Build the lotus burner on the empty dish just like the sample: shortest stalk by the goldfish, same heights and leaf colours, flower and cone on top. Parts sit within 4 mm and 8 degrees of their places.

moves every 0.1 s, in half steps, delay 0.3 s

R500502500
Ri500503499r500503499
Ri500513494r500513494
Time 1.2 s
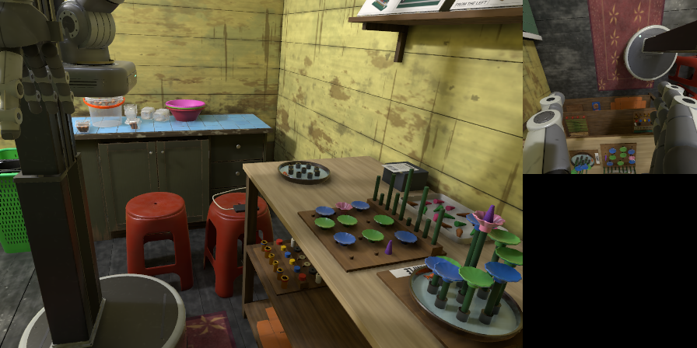C521 R402534403500600500480500598153t500408676i530590678m500590678r470590678e435427487

Ri500520490r500520490
Ri500528483r500528483
Ri500522485r500522485
Ri500512491r500512491
Ri500506495r500506495
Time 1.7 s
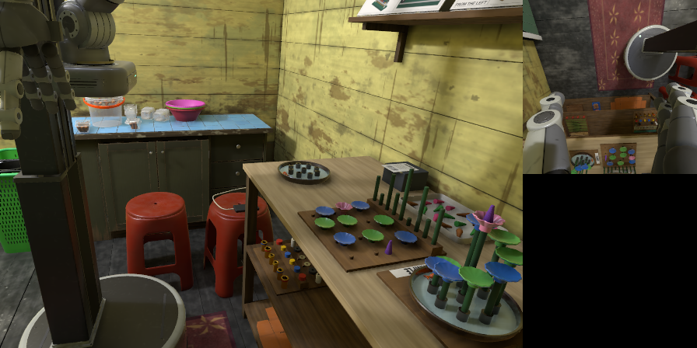C521 R402534403500600500480500598153t500408676i530610668m500590678r470610668e435427487

hold
hold
R500498500500498500500i500502498r500502498
R502494501500496500500
R509484510500488500500
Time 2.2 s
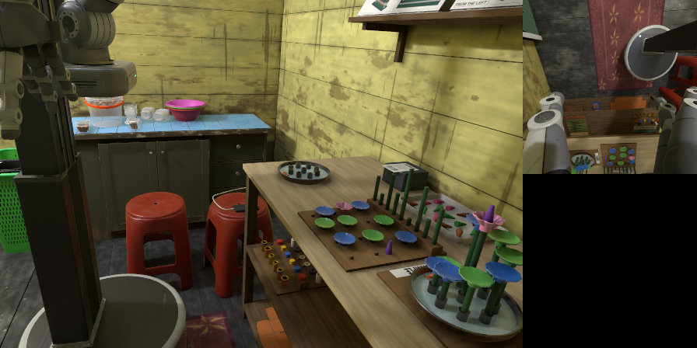C521 R402534403500600500480500598153t500407676i530623659m500590678r470623659e435427487

R520472524500478500500i500503497r500503497
R540474548500476500500
R562486573500478500500
R575494585500480500500e480468592
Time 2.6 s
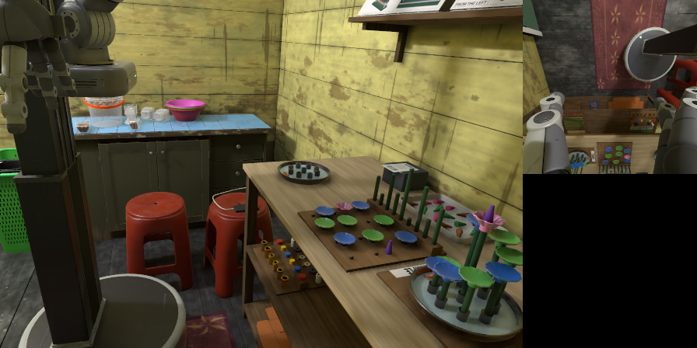C521 R405530405500600500470500596153t500407676i530622659m500590678r470622659e433424492

R575500585502480501500e475472587
R574504582502480501500e482482582
R575504583502480501500e485488581
R578504586502480501500e474486576
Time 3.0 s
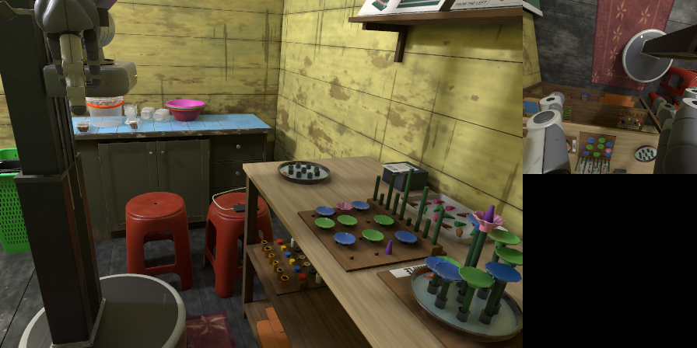C521 R420528422500600499455501589153t500407676i530623659m500590678r470623659e429417511

R580506591502478501500e470490574
R581508594503476499500e475496572
R581510590501476498500e482502566
R577514583501476498500e485504555
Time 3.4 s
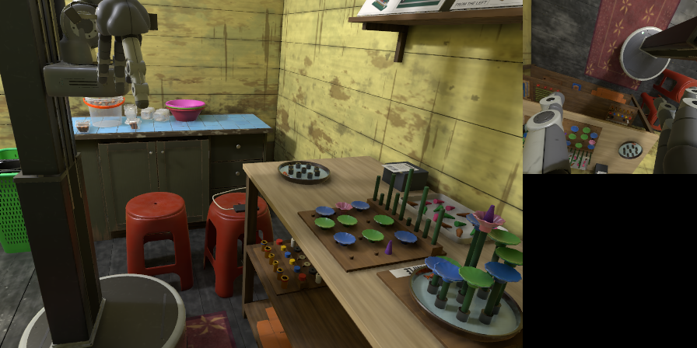C521 R437528442499600499441500581153t500407676i530623659m500590678r470623659e425415529

R560522567503470499500e487500531
R539526545502470501500e490498509
R522524520503478499500e493496497
R508516506501486498500e495494491
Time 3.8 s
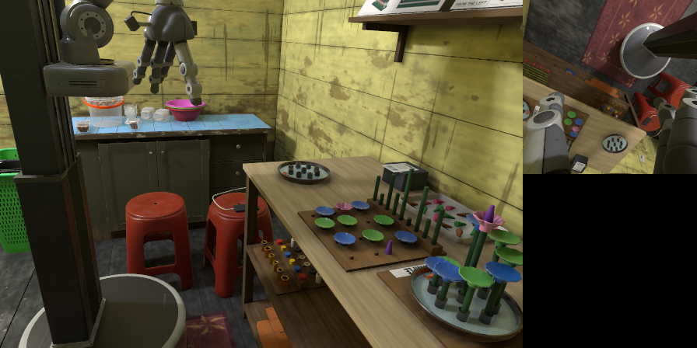C521 R453531460500600499426500567153t500407676i530623659m500590678r470623659e422416542

R502508501e493494495
Re494496498
hold
hold
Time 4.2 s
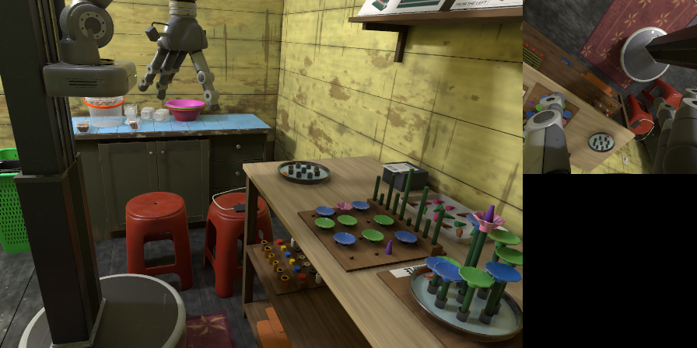C521 R456534463500600500419500558153t500407676i530623659m500590678r470623659e422415541

hold
hold
R500504500
hold
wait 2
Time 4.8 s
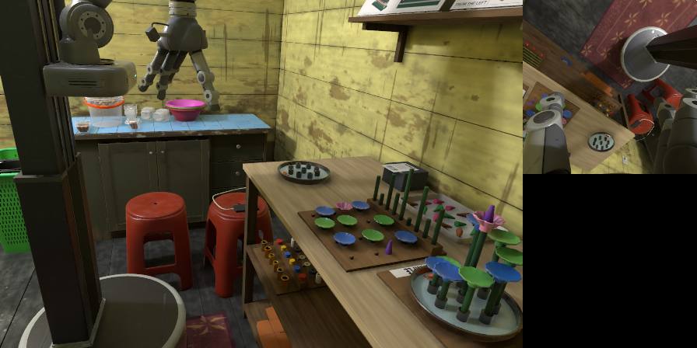C521 R456534463500600500419500558153t500407676i530623659m500590678r470623659e422415541

B500500497
B500500490
B500500479
R499504497 B500500469
B499500460
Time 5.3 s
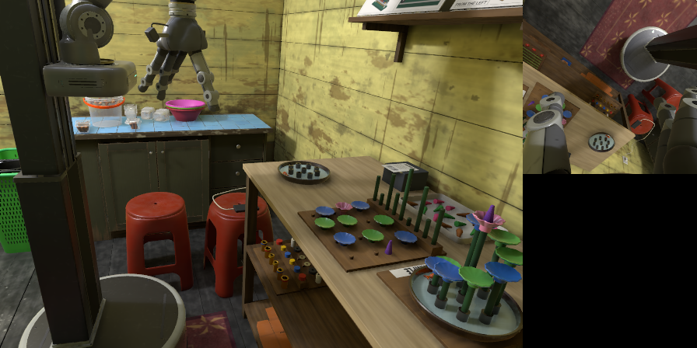C521 R456535462500600500419500559153t500407676i530623659m500590678r470623659e422415540

R499502497 B499500452
B499500444
B500500437
B500500432
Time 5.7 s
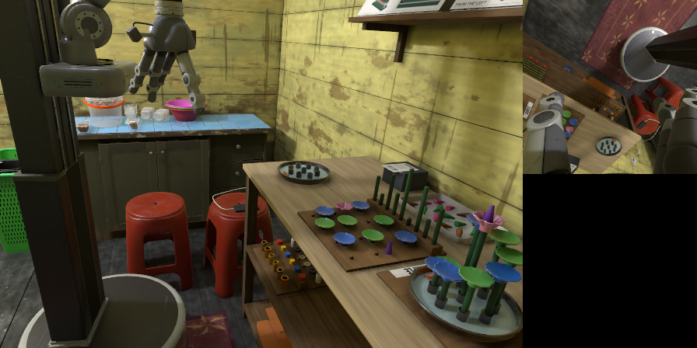C521 R448535451500600500427500568153t500407676i530623659m500590678r470623659e424415532

B499500428
R498502499 B499500424
B499500422
B499500421
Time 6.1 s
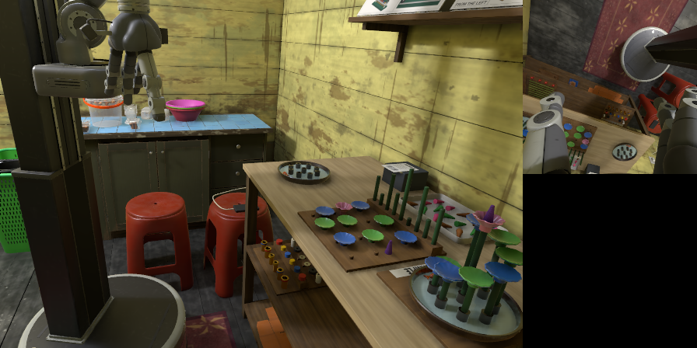C521 R433535434500600500443500582153t500407676i530623659m500590678r470623659e426415519

R502504496 B500499422
B500499425
B499499429
B499499433
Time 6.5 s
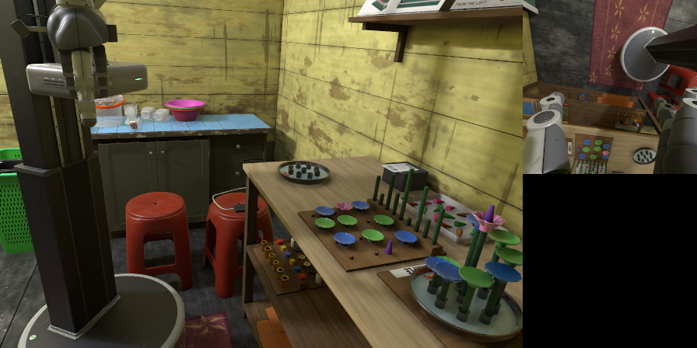C521 R411534420500600500464500593153t500407676i530623659m500590678r470623659e425415503

B499499439
B499499446
B499499454
R501504498 B500499463
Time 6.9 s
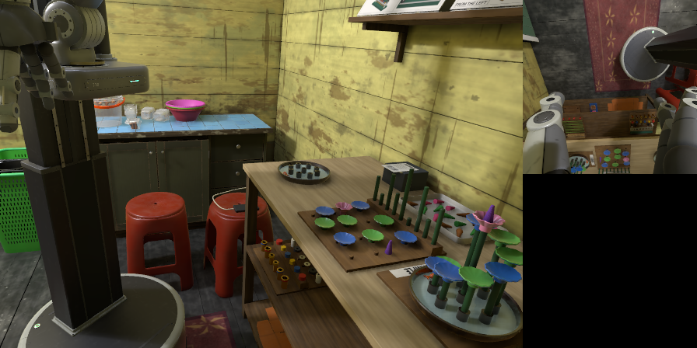C521 R390535412500600500485500599153t500407676i530623659m500590678r470623659e421415490

B500499472
R503502499 B499499482
R503502499 B500499492
B504499498
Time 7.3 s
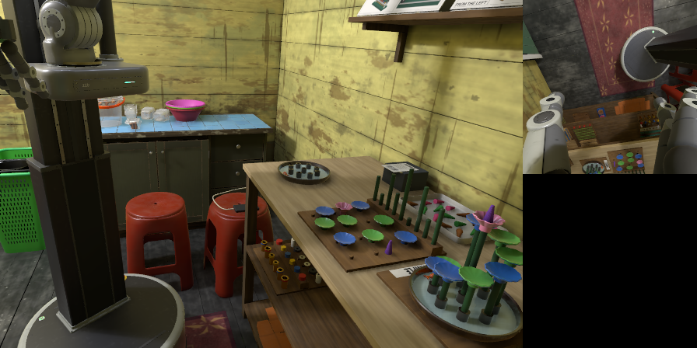C521 R377535409500600500497500600153t500407676i530623659m500590678r470623659e418415483

B513499499
B525499498
B536499500
B545500501
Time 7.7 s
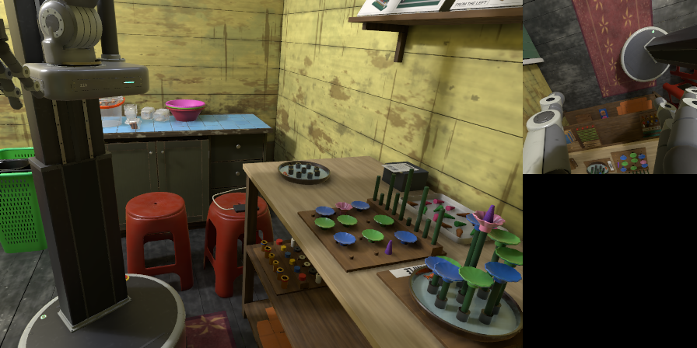C521 R376534408500600499499501600153t500407676i530623659m500590678r470623659e419415480

B553500499
B558500495
B562500494
B564500494
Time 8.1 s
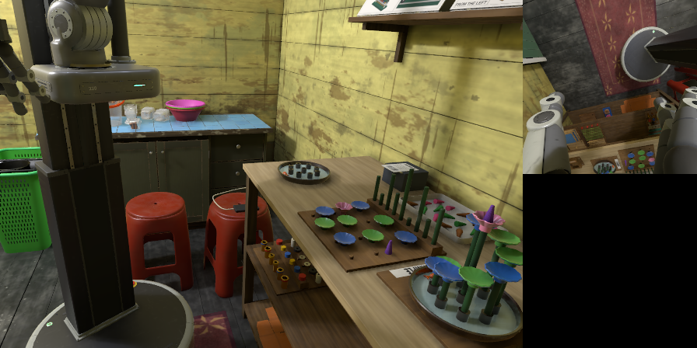C521 R388535391500600500501500600153t500407676i530623659m500590678r470623659e432415465

B564500493
B561500492
B557500493
B551500494
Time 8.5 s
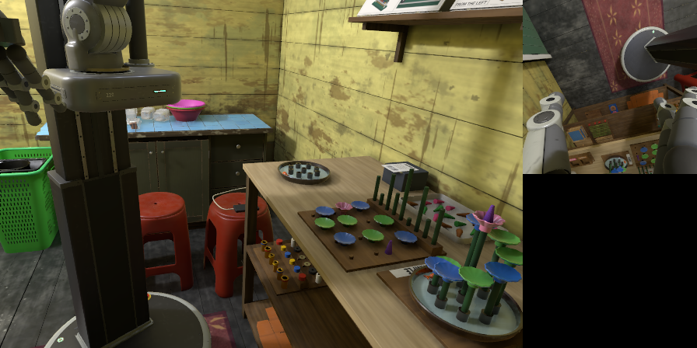C521 R406535372500600500504500600153t500407676i530623659m500590678r470623659e452415444

B544501494
B535501495
B525501495
B513501497
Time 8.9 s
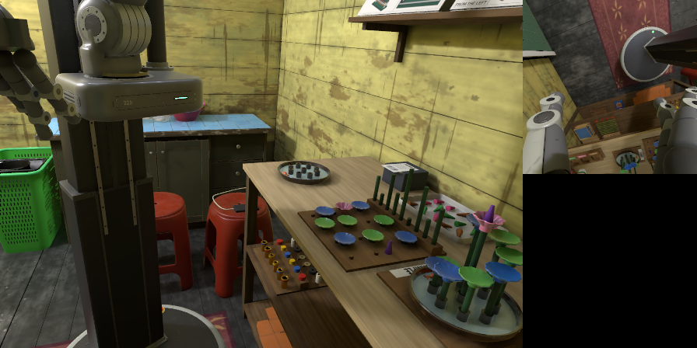C521 R420535356500600500506500600153t500407676i530623659m500590678r470623659e467415426

B504501500
B501501506
B501501517
B503501528
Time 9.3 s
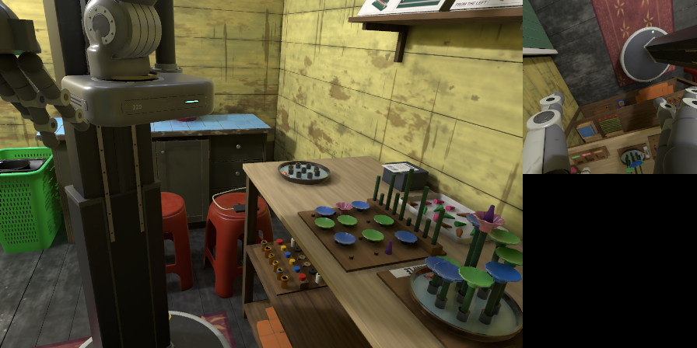C521 R424535351500600500507500600153t500407676i530623659m500590678r470623659e472415421

R504502500500498500500 B505501538
B506501547
B506501555
B507501561
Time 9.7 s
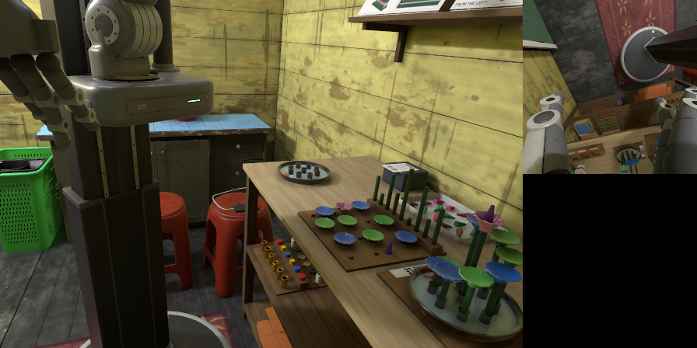C521 R434535351500600500498500600153t500407676i530623659m500590678r470623659e475415425

B508501567
R502504501 B508501572
B508501575
B509501577
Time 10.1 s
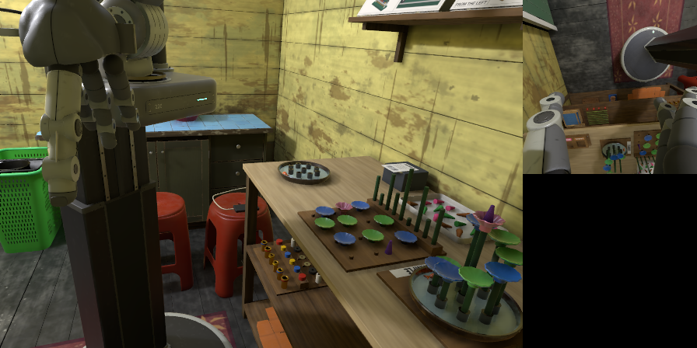C521 R456535354500600500479500598153t500407676i530623659m500590678r470623659e483415434

B509501577
B509501576
B508501573
B508501569
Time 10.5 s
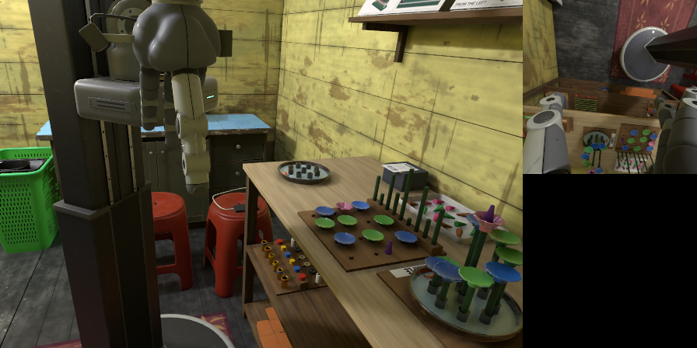C521 R483535364500600500456500590153t500407676i530623659m500590678r470623659e490415448

B507501564
B507501558
B506501551
B505501542
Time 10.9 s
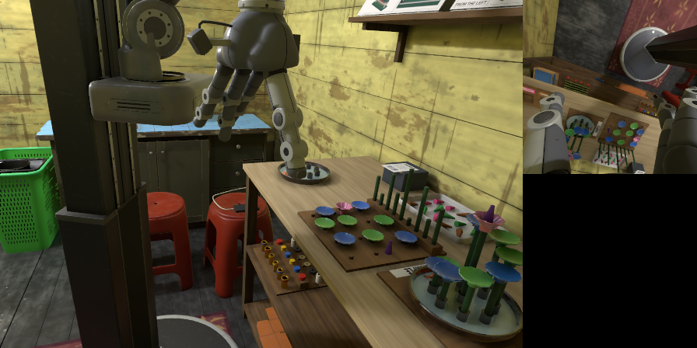C521 R505535378500600500438500578153t500407676i530623659m500590678r470623659e494415461

R499502497 B503501533
B502501523
B501501514
R499502497
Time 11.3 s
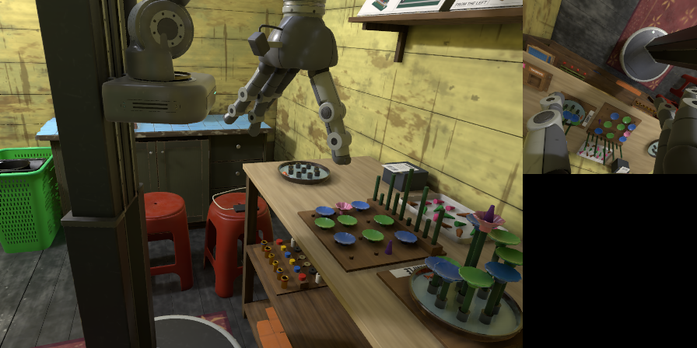C521 R517535388500600500428500569153t500407676i530623659m500590678r470623659e494415470

hold
hold
hold
hold
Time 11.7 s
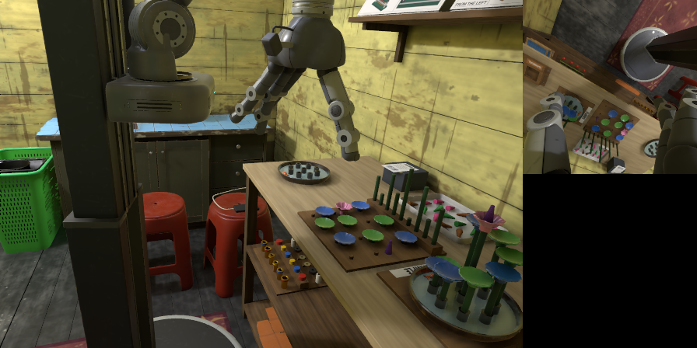C521 R518535390500600500426500567153t500407676i530623659m500590678r470623659e494415471

R502498501500496500500 B500500500
R506492502500488500500t500504500i500502498m500496500r500502498
R520486515502478501500t500512500m500488500
R539488530501468503500
R562504548501464503500t500510499m500490499
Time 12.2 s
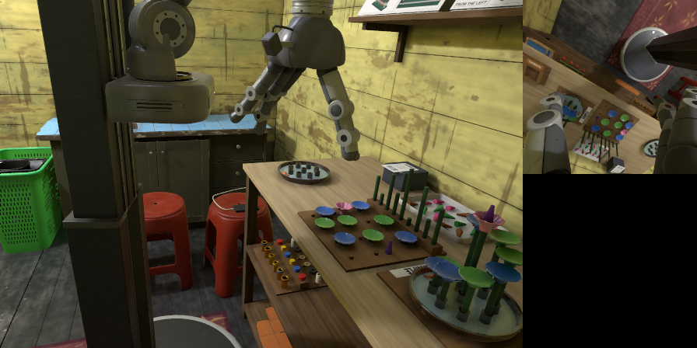C521 R519534390500600500424500566153t500408676i530623659m500590678r470623659e493414471

R581520564501466503500t500508499m500489499
R593532573500470500500t500507500m500489500
R598538575500472500500t500507500m500488500
R596540574502472501500t500507500m500487500
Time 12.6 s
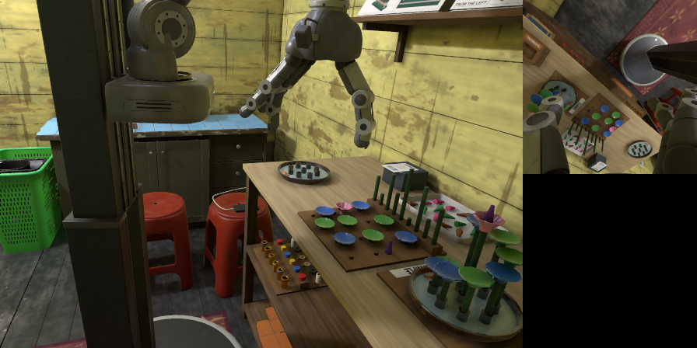C521 R529533399498600501411498545132t500421676i530622660m500576678r470622660e493415475

R599540573502472501500t500507500m500488500
R600540571500470500500t500508500m500488500
R599540573501468498500t500508499m500488500
R599540573503466499500t500509499m500488500
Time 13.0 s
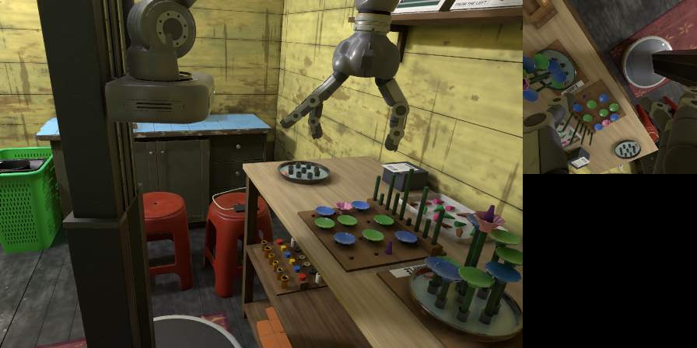C521 R551541415496600500403496524109t500429676i530622660m500561678r470622660e502423482

R600542571502466501500t500509500m500488500
R601542570500468500500t500510500m500488500
R600542571501470498500t500510500m500488500
R600542571501472498500t500510500m500488500
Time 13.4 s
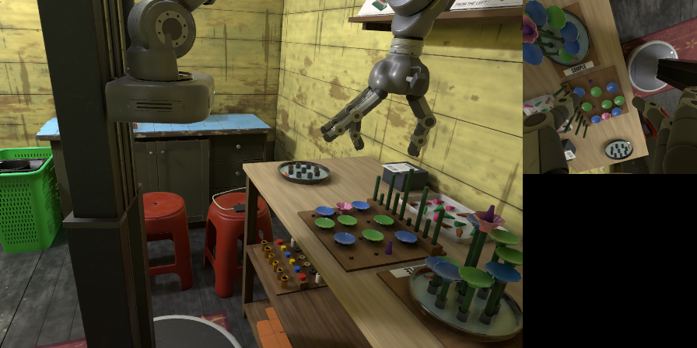C521 R573549432495600500400495499086t500438676i530622660m500547678r470622660e512434487

R599544569501472498500t500511500m500488500
R595546567501470498500t500512500m500488500
R589548562501468498500t500512500m500495500
R571548548501466498500t500512500m500496500
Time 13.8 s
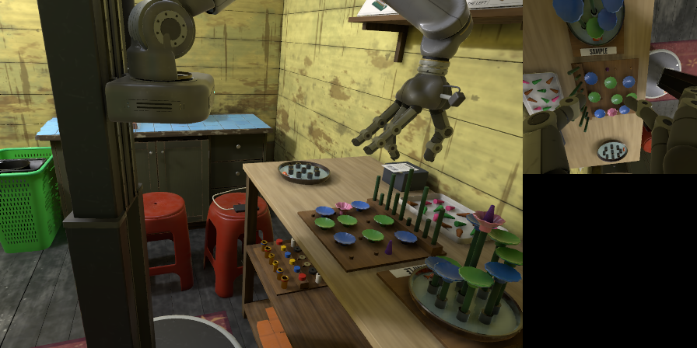C521 R595559448494600498403493476061t500448676i530622660m500532678r470622660e522449490

R550544530500468500500t500512500m500498500
R526532516501476498500t500512500
R510518502501486498500t500512500
R501508498501494498500t500506499i500502498m500489497r500502498
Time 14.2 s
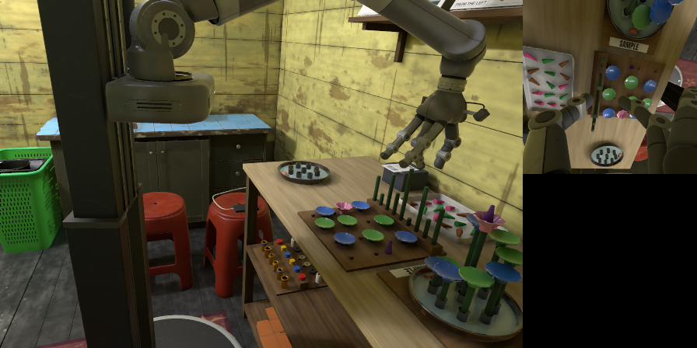C521 R612569461493600497413492452040t500462676i530622660m500524678r470622660e531463488

Rt500503500i500503497m500499500r500503497
R500502500t500505499i500503497m500494498r500503497
Rt500502500i500505496m500505501r500505496
Rm500504501
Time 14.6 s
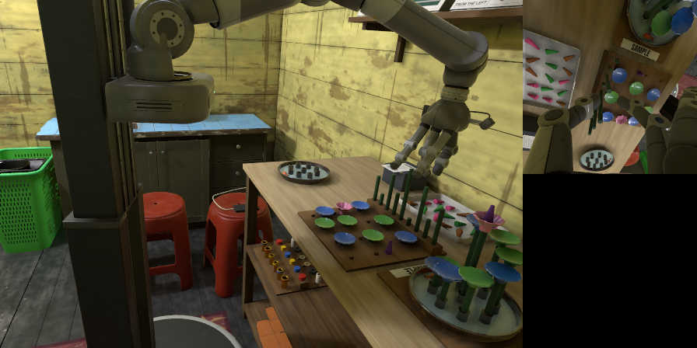C521 R615572462494600496418493444022t500473676i530621660m500518677r470621660e531465488

hold
Ri500501499r500501499
hold
hold
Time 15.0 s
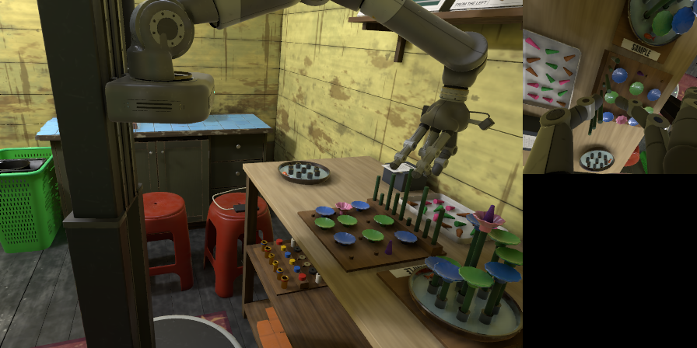C521 R615572462494600496417493444023t500475675i530624657m500521678r470624657e531465488

R498508499
R498516499
R498530499
R498542499
R497548501
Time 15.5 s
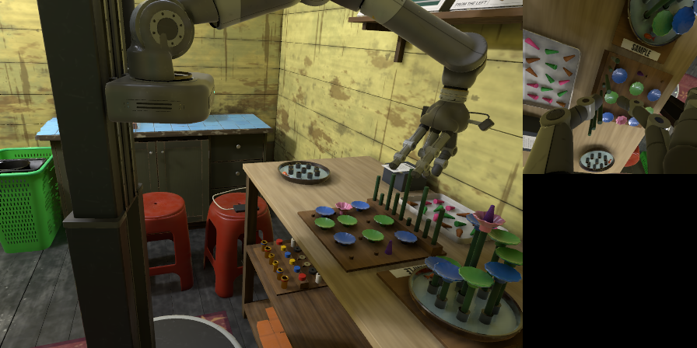C521 R614574462494600496417493444024t500475676i530625657m500522678r470625657e532465488

R498546499
R498534499
R500518500t500503500m500496500
R500508500t500504500
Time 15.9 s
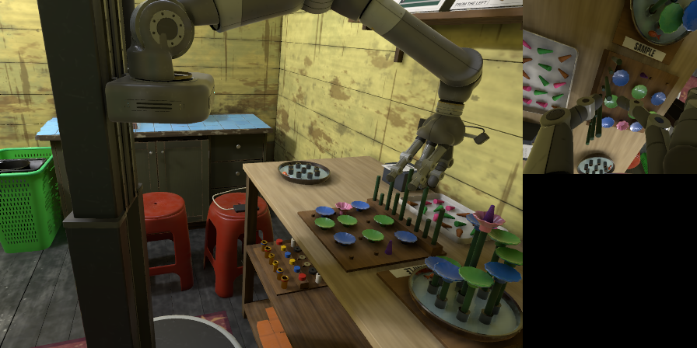C521 R614583462494600496417493444024t500475676i530625657m500522678r470625657e533471488

Rt500504500m500495500
R500502500498498499500t500504500m500495500
Rt500504500m500495500
Rt500504500m500495500
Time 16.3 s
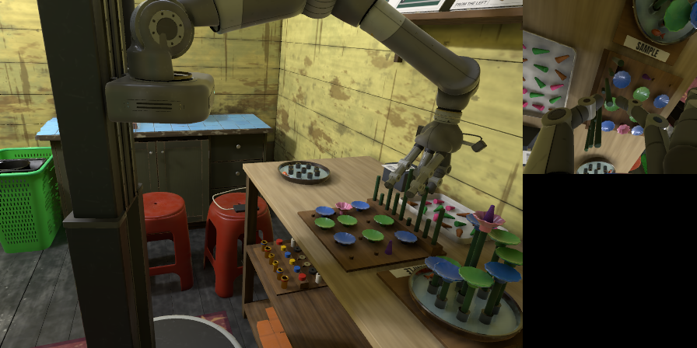C521 R614586462494600496417493444017t500478675i530625657m500518678r470625657e534472488

Rt500504500m500495500
Rt500499500m500499500
Rt500502499i500498502m500495498r500498502
Rt500505498i500494505m500491496r500494505
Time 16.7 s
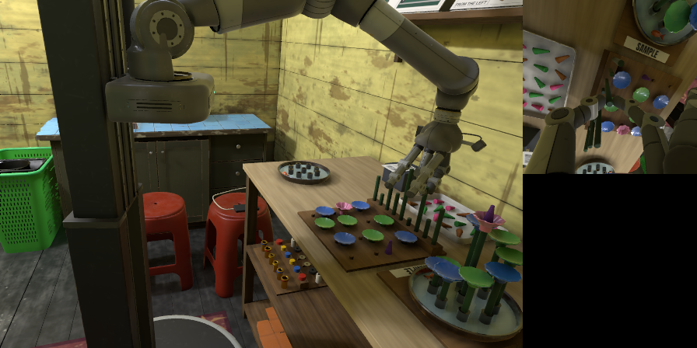C521 R614586462494600495418493443009t500481676i530625657m500514678r470625657e534472488

R500498500t500507497i500493506m500489495r500493506
R500488500i500493506r500493506
R500470500502500501500t500508498i500492506m500490496r500492506
R499454502t500507498i500492506r500492506
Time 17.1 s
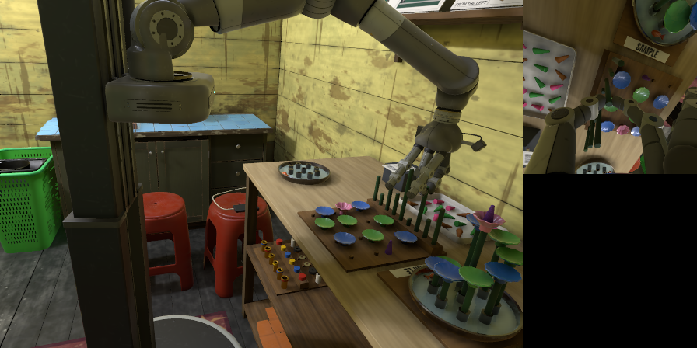C521 R614585462494600495418493443008t500482675i530620661m500512678r470620661e533472488

R497446501500498500500i500492506r500492506
R492446508500494500500i500492505r500492505
R476458525500488500500
R457474545500482500500
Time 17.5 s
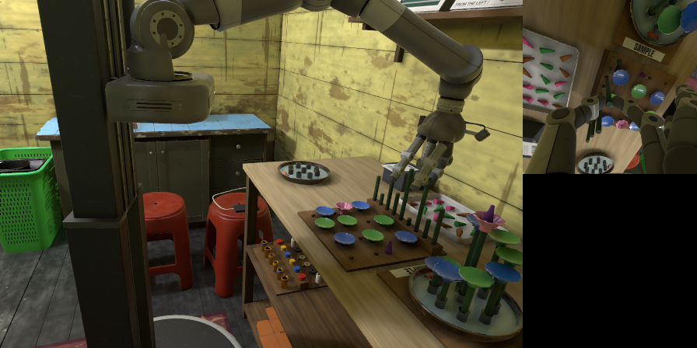C521 R614576462494600496418493443007t500482675i530612668m500512678r470612668e531466488

R437490566500476500500i500496502r500496502
R423500582499474502500i500494503r500494503
R417508591499476502500
R418512593499478502500i500495502r500495502
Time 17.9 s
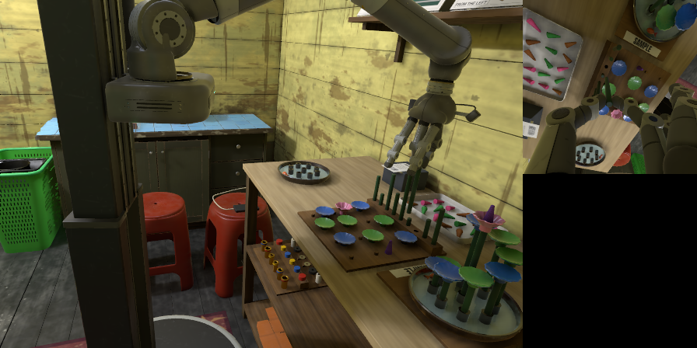C521 R605569472496600496427494432007t500482675i530605672m500512678r470605672e523454495

R422514595499478502500i500496502r500496502
R426512596499478502500i500496502r500496502
R429512600500478500500
R431512605500476500500
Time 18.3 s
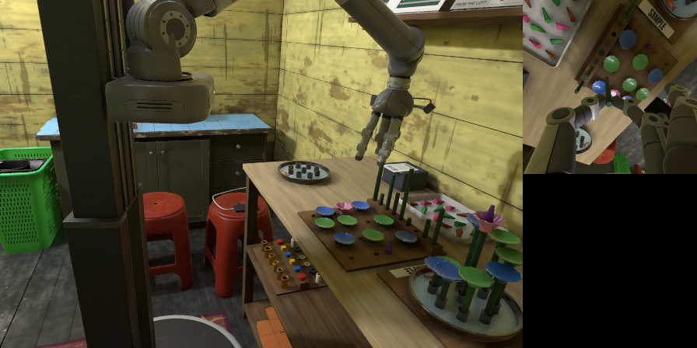C521 R587571493496600495440493420007t500482675i530598675m500512678r470598675e510446506

R435510605499476502500
R439508606499476502500
R440508609501476503500
R440506609502476501500
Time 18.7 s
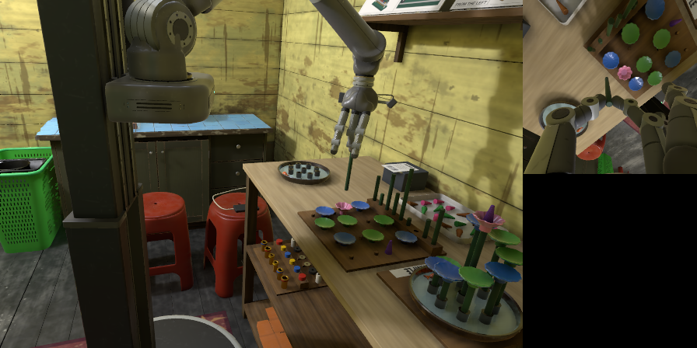C521 R571573516497600494456493411007t500482675i530596676m500512678r470596676e497442515

R441502607500478500500
R441498607500480500500
R442496610502482501500
R442496608502482501500
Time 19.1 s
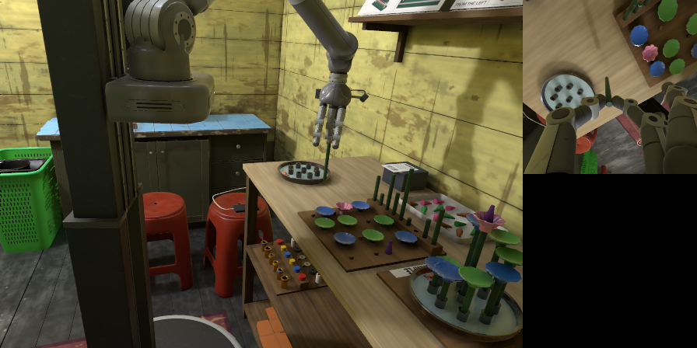C521 R558574540498600493473493404007t500482675i530596676m500512678r470596676e486443523

R442498604500480500500
R445502596500480500500
R457512579500486500500
R471518557
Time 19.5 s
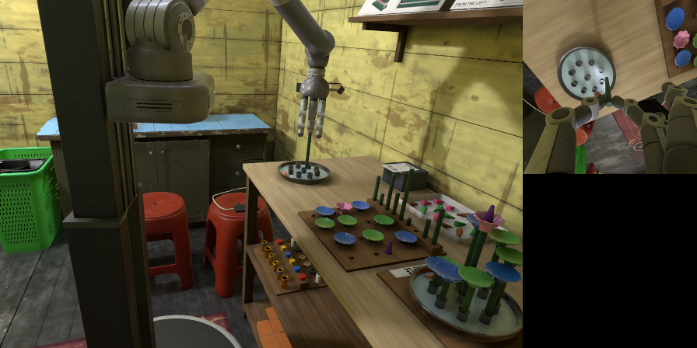C521 R545573564499600493488493401007t500482675i530596676m500512678r470596676e476445530

R484520528502498501500
R496514509
R500508500
hold
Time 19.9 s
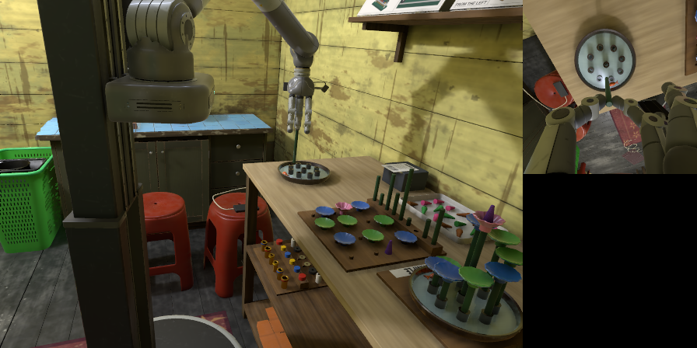C521 R537575577500600492494492400007t500482675i530596676m500512678r470596676e473450535

hold
hold
hold
hold
R498502506
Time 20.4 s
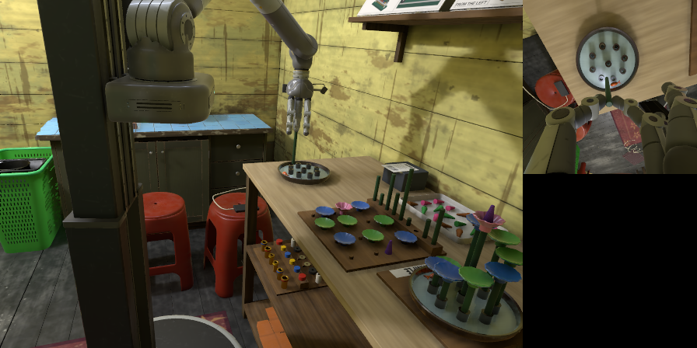C521 R537576578499600493495493400007t500482675i530596676m500512678r470596676e473451535

R496504514
R495506517
R495506517
R495508511
R497510507
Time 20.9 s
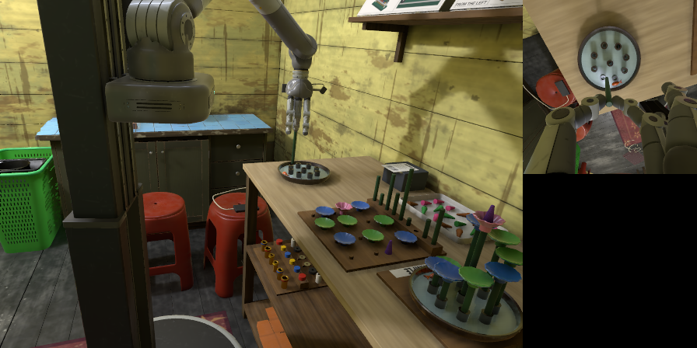C521 R537577580499600493494493400007t500482675i530596676m500512678r470596676e473452536

R498512504
R499514502
R500514500
R501514498
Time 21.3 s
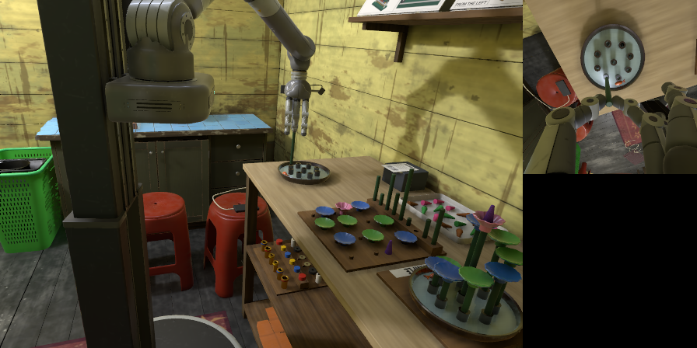C521 R536578582499600493495493400007t500482675i530596676m500512678r470596676e473454537

R501510498
hold
hold
hold
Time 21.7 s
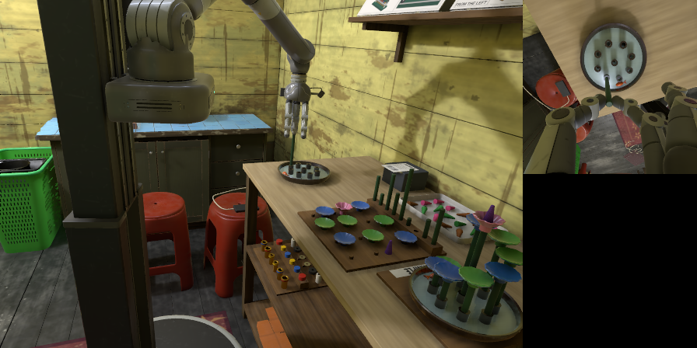C521 R536581582499600493495493400007t500482675i530596676m500512678r470596676e473455537

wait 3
R500506500
R500510500
R500516500
R500520500
R501516498
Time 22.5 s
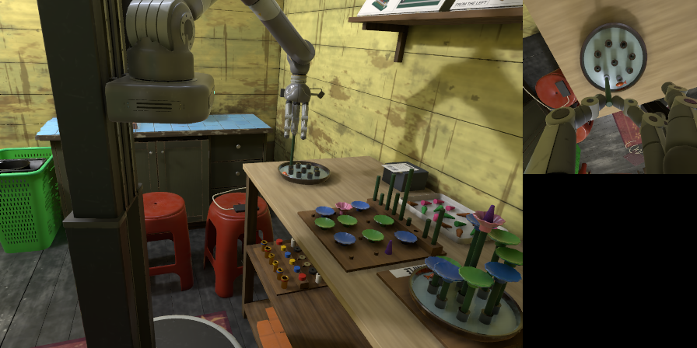C521 R536582582499600493495493400007t500482675i530596676m500512678r470596676e473456538

R501510498t500506498i500499500m500493497r500499500
Rt500502499m500497499
Rt500499500i500501500m500501500r500501500
Rt500497500i500501500m500502500r500501500
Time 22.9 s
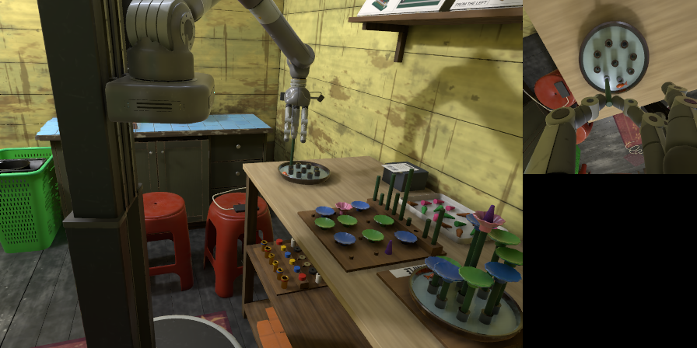C521 R536585582499600493494493400007t500482675i530595676m500512678r470595676e474458538

Rt500496500m500503500
Rt500495500m500504500
R500502500500498500500t500495500i500514492m500507500r500514492
R500496500t500497500i500517490m500506500r500517490
R500488500i500516490r500516490
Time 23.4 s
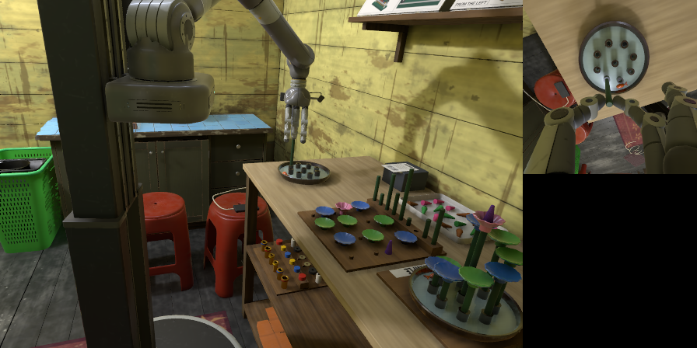C521 R536585582499600493495493400013t500479675i530596676m500515678r470596676e474458538

R500470500i500516489m500502500r500516489
R502456494i500513490r500513490
R514450478500502500500
R532454457499506502500i500504497r500504497
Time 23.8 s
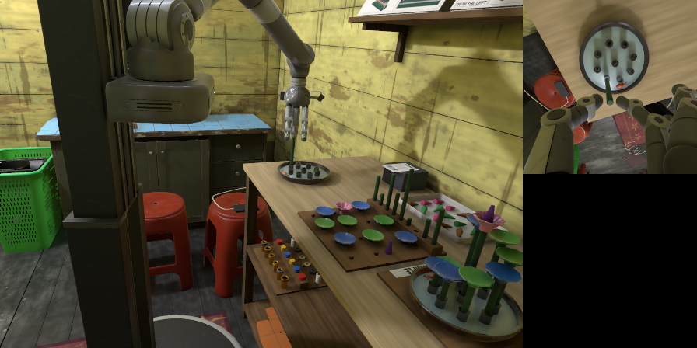C521 R536583582499600493495493400023t500476676i530612667m500522678r470612667e473455537

R553460432501514507500i500505496r500505496
R567468411502524512500i500504497r500504497
R574474399502528512500
R576480395502526512500
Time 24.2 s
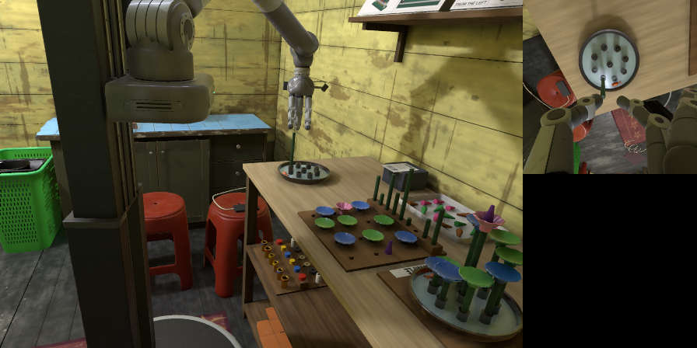C521 R541572575498600493492493401023t500476676i530622659m500522678r470622659e476448532

R575484397502524510500
R576486395504526511500
R575490393504528511500
R575492393504526511500
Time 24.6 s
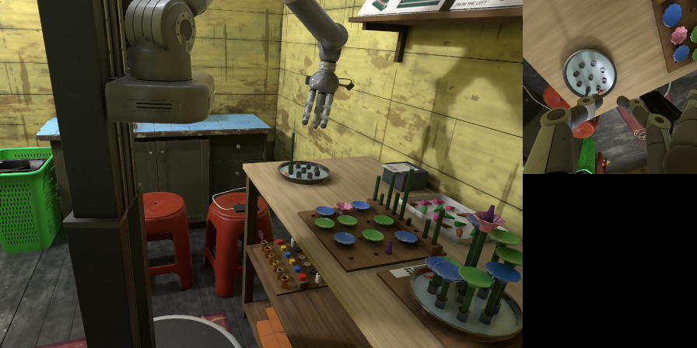C521 R557566553489599496473494404023t500476676i530624657m500522678r470624657e490444522

R574496395506526511500
R575498393506528511500
R574502390505528509500
R569506390506526507500
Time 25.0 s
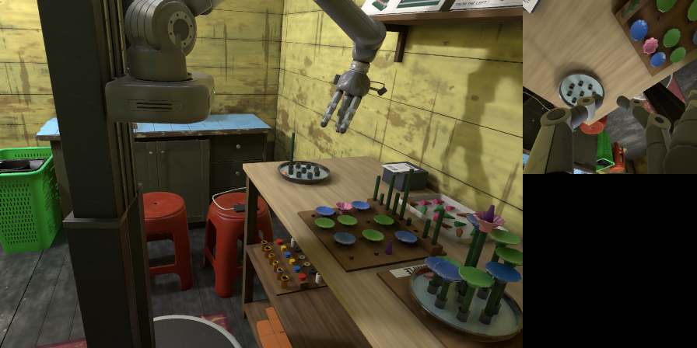C521 R574563530481598503454494411023t500476676i530625657m500522678r470625657e506446511

R568510392508524508500
R569512390508524508500
R568516388508524506500
R565518391508524506500
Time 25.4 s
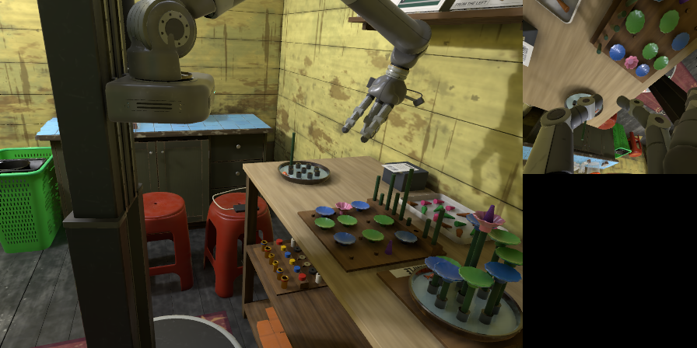C521 R590563506475596512437494423023t500476676i530625657m500522678r470625657e521453497

R561522400507524505500
R554530410507522505500
R539538436
R522548464502504501500
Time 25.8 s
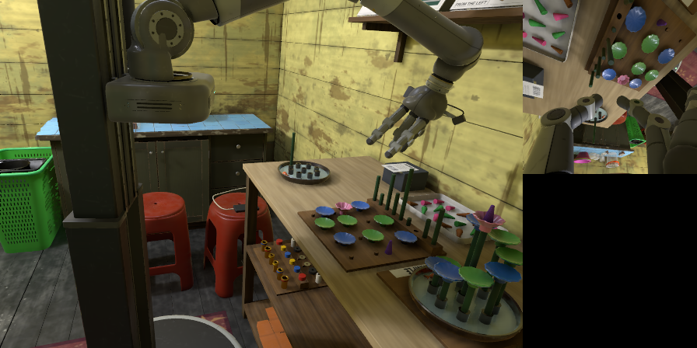C521 R605566481473594523424494435023t500476676i530625657m500522678r470625657e535466478

R510566487
R503588499
R500606500499500497500
R500612500
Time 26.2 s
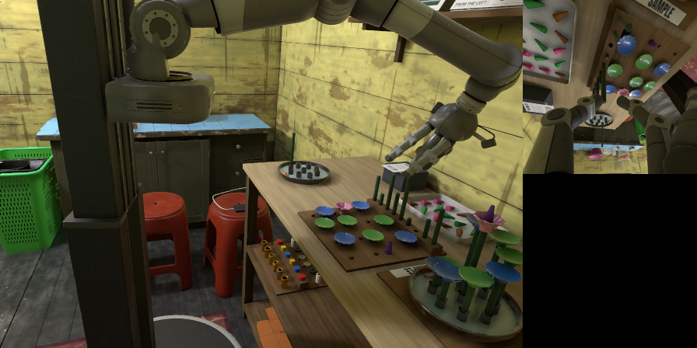C521 R612575469472592527419493441023t500476676i530625657m500522678r470625657e541480468

R500596500
R502574501
R501546503
R500524500
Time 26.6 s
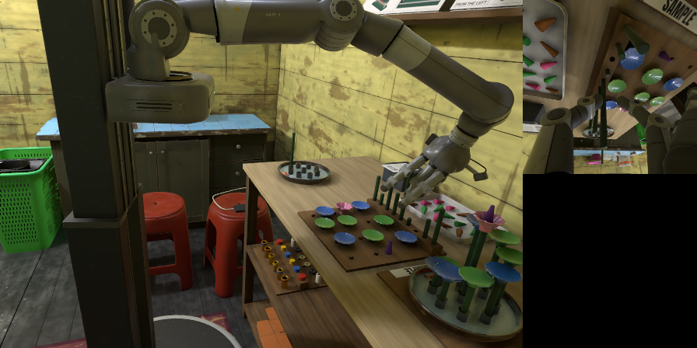C521 R612598469472592527419493441023t500476676i530625657m500522678r470625657e543496465

R500508500
R500504500
hold
hold
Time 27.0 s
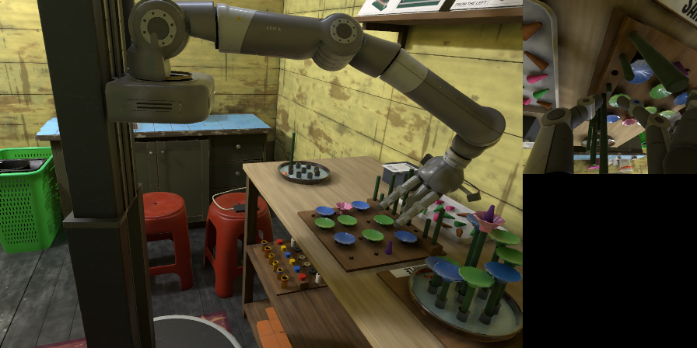C521 R612607469473592527419493441023t500476676i530625657m500522678r470625657e543501464

hold
R503504497
R504510495
R505522493
R505530493
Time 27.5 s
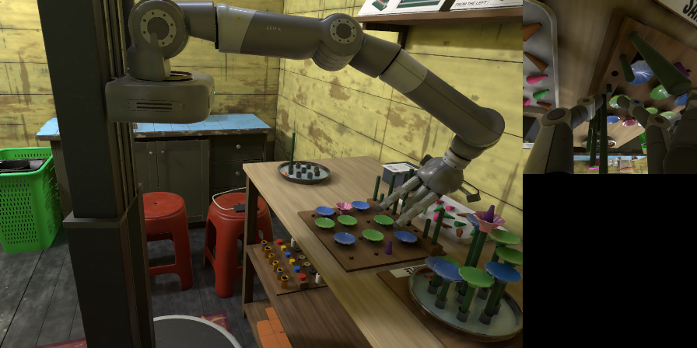C521 R612607469473593527419494441023t500476676i530625657m500522678r470625657e543502464

R504526495
R503516499t500503500m500496500
R502508501t500504500m500495500
R500504500t500504500
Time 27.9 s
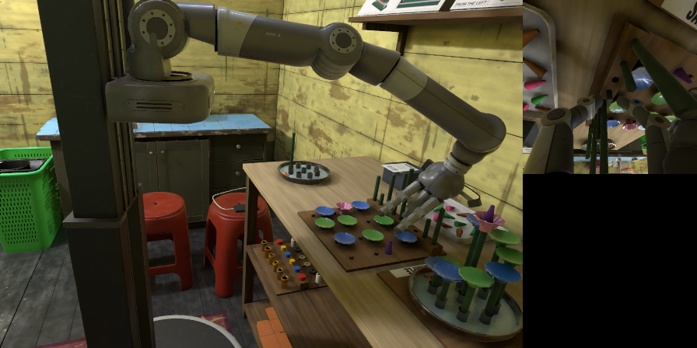C521 R613611468473592527419493441023t500476676i530625657m500522678r470625657e543508461

Rt500504500m500495500
Rt500504500m500495500
Rt500504500m500495500
Rt500504500m500495500
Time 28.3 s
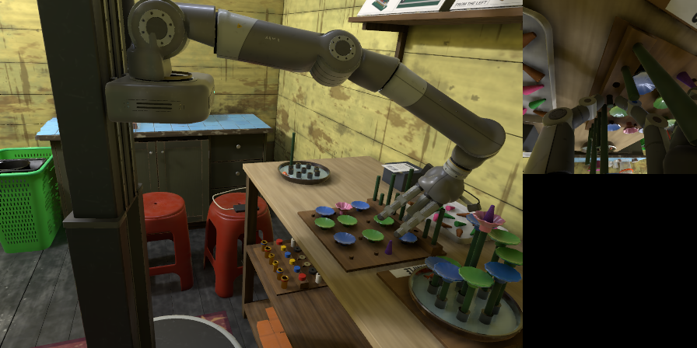C521 R614613468473592527419494441016t500479676i530625657m500518678r470625657e543509461

Rt500504500m500495500
Rt500504500m500495500
Rt500504500m500499500
R500498500t500501499i500499501m500496498r500499501
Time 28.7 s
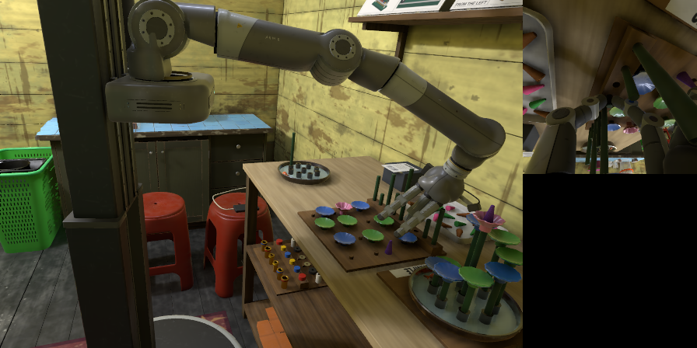C521 R614613468473593527419494441006t500483675i530625657m500512678r470625657e543509461

R500490500t500502498i500493506m500493496r500493506
R499470502
R499448502t500503499i500492506m500494498r500492506
R502424501t500504499i500492506m500494498r500492506
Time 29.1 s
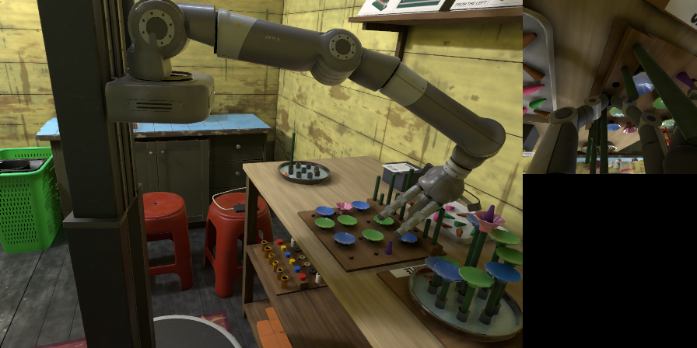C521 R614612468473593527419494441001t500486675i530624657m500510678r470624657e543508461

R500406500i500492506m500494498r500492506
R498392499t500502501i500509493m500500501r500509493
R498386499499496502500t500502501m500500502
R495396502499478502500t500503501
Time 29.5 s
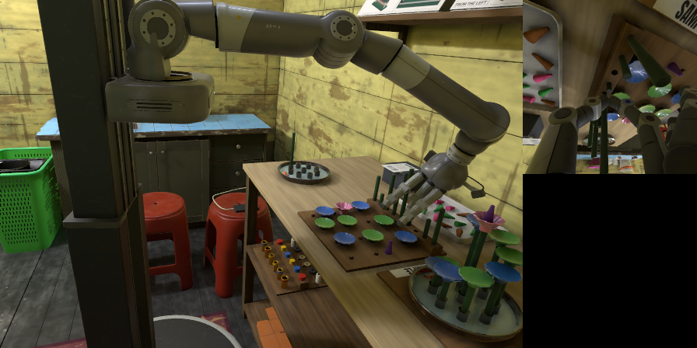C521 R614598468474593527419494442000t500487675i530614665m500506676r470614665e543492465

R489416506499458502500t500504500i500504496r500504496
R477442512499446502500t500503499i500500499m500494498r500500499
R465464515499442502500t500504498i500496504r500496504
R455484518499442502500i500493505r500493505
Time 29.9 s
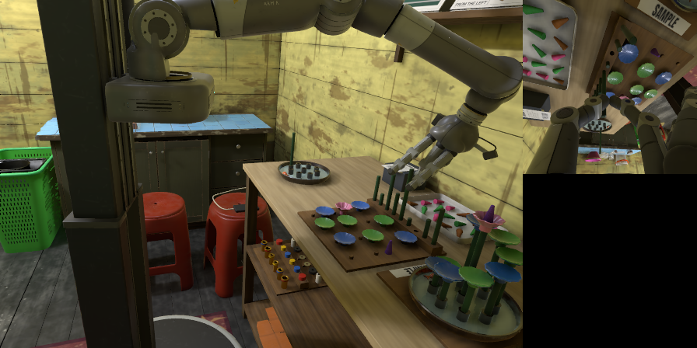C521 R613574468471593524426494433000t500487676i530624658m500508679r470624658e540478468

R448496523499440502500i500494505r500494505
R441508531499442502500i500492506r500492506e469456561
R437514540499444502500
R434518552499446502500t500503499i500495504r500495504
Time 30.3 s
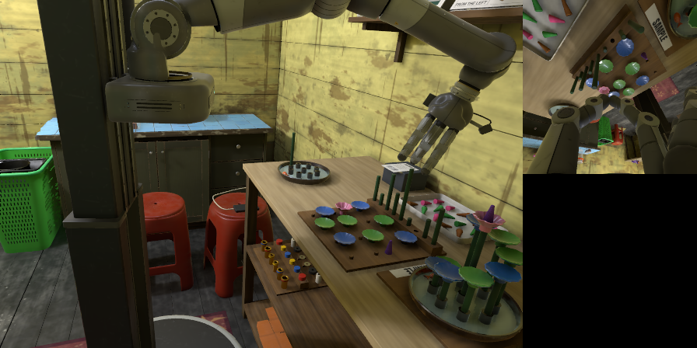C521 R604567471464593509462494408000t500488676i530619662m500507679r470619662e536469477

R436518562499450502500i500496502r500496503
R443516562498450499500i500497502m500495498
R452512560498448499500
R455512559499446502500
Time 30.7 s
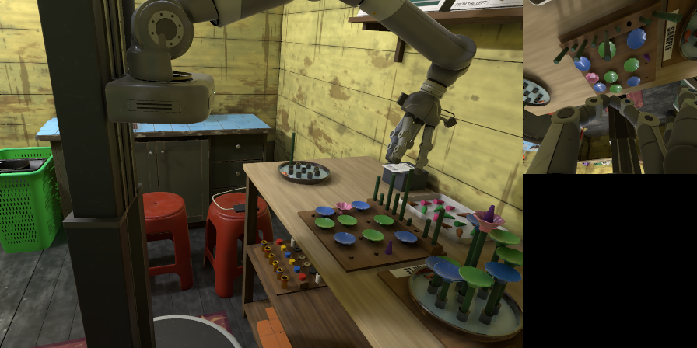C521 R590570481463593493504494400000t500488676i530613666m500507679r470613666e528459490

R457512560499446502500t500503498
R455512563500444500500
R453512569500444500500m500496498
R451514573500444500500t500502499
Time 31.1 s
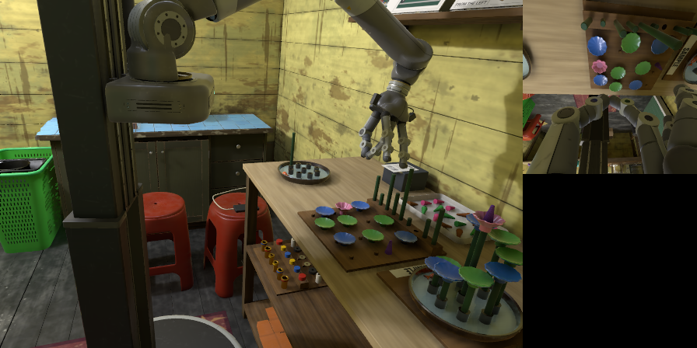C521 R579572494469593478544494410000t500488676i530610668m500507679r470611668e518453501

R450514576500444500500
R449514578498444499500
R450514581500444500500
R451514577500444500500
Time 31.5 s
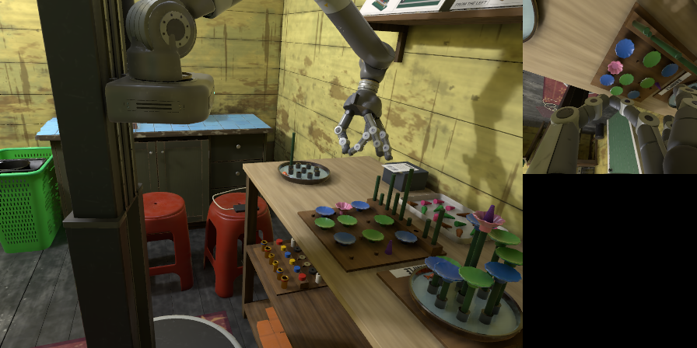C521 R569575510481593467578494438000t500488676i530610668m500507678r470611668e508449511

R453514573500444500500m500497498
R457512569500444500500
R460512563500444500500
R462512558500444500500
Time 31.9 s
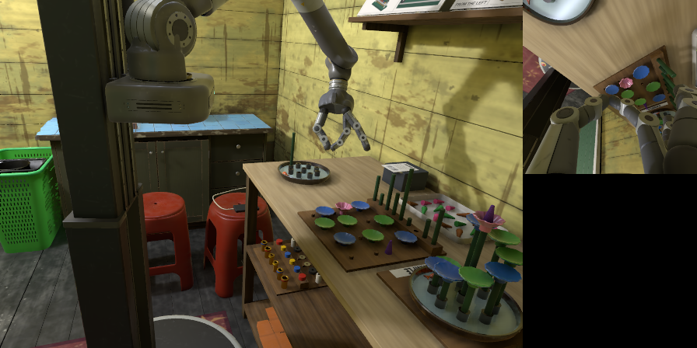C521 R558578527497592462597494477000t500487676i530610668m500507678r470611668e497446519

R464512554500444500500
R467512551501444498500t500502499
R468512549503444499500
R469510546500444500500
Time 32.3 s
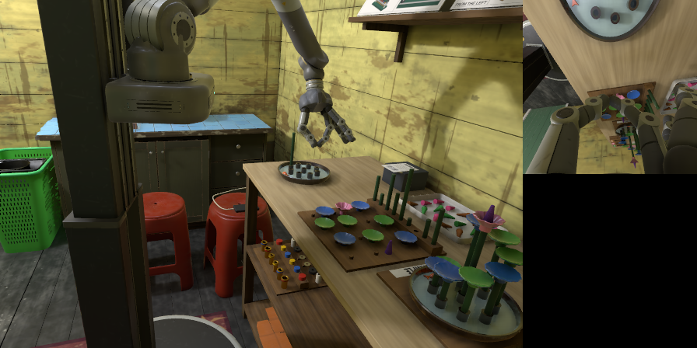C521 R550580541514592464598494521000t500488676i530610668m500508678r470611668e487444524

R474510539500444500500
R479510534500444500500
R483508530500442500500
R485508524500444500500
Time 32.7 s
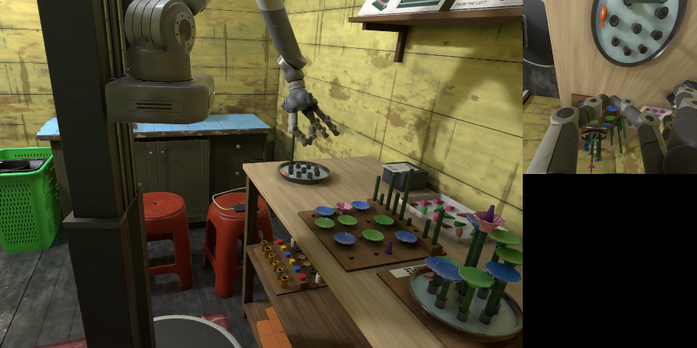C521 R543582552528592474579493561000t500488676i530610668m500508678r470611668e481442525

R488508519502444501500
R491510516502444501500
R492510514500444500500
R493514512500444500500
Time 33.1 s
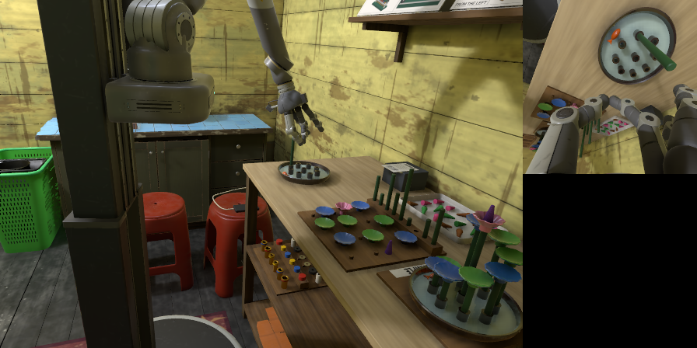C521 R540584559536592488545494589000t500488676i530610668m500508678r470611668e477439525

R495516511500444500500t500501499
R496518509500444500500m500497499
R496524509502444501500
R495536511502446501500t500502499
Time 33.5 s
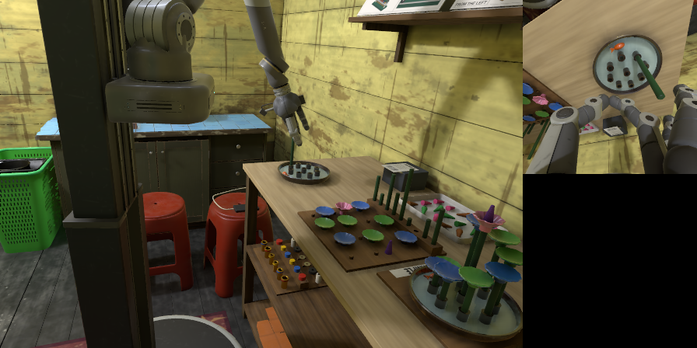C521 R538586563538592505502494600000t500488676i530610668m500508678r470611668e477438524

R496550509500450500500
R496558509500458500500
R498558506502470501500
R499542502503482499500
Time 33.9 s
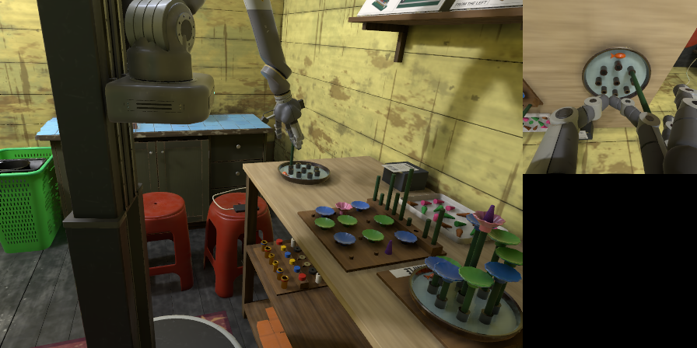C521 R537592565532593520460494591000t500487675i530610668m500507678r470611668e476443528

R500522500501490498500
R500508500
hold
hold
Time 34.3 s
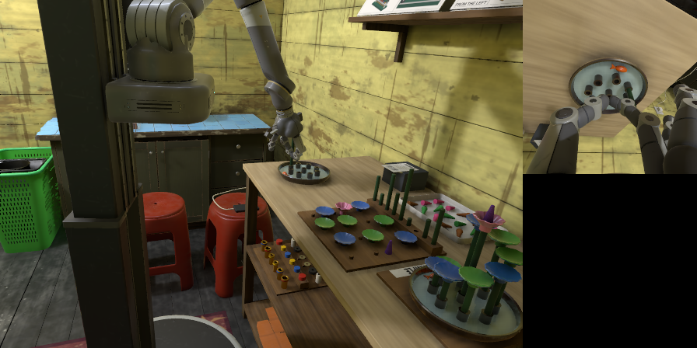C521 R536603566527592527442493581000t500487675i530610668m500507678r470611668e473452535

hold
hold
R501496498500504500500t500501499i500502499m500499499r500501499
R501486498500508500500t500495500i500507495m500506500r500507495
R499466497500520500500t500488500i500512491m500514500r500512491
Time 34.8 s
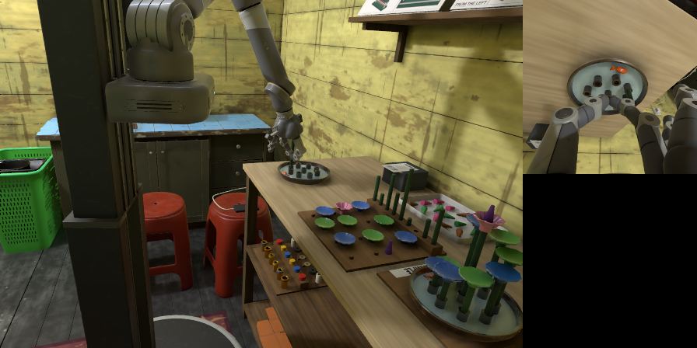C521 R536603567527592527441494581000t500487675i530610668m500507678r470611668e473453536

R500444496500534500500t500487501i500512490m500516501r500513490
R499428491500544500500r500508493
R504420486500552500500t500495500m500505500
R503428482499556502500
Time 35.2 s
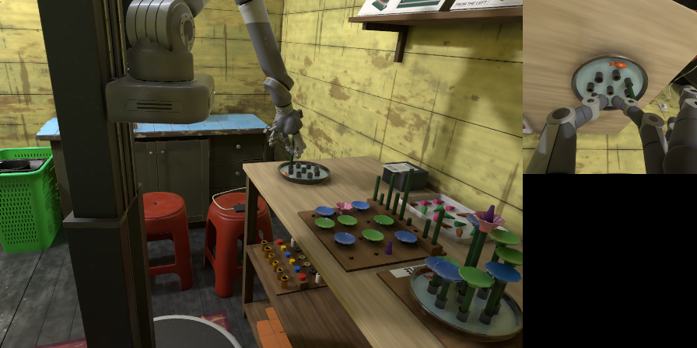C521 R536595566531592523455493589017t500479675i530621660m500518678r470621660e474444530

R503440477499558502500
R506452476500558500500t500501500
R506458476498560499500
R506464472497560501500m500499500
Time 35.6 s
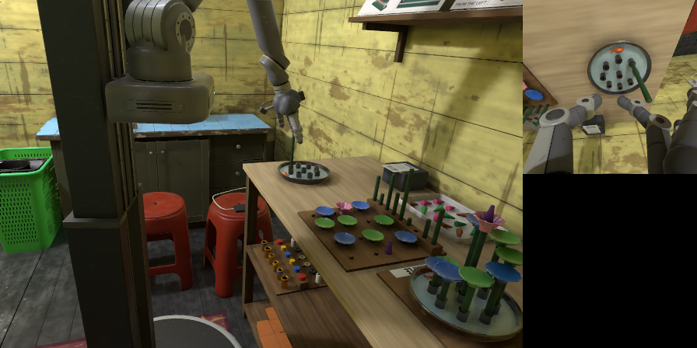C521 R537579562537592508495493600026t500474675i530624657m500523678r470624657e477431518

R507470468499558502500
R511476464500558500500
R515478461498560499500
R518480458497558501500
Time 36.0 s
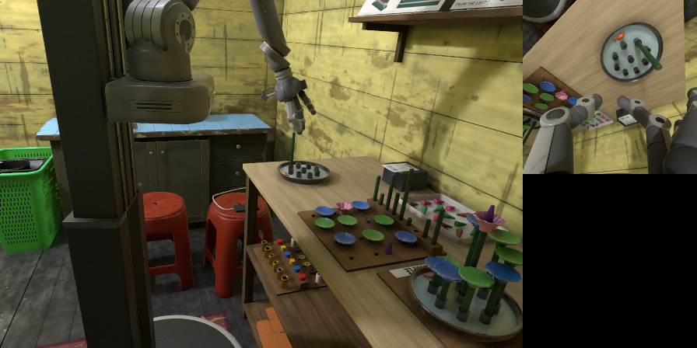C521 R539570555537593491540493591025t500475676i530625657m500523678r470625657e476428515

R522484453499558502500e522500490
R529488447500558500500e526502490
R534488447498558499500
R534492452498558499500
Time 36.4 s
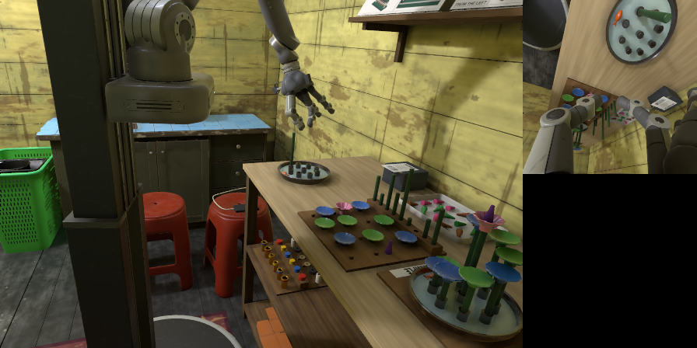C521 R542565545528593475577494564024t500475676i530625657m500522678r470625657e479428513

R532496455500558500500
R533496458500558500500
R534496456500558500500
R534500456500556500500
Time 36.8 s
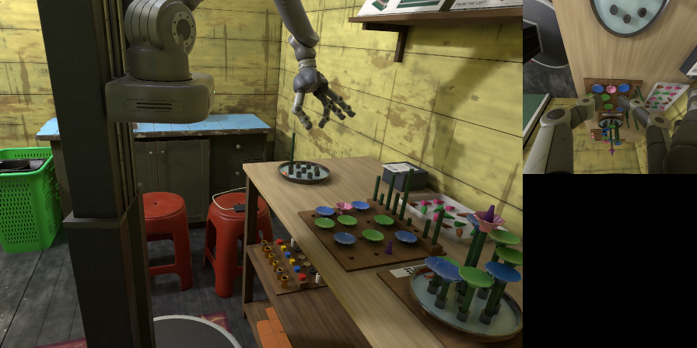C521 R549563534515593465597494523024t500475676i530625657m500522678r470625657e485431513

R539500456500558500500
R541502455500558500500
R543502451500558500500
R543502451500558500500
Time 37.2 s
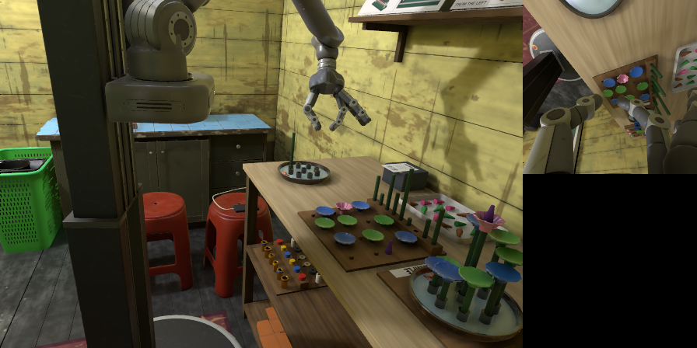C521 R557562524498593462597494478024t500475676i530625657m500522678r470625657e493435512

R544504449500558500500
R544506449500558500500
R546506448500558500500
R546504450500558500500
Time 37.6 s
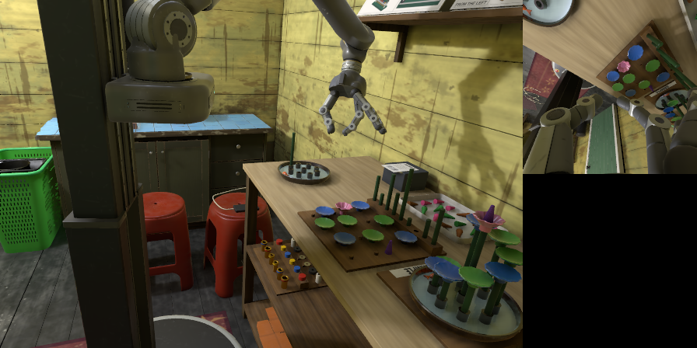C521 R566562514481592467577493437024t500475676i530625657m500522678r470625657e504442508

R543504451500558500500
R540506454500558500500
R539506456500558500500
R538506458501558498500
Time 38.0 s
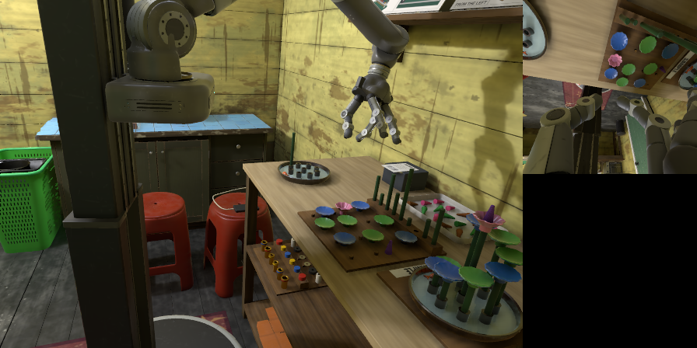C521 R576563503468592479541493409024t500475676i530625657m500522678r470625657e515448502

R538506458501556498500
R539506456502552501500
R545506452502550501500
R558508442501550498500
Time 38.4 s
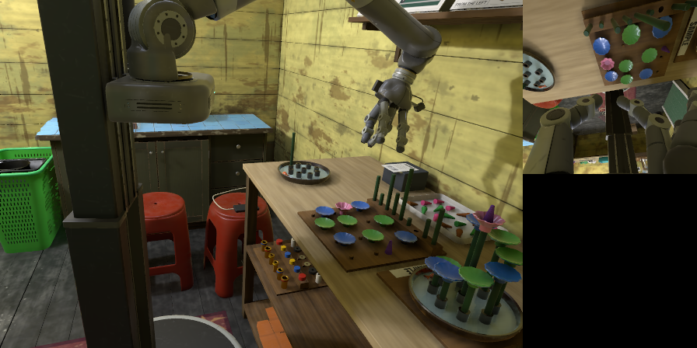C521 R584563494462592495497493400024t500475676i530625657m500522678r470625657e523454494

R566510437501550498500
R564512438500554500500
R559514445500558500500
R552516455501558498500
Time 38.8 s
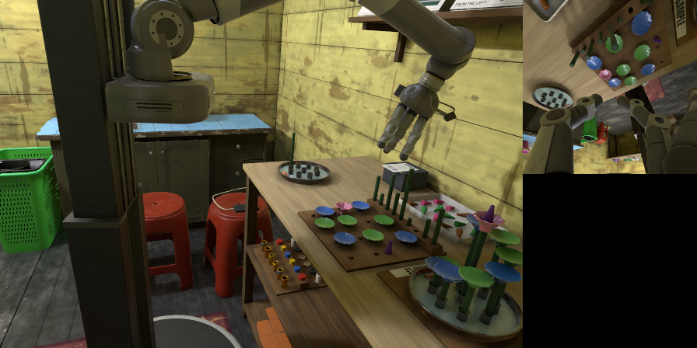C521 R597565482463592510459493409024t500475676i530625657m500522678r470625657e532463483

R542522464499556497500
R533534473499538497500
R526548481501516498500
R514572488
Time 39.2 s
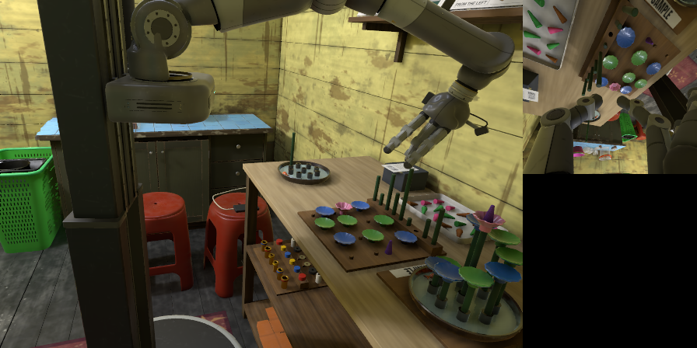C521 R609568471470592525424492436024t500475676i530625657m500522678r470625657e538471472

R503594497
R500608500
R499614502
R500600500
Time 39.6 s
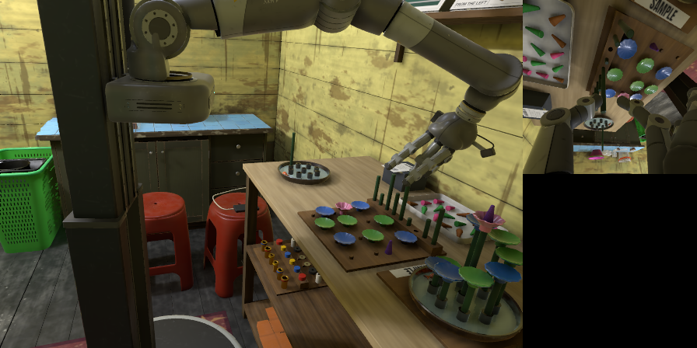C521 R612583469472592527419493442024t500475676i530625657m500522678r470625657e541484468

R500576500
R500546500
R500524500
hold
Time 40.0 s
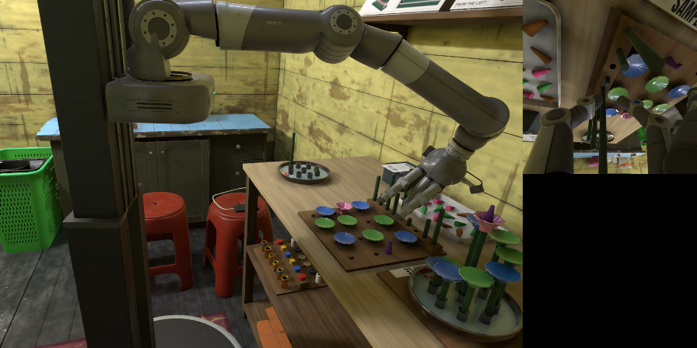C521 R612604469472592527419493441024t500475676i530625657m500522678r470625657e543500465

R500504500
hold
hold
hold
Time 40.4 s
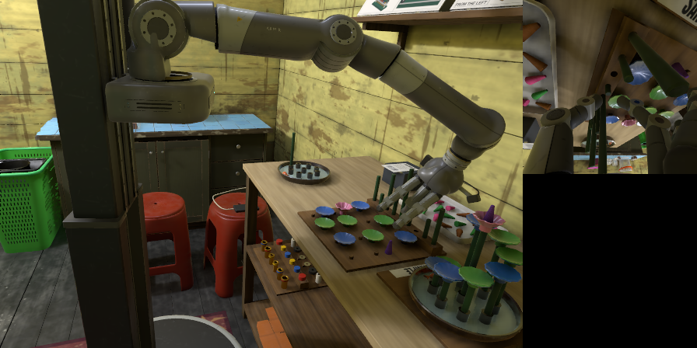C521 R612607469473592527419493441024t500475676i530625657m500522678r470625657e543501464

R500506500
R501510503
R501520503
R502528501
R500524500
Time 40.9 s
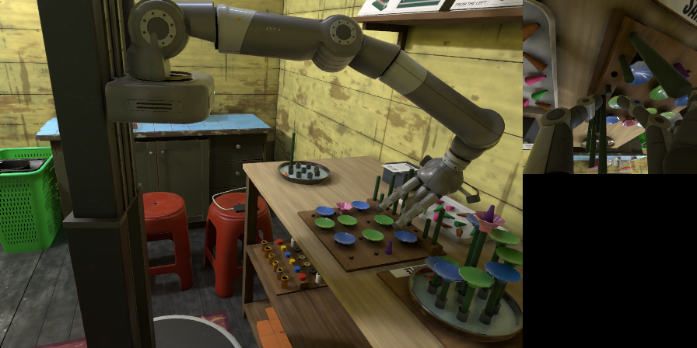C521 R612608469473592527419493441024t500475676i530625657m500522678r470625657e543502464

R500514500t500503500m500496500
R500508500t500504500
Rt500504500m500495500
Rt500504500m500495500
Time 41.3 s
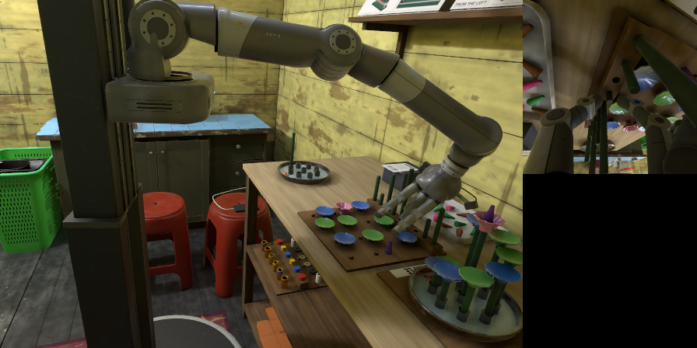C521 R612612469473592527419493441023t500475676i530625657m500522678r470625657e543507463

Rt500504500m500495500
Rt500504500m500495500
Rt500504500m500495500
Rt500499500m500499500
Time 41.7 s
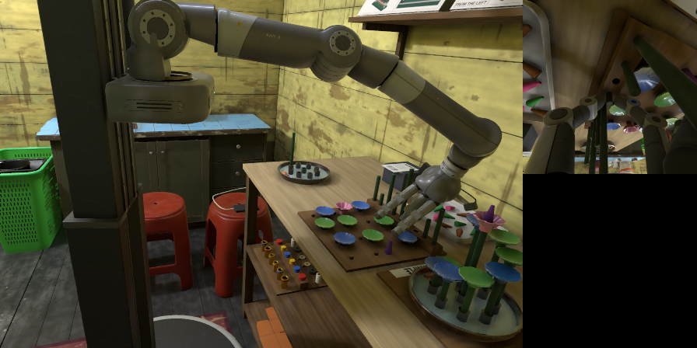C521 R612613469473592527419493441012t500480675i530625657m500516678r470625657e543507463

Rt500502499i500498502m500495498r500498502
Rt500505498i500495504m500491496r500495505
R500496500t500507497i500493506m500489495r500493506
R500488500i500492506r500492506
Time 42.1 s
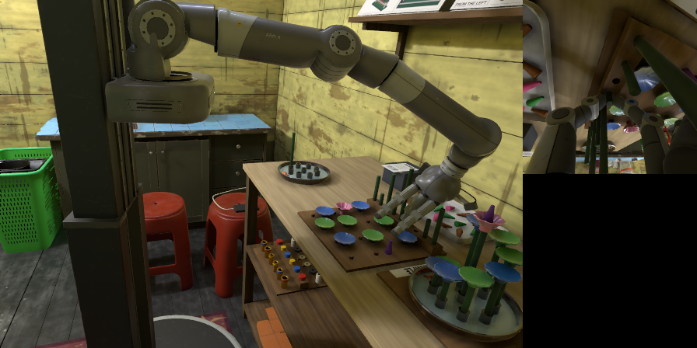C521 R612613469473592527419493441010t500481676i530624657m500514678r470624657e543507463

R502468501t500507498i500492506m500490496r500492506
R500448500t500507498i500492506r500492506
R500420500i500492505r500492505
R500400500i500492505r500492505
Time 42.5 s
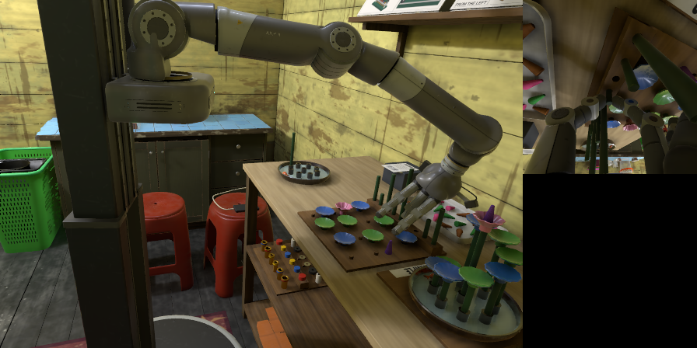C521 R612609469473592527419493441007t500482675i530616664m500512677r470615664e543503464

R500388500i500492505r500492505
R498388499i500492504r500492505
R498404499i500492504r500492505
R493424501i500493504r500494503
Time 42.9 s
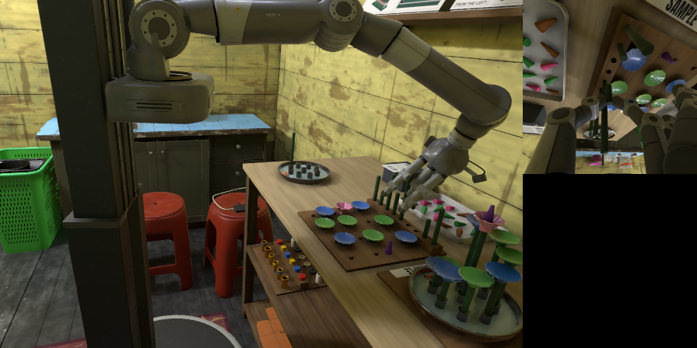C521 R612588469474593527419494442007t500482675i530606670m500513677r470606671e542485468

R478452506500494500500e484452526
R463474510500484500500i500495503e482454531
R461490514499466502500r500498501
R466498514499450502500
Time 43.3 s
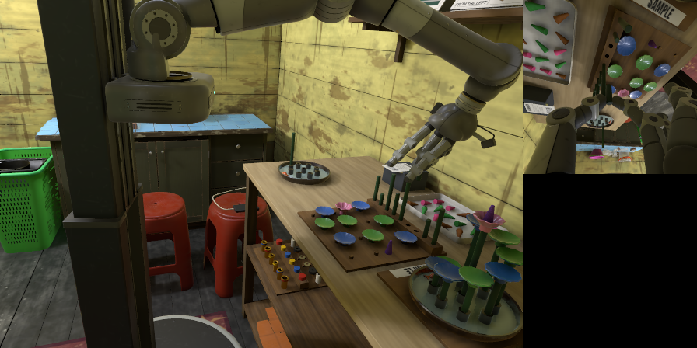C521 R610570470473593527420494440007t500482675i530598675m500513677r470598675e538472472

R464506513499442502500
R460506513499440502500
R454508515499440502500
R452510516500442500500
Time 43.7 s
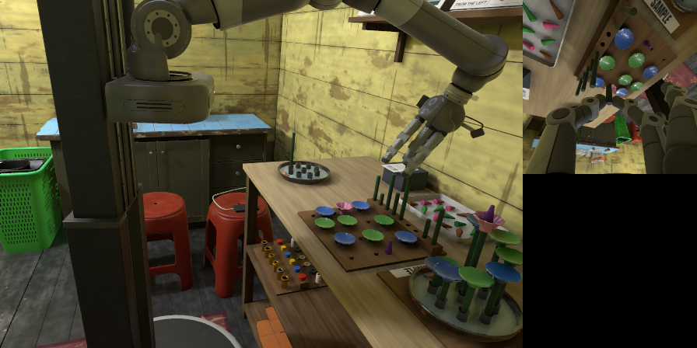C521 R602569472466593516445494417007t500482675i530595676m500513677r470596676e535467477

R449510522500442500500
R446510525499442502500
R445510531497442501500
R447510536498442499500
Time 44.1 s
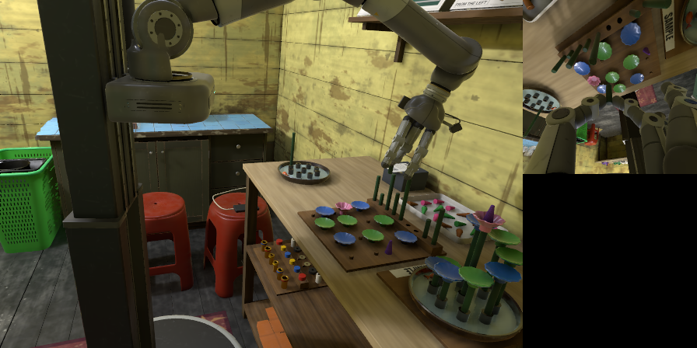C521 R591571476463593499488494401007t500482675i530595676m500513677r470596676e530460485

R449508543500442500500
R451508548499442502500
R455506548497442501500
R459504550500442500500
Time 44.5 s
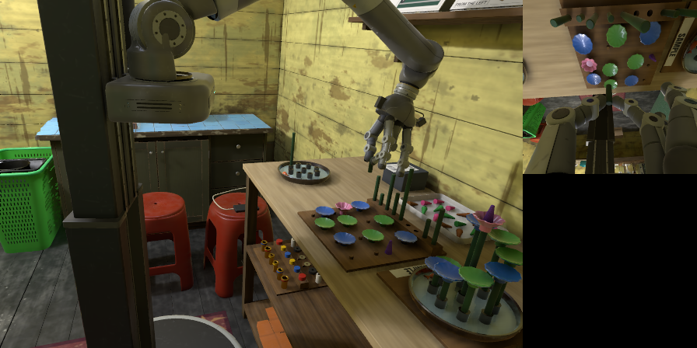C521 R579572483467593483533494406007t500482675i530595676m500513677r470596676e521452495

R460504552500442500500
R462504553500442500500
R464502558500444500500
R464502563498444499500
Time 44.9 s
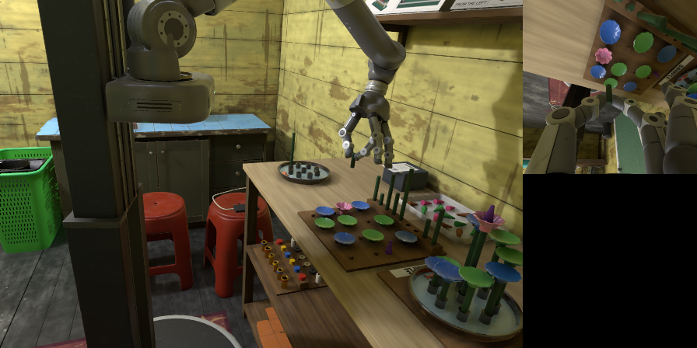C521 R570573494478593469571494430007t500482675i530595676m500513677r470596676e511445503

R463502565498442499500
R464500567500442500500
R464500569500444500500
R466500568500444500500
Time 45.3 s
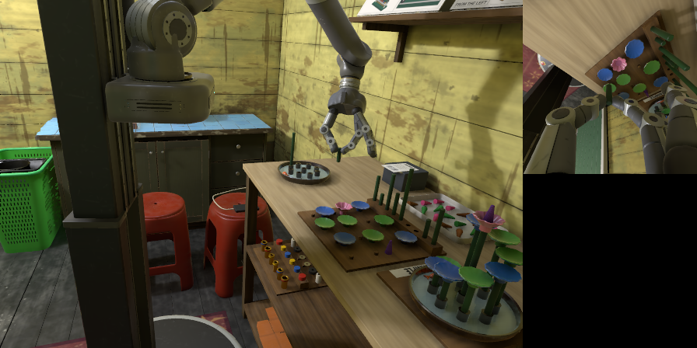C521 R562573508494592462595493469007t500482675i530594676m500513677r470596676e501440510

R466502568499442502500
R470502565500442500500
R471502562500442500500
R471502557500442500500
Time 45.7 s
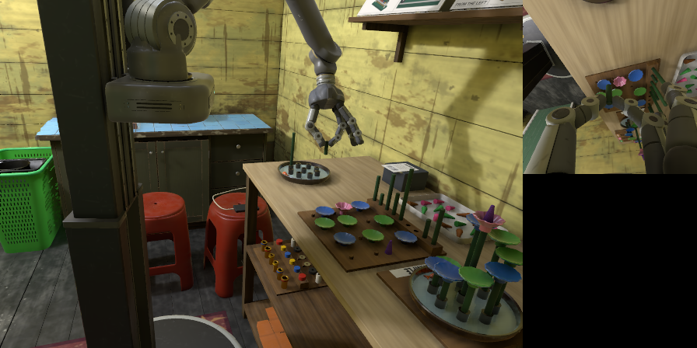C521 R554573523511592463599494513007t500482675i530594676m500513677r470596676e491436514

R473504553500442500500
R475504552500442500500
R475506552500444500500
R474508556502446501500
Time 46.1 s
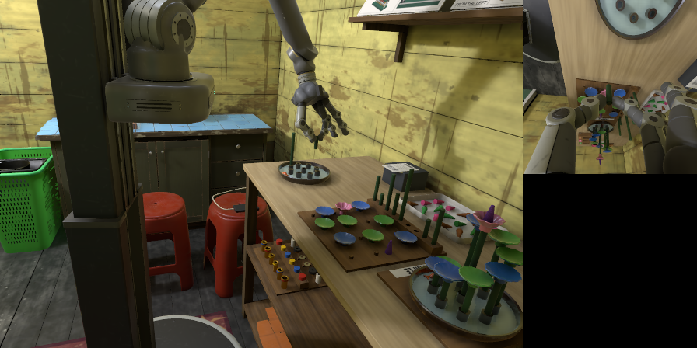C521 R548573537526592472583494556007t500482675i530594676m500513677r470596676e483433516

R473510558502446501500
R475512557500444500500
R479514550500442500500
R483518540500442500500
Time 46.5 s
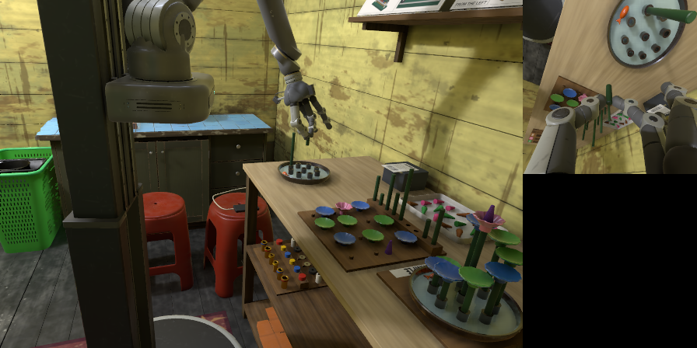C521 R543575550535593486552494585007t500482675i530594676m500513677r470596676e479432517

R487524531503442499500
R489530526502440501500
R490536522500440500500
R494546519500442500500
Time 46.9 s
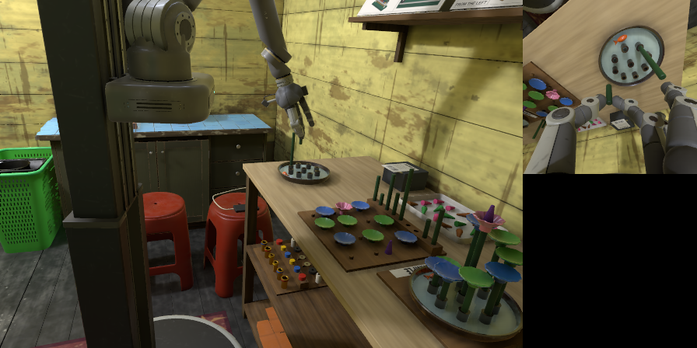C521 R539578560538592502509494599007t500482675i530594676m500513677r470596676e477432518

R495562517502448501500
R495574515502452501500
R497576507502460501500
R499566502501468498500
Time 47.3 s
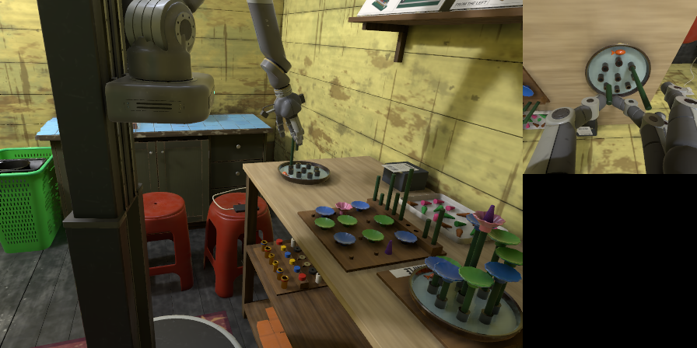C521 R537588565533593518465494593007t500482675i530594676m500513677r470596676e478438524

R502544501501480498500
R502522501502492501500
hold
R501504498500500500500
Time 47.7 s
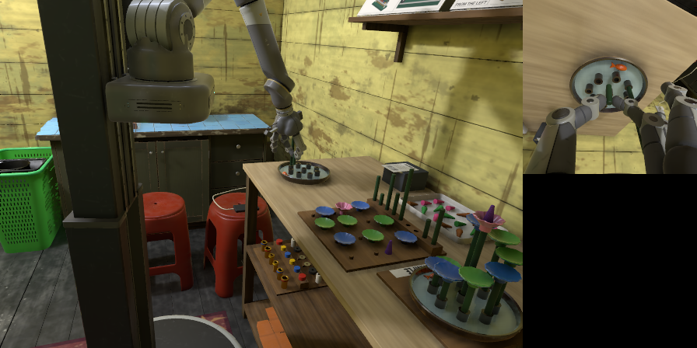C521 R536602567527593526442494582007t500482675i530594676m500513677r470596676e474451535

hold
hold
hold
R498502504
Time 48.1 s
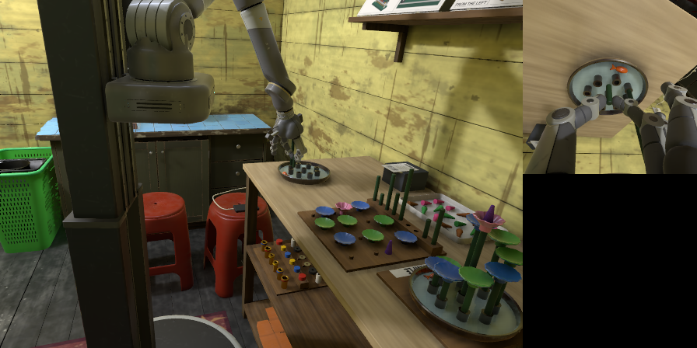C521 R536603567527593527442493581007t500482675i530594676m500513677r470596676e474452535

R495504511
R493506517
R491508516
R493508512
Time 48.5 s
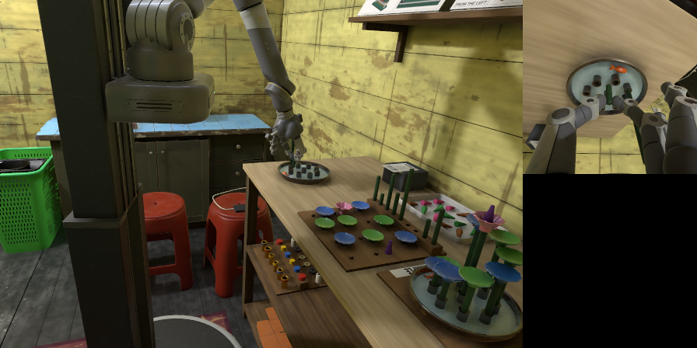C521 R536603568527593527442493581007t500482675i530594676m500513677r470596676e474452535

R497510507
R498512504
R500514500
R500514500
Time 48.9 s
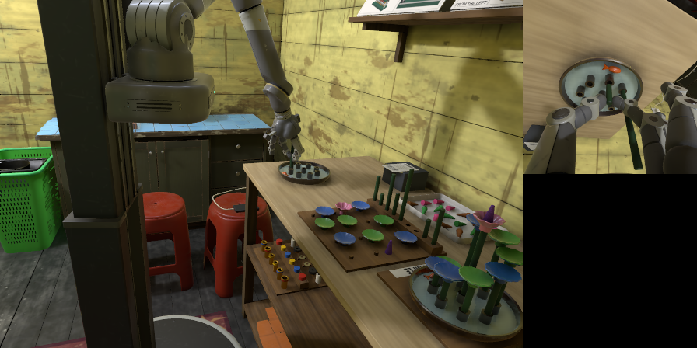C521 R535605571527593527442494581007t500482675i530594676m500513677r470596676e474454536

R500514500
hold
R500504500
hold
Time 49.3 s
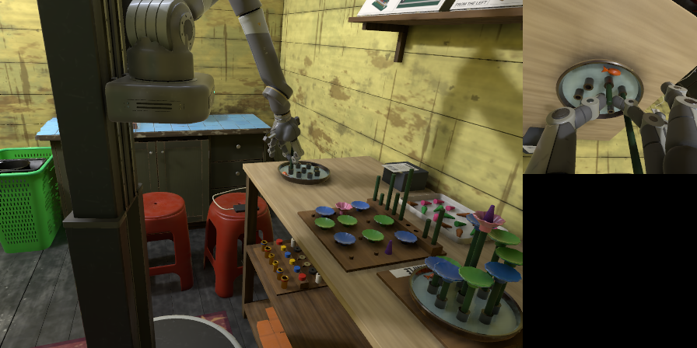C521 R535608571527593527442494581007t500482675i530594676m500513677r470596676e474456538

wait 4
R498496499
R498490499
R497484503
R492480508
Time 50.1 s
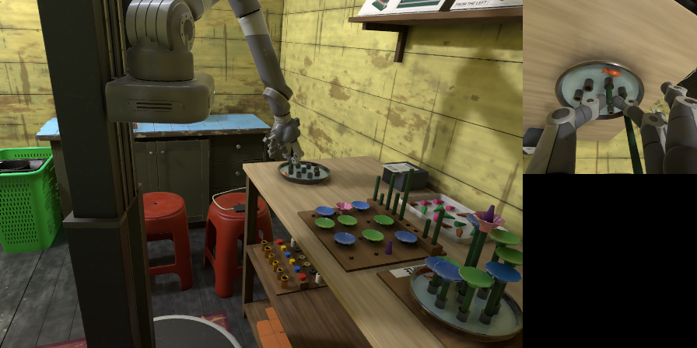C521 R535608571527593527442494581007t500482675i530594676m500513677r470596676e474456538

R490486509
R491494507
hold
R499502502t500508497m500491497r500499500
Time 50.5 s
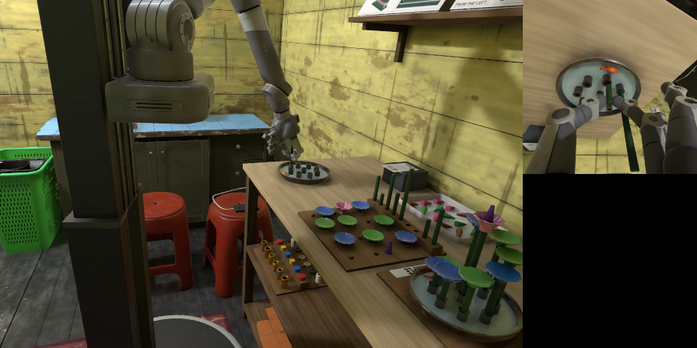C521 R534603572527592527442493581007t500482675i530594676m500513677r470596676e474452535

hold
hold
hold
R502502494
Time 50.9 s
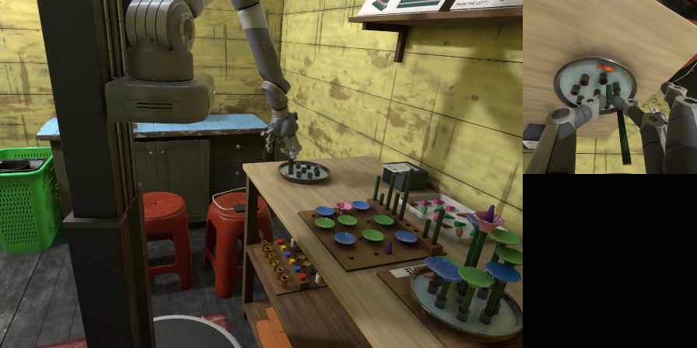C521 R532603573527593527442494581007t500483675i530594676m500513678r470595676e474452535

R506504492
R507506490
R507506490
R505508493
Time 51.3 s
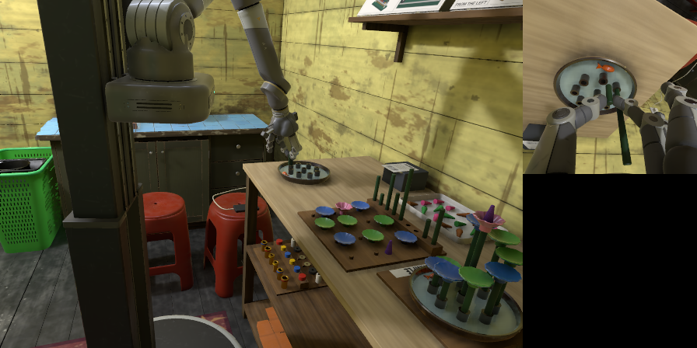C521 R533603573527593527442494581007t500483675i530594676m500513678r470595676e474452535

R504510495
R502512496
R498514499
R500514500
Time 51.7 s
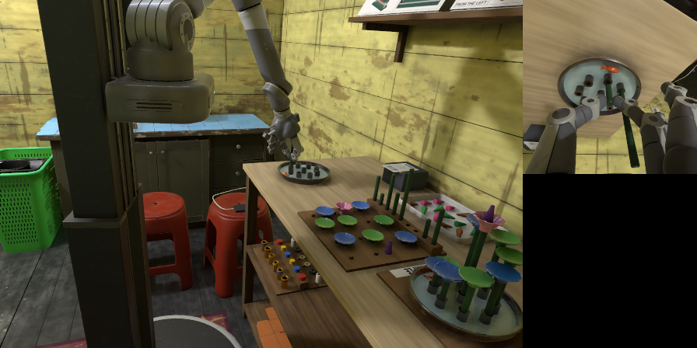C521 R534604571527593527442493581007t500483675i530594676m500513678r470595676e474453536

R500514500
R500510500
R498506499m500489496
hold
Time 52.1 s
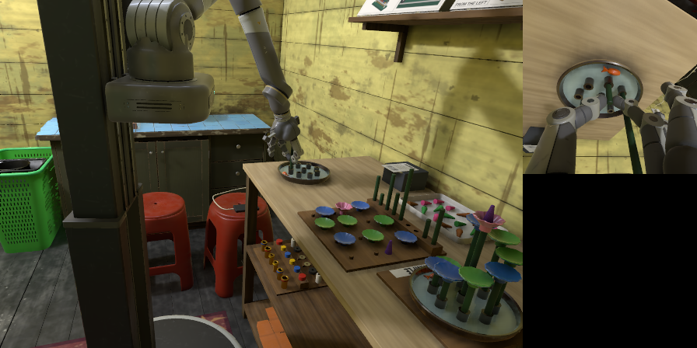C521 R534607571527593527442494581007t500483675i530594676m500513678r470595676e474456537

hold
hold
hold
hold
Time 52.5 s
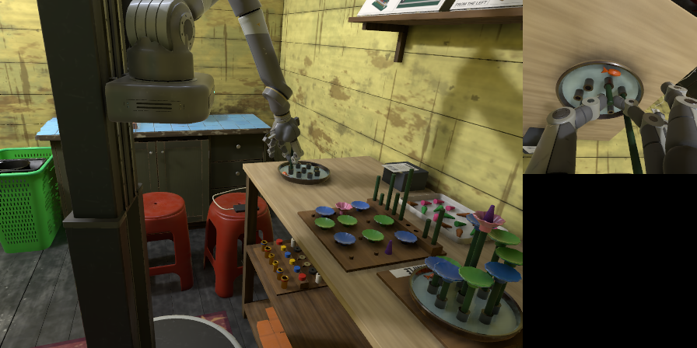C521 R534607571527593527442494581006t500484675i530594676m500513678r470595676e474456538

R498508499
R498510499
hold
Rt500503499
R500502500t500503500m500494498
R501502498t500498502i500530480m500501502r500530481
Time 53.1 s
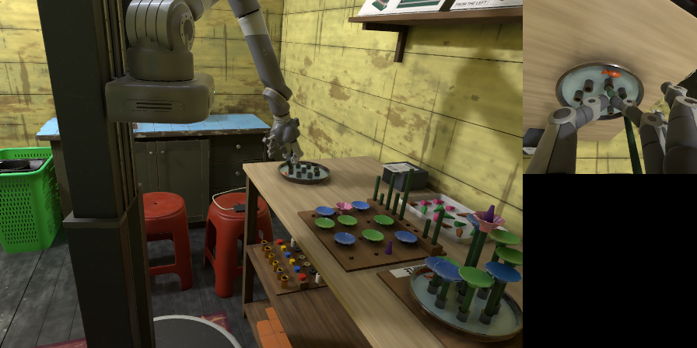C521 R534608571527593527442494581000t500487674i530594676m500507676r470595676e473457538

Rt500501502m500500502
hold
Rt500504500i500509493
Rt500502500m500499500e513490490
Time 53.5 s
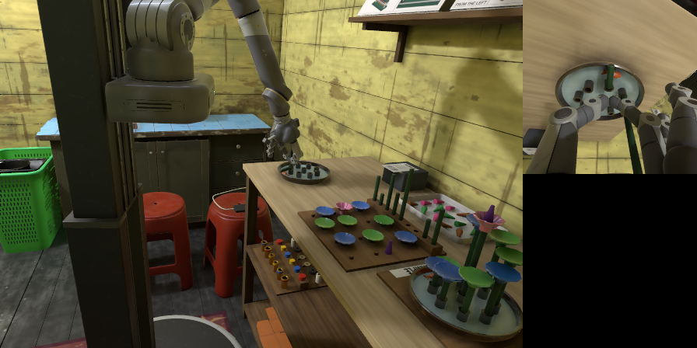C521 R534608571527593527442493581000t500486675i530616664m500508678r470617664e473457538

Rt500503499i500499501m500494498r500501499e527486483
Ri500494505r500498502e530484480
Ri500493506r500496503e530486480
Ri500493505r500496503e528488481
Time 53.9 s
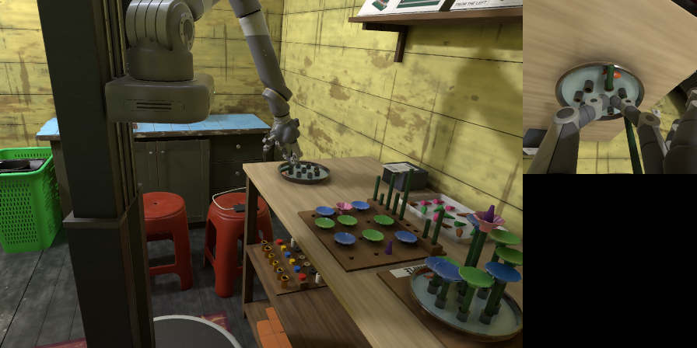C521 R534608571527593527442494581000t500488676i530624657m500508678r470623659e476456537

Ri500493505r500497502e525488482
Ri500494505e522488484
Ri500496503r500503498e522490485
Ri500496503r500504497e519492486
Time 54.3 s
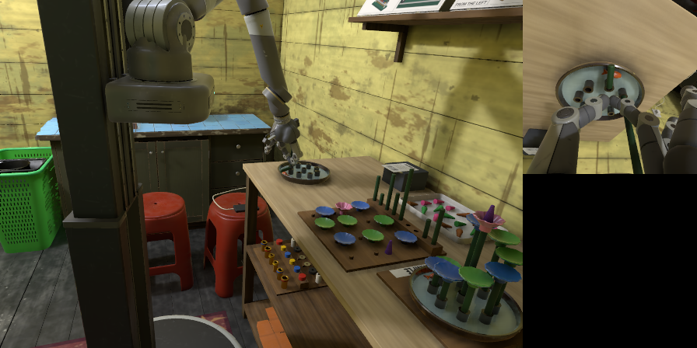C521 R534608571527593527442494581000t500488676i530616664m500507678r470614666e482454533

Re517492486
hold
R497502497502500496500t500500499i500502499m500499499r500504497e496494498
R493500497505500493500t500493500i500508494m500507500r500505496e476496511
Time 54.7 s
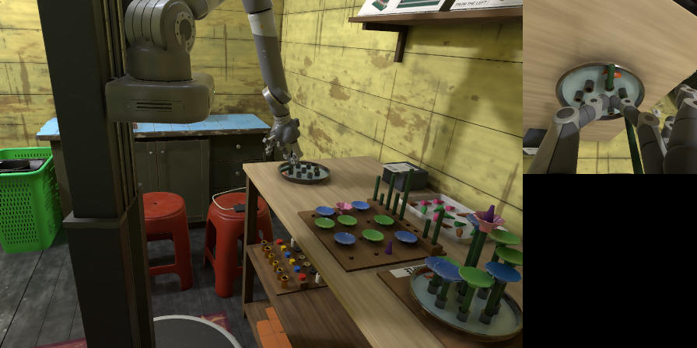C521 R534608571527593527442494581000t500488676i530611667m500507678r470615666e486453531

R488498493510500487500t500489500i500513490m500514500r500509492e439504530
R483498488516502479500t500489500i500511491m500514500r500508493e406518546
R480500487518502473500t500493500m500509500r500505496e393534552
R481504488520502469500r500505496e394548550
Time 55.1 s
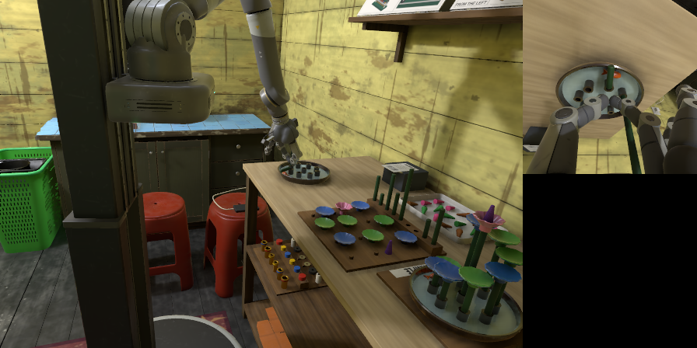C521 R533608570532590530441493581007t500483676i530618663m500513678r470619662e480454534

R483508488520502469500
R484512487518500469500
R482512486518500469500
R481512488519502471500r500502498
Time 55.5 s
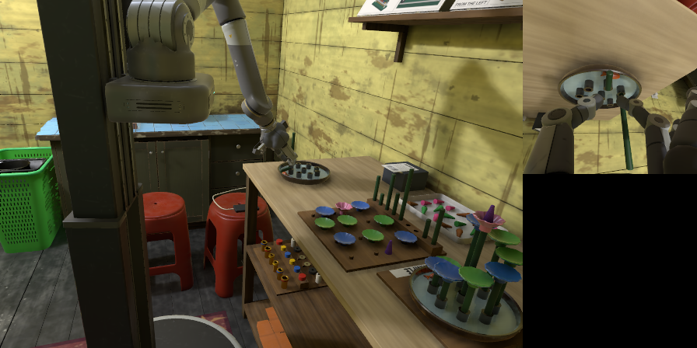C521 R529608567549576542441494581022t500476676i530624657m500522678r470624658e459464544

R487510490515502476500
R492510494509500484500
R494506498506500492500
hold
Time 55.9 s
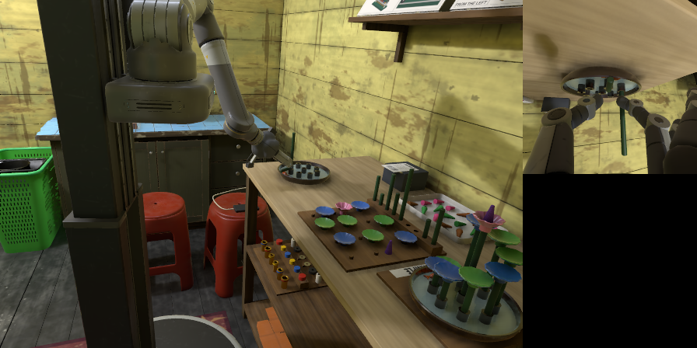C521 R526609565564559550441496581023t500476676i530624657m500522678r470623659e444480550

hold
R500504500
hold
hold
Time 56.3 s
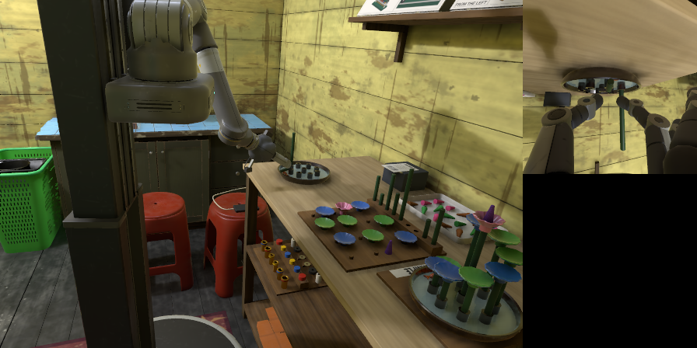C521 R526610565566555551441496580023t500476676i530624657m500522678r470623659e442484550

R502506501
R504510502499500502500
R504518502
R505526504497500501500
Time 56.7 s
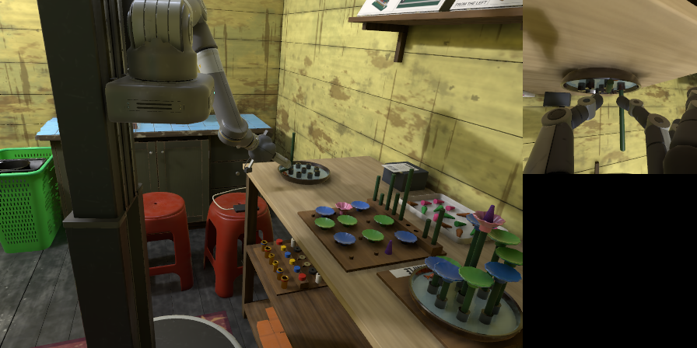C521 R526610565566555551441496580023t500476676i530624657m500522678r470623659e442484550

R503526503
R500522500
R500516500
R500510500t500504500m500496500r500502498
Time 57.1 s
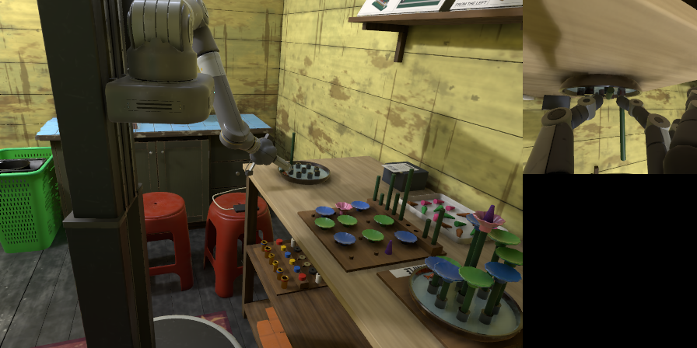C521 R527615566565557550441496581023t500476676i530624657m500522678r470623659e443487551

R500506500t500505500m500495500
Rt500505500m500495500
R501504498500498500500t500505500m500495500
Rt500505500m500495500
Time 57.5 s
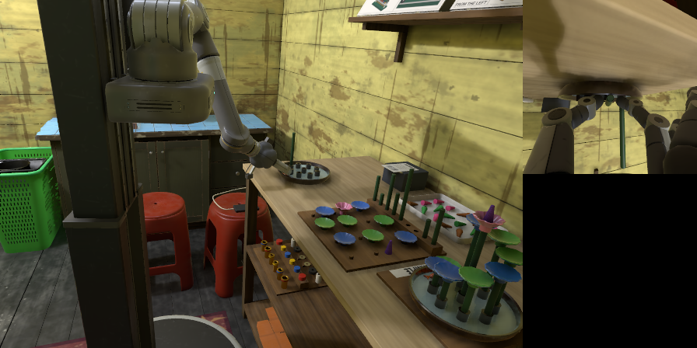C521 R527617566565557550441496581018t500478676i530624657m500519678r470622659e444490551

Rt500505500m500494500
Rt500501500m500498500
Rt500502499i500499501m500495498r500502498
R500502500t500505497i500494505m500490495r500499501
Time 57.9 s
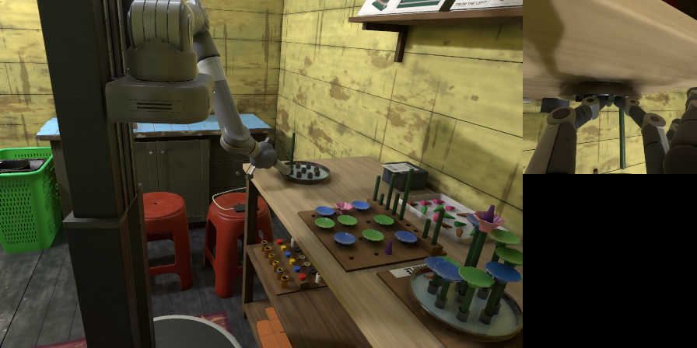C521 R527617566565557551440496580009t500483676i530624657m500516679r470622659e444490551

Rt500506497i500493506m500489495r500494504
Rt500504498i500492506m500494497r500493506
Rt500503499i500492506m500496498
R500498500i500492506r500493505
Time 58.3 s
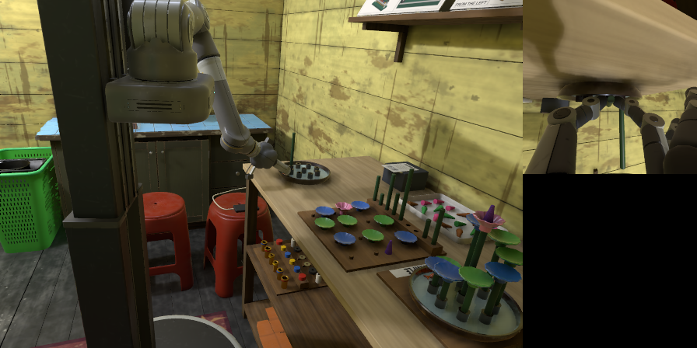C521 R527617566565557551440496580007t500483675i530620661m500514678r470619662e444490551

R498492499502500501500i500493505r500497502
R493480497505504504500i500494504
R488468493509510508500r500499500
R482462490517518516500
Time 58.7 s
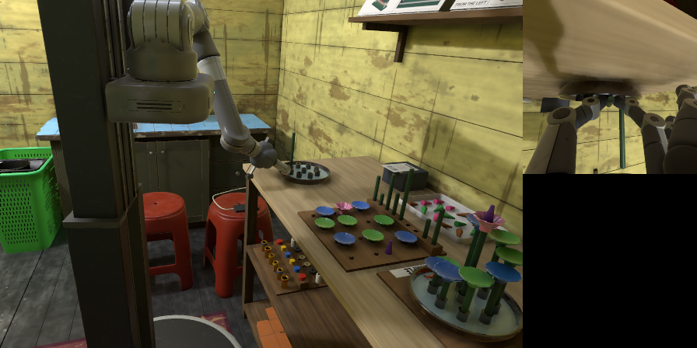C521 R527616566565557551440496580008t500483675i530611668m500515678r470611668e444489551

R480462487525526524500r500497502
R483466488530532526500i500499501m500494498r500496502
R486472492532536527500t500504498i500497502m500493497r500494504
R488474493531538529500t500505498i500495503m500491497r500493504
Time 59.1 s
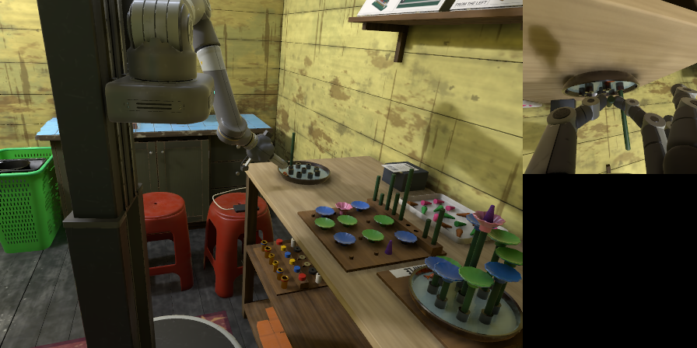C521 R523608563564558550453479586008t500483675i530608670m500515678r470610668e447477549

R488476493533536530500t500506498i500495503m500490497r500492504
R490480493534536528500t500506498i500495503m500489496
R493488497534536528500t500507498i500495502r500494503
R496496498534538528500i500496502r500495502
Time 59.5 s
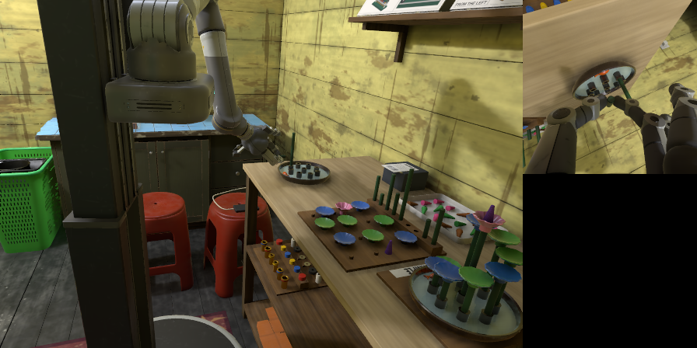C521 R520601561565560546486450585007t500484675i530604672m500514678r470602673e454465545

R500500500532538527500i500497501r500496502
R502500501532538527500i500496502
R500502500532538527500
R502504501533538525500
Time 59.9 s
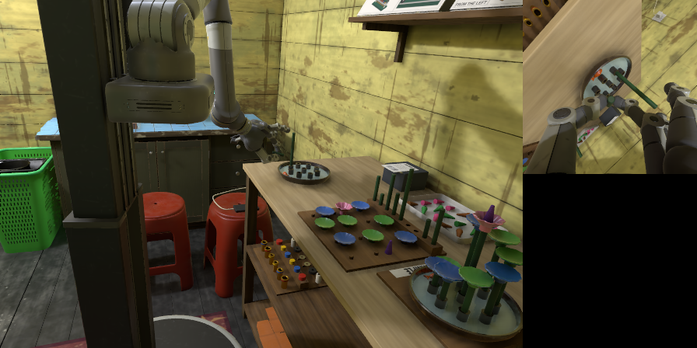C521 R519599561565562543522430568007t500484676i530598675m500514678r470596675e462459542

R503504503534538523500
R505506504534538523500
R507508505534540523500
R507508503534540523500
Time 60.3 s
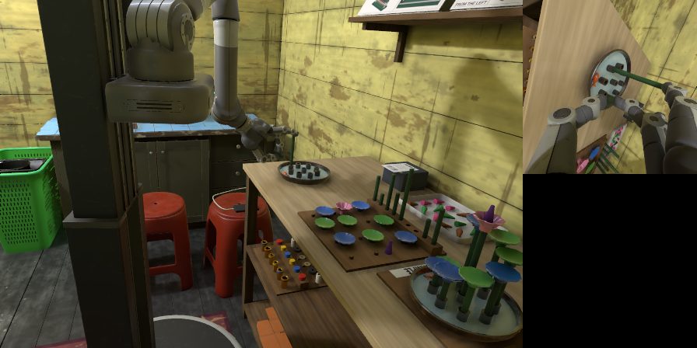C521 R519599561566565539553424537007t500484676i530595676m500514678r470595676e471457539

R507508503534540523500
R510508507534540523500
R513508510534540523500
R516508509534540521500
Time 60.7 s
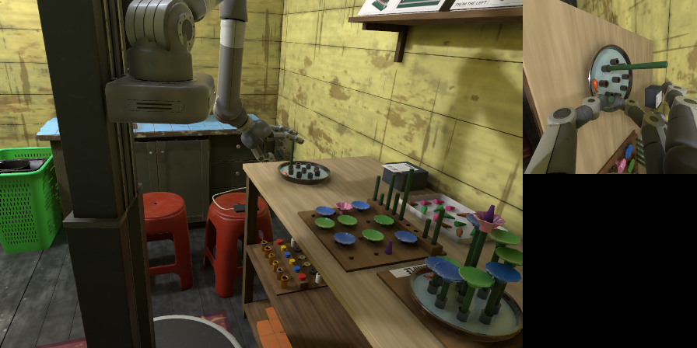C521 R521601562566566536572431497007t500484676i530595676m500514678r470595676e478457536

R519506512533540521500
R522508514533542521500
R526508516533542519500
R524510515533542519500
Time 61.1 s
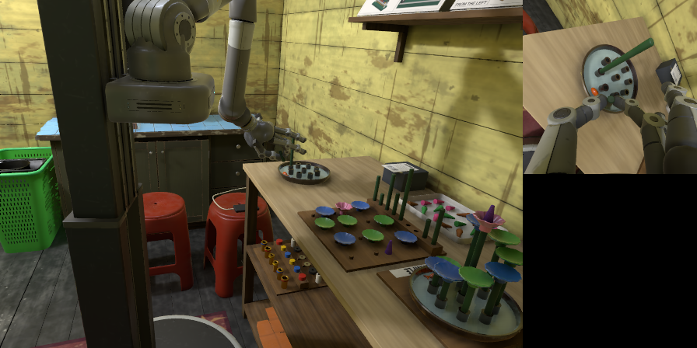C521 R524602565565569532575449457007t500484676i530595676m500514678r470595676e486457533

R524512515533542521500
R524518515531540518500
R525524513529536515500
R518520510521524511500
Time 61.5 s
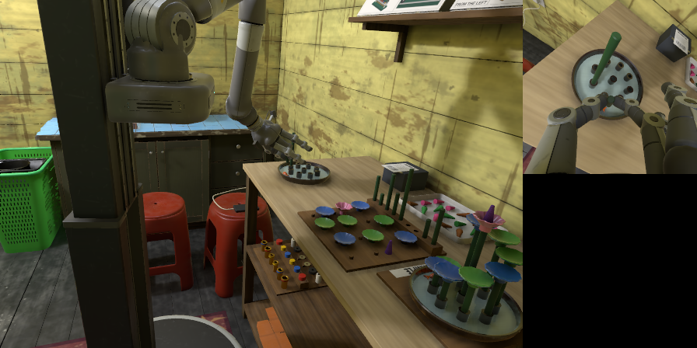C521 R530604568565571529560476424007t500484676i530595676m500514678r470595676e494459530

R508514506512512507500
R504506502506506502500
Rt500504498m500493497
Rt500502499i500503498m500496499r500503499
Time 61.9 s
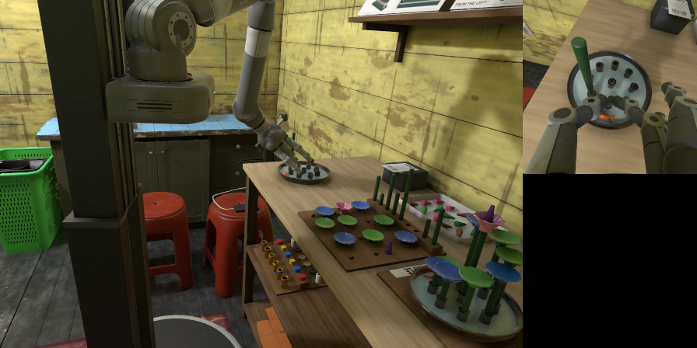C521 R534608570564572527545494411007t500484676i530595676m500514678r470595676e499464528

Ri500507497r500507497
R500502500t500503499i500509496r500508496
Ri500507496m500495498r500507496
Ri500504497r500505497
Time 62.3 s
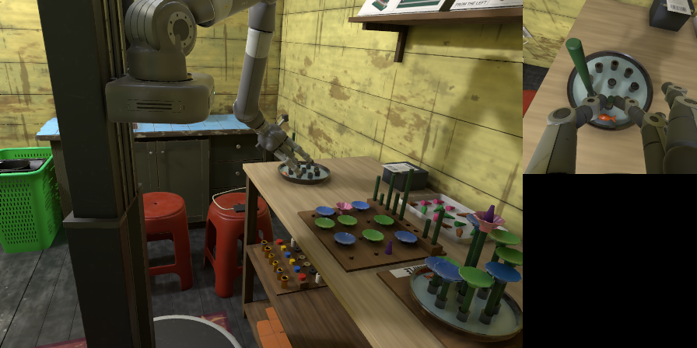C521 R534608570564572527544495410008t500483676i530598675m500515678r470598675e499464528

hold
hold
R500506500i500502499r500502499
R502510501
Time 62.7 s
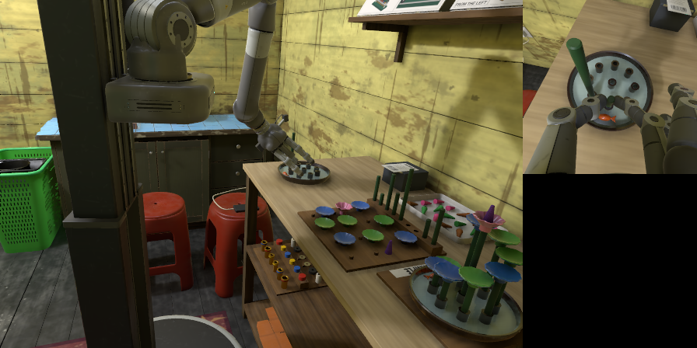C521 R534608570564572527544495410008t500483676i530605671m500515678r470605671e499464528

R502512501
R500512500
R498512499
R500510500
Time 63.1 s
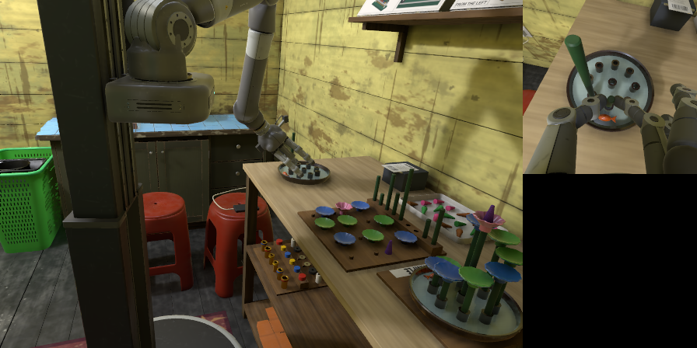C521 R534610571564572527544495410008t500483676i530607670m500515678r470607670e500465528

R501510498
R501510498
R500508500
hold
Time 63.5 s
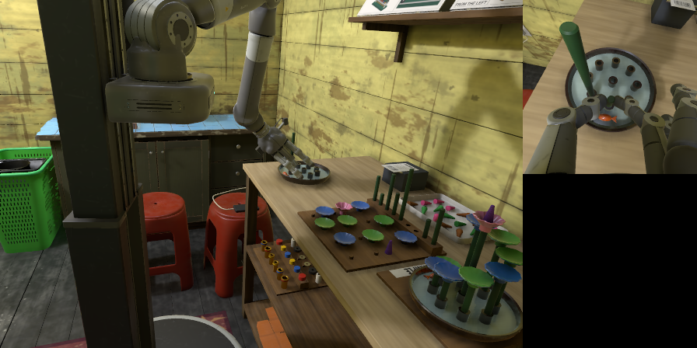C521 R534612570564572527544495410008t500483676i530607670m500515678r470607670e500467529

hold
hold
hold
hold
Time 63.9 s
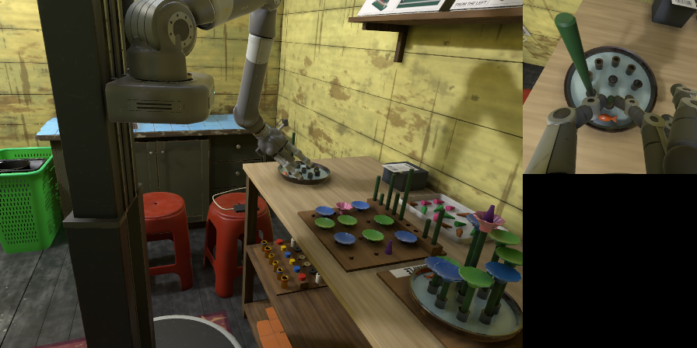C521 R534612571564572527544495410008t500483676i530607670m500515678r470607670e500468529

hold
R500504500
R500506500
R500508500
R500508500
R500508500
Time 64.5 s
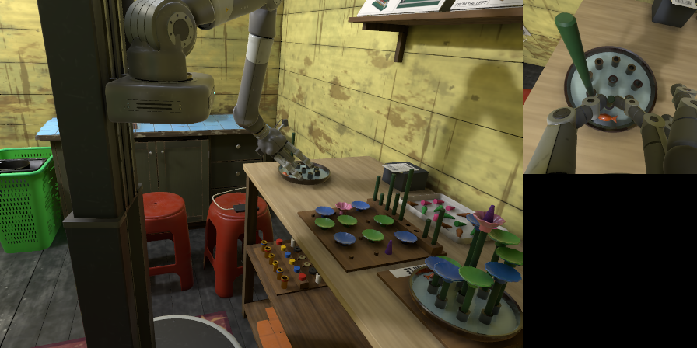C521 R534613571564572527544495410008t500483676i530607670m500515678r470607670e500468529

R500506500t500502499m500496499
Rt500501500m500499500
Rt500499500m500501500
Rt500498500m500502500
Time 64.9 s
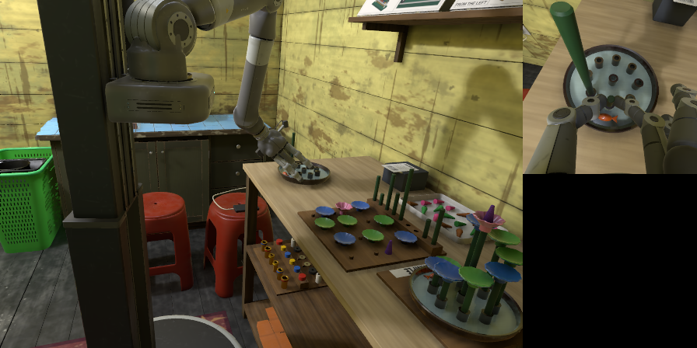C521 R534614571564572527544495410008t500483676i530607670m500515678r470607670e500470530

Rt500496500m500503500
R501504498500498500500t500495500m500504500
R501502498i500508494m500504500r500509494
R498496499t500497500i500513491r500513491
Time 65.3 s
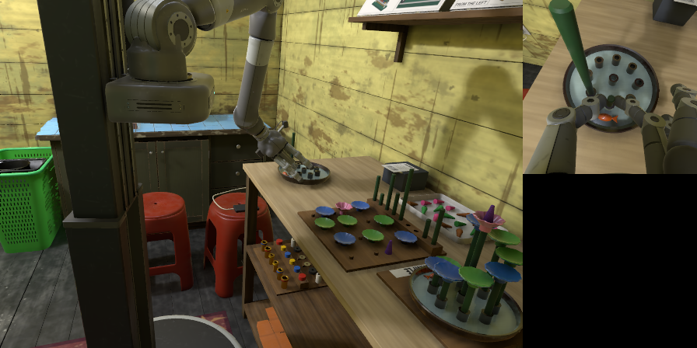C521 R534614571564572527544495410011t500482676i530607670m500517679r470607670e500470530

R498488499i500513491r500514490
R500472500i500509493r500509493
R503456499i500506495r500505495
R507446490r500503497
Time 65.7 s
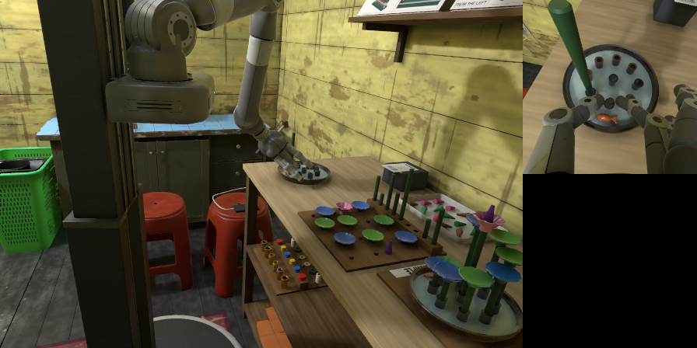C521 R534613570564572528545495411020t500478676i530616664m500521679r470616664e500468529

R516442479499498502500t500498500m500502499
R533448460494480508500
R548456440488460512500
R558464427487456514500m500501500
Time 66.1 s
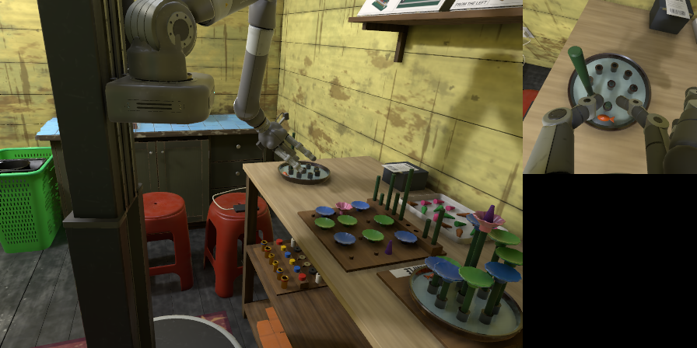C521 R535603569564572528545495411021t500477676i530624658m500521679r470623658e500457524

R561470424489458515500
R563476425487458514500
R570480424486460512500
R575480423485460509500
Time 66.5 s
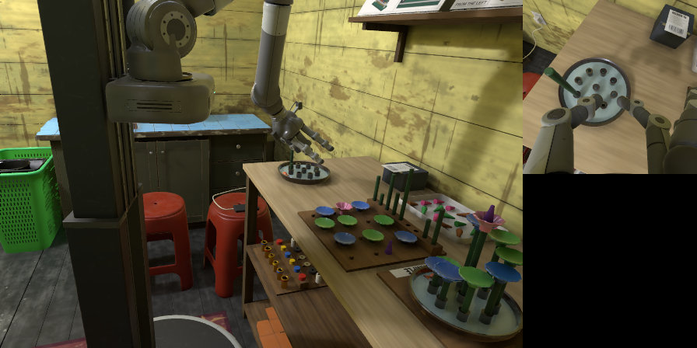C521 R545593556548579537568493427024t500475676i530624657m500522678r470624657e511443501

R578482425485460509500
R582484426483460508500
R585486425483458508500
R587486424484458506500
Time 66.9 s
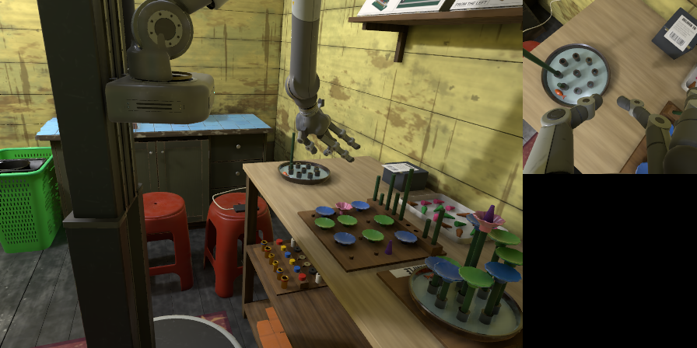C521 R560588540530587540587492452024t500475676i530624657m500523678r470624657e520438475

R589486421482456505500
R587488424481452505500
R580494430478452501500
R572502435477450497500
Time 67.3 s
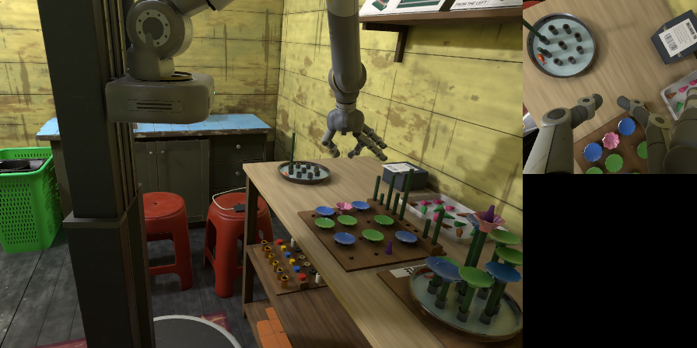C521 R578584523513593535598492483024t500475676i530624657m500523678r470624657e528445451

R558516447478448495500
R546532459478450495500
R532550472477450492500
R520566485479450489500
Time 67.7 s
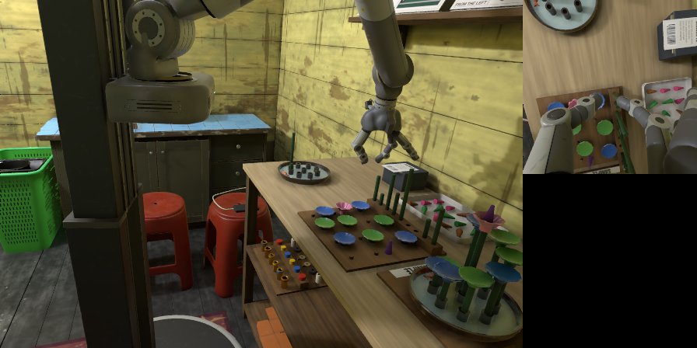C521 R595583508503597522597492523024t500475676i530624657m500523678r470624657e533455446

R509570493485458489500
R503564499491472492500
R500546500494486493500
R497526501497494497500
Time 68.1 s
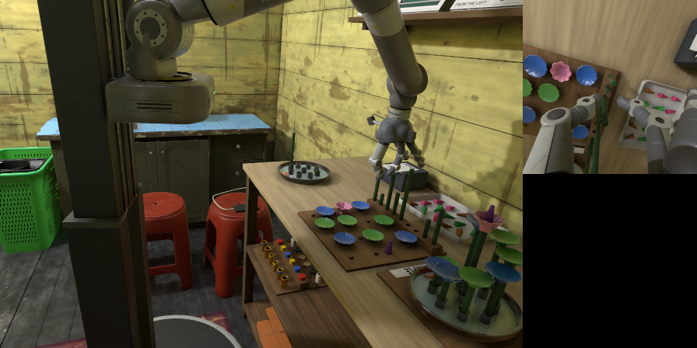C521 R602595501502600508581494559024t500475676i530624657m500523678r470624657e538465453

R497512501
hold
hold
hold
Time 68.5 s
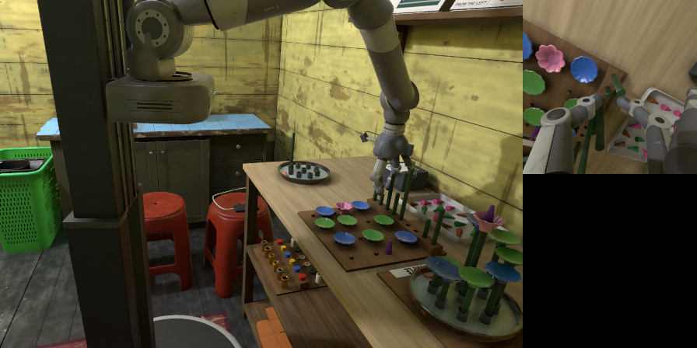C521 R602603501505600505574493567024t500475676i530624657m500523678r470624657e539469455

hold
R500506500
R499512497
R499520497
R498528499
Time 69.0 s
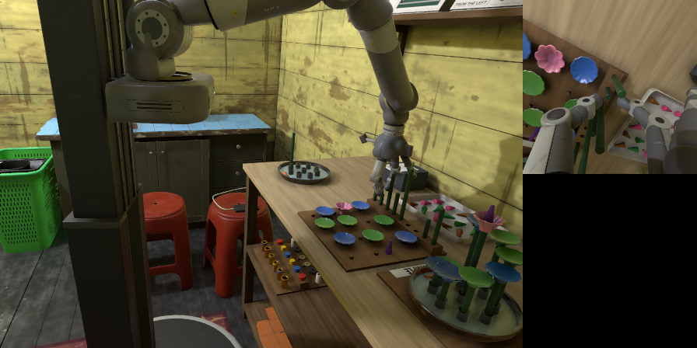C521 R602603501505600505574493567024t500475676i530624657m500523678r470624657e539469456

R500524500
R500514500t500504500m500497500
Rt500505500m500496500
Rt500505500m500496500
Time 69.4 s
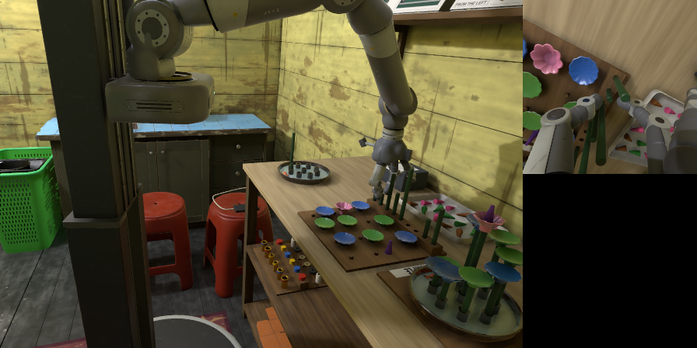C521 R601608501505600505574493567024t500475676i530624657m500523678r470624657e540472456

Rt500505500m500496500
Rt500505500m500496500
Rt500505500m500496500
Rt500505500m500496500
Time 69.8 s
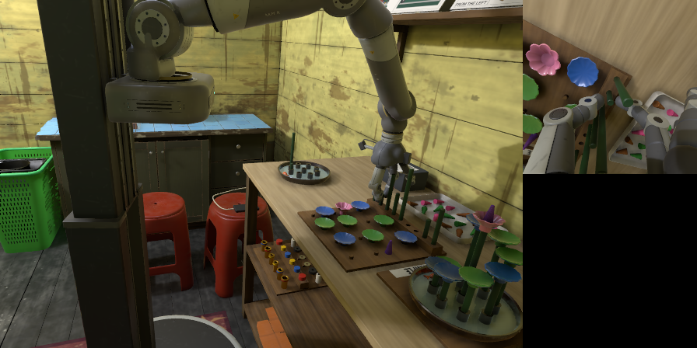C521 R601609501505600505574493567016t500480676i530624657m500519678r470624657e540472456

Rt500501500m500499500
Rt500503499i500498502m500495498r500498502
Rt500505497i500493506m500490496r500493506
R500498500t500507497m500488495
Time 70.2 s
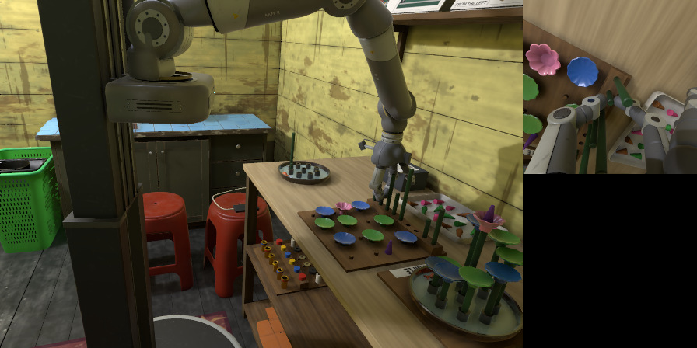C521 R601609501505600505574493567009t500484676i530624657m500516678r470624657e540472456

R500488500i500492506r500492506
R500468500t500507497i500492506r500492506
R500448500i500492506m500489496r500492506
R497432501i500492505r500492505
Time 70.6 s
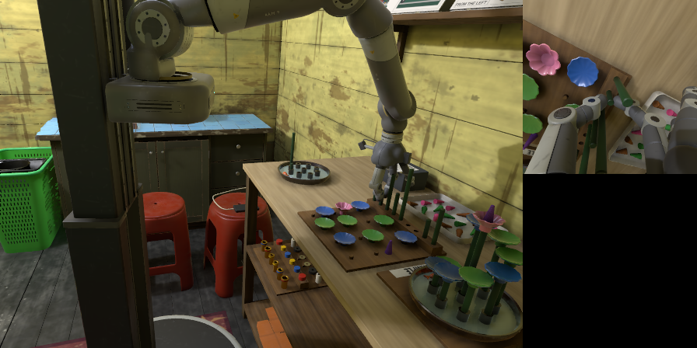C521 R601608501505600505574493567007t500484676i530618663m500515678r470618662e540471456

R490426502i500492505r500492505e480444487
R467438510499510502500i500492505r500492505e475438493
R440456518500520500500i500492505r500492505e468432508
R413480534500526500500i500494503r500492504
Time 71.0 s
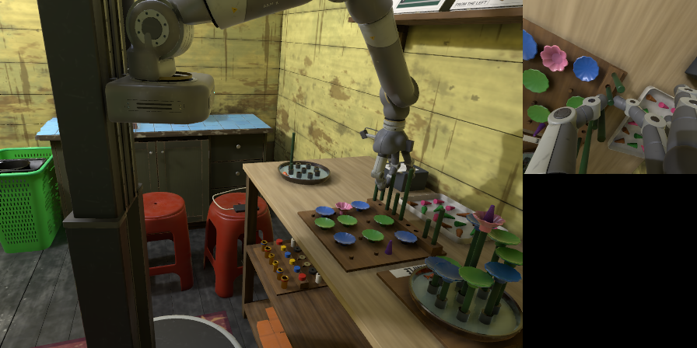C521 R601595501505600505574493567007t500485675i530608669m500515677r470609669e536461454

R397496551499530502500
R400508570499530502500
R407514589499526502500i500497501r500496501
R416518599499524502500
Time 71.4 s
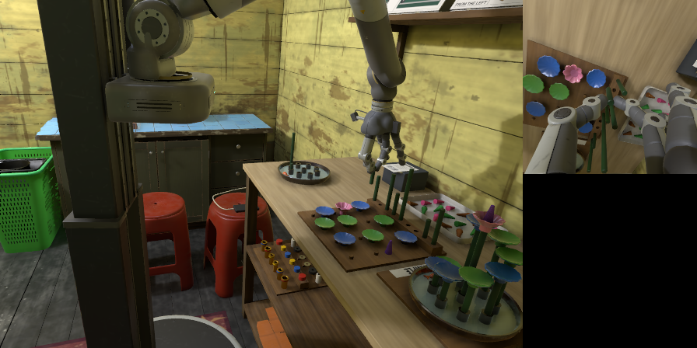C521 R586587507506600504584492554007t500485675i530600675m500515677r470599675e529447460

R423520602500522500500i500496501r500498501
R426518605500522500500e473504587
R428518606500524500500e471508583
R431518603500526500500
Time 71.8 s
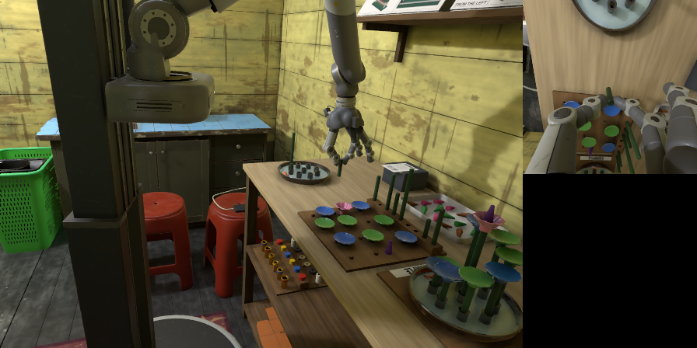C521 R566590527506600503593493536007t500485675i530597675m500515677r470594676e523444480

R438518598500526500500
R451524579500522500500
R466532553500516500500
R484528526
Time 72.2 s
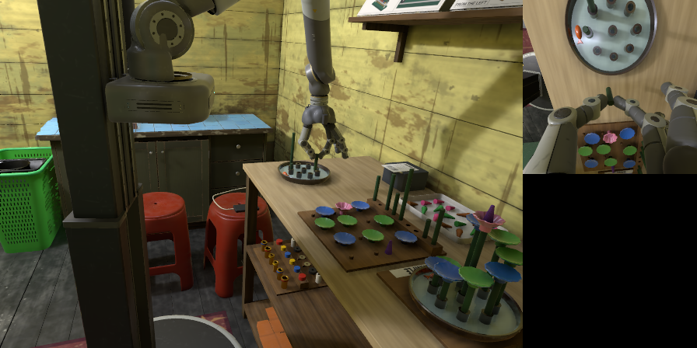C521 R550593550507600501598493517007t500485675i530594676m500515677r470595676e516447499

R494518508
R500508500
hold
R500502500
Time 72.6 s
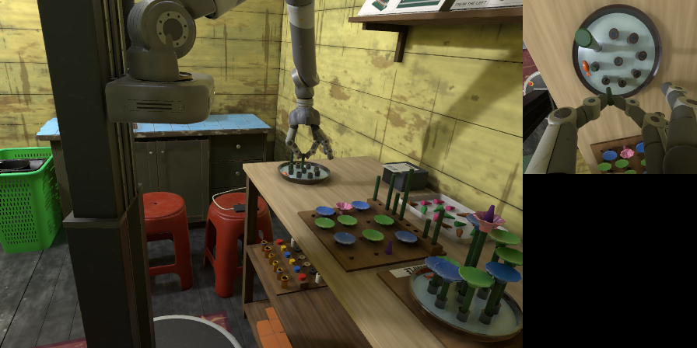C521 R544599560507600499600493507007t500485675i530594676m500515677r470595676e514452507

hold
hold
hold
R498502504
R495502507
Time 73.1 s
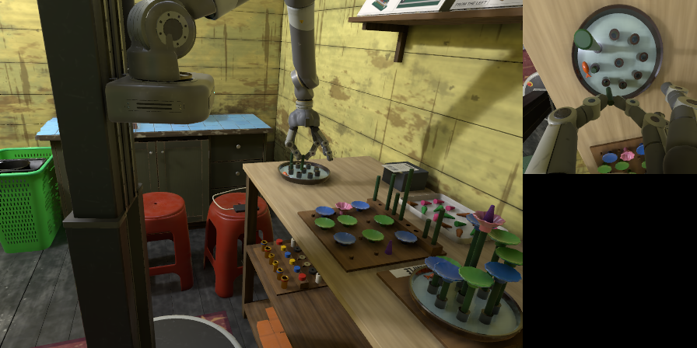C521 R544600560507600500599493508007t500485675i530594676m500515677r470595676e514452507

R494504508
R494508508
R495510507
R496510505
R497512501
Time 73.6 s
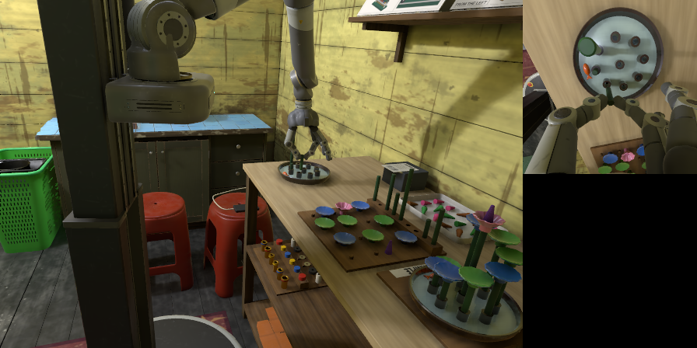C521 R543600562507600500599493508007t500485675i530594676m500515677r470595676e513453508

R500514500
R500516500
R500514500
R501508498
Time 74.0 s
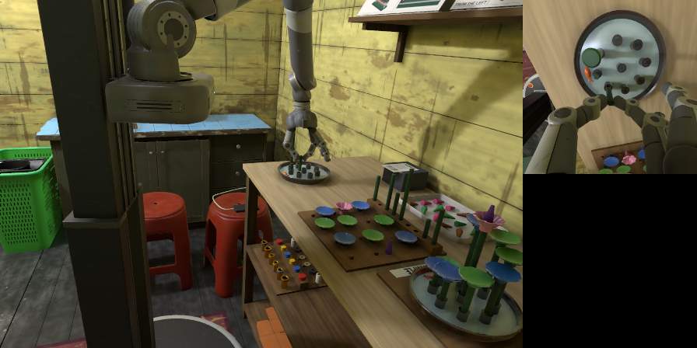C521 R542602563507600500599493508007t500485675i530594676m500515677r470595676e513455509

R501504498
hold
hold
hold
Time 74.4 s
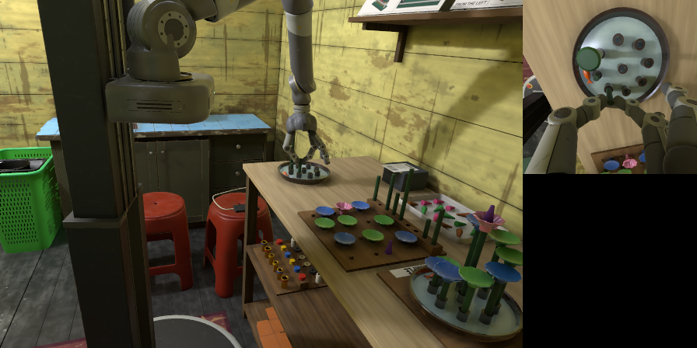C521 R542604563507600500599493508007t500485675i530594676m500515677r470595676e514456510

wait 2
R500506500
R500510500
R500516500
R500520500
R500516500
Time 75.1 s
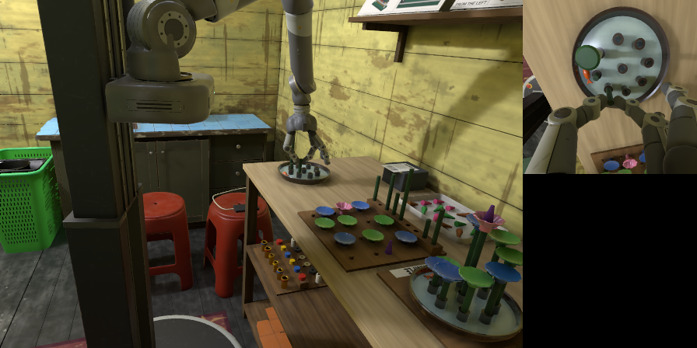C521 R542605563507600500599493508007t500485675i530594676m500515677r470595676e514457510

R500510500t500505498m500491497
R498506499t500502499m500497499
Rt500499500m500501500
Rt500498500m500502500
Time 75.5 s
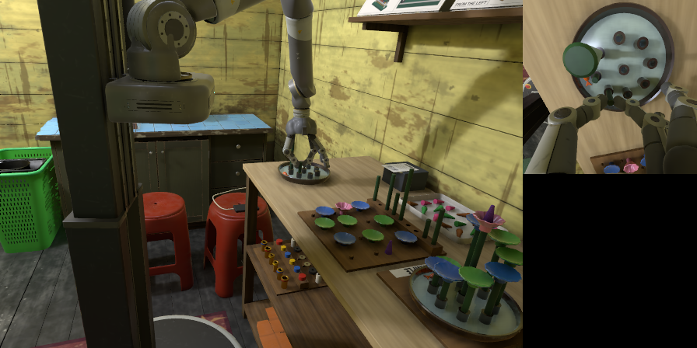C521 R542608563507600500599493508007t500485675i530594676m500515678r470595676e514459511

Rt500497500m500503500
Rt500495500m500504500
Rt500493500i500514493m500505500r500515492
R500496500i500517491r500517491
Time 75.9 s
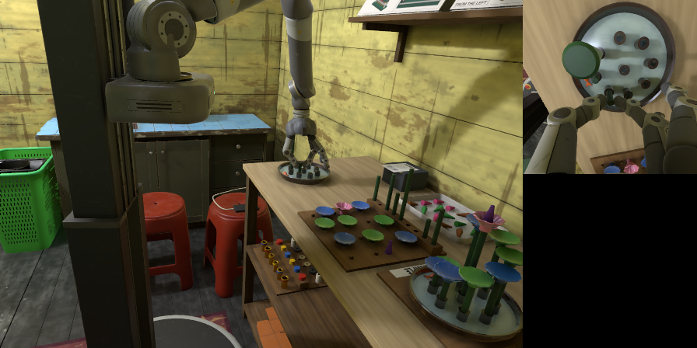C521 R542608563507600500599493508011t500483676i530594676m500517678r470595676e514459511

R500488500i500521488r500517490
R500474500i500515490r500516489
R502462496502506501500t500495500i500512491m500504500r500513490
R509458480502522501500t500487500i500508493m500513500r500510492
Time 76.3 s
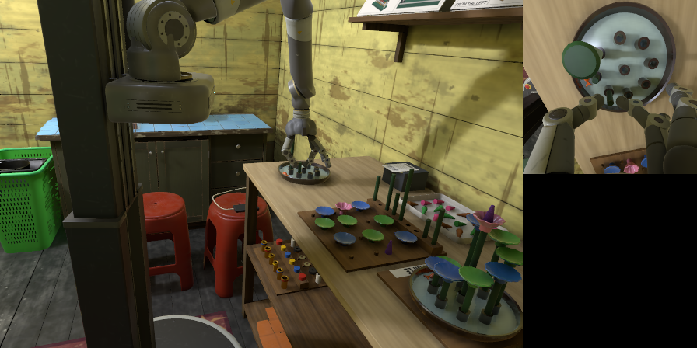C521 R542607563507600500599493508022t500477676i530608669m500522678r470608669e514458511

R515462456502538501500t500479500m500520500
R524472430504544502500t500480500i500503497m500519500e505456452
R533484408504544500500r500501499e512460442
R540494393504542500500m500506500e514468443
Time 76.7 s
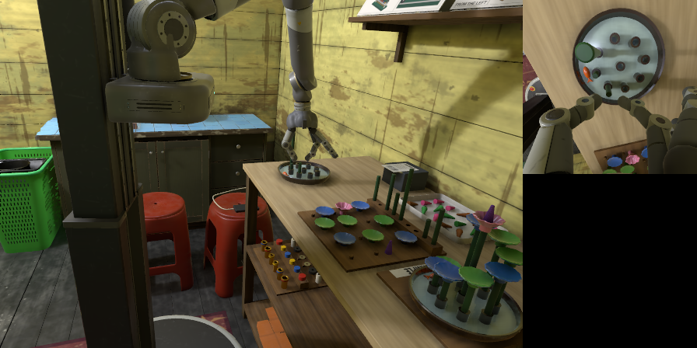C521 R543599560507600500600493496037t500469676i530622659m500529678r470623659e512450506

R539500388504540502500
R540504387502538501500
R540506387503538499500
R540508387503540499500
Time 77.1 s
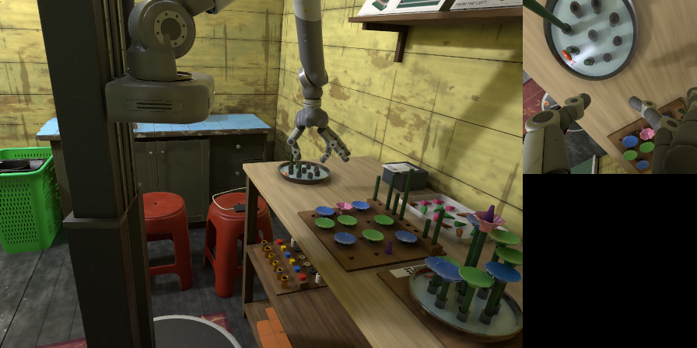C521 R551595539507600502593494463068t500453676i530624657m500545678r470624657e516443494

R540510387503542499500
R542512387503542499500
R541514389503542499500
R539518388503542499500
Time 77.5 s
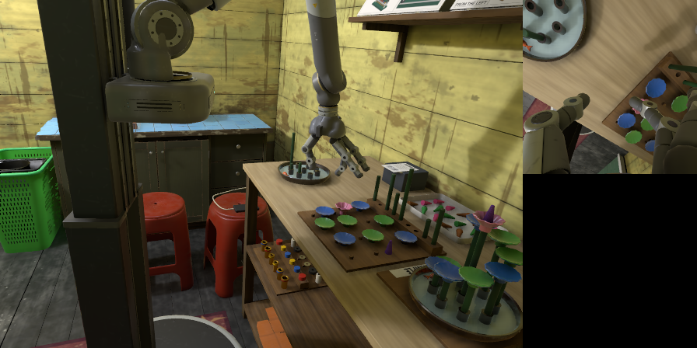C521 R560596513508600502577495436069t500453676i530624657m500545678r470624657e520441482

R541522389502540496500e521510437
R543524390502538496500e521514437
R540526391502540496500e520518443
R538528397502542496500e518520449
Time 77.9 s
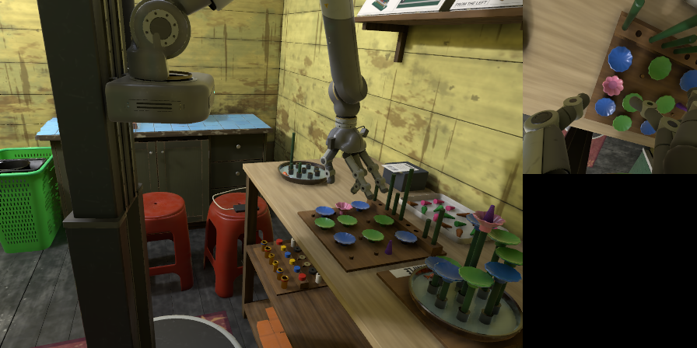C521 R569600488509600501552496415069t500453676i530624657m500545678r470624657e525443468

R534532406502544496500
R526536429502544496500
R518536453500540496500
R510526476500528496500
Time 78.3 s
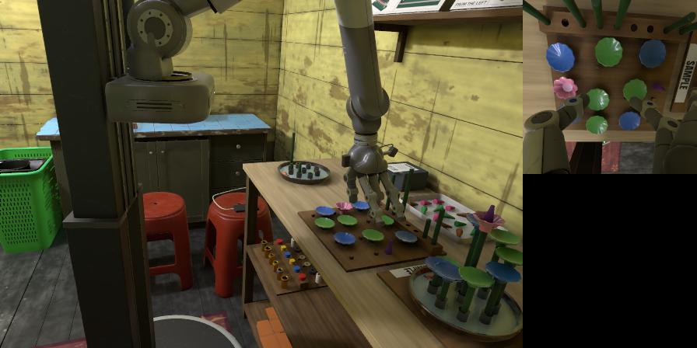C521 R578605464512599499522497402069t500453676i530624657m500545678r470624657e530449456

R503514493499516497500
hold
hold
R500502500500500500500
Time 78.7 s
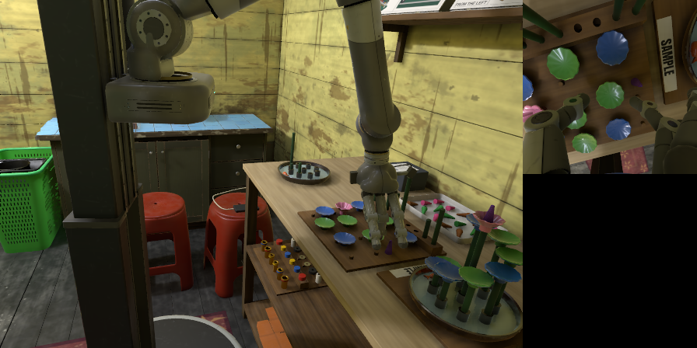C521 R582612455513599497496498400070t500453676i530624657m500545678r470624657e533454456

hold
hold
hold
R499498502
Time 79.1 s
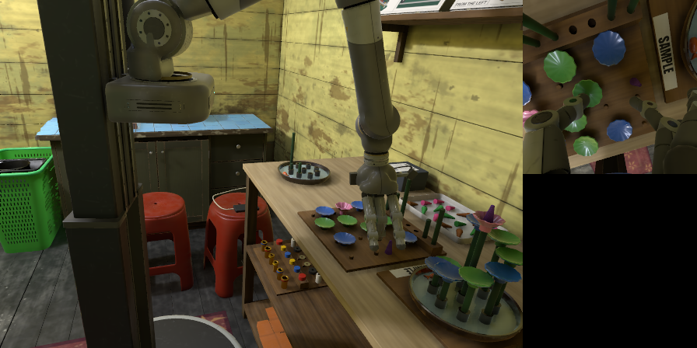C521 R582612455514599497494497400070t500453676i530624657m500545678r470624657e533454457

R500490500
R500480500500494500500
R500476504500488500500
R504488521500482500500
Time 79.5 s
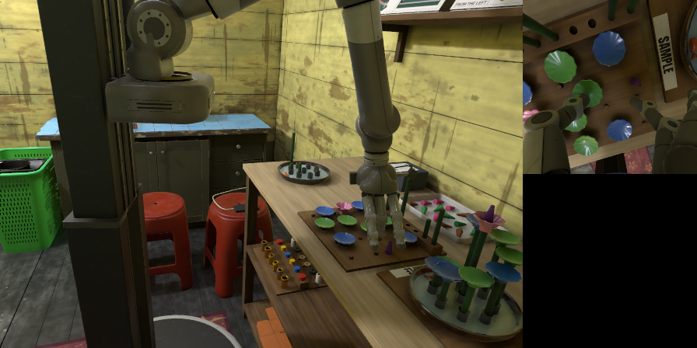C521 R582611455514599497494497400070t500453676i530624657m500545678r470624657e532453457

R506506542500476500500
R508518547500472500500
R507522540500474500500
R503520523500484500500
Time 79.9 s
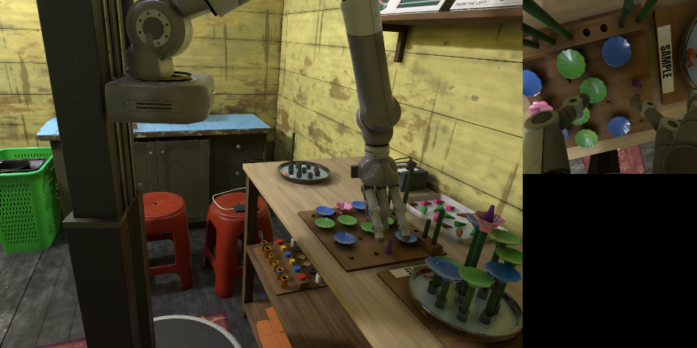C521 R582608460514599498508497400070t500453676i530624657m500545678r470625657e531451457

R501516509
hold
hold
hold
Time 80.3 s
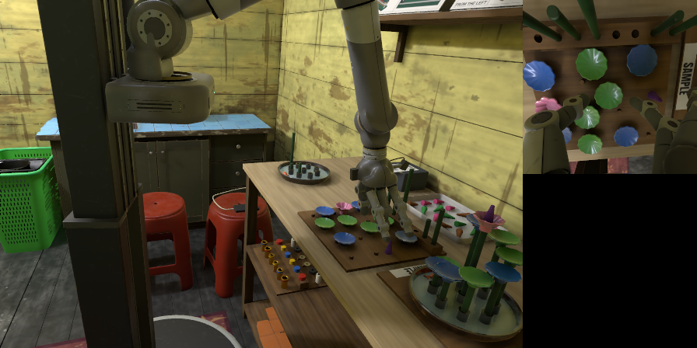C521 R583612466514599500521497402070t500453676i530624657m500545678r470625657e533454459

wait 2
R500506500
R500512500
R500522500
R500528500
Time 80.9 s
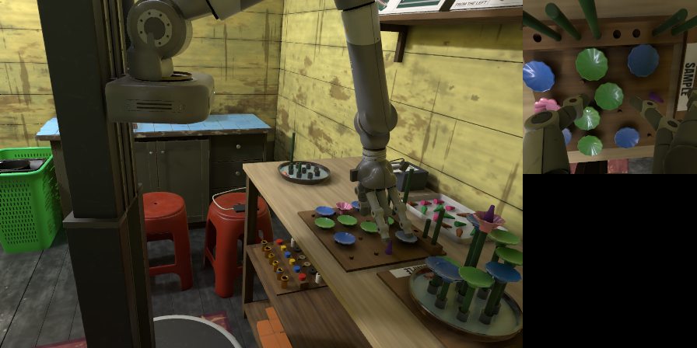C521 R583612466514599500520497402070t500453676i530624657m500545678r470625657e533455459

R498524499
R498514499t500504500m500496500
R500508500t500505500m500495500
Rm500495500
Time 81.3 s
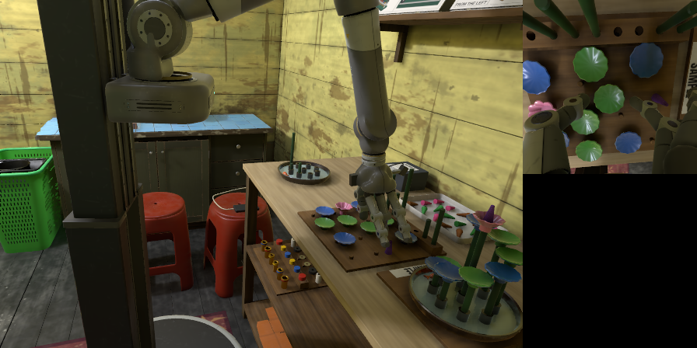C521 R583617466514599500520497402070t500453676i530624657m500545678r470625657e535459460

Rt500505500m500495500
Rt500505500m500495500
Rt500505500m500495500
Rt500505500m500495500
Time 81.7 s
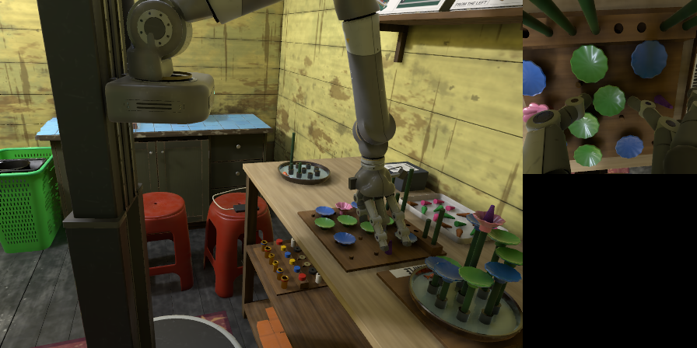C521 R583618466514599500520497402061t500456676i530624657m500541678r470625657e535459460

Rt500501500m500498500
Rt500503499i500498503m500493498r500496504
R498502499500498500500t500504499i500494505m500492498r500493506
Rt500505499i500493506m500491498r500493506
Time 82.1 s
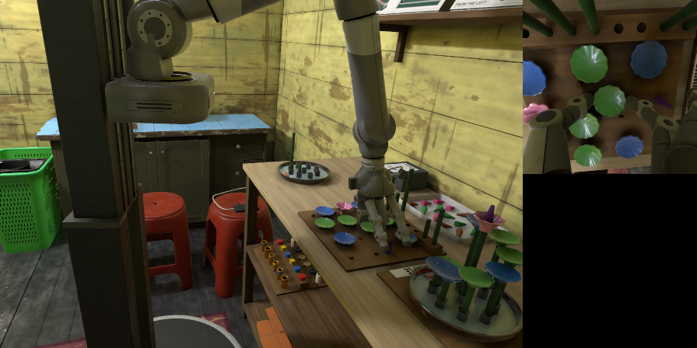C521 R583618466514599500520497402054t500460676i530624657m500537678r470625657e535459460

R500502500i500492506m500493499r500492506
Ri500492506r500492506
Ri500492506r500492506
R500496500i500492505r500492505
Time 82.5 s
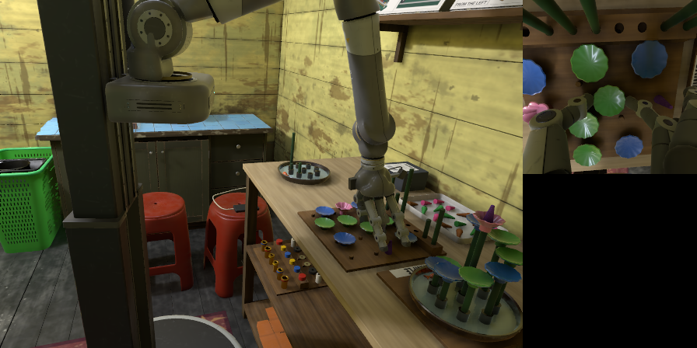C521 R583618466514599500521497402053t500460676i530619662m500536678r470618663e535459460

R500488500i500492505
R500472500i500492505r500496502
R498456504i500493504r500495503
R489450519500498500500
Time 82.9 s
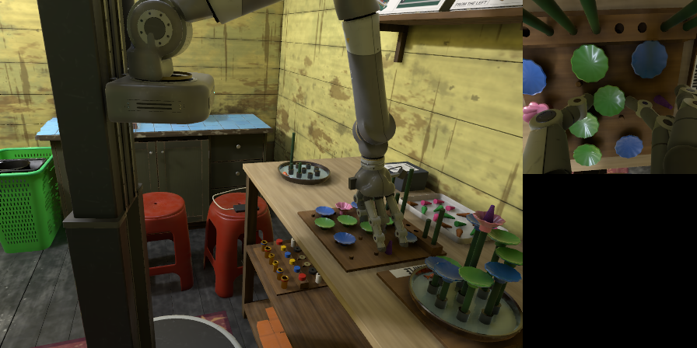C521 R583617466514599500521497402053t500460676i530609668m500536678r470608670e535458459

R479454539500492500500i500496502r500495502
R466466568500474500500
R456476592500458500500
R447484603500454500500e477474538
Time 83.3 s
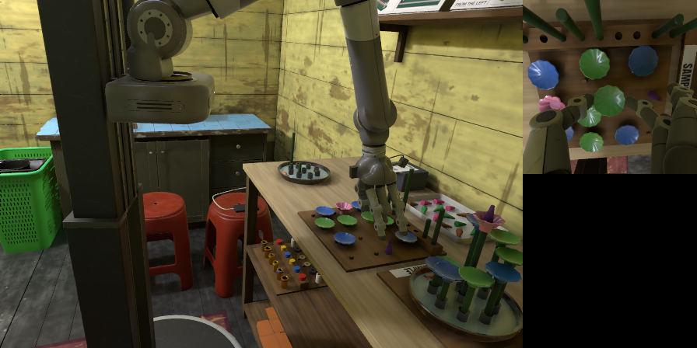C521 R582607469514599501523497403053t500460676i530602673m500536678r470603673e530449462

R444490609499456502500
R446492610499456502500
R445492613502454501500
R445492611502454501500
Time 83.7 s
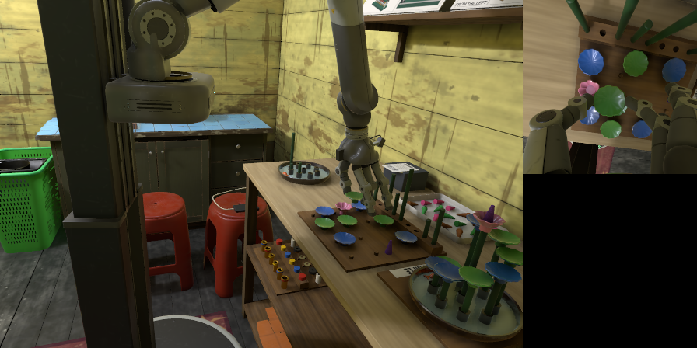C521 R571601489514599505551497414053t500460676i530600674m500536678r470600673e525443471

R446492610500454500500
R447494612500452500500
R445494611502452501500
R446494610502456501500
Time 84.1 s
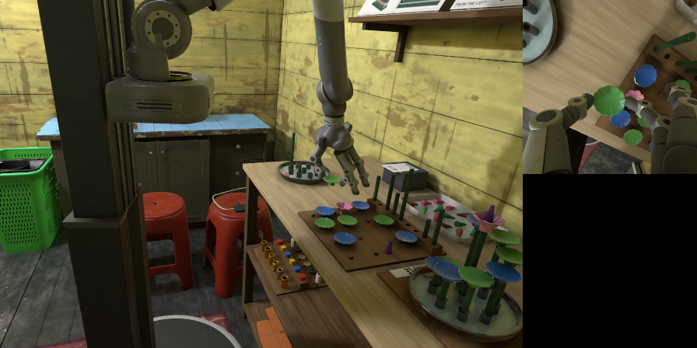C521 R559599515511599509578497437053t500460676i530600674m500536678r470600673e520442484

R448494610500458500500e489508536
R449498609499458502500e494514534
R453504599502458501500e496520533
R461514579502462501500e502526527
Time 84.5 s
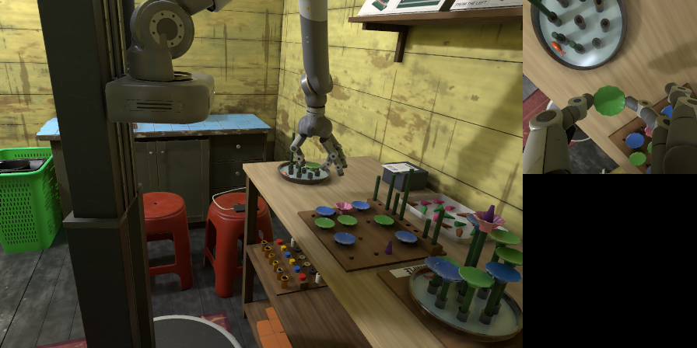C521 R547597540507599513595497469053t500460676i530600674m500536678r470600673e516443493

R473522553500468500500e507528518
R487520529502478501500
R495514511502490501500
R500508500
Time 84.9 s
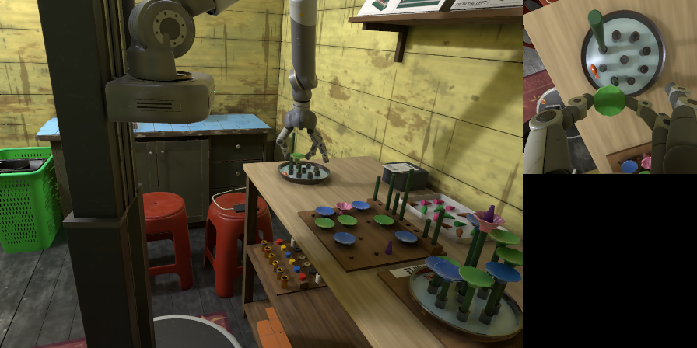C521 R537599560503599514600497499053t500460676i530600674m500536678r470600673e517449500

hold
hold
R500502500500498500500
hold
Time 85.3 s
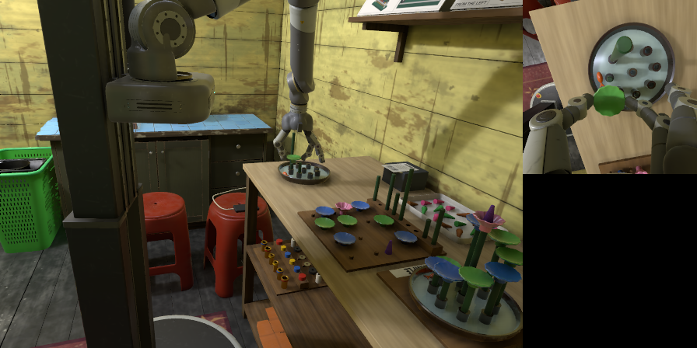C521 R536601562501599514600498507053t500460676i530600674m500536678r470600673e518451501

hold
R500502511
R499504523
R497506532
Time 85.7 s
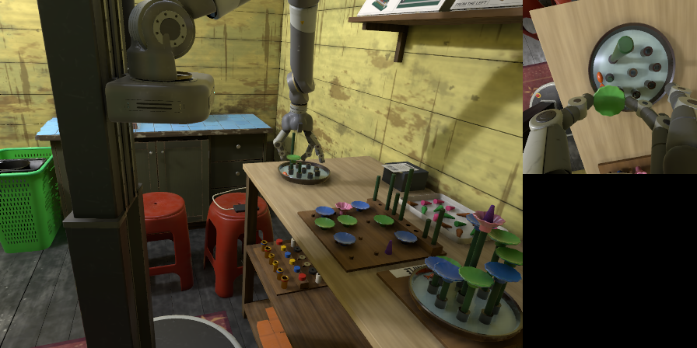C521 R536601562501599514600498507053t500460676i530600674m500536678r470600673e518451501

R496506533
R498508525
R498510514
R499512506
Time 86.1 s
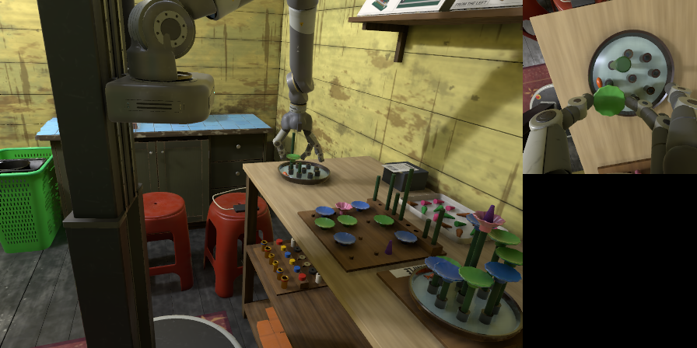C521 R535602568501599514600498507053t500460676i530600674m500536678r470600673e517454504

R499514502
R500514500
R501512498
R501508498
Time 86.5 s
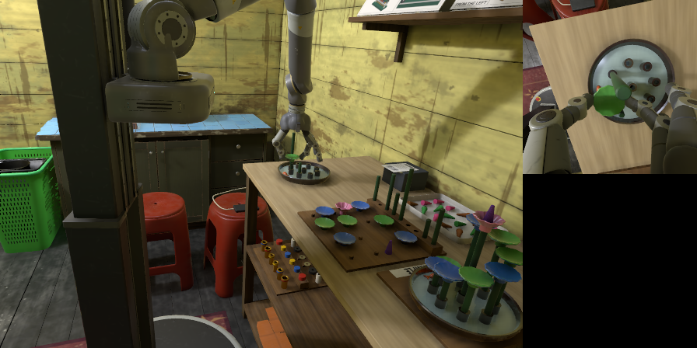C521 R535604571501599514600498507053t500460676i530600674m500536678r470600673e517456506

hold
hold
hold
hold
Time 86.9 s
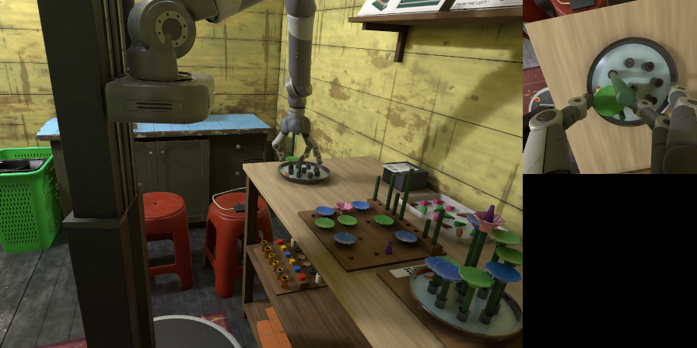C521 R535606571501599514600498507053t500460676i530600674m500536678r470600673e517457507

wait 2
R500504500
R500506500
R500510500
R500512500
R500510500
R500506500t500504499m500495499
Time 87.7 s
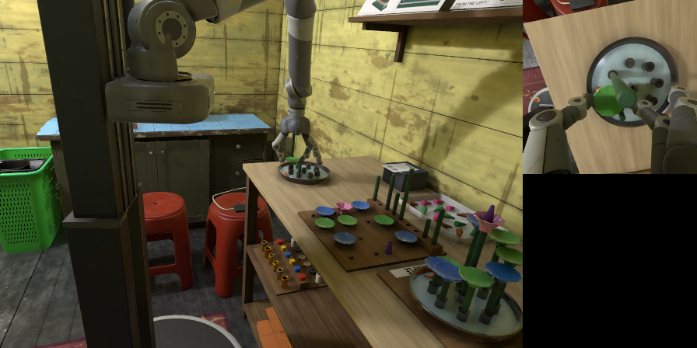C521 R535607571501599514600498507053t500460676i530600674m500536678r470600673e518458507

R500504500t500501500m500498500
Rt500499500m500501500
Rt500498500m500502500
Rt500496500m500503500
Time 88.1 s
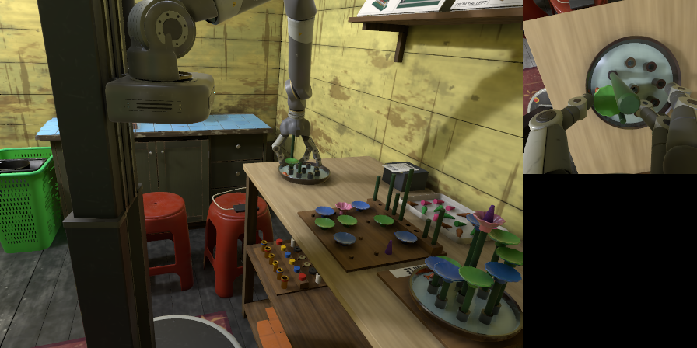C521 R535608571501599514600498507053t500460676i530600674m500537678r470600673e518459507

Rt500495500m500504500
Rt500495500i500512493m500506500r500512493
R498496499t500496500i500516490r500515491
R500488500i500516490r500515491
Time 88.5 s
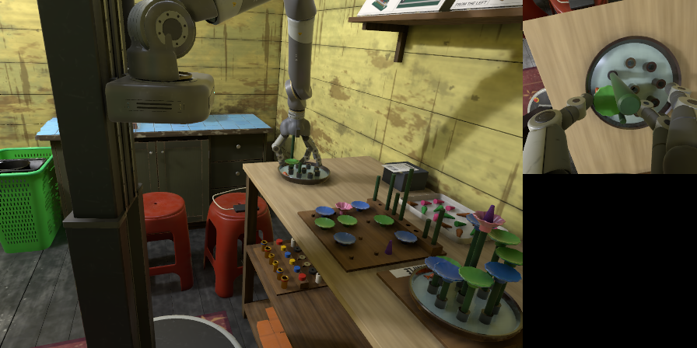C521 R535608571501599514600498507060t500457676i530600674m500540678r470600673e518459507

R502472494i500513490m500502500r500512492
R506456485500498500500t500504500i500511491m500496500r500511492
R523446462498496499500t500512500m500488500
R540442437498492499500i500504497m500488500
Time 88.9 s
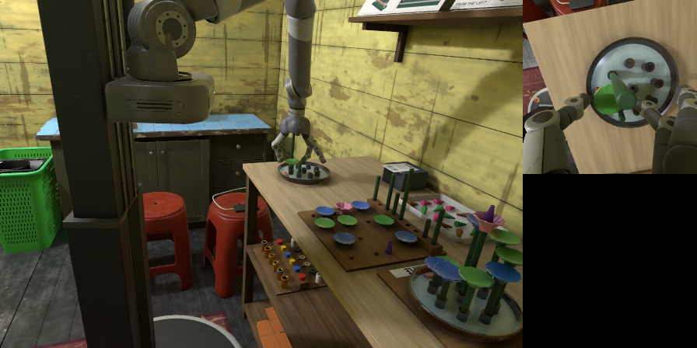C521 R535605570501599514600498507068t500454676i530617663m500544678r470618663e517456506

R552442416498486499500t500512500m500488500
R559446404496484498500t500512500m500488500e520458402
R561452400496484500500t500505500m500498500e519466399
R564456397496484500500t500504499i500497502m500494498r500500499
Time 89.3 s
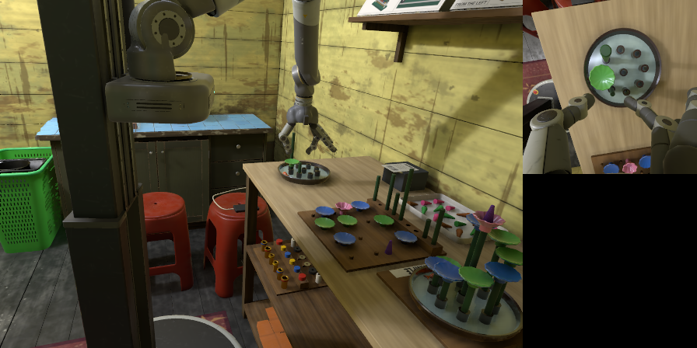C521 R543591558502599513599496514045t500464676i530625657m500533678r470623659e519446492

R566458398496484500500t500503500i500500499m500496500r500502498
R566460398496486498500t500505500i500501499
R567464396498490499500
R567466396497494501500t500502500i500500501m500497499
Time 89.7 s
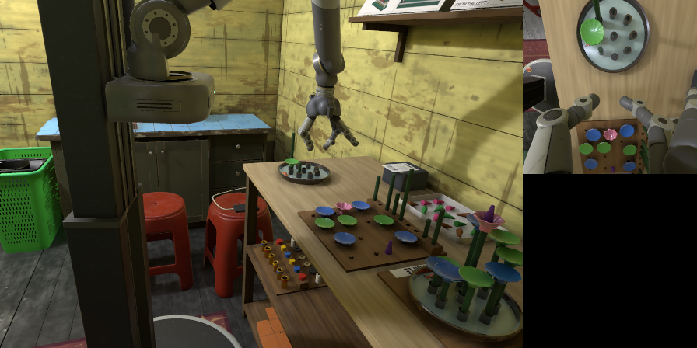C521 R558581535501599511596496527031t500471675i530622658m500525677r470620661e522439471

R571470396497496501500t500504499i500494505m500492498r500499500
R570472398498496499500t500501500i500499501m500497499r500503497e499500428
R570476398498496499500t500504499i500496503m500495499r500501499
R571478396498496499500t500500501i500503497m500504501r500508493
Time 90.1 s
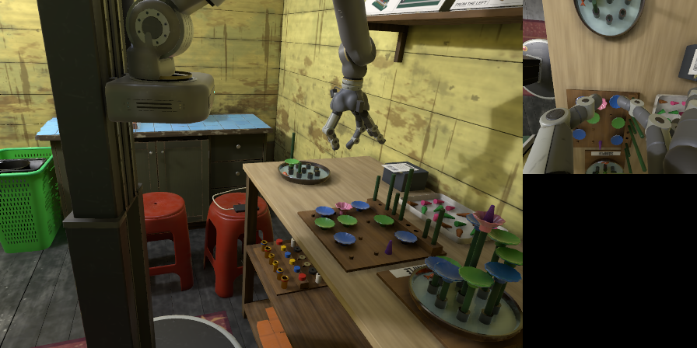C521 R573572512501600510594496532023t500475676i530623658m500521677r470621660e521436454

R574486395498496499500r500505496
R576494395498494499500r500505496
R575510397498492499500t500499500
R573528401499488497500
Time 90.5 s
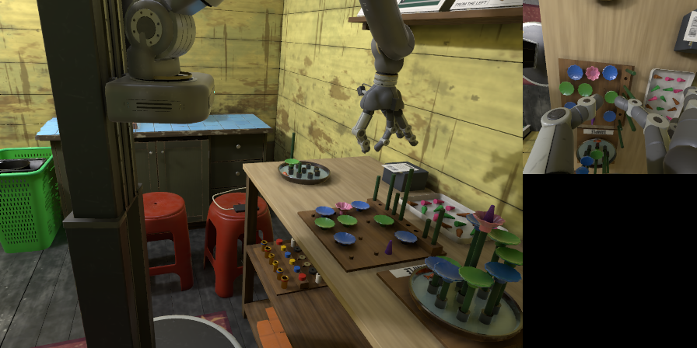C521 R589567488502600509593495536021t500476676i530623658m500521677r470623658e522439440

R568554414497482497500
R562578427495480496500r500502498e536576472
R554596441494478493500
R545600452494476493500
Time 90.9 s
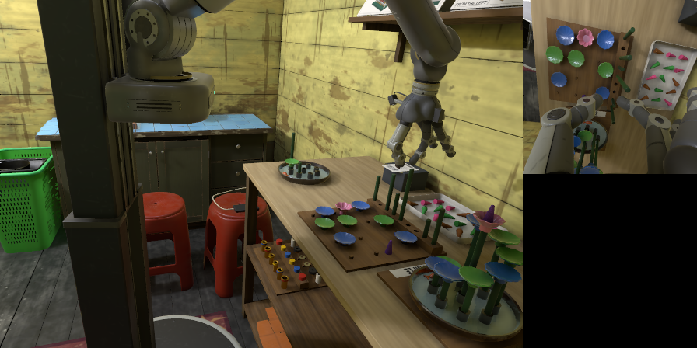C521 R605573466501600508589495545024t500475676i530624657m500522678r470623659e528450431

R530588467496476494500
R519570482496478494500
R510544491498484495500r500503497
R503522499500492496500
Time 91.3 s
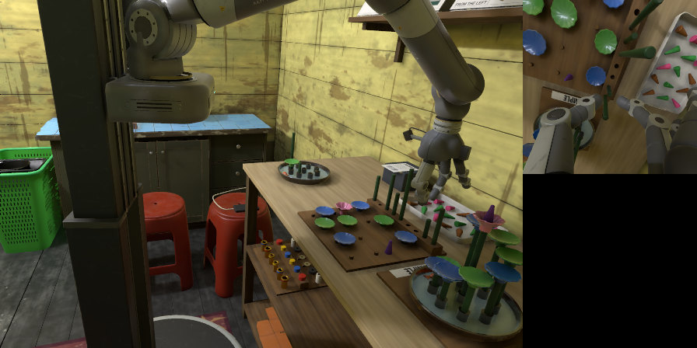C521 R615593455503600506580494560024t500475676i530624657m500522678r470623659e535469428

R501508503
hold
hold
R500502500
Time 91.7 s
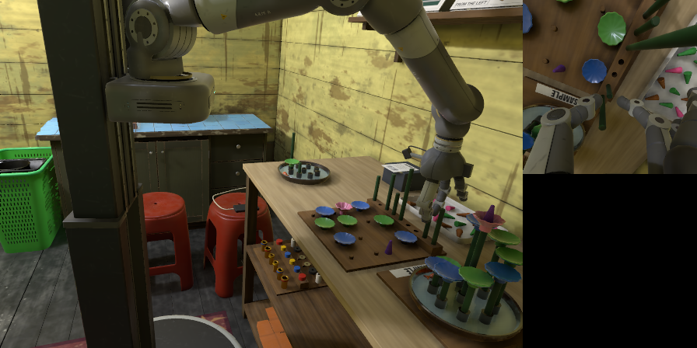C521 R616599454505600505574493566024t500475676i530624657m500522678r470622659e536473427

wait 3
R500506500
R500512500
R500522500
R500528500
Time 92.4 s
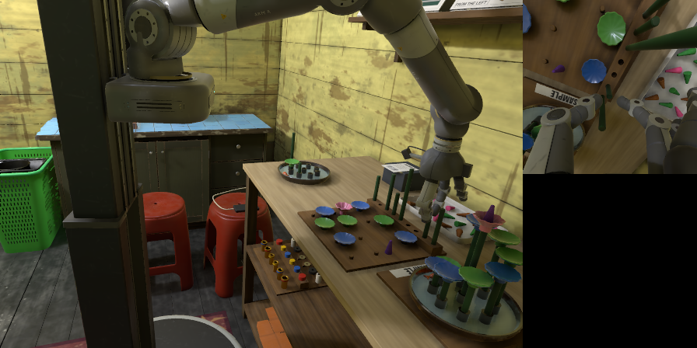C521 R617599454505600505575493566024t500475676i530624657m500522678r470622659e536473427

R499524502
R499514502t500504500m500497500r500502498
R500506500t500505500m500496500
Rt500505500m500496500
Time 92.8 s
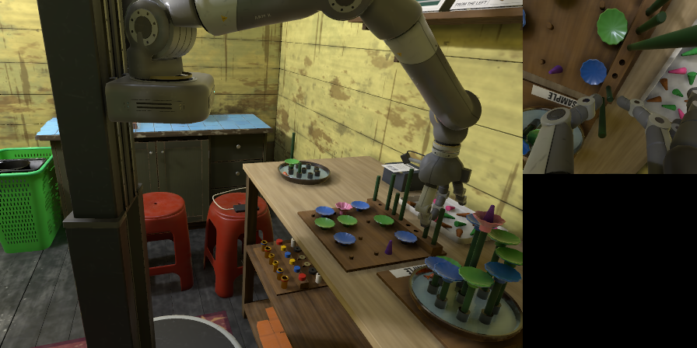C521 R616604454505600505575493566024t500475676i530624657m500522678r470622659e537476428

Rt500505500m500496500
R500502500500498500500t500505500m500496500
Rt500505500m500496500
Rt500505500m500496500
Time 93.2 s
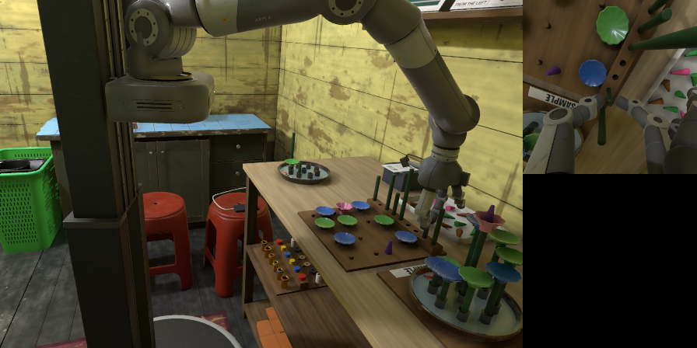C521 R617605454505600505575493566016t500480676i530624657m500519678r470621660e537477428

Rt500501500m500499500
Rt500503498i500498502m500494497r500502498
Rt500505497i500495505m500489495r500498502
R500498500t500507497i500493506m500488495r500494505
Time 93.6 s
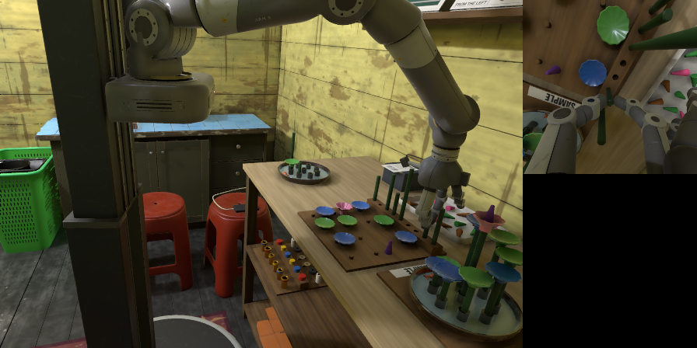C521 R617605454505600505574493567009t500484676i530624657m500516678r470621660e537477428

R500488500i500492506r500492506
R500468500i500492506r500491506
R497450501i500492506r500493505
R494438504i500492505r500492505e483452493
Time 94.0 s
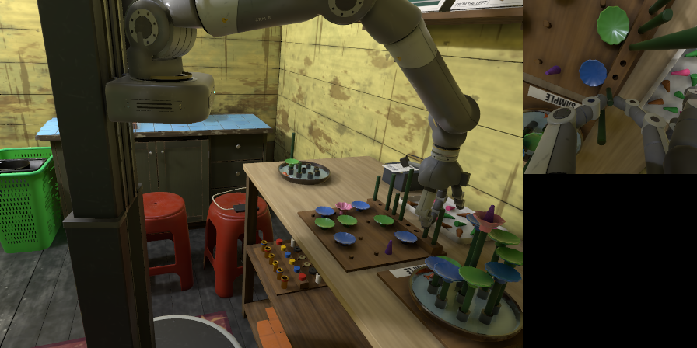C521 R617604454505600505574493567007t500484675i530619662m500514677r470618663e537476428

R484432506i500492505r500492505e478444490
R456438511499494502500i500492505e469428491
R429448524499486502500i500492505r500495503e462420492
R412464543500484500500i500492505r500496502e460424496
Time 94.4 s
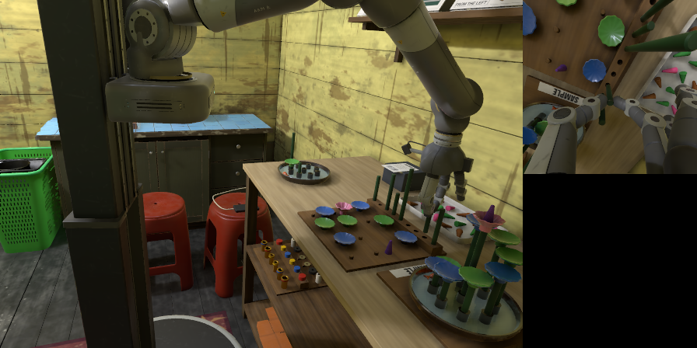C521 R616592455506600505574492567007t500484675i530609669m500514677r470607670e534466426

R407478558500484500500
R415492581499482502500
R427502599499480502500r500498501
R437510610499480502500
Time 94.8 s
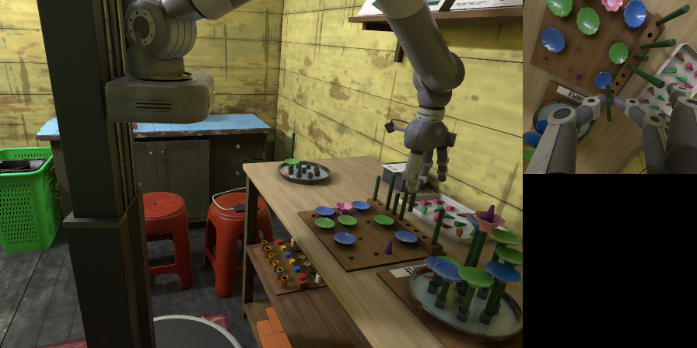C521 R599581462506600505567492574007t500484675i530600674m500514677r470601674e525449426

R444514615501482503500
R449518618501482503500e514504558
R454520617500482500500e514508563
R457518619500482500500
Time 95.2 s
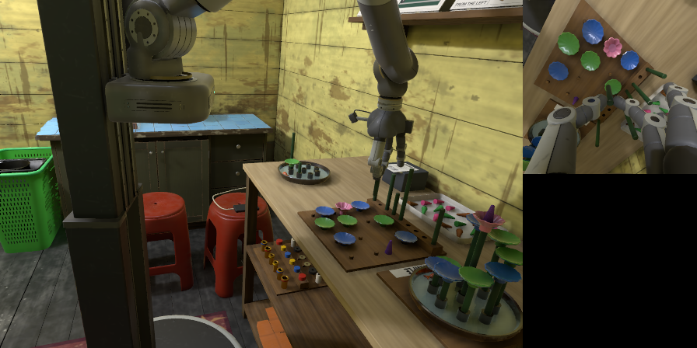C521 R583582484505600505555493583007t500484675i530598675m500514677r470599675e525444438

R457516621500482500500
R458516621502484501500
R459516620502484501500
R460514618500482500500
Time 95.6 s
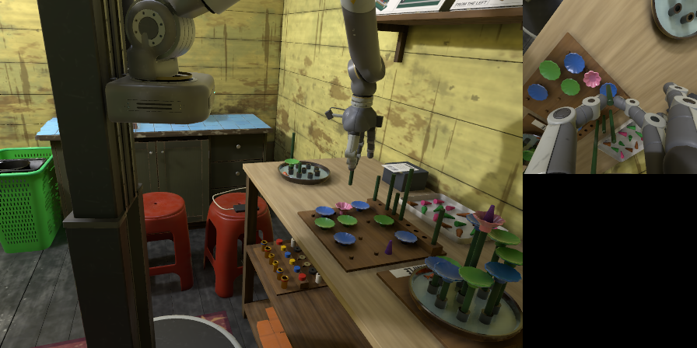C521 R573585510503600506543494590007t500484675i530598675m500514677r470599675e529447454

R461512620500482500500e503526573
R464514618503480499500e503532569
R467518608503478499500e499532567
R473524587501476498500e501536557
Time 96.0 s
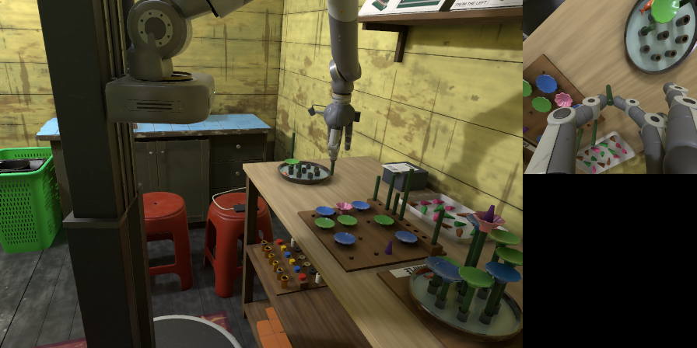C521 R564588537502600506531494595007t500484675i530598675m500514677r470599675e530453472

R482528562500474500500e502534540
R490524533502480501500e502522520
R497516512503488499500e503510503
hold
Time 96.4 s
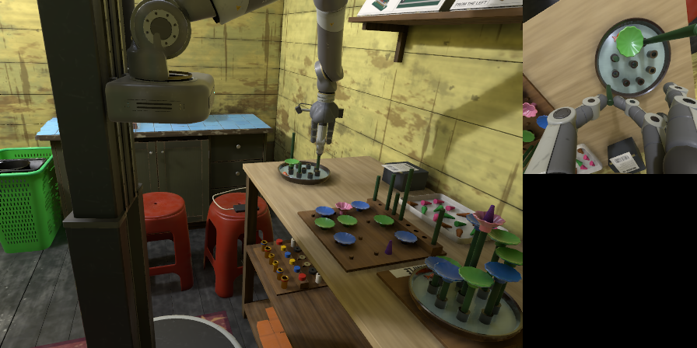C521 R557593559501600506514494599007t500484675i530598675m500514677r470599675e531461485

R499504497
hold
R500502500
hold
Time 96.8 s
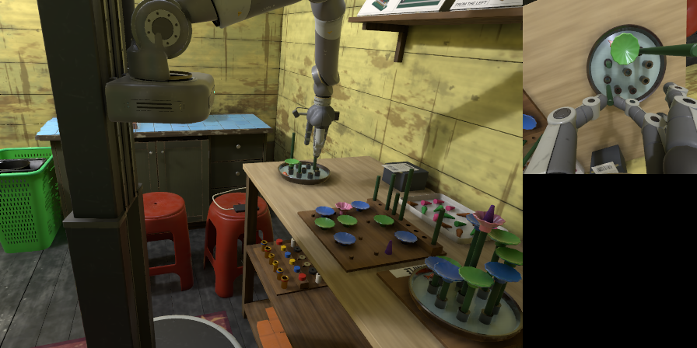C521 R556595562500600507506493600007t500484675i530598675m500514677r470599675e531463486

hold
R496502500
R492504499
R488506497
R487506499
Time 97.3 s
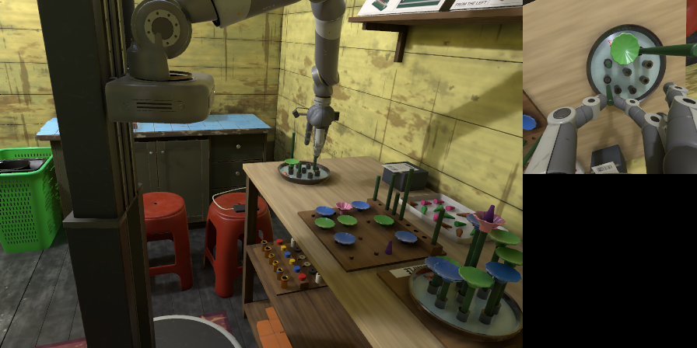C521 R556595562500600507506493600007t500484675i530598675m500514677r470599675e531463486

R491508501
R496510500
R498514499
R501514498
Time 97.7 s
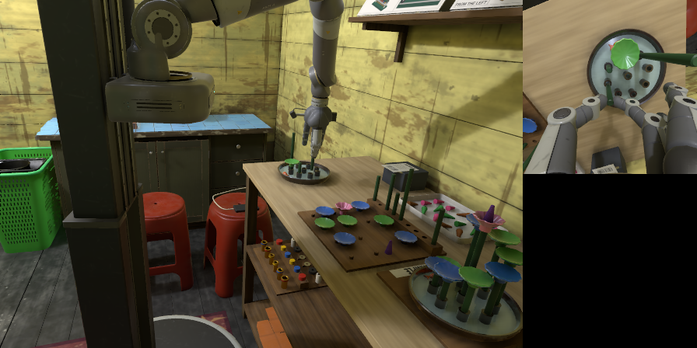C521 R554596562501600507506493600007t500484675i530598675m500514677r470599675e531463487

R501514498
R500514500
R500510500
hold
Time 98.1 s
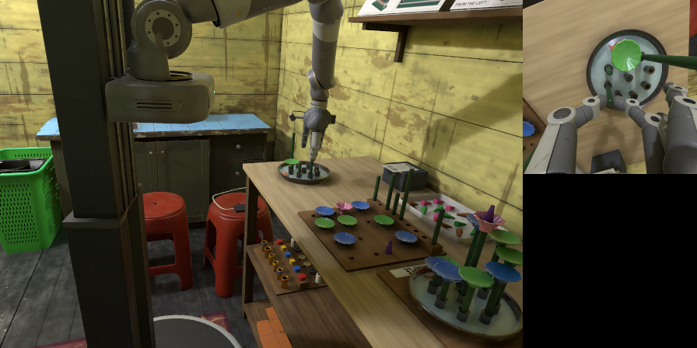C521 R553599562500600507506493600007t500484675i530598675m500514677r470599675e531464488

hold
hold
Rt500507497m500490497r500499500
hold
Rr500498500
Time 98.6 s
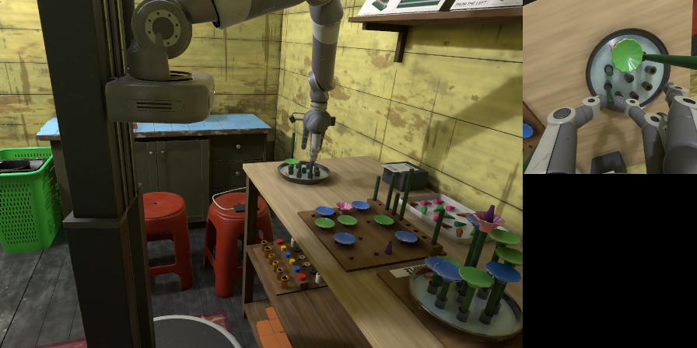C521 R553600562501600507506493600007t500484675i530598675m500514677r470599675e531465488

Rr500497501
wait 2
R498506499
R498512499
R500518500
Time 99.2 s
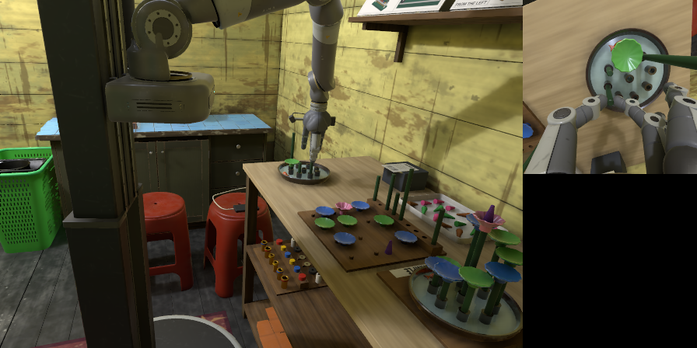C521 R553600562501600507506493600007t500484675i530598675m500515678r470595676e531465488

R500520500
R500516500
R500508500t500505498m500492497
R500504500t500502499m500497499
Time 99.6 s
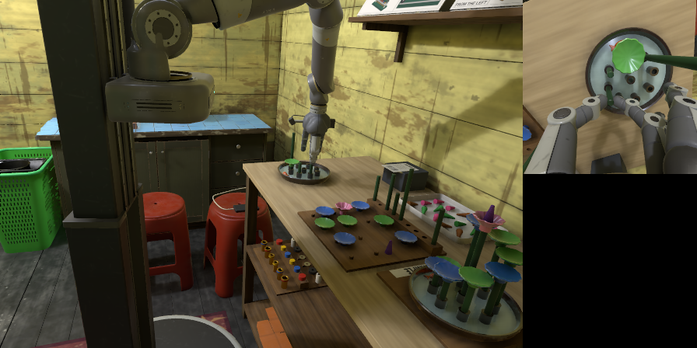C521 R553603562500600507506493600007t500484675i530598675m500515678r470595676e532467489

Rt500499500m500501500
Rt500498500m500502500
R500504500500498500500t500497500m500503500
Rt500495500m500504500
R500500500t500494500i500513492m500505500r500514492
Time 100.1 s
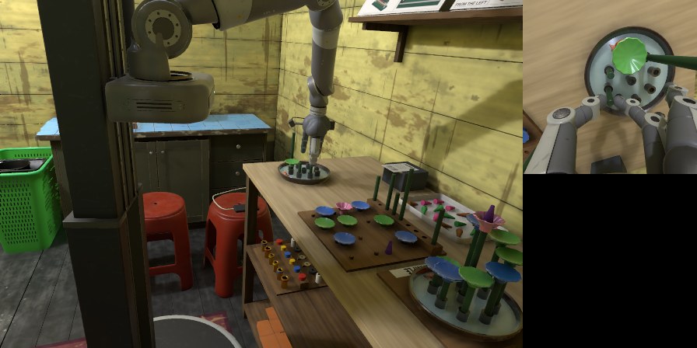C521 R553604562501600507506493600010t500483675i530598675m500516678r470595676e532468489

R500496500t500495500i500519488r500517491
R500490500t500496500i500520487m500503500r500517490
R501474498i500514490r500515490
R502460496t500495500i500509493m500504500r500513490
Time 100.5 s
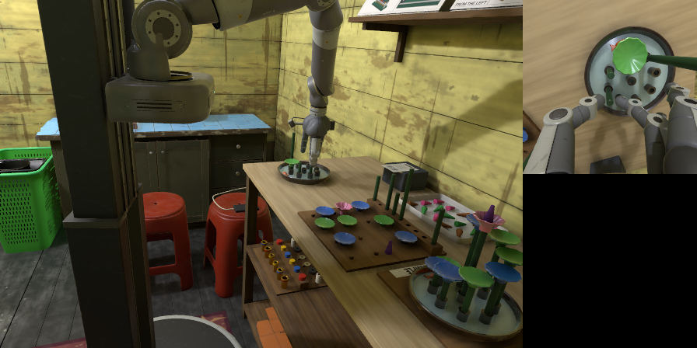C521 R553604562500600507505493600020t500478675i530608670m500521678r470605671e532467489

R507458483t500488500i500505495m500512500r500510492
R517464466t500480500i500503497m500520500r500506495
R532480442497498501500t500480500i500502498m500520500
R542498422497494501500t500486500m500513500e513490440
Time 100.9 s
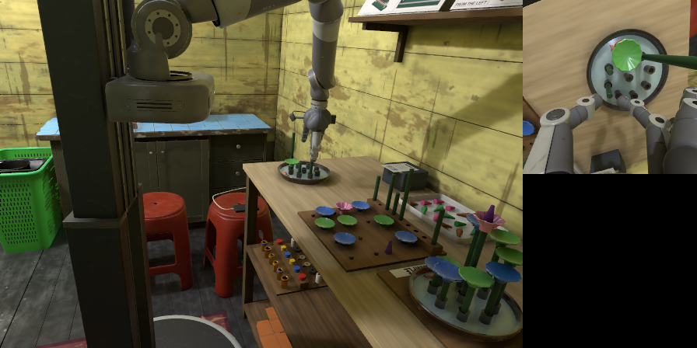C521 R554596561501600507505493600031t500472676i530622659m500526678r470621660e531462486

R550512408497492501500e519502432
R554518399497492501500
R553524399497492501500
R553528399497494501500
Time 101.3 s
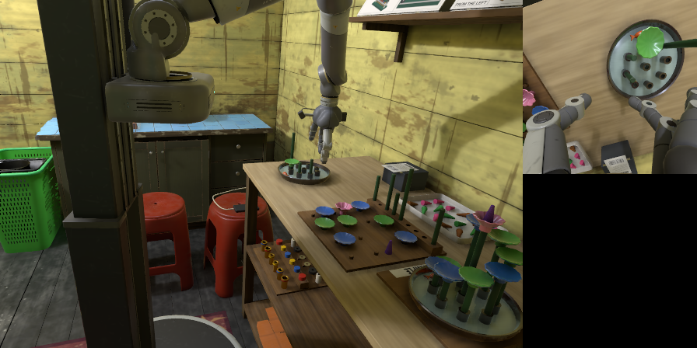C521 R563594544500600506501494600068t500454676i530624657m500545678r470624657e533459474

R553532399498496499500
R550534400498496499500
R546538404
R542540413498498499500e509526449
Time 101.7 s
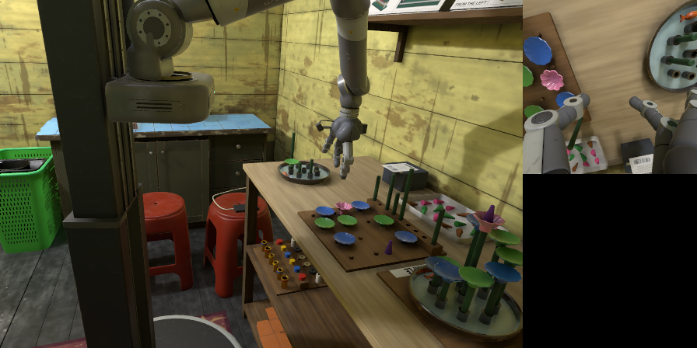C521 R575600522500600504496496600069t500453676i530624657m500545678r470624657e536462460

R532540435498498499500e508528462
R521538457498498499500
R511528479498498499500
R502516494
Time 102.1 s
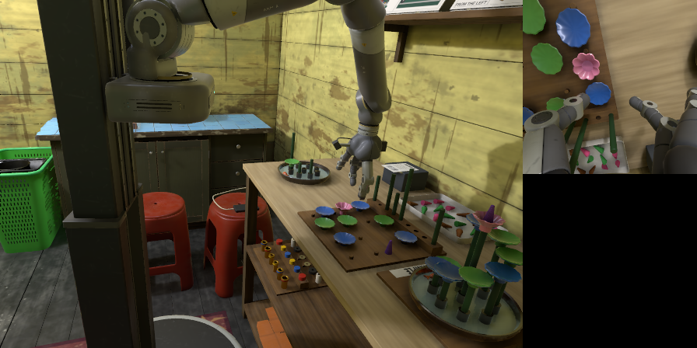C521 R584608503499600504494496600069t500453676i530624657m500545678r470624657e539469449

R500508500
hold
hold
hold
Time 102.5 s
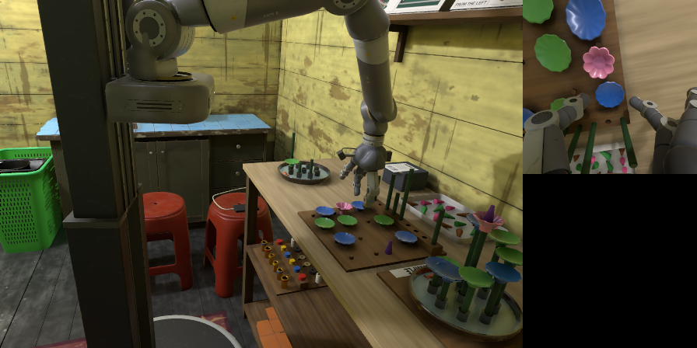C521 R585612500499600503493497600069t500453676i530624657m500545678r470624657e540472448

hold
R500506500
R500512500
R500522500
R500528500
R500522500
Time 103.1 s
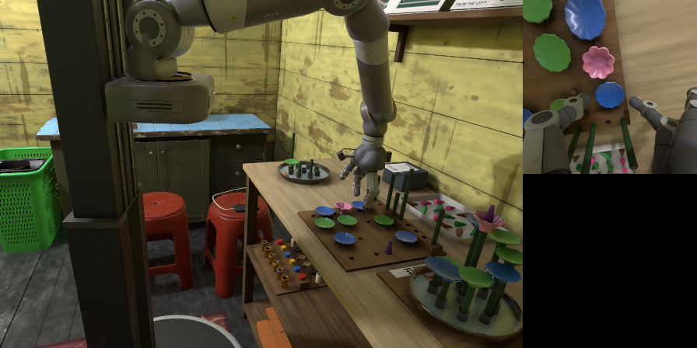C521 R585613500500600503493497600069t500453676i530624657m500545678r470624657e540473448

R499514502t500504500m500496500
Rt500505500m500495500
Rt500505500m500495500
R501502498500498500500t500505500m500495500
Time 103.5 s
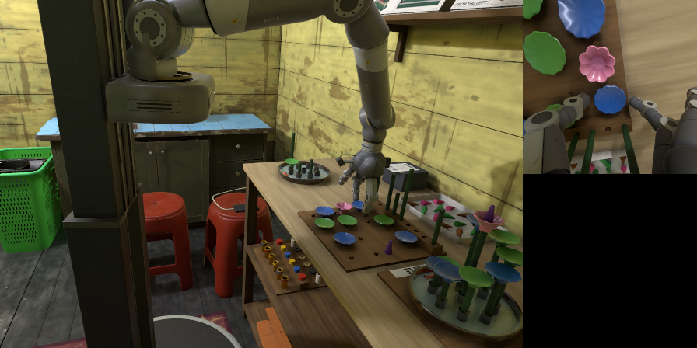C521 R585617500499600503493497600068t500453676i530624657m500545678r470624657e541476449

Rt500505500m500495500
Rt500505500m500495500
Rt500505500m500495500
Rt500501500m500498500
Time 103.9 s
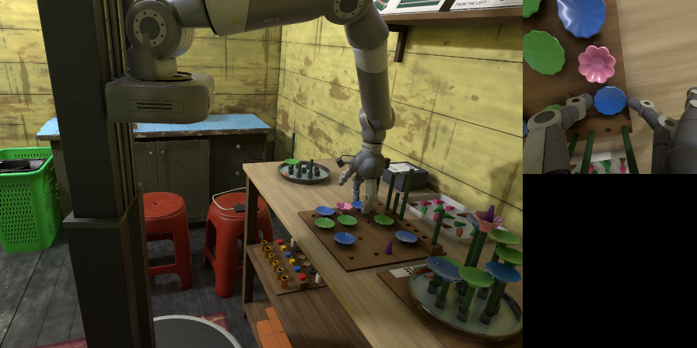C521 R585618500499600503492497600057t500459676i530624657m500539678r470624657e541476449

Rt500503499i500497502m500494498r500497502
Rt500504499i500493506m500492498r500493506
Rt500505499i500492506m500491498r500492506
Ri500492506r500492506
Ri500492506m500493499r500492506
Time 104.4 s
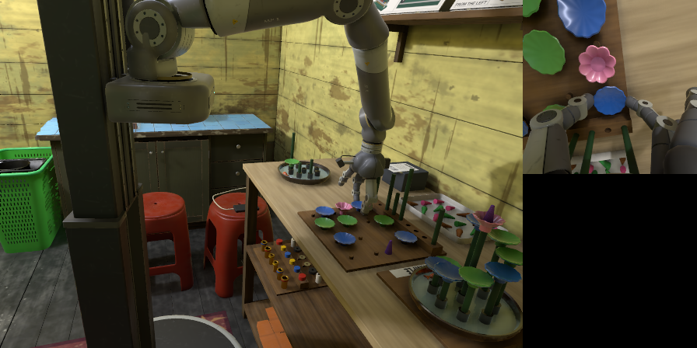C521 R585618500499600503492497600052t500461676i530621659m500536678r470621659e541476449

R500500500i500492505r500492505
R500496500i500492505r500492505
R500488500i500492505r500492505
R500470500
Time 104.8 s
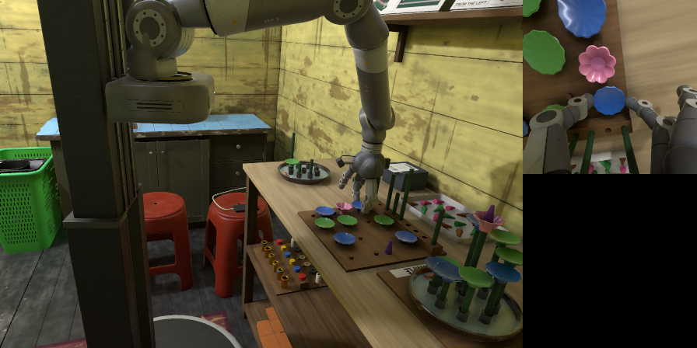C521 R585617500499600503492497600052t500461676i530612667m500536678r470612667e541476449

R496452505i500494504r500494504
R483444523500504500500
R469446546500512500500
R453456573500524500500e484454541
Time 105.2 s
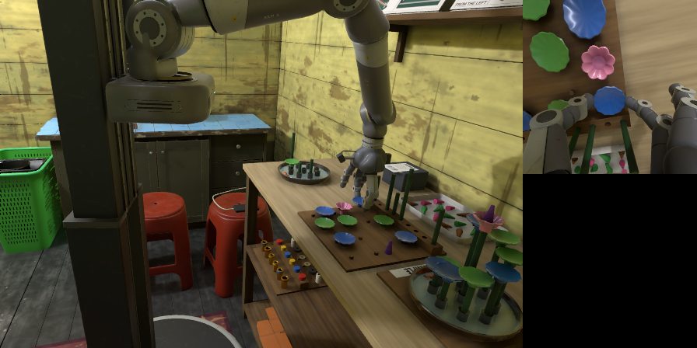C521 R585610501500600503492497600052t500461676i530604672m500536678r470604672e539470448

R440466594500534500500e485460561
R431474603499536502500e483466575
R430478607499538502500e479470580
R431482610500538500500e476476581
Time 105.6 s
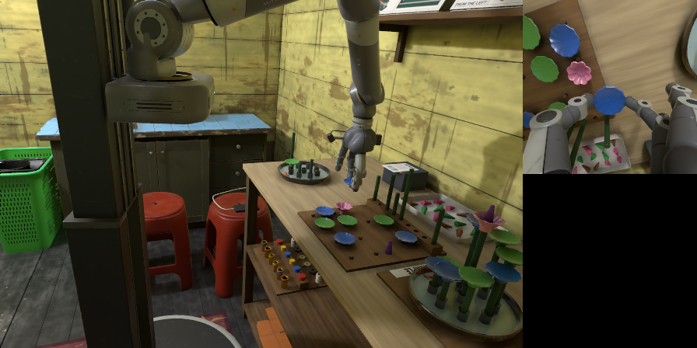C521 R575600516501600503509497599052t500461676i530601674m500536678r470601674e536460458

R432484608500536500500
R431486603500534500500
R436492597502532501500
R450506576502532501500
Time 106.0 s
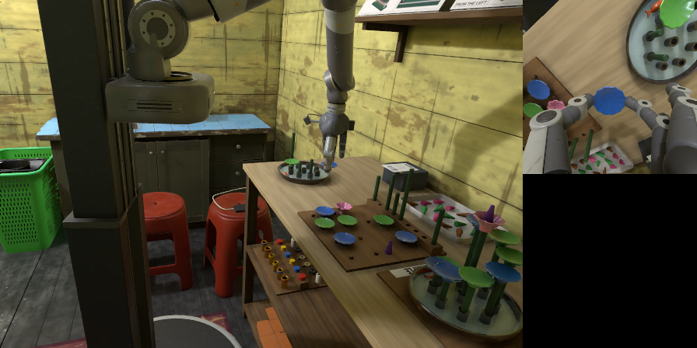C521 R560595540501600502538497593052t500461676i530601674m500536678r470601674e531455476

R465516555500532500500
R481518529500524500500
R494516508502514501500
R500508500
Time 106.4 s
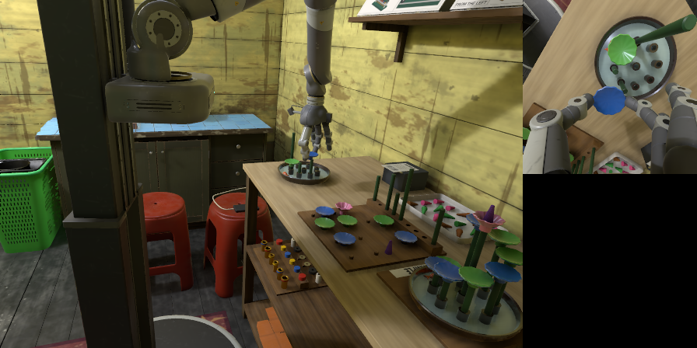C521 R548596557502600502560498580052t500461676i530601674m500536678r470601674e525456492

hold
R500502500500500500500
hold
hold
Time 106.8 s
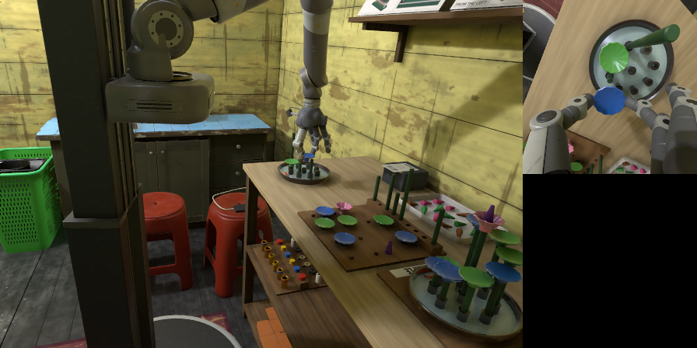C521 R547597559502600502565497576052t500461676i530601674m500536678r470601674e525457493

hold
R493502506
R486502513
R479504517
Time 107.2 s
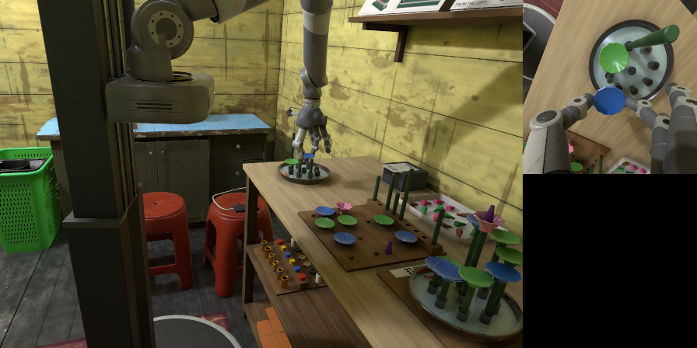C521 R547597559502600502565497576052t500461676i530601674m500536678r470601674e525457493

R479508519
R486510513
R491510507
R495512502
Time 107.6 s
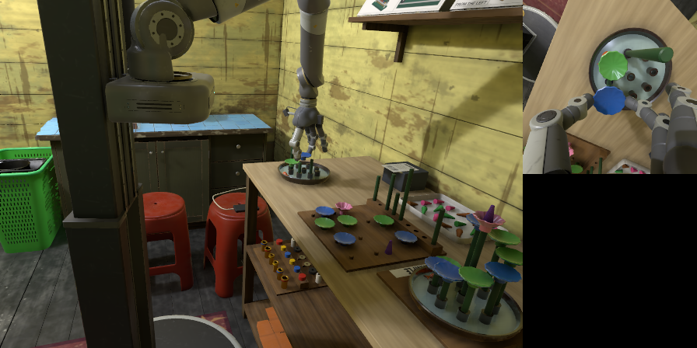C521 R543598562502600502565497576052t500461676i530601674m500536678r470601674e524457497

R498514499
R500514500
R500512500
R500508500
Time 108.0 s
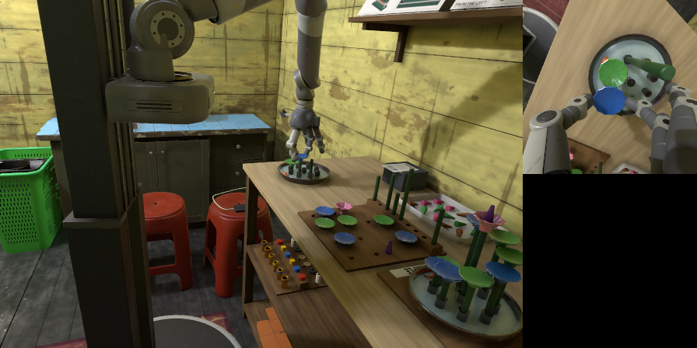C521 R542600563502600502565497576052t500461676i530601674m500536678r470601674e523459498

Re504500495
hold
hold
hold
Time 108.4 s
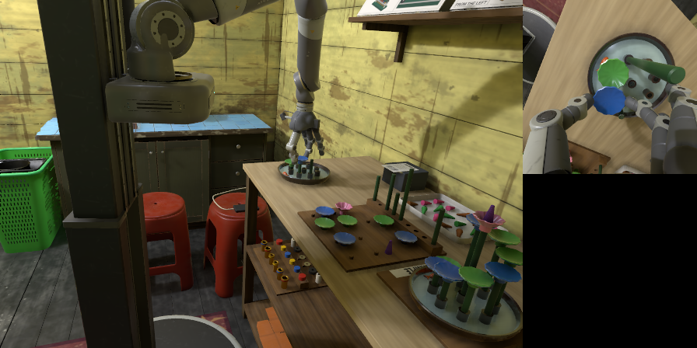C521 R542602563502600502565497576052t500461676i530601674m500536678r470601674e524460498

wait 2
R500504500
R500506500
R500510500
R500512500
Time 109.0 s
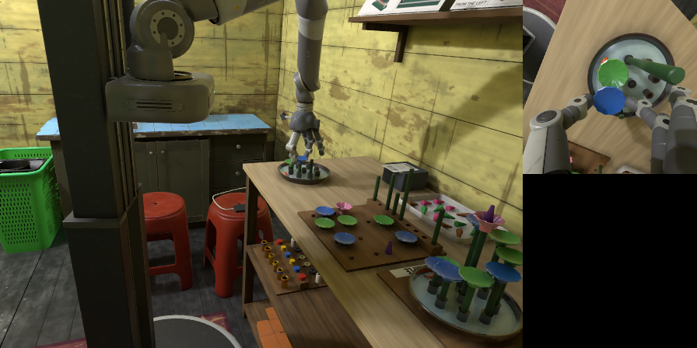C521 R542602563502600502565497576052t500461676i530601674m500536678r470601674e524460498

R500510500
R500506500t500504499i500499500m500495499r500499500
Rt500501500i500499500m500498500r500499500
Rt500499500i500501500m500501500r500501500
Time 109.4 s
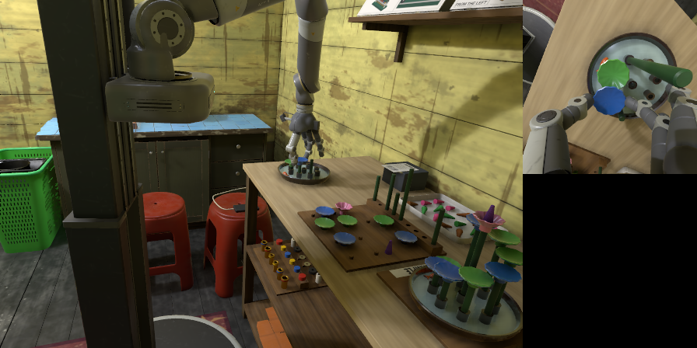C521 R542604563501600502565498576052t500461676i530601674m500536678r470601674e525462499

Rt500498500i500501500m500502500r500501500
Rt500496500m500503500
Rt500495500m500504500
Rt500494500i500511493m500507500r500511493
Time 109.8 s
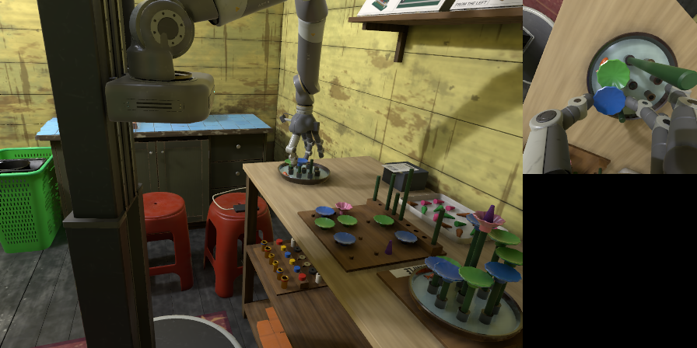C521 R542604563502600502565497576054t500460676i530601673m500537678r470601673e525462499

R500496500i500515490r500516490
R501488498i500516489r500516489
R502472494498506499500i500514490r500513490
R509456489499516497500t500504500i500511492m500495500r500510492
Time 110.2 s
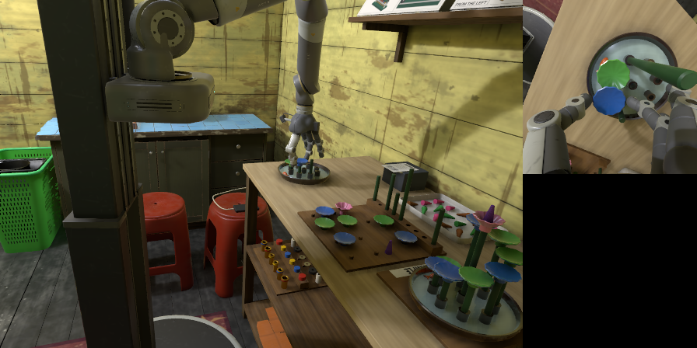C521 R542604563502600502565497576064t500455676i530606671m500542678r470606671e524461499

R527444468499526497500t500512500m500488500
R547442442497532497500m500488500
R562450422497532497500t500512500m500488500
R570456415496530498500t500512500m500488500e503462438
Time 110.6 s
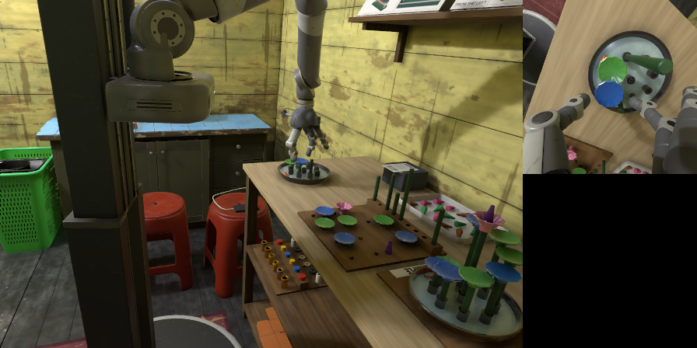C521 R544596561503600502571497570065t500455676i530624658m500542678r470623658e522453495

R574462410496530498500t500505500m500497500e505470437
R577466407497530497500t500504499i500499500m500494498r500498501e503474442
R577472407497530497500t500503500i500501499m500496500r500500499
R577476407494532498500t500505500i500502498r500501499
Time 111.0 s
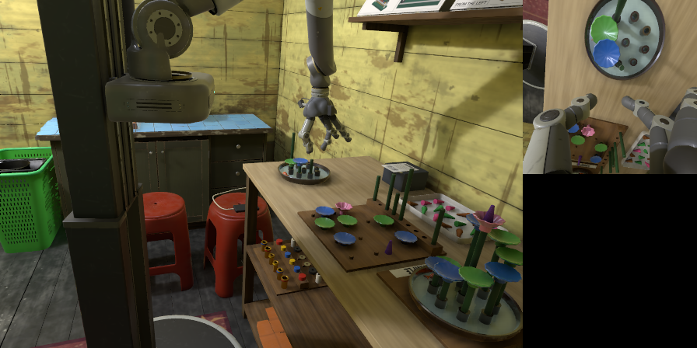C521 R558584544506600498586496551035t500469676i530624658m500527678r470625657e522445483

R580482406494534498500
R580488406494534498500t500502500i500503497m500497499r500500501
R580496406494534498500t500505499i500499500m500492498r500494505
R581502404494534498500t500501500i500504496m500499500r500499501
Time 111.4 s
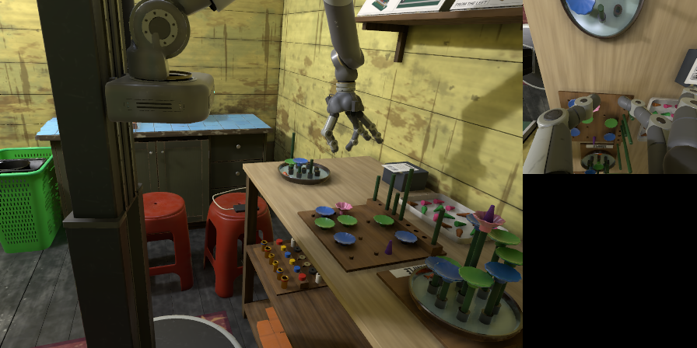C521 R576578523507600494596495528028t500473676i530621660m500524678r470625656e524442473

R577512407494534498500i500503497m500502501r500501499
R572522414496534498500i500507494e527538473
R559544430496528498500i500503497e531550479
R545564446496520498500i500505496
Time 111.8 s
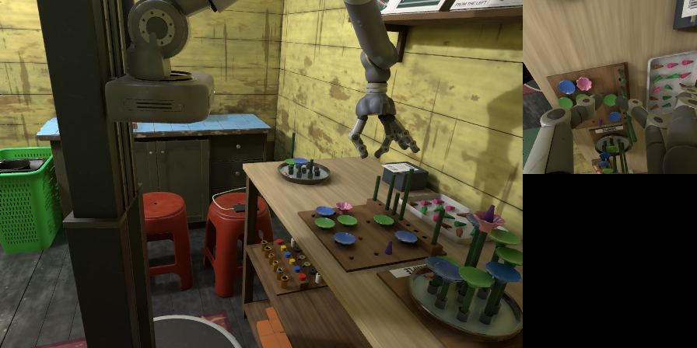C521 R594577502506599489600494502020t500476675i530619662m500520677r470623659e528447466

R527570468497510497500
R512562488499502497500
R503542497i500501499
R500522500
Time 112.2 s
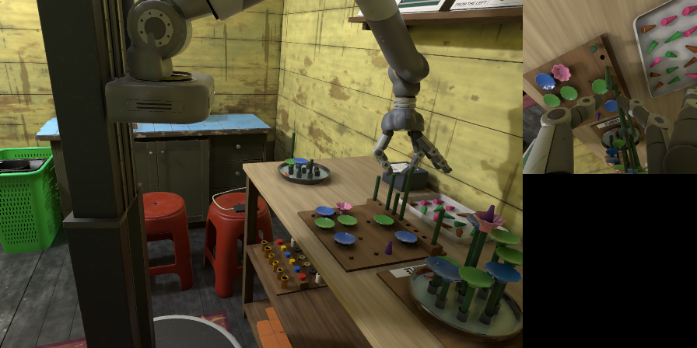C521 R606588487503599485598494483024t500476676i530623658m500522678r470625657e535459463

R499510502
hold
hold
hold
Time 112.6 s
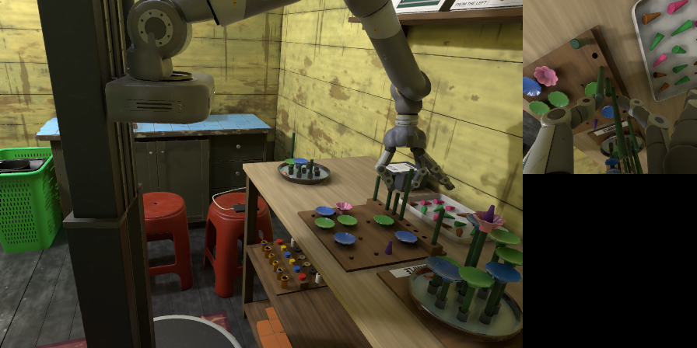C521 R607595486504599485598493482024t500476676i530624657m500522678r470625657e537463464

hold
R500504500
R500510500
R500522500
R498528499
R498524499
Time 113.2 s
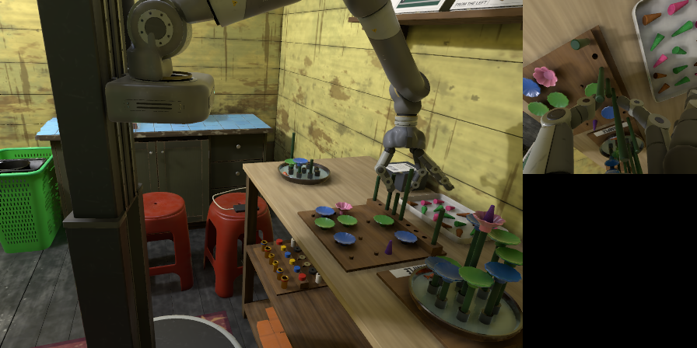C521 R607596486504599485598493483024t500476676i530625657m500522678r470625657e537464464

R500514500t500503500m500496500
R500508500t500504500m500495500
Rt500504500m500495500
Rt500504500m500495500
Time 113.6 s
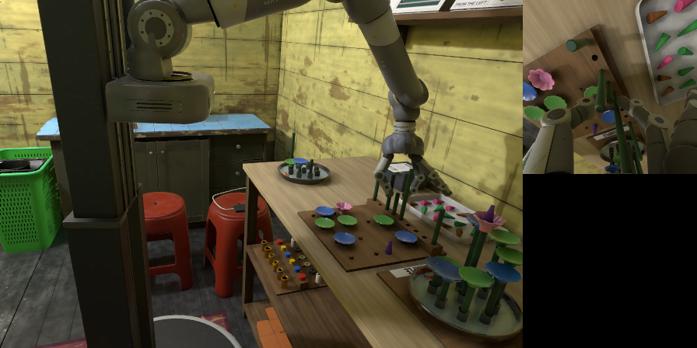C521 R606600486504599485598493483024t500476676i530625657m500522678r470625657e538467465

Rt500504500m500495500
Rt500504500m500495500
Rt500504501m500494500
Rt500501500m500497499
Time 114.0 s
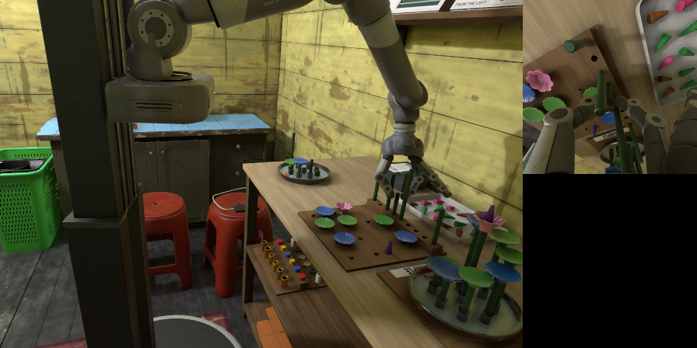C521 R606601486504599485598493483013t500480676i530625657m500516678r470625657e538467465

Rt500503499i500497503m500493497r500497503
Rt500503498i500496504r500495504
Rt500501499i500499501m500498499r500499501
Rt500499500i500502498m500502501r500502498
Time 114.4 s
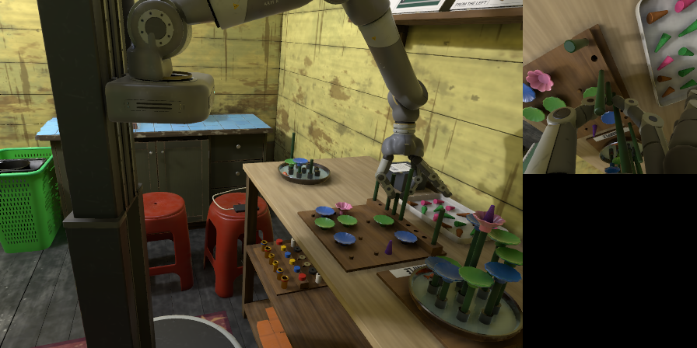C521 R606601486504599485598493483009t500482676i530624657m500514679r470624657e538467465

Rt500498501m500503501
R500502500500498500500t500496500m500504500
Rt500495500m500505500
Rt500494500m500508500
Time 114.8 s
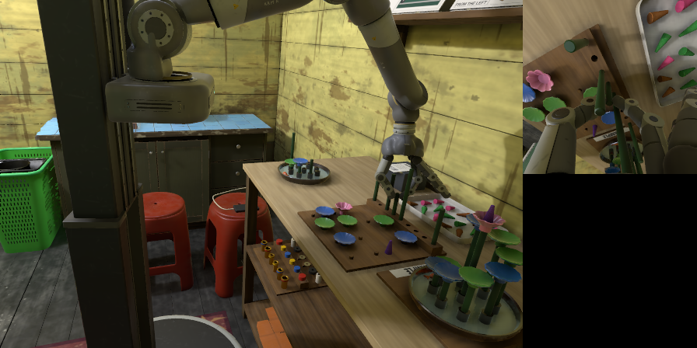C521 R606601486504599485598493483011t500481676i530624658m500515679r470624658e538467465

Rt500496500m500506500
R500500500t500498500m500503499
R500498500
R500492500
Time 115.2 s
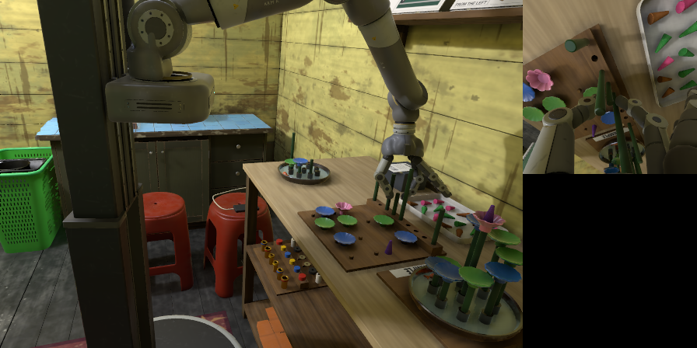C521 R606601486504599485598493484023t500476676i530625657m500522679r470624657e538467465

R500482500
R500476500
R500480500
R500490500
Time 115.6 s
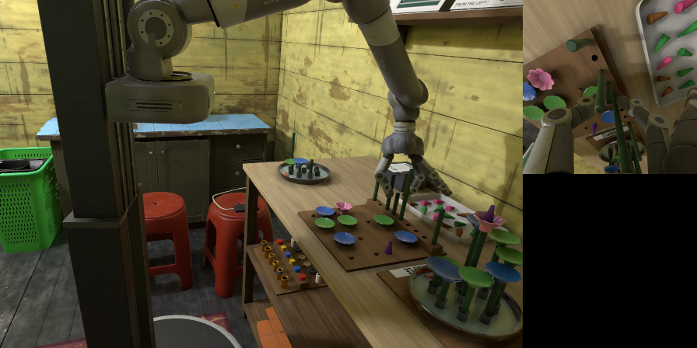C521 R607598486504599485598493484024t500475676i530625657m500523678r470624657e537465464

hold
R500500500
hold
hold
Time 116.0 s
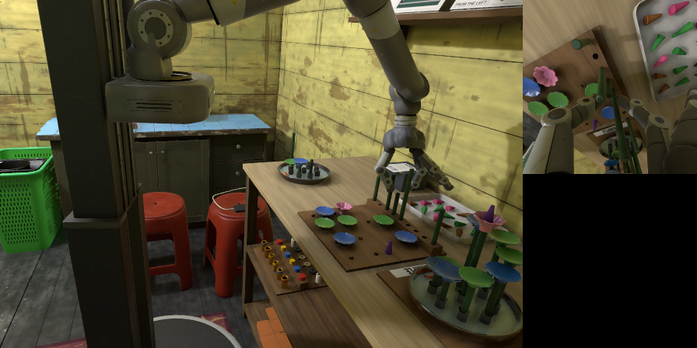C521 R606595486504599485598493484024t500475676i530625657m500523678r470624657e536463464

hold
R500506500
R500512500500502500500
R500522500
R500528500
R498524499
R500514500t500505500m500496500
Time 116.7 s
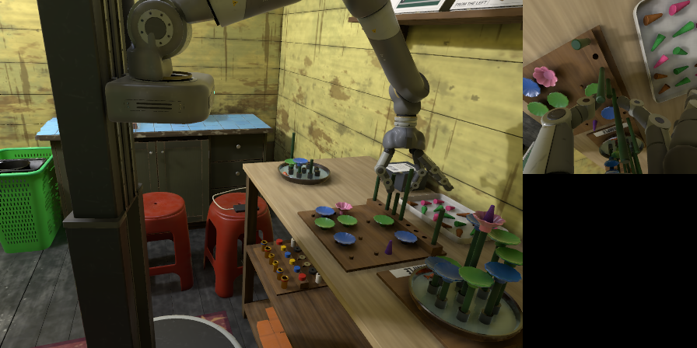C521 R607597486504599485598493483024t500475676i530625657m500523678r470624657e537464465

R500508500t500506500m500495500
Rm500495500
Rt500506500m500495500
Rt500506500m500495500
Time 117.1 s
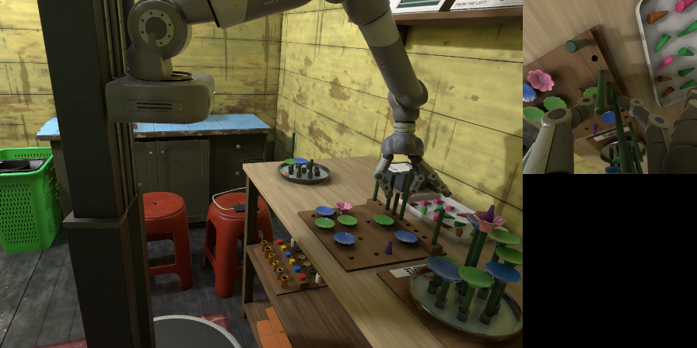C521 R606601486504599485598493483021t500477676i530625657m500521678r470624657e538467465

Rt500506500m500495500
Rt500501499m500499499
Rt500503498i500498502m500494497r500498502
Rt500506497i500493506m500490496r500493506
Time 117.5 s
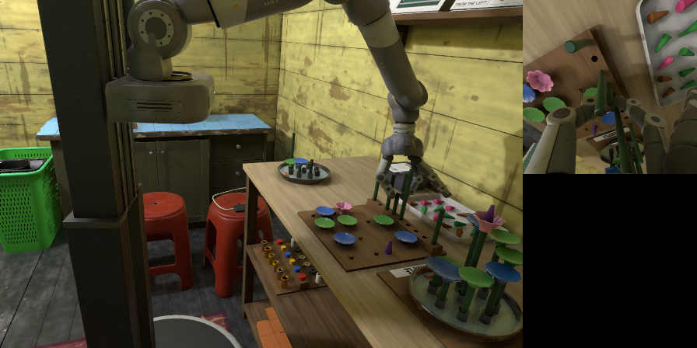C521 R606601486504599485598493483010t500483676i530625657m500516678r470624657e538467465

Rt500508497m500488496
R500496500i500492506m500489496r500492506
R500488500i500492506m500489496r500492506
R500470500i500492506r500492506
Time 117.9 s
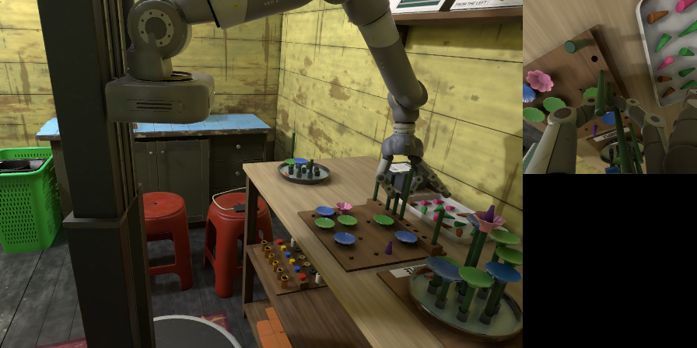C521 R606601486504599485598493483008t500484676i530621660m500515678r470621660e538467465

R498450499i500492505r500492505
R490430502i500492505r500492505e478444486
R479418508500502500500i500492505r500492505
R455424518500512500500i500492505r500492505
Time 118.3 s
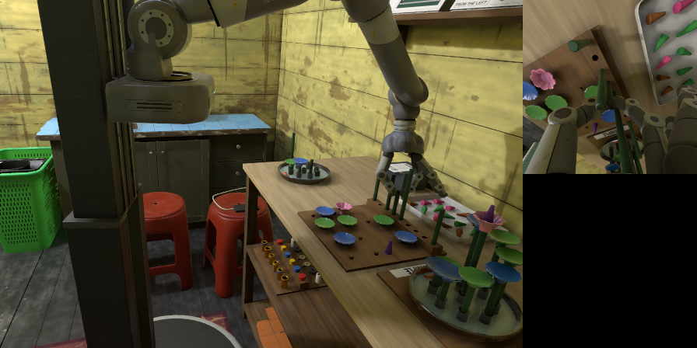C521 R606596486504599485598493483007t500484676i530612667m500515678r470612667e536462464

R429438528499526502500i500493504r500492504
R410458542499534502500
R400478555499536502500
R410498577499536502500i500498501r500496501
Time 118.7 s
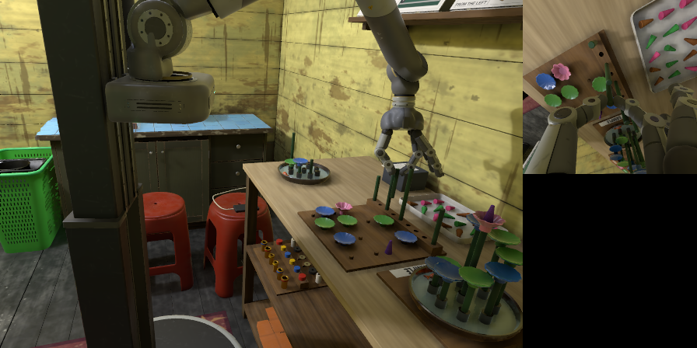C521 R599579489504599485597492476007t500484676i530602673m500515678r470602673e528446465

R428512597499536502500e483494554
R448522610499534502500e496516559
R465528616499532502500
R474530620502530501500
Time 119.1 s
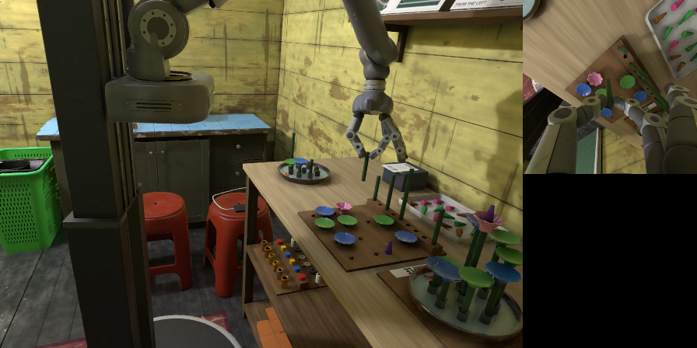C521 R579574503500599485587492450007t500484676i530599675m500515678r470595676e521439475

R479530619502530501500
R479526619502528501500
R479524619500528500500
R479524615501530498500
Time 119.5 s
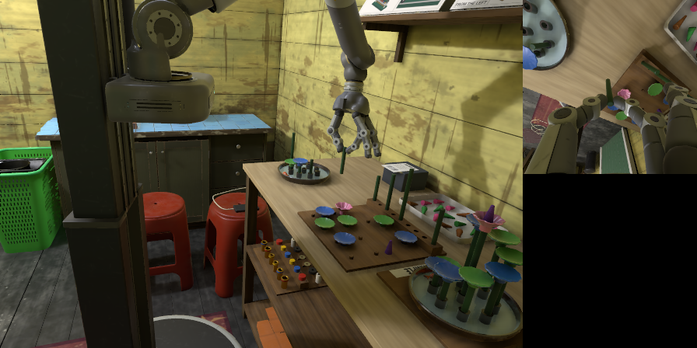C521 R571580529495599485572493431007t500484676i530598675m500515678r470594676e521448491

R480526607501530498500e491552555
R484528582503522499500
R490532554503512499500
R496526529
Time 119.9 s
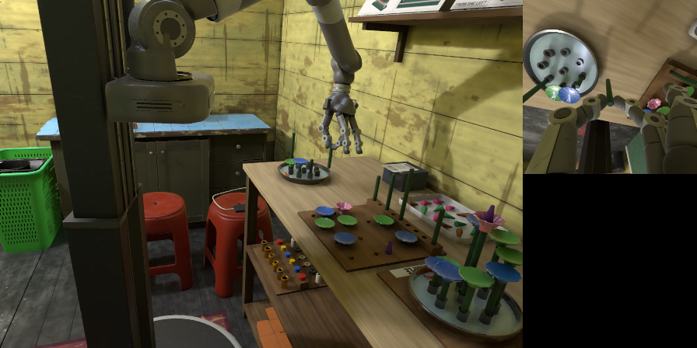C521 R566585555492599486553492416007t500484676i530598675m500515678r470594676e520461506

R498518510
R500510500
hold
hold
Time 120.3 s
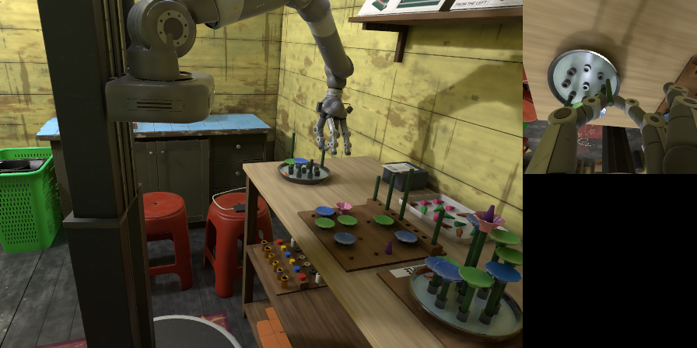C521 R564591567491599487546493412007t500484676i530598675m500515678r470594676e519468512

hold
hold
R496502505
R493502510
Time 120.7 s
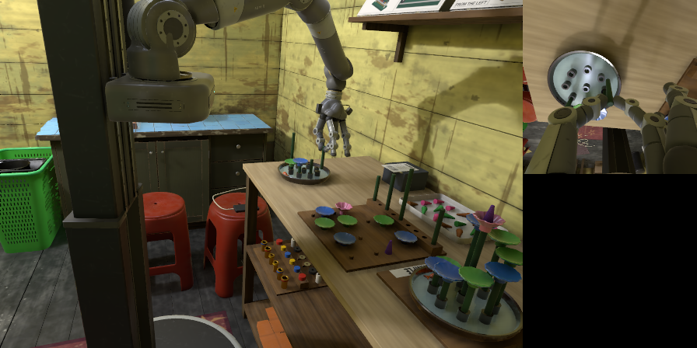C521 R564592566491599488546493412007t500484676i530598675m500515678r470594676e519468511

R490504513
R490506513
R493508510
R495510507
R497514503
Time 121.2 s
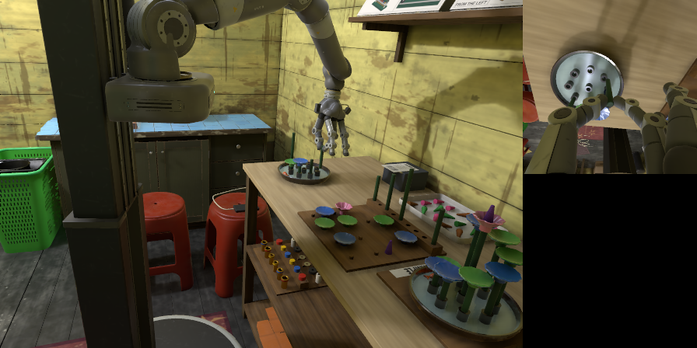C521 R562592569491599488546493412007t500484676i530598675m500515678r470594676e518469513

R499514502
R500514500
R500514500
R500510500
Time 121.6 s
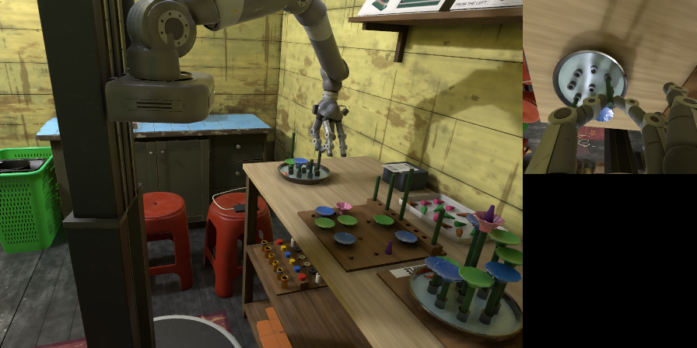C521 R561594570491599488546493412007t500484676i530598675m500515678r470594676e518471514

hold
hold
hold
hold
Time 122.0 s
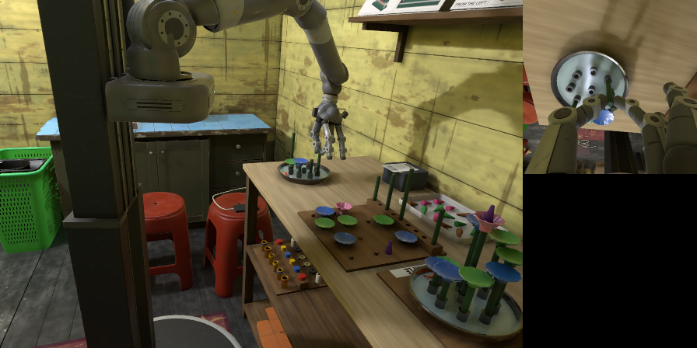C521 R561596570491599488546493412007t500484676i530598675m500515678r470594676e518472514

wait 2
R501506498
R501510498
R500516500
R500520500
R498518499
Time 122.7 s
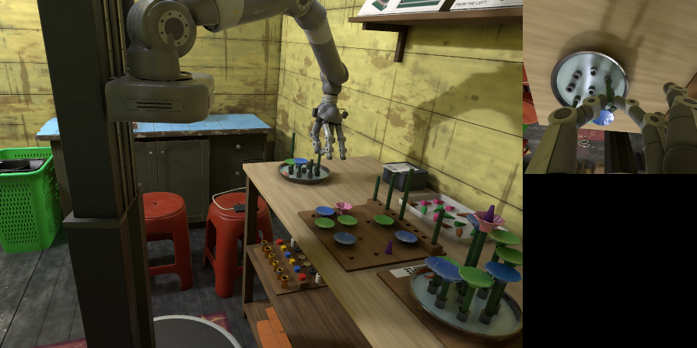C521 R561597570491599488546493412007t500484676i530598675m500515678r470594676e518473514

R500510500t500505498i500499500m500492497
Rt500502499m500497499
Rt500499500i500501500m500501500
Rt500498500i500501500m500502500
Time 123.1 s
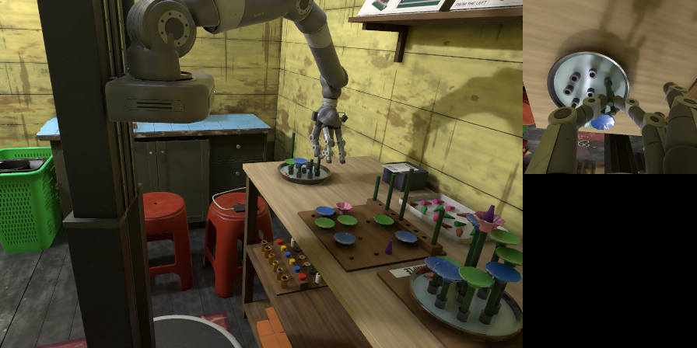C521 R561600570491599488546493412007t500484676i530598675m500515678r470594676e519475515

Rt500497500m500503500
Rt500495500m500504500
Rt500493500i500513492m500506500r500514493
R500496500i500519488m500504500r500517491
R500488500i500520487r500521488
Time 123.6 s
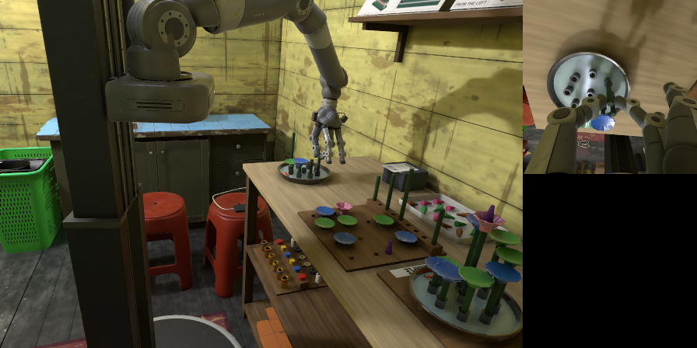C521 R561600570491599488546493412013t500482676i530598675m500517678r470594676e519475515

R500472500i500514490m500501500r500515490
R500458496t500496500i500509493m500504500r500512491
R498454473500504500500t500488500m500512500r500508493
R499458447500510500500t500480500i500503497m500520500r500506495
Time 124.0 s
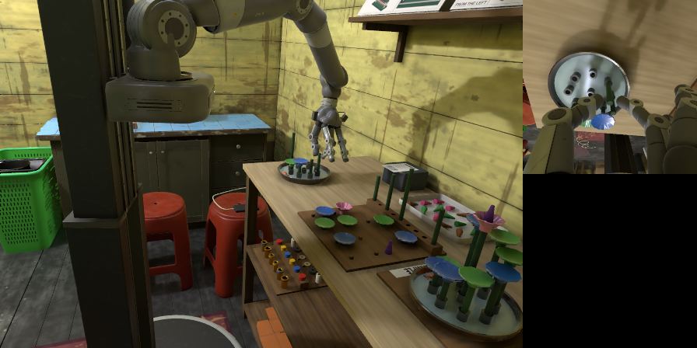C521 R561598570491599488546493412023t500476676i530617663m500522678r470613666e518472514

R501470418501520498500t500480500m500520500
R500484393501530498500e508428431
R498496379503534499500i500501499
R499504376503534499500
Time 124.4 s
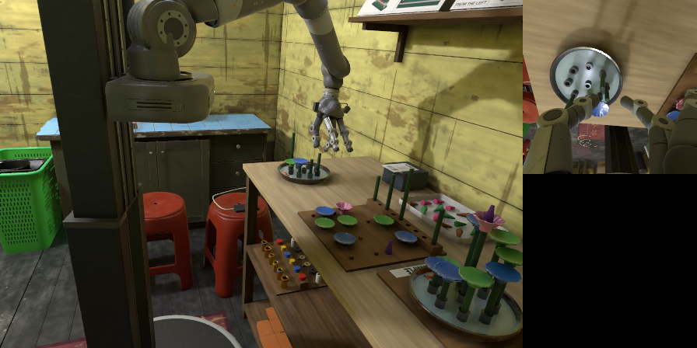C521 R561588562491599489541493409050t500463676i530623658m500536678r470624658e518459507

R500512374502534496500
R499518376500534496500
R501520376501532498500
R503524377501532498500e509480439
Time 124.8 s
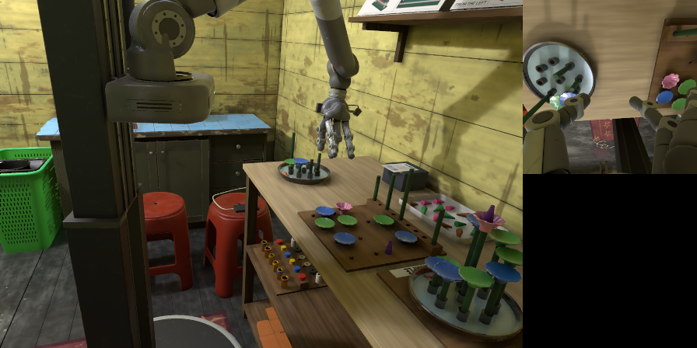C521 R561587535491599493516495401069t500453676i530624657m500545678r470625657e519446492

R501528376499532497500e511486439
R501528376500532496500
R500528378500530496500
R500532378499528497500
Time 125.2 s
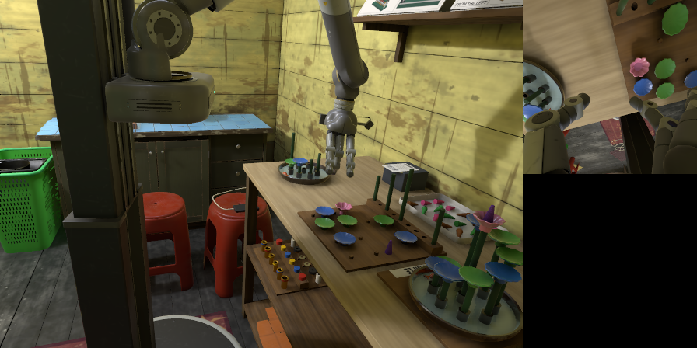C521 R561592508492600496490495401070t500453676i530624657m500545678r470625657e521442478

R500534378499528497500
R500534380499528497500
R500536384500530496500e515514435
R498540393500532496500e516518437
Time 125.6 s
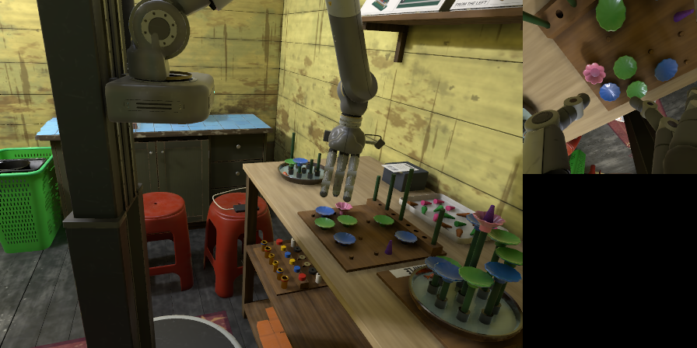C521 R562599480494600498468496406070t500453676i530624657m500546678r470625657e525442466

R499542417498532495500e515522456
R500538444497528497500
R501528472499520497500
R499518491499512497500
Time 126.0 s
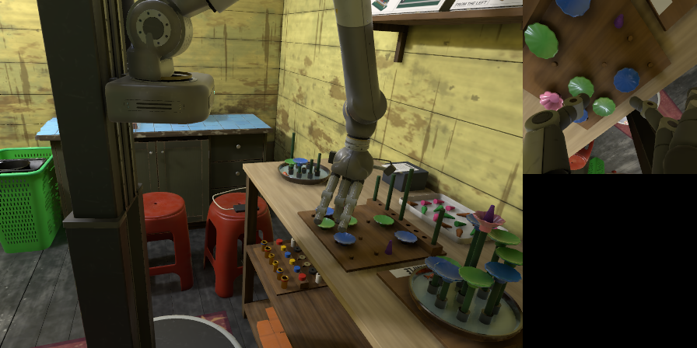C521 R562607455497600499446497416070t500453676i530625657m500546678r470625657e529447452

hold
hold
R500502500
hold
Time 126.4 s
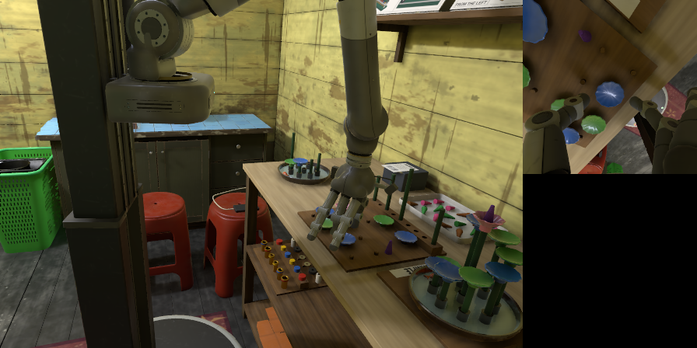C521 R562612450498600499435498424070t500453676i530625657m500546678r470625657e531450451

hold
hold
R500506500
R500512500
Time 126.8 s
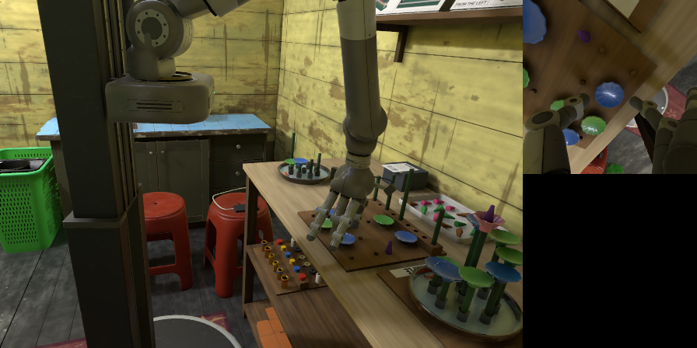C521 R562612450499600498435498424070t500453676i530625657m500546678r470625657e531450451

R500522500
R500528500
R500522500
R500514500t500504500m500496500
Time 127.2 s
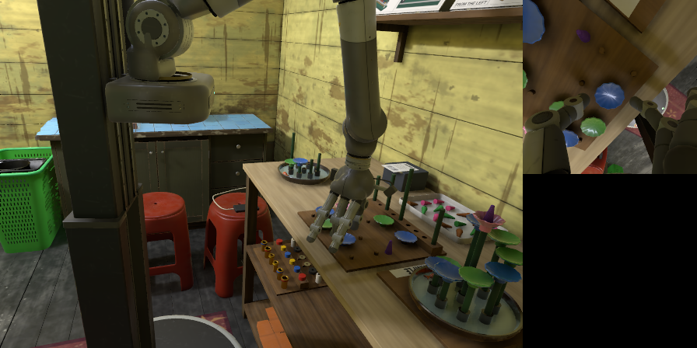C521 R562614450499600498435498424070t500453676i530625657m500546678r470625657e532452451

Rt500505500m500495500
Rt500505500m500495500
Rt500505500m500495500
Rt500505500m500495500
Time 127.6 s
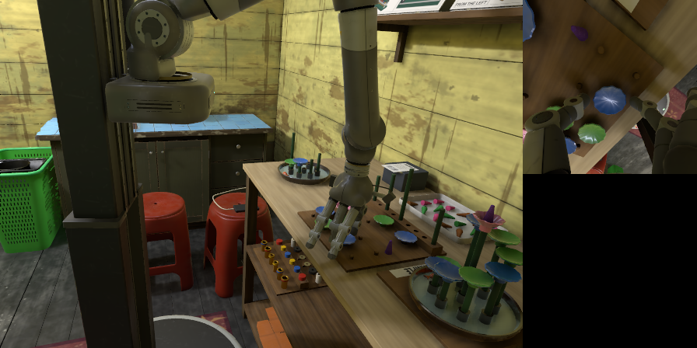C521 R562617450499600498435498424065t500455676i530625657m500543678r470625657e533455451

Rt500505500m500495500
Rt500505500m500495500
Rt500501500m500498500
Rt500504499i500496503m500494499r500496503
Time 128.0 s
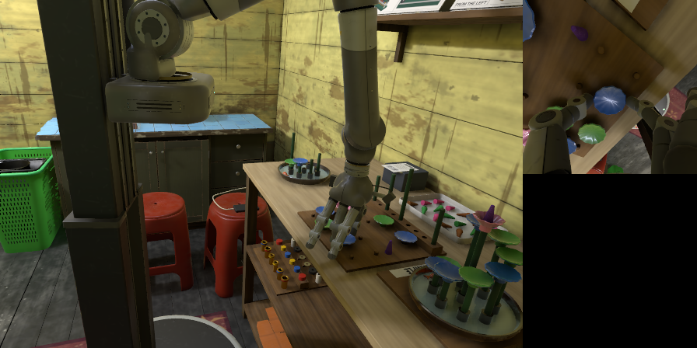C521 R562617450499600498435498424055t500460676i530625657m500538678r470625657e533455451

Rt500505499i500493506m500492498r500493506
Rt500506499i500492506m500491498r500493506
Ri500492506r500492506
Ri500492506r500492506
Ri500492505r500492506
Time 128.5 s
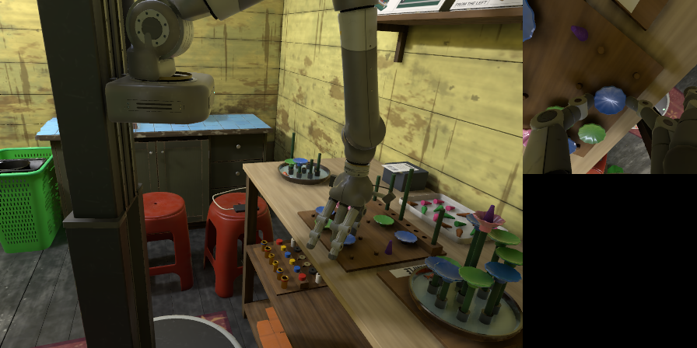C521 R562617450499600498435498424053t500461676i530619662m500537678r470619662e533455451

R500498500i500492505r500492505
R500488500i500492505r500492505
R500470500
R500456504500498500500i500494504r500493504
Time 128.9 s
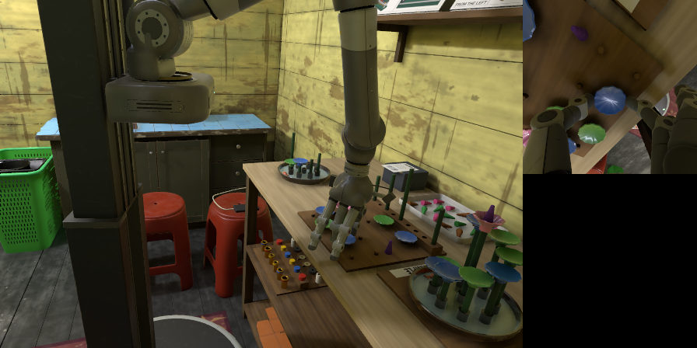C521 R562617450499600498435498424053t500461676i530609668m500537678r470610669e533455451

R500450524
R502450551499496502500
R506458583499490502500
R507468610500484500500
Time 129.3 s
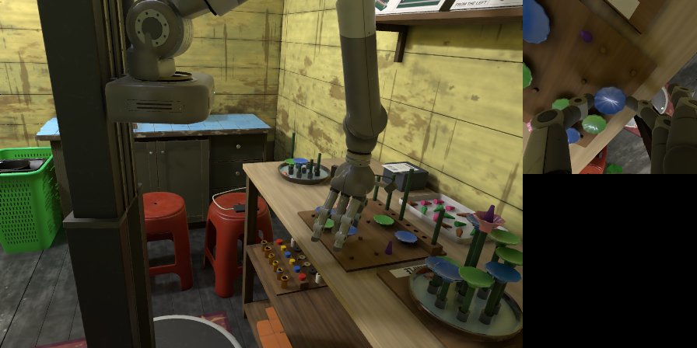C521 R562608452499600498436498423053t500461676i530602673m500537678r470602673e529447453

R504474622500482500500e480484572
R501478624499484502500e479488569
R496482625500482500500e477490568
R492484625500476500500
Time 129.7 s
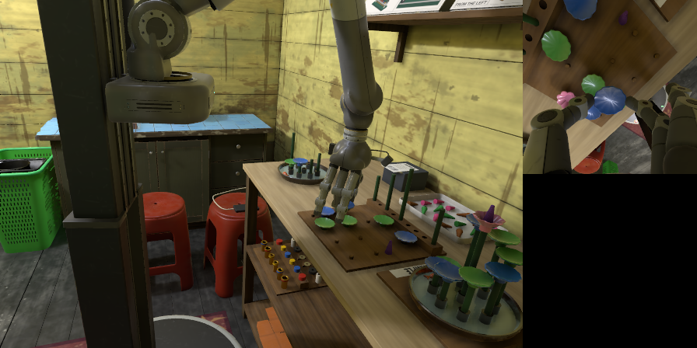C521 R563599474499600498444498417053t500461676i530601674m500537678r470600674e524441468

R483484625500474500500
R475486624502472501500
R471488623502472501500
R471488623501474498500e472500555
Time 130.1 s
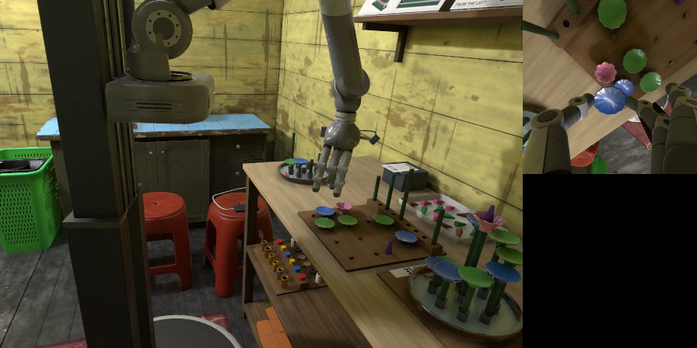C521 R561595502499600497459497409053t500461676i530601674m500537678r470600674e519440484

R470486624501476498500
R471488623502476501500
R470490620502474501500
R473496613500474500500
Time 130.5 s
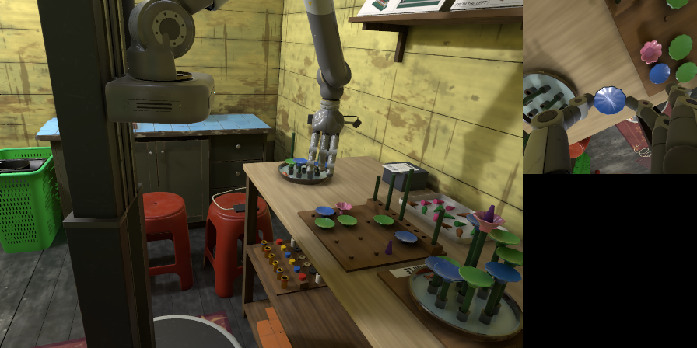C521 R554592530500600497479497402053t500461676i530601674m500537678r470600674e512441497

R477506588500476500500
R483516565503476499500e498524525
R492518534503482499500e504518511
R498514510502490501500e506508502
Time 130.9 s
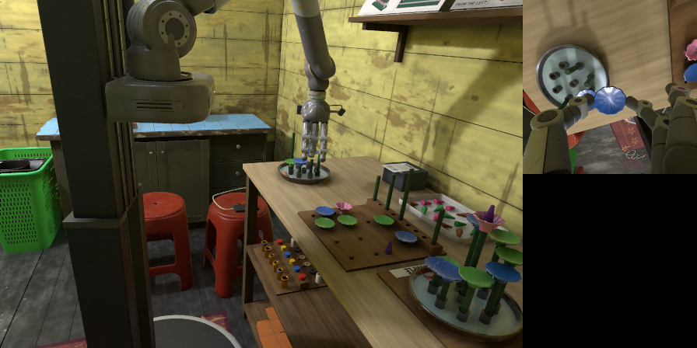C521 R548590555500600497498497400053t500461676i530601674m500537678r470600674e508446509

R499508502e503502499
Re501498498
hold
hold
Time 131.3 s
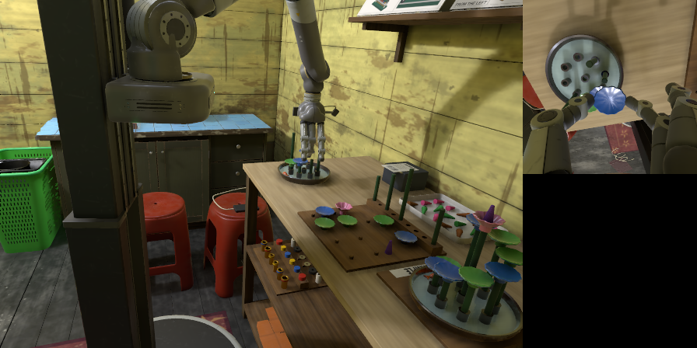C521 R547593559500600498508498400053t500461676i530601674m500537678r470600674e509449510

R501502498
hold
hold
R509502504498500499500
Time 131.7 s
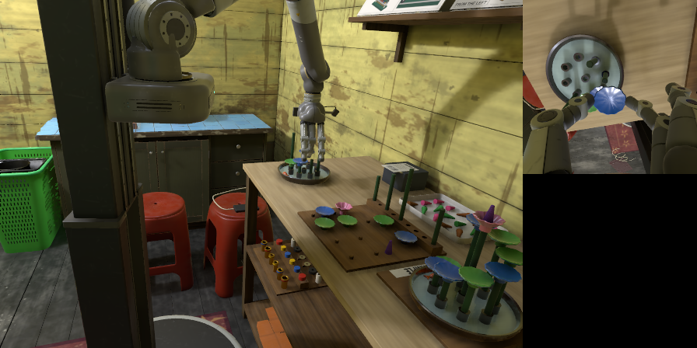C521 R547593559500600498508498400053t500461676i530601674m500537678r470600674e509449510

R518504510
R521506511
R523508512
R518508510
R511510505
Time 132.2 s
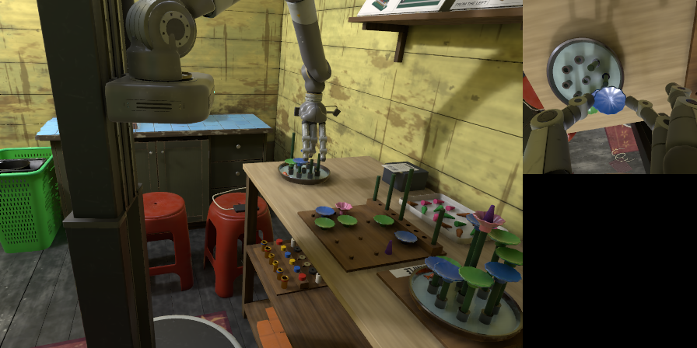C521 R550594561500600497508497400053t500461676i530601674m500537678r470600674e510452511

R504512502
R500514500
R500514500
R500512500
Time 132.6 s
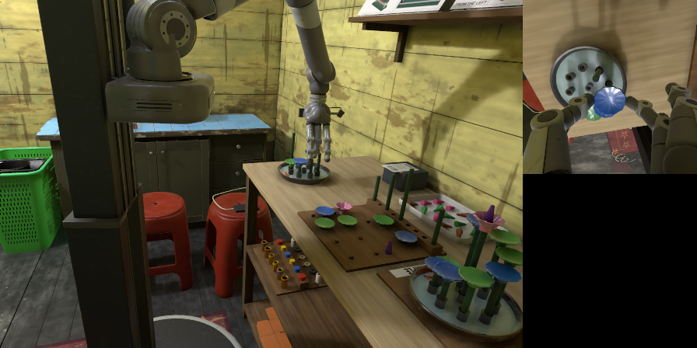C521 R553595562500600497508497400053t500461676i530601674m500537678r470600674e511455512

R500508500
hold
hold
hold
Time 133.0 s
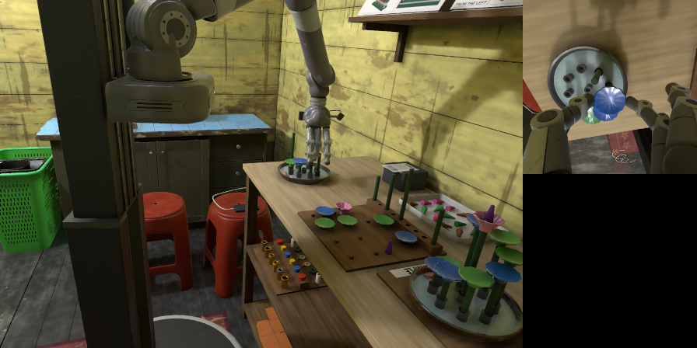C521 R553598563500600497508497400053t500461676i530601674m500537678r470600674e511456513

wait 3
R500504500
R500506500
R500510500
R501512498
R501510498
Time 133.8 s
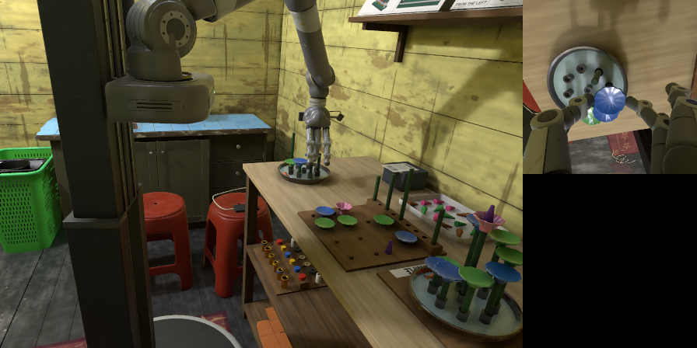C521 R553598563500600497508497400053t500461676i530601674m500537678r470600674e512456513

R500506500t500504499i500499500m500494499
Rt500501500i500499500m500498500
Rt500499500i500501500m500501500
Rt500498500i500501500m500502500
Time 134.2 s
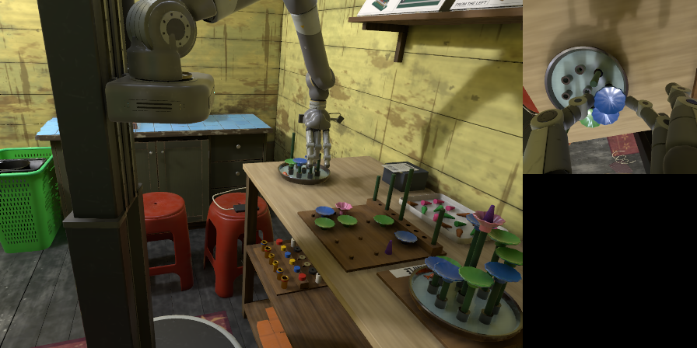C521 R553600562500600497508497400053t500461676i530600674m500537678r470600674e512458513

Rt500496500m500503500
Rt500495500m500504500
R500502500500498500500t500493500i500511493m500506500r500512493
R500496500t500495500i500515490r500516490
R501488498i500516489r500516489
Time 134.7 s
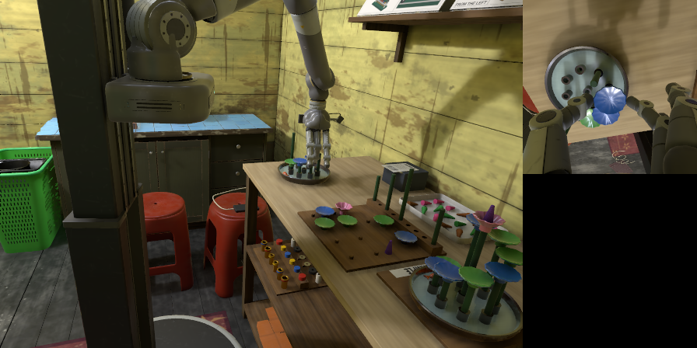C521 R553600562500600497508497400059t500458676i530601674m500540678r470600674e512458514

R502472494i500514490r500513490e499476482
R508460491500502500500t500505500i500511492m500496500r500511491
R526456470500506500500t500512500m500488500r500507494
R545460447499512502500t500512500m500488500
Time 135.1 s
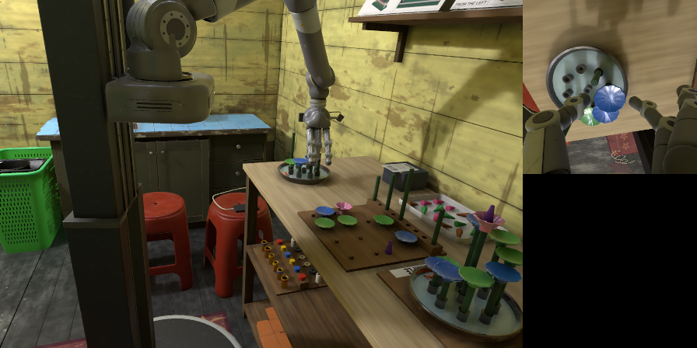C521 R553597562500600497508497400068t500453676i530618662m500545678r470617663e512455512

R565470426497518501500t500513500m500488500
R576482411497520501500t500513500m500488500
R579488408497522501500t500503499i500501499m500497499
R582494407498524499500t500506498i500498501m500492498r500496504
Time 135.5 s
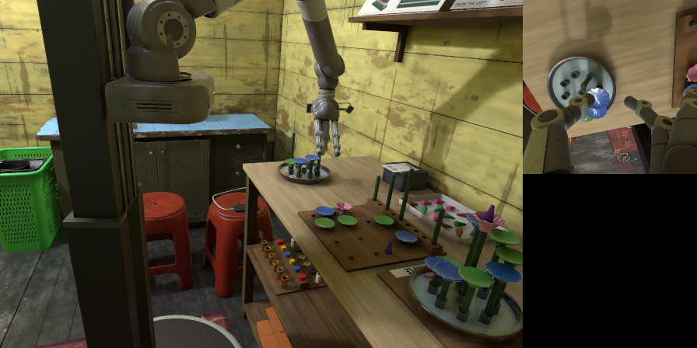C521 R563588551500600496499496400045t500464676i530623658m500533678r470624657e514449504

R582500407498524499500t500502500i500502498m500499500r500501500e535510454
R582502407497522501500t500504499i500502498m500495499r500499501e536516452
R578506410497518501500t500505499i500499500m500494499r500494505e533522458
R571512417497516501500t500499500i500504496m500501500r500501499e531526463
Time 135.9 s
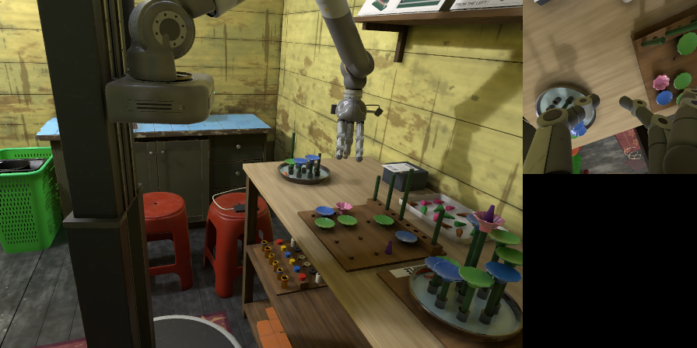C521 R581586530499600495482495402030t500472675i530620661m500525677r470623658e521450494

R556520435498510499500t500502500i500504497m500498500r500499500e527528473
R540526454498506499500t500501501i500508493m500501501r500504496e521526481
R519524476t500501500i500505495m500498500r500501499
R507516494t500503500i500498501m500494499r500497503
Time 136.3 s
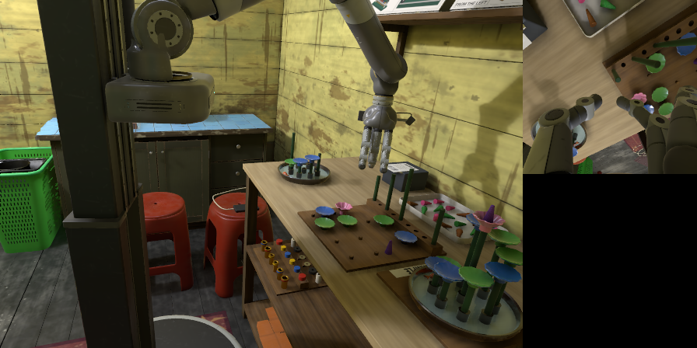C521 R596588512497600494470493405026t500474675i530619662m500523677r470622659e529457486

R500510500t500501500i500501499m500499500r500501499
Rt500503499i500498502m500496499r500498502
Rt500499501i500503498m500503502r500503497
Rm500503501
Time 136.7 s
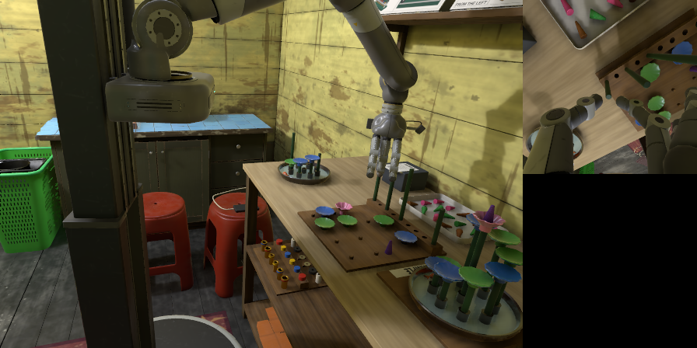C521 R599591509497600493469493405020t500476675i530622659m500519677r470621660e531460485

hold
hold
R500506500
R500510500
R500520500
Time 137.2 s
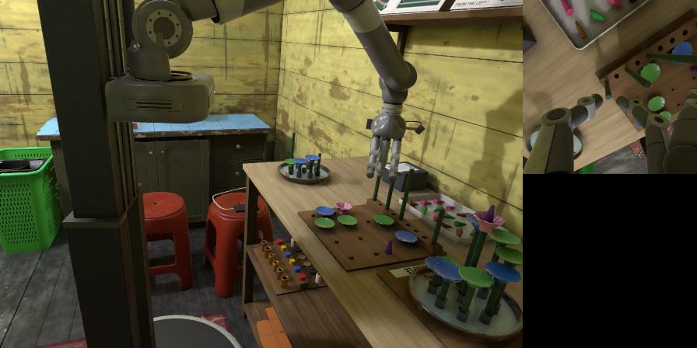C521 R599591509497600493469493405024t500475676i530625657m500522678r470624657e531460485

R500528500
R500526500
R502514501501500498500t500505500m500496500
R500506500t500506500
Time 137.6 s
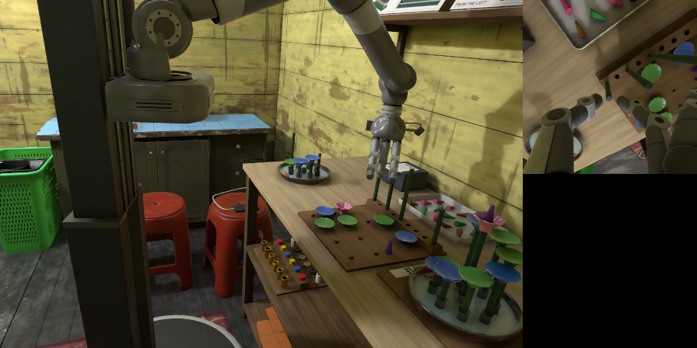C521 R599594509497600493469493405024t500475676i530625657m500522678r470624657e532463485

Rm500496500
Rt500506500m500496500
Rt500506500m500496500
Rt500506500m500496500
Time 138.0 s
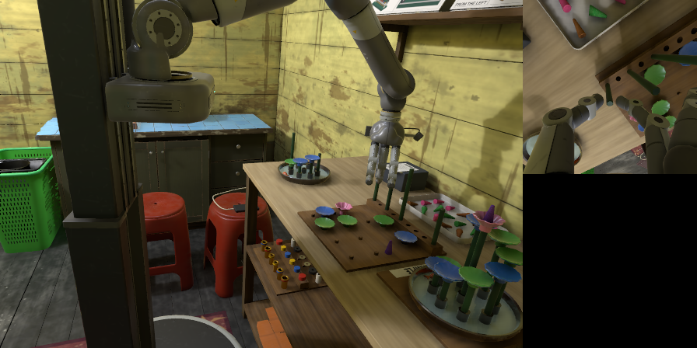C521 R599597509498600493469493405017t500479676i530625657m500519678r470624657e532464485

Rt500506500m500495500
Rt500502499m500496499r500499501
Rt500504497i500497503m500491496r500497503
R500502500t500506496i500492507m500487494r500494505
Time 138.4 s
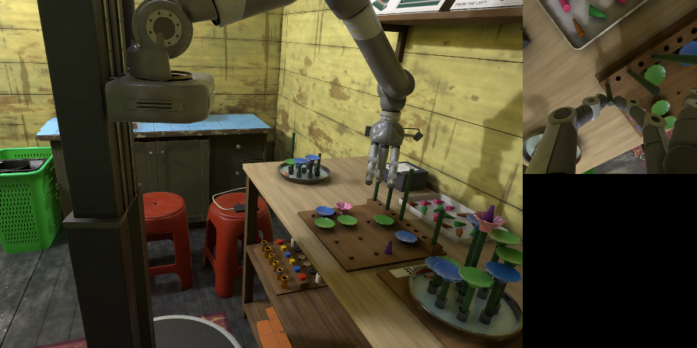C521 R599597509498600493469493405009t500484676i530625657m500517678r470624657e532464485

R500498500i500491508m500489495r500492506
R500490500t500508497i500491507m500489496r500492506
R500472500i500491507r500492506
R499456502i500492505r500492505
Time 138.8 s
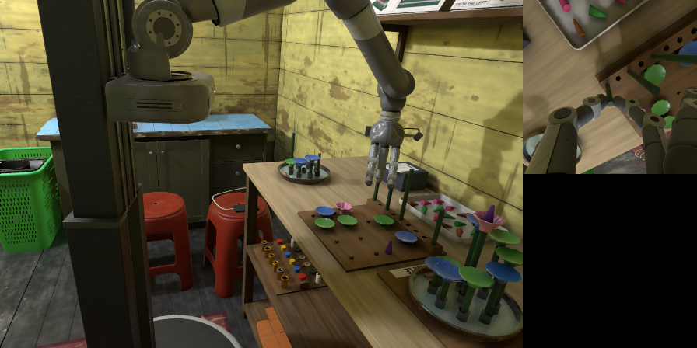C521 R599597509498600493469493405007t500484676i530619662m500515677r470619661e532463485

R497446501500496500500i500493505r500492505
R497446507500492500500r500492505
R490458528499484502500i500495503r500493504
R481476555499474502500i500499500r500493504
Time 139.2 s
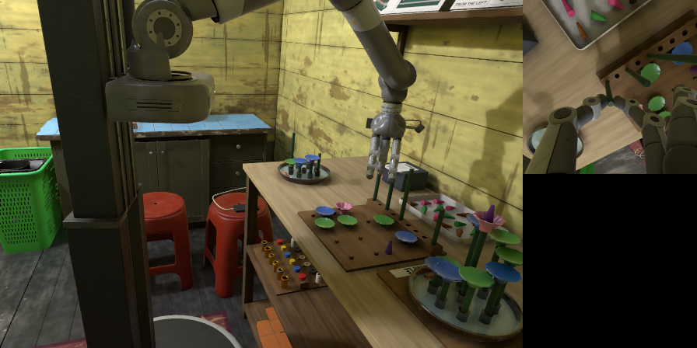C521 R599587509499600493470493405007t500485676i530609670m500515678r470609668e529457485

R473494582500466500500r500493504
R467508597500462500500i500498501e488508538
R463516606500460500500i500495503r500495503e488516543
R461516612500458500500i500494503r500495503e486520548
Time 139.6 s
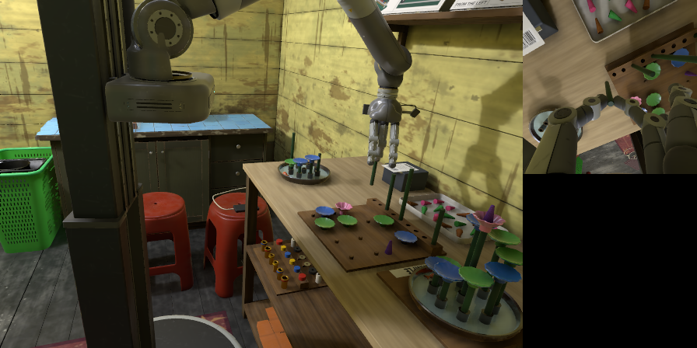C521 R595581521499600493488493401007t500485676i530606671m500515678r470601673e526453489

R454512611500456500500e481516549
R450508607500456500500e478512547
R440502603500456500500i500497501r500499500e472504545
R434498598501458498500i500496502e472498540
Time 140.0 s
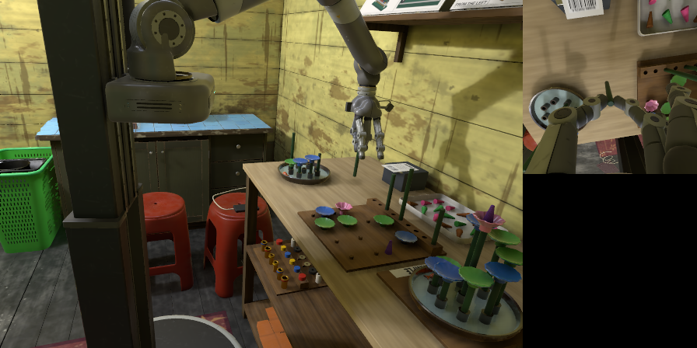C521 R586584545501600493521493403007t500485676i530600674m500515678r470595676e523458499

R433498591503460499500e472496536
R436500577502460501500
R449512557500460500500
R467522536500460500500
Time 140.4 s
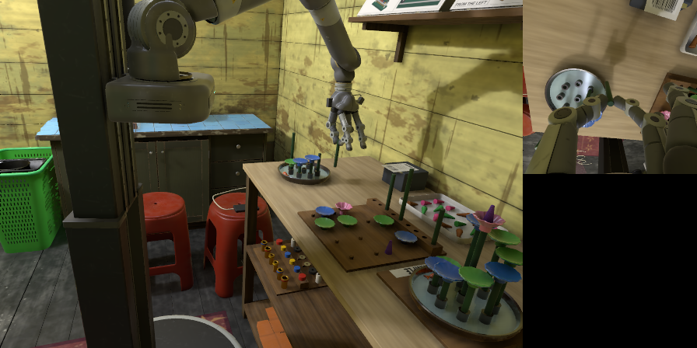C521 R572583567504600494552493415007t500485676i530597676m500515678r470594676e517459509

R483522519502470501500
R496514505502484501500
R501508498
hold
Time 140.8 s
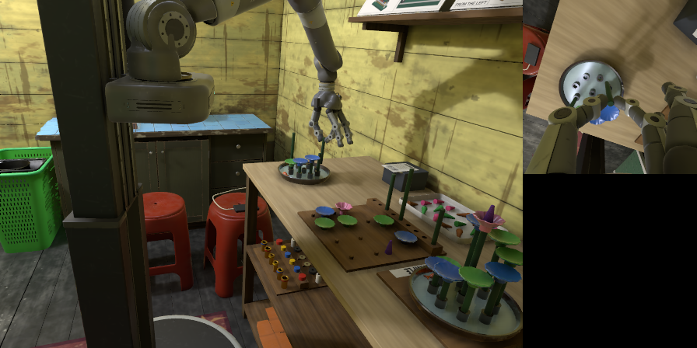C521 R564586577505600495574493433007t500485676i530596676m500515678r470594676e514461514

R500502500
R500502500500500500500
hold
hold
R496502505
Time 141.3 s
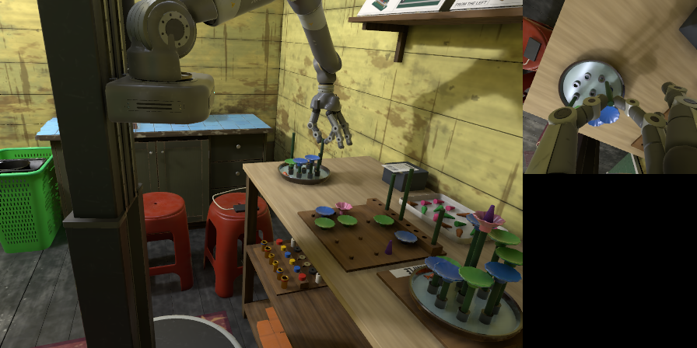C521 R564587577505600496576493435007t500485676i530596676m500515678r470594676e514462513

R492504509499500497500
R487506514497500497500
R487508516
R493508512499500497500
R497510507
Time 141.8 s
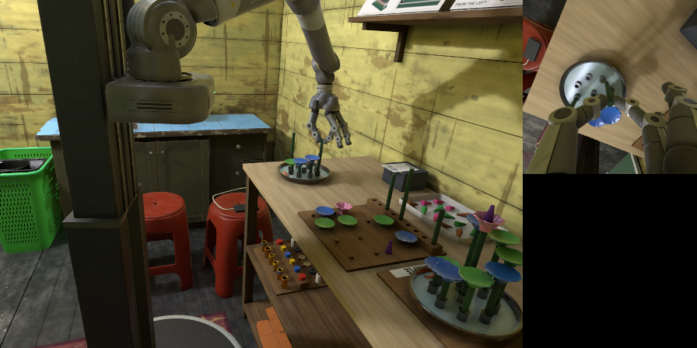C521 R562588579507600495576492435007t500485676i530596676m500515678r470594676e513463515

R497512503
R499514502
R500514500
R501514498
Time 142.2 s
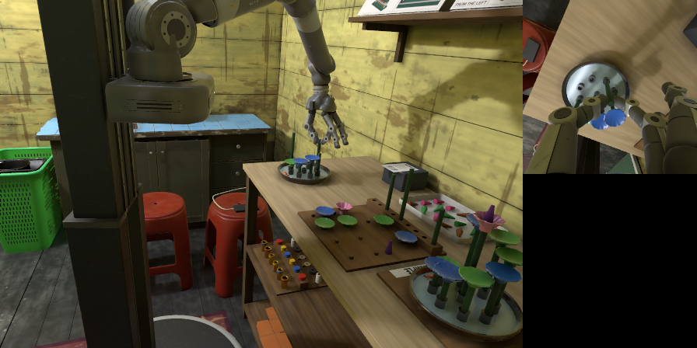C521 R561590581508600494575490435007t500485676i530596676m500515678r470594676e512464517

R499510497
hold
hold
hold
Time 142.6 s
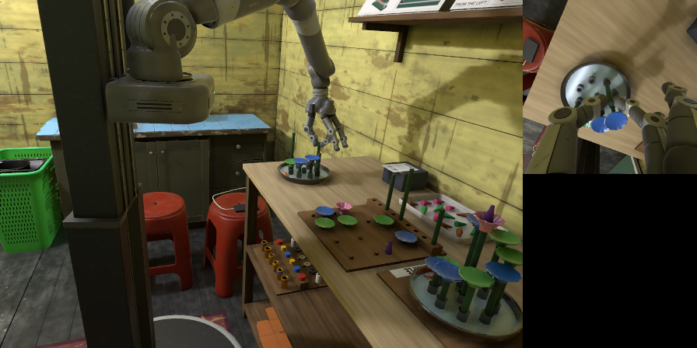C521 R561592581508600494576490435007t500485676i530596676m500515678r470594676e512466518

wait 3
R500506500
R500510500
R500516500
R500520500
R500518500
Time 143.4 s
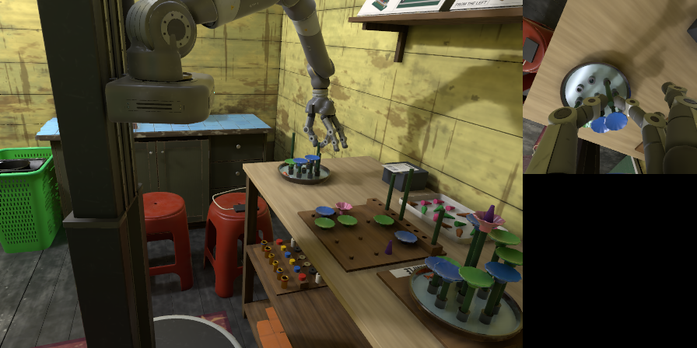C521 R561593581508600494576490435007t500485676i530596676m500515678r470594676e512466518

R500510500t500505498i500499500m500491496
R500504500t500502499m500497499
Rt500499500i500501500m500501500
Rt500498500i500501500m500502500
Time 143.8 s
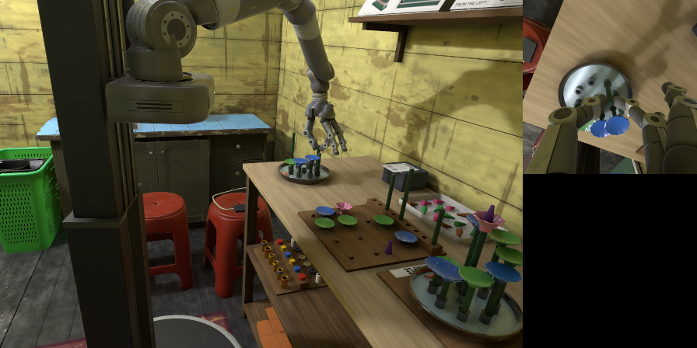C521 R561596581508600494576490435007t500485676i530596676m500515678r470594676e513468519

Rt500497500m500503500
Rt500495500m500504500
R501502498500498500500t500493500i500514492m500506500r500514493
R501496498i500520487m500504500r500517491
R500488500t500496500i500520487r500521488
R500472500i500515489r500517488
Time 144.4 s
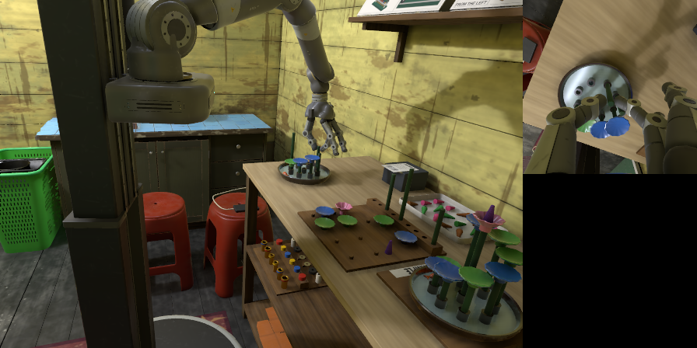C521 R561596581508600494576490435016t500481676i530596676m500519678r470594676e513468519

R499458493t500495500i500510493m500504500r500513490
R497458471t500487500i500507495m500512500r500506495
R494470443499502502500t500480500i500504497m500520500e504444460
R492488412498502504500t500480500m500519500r500505496e511442448
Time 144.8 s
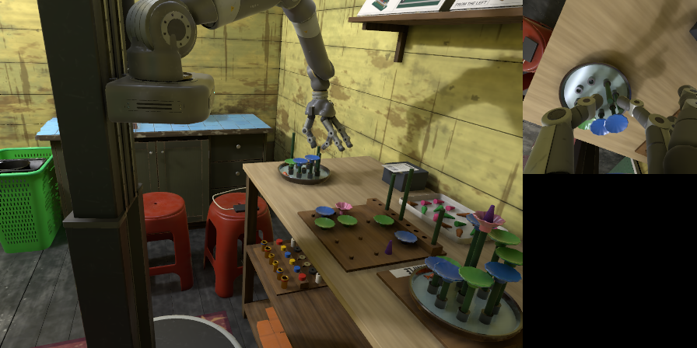C521 R561592581508600494576490436024t500476676i530619662m500522678r470618662e512464517

R491504389498504504500m500513500e512444442
R488514377498504504500
R487518373498504506500r500502498
R490522372497506507500
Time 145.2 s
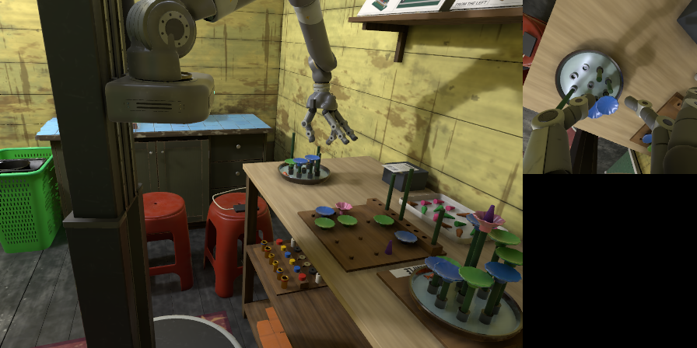C521 R560586565507600494575491435061t500457676i530624658m500542678r470623659e513451507

R490526372496506509500
R489528373495508511500
R491530374495510511500r500503497e527494438
R491532374496510509500e528498436
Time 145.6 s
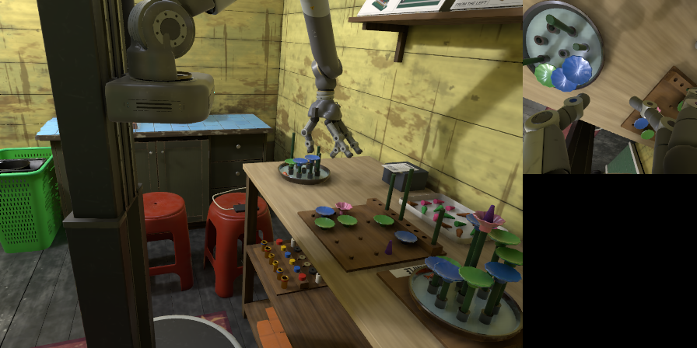C521 R557590537502600492573493432069t500453676i530624657m500545678r470623659e517444494

R491534374497506507500
R491534374498504506500
R490534376
R491536380499502502500
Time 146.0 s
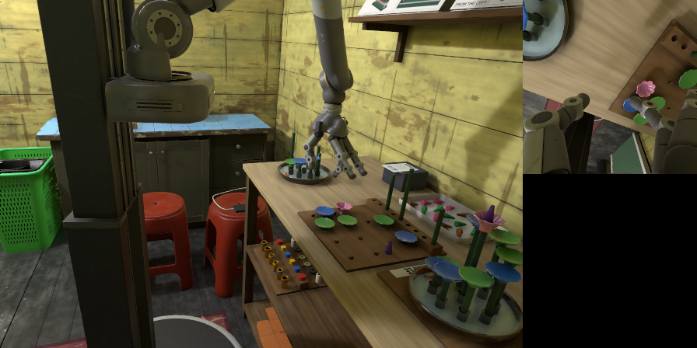C521 R555597508495599490569496428070t500452676i530624657m500545678r470623659e522443480

R492540388499504502500
R493542410497502501500e519520456
R494540439e517522470
R498528469e509514489
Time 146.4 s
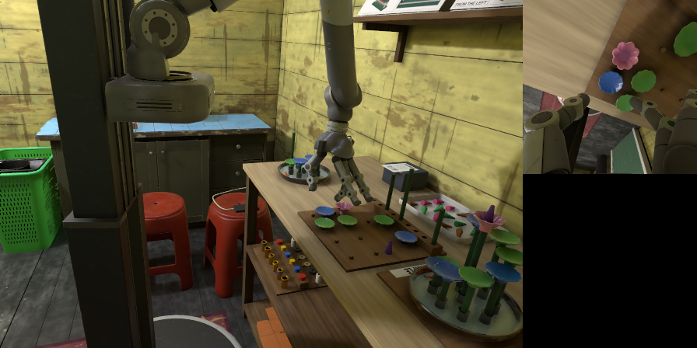C521 R553604481492599490568498426070t500452676i530624657m500545678r470622659e527446468

R500518489e504508502
Re500500504
hold
hold
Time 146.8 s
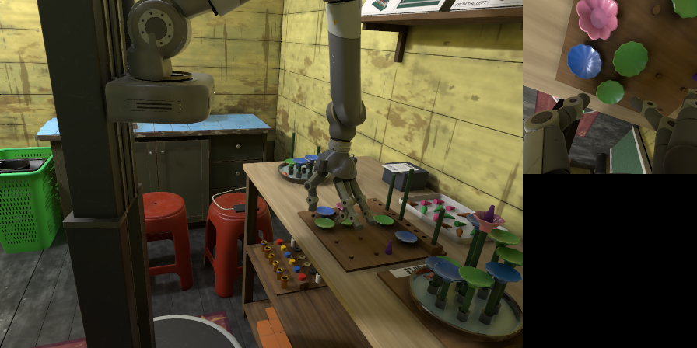C521 R552611469491599489567498426070t500452676i530624657m500545678r470622659e530450464

hold
hold
R500506500
R500512500
R500522500
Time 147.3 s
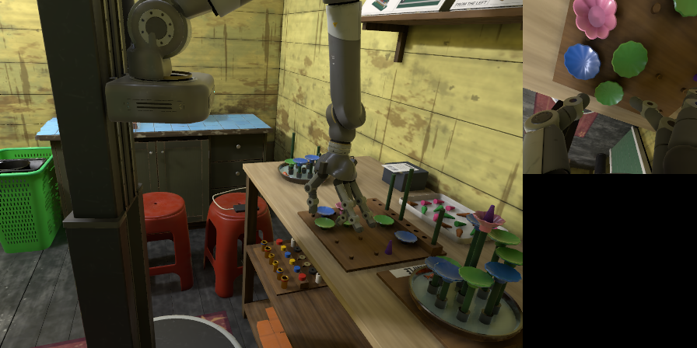C521 R552612469492599489567497426070t500452676i530624657m500545678r470622659e530450464

R498528499
R500524500
R500516500t500504500m500496500r500502498
Rt500505500m500495500
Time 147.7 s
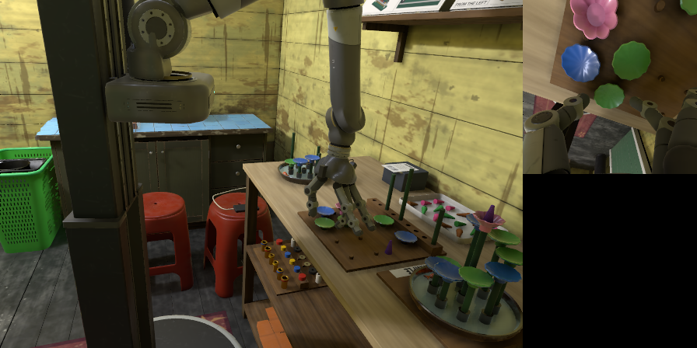C521 R552616469491599489567497426070t500452676i530624657m500545678r470622659e532454465

Rt500505500m500495500
Rt500505500m500495500
Rt500505500m500495500
Rt500505500m500495500
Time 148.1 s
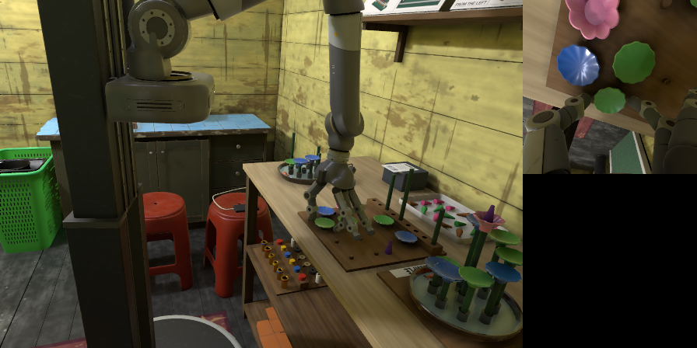C521 R552618469492599489567497426062t500456676i530624657m500541678r470621660e533455466

Rt500505500m500495500
Rt500501500m500498500
Rt500503499i500498502m500493498r500501499
Rt500504499i500494505m500492498r500497503
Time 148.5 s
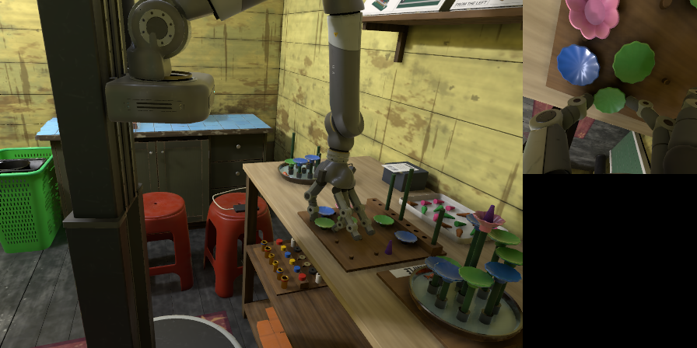C521 R552618469492599489567497426054t500460676i530624657m500537678r470621660e533455466

Rt500506499i500491507m500491498r500494505
Ri500492507m500493499r500493505
Ri500492506r500494505
Ri500492506r500496503
R500496500500498500500m500492499r500495504
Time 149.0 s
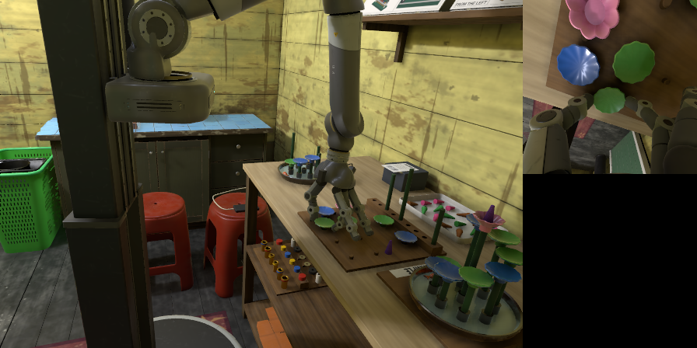C521 R552618469492599489567497426053t500460676i530617663m500536678r470617663e533455466

R500488500i500495503r500497502
R500470500
R500454504
R504448526i500497502r500499501
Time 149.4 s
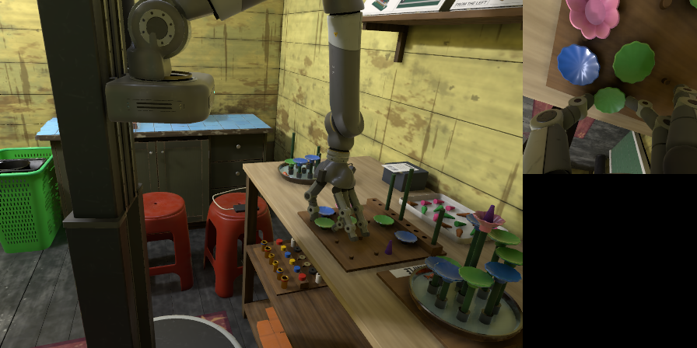C521 R552617469492599489568497427053t500461676i530609669m500537678r470611668e532454466

R508448551
R517454581
R522460605i500499500r500501499
R521466618499498502500
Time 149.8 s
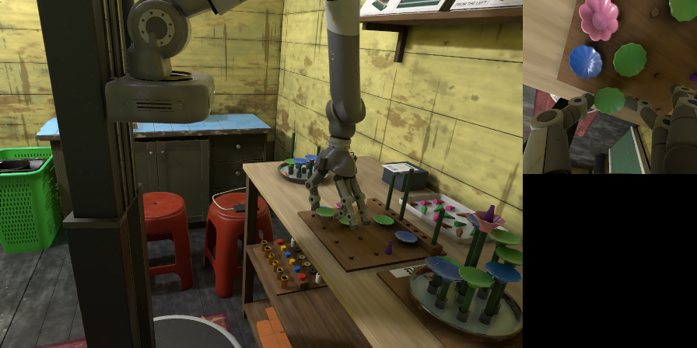C521 R552606473492599489568497426053t500461676i530606671m500536678r470610669e527445466

R519470622e489502545
R519474623502496501500i500497501
R517474623502494501500
R510476624500494500500
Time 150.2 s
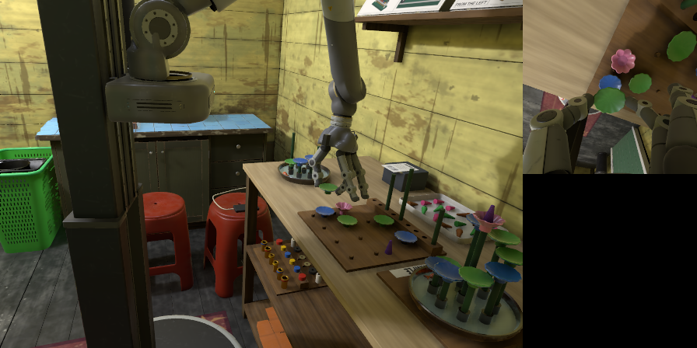C521 R557597497492599488568497427053t500461676i530604672m500536678r470607671e524444477

R504480626500494500500
R503482625501494498500
R501482623501494498500e489528556
R500484622500492500500
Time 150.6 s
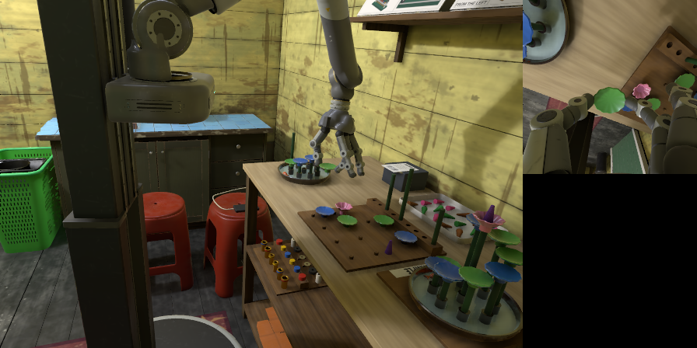C521 R560591525492599488571497430053t500461676i530601673m500536678r470606671e521448490

R498492615502494501500
R499504593503496499500
R500514565501496498500
R501516533
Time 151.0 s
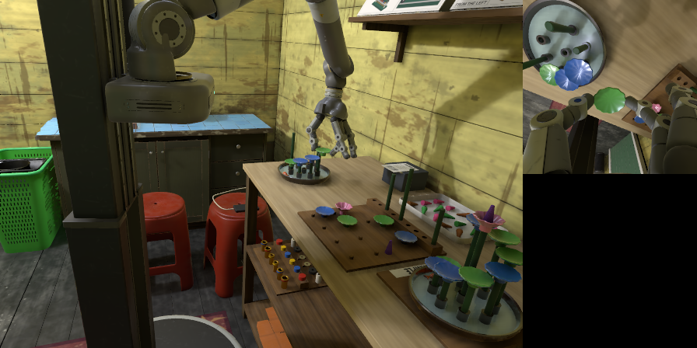C521 R560587553492599487575497434053t500461676i530601673m500536678r470606671e519456504

R502514512
hold
hold
hold
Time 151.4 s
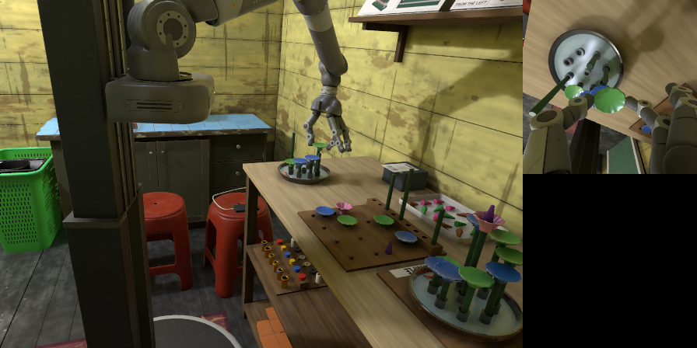C521 R560589565493599487576497435053t500461676i530601673m500536678r470606671e518463510

hold
R500502500
hold
hold
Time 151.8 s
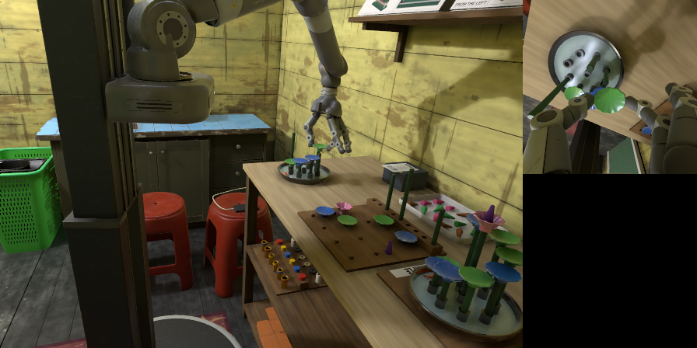C521 R560589565493599488576497435053t500461676i530601673m500536678r470606671e518463510

R502502505
R503504512
R505506518
R505508519
R503508514
R503510508
R501512503
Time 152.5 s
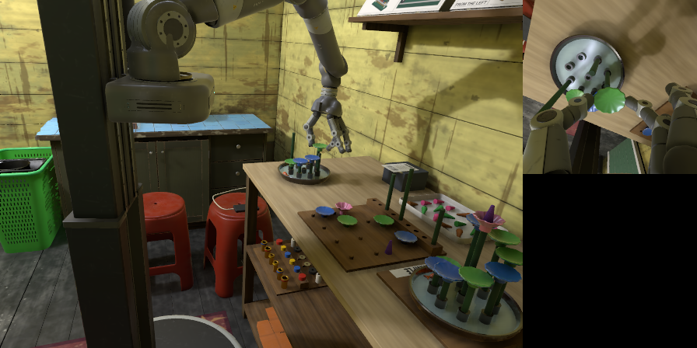C521 R561590568493599488576497435053t500461676i530601673m500536678r470606671e518466512

R500514500
R500514500
R500512500
hold
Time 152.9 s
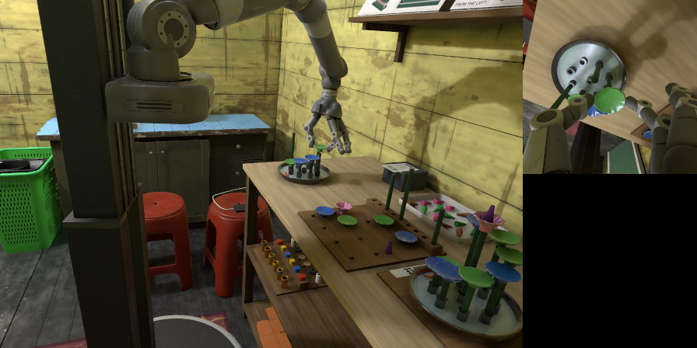C521 R561592570493599487576497435053t500461676i530601673m500536678r470606671e518469513

R500504500
hold
hold
hold
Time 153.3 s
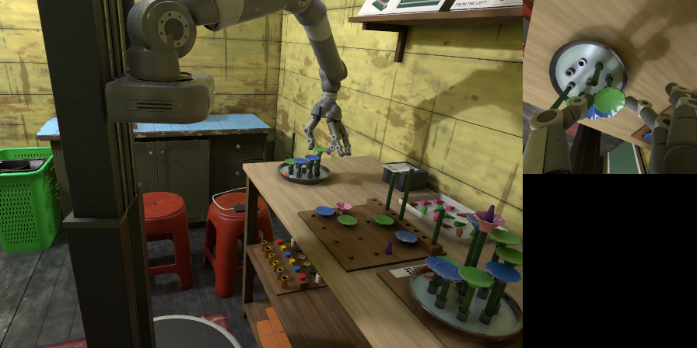C521 R561594570493599488576497435053t500461676i530601673m500536678r470606671e518470513

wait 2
R500504500
R500506500
R498510499
R498512499
R500510500
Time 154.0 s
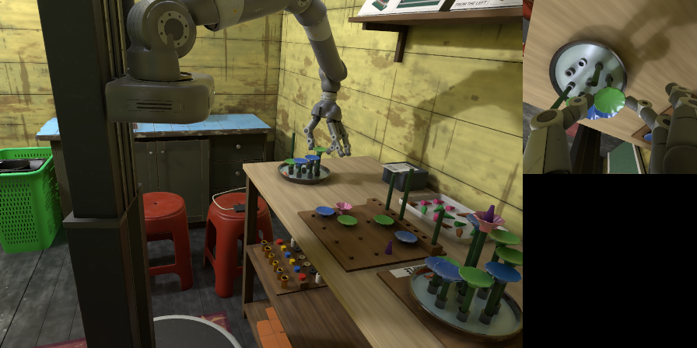C521 R561594570493599488576497435053t500461676i530601673m500536678r470606671e518470513

R500506500t500504499m500494499r500504498
Rt500501500m500498500r500501499
R500502500t500499500m500501500r500499500
Rt500498500m500502500r500498502
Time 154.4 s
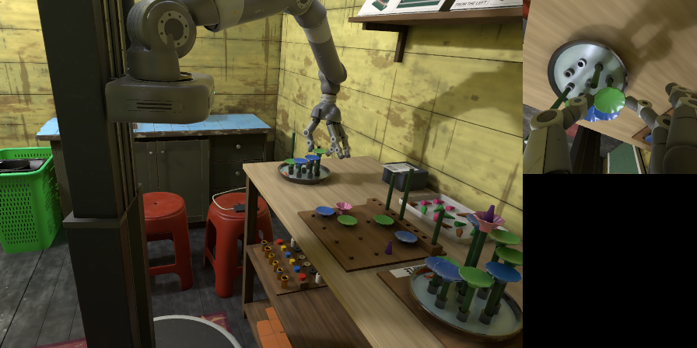C521 R561596570493599488576497435053t500461676i530601673m500536678r470606671e518471514

Rt500496500m500503500r500496503
R500502500500498500500t500495500m500504500
R500500500t500494500i500512493m500506500r500510494
R500496500i500518489r500514490
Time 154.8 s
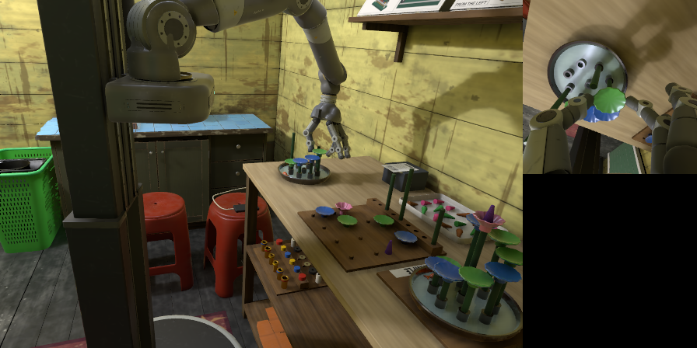C521 R561596570493599488576497435056t500459676i530601673m500538678r470606671e518471514

R501488498500502500500i500518488r500512492
R502470494500510500500i500512491
R506452487501520498500t500505500i500508493m500495500r500509492
R520442463501532498500t500512500m500488500e504444460
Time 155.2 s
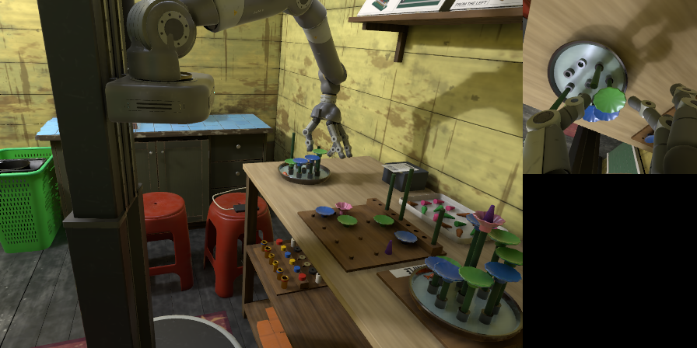C521 R561595570493599488576497436067t500454676i530614666m500544678r470614666e518470513

R535440434501542498500t500512500m500488500
R549446412501544498500t500512500m500487500
R556454400501542498500t500512500m500487500
R559462395501538498500t500502499m500497499
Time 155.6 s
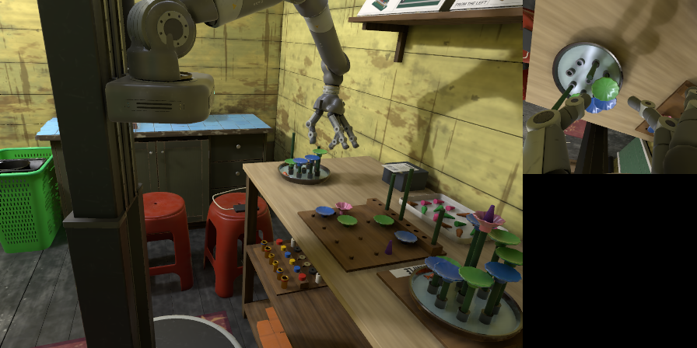C521 R564584564493599490562496422055t500459676i530624658m500537679r470623658e519459506

R559468393501534498500t500506499i500496504m500492498r500496504
R560472391499536497500t500505500i500501500m500497500r500501500
R560476391497540497500t500504500
R560478391497542497500t500504501e512484446
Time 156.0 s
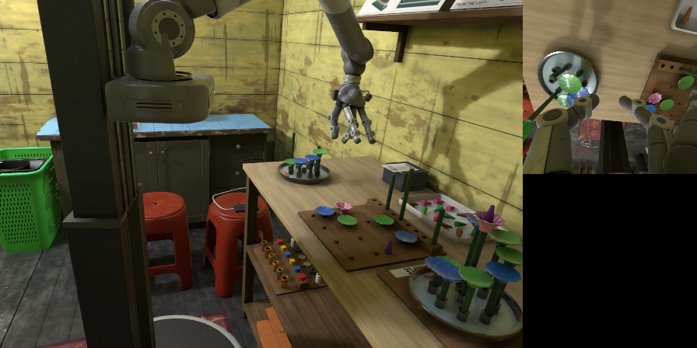C521 R577574542492599493535497406034t500469676i530624657m500526678r470624657e521449492

R560480391499542497500t500502500i500499500m500495499r500499500
R560484386499542497500i500501499m500499500r500501499
R559488388499540497500i500503497r500502498
R557494389497542497500i500503497m500502500r500505496
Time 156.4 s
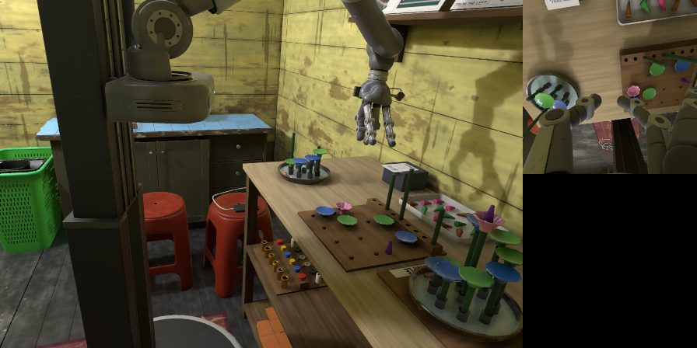C521 R590568518493600495504495400026t500474676i530623658m500523678r470624658e524445480

R553502388497544497500i500504496
R552512385499540497500i500504496r500502498
R550520384497536497500e523528451
R542536387496536498500
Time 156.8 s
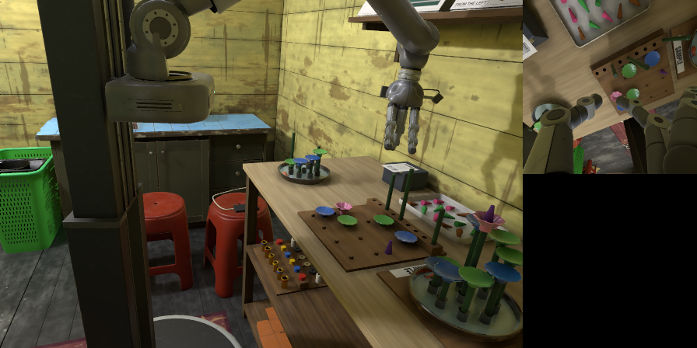C521 R603565493493600496471494404024t500475676i530621660m500522678r470624658e527447471

R535548389497538497500
R530556395497540497500
R525560406497542497500
R519560430497536497500
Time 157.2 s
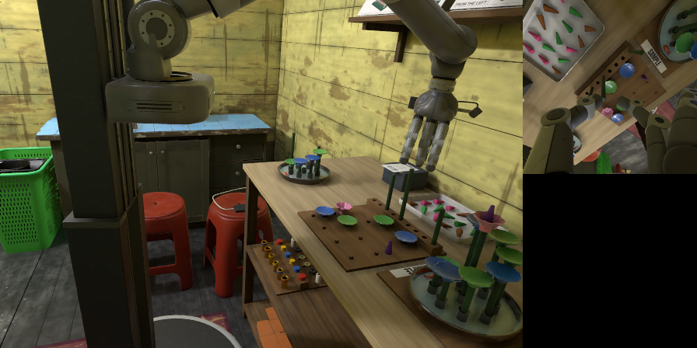C521 R614571467493600497444493417025t500475676i530621660m500522678r470625657e533455461

R514552454496530498500
R507534475496520498500
R501518492499510497500
R501508498499504497500
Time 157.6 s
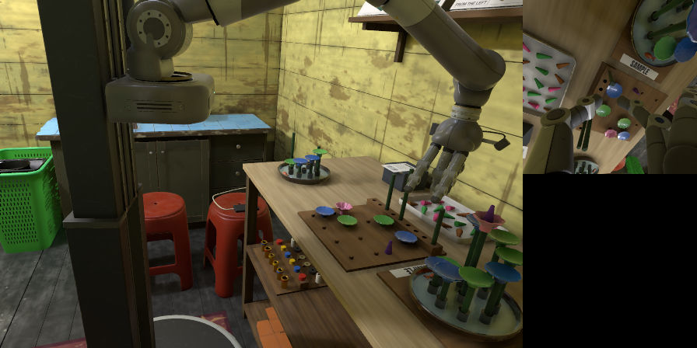C521 R619584448494600497422493437025t500475676i530621660m500522678r470625657e538467455

hold
R499502502500500500500
hold
hold
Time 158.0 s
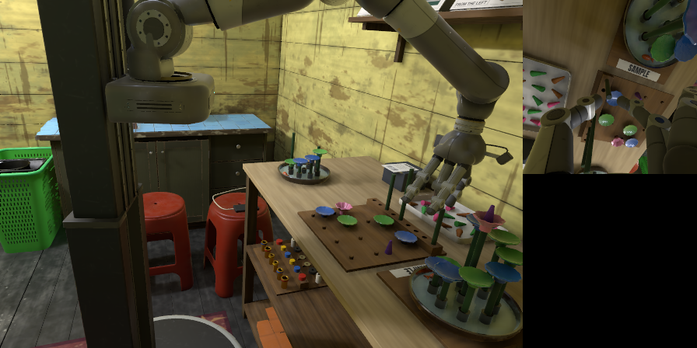C521 R619587446494600496418493444025t500475676i530621660m500522678r470625657e539468455

R500506500
R502512501
R502520501
R500526500
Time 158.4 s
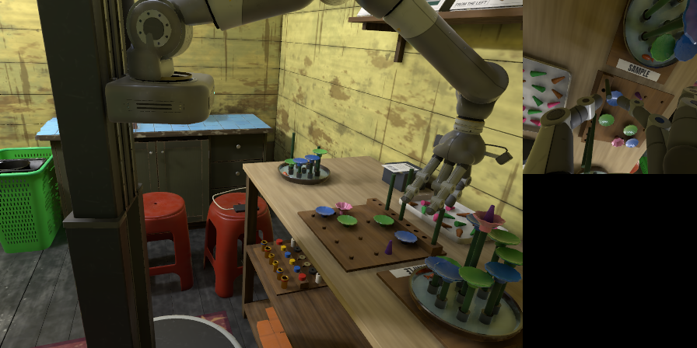C521 R619588446494600496418493444025t500475676i530621660m500522678r470625657e539468455

R500524500
R500516500t500504500i500504497m500496500
Rt500505500
Rm500496500
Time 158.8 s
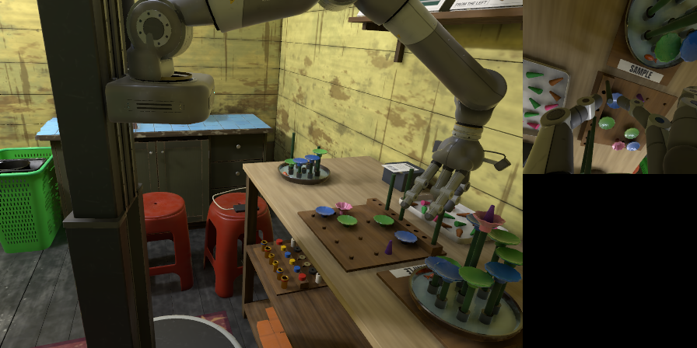C521 R619592447494600496418493444025t500475676i530621660m500522678r470625657e540472455

Rt500505500m500495500
Rt500505500
Rt500505500m500495500
Rt500505500m500495500
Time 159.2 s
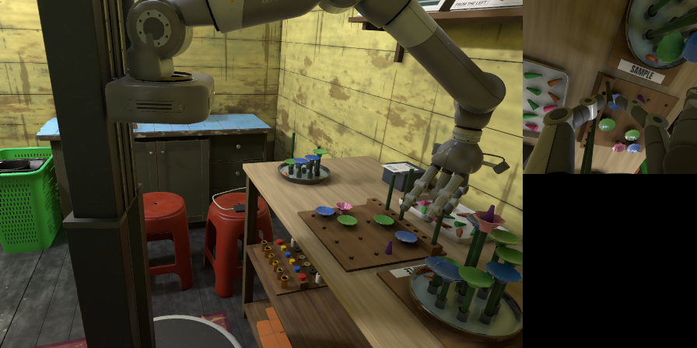C521 R619593447494600496418493444015t500480676i530624657m500518678r470625657e540472455

Rt500501500m500499500
Rt500503499i500498502m500495498r500498502
Rt500505497i500493506m500490495r500493506
R500498500t500507497m500488495
R500488500i500492506r500492506
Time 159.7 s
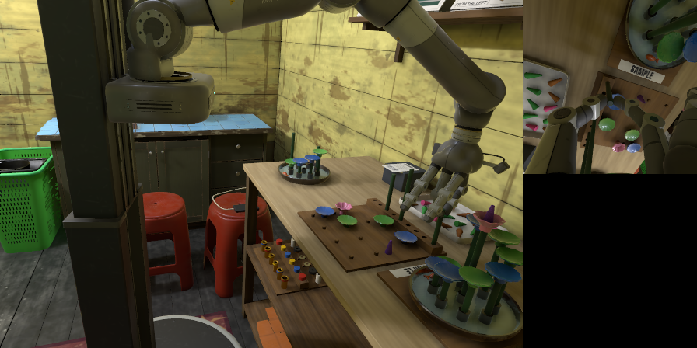C521 R619593447494600496418493444009t500483676i530624657m500515678r470624657e540472455

R500470500t500508497i500492506m500489496r500492506
R497454501i500492506r500492506
R492444508500498500500i500492505r500492505
R483444519i500492505r500492505e481444505
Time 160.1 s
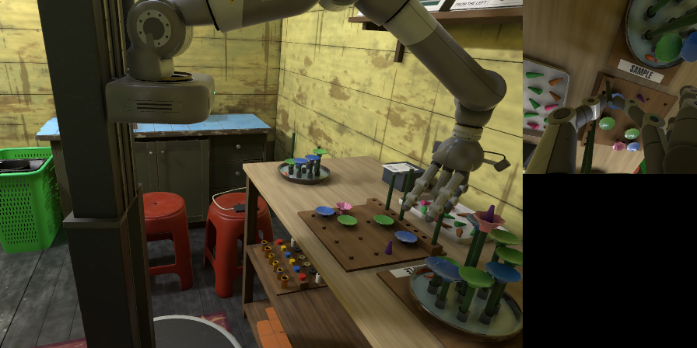C521 R619589447494600496418493444007t500484676i530615665m500514678r470615665e539470455

R463450545499492502500i500492505r500492505e471432518
R442458569499484502500i500492505r500492505e461422531
R428466586500480500500
R425472594500482500500
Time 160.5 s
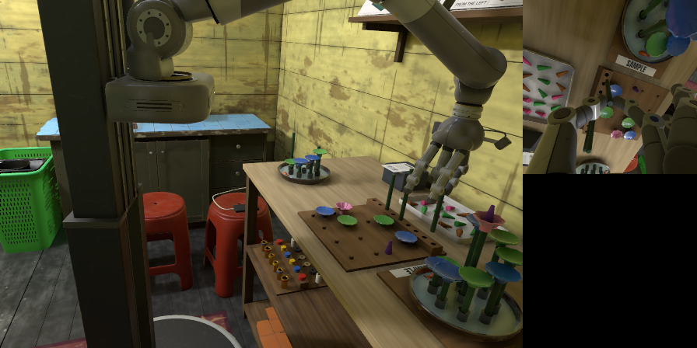C521 R615577451495600496419493441007t500484675i530606671m500514678r470606671e534457457

R426478601499484502500
R432482606499484502500
R437484610499480502500
R441484612501476503500
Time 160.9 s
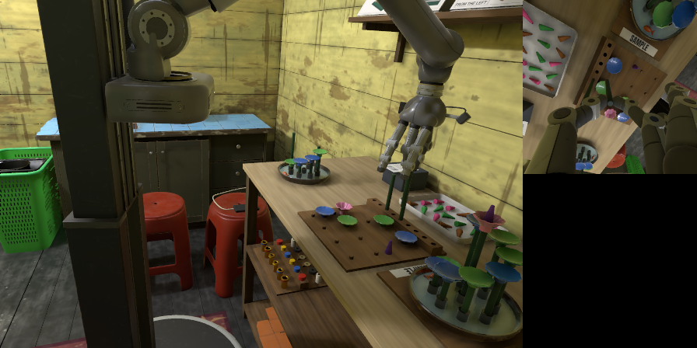C521 R599570472496600495428494431007t500484675i530600675m500514678r470600675e524441467

R445486613501476503500e468478539
R448486615499476502500e472482540
R450488616499476502500e472488545
R452488616502478501500e472492545
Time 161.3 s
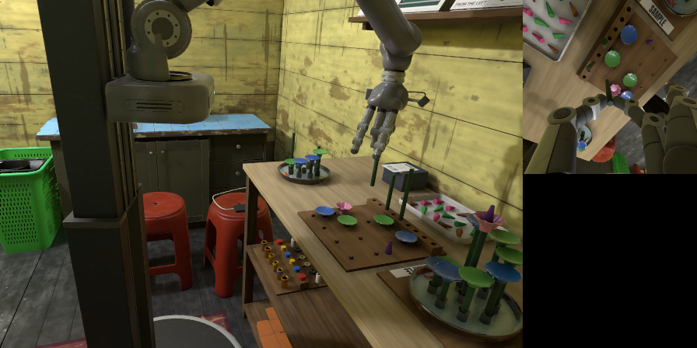C521 R585566497496600495441493419007t500484675i530600675m500514678r470600675e516434478

R452488616502478501500e475496544
R454488617500476500500e477500544
R456490618500474500500
R457490619500474500500
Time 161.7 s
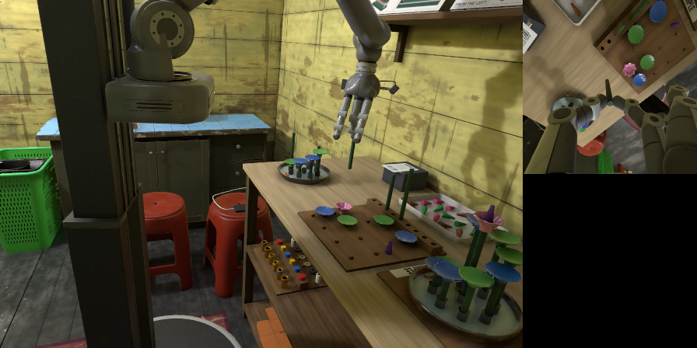C521 R574563523497600494457493410007t500484675i530600675m500514678r470600675e510433488

R457488619502478501500
R459490620502482501500
R464494619500482500500
R466500618500480500500
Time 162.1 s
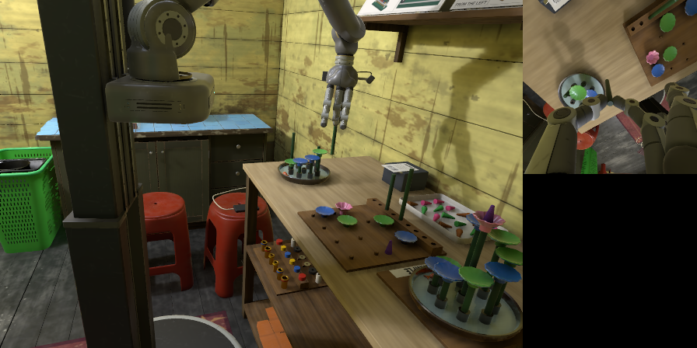C521 R564560550498600493475493403007t500484675i530600675m500514678r470600675e506436499

R473520604502480501500e498548549
R480544583503482499500e507554544
R488570554503488499500e509556539
R494588530e511554531
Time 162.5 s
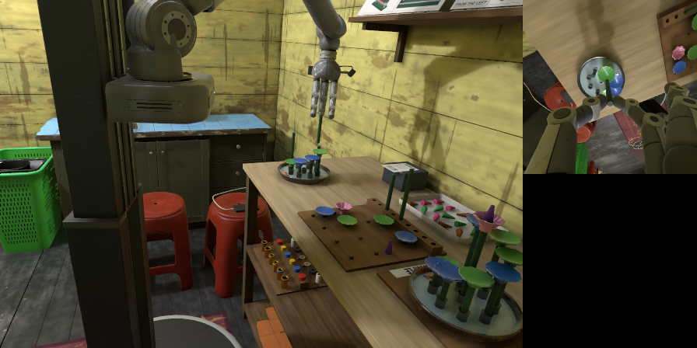C521 R557560576499600493489492401007t500484675i530600675m500514678r470600675e504445512

R497586512501500498500e514546519
R499570502e512534512
R500546496e507518505
R501524498
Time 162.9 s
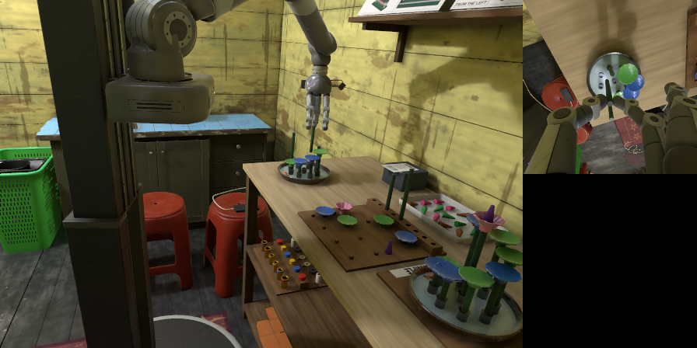C521 R555577584499600492495492400007t500484675i530600675m500514678r470600675e506459520

hold
hold
R499502497
R499502497
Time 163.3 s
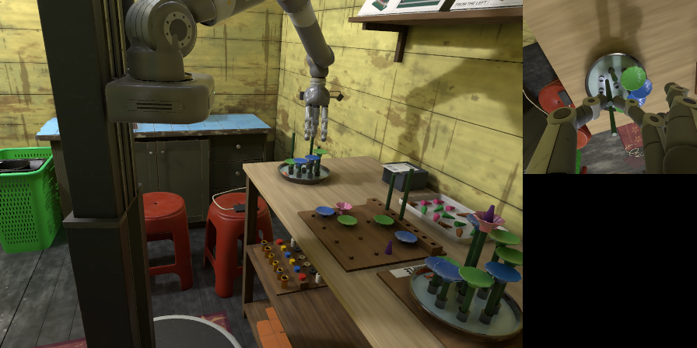C521 R555583584500600493495493400007t500484675i530600675m500514678r470600675e507462521

hold
hold
R499502506
R499504513
R497506516
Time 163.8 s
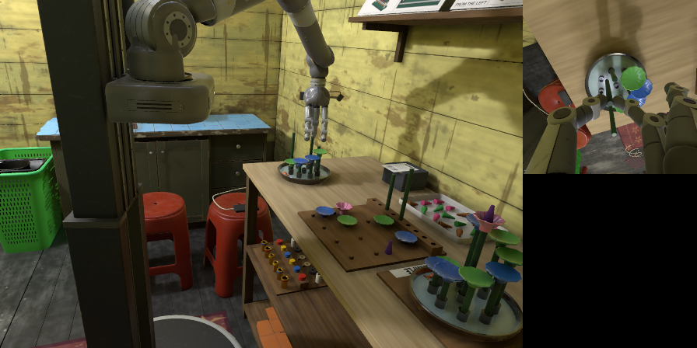C521 R555583584500600493495493400007t500484675i530600675m500514678r470600675e507462521

R499506517
R499508513
R499510506
R499512502
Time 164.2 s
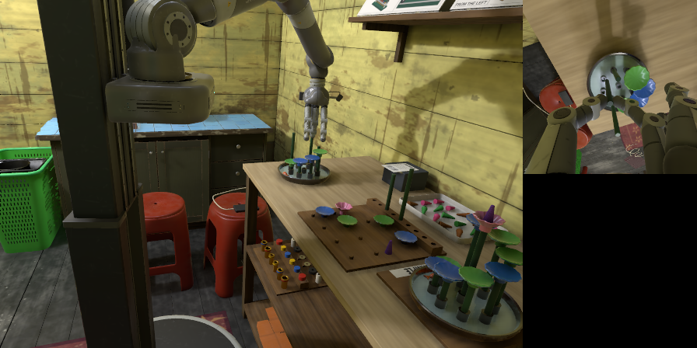C521 R554584587500600493495493400007t500484675i530600675m500514678r470600675e506465523

R500514500
R501514498
R501514498
R500510500
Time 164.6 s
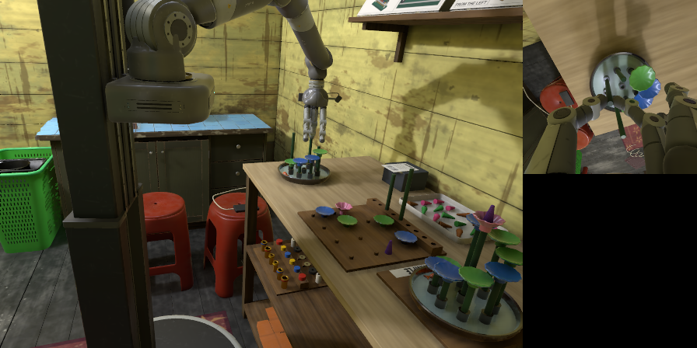C521 R554586588500600493495493400007t500484675i530600675m500514678r470600675e507467524

hold
hold
hold
hold
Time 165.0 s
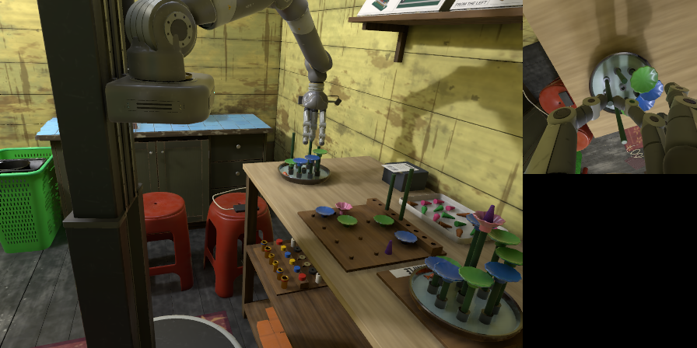C521 R554588588500600493494493400007t500484675i530600675m500514678r470600675e507468524

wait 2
R500506500
R500510500
R501516498
R501520498
R500516500
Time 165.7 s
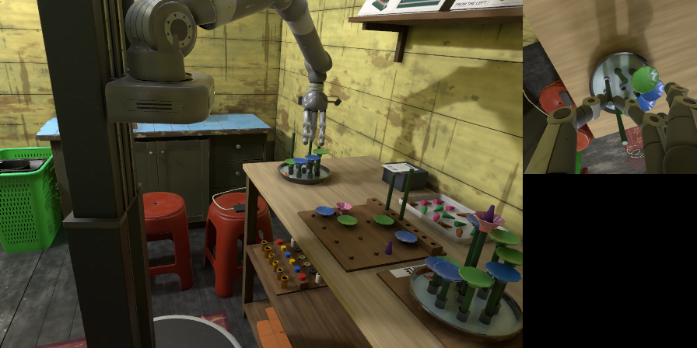C521 R554589588500600493495493400007t500484675i530600675m500514678r470600675e507468524

R500510500t500505498m500491497
Rt500502499m500497499
Rt500499500m500501500
Rt500498500m500502500
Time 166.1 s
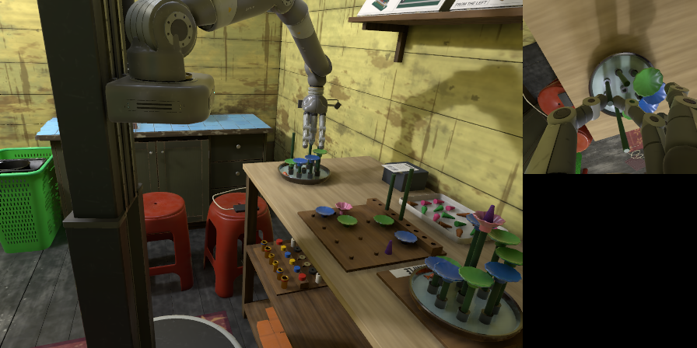C521 R554592588500600493495493400007t500484675i530600675m500514678r470600675e507470525

Rt500496500m500503500
Rt500495500m500504500
Rt500494500i500512493m500506500r500512493
R500496500500498500500i500515491r500515491
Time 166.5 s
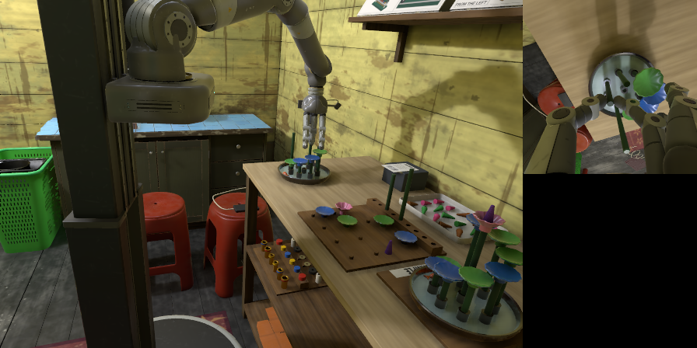C521 R554592588500600493495493400012t500482676i530600675m500517678r470600675e507470525

R500488500t500497500i500513491r500514491
R500472500i500508494r500509493
R500458496t500495500i500506496m500504500r500506495
R502454481t500487500i500507494m500512500r500505496
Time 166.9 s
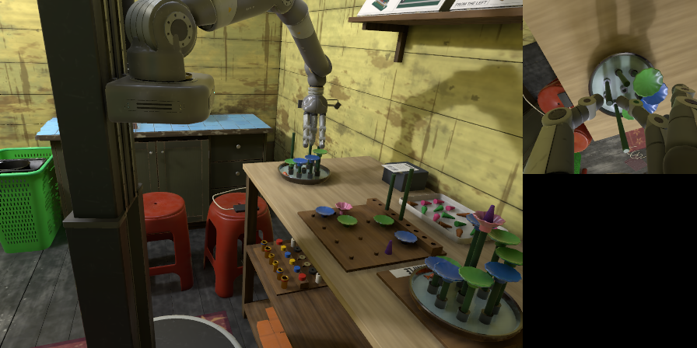C521 R554591588500600493495493400023t500476676i530613667m500522678r470613667e507470525

R502460460t500480500m500520500r500506495
R502476429502500501500t500480500i500508493m500519500
R503492401m500513500r500505496
R504506384502502501500r500505496e517438435
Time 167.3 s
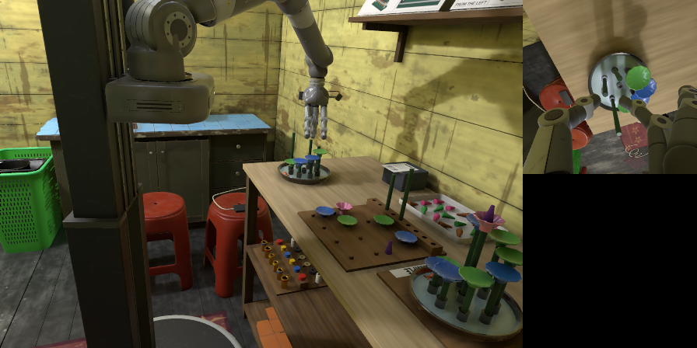C521 R555581584500600493495493400043t500466676i530618663m500533678r470618663e506460521

R504516380r500505496
R503522377i500501499r500503497
R500526378
R497534381502500501500r500502498
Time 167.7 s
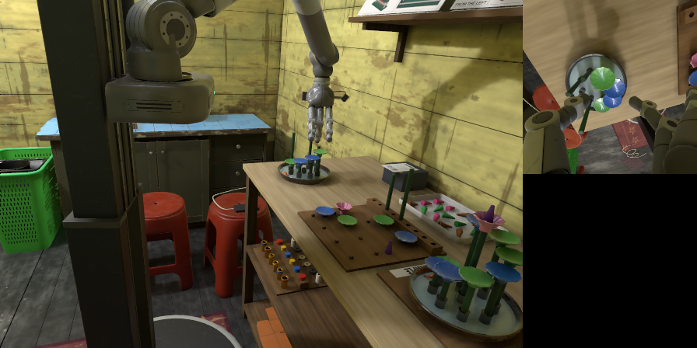C521 R555582560500600495495495400069t500453676i530624657m500545678r470622659e509446507

R500540380
R501544383e526492446
R498546384
R498548384
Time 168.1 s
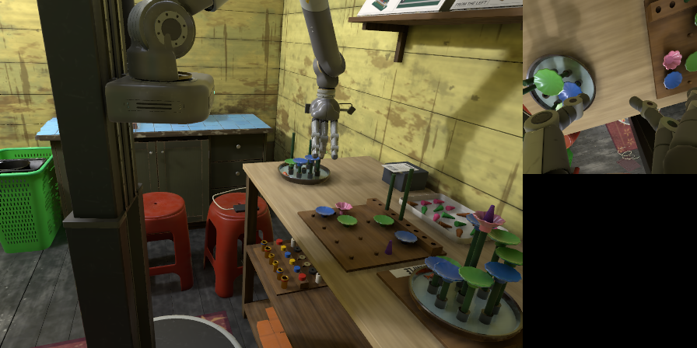C521 R555589533500600496495496400070t500452676i530624657m500545678r470624657e513441496

R497548385502500501500
R497552390
R500552400
R498550423500502500500
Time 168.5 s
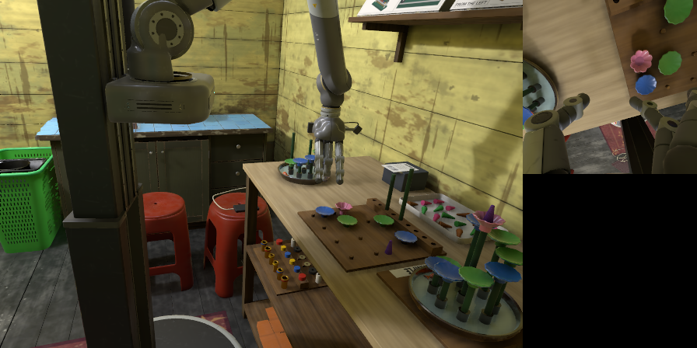C521 R555599507500600497495497400070t500452676i530624657m500545678r470625657e520442484

R498544449
R498532473
R499518491
R501508498
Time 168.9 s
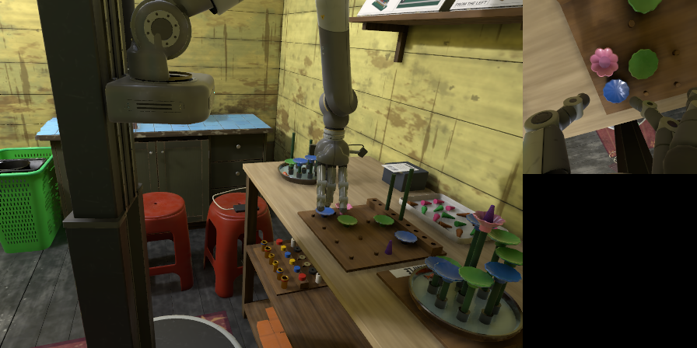C521 R555610489499600498494498400070t500452676i530624657m500545678r470625657e526448476

hold
R500502500
hold
hold
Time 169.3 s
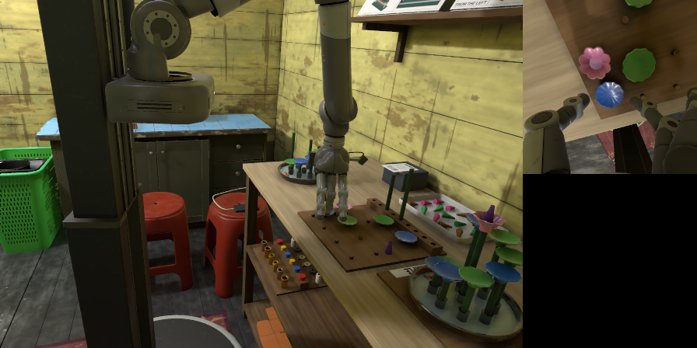C521 R555612488500600497494497400070t500452676i530624657m500545678r470625657e528450476

R500506500
R500512500
R500520500
R500528500
R500524500
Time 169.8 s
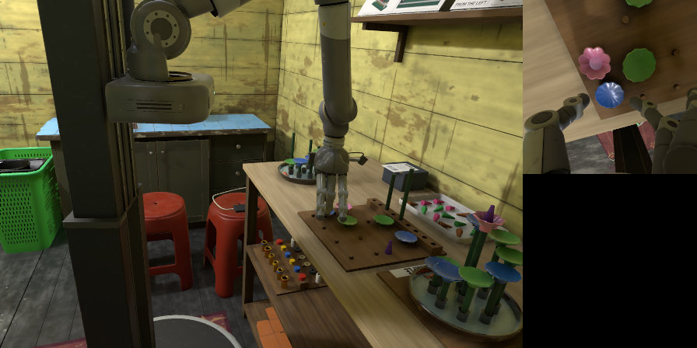C521 R555613488500600497494497400070t500452676i530624657m500545678r470625657e528451477

R501514498t500504500m500496500
Rt500505500m500495500
R500504500t500505500m500495500
R499502502500498500500t500505500m500495500
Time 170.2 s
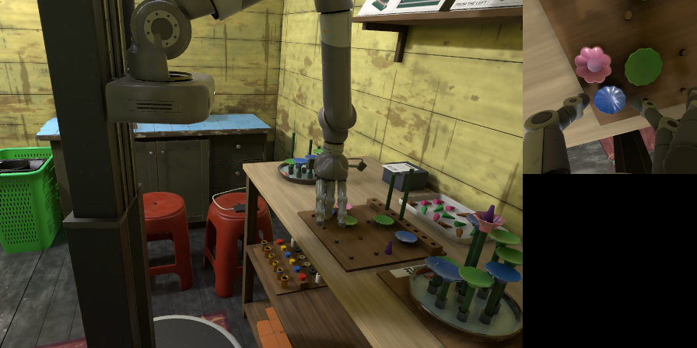C521 R555617488499600497494497400069t500453676i530624657m500545678r470625657e530454478

R500502500t500505500m500495500
Rt500505500m500495500
R500502500t500505500m500495500
Rt500501500m500499500
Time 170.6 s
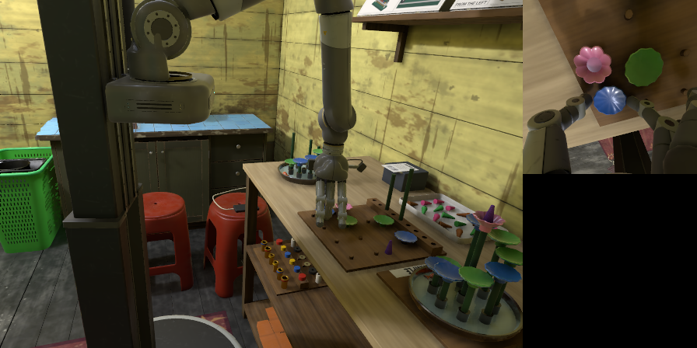C521 R555617488500600497495497400057t500458676i530624657m500539678r470625657e530454478

Rt500503500i500498502m500494499r500498502
Rt500504499i500493506m500491498r500493506
Ri500493506
Rt500506499i500492506r500492506
Ri500492506r500492506
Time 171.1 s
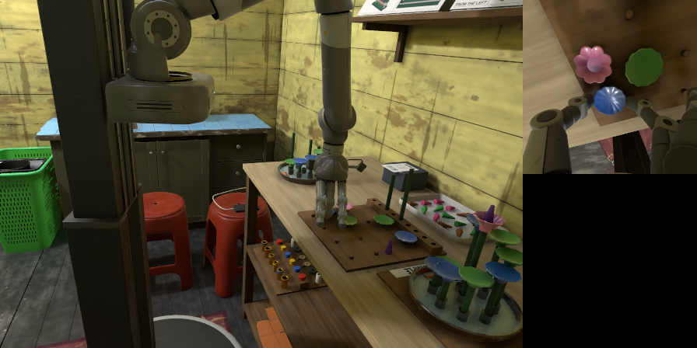C521 R555617488500600497495497400053t500460676i530624658m500537678r470624658e530454478

Ri500492506r500492506
R500496500i500492505r500492505
R500488500i500492505r500492505
R500470500i500492505r500493504e487468484
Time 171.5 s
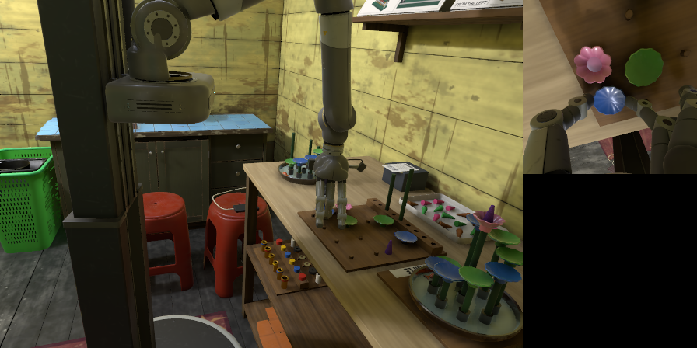C521 R555617488500600497495497400052t500461676i530614665m500536678r470614665e530454478

R500452504500498500500i500493504r500493504
R505440524500492500500
R507440549500482500500
R513446580500466500500
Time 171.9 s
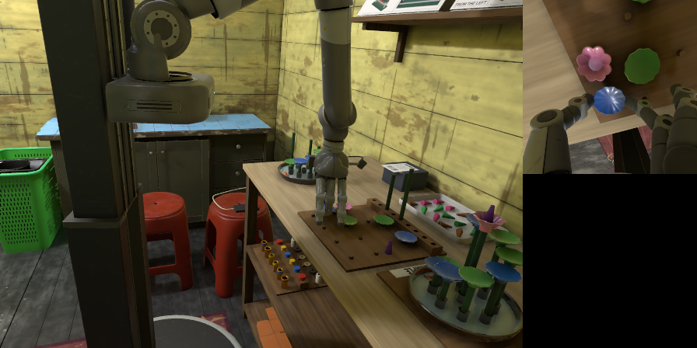C521 R555612488500600497495497400052t500461676i530604672m500536678r470605671e527448476

R517452603500454500500
R516458614499448502500e484492526
R513462621500446500500e491500526
R509466621500446500500e494506530
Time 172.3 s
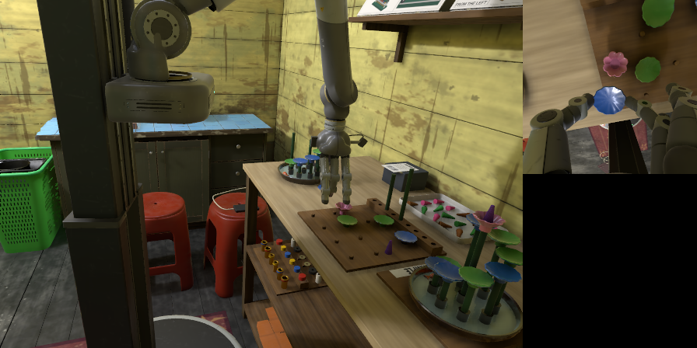C521 R557599501501600498515498401052t500461676i530601673m500536678r470601673e521441480

R506470622500446500500
R505472624500446500500
R503474623502448501500
R504476622502450501500
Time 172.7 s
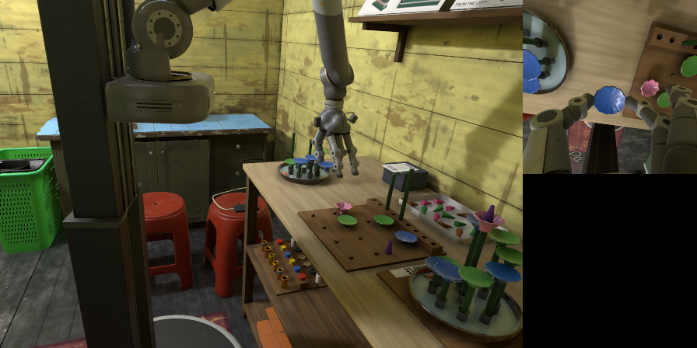C521 R560590528501600497554497416052t500461676i530601673m500536678r470601673e519443487

R504478617500450500500
R501486603501448498500
R501498583503448499500e508538527
R502508555502448501500
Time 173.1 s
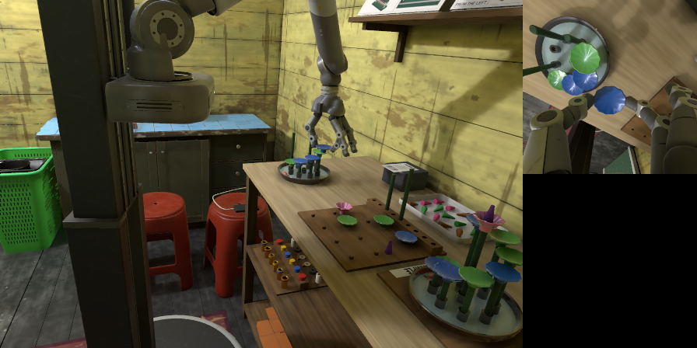C521 R560584556502600498583498444052t500461676i530601673m500536678r470601673e519450498

R504516530502452501500
R501516513503466499500
R500510504501482498500
R500504500500494500500
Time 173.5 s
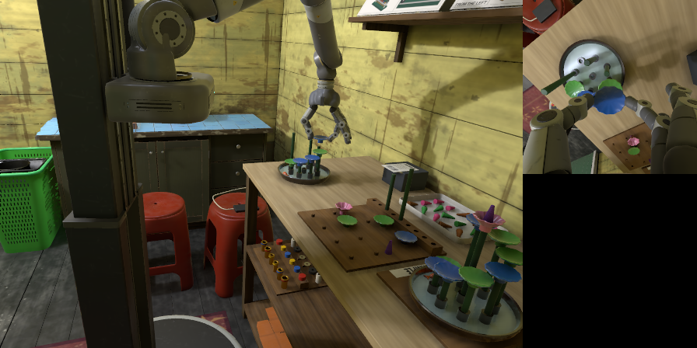C521 R561584572502600499598498482052t500461676i530601673m500536678r470601673e521459503

hold
hold
hold
hold
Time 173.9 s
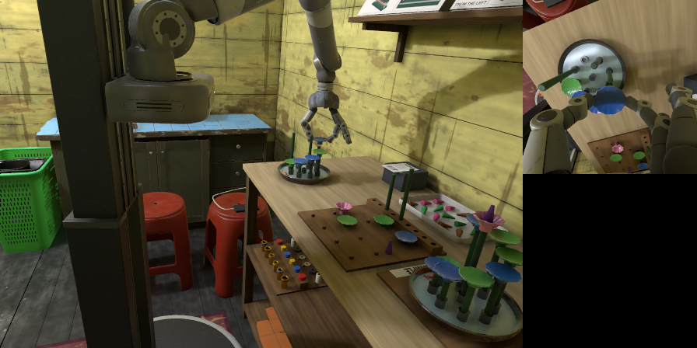C521 R561585574502600500600498494052t500461676i530601673m500536678r470601673e521460503

R501502509
R501504518
R500506524
R502508527
R502508520
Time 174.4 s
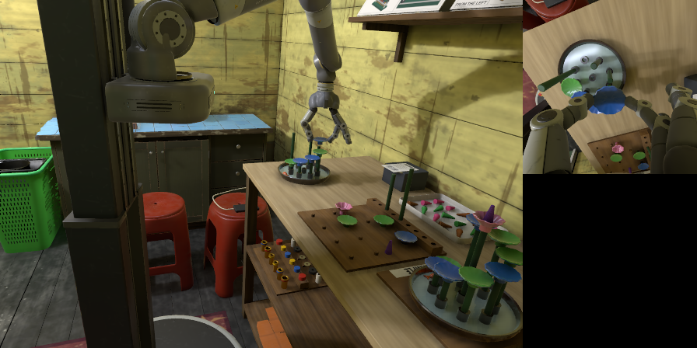C521 R561585575502600500600498494052t500461676i530601673m500536678r470601673e521461504

R502510512
R500512504
R500514500
R500514500
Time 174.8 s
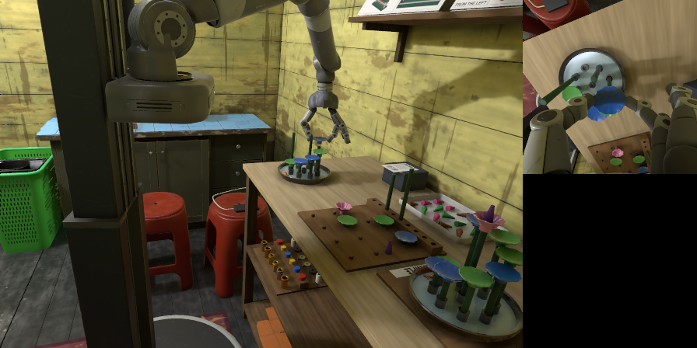C521 R561587580502600499600498494052t500461676i530601673m500536678r470601673e521465507

R500512500
R500508500
hold
hold
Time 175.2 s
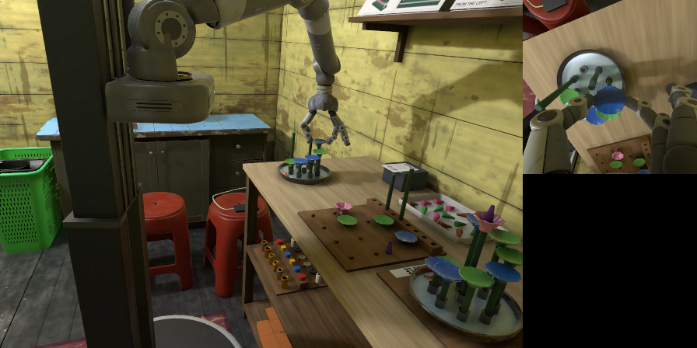C521 R561589580502600500600498494052t500461676i530601673m500536678r470601673e521466508

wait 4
R500504500
R500506500
R498510499
R501512498
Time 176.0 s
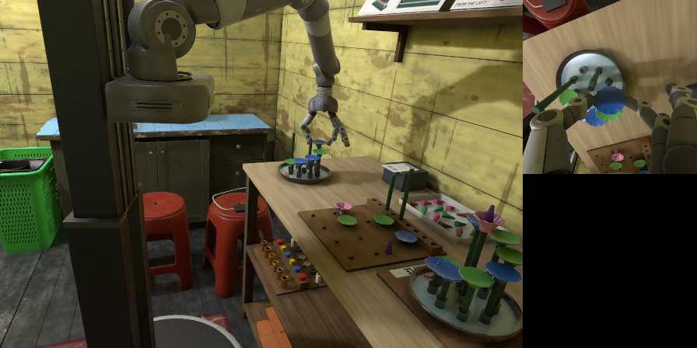C521 R561590580502600500600498494052t500461676i530601673m500536678r470601673e521467508

R501510498
R500506500t500504499m500494499r500499500
Rt500501500m500498500
R500502500500498500500t500499500m500501500r500501500
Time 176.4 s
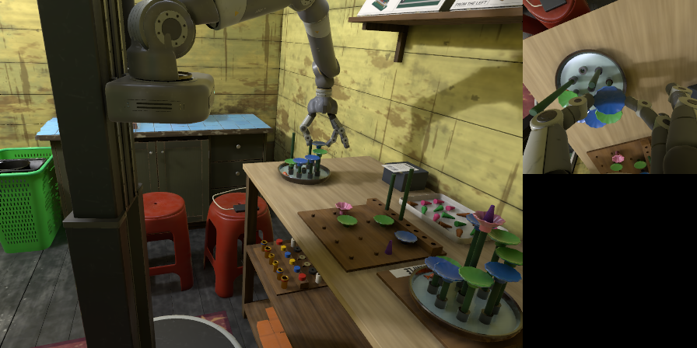C521 R561592580502600500600498494052t500461676i530601673m500536678r470601673e521468508

Rt500498500m500502500r500501500
Rt500496500m500503500
Rt500495500m500504500
R500500500t500494500i500511493m500507500r500511493
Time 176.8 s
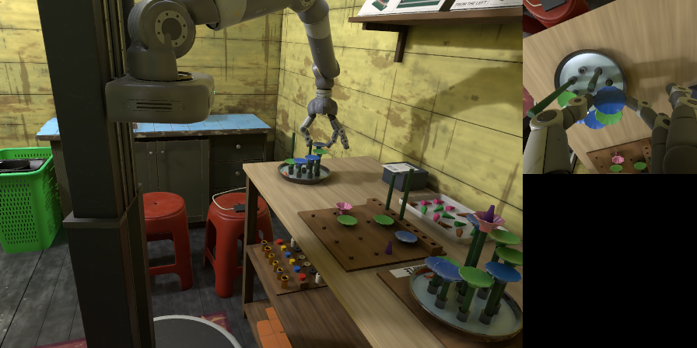C521 R561592580502600500600498495054t500460676i530601673m500537678r470601673e521468509

R500496500i500516490r500516490
R500490500i500518488r500516489
R500474496i500514490r500513490
R506462487500502500500t500505500i500509492m500495500r500510492
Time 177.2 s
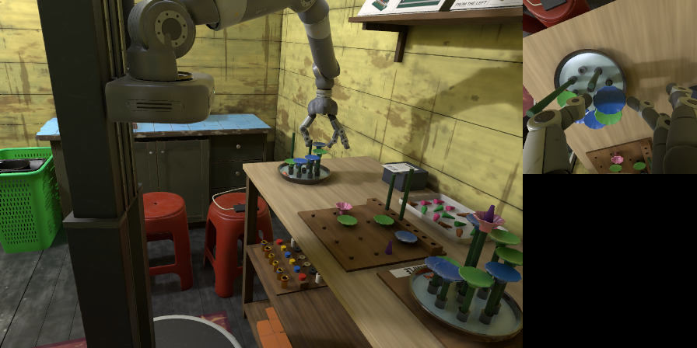C521 R561592580502600500600498495064t500455676i530606670m500543678r470606671e521468508

R516460463501506498500t500512500m500488500
R530464437501510498500t500512500m500488500e511454450
R543472412500514500500t500512500i500502499m500487500
R551482398500514500500t500512500m500487500
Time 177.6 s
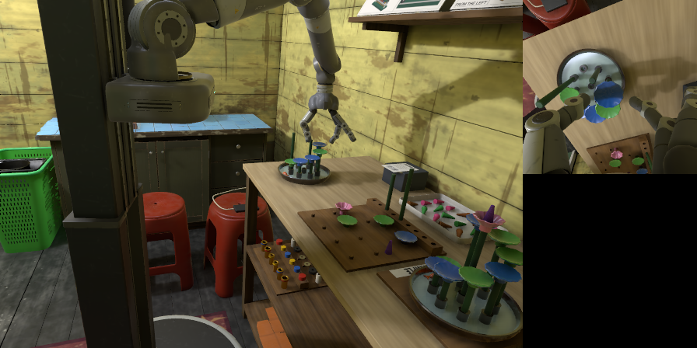C521 R562585578503600500600497494064t500455676i530623659m500543678r470623658e521461505

R550488393500516500500t500502499m500497499
R551490391498516499500t500506499i500496503m500493498r500497503
R552492390498516499500t500505500i500499500m500496500r500499500
R554494390500516500500t500503499i500500499m500495499r500499501e513482434
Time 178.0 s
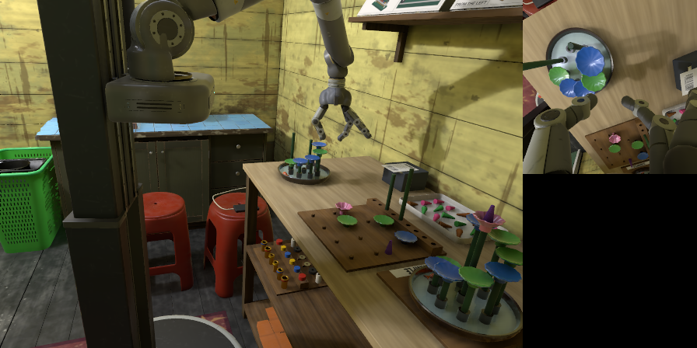C521 R572579558504600500599496483034t500469676i530626656m500527678r470625657e524452491

R554498390500516500500t500502501i500505496m500499501r500502498e513488434
R554500390498516499500t500501500i500505495m500498500r500501499e510492441
R554502390498518499500t500504499i500502498m500495498r500497503
R555506393498520499500t500501500i500504496m500499500r500501499
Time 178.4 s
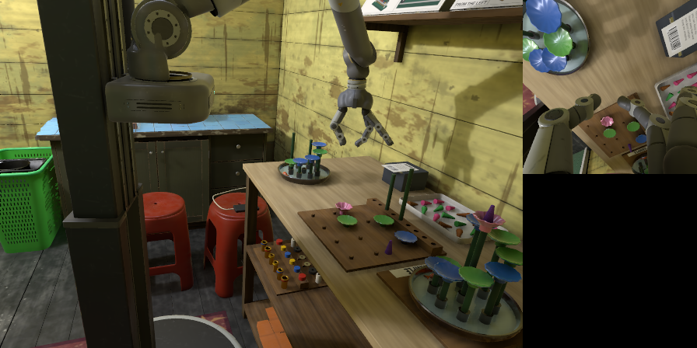C521 R584577533504600499596496471026t500473675i530619662m500522677r470624657e527448476

R553510397499520497500t500503499i500503497m500496499r500501499
R548514403499518497500t500500501i500506495m500501501r500503497
R537520424498518499500i500503497m500503501
R527524448498516499500i500505496
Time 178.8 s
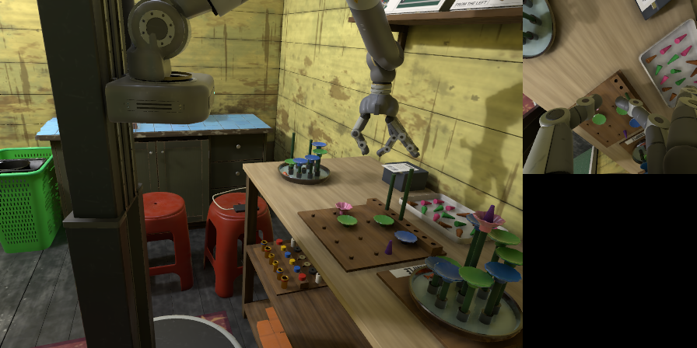C521 R596578509505600498590495458022t500475675i530619662m500520677r470622659e529449465

R515524471498510499500i500503497
R504516491499504497500
hold
hold
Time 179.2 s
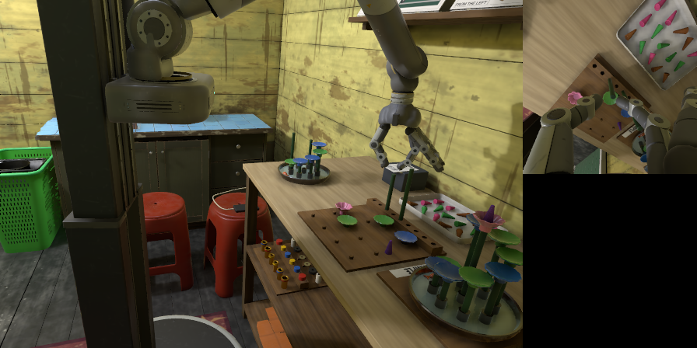C521 R604582494505600496584494446024t500475676i530623659m500522678r470625657e532453461

R502502501500500500500
hold
R500502500
hold
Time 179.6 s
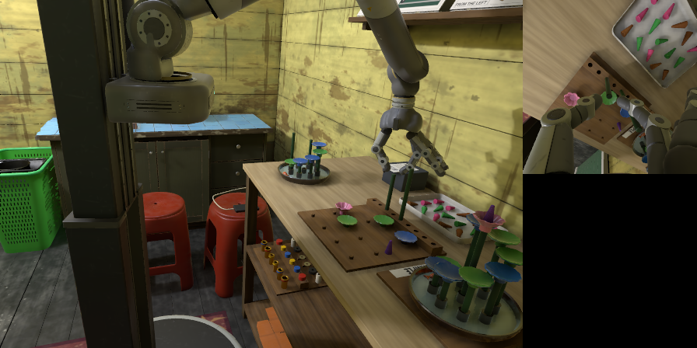C521 R604583494506600496584493446025t500475676i530624657m500523678r470625657e532453461

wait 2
R500498500500494500500
R500494500500486500500
R498486499500470500500e497490477
R499484497500454500500
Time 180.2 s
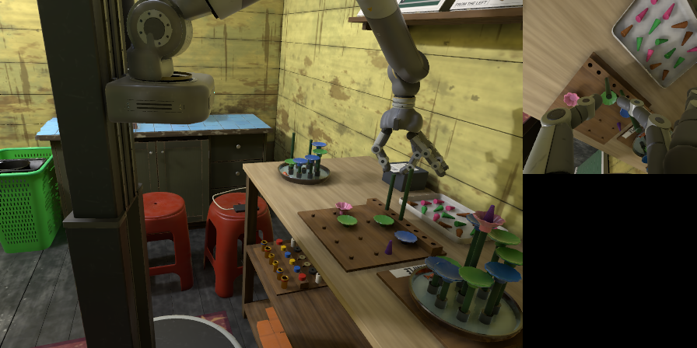C521 R604583494506600496584493446025t500475676i530624657m500523678r470625657e532453461

R500498496500448500500
R498516499500450500500
R499520502500464500500
R500514500500480500500
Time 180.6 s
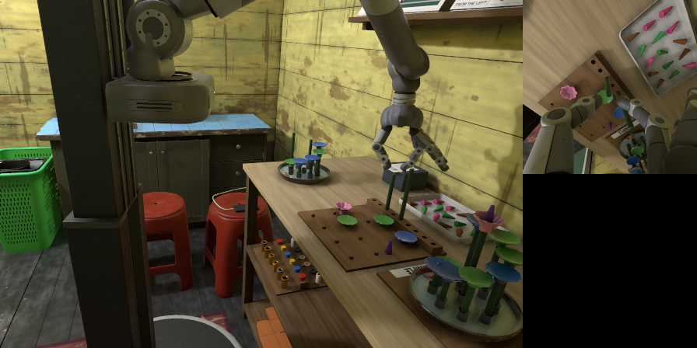C521 R604580493507600498595493471025t500475676i530624657m500523678r470625657e532452456

hold
R500502500
hold
hold
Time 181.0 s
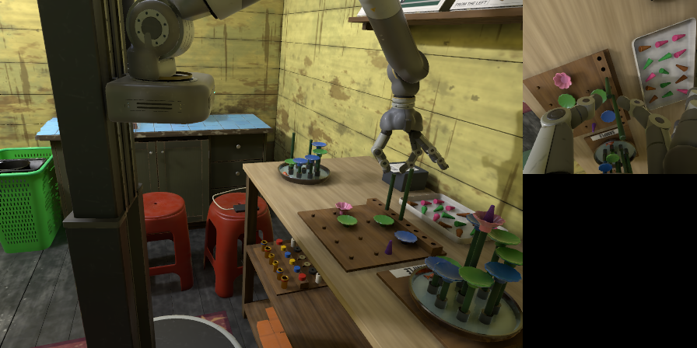C521 R604583493507600499600493494025t500475676i530624657m500523678r470625657e533453454

hold
R500506500
R500512500
R500522500
R500528500
R500524500
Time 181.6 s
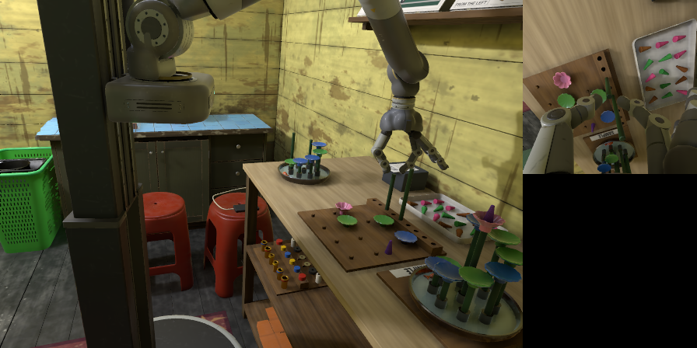C521 R604584493507600499600493494025t500475676i530624657m500523678r470625657e533454454

R500514500t500505500m500496500
R500506500500498500500t500506500m500495500
hold
Rt500506500m500495500
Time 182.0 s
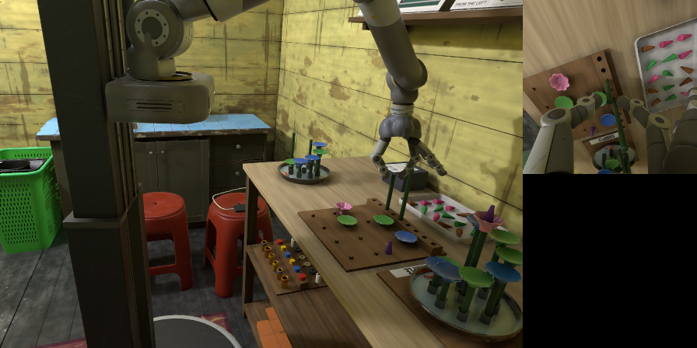C521 R604589493507600499600493494024t500475676i530624657m500523678r470625657e534457455

Rt500506500m500495500
Rt500506500m500495500
Rt500501500m500499500
Rt500503499i500499501m500495498r500498501
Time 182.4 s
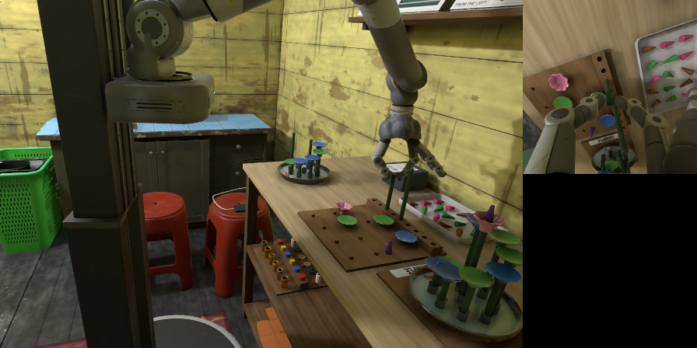C521 R604589493507600499600493495012t500482676i530624657m500517678r470625657e534457455

Rt500505497i500493506m500490496r500493506
Rt500508497m500488495r500493506
R500498500i500492506r500492506
R500490500t500508497i500492506m500488495r500492506
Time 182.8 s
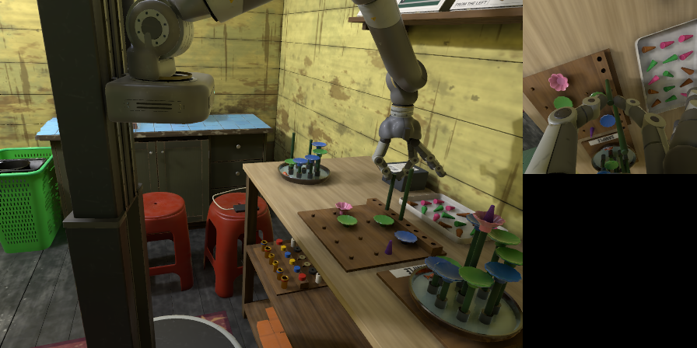C521 R604589493507600499600493495008t500484676i530623658m500515678r470622659e534457455

R500470500i500492506r500492506
R498454499i500492505r500492505
R497444503500496500500i500492505r500492505
R493442510500490500500i500492505r500492505
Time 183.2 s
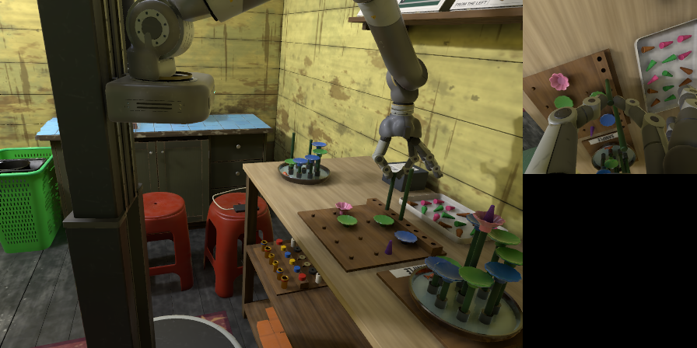C521 R604585494507600499600493495007t500484676i530613666m500515678r470613666e533455455

R479448528500478500500i500492505r500492505
R459460550499466502500i500492505r500492504e478466499
R442470573499456502500
R432478586500454500500r500495502
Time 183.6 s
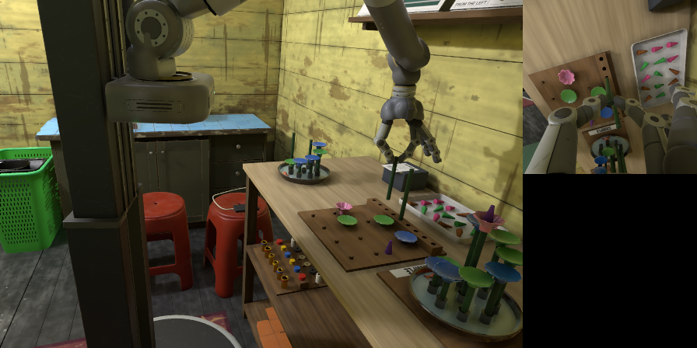C521 R602573496507600500600492504007t500484676i530603672m500515678r470603672e529446454

R425482592500456500500
R423482593499460502500
R423482593499458502500
R423484593502454501500
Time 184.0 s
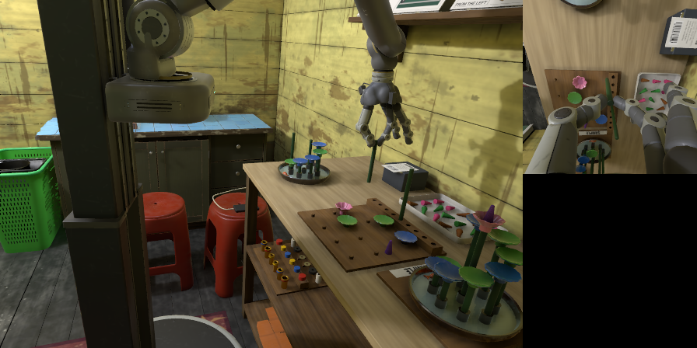C521 R587567515507600503592492537007t500484676i530598676m500515678r470596675e524440458

R424482591502454501500e487490525
R422482590500454500500e489494530
R423484593499454502500
R426488596501454503500
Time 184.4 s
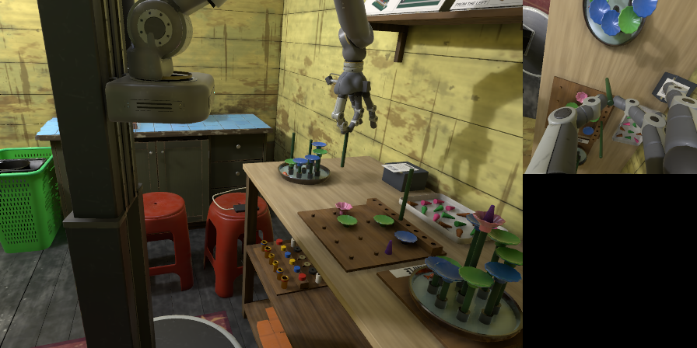C521 R570562536506600505574493566007t500484676i530598676m500515678r470596676e521436466

R432496597502452501500
R443506597500450500500
R457522599500452500500
R473538597502456501500
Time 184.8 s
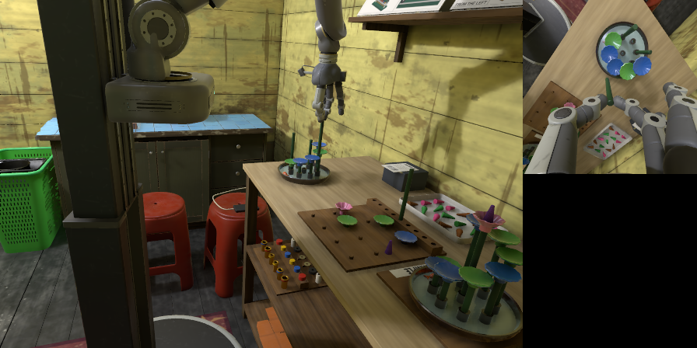C521 R553559557503600506545493589007t500484676i530598676m500515678r470596676e519438476

R492556588502456501500
R509566576503454499500e525582559
R511566555503456499500e520574544
R506556535501462498500e513556530
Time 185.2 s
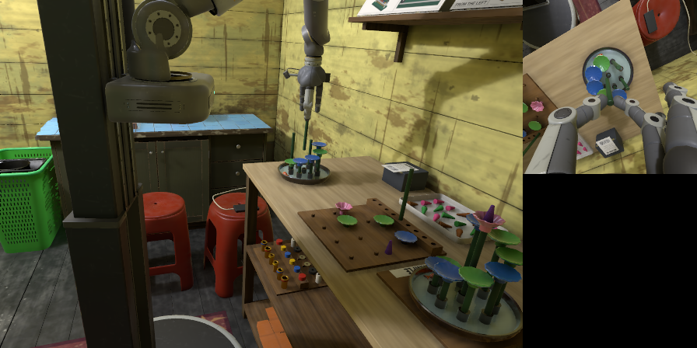C521 R546567578500600507510493599007t500484676i530598676m500515678r470596676e522450491

R504536517501476498500e507532514
R502518505503486499500
hold
R501502498
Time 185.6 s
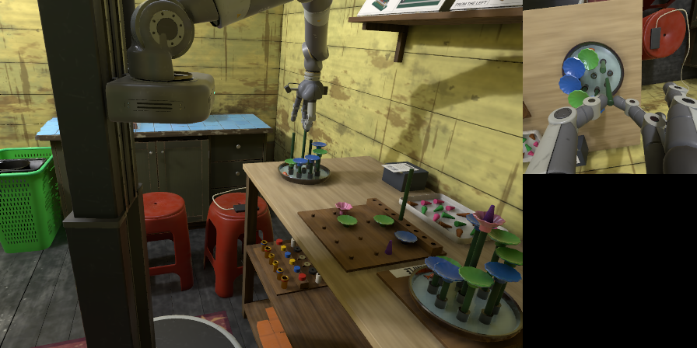C521 R548579587498600506482494598007t500484676i530598676m500515678r470596676e526464499

hold
hold
hold
R496502500
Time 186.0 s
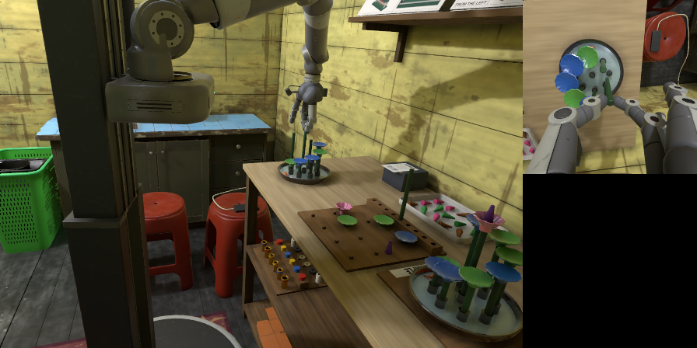C521 R548579588498600507480493598007t500484676i530598676m500515678r470596676e526464498

R488504502
R483506504
R483506504
R488508503
R492510503
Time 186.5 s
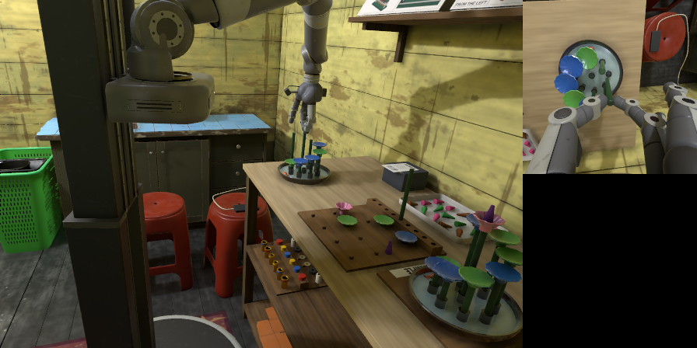C521 R546580588498600507480492598007t500484676i530598676m500515678r470596676e526464499

R496514500
R498514499
R500516500
R500514500
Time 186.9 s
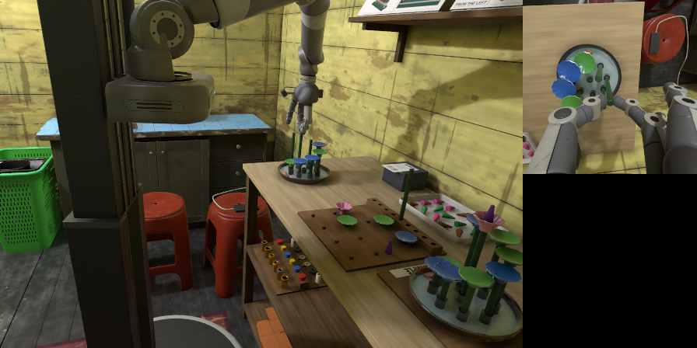C521 R544581589499600507480493598007t500484676i530598676m500515678r470596676e525464500

R501510498
hold
hold
hold
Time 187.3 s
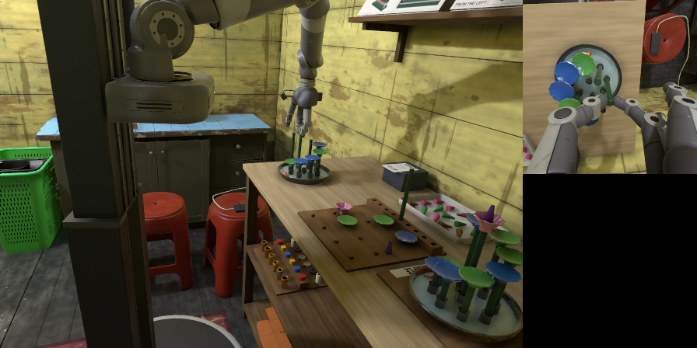C521 R544584589498600507480493598007t500484676i530598676m500515678r470596676e526466500

hold
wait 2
R500506500
R500510500
R500516500
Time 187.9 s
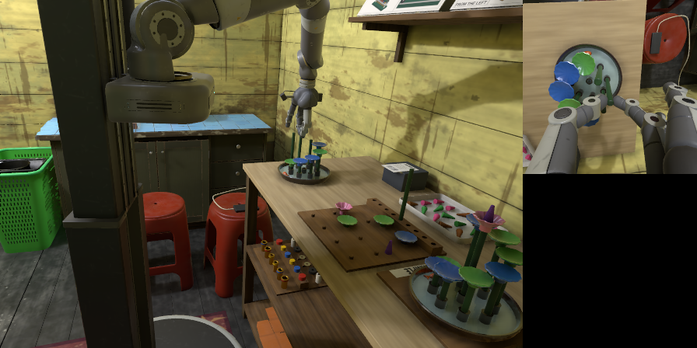C521 R544584588498600507480493598007t500484676i530598676m500515678r470596676e526466500

R500520500
R500516500
R500510500t500506498i500501499m500491497r500499501
Rt500502499i500500499m500497499r500499500
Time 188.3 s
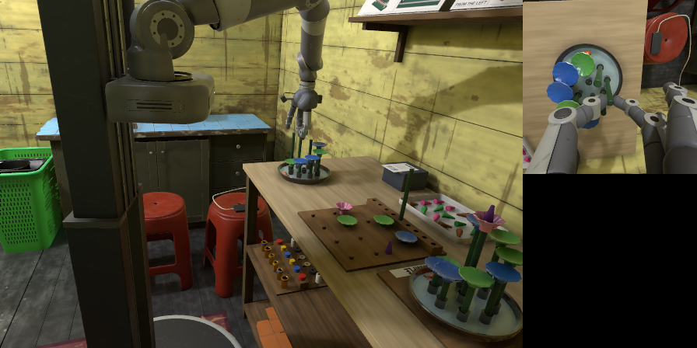C521 R544587588498600507480493598007t500484676i530598676m500515678r470596676e526468501

Rt500499500i500500501m500501500r500500499
Rt500498500i500500501m500502500r500501500
Rt500496500m500503500r500501500
R500504500500498500500t500495500i500498500m500504500
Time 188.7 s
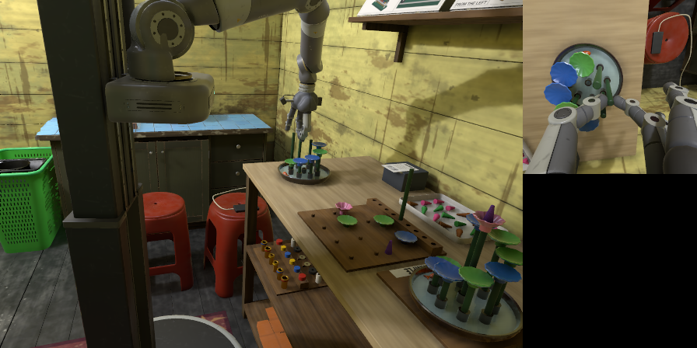C521 R544588589499600507480493598009t500484676i530599675m500516678r470595676e526468501

R500502500t500493500i500516490m500506500r500513493
R500496500i500526483m500504500r500517490
R500488500r500516490
R499472497i500511492r500516489
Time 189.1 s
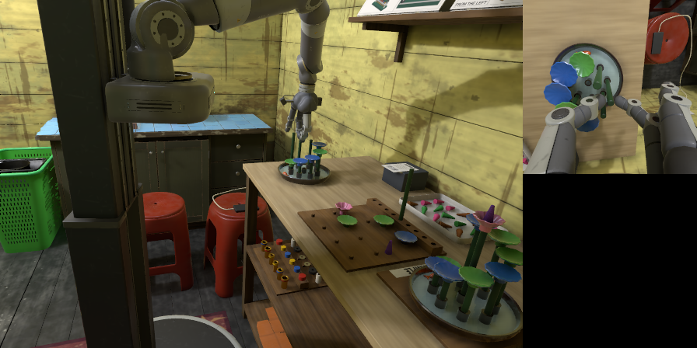C521 R544588589498600507479493597018t500479676i530597677m500520678r470598675e526469501

R501456494t500496500i500505496m500503500r500512491
R504452476500498500500t500488500i500505496m500512500r500509493
R507460449497494501500t500480500i500505496m500520500
R516472418497488501500t500480500i500505495m500520500r500503498e512456431
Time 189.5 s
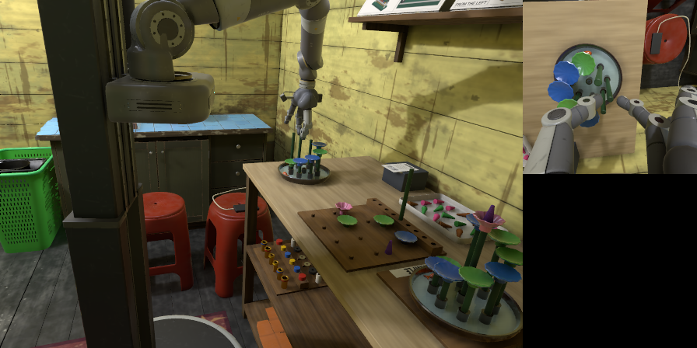C521 R544582588499600508479492597025t500475676i530618663m500523678r470620661e525464500

R519484395498482499500e515456415
R521498381498482499500e513460410
R521508376497482501500r500501499
R524518380497484501500i500501499
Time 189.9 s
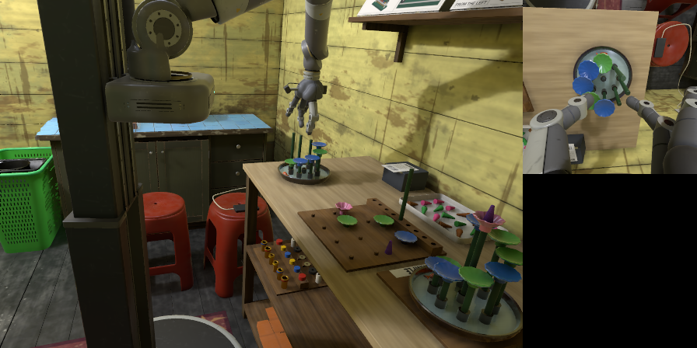C521 R547575571499600506470494595064t500456676i530623658m500543678r470624657e527454486

R526526380497486501500
R526534380497488501500
R527538383498488499500e507500424
R528542386498488499500
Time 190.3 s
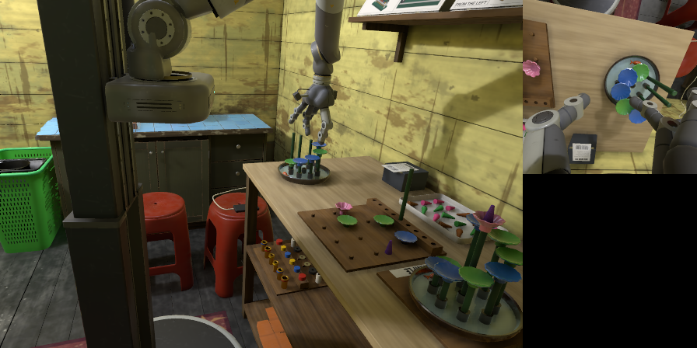C521 R552578544498600505458494591069t500453676i530624657m500545678r470623658e529449467

R528546386498488499500
R527548387498486499500
R527550387498484499500
R527552387498484499500e503522434
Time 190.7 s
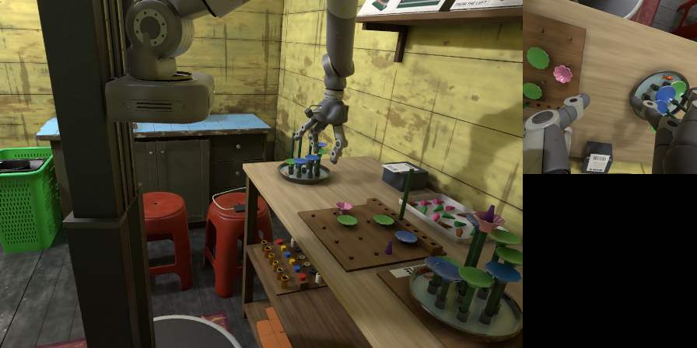C521 R558587518498600504449495586069t500453676i530624657m500545678r470623658e531450450

R526554389498486499500e502528435
R527556396498484499500e502530444
R523558406498484499500e504532451
R518554427e503530462
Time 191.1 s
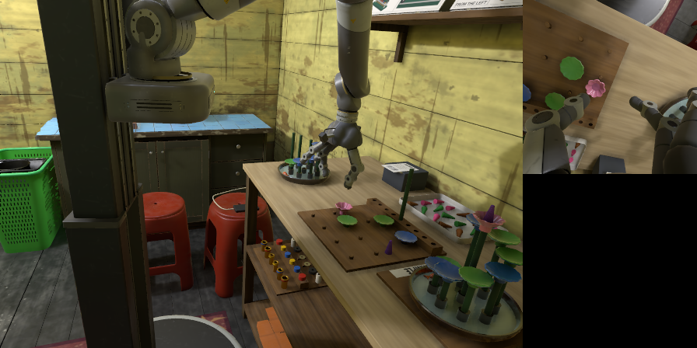C521 R564598493498600503439496579069t500453676i530624657m500545678r470623658e531455435

R513546449498498499500e505528478
R507532473
R501518492
R500508500
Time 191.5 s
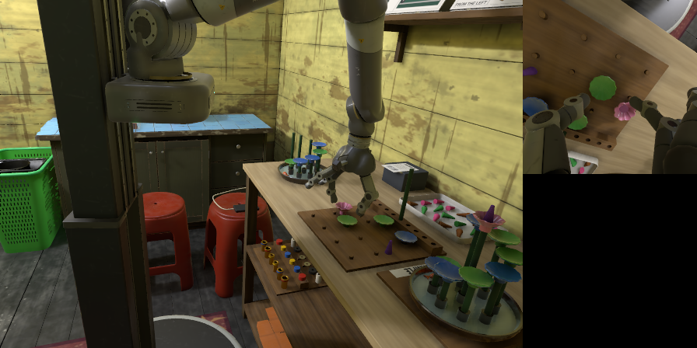C521 R569610476498600502433497574069t500453676i530624657m500545678r470623658e533463427

hold
R500502500
hold
hold
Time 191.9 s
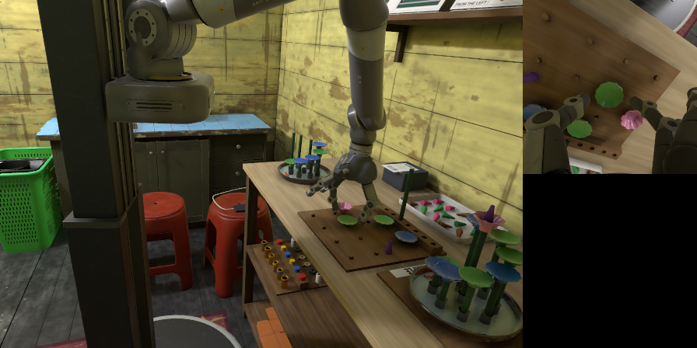C521 R569612475498600502433497575069t500453676i530624657m500545678r470623658e533465427

R500506500
R500512500
R500522500
R500528500
R500524500
R500514500t500504500m500496500
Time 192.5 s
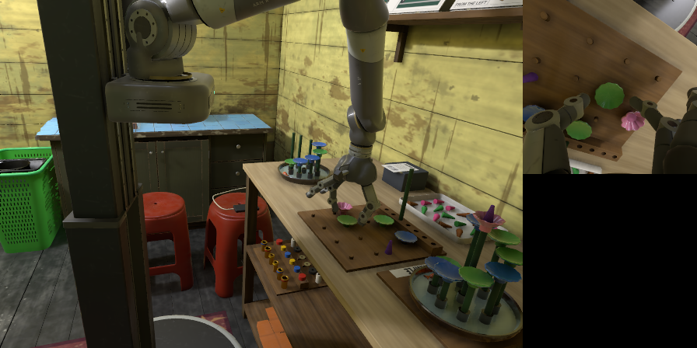C521 R569614475498600502433497574069t500453676i530624657m500545678r470623658e534466427

Rt500505500m500495500
Rt500505500m500495500
Rt500505500m500495500
Rt500505500m500495500
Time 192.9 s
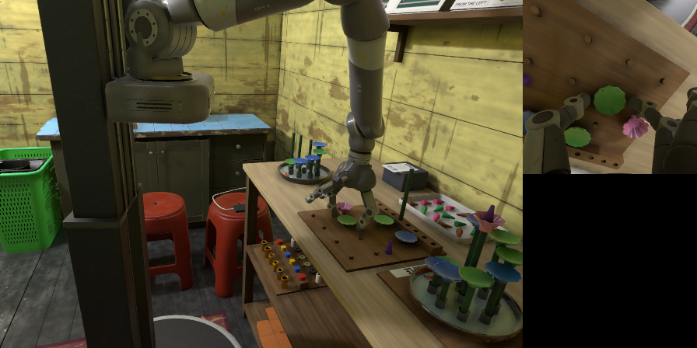C521 R569617475498600502433497575065t500455676i530624657m500543678r470623658e535469428

Rt500506500m500495500
R500502500500498500500t500506500m500495500
Rt500502499m500497499r500501499
Rt500504499i500497503m500492498r500499501
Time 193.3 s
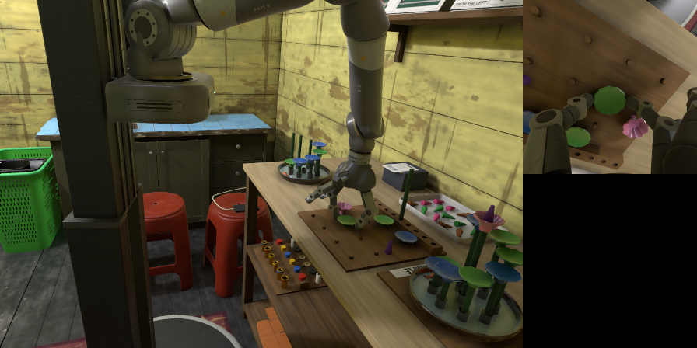C521 R569617475498600502433497575055t500460676i530624657m500538678r470623658e535469428

Ri500494505m500491498r500495504
Rt500505499i500493506r500492506
Ri500492506r500492506
Rt500506499i500492506r500492506
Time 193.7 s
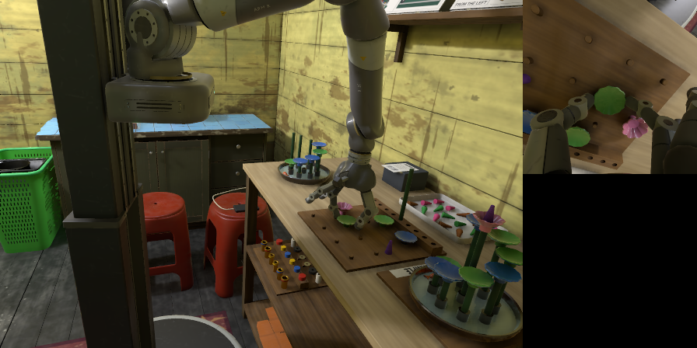C521 R569617475498600502433497574053t500461676i530622659m500537678r470621660e535469428

Ri500492506r500492505
R500496500i500492505r500492505
R500488500i500492505r500494504
R499470502i500492505r500493504
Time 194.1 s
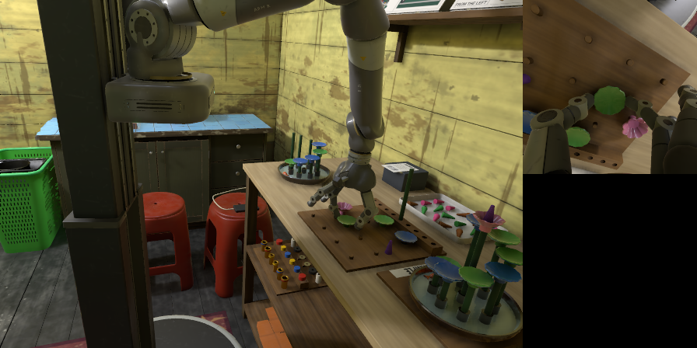C521 R569617475498600502433497574052t500461676i530613666m500537678r470611668e535469428

R498452506t500505499i500493504r500495503
R498442525500506500500
R496440550500516500500
R492444584500528500500e493460541
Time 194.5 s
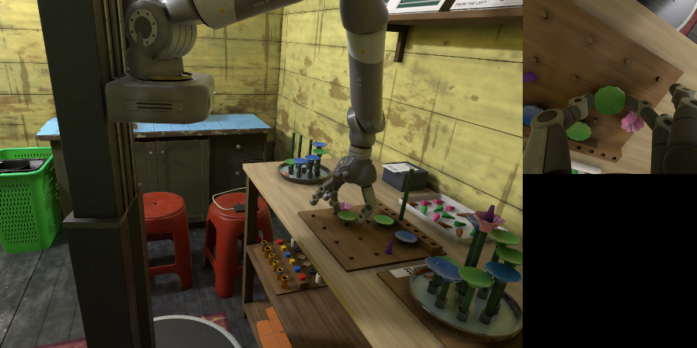C521 R569610475498600502433497574052t500461676i530603672m500537678r470603673e533463427

R489452606500538500500e499470558
R487458616500540500500
R486460618500540500500
R486464623502542501500
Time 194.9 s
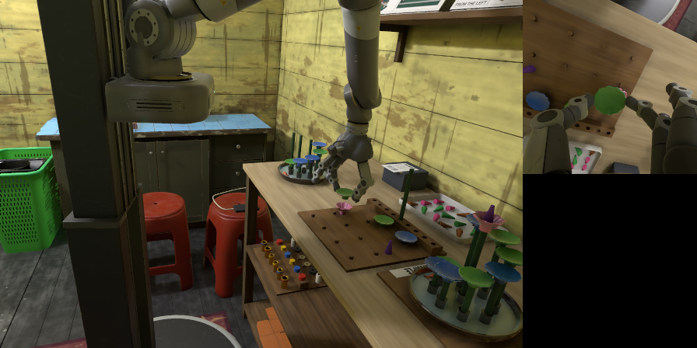C521 R567598492499600502449497586052t500461676i530601673m500537678r470602673e532455436

R486468623501544503500
R486472623499544502500e498496580
R486472623500542500500e496500581
R485474624501540498500e491502581
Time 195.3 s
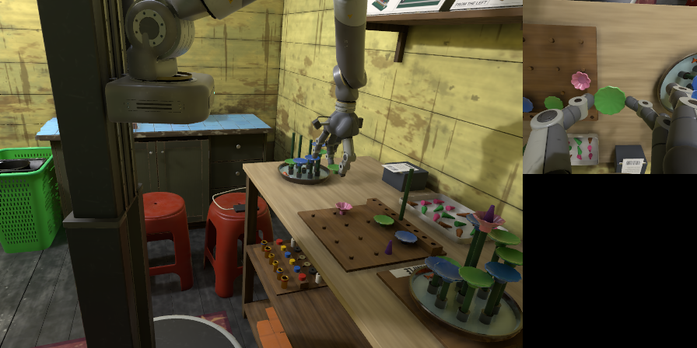C521 R564589519499600503480497598052t500461676i530601673m500537678r470602673e532452455

R486476623501538498500
R486476623502538501500
R486478623502538501500
R486484618501540498500
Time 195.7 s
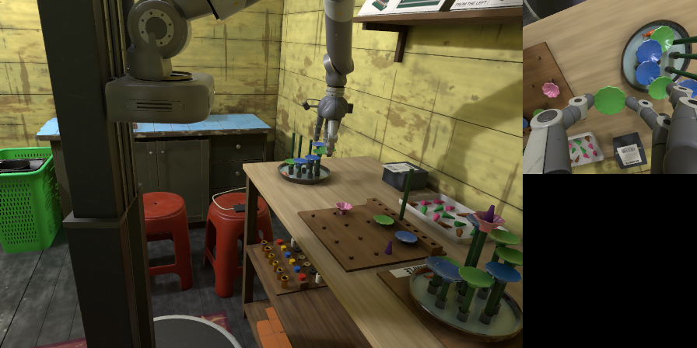C521 R561583547500600502512498599052t500461676i530601673m500537678r470602673e530453474

R487490610501542498500
R491502587503544499500
R494514559502546501500e488528547
R498514530500534500500e494518524
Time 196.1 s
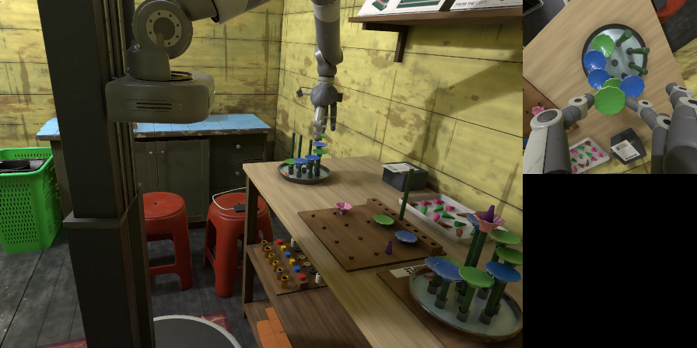C521 R558579574501600502543498590052t500461676i530601673m500537678r470602673e526458494

R501510509501518498500
R500506500
hold
R500502500
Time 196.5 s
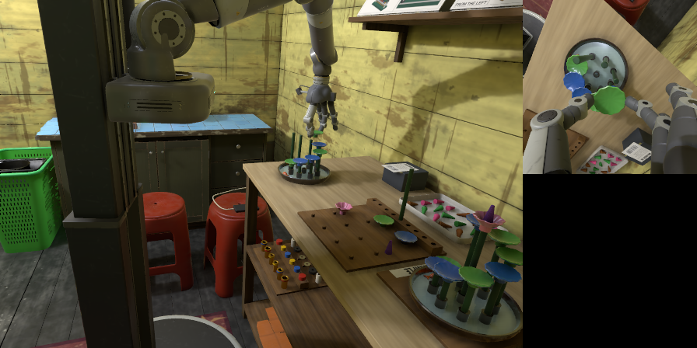C521 R557581582501600502565498576052t500461676i530601673m500537678r470602673e524463502

hold
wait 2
R497502507
R493504517
R490506524500502500500
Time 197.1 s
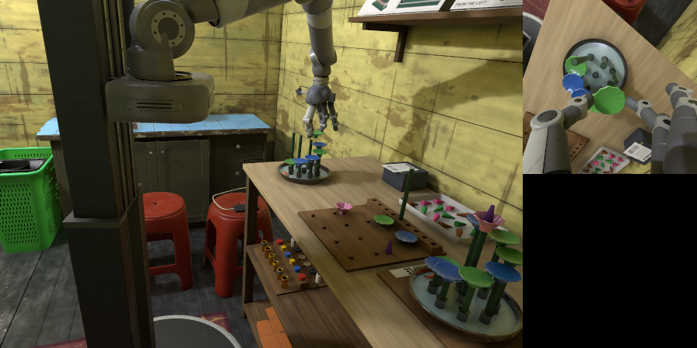C521 R557581582502600502565497576052t500461676i530601673m500537678r470602673e524463501

R489506526
R491508520
R495510511
R497514503
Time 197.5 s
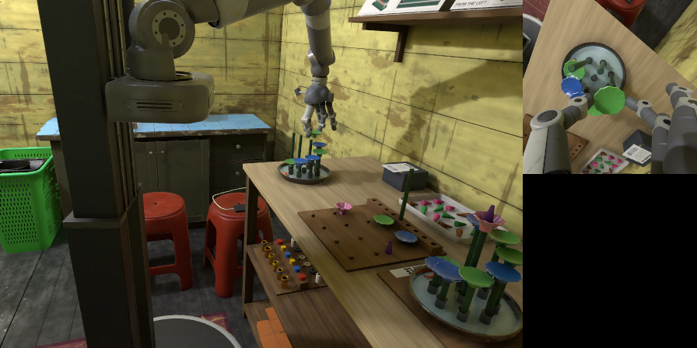C521 R555582586502600502565497576052t500461676i530601673m500537678r470602673e522465505

R500514500
R500512500
R500512500
hold
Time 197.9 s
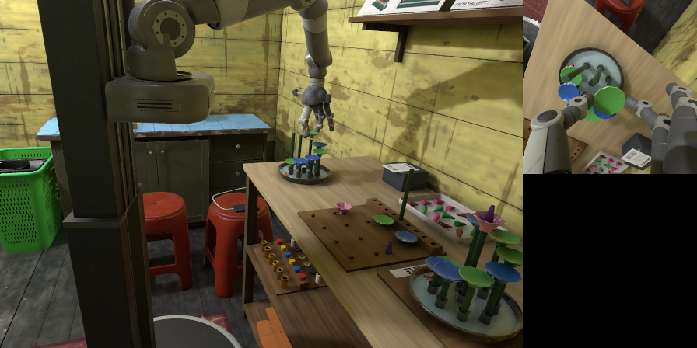C521 R554584588501600502565498576052t500461676i530601673m500537678r470602673e522467507

hold
hold
hold
hold
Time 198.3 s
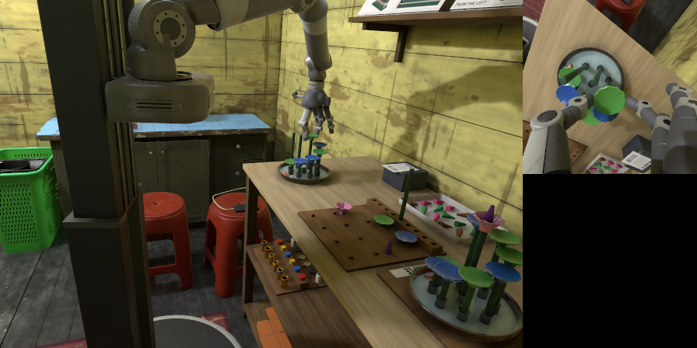C521 R554586588502600502565497576052t500461676i530601673m500537678r470602673e522468507

hold
hold
R500504500
R500508500
R500510500
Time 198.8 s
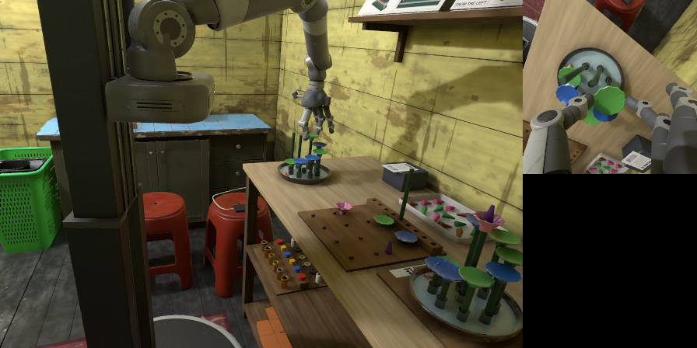C521 R554586588502600502565497576052t500461676i530601673m500537678r470602673e522468507

R500512500
R501510498
R501506498t500504499m500494499r500499500
Rt500501500m500498500
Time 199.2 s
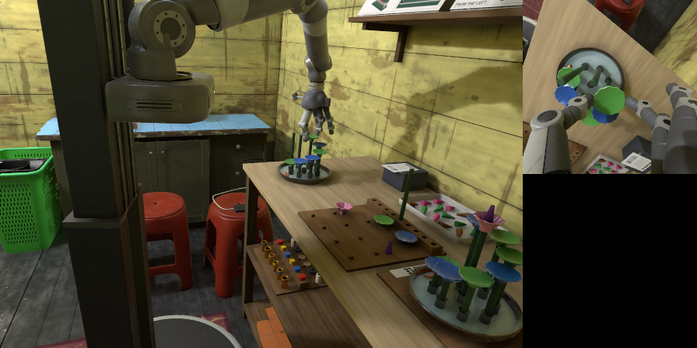C521 R554587588502600502565497576052t500461676i530601673m500537678r470602673e522469507

R498502499t500499500m500501500r500501500
R498502499500498500500t500498500m500502500r500501500
R500502500t500496500m500503500
Rt500495500m500504500
Rt500493500i500511493m500506500r500511493
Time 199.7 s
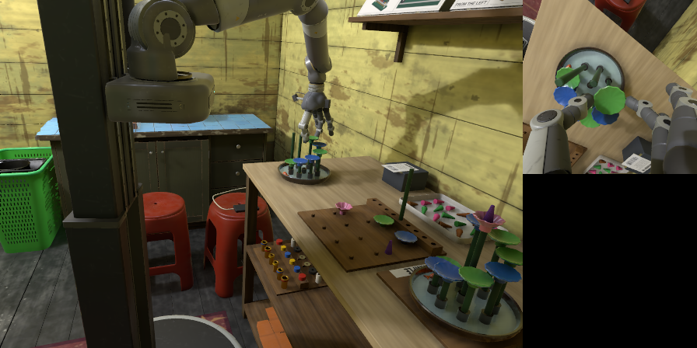C521 R554588588502600502565497576055t500460676i530601673m500538678r470602673e523469507

R500496500t500495500i500515490r500514491
R501488498i500515490r500515490
R500476496i500511493r500512490
R503468488t500499500i500507495m500501500r500509492
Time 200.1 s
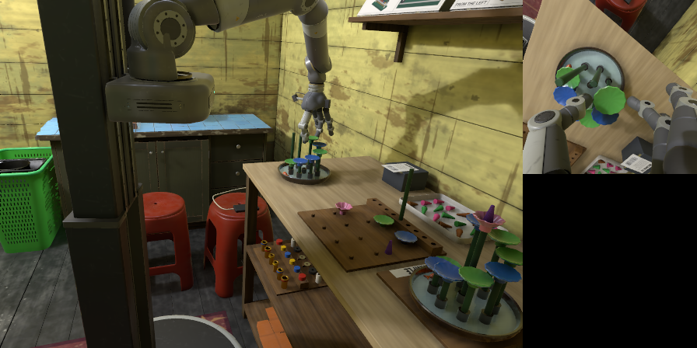C521 R554588588502600502565497576065t500455676i530606670m500543678r470607670e522469507

R512470466499496497500i500507495r500505496
R524480439497492497500r500503497
R535494413496488494500r500503497e516462444
R540506397494484493500i500501499r500505496e517464435
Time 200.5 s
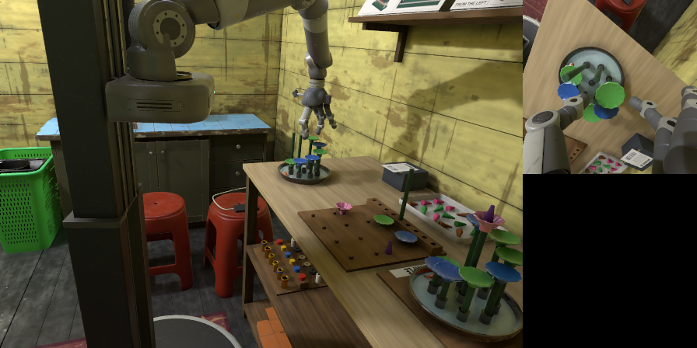C521 R555582586502600502564497576069t500453676i530620661m500545678r470618662e522463504

R540514391494482493500e514466438
R543516390493482491500r500507494e511470439
R542522387493482491500e508474440
R542524387495480491500
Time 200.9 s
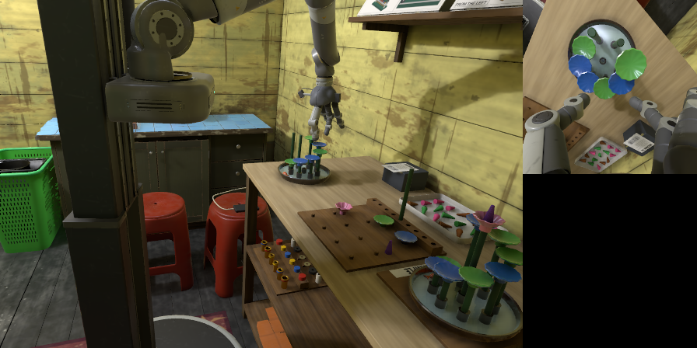C521 R563581566507600500556496583069t500453676i530624657m500545678r470619662e526456491

R541526389493480491500
R539530388494480489500
R539534390495478487500
R539536388495478487500
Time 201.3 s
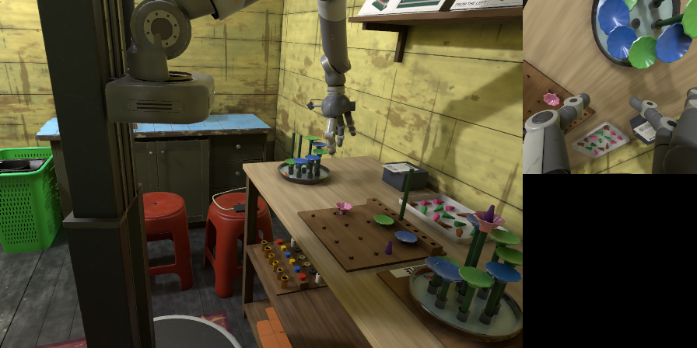C521 R573585541515599497542496591069t500453676i530625657m500545678r470625657e528451478

R539538390496480489500e507496453
R538540392498482490500e509500454
R537542390498482488500e508502462
R534540395498484488500
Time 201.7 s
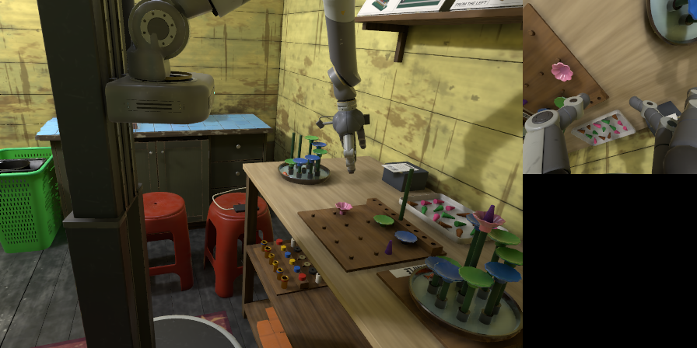C521 R582593516524597497526496597069t500453676i530625657m500545678r470625657e529449468

R529536412499486491500
R525534428499486493500
R521534435499488493500
R519536447499492493500
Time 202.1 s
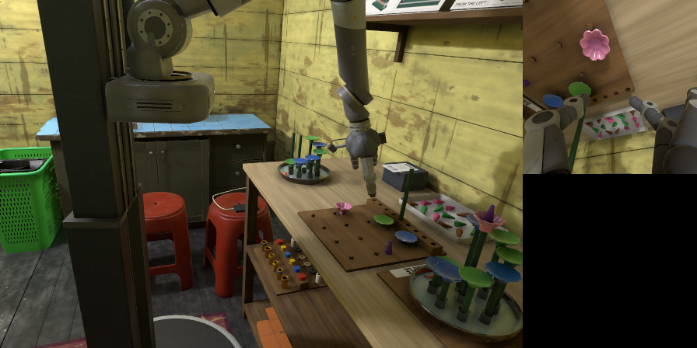C521 R590601493532595500512496599069t500453676i530625657m500545678r470625657e531451461

R515538456
R510528476
R504516491500500500500
R501508498
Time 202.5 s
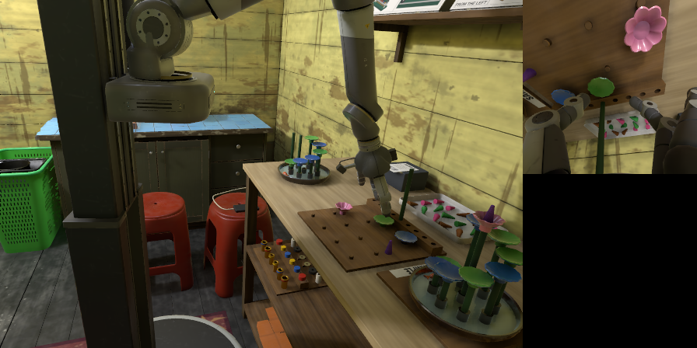C521 R595609480536593502504496600069t500453676i530625657m500545678r470625657e535457454

hold
R500502500
hold
hold
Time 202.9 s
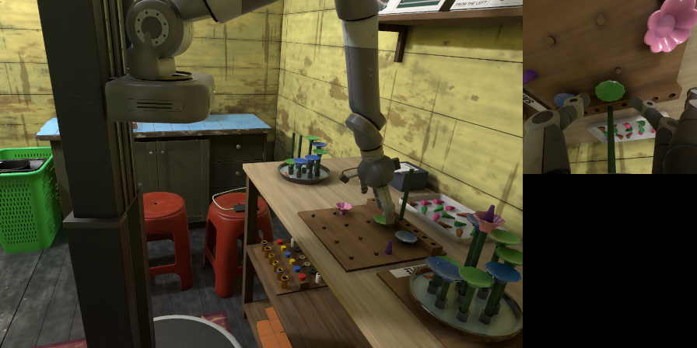C521 R596612477536593502504496600069t500453676i530625657m500545678r470625657e535459453

R500506500
R500512500
R500520500
R500526500
R498524499
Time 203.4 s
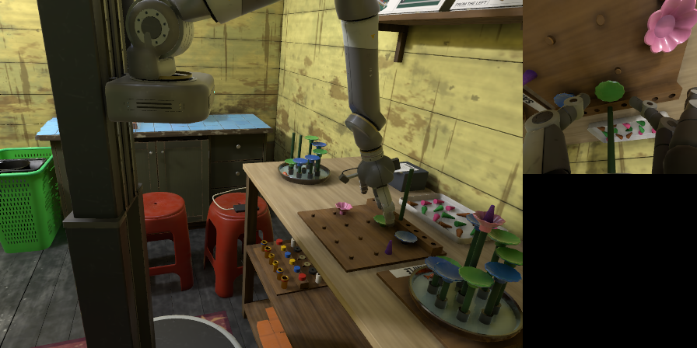C521 R596613477536593502504496600069t500453676i530625657m500545678r470625657e536460452

R498516499t500504500m500496500
R500508500t500505500m500495500
Rt500505500m500495500
Rt500505500m500495500
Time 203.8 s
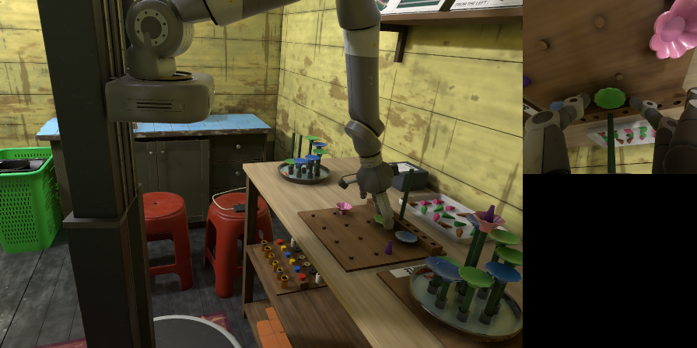C521 R596617477536593502504496600069t500453676i530625657m500545678r470625657e537464451

Rt500505500m500495500
Rt500505500m500495500
R498502499500498500500t500506500m500495500
Rt500502499m500497499
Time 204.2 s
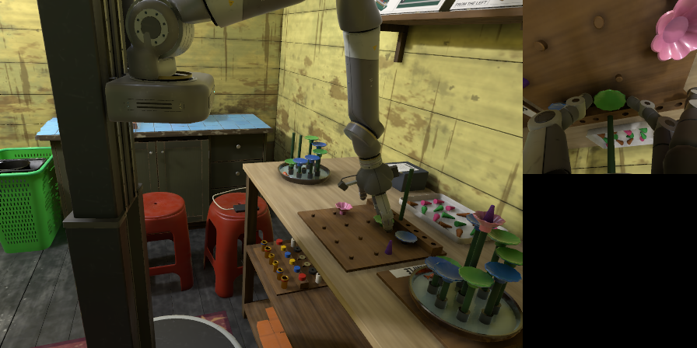C521 R596618477536593502504496600058t500458676i530625657m500539678r470625657e538464451

Rt500504499i500495504m500492498r500497503
Rt500504499i500493506m500491498r500493506
Rt500505499i500493506r500491508
Ri500492506r500492506
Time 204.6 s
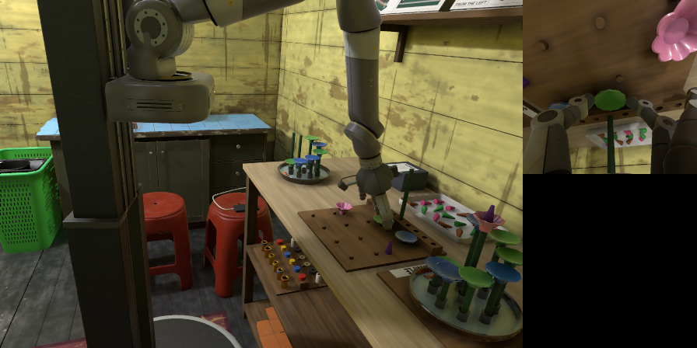C521 R596618477536593502503496600054t500461676i530624657m500538678r470625657e537464450

Rt500506499i500492506r500493505
Ri500492506r500495503
R500496500i500492505
R500488500
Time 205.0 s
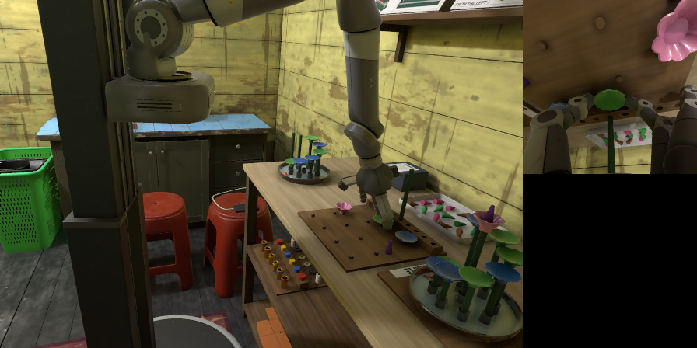C521 R596618477536593502503496600053t500461676i530615665m500536678r470614666e537464450

R500472500i500496503r500505497
R498456504t500505499i500495503
R491444520
R479440543i500499500
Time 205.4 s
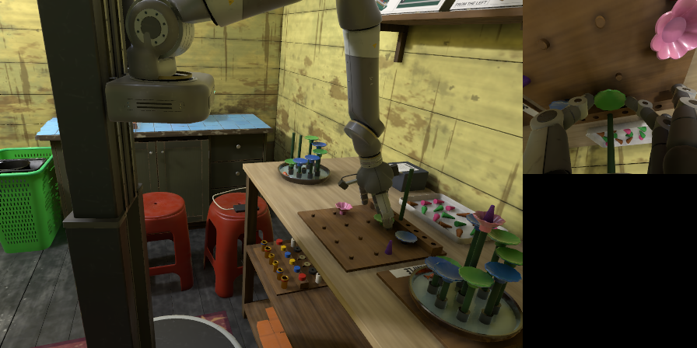C521 R596615477536593502503496600052t500461676i530606671m500536678r470606672e536461451

R466442568i500499500
R457446588
R453452599500498500500i500497501r500501499
R451456603
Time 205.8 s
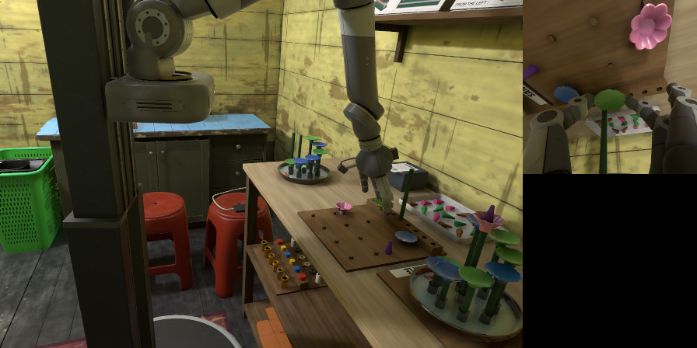C521 R593602484536593503503496600052t500461676i530603673m500536678r470610669e530449460

R450460605499496502500
R448462606499494502500
R448466606500494500500
R448470606500494500500
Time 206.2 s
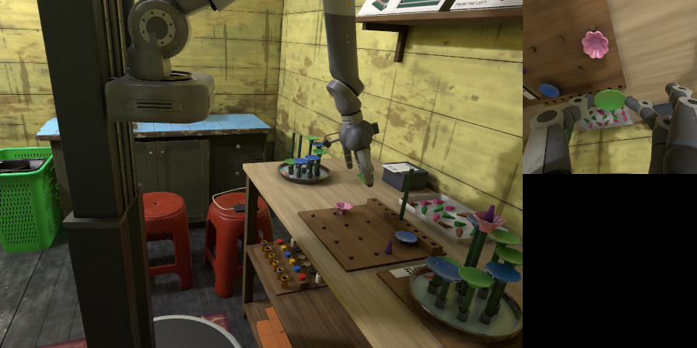C521 R583591506536593503502496600052t500461676i530600674m500536678r470607671e523440472

R448474606500494500500
R447476608500494500500
R446478610
R448480610500498500500
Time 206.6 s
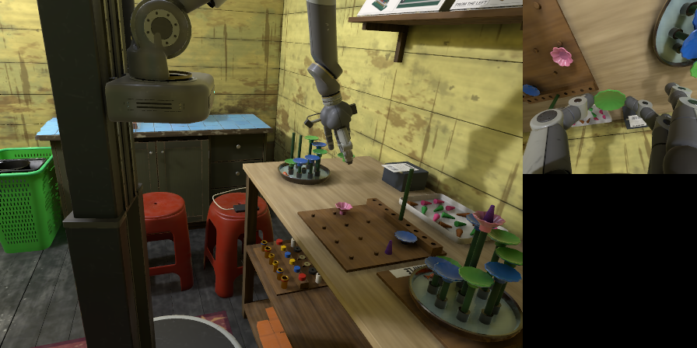C521 R571583530536593504497496600052t500461676i530600674m500536678r470606671e517437482

R446482610500496500500
R447484608
R449486604500496500500
R453492599
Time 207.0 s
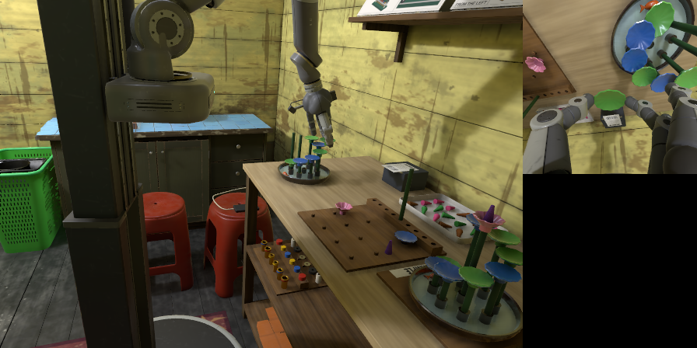C521 R559578555536593505495497600052t500461676i530600674m500536678r470606671e512438494

R461504579502498501500e491526540
R473512558e495524531
R487514531e496516520
R493512512e499506508
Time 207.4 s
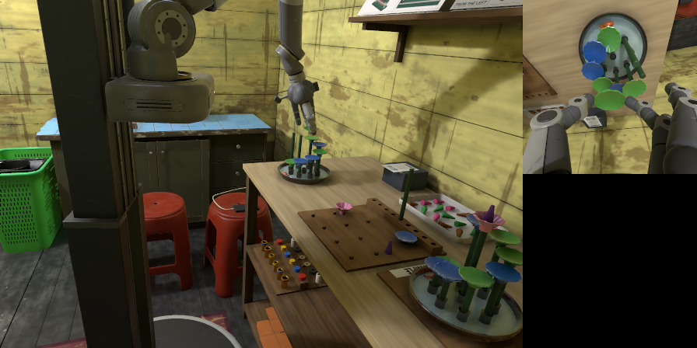C521 R547575578536593506492497600052t500461676i530600674m500536678r470606671e508443505

hold
hold
hold
hold
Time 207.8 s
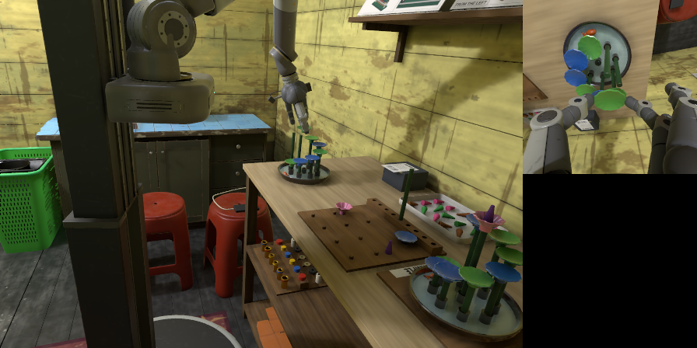C521 R544577584535593506492496600052t500461676i530600674m500536678r470606671e508446509

hold
R499502506
R496504514
R492506518
R492508518
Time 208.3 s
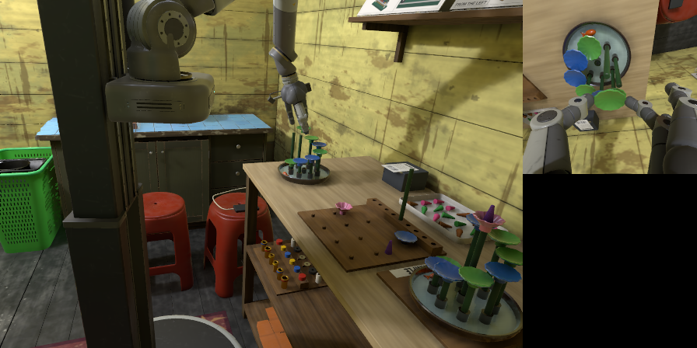C521 R544577584535593507492496600052t500461676i530600674m500536678r470606671e508446509

R494510513
R499510506
R501510503
R499512502
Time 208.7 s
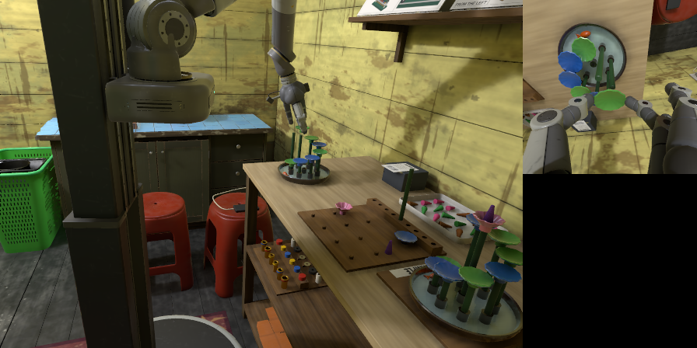C521 R543579588535593506492496600052t500461676i530600674m500536678r470606671e507449511

R498514499
R498514499
hold
R501504498
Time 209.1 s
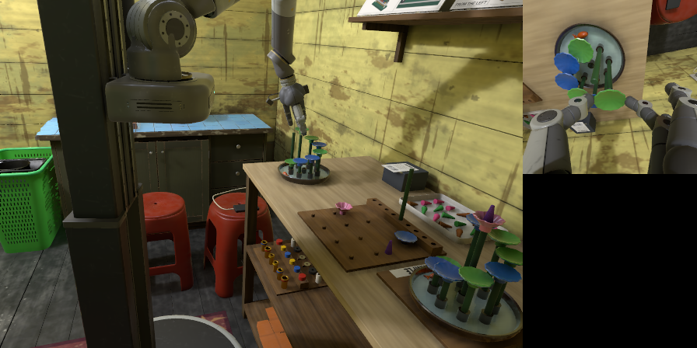C521 R543581589535593507492496600052t500461676i530600674m500536678r470606671e508450512

hold
hold
hold
hold
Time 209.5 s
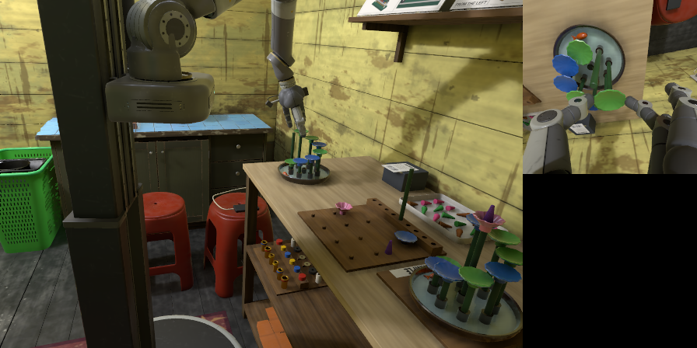C521 R543582589535593507492496600052t500461676i530600674m500536678r470606671e508451513

hold
R500504500
R500506500
R500510500
R500512500
R500510500
R500506500t500504499m500494499r500504498
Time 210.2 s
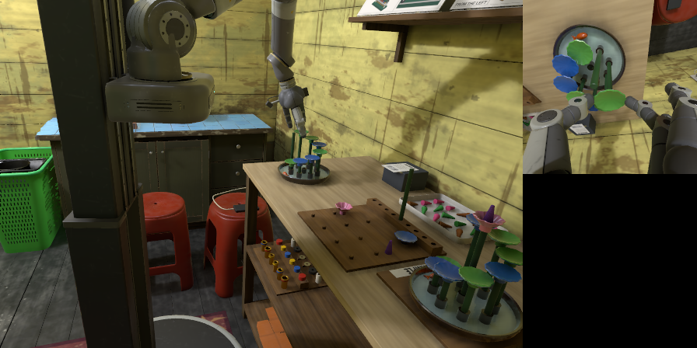C521 R543583589535593507492496600052t500461676i530600674m500536678r470606671e508451513

Rt500501500m500498500r500501499
Rt500499500m500501500r500499500
Rt500498500m500502500r500498502
Rt500496500m500503500r500496503
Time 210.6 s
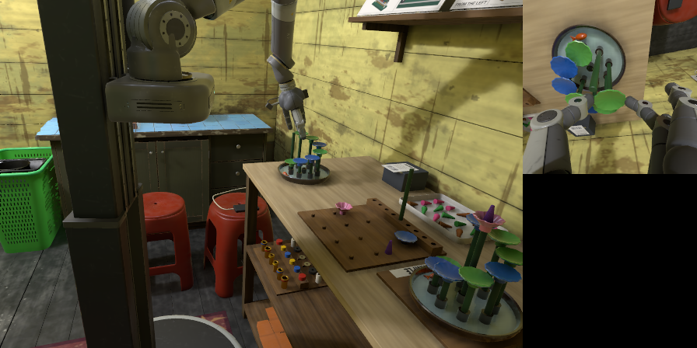C521 R543584589535593507492496600053t500461676i530600674m500537678r470608671e508452514

Rt500495500m500504500
Rt500494500i500512493m500506500r500509494
R500496500t500495500i500518489r500514490
R501490498i500519487r500512492
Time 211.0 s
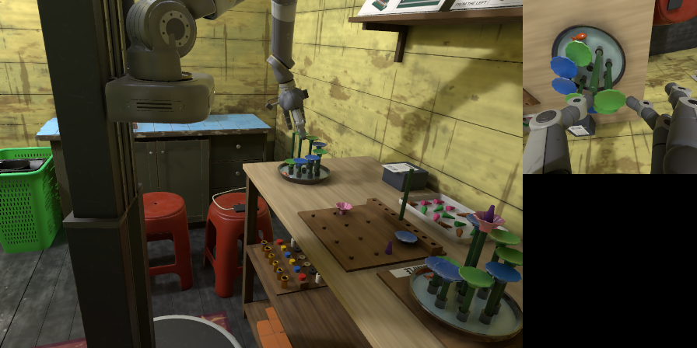C521 R543584589535593507492496600058t500458676i530600674m500539678r470605672e508452514

R500474496i500512491r500506495
R503460488500498500500i500508494m500501500r500507494
R513458464499496502500t500499500i500505496m500501500r500508493
R525466437498492504500
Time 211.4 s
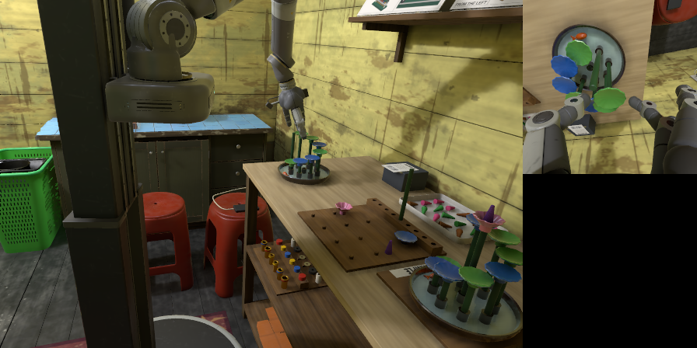C521 R543582588535593507492496600068t500453676i530618663m500544678r470616665e508450512

R539478410498490506500e526460420
R544490393499488508500i500504497e533466408
R547502385498486510500i500503497r500501499
R547510385499488508500i500504497
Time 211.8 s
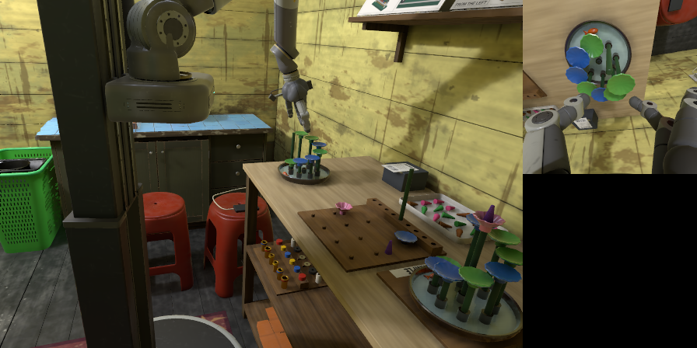C521 R547573579534594508487496599069t500453676i530621660m500545678r470623658e510441500

R547516387497488507500
R547522385497488507500
R549526386497490507500
R548530388497490507500
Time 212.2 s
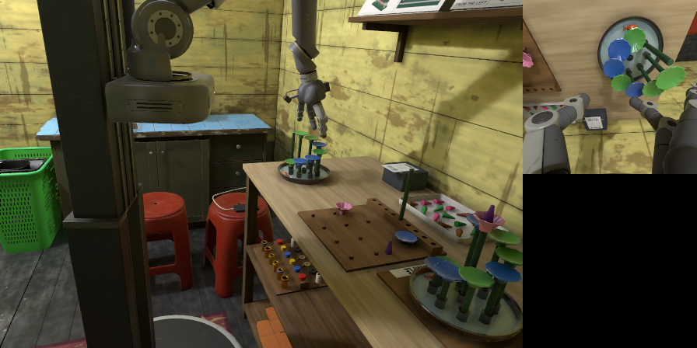C521 R557574553527596510477496597069t500453676i530625657m500545678r470624657e516436481

R548534390498490506500e528518414
R548534390498492506500
R549534392498492506500
R550536393498492506500
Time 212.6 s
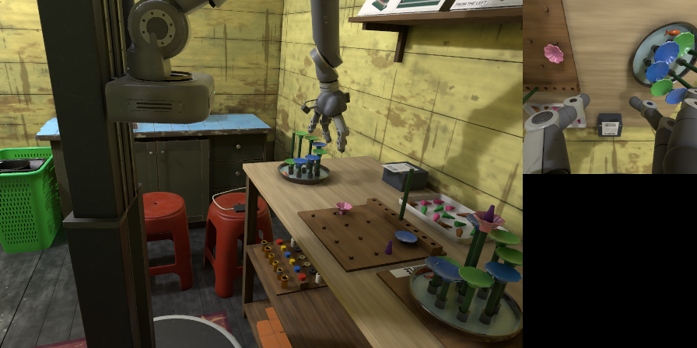C521 R568579528521597510469497595069t500453676i530624658m500545678r470625657e523439462

R550540393498492504500
R552540394498494504500
R552542394497494503500
R553542397497496501500
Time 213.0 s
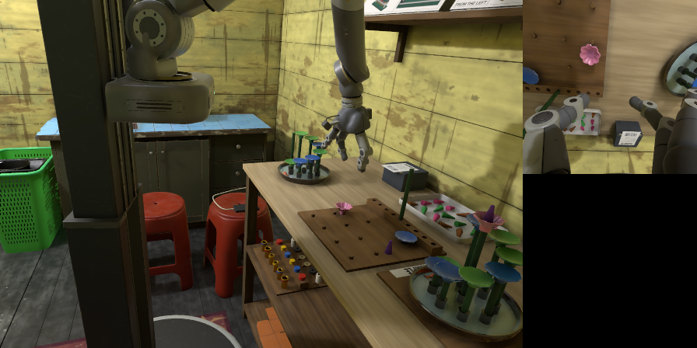C521 R579587504516598510463497593069t500453676i530624658m500545678r470625657e528446444

R553544399499496502500e508552427
R553546399499494502500e505558428
R551548402499494502500e504558441
R547548411497494501500e505558454
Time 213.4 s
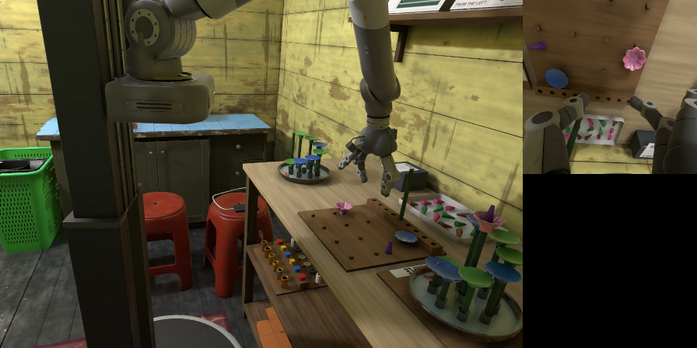C521 R591596480514599509459497591069t500453676i530624658m500545678r470625657e531458428

R536546433
R525542452
R513528475
R506516492
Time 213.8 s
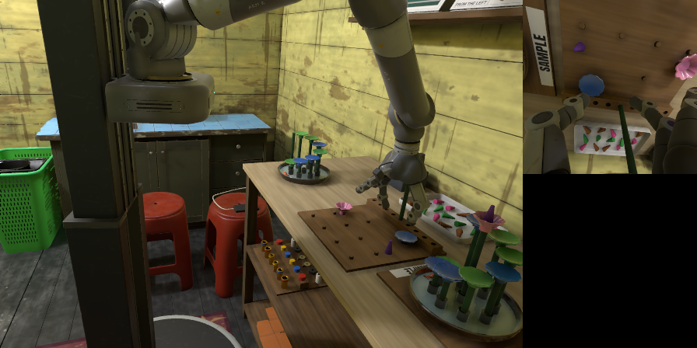C521 R601606460511599509455497589069t500453676i530624658m500545678r470625657e532472417

R503508499
hold
hold
hold
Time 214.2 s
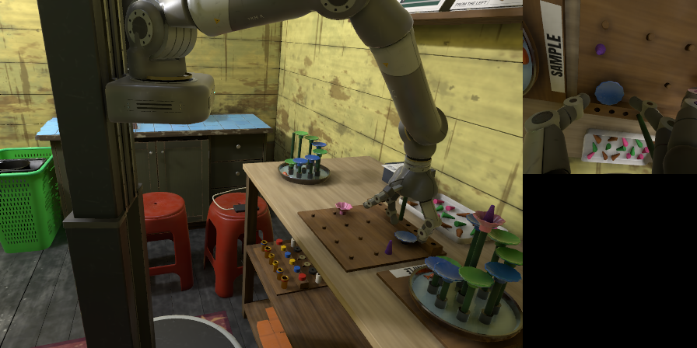C521 R604612455512599509455497589069t500453676i530624658m500545678r470625657e533476416

hold
hold
R500506500
R498512499
R498522499
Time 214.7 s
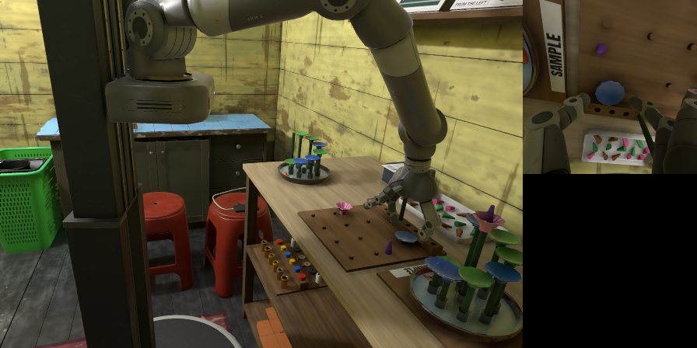C521 R604612455512599509455498589069t500453676i530624658m500545678r470625657e533476416

R500528500
R499524502
R499516502t500504500m500496500
R500506500500500500500t500505500m500495500
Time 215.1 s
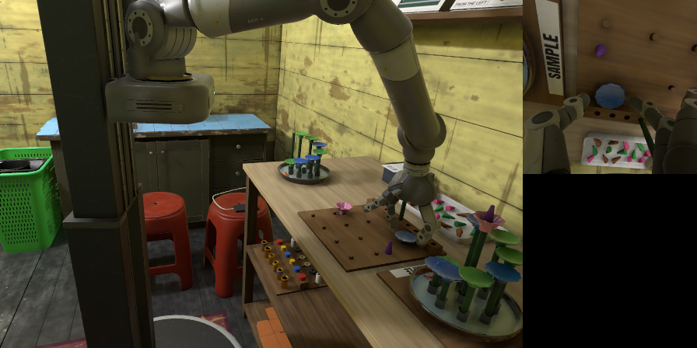C521 R604616455512599509455498589069t500453676i530624658m500545678r470625657e534478417

Rt500505500m500495500
Rt500505500m500495500
Rt500505500m500495500
Rt500505500m500495500
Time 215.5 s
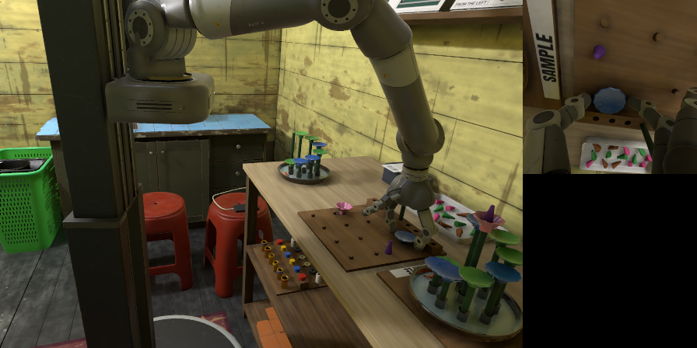C521 R604617455512599509455497589062t500456676i530624658m500541678r470625657e534480417

R500502500500498500500t500505500m500495500
Rt500502499i500500499m500496499r500499501
Rt500504499i500496503m500492498r500494505
Ri500493506r500493506
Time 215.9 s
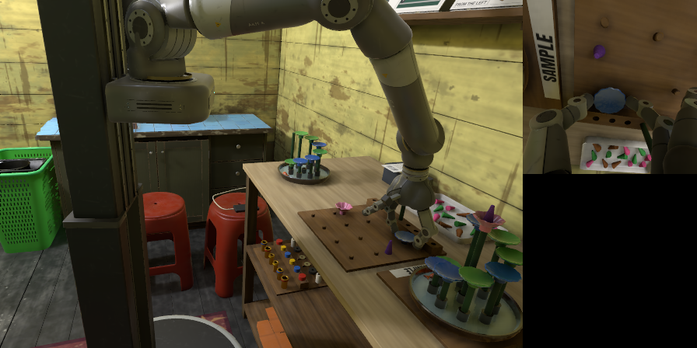C521 R604617455512599509454497589055t500460676i530624658m500538678r470625657e534480417

Rt500506499i500494505m500492498r500492506
Ri500496503r500492506
Ri500497502r500492506
Ri500497502r500492505
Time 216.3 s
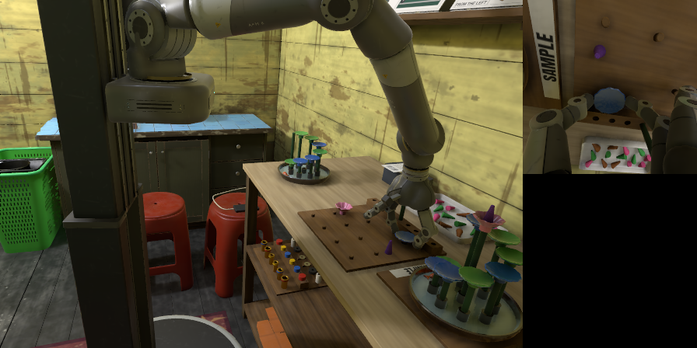C521 R604617455511599509454497589053t500460676i530615665m500537678r470618662e534480417

R500498500i500497502r500492505
R500490500i500496503r500492505
R500472500r500493504
R498456504i500498501r500494503
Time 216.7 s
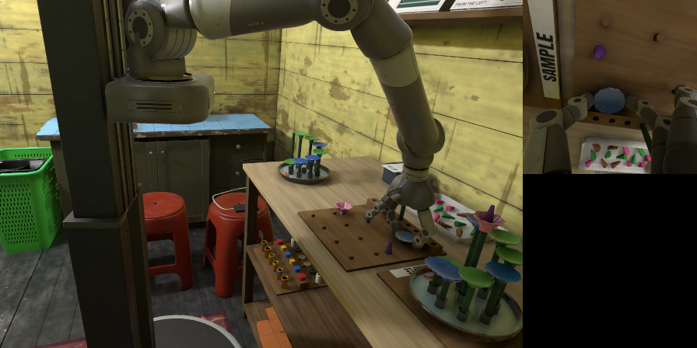C521 R604617455511599509454497589053t500460676i530611668m500536678r470608669e534480417

R490448518i500501499r500496502
R480446537
R464450563499498502500i500499501
R451454583499496502500e492442534
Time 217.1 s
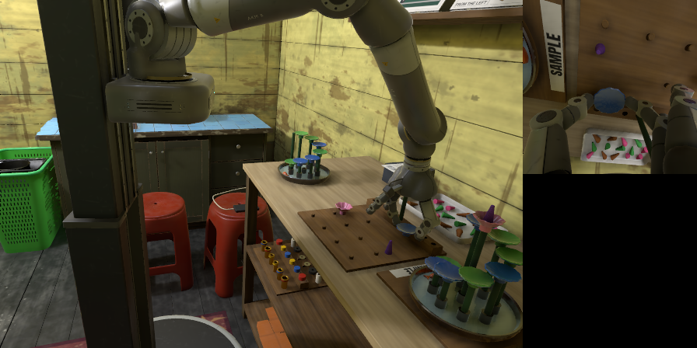C521 R603608456512599509454498589053t500460676i530608670m500536678r470601673e532472417

R445460596500496500500
R444464600500496500500i500502499
R443466602499496502500
R442468604499496502500
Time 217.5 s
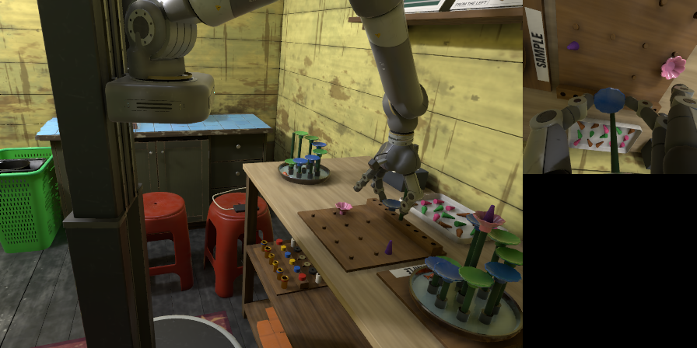C521 R593597474512599509452498588053t500460676i530608670m500536678r470600674e530459425

R444470604502496501500
R447470603502494501500e492472553
R449470604500494500500e492476553
R448472606499494502500e492478560
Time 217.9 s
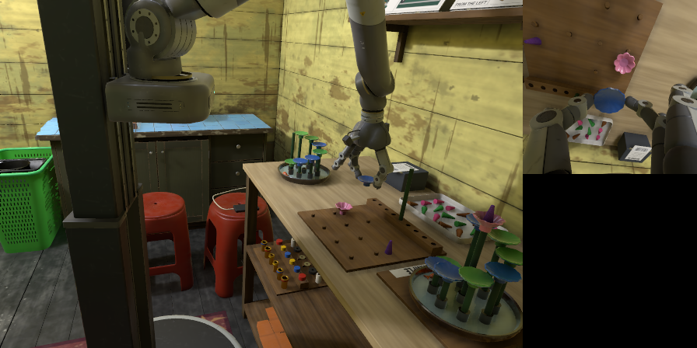C521 R580589497511599509450498586053t500460676i530609670m500536678r470600674e529449439

R450472607501494503500e491480561
R450474607502496501500e491484561
R450474607500496500500e490488563
R450474607
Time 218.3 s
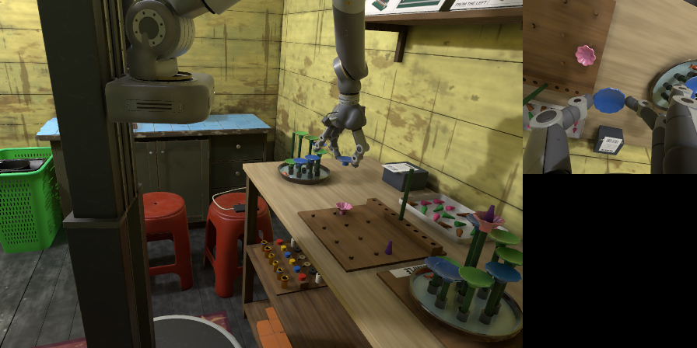C521 R569583520510599510446498584053t500460676i530609670m500536678r470600674e528445453

R450476607
R451478609
R451478609
R451480608
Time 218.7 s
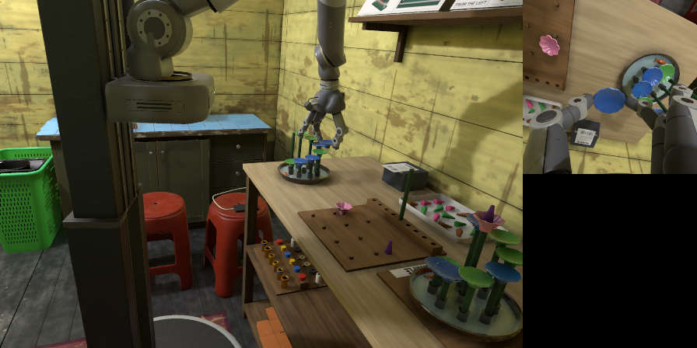C521 R557576544510599509444498583053t500460676i530609670m500536678r470600674e525443469

R453484604502498501500e487514564
R456490597e489518561
R464500578e490518554
R474510556e493518543
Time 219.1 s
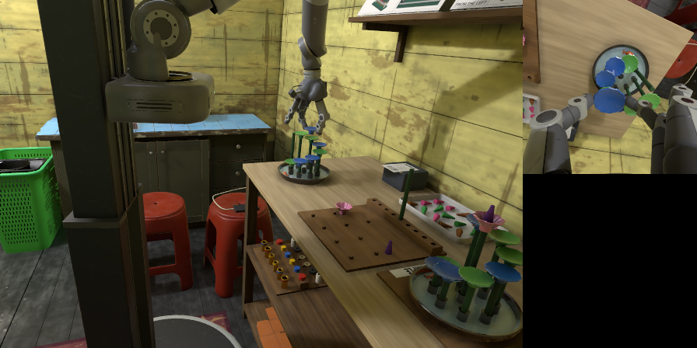C521 R546572569510599510444497583053t500460676i530609670m500536678r470600674e522445485

R487512531e497512523
R496512509e499506508
hold
R500502500
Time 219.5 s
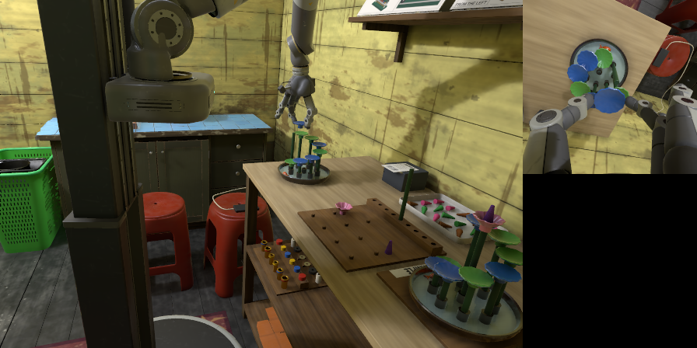C521 R540573582510599510444497583053t500460676i530609670m500536678r470600674e520450494

hold
R500502500
hold
hold
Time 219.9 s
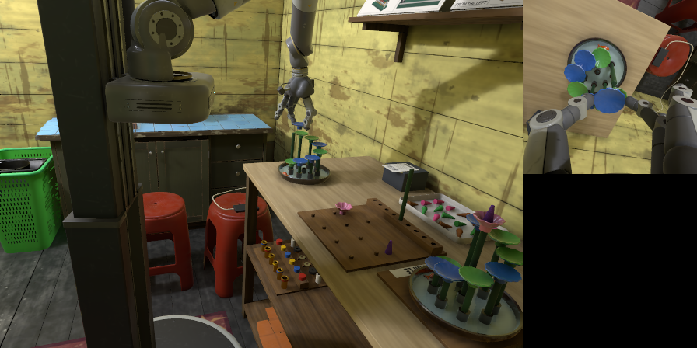C521 R540573582510599510444497583053t500460676i530609670m500536678r470600674e520450495

hold
R492502499
R484504497
R480506496
R480506496
R484508497
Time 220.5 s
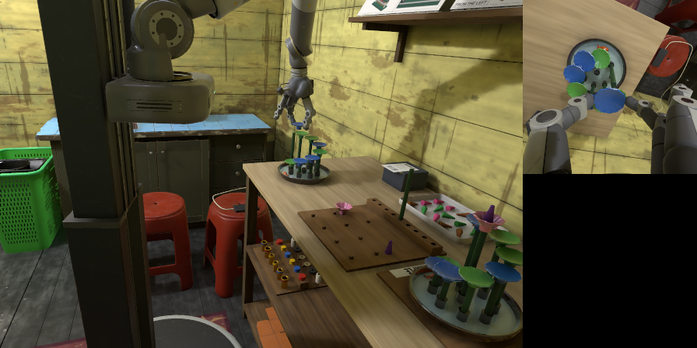C521 R539574582510599510444497583053t500460676i530609670m500536678r470600674e520449495

R492510499
R496514498
R498516499
R500514500
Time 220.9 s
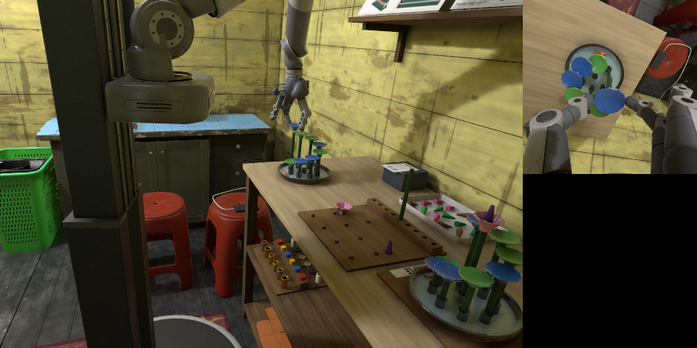C521 R535575582510599510444497583053t500460676i530609670m500536678r470600674e519449495

R500512500
hold
hold
hold
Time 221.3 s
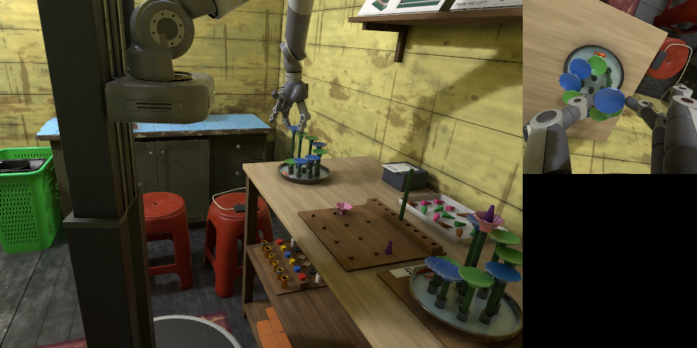C521 R535578582510599510444497583053t500460676i530609670m500536678r470600674e520450496

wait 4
R501504498
R501508498
R500510500
R499512502
R500510500
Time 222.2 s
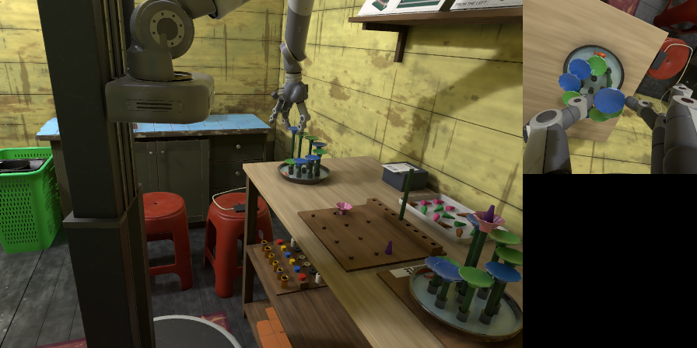C521 R535578581510599510444497583053t500460676i530609670m500536678r470600674e520450496

R500506500t500504499m500495499
R500504500t500501500i500501500m500498500
Rt500499500m500501500
R500502500498498499500t500498500m500502500
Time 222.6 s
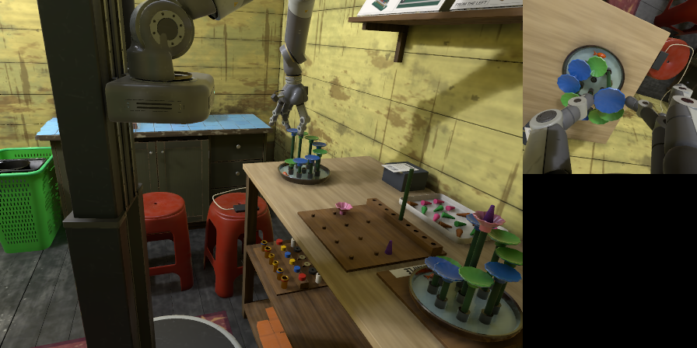C521 R535580582510599510444497583053t500460676i530609670m500536678r470600674e520451497

Rt500496500m500503500
Rt500495500m500504500
Rt500494500i500508495m500506500r500512493
R501496498t500496500i500511492r500516490
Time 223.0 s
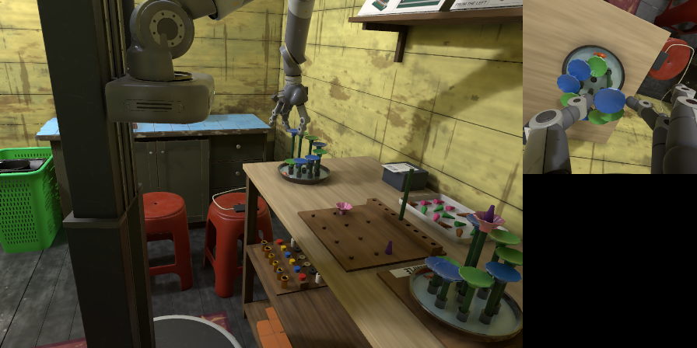C521 R535580582510599510443498582057t500459676i530609670m500539678r470600674e520452498

R501488498i500512491r500516490
R502474494502504501500i500509493r500512491
R507460488502510501500t500504500i500506495m500496500r500511492
R524456465499518502500t500512500m500488500e500468461
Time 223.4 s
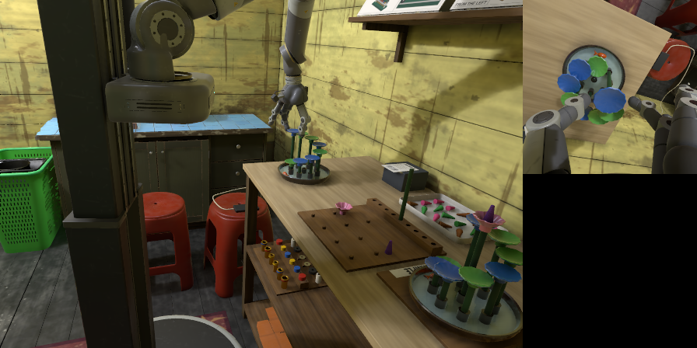C521 R535579581510599510443498582067t500454676i530617664m500544678r470612667e520451497

R540460437498524504500t500512500m500488500
R558468416500528504500t500512500m500488500
R565476404499528506500t500512500m500488500
R570482399498526506500t500502500m500498500
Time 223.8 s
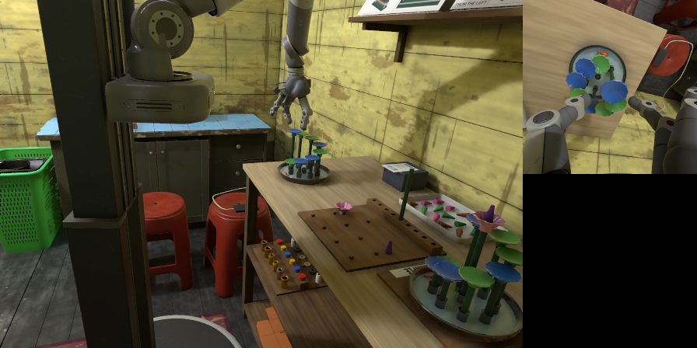C521 R539571576510599509452497587056t500459676i530624658m500538678r470624657e519444489

R570486398498526504500t500505499i500498502m500494499r500496503
R570492398498528504500t500506500i500500499m500495500r500499500e507486429
R570496398500528504500t500505500m500495500r500501499
R572500398500530504500t500501500i500501499m500501500
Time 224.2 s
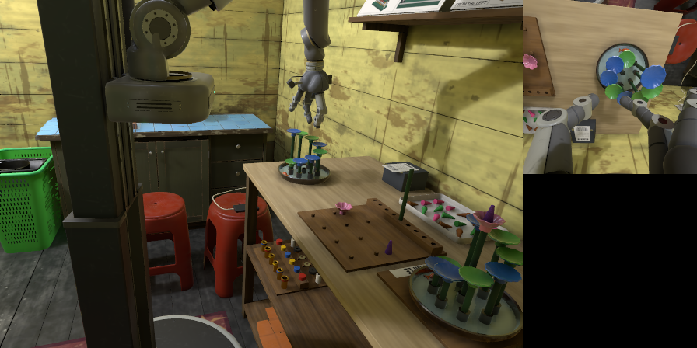C521 R554565555508599507471496596036t500469676i530624657m500528678r470625657e520438473

R572502398500530504500t500503499i500502498m500495499r500500501
R571504400500530504500t500501500i500504496m500499500r500500501
R574508399500530504500t500503499i500503498m500495499r500498502
R575510397501528503500t500505499i500499501m500494498r500495504
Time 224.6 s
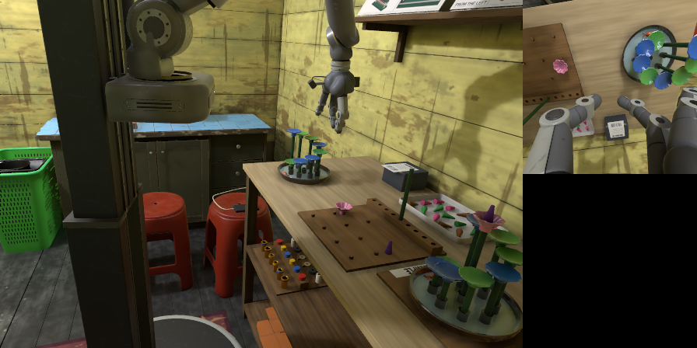C521 R570564531506600506494495600028t500473676i530621661m500524678r470625657e522438458

R572508398501526503500i500495504r500492507e510518448
R572508398501526503500t500500501i500503497m500503501r500504496e511524450
R571512400501528503500t500498501r500505496e512526457
R570516404501528503500e514528462
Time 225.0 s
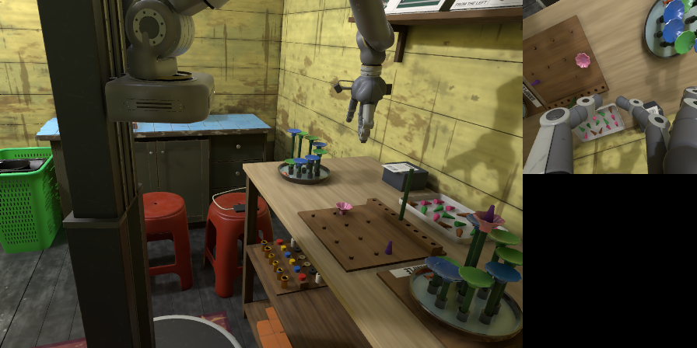C521 R586565509505600506516494598018t500477675i530621660m500518676r470619662e525441447

R565520410501528503500r500505496e514532467
R552526429502520501500
R537528450500508500500
R520522474r500502498
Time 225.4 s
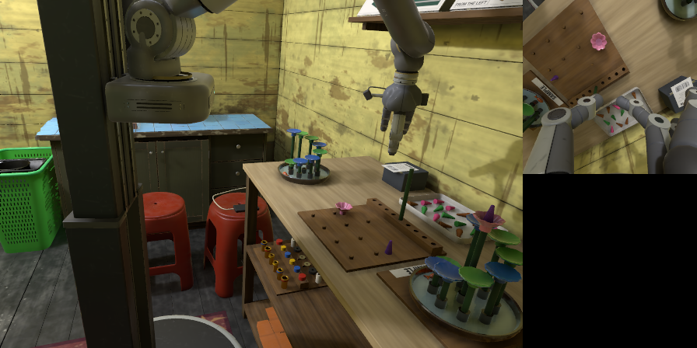C521 R602567487503600506537493593023t500476676i530624657m500522678r470622660e528449438

R506516492
R501508498r500503497
hold
hold
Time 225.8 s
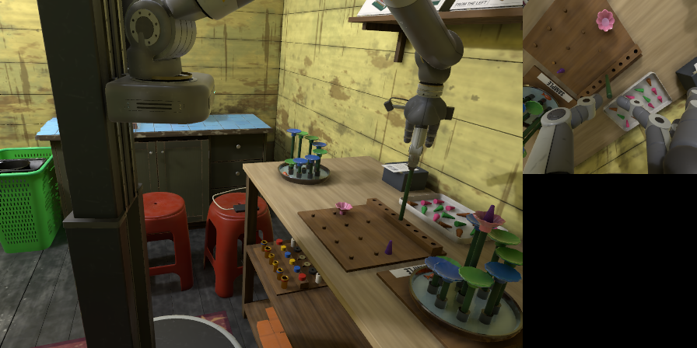C521 R609572477502600506543493590023t500476676i530624657m500522678r470623659e531454436

hold
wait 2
R499506502
R498512504
R500522504
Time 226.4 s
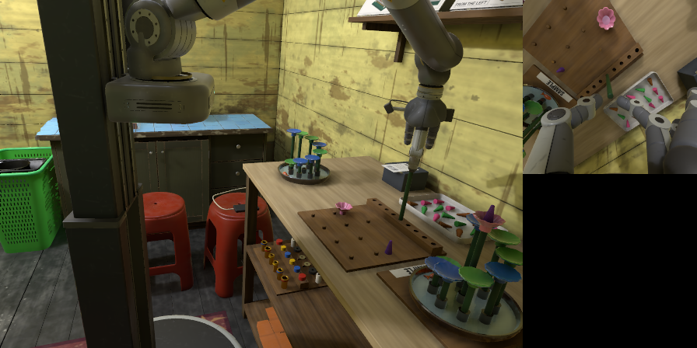C521 R609573477503600506543493590023t500476676i530624657m500522678r470622659e531454436

R501528503
R500524500
R500514500t500504500m500497500r500502498
Rt500505500m500496500
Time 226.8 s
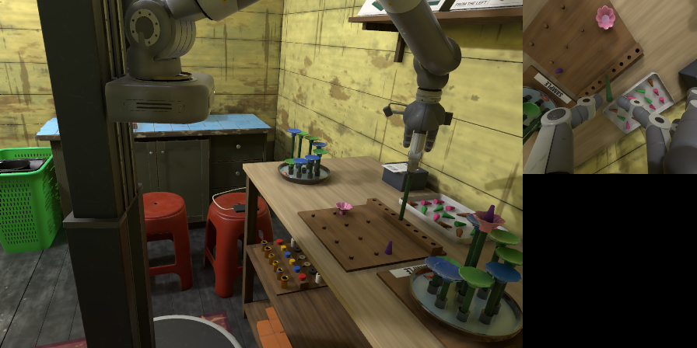C521 R609577478503600506543493590023t500476676i530624657m500522678r470622659e532456436

Rm500496500
Rt500505500m500496500
Rt500505500m500496500
Rt500505500m500496500
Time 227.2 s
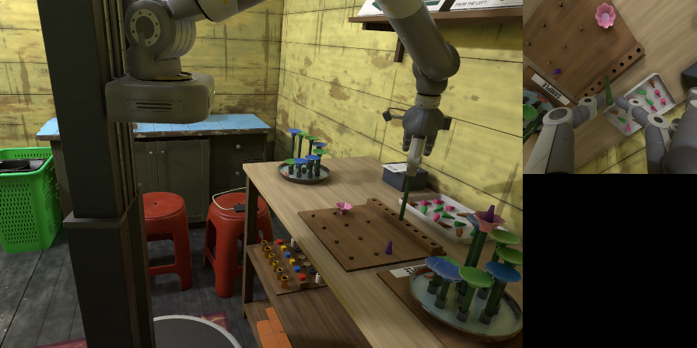C521 R609578478503600506543493590015t500480676i530624657m500519678r470621660e533457436

Rt500505500m500496500
Rt500501499m500498499
Rt500503498i500497503m500493497r500501499
Rt500506497i500493506m500489495r500497503
R500498500i500493506r500493506
R498490499t500507497i500492506m500489496r500492506
R498472499i500492506r500492506
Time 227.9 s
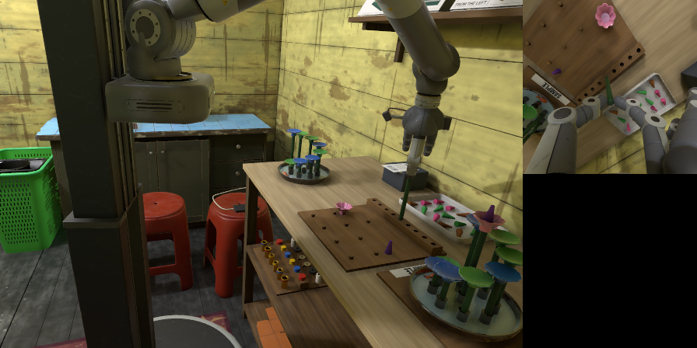C521 R609578478503600506543493590008t500484676i530623658m500515678r470621661e533457436

R500454500i500492506r500493505
R498444504500498500500i500492505r500494504
R494444508500492500500i500492505
R479452528500488500500i500492505r500497502
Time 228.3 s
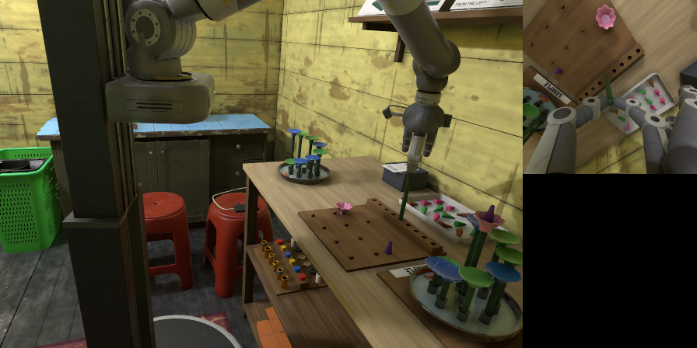C521 R609573478503600506543493590007t500484675i530614666m500515677r470612668e531453436

R463464551500484500500i500492505r500497502
R448478575500480500500e485470520
R439488591499478502500e487474525
R434492598499480502500e489476535
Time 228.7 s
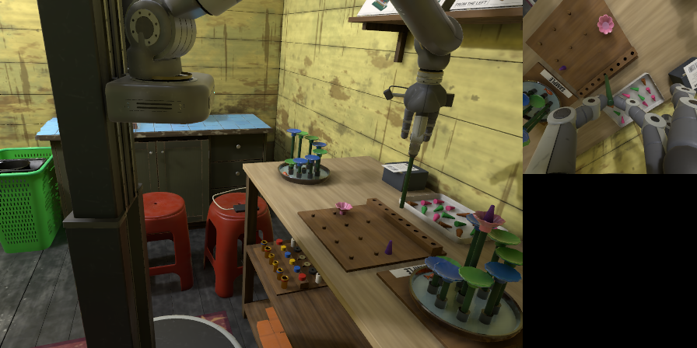C521 R606562482503600507537493593007t500484675i530604672m500515677r470607671e526445438

R431494599500482500500
R430492601502482501500
R430490601501482503500
R435486600500482500500
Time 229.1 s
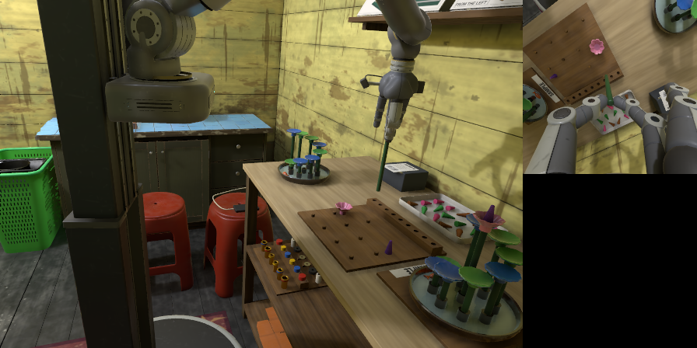C521 R592558502502600507521493597007t500484675i530600675m500515677r470605672e524440445

R435482600500482500500
R437478601500482500500
R440478603502482501500e494498550
R445478607501482503500e497504551
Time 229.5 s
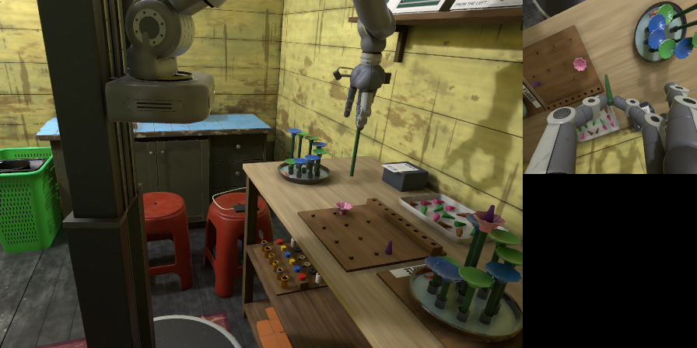C521 R577555525501600507508493599007t500484675i530599675m500515677r470605672e521436456

R450478607500482500500e496506559
R451478608500484500500e495508563
R453480604502484501500e495514563
R460490594502484501500e494516560
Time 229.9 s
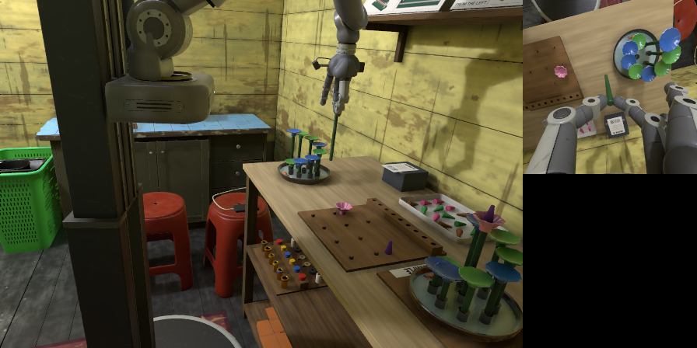C521 R564550548499600507494493600007t500484675i530599675m500515677r470605672e520437469

R467502577500488500500e497520553
R478520551501494498500
R489542526
R498562510502500501500
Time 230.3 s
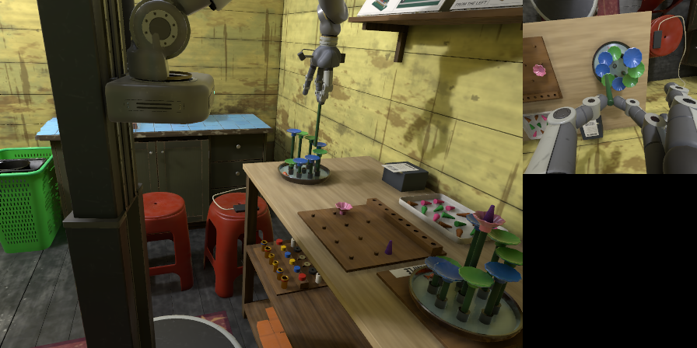C521 R554546570498600507481493598007t500484675i530599675m500515677r470605672e520441483

R499578502
R500576500
R501562498
R501540498501500498500
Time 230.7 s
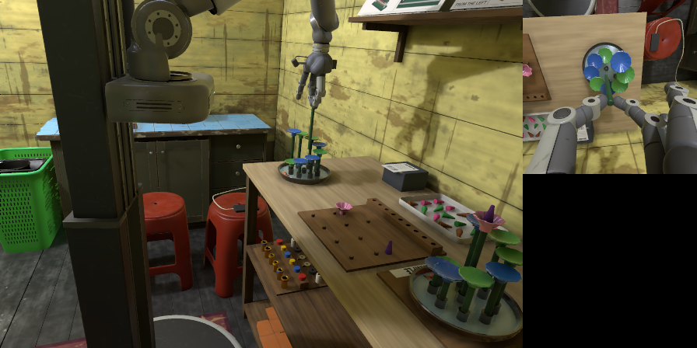C521 R551557576498600507480493598007t500484675i530599675m500515677r470605672e522448488

R501522498
hold
R498502499
hold
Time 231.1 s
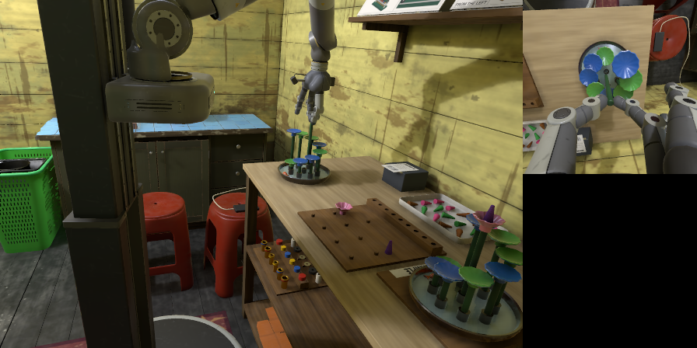C521 R551569576499600507480493598007t500484675i530599675m500515677r470605672e524452490

hold
hold
R496502500
R492504499
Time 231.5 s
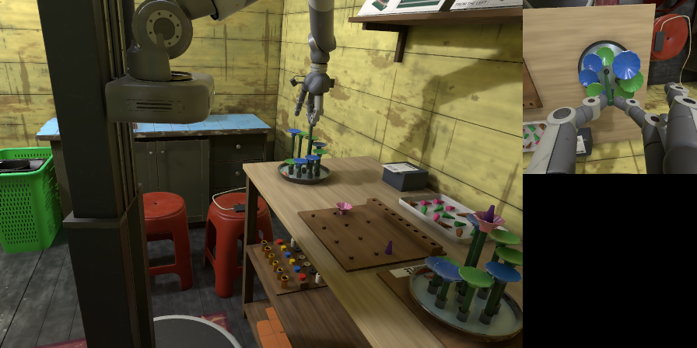C521 R551569576499600507480493598007t500484675i530599675m500515677r470605672e524452490

R489504500
R487506499
R490508498
R494510499
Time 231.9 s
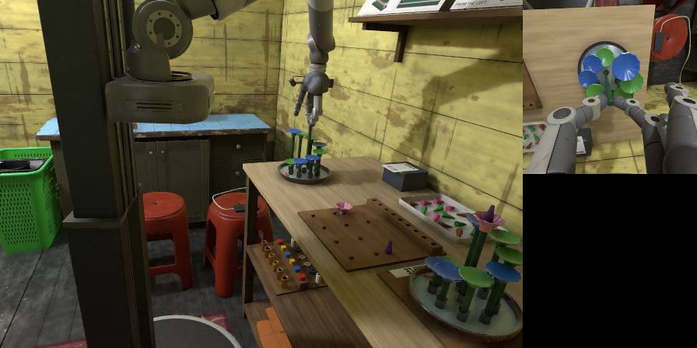C521 R550569576499600507480493598007t500484675i530599675m500515677r470605672e524452490

R498512499
R500514500
R500516500
R500516500
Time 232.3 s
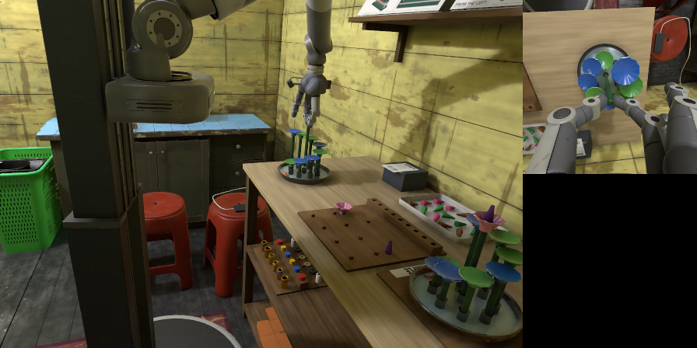C521 R548571576499600507480493598007t500484675i530599675m500515677r470605672e524452490

hold
hold
hold
hold
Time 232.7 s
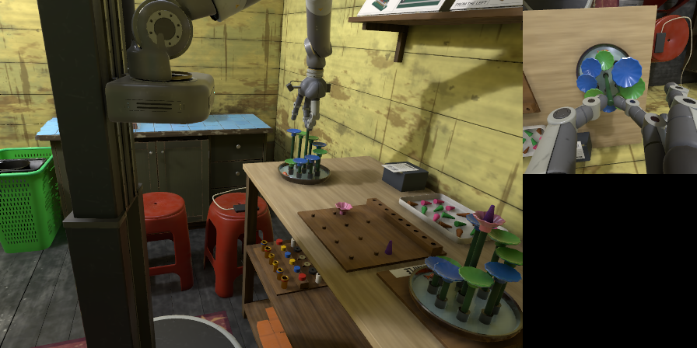C521 R548574576499600507480493598007t500484675i530599675m500515677r470605672e525454491

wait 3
R498506499
R500512500
R500518500e507510499
R500520500
R501516498
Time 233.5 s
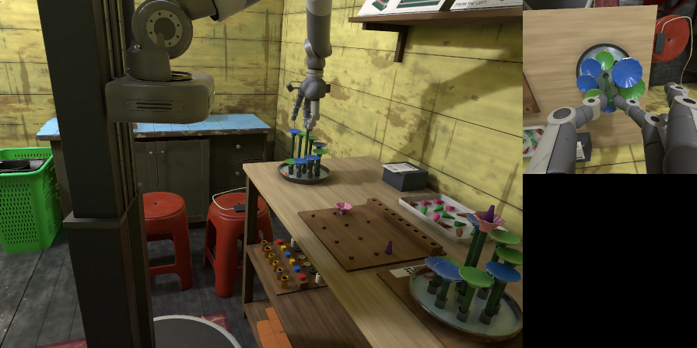C521 R548575576499600507480493598007t500484675i530599675m500515677r470605672e525454491

R500508500t500505498m500492497
R500504500t500502499m500497499
Rt500499500m500501500
Rt500498500m500502500
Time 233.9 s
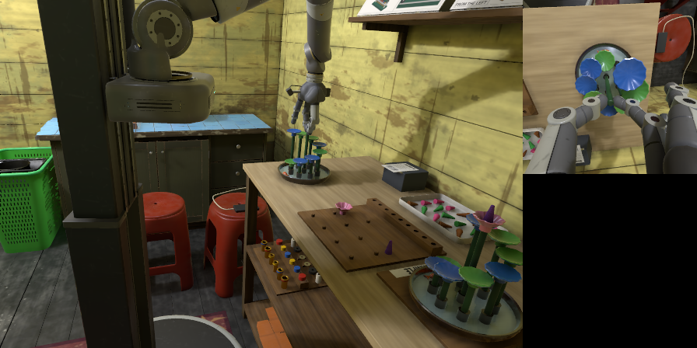C521 R548577576499600507480493598007t500484675i530599675m500515677r470605672e526456491

R500504500500498500500t500496500m500503500
Rt500495500m500504500
R498500499t500494500i500512492m500505500r500510493
R498496499t500495500i500515491
R500488500i500516490r500510493
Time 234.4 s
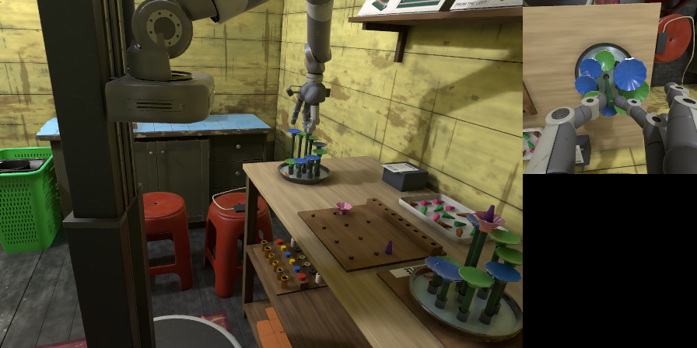C521 R548578576499600507479493598014t500481675i530599675m500518678r470605672e526456491

R501472498i500514490r500510492
R501460492t500494501i500507494m500505501r500510492
R505460469t500486501i500505496m500513501r500508493
R512470442500502500500t500480500i500505496m500520500
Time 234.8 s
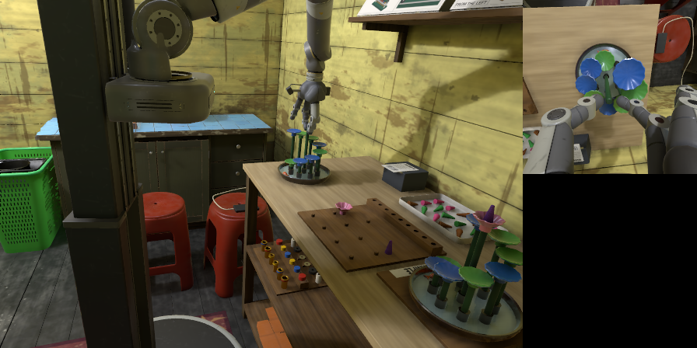C521 R548574576499600507479493598023t500476675i530617664m500522678r470616664e525454490

R520488413m500516500
R523504390499504502500i500504496r500503497
R525518382497506501500t500495500r500504496e504478419
R527530381497510501500i500502498
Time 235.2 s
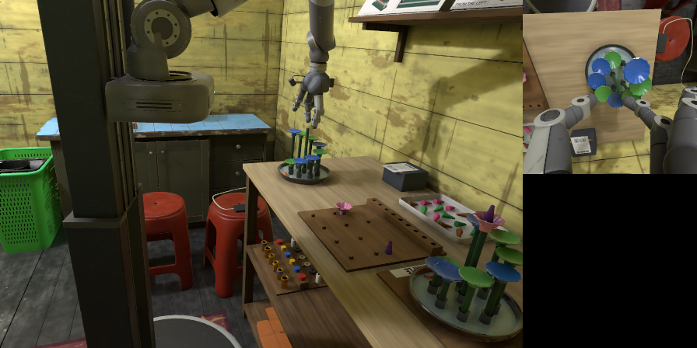C521 R551568564499600507480493598056t500460676i530622659m500539678r470622660e524446480

R529546386497518501500
R530556391497524501500r500505496
R530566395498524499500
R531570398498524499500r500503497
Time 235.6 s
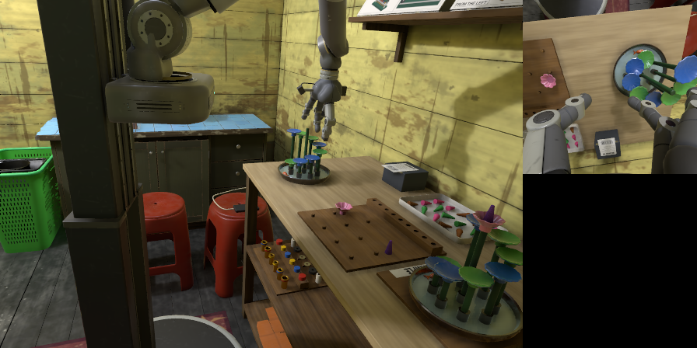C521 R557574538499600506489494599063t500456676i530624657m500542678r470622660e525443464

R530572400497524501500
R529574402497522501500
R527576407498520499500e521536466
R526574415496522498500e520538469
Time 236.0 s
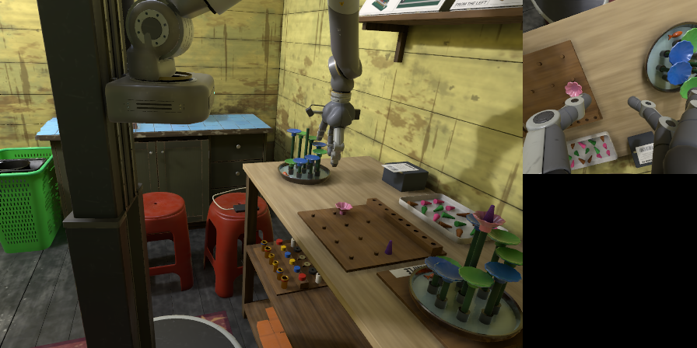C521 R564589514500600505508495600064t500455676i530625657m500542678r470625656e529447455

R519568436496522498500e517534486
R513556460498520499500e514528497
R506536481498514499500
R502520494498508499500
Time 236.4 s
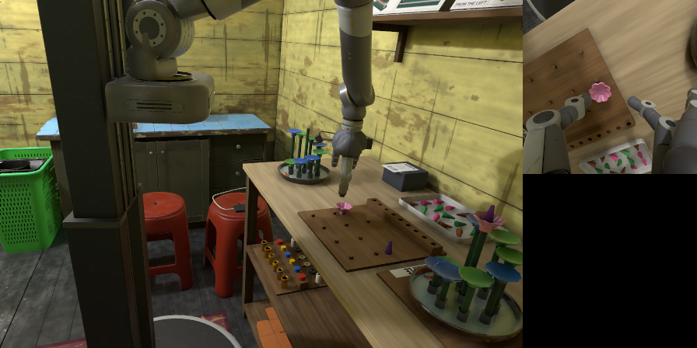C521 R569605496500600503524497597064t500455676i530625657m500542678r470625656e534456449

R501508498
hold
hold
hold
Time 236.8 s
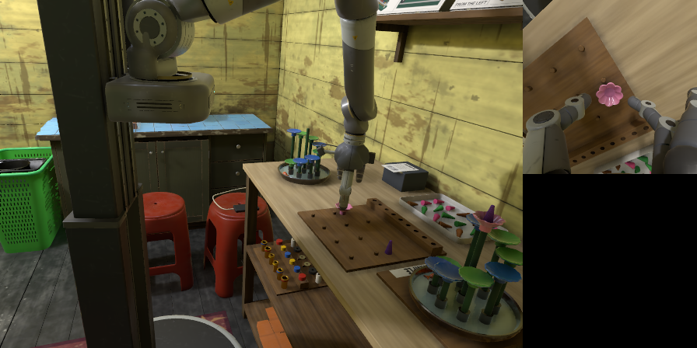C521 R570610493501600502532498595064t500455676i530625657m500542678r470625656e535459450

hold
R499506502
R500512500
R500522500
R500528500
R500524500
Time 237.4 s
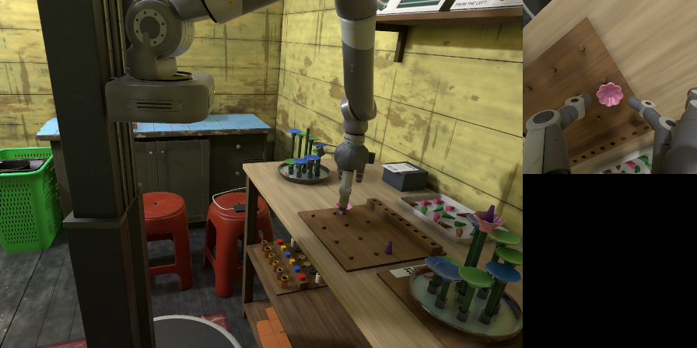C521 R570611494501600502531498595064t500455676i530625657m500542678r470625656e536460450

R500514500t500504500m500496500
R500508500t500505500m500495500
Rt500505500m500495500
R500502500t500505500m500495500
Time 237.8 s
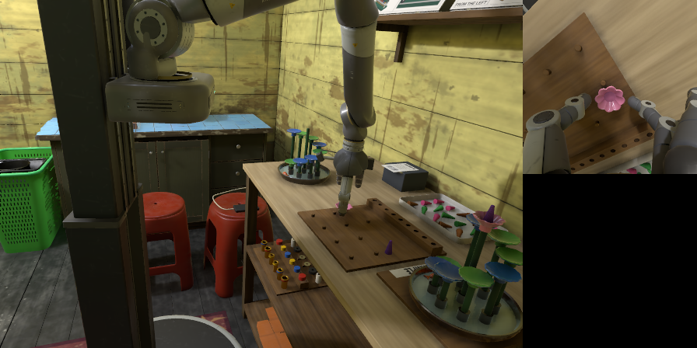C521 R570615494501600502531498595064t500455676i530625657m500542678r470625656e537463451

Rt500505500m500495500
R500502500500498500500t500505500m500495500
R500502500t500505500m500495500
Rt500501500m500499500
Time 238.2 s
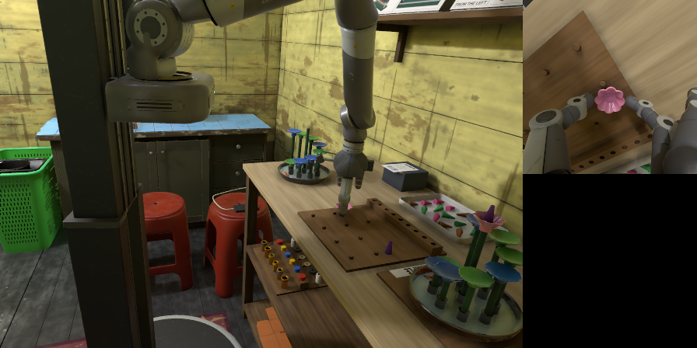C521 R570616493501600502531498595052t500461676i530625657m500536678r470625656e537463451

Rt500503499i500497502m500494498r500497503
Rt500504499i500493506m500491498r500493506
Rt500505499i500493506m500492498r500493506
Rt500506499i500492506m500492498r500492506
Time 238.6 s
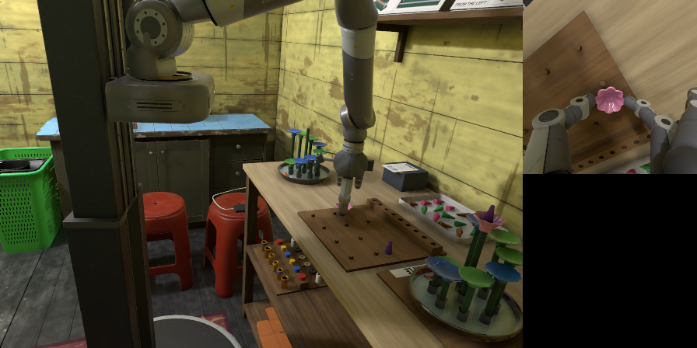C521 R570616493501600502530498595047t500463676i530624657m500534678r470625657e537464451

Ri500492506r500492506
Ri500492506r500492506
R500496500i500492505r500492505
R500488500i500492505r500492505
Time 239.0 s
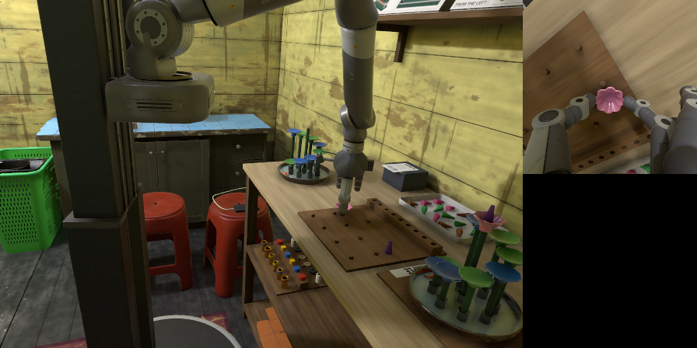C521 R570616493501600502531498595046t500464676i530615665m500533678r470616664e537464451

R498470499i500492504r500493504
R499452502i500493504r500493504
R497436516
R495428537500498500500
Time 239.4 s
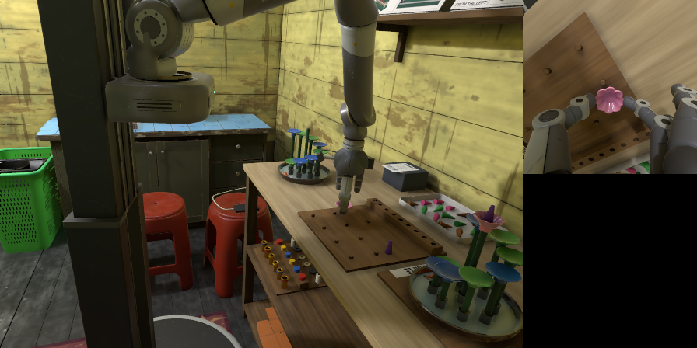C521 R570612494501600502530498595046t500464676i530605671m500533678r470606671e536461451

R490428563500494500500
R487430586500492500500
R486432598499490502500
R483434604499490502500e483478539
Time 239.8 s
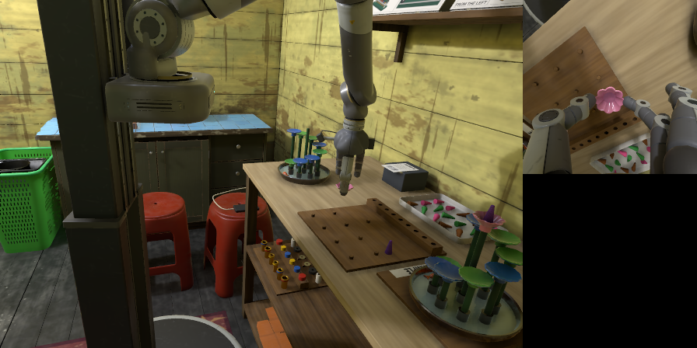C521 R569596502501600503528497596046t500464676i530600674m500533678r470601673e531450452

R481440605500492500500
R481442605500494500500
R479446609502492501500
R476454612502486501500
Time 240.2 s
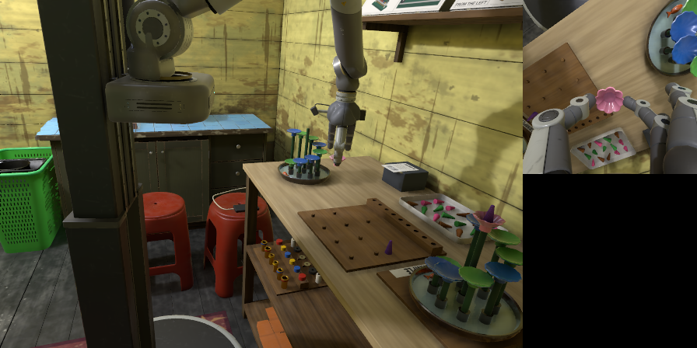C521 R565581524501600502522498598046t500464676i530600674m500533678r470601673e527445462

R472458610500482500500
R470460609500482500500
R471466607500480500500e493514556
R475474598500476500500
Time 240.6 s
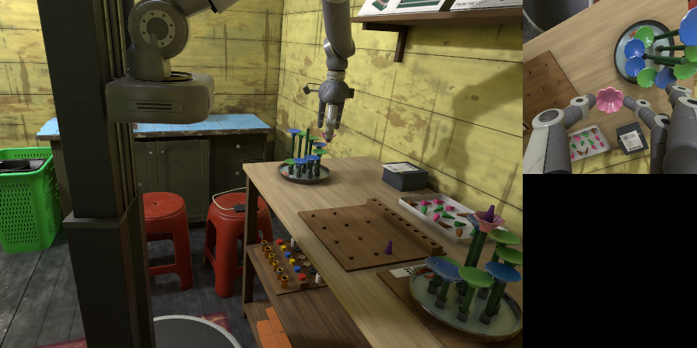C521 R560570549501600503512497599046t500464676i530600674m500533678r470601673e524444475

R482488577502470501500
R487502555502468501500
R494510530501476498500
R498512510501484498500
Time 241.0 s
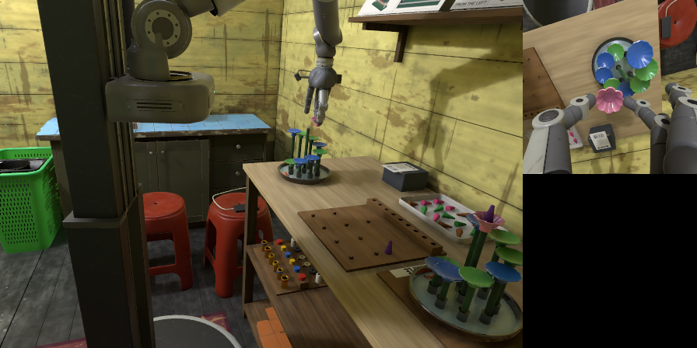C521 R554563570499600502493498600046t500464676i530600674m500533678r470601673e523448488

hold
hold
hold
hold
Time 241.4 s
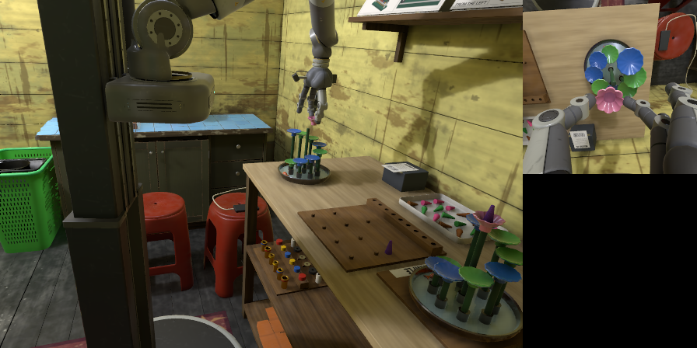C521 R553565575500600502479498598046t500464676i530600674m500533678r470601673e523451491

hold
R493502501
R486504503
R481506505
R481506505
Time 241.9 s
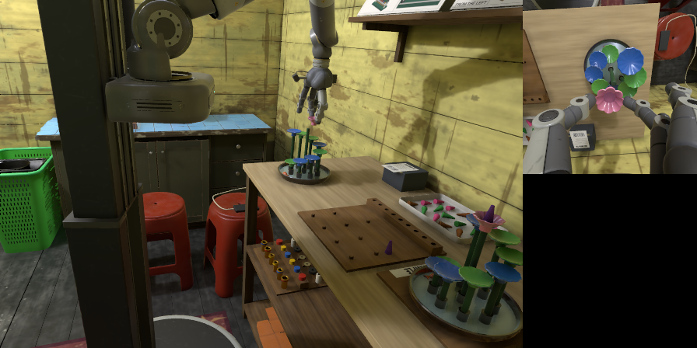C521 R553565575500600503480497598046t500464676i530600674m500533678r470601673e523451491

R486508503
R493510501
R497512501
R498514499
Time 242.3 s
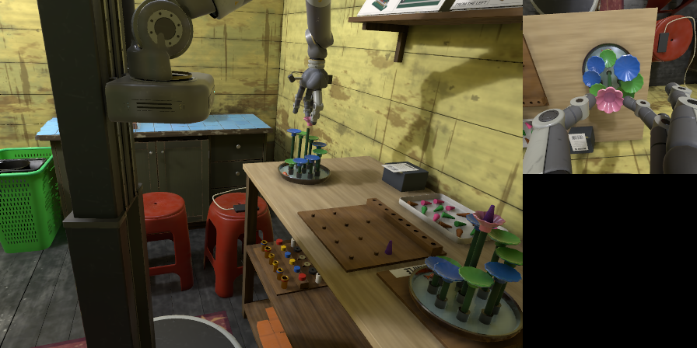C521 R549566575500600503480497598046t500464676i530600674m500533678r470601673e522450491

R498514499
R500514500
hold
hold
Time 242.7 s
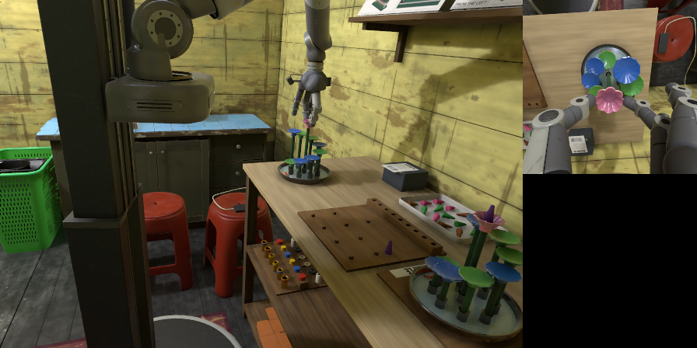C521 R548569576500600503480497598046t500464676i530600674m500533678r470601673e523451492

hold
hold
hold
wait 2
R500504500
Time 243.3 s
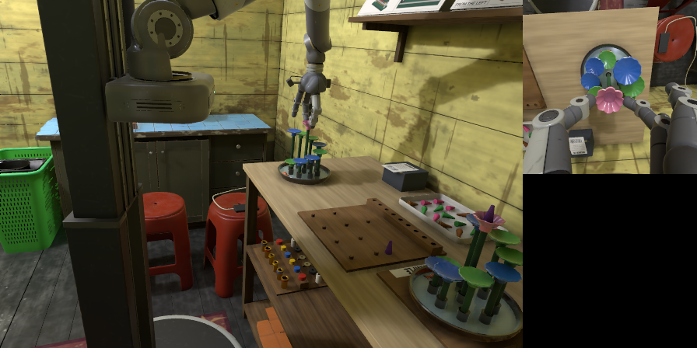C521 R549570576500600503480497598046t500464676i530600674m500533678r470601673e523452492

R500508500
R500512500
R500512500
R499508497
R499506497t500504499m500495499r500499500
Rt500501500m500498500
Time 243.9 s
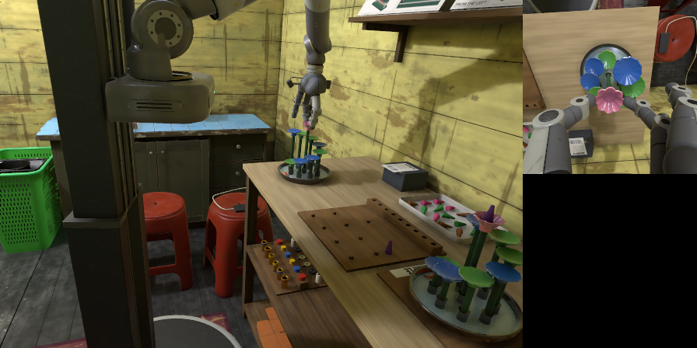C521 R549571576500600503480497598046t500464676i530600674m500533678r470601673e523453493

Rt500499500m500501500r500501500
Rt500498500m500502500r500501500
Rt500496500m500503500
R500502500500498500500t500495500m500504500
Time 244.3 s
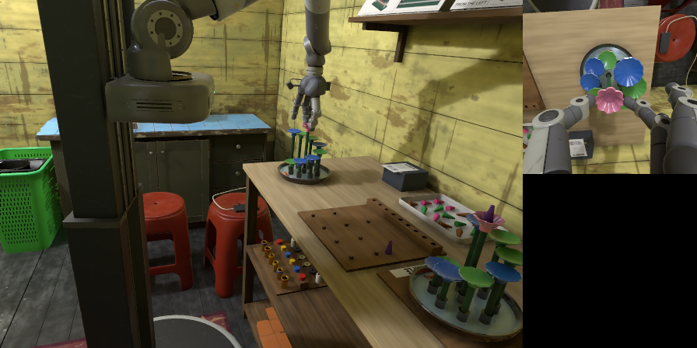C521 R549572575500600503480497598047t500463676i530600674m500534678r470600673e523453493

Rt500494500i500512493m500507500r500511493
R500496500i500516490r500516490
R500488500i500516489r500516489
R501472494i500513490r500513490
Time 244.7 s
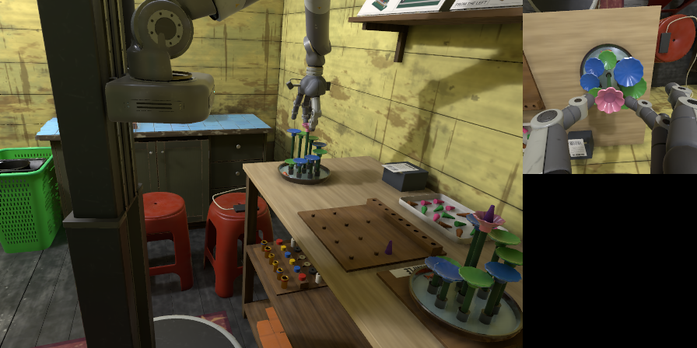C521 R549572576500600503479497598054t500460676i530601673m500537678r470602673e523453493

R505460485500502500500t500505500i500510492m500495500r500509492
R515462456500508500500t500512500m500488500
R524472423500514500500t500512500m500488500e499460436
R531486398499518502500t500512500m500488500e503462423
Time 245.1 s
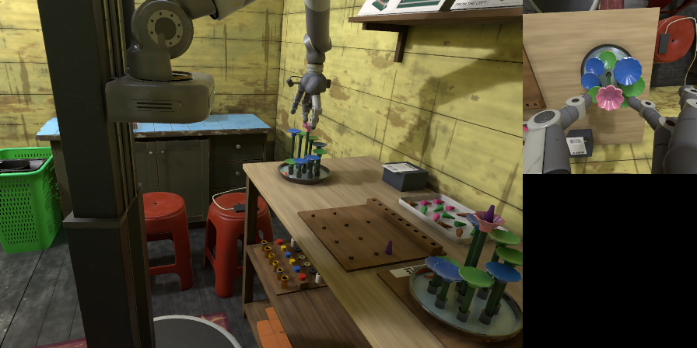C521 R549567575500600503479497598062t500456676i530619661m500542678r470620661e522449490

R537498383499522502500t500502499m500498499e500464419
R538512377500522500500t500505499i500497503m500493499r500497503e499472421
R538524377499522502500t500505500i500501499m500495500r500501500
R537530379499524502500t500504500i500501499m500496500
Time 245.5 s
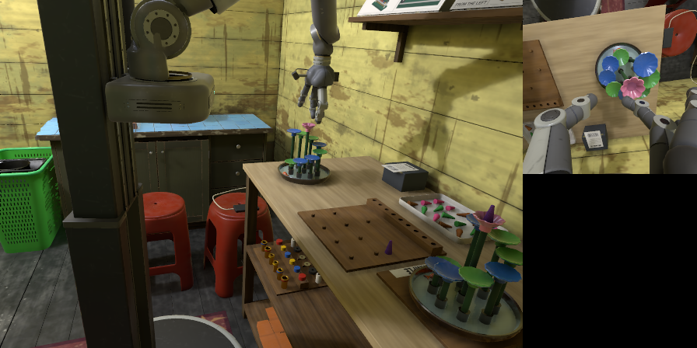C521 R555562557500600503490497600036t500469676i530624657m500528678r470624657e522441475

R536536381498526499500t500504500m500497500r500501499
R536540382498526499500i500500501m500496499r500499501
R536542382499524502500i500501500m500499500r500499500
R536544381499524502500t500502500i500499501m500497500r500499501
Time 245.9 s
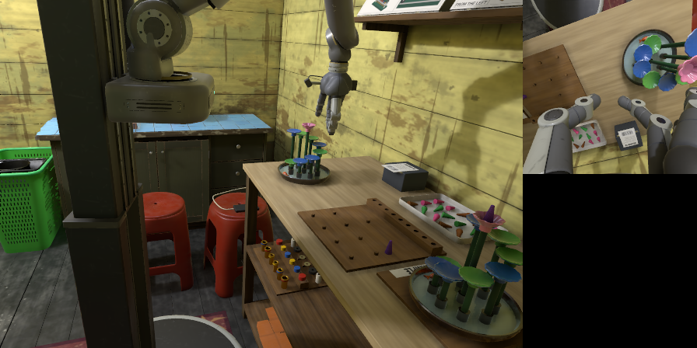C521 R563567529500600503509497600028t500473676i530624657m500524678r470625657e522438459

R536546382500524500500t500499500i500500499m500501500r500501499e506512441
R534548386498524499500t500502499i500498501m500496499r500499501e508518442
R532550385498522499500t500500501i500501499m500501500r500501500
R535550384500522500500m500501501
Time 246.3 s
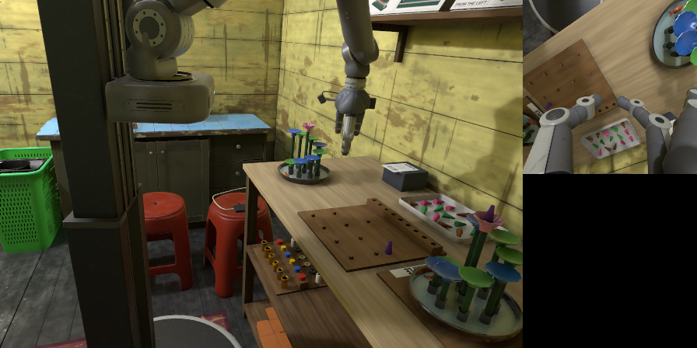C521 R571576503500600503528497596023t500475675i530624657m500521678r470624657e524440446

R535552384500522500500t500500501
R532554385498520499500
R531556389498520499500
R531558393498524499500
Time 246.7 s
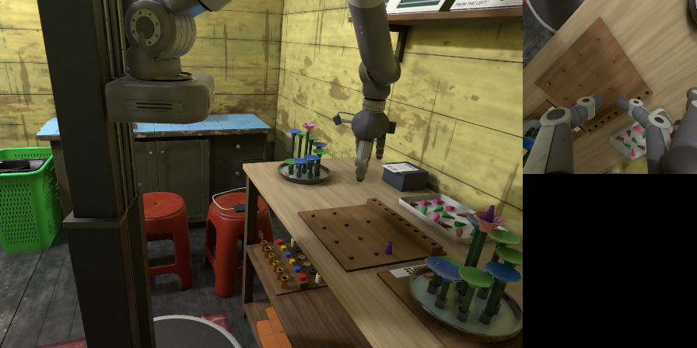C521 R579587477500600502545498589024t500475676i530625657m500522678r470625657e526446434

R528558399498526499500
R523554423501518498500
R515548445501508498500e505538467
R508532471e503524482
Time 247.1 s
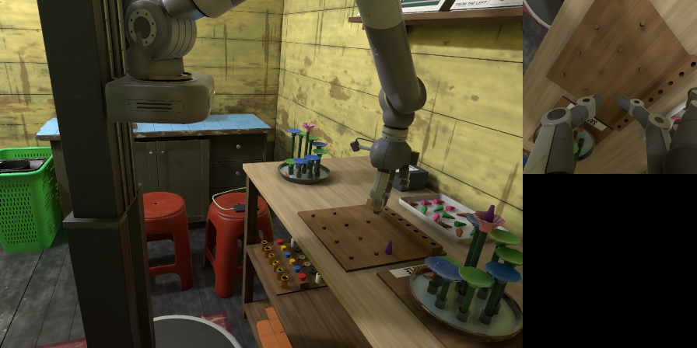C521 R586599452500600502560499580024t500475676i530625657m500522678r470624658e529456424

R504518491498502499500e502508496
R500508500
hold
hold
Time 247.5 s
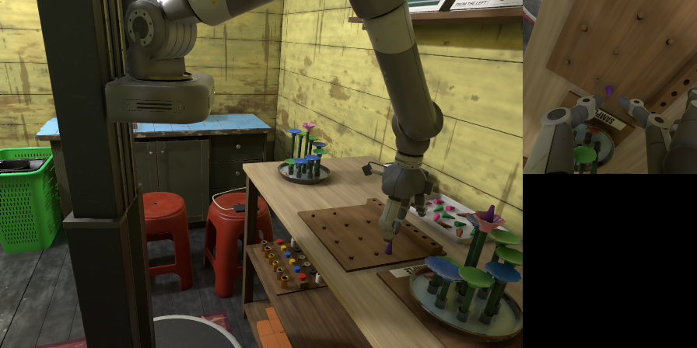C521 R589608442501600502565498576024t500475676i530625657m500522678r470624658e530463419

hold
hold
R500506500
R500514500
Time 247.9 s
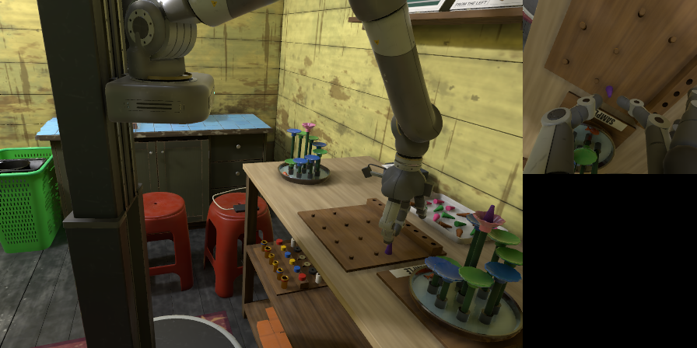C521 R589608442501600501565498576024t500475676i530625657m500522678r470624658e530463419

R500524500
R500530500
R500526500
R499516502t500505500m500496500
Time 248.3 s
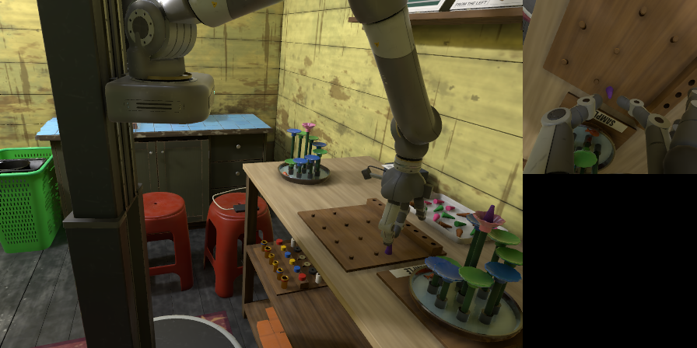C521 R589611442501600501565498576024t500475676i530625657m500522678r470624658e531465420

R500508500t500506500m500495500
Rt500506500m500495500
Rt500506500m500495500
Rt500506500m500495500
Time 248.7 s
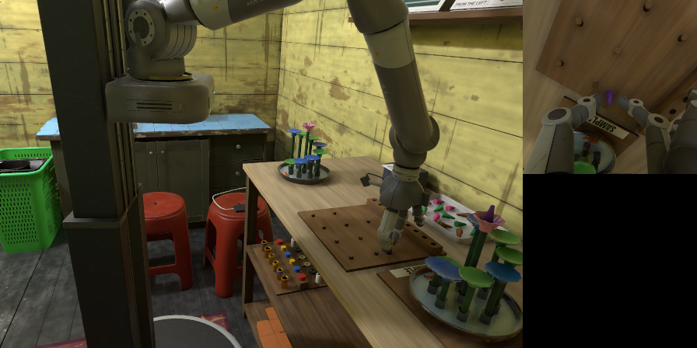C521 R589615442501600501565498576018t500478676i530625657m500520678r470624658e532468420

Rt500506500m500495500
Rt500506500m500494500
R500502500500498500500t500502499i500499501m500497499
Rt500504497i500495505m500492496r500498502
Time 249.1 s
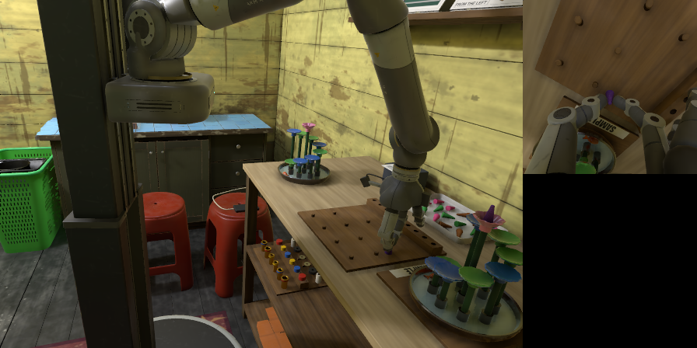C521 R589615442501600501565498576007t500484676i530625657m500515679r470624658e532468420

Ri500493506r500494505
Rt500507497i500493506m500491496r500491507
Ri500492506r500491507
Rt500506498i500492506r500492506
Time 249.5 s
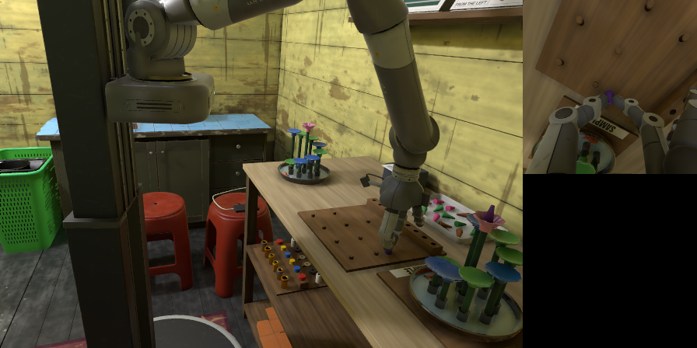C521 R589615442501600501564498576005t500485676i530621660m500513678r470622660e532468420

R500500500i500492506m500491497r500492505
R500496500i500492505r500493504
R499488502i500494504r500495503
R498470510500494500500r500494504
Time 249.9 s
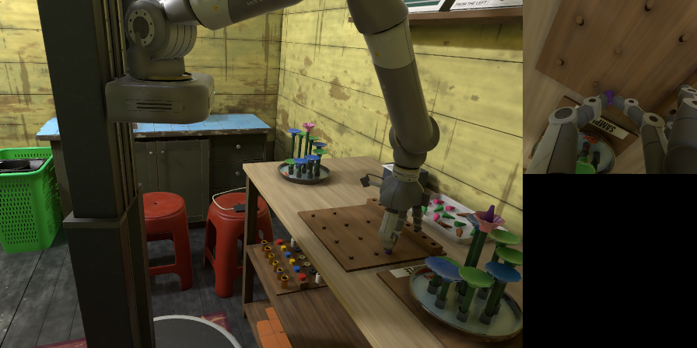C521 R589615442501600501564498576005t500486676i530612667m500513678r470611668e532468420

R493454521500486500500i500496502r500494503
R485442550500480500500
R476440577500476500500
R471442598500476500500i500497501r500499501
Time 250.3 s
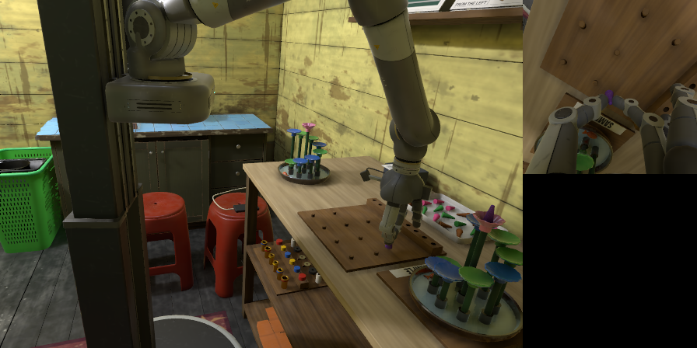C521 R588608444501600501560498580005t500486676i530606671m500513678r470603672e530462420

R468446608499480502500
R468448610499480502500e489456550
R467450612500480500500e489462545
R467452612502480501500e488466549
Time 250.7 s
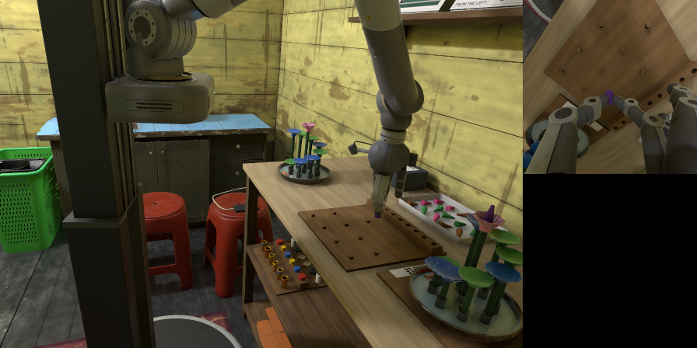C521 R582594464501600501546498589005t500486676i530601673m500513678r470601674e527450430

R467454612501478503500e489470552
R469454613499476502500e489474550
R471454614500476500500
R469456613502476501500
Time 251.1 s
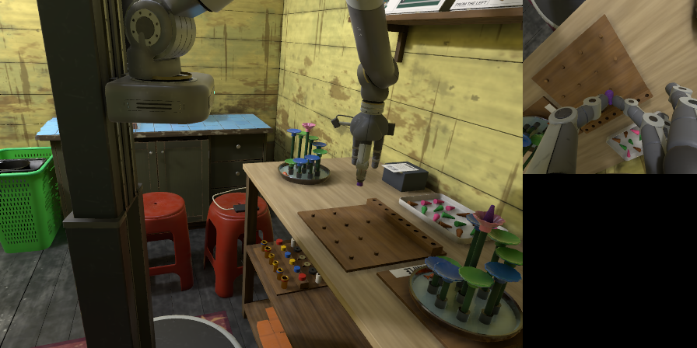C521 R575583489501600502530498595005t500486676i530601673m500513678r470600674e525443442

R468458615502476501500
R470460615500476500500
R467462617500476500500
R467464617500478500500
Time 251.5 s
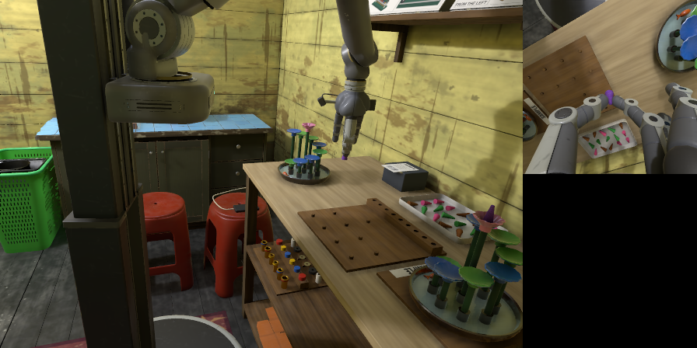C521 R568572515501600502512498599005t500486676i530601673m500513678r470600674e523439454

R467468617500482500500e501510559
R468474619502484501500e502516562
R468478619502484501500e496518570
R467482617500484500500e495522572
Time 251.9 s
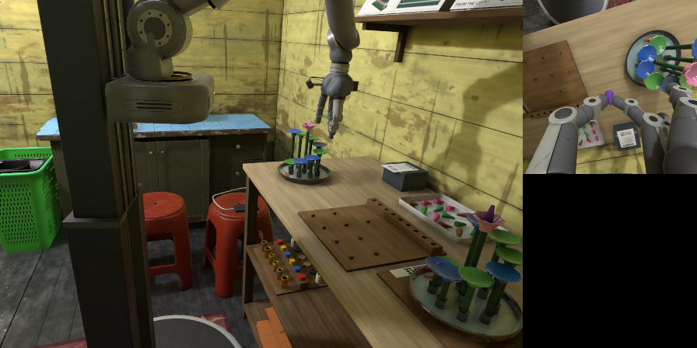C521 R560564541500600501495499600005t500486676i530601673m500513678r470600674e523439468

R468488608500482500500
R478500586502488501500
R485512561503494499500
R490516533
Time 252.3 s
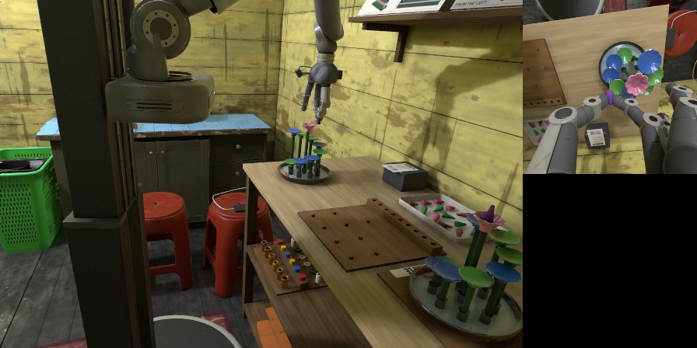C521 R553559567500600501482499598005t500486676i530601673m500513678r470600674e522445485

R495514511
R500508500
hold
hold
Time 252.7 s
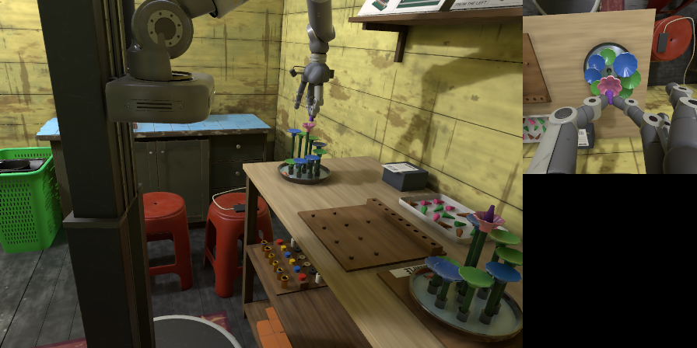C521 R550562576500600502479498598005t500486676i530601673m500513678r470600674e522449491

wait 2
R496504498
R493506497502500501500
R491512496504500502500
R491518496506500502500
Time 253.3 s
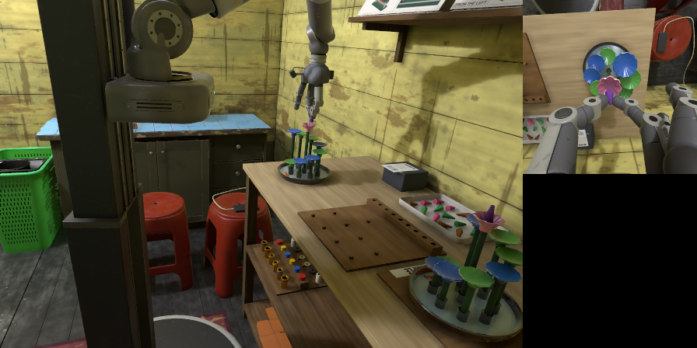C521 R551562576500600502479498598005t500486676i530601673m500513678r470600674e522449491

R494522498
R498520499
R500514500
R500508500
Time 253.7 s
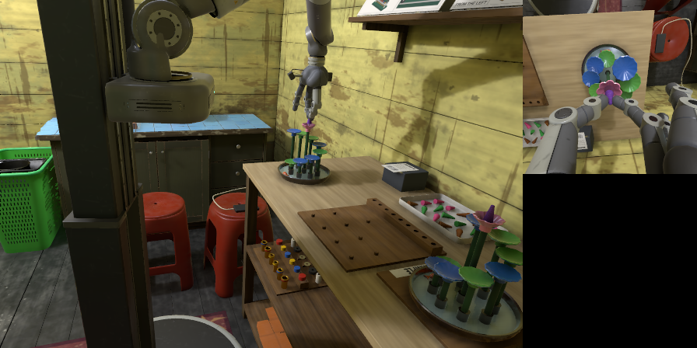C521 R549565575499600505479495598005t500486676i530601673m500513678r470600674e523450489

hold
hold
Rt500504499m500493497
Rt500501500m500498499
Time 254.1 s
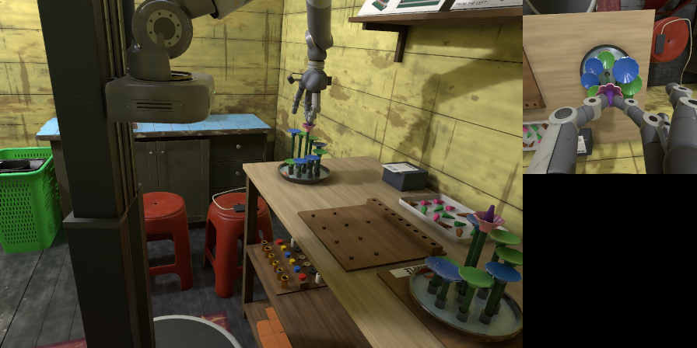C521 R549567575499600505479495598005t500486676i530601673m500513678r470600674e523451490

Rt500499500m500501500
Rt500498500m500502500
Rt500497500m500503500
hold
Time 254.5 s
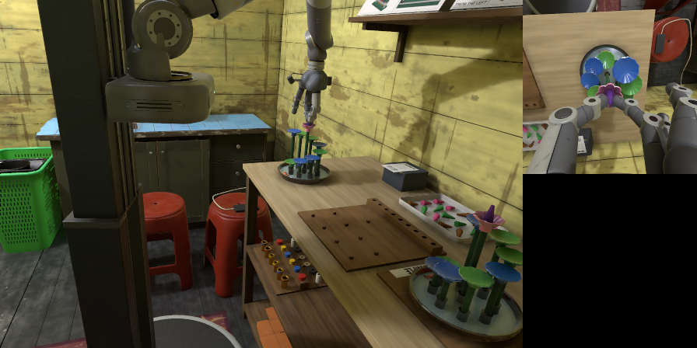C521 R549567575499600505479495598007t500485676i530601673m500514678r470600674e523450490

Ri500504498r500504498
Rt500498500i500513492r500514491
Ri500518488r500516490
Ri500517488r500515490
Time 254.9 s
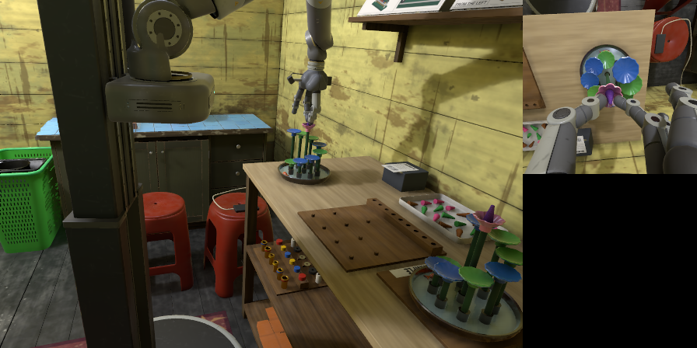C521 R549567575499600505479495598012t500482676i530601673m500517678r470601674e523450490

R500500500i500512491r500512491
R500494500r500507494
R500486500i500504497r500505495
R498470499
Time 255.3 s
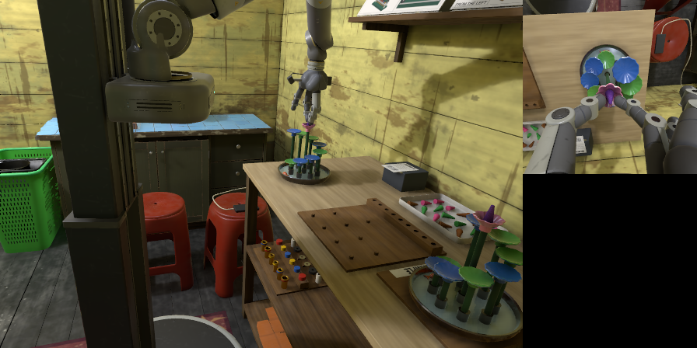C521 R549567575499600505479495598013t500481676i530620660m500517678r470619662e523450490

R498454499t500497500m500503500r500504496
R501452498t500488500m500512500
R500458496t500482500m500518500r500505496
R487470484r500505496
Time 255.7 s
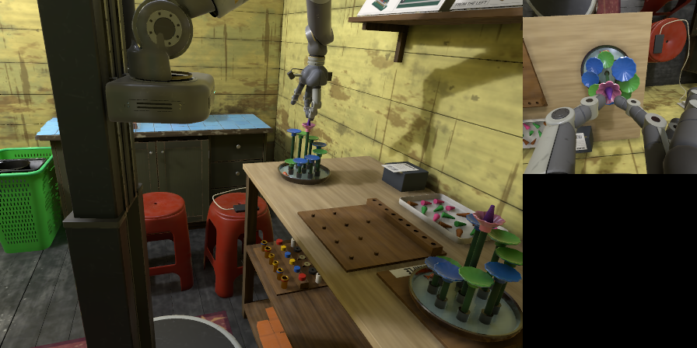C521 R548560576499600505479495598014t500480676i530625657m500518678r470620661e521447489

R474478469
R458476451e480454455
R448470438e472444444
R451472442e468448449
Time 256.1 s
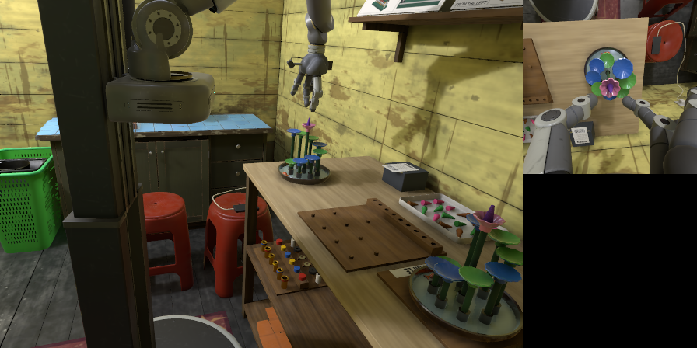C521 R546552572499600505479495598047t500464676i530625657m500535678r470624658e518440484

R460482452e473460462
R477496473e485478478
R491506490
R497508497
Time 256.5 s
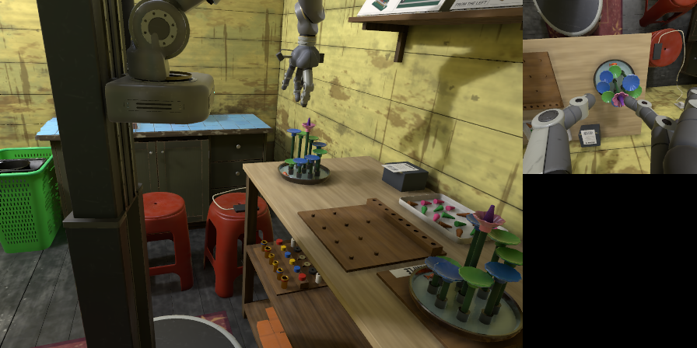C521 R535546560499600506479494598050t500462676i530625657m500536678r470624658e512429473

hold
hold
hold
hold
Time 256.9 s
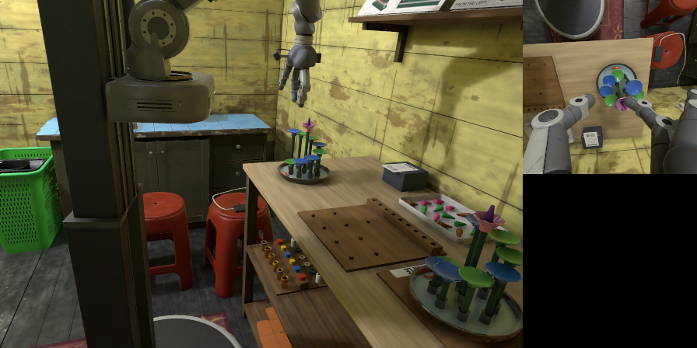C521 R534547558499600505479495598050t500462676i530625657m500536678r470624658e512429472

hold
hold
hold
hold
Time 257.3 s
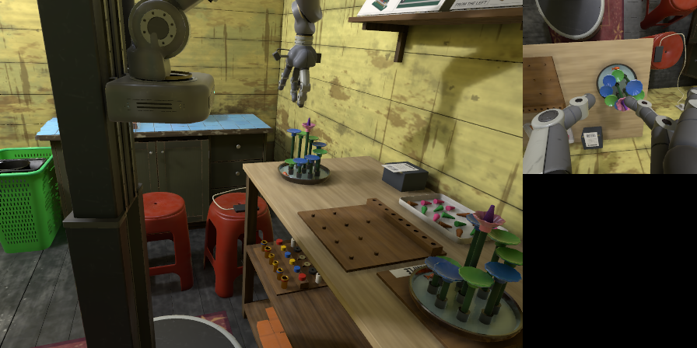C521 R534547558499600505479495598050t500462676i530625657m500536678r470624658e512429473

hold
hold
hold
hold
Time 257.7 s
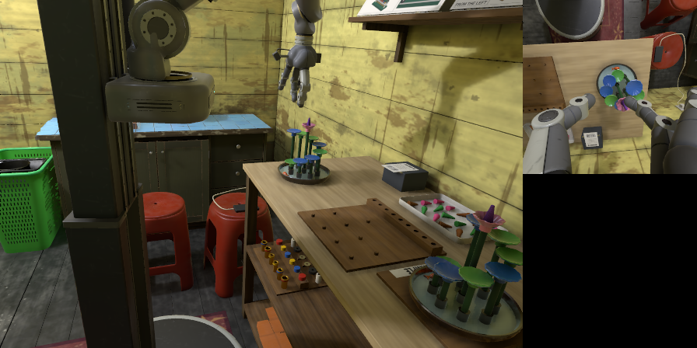C521 R534547558499600505479495598050t500462676i530625657m500536678r470624658e512429473

done
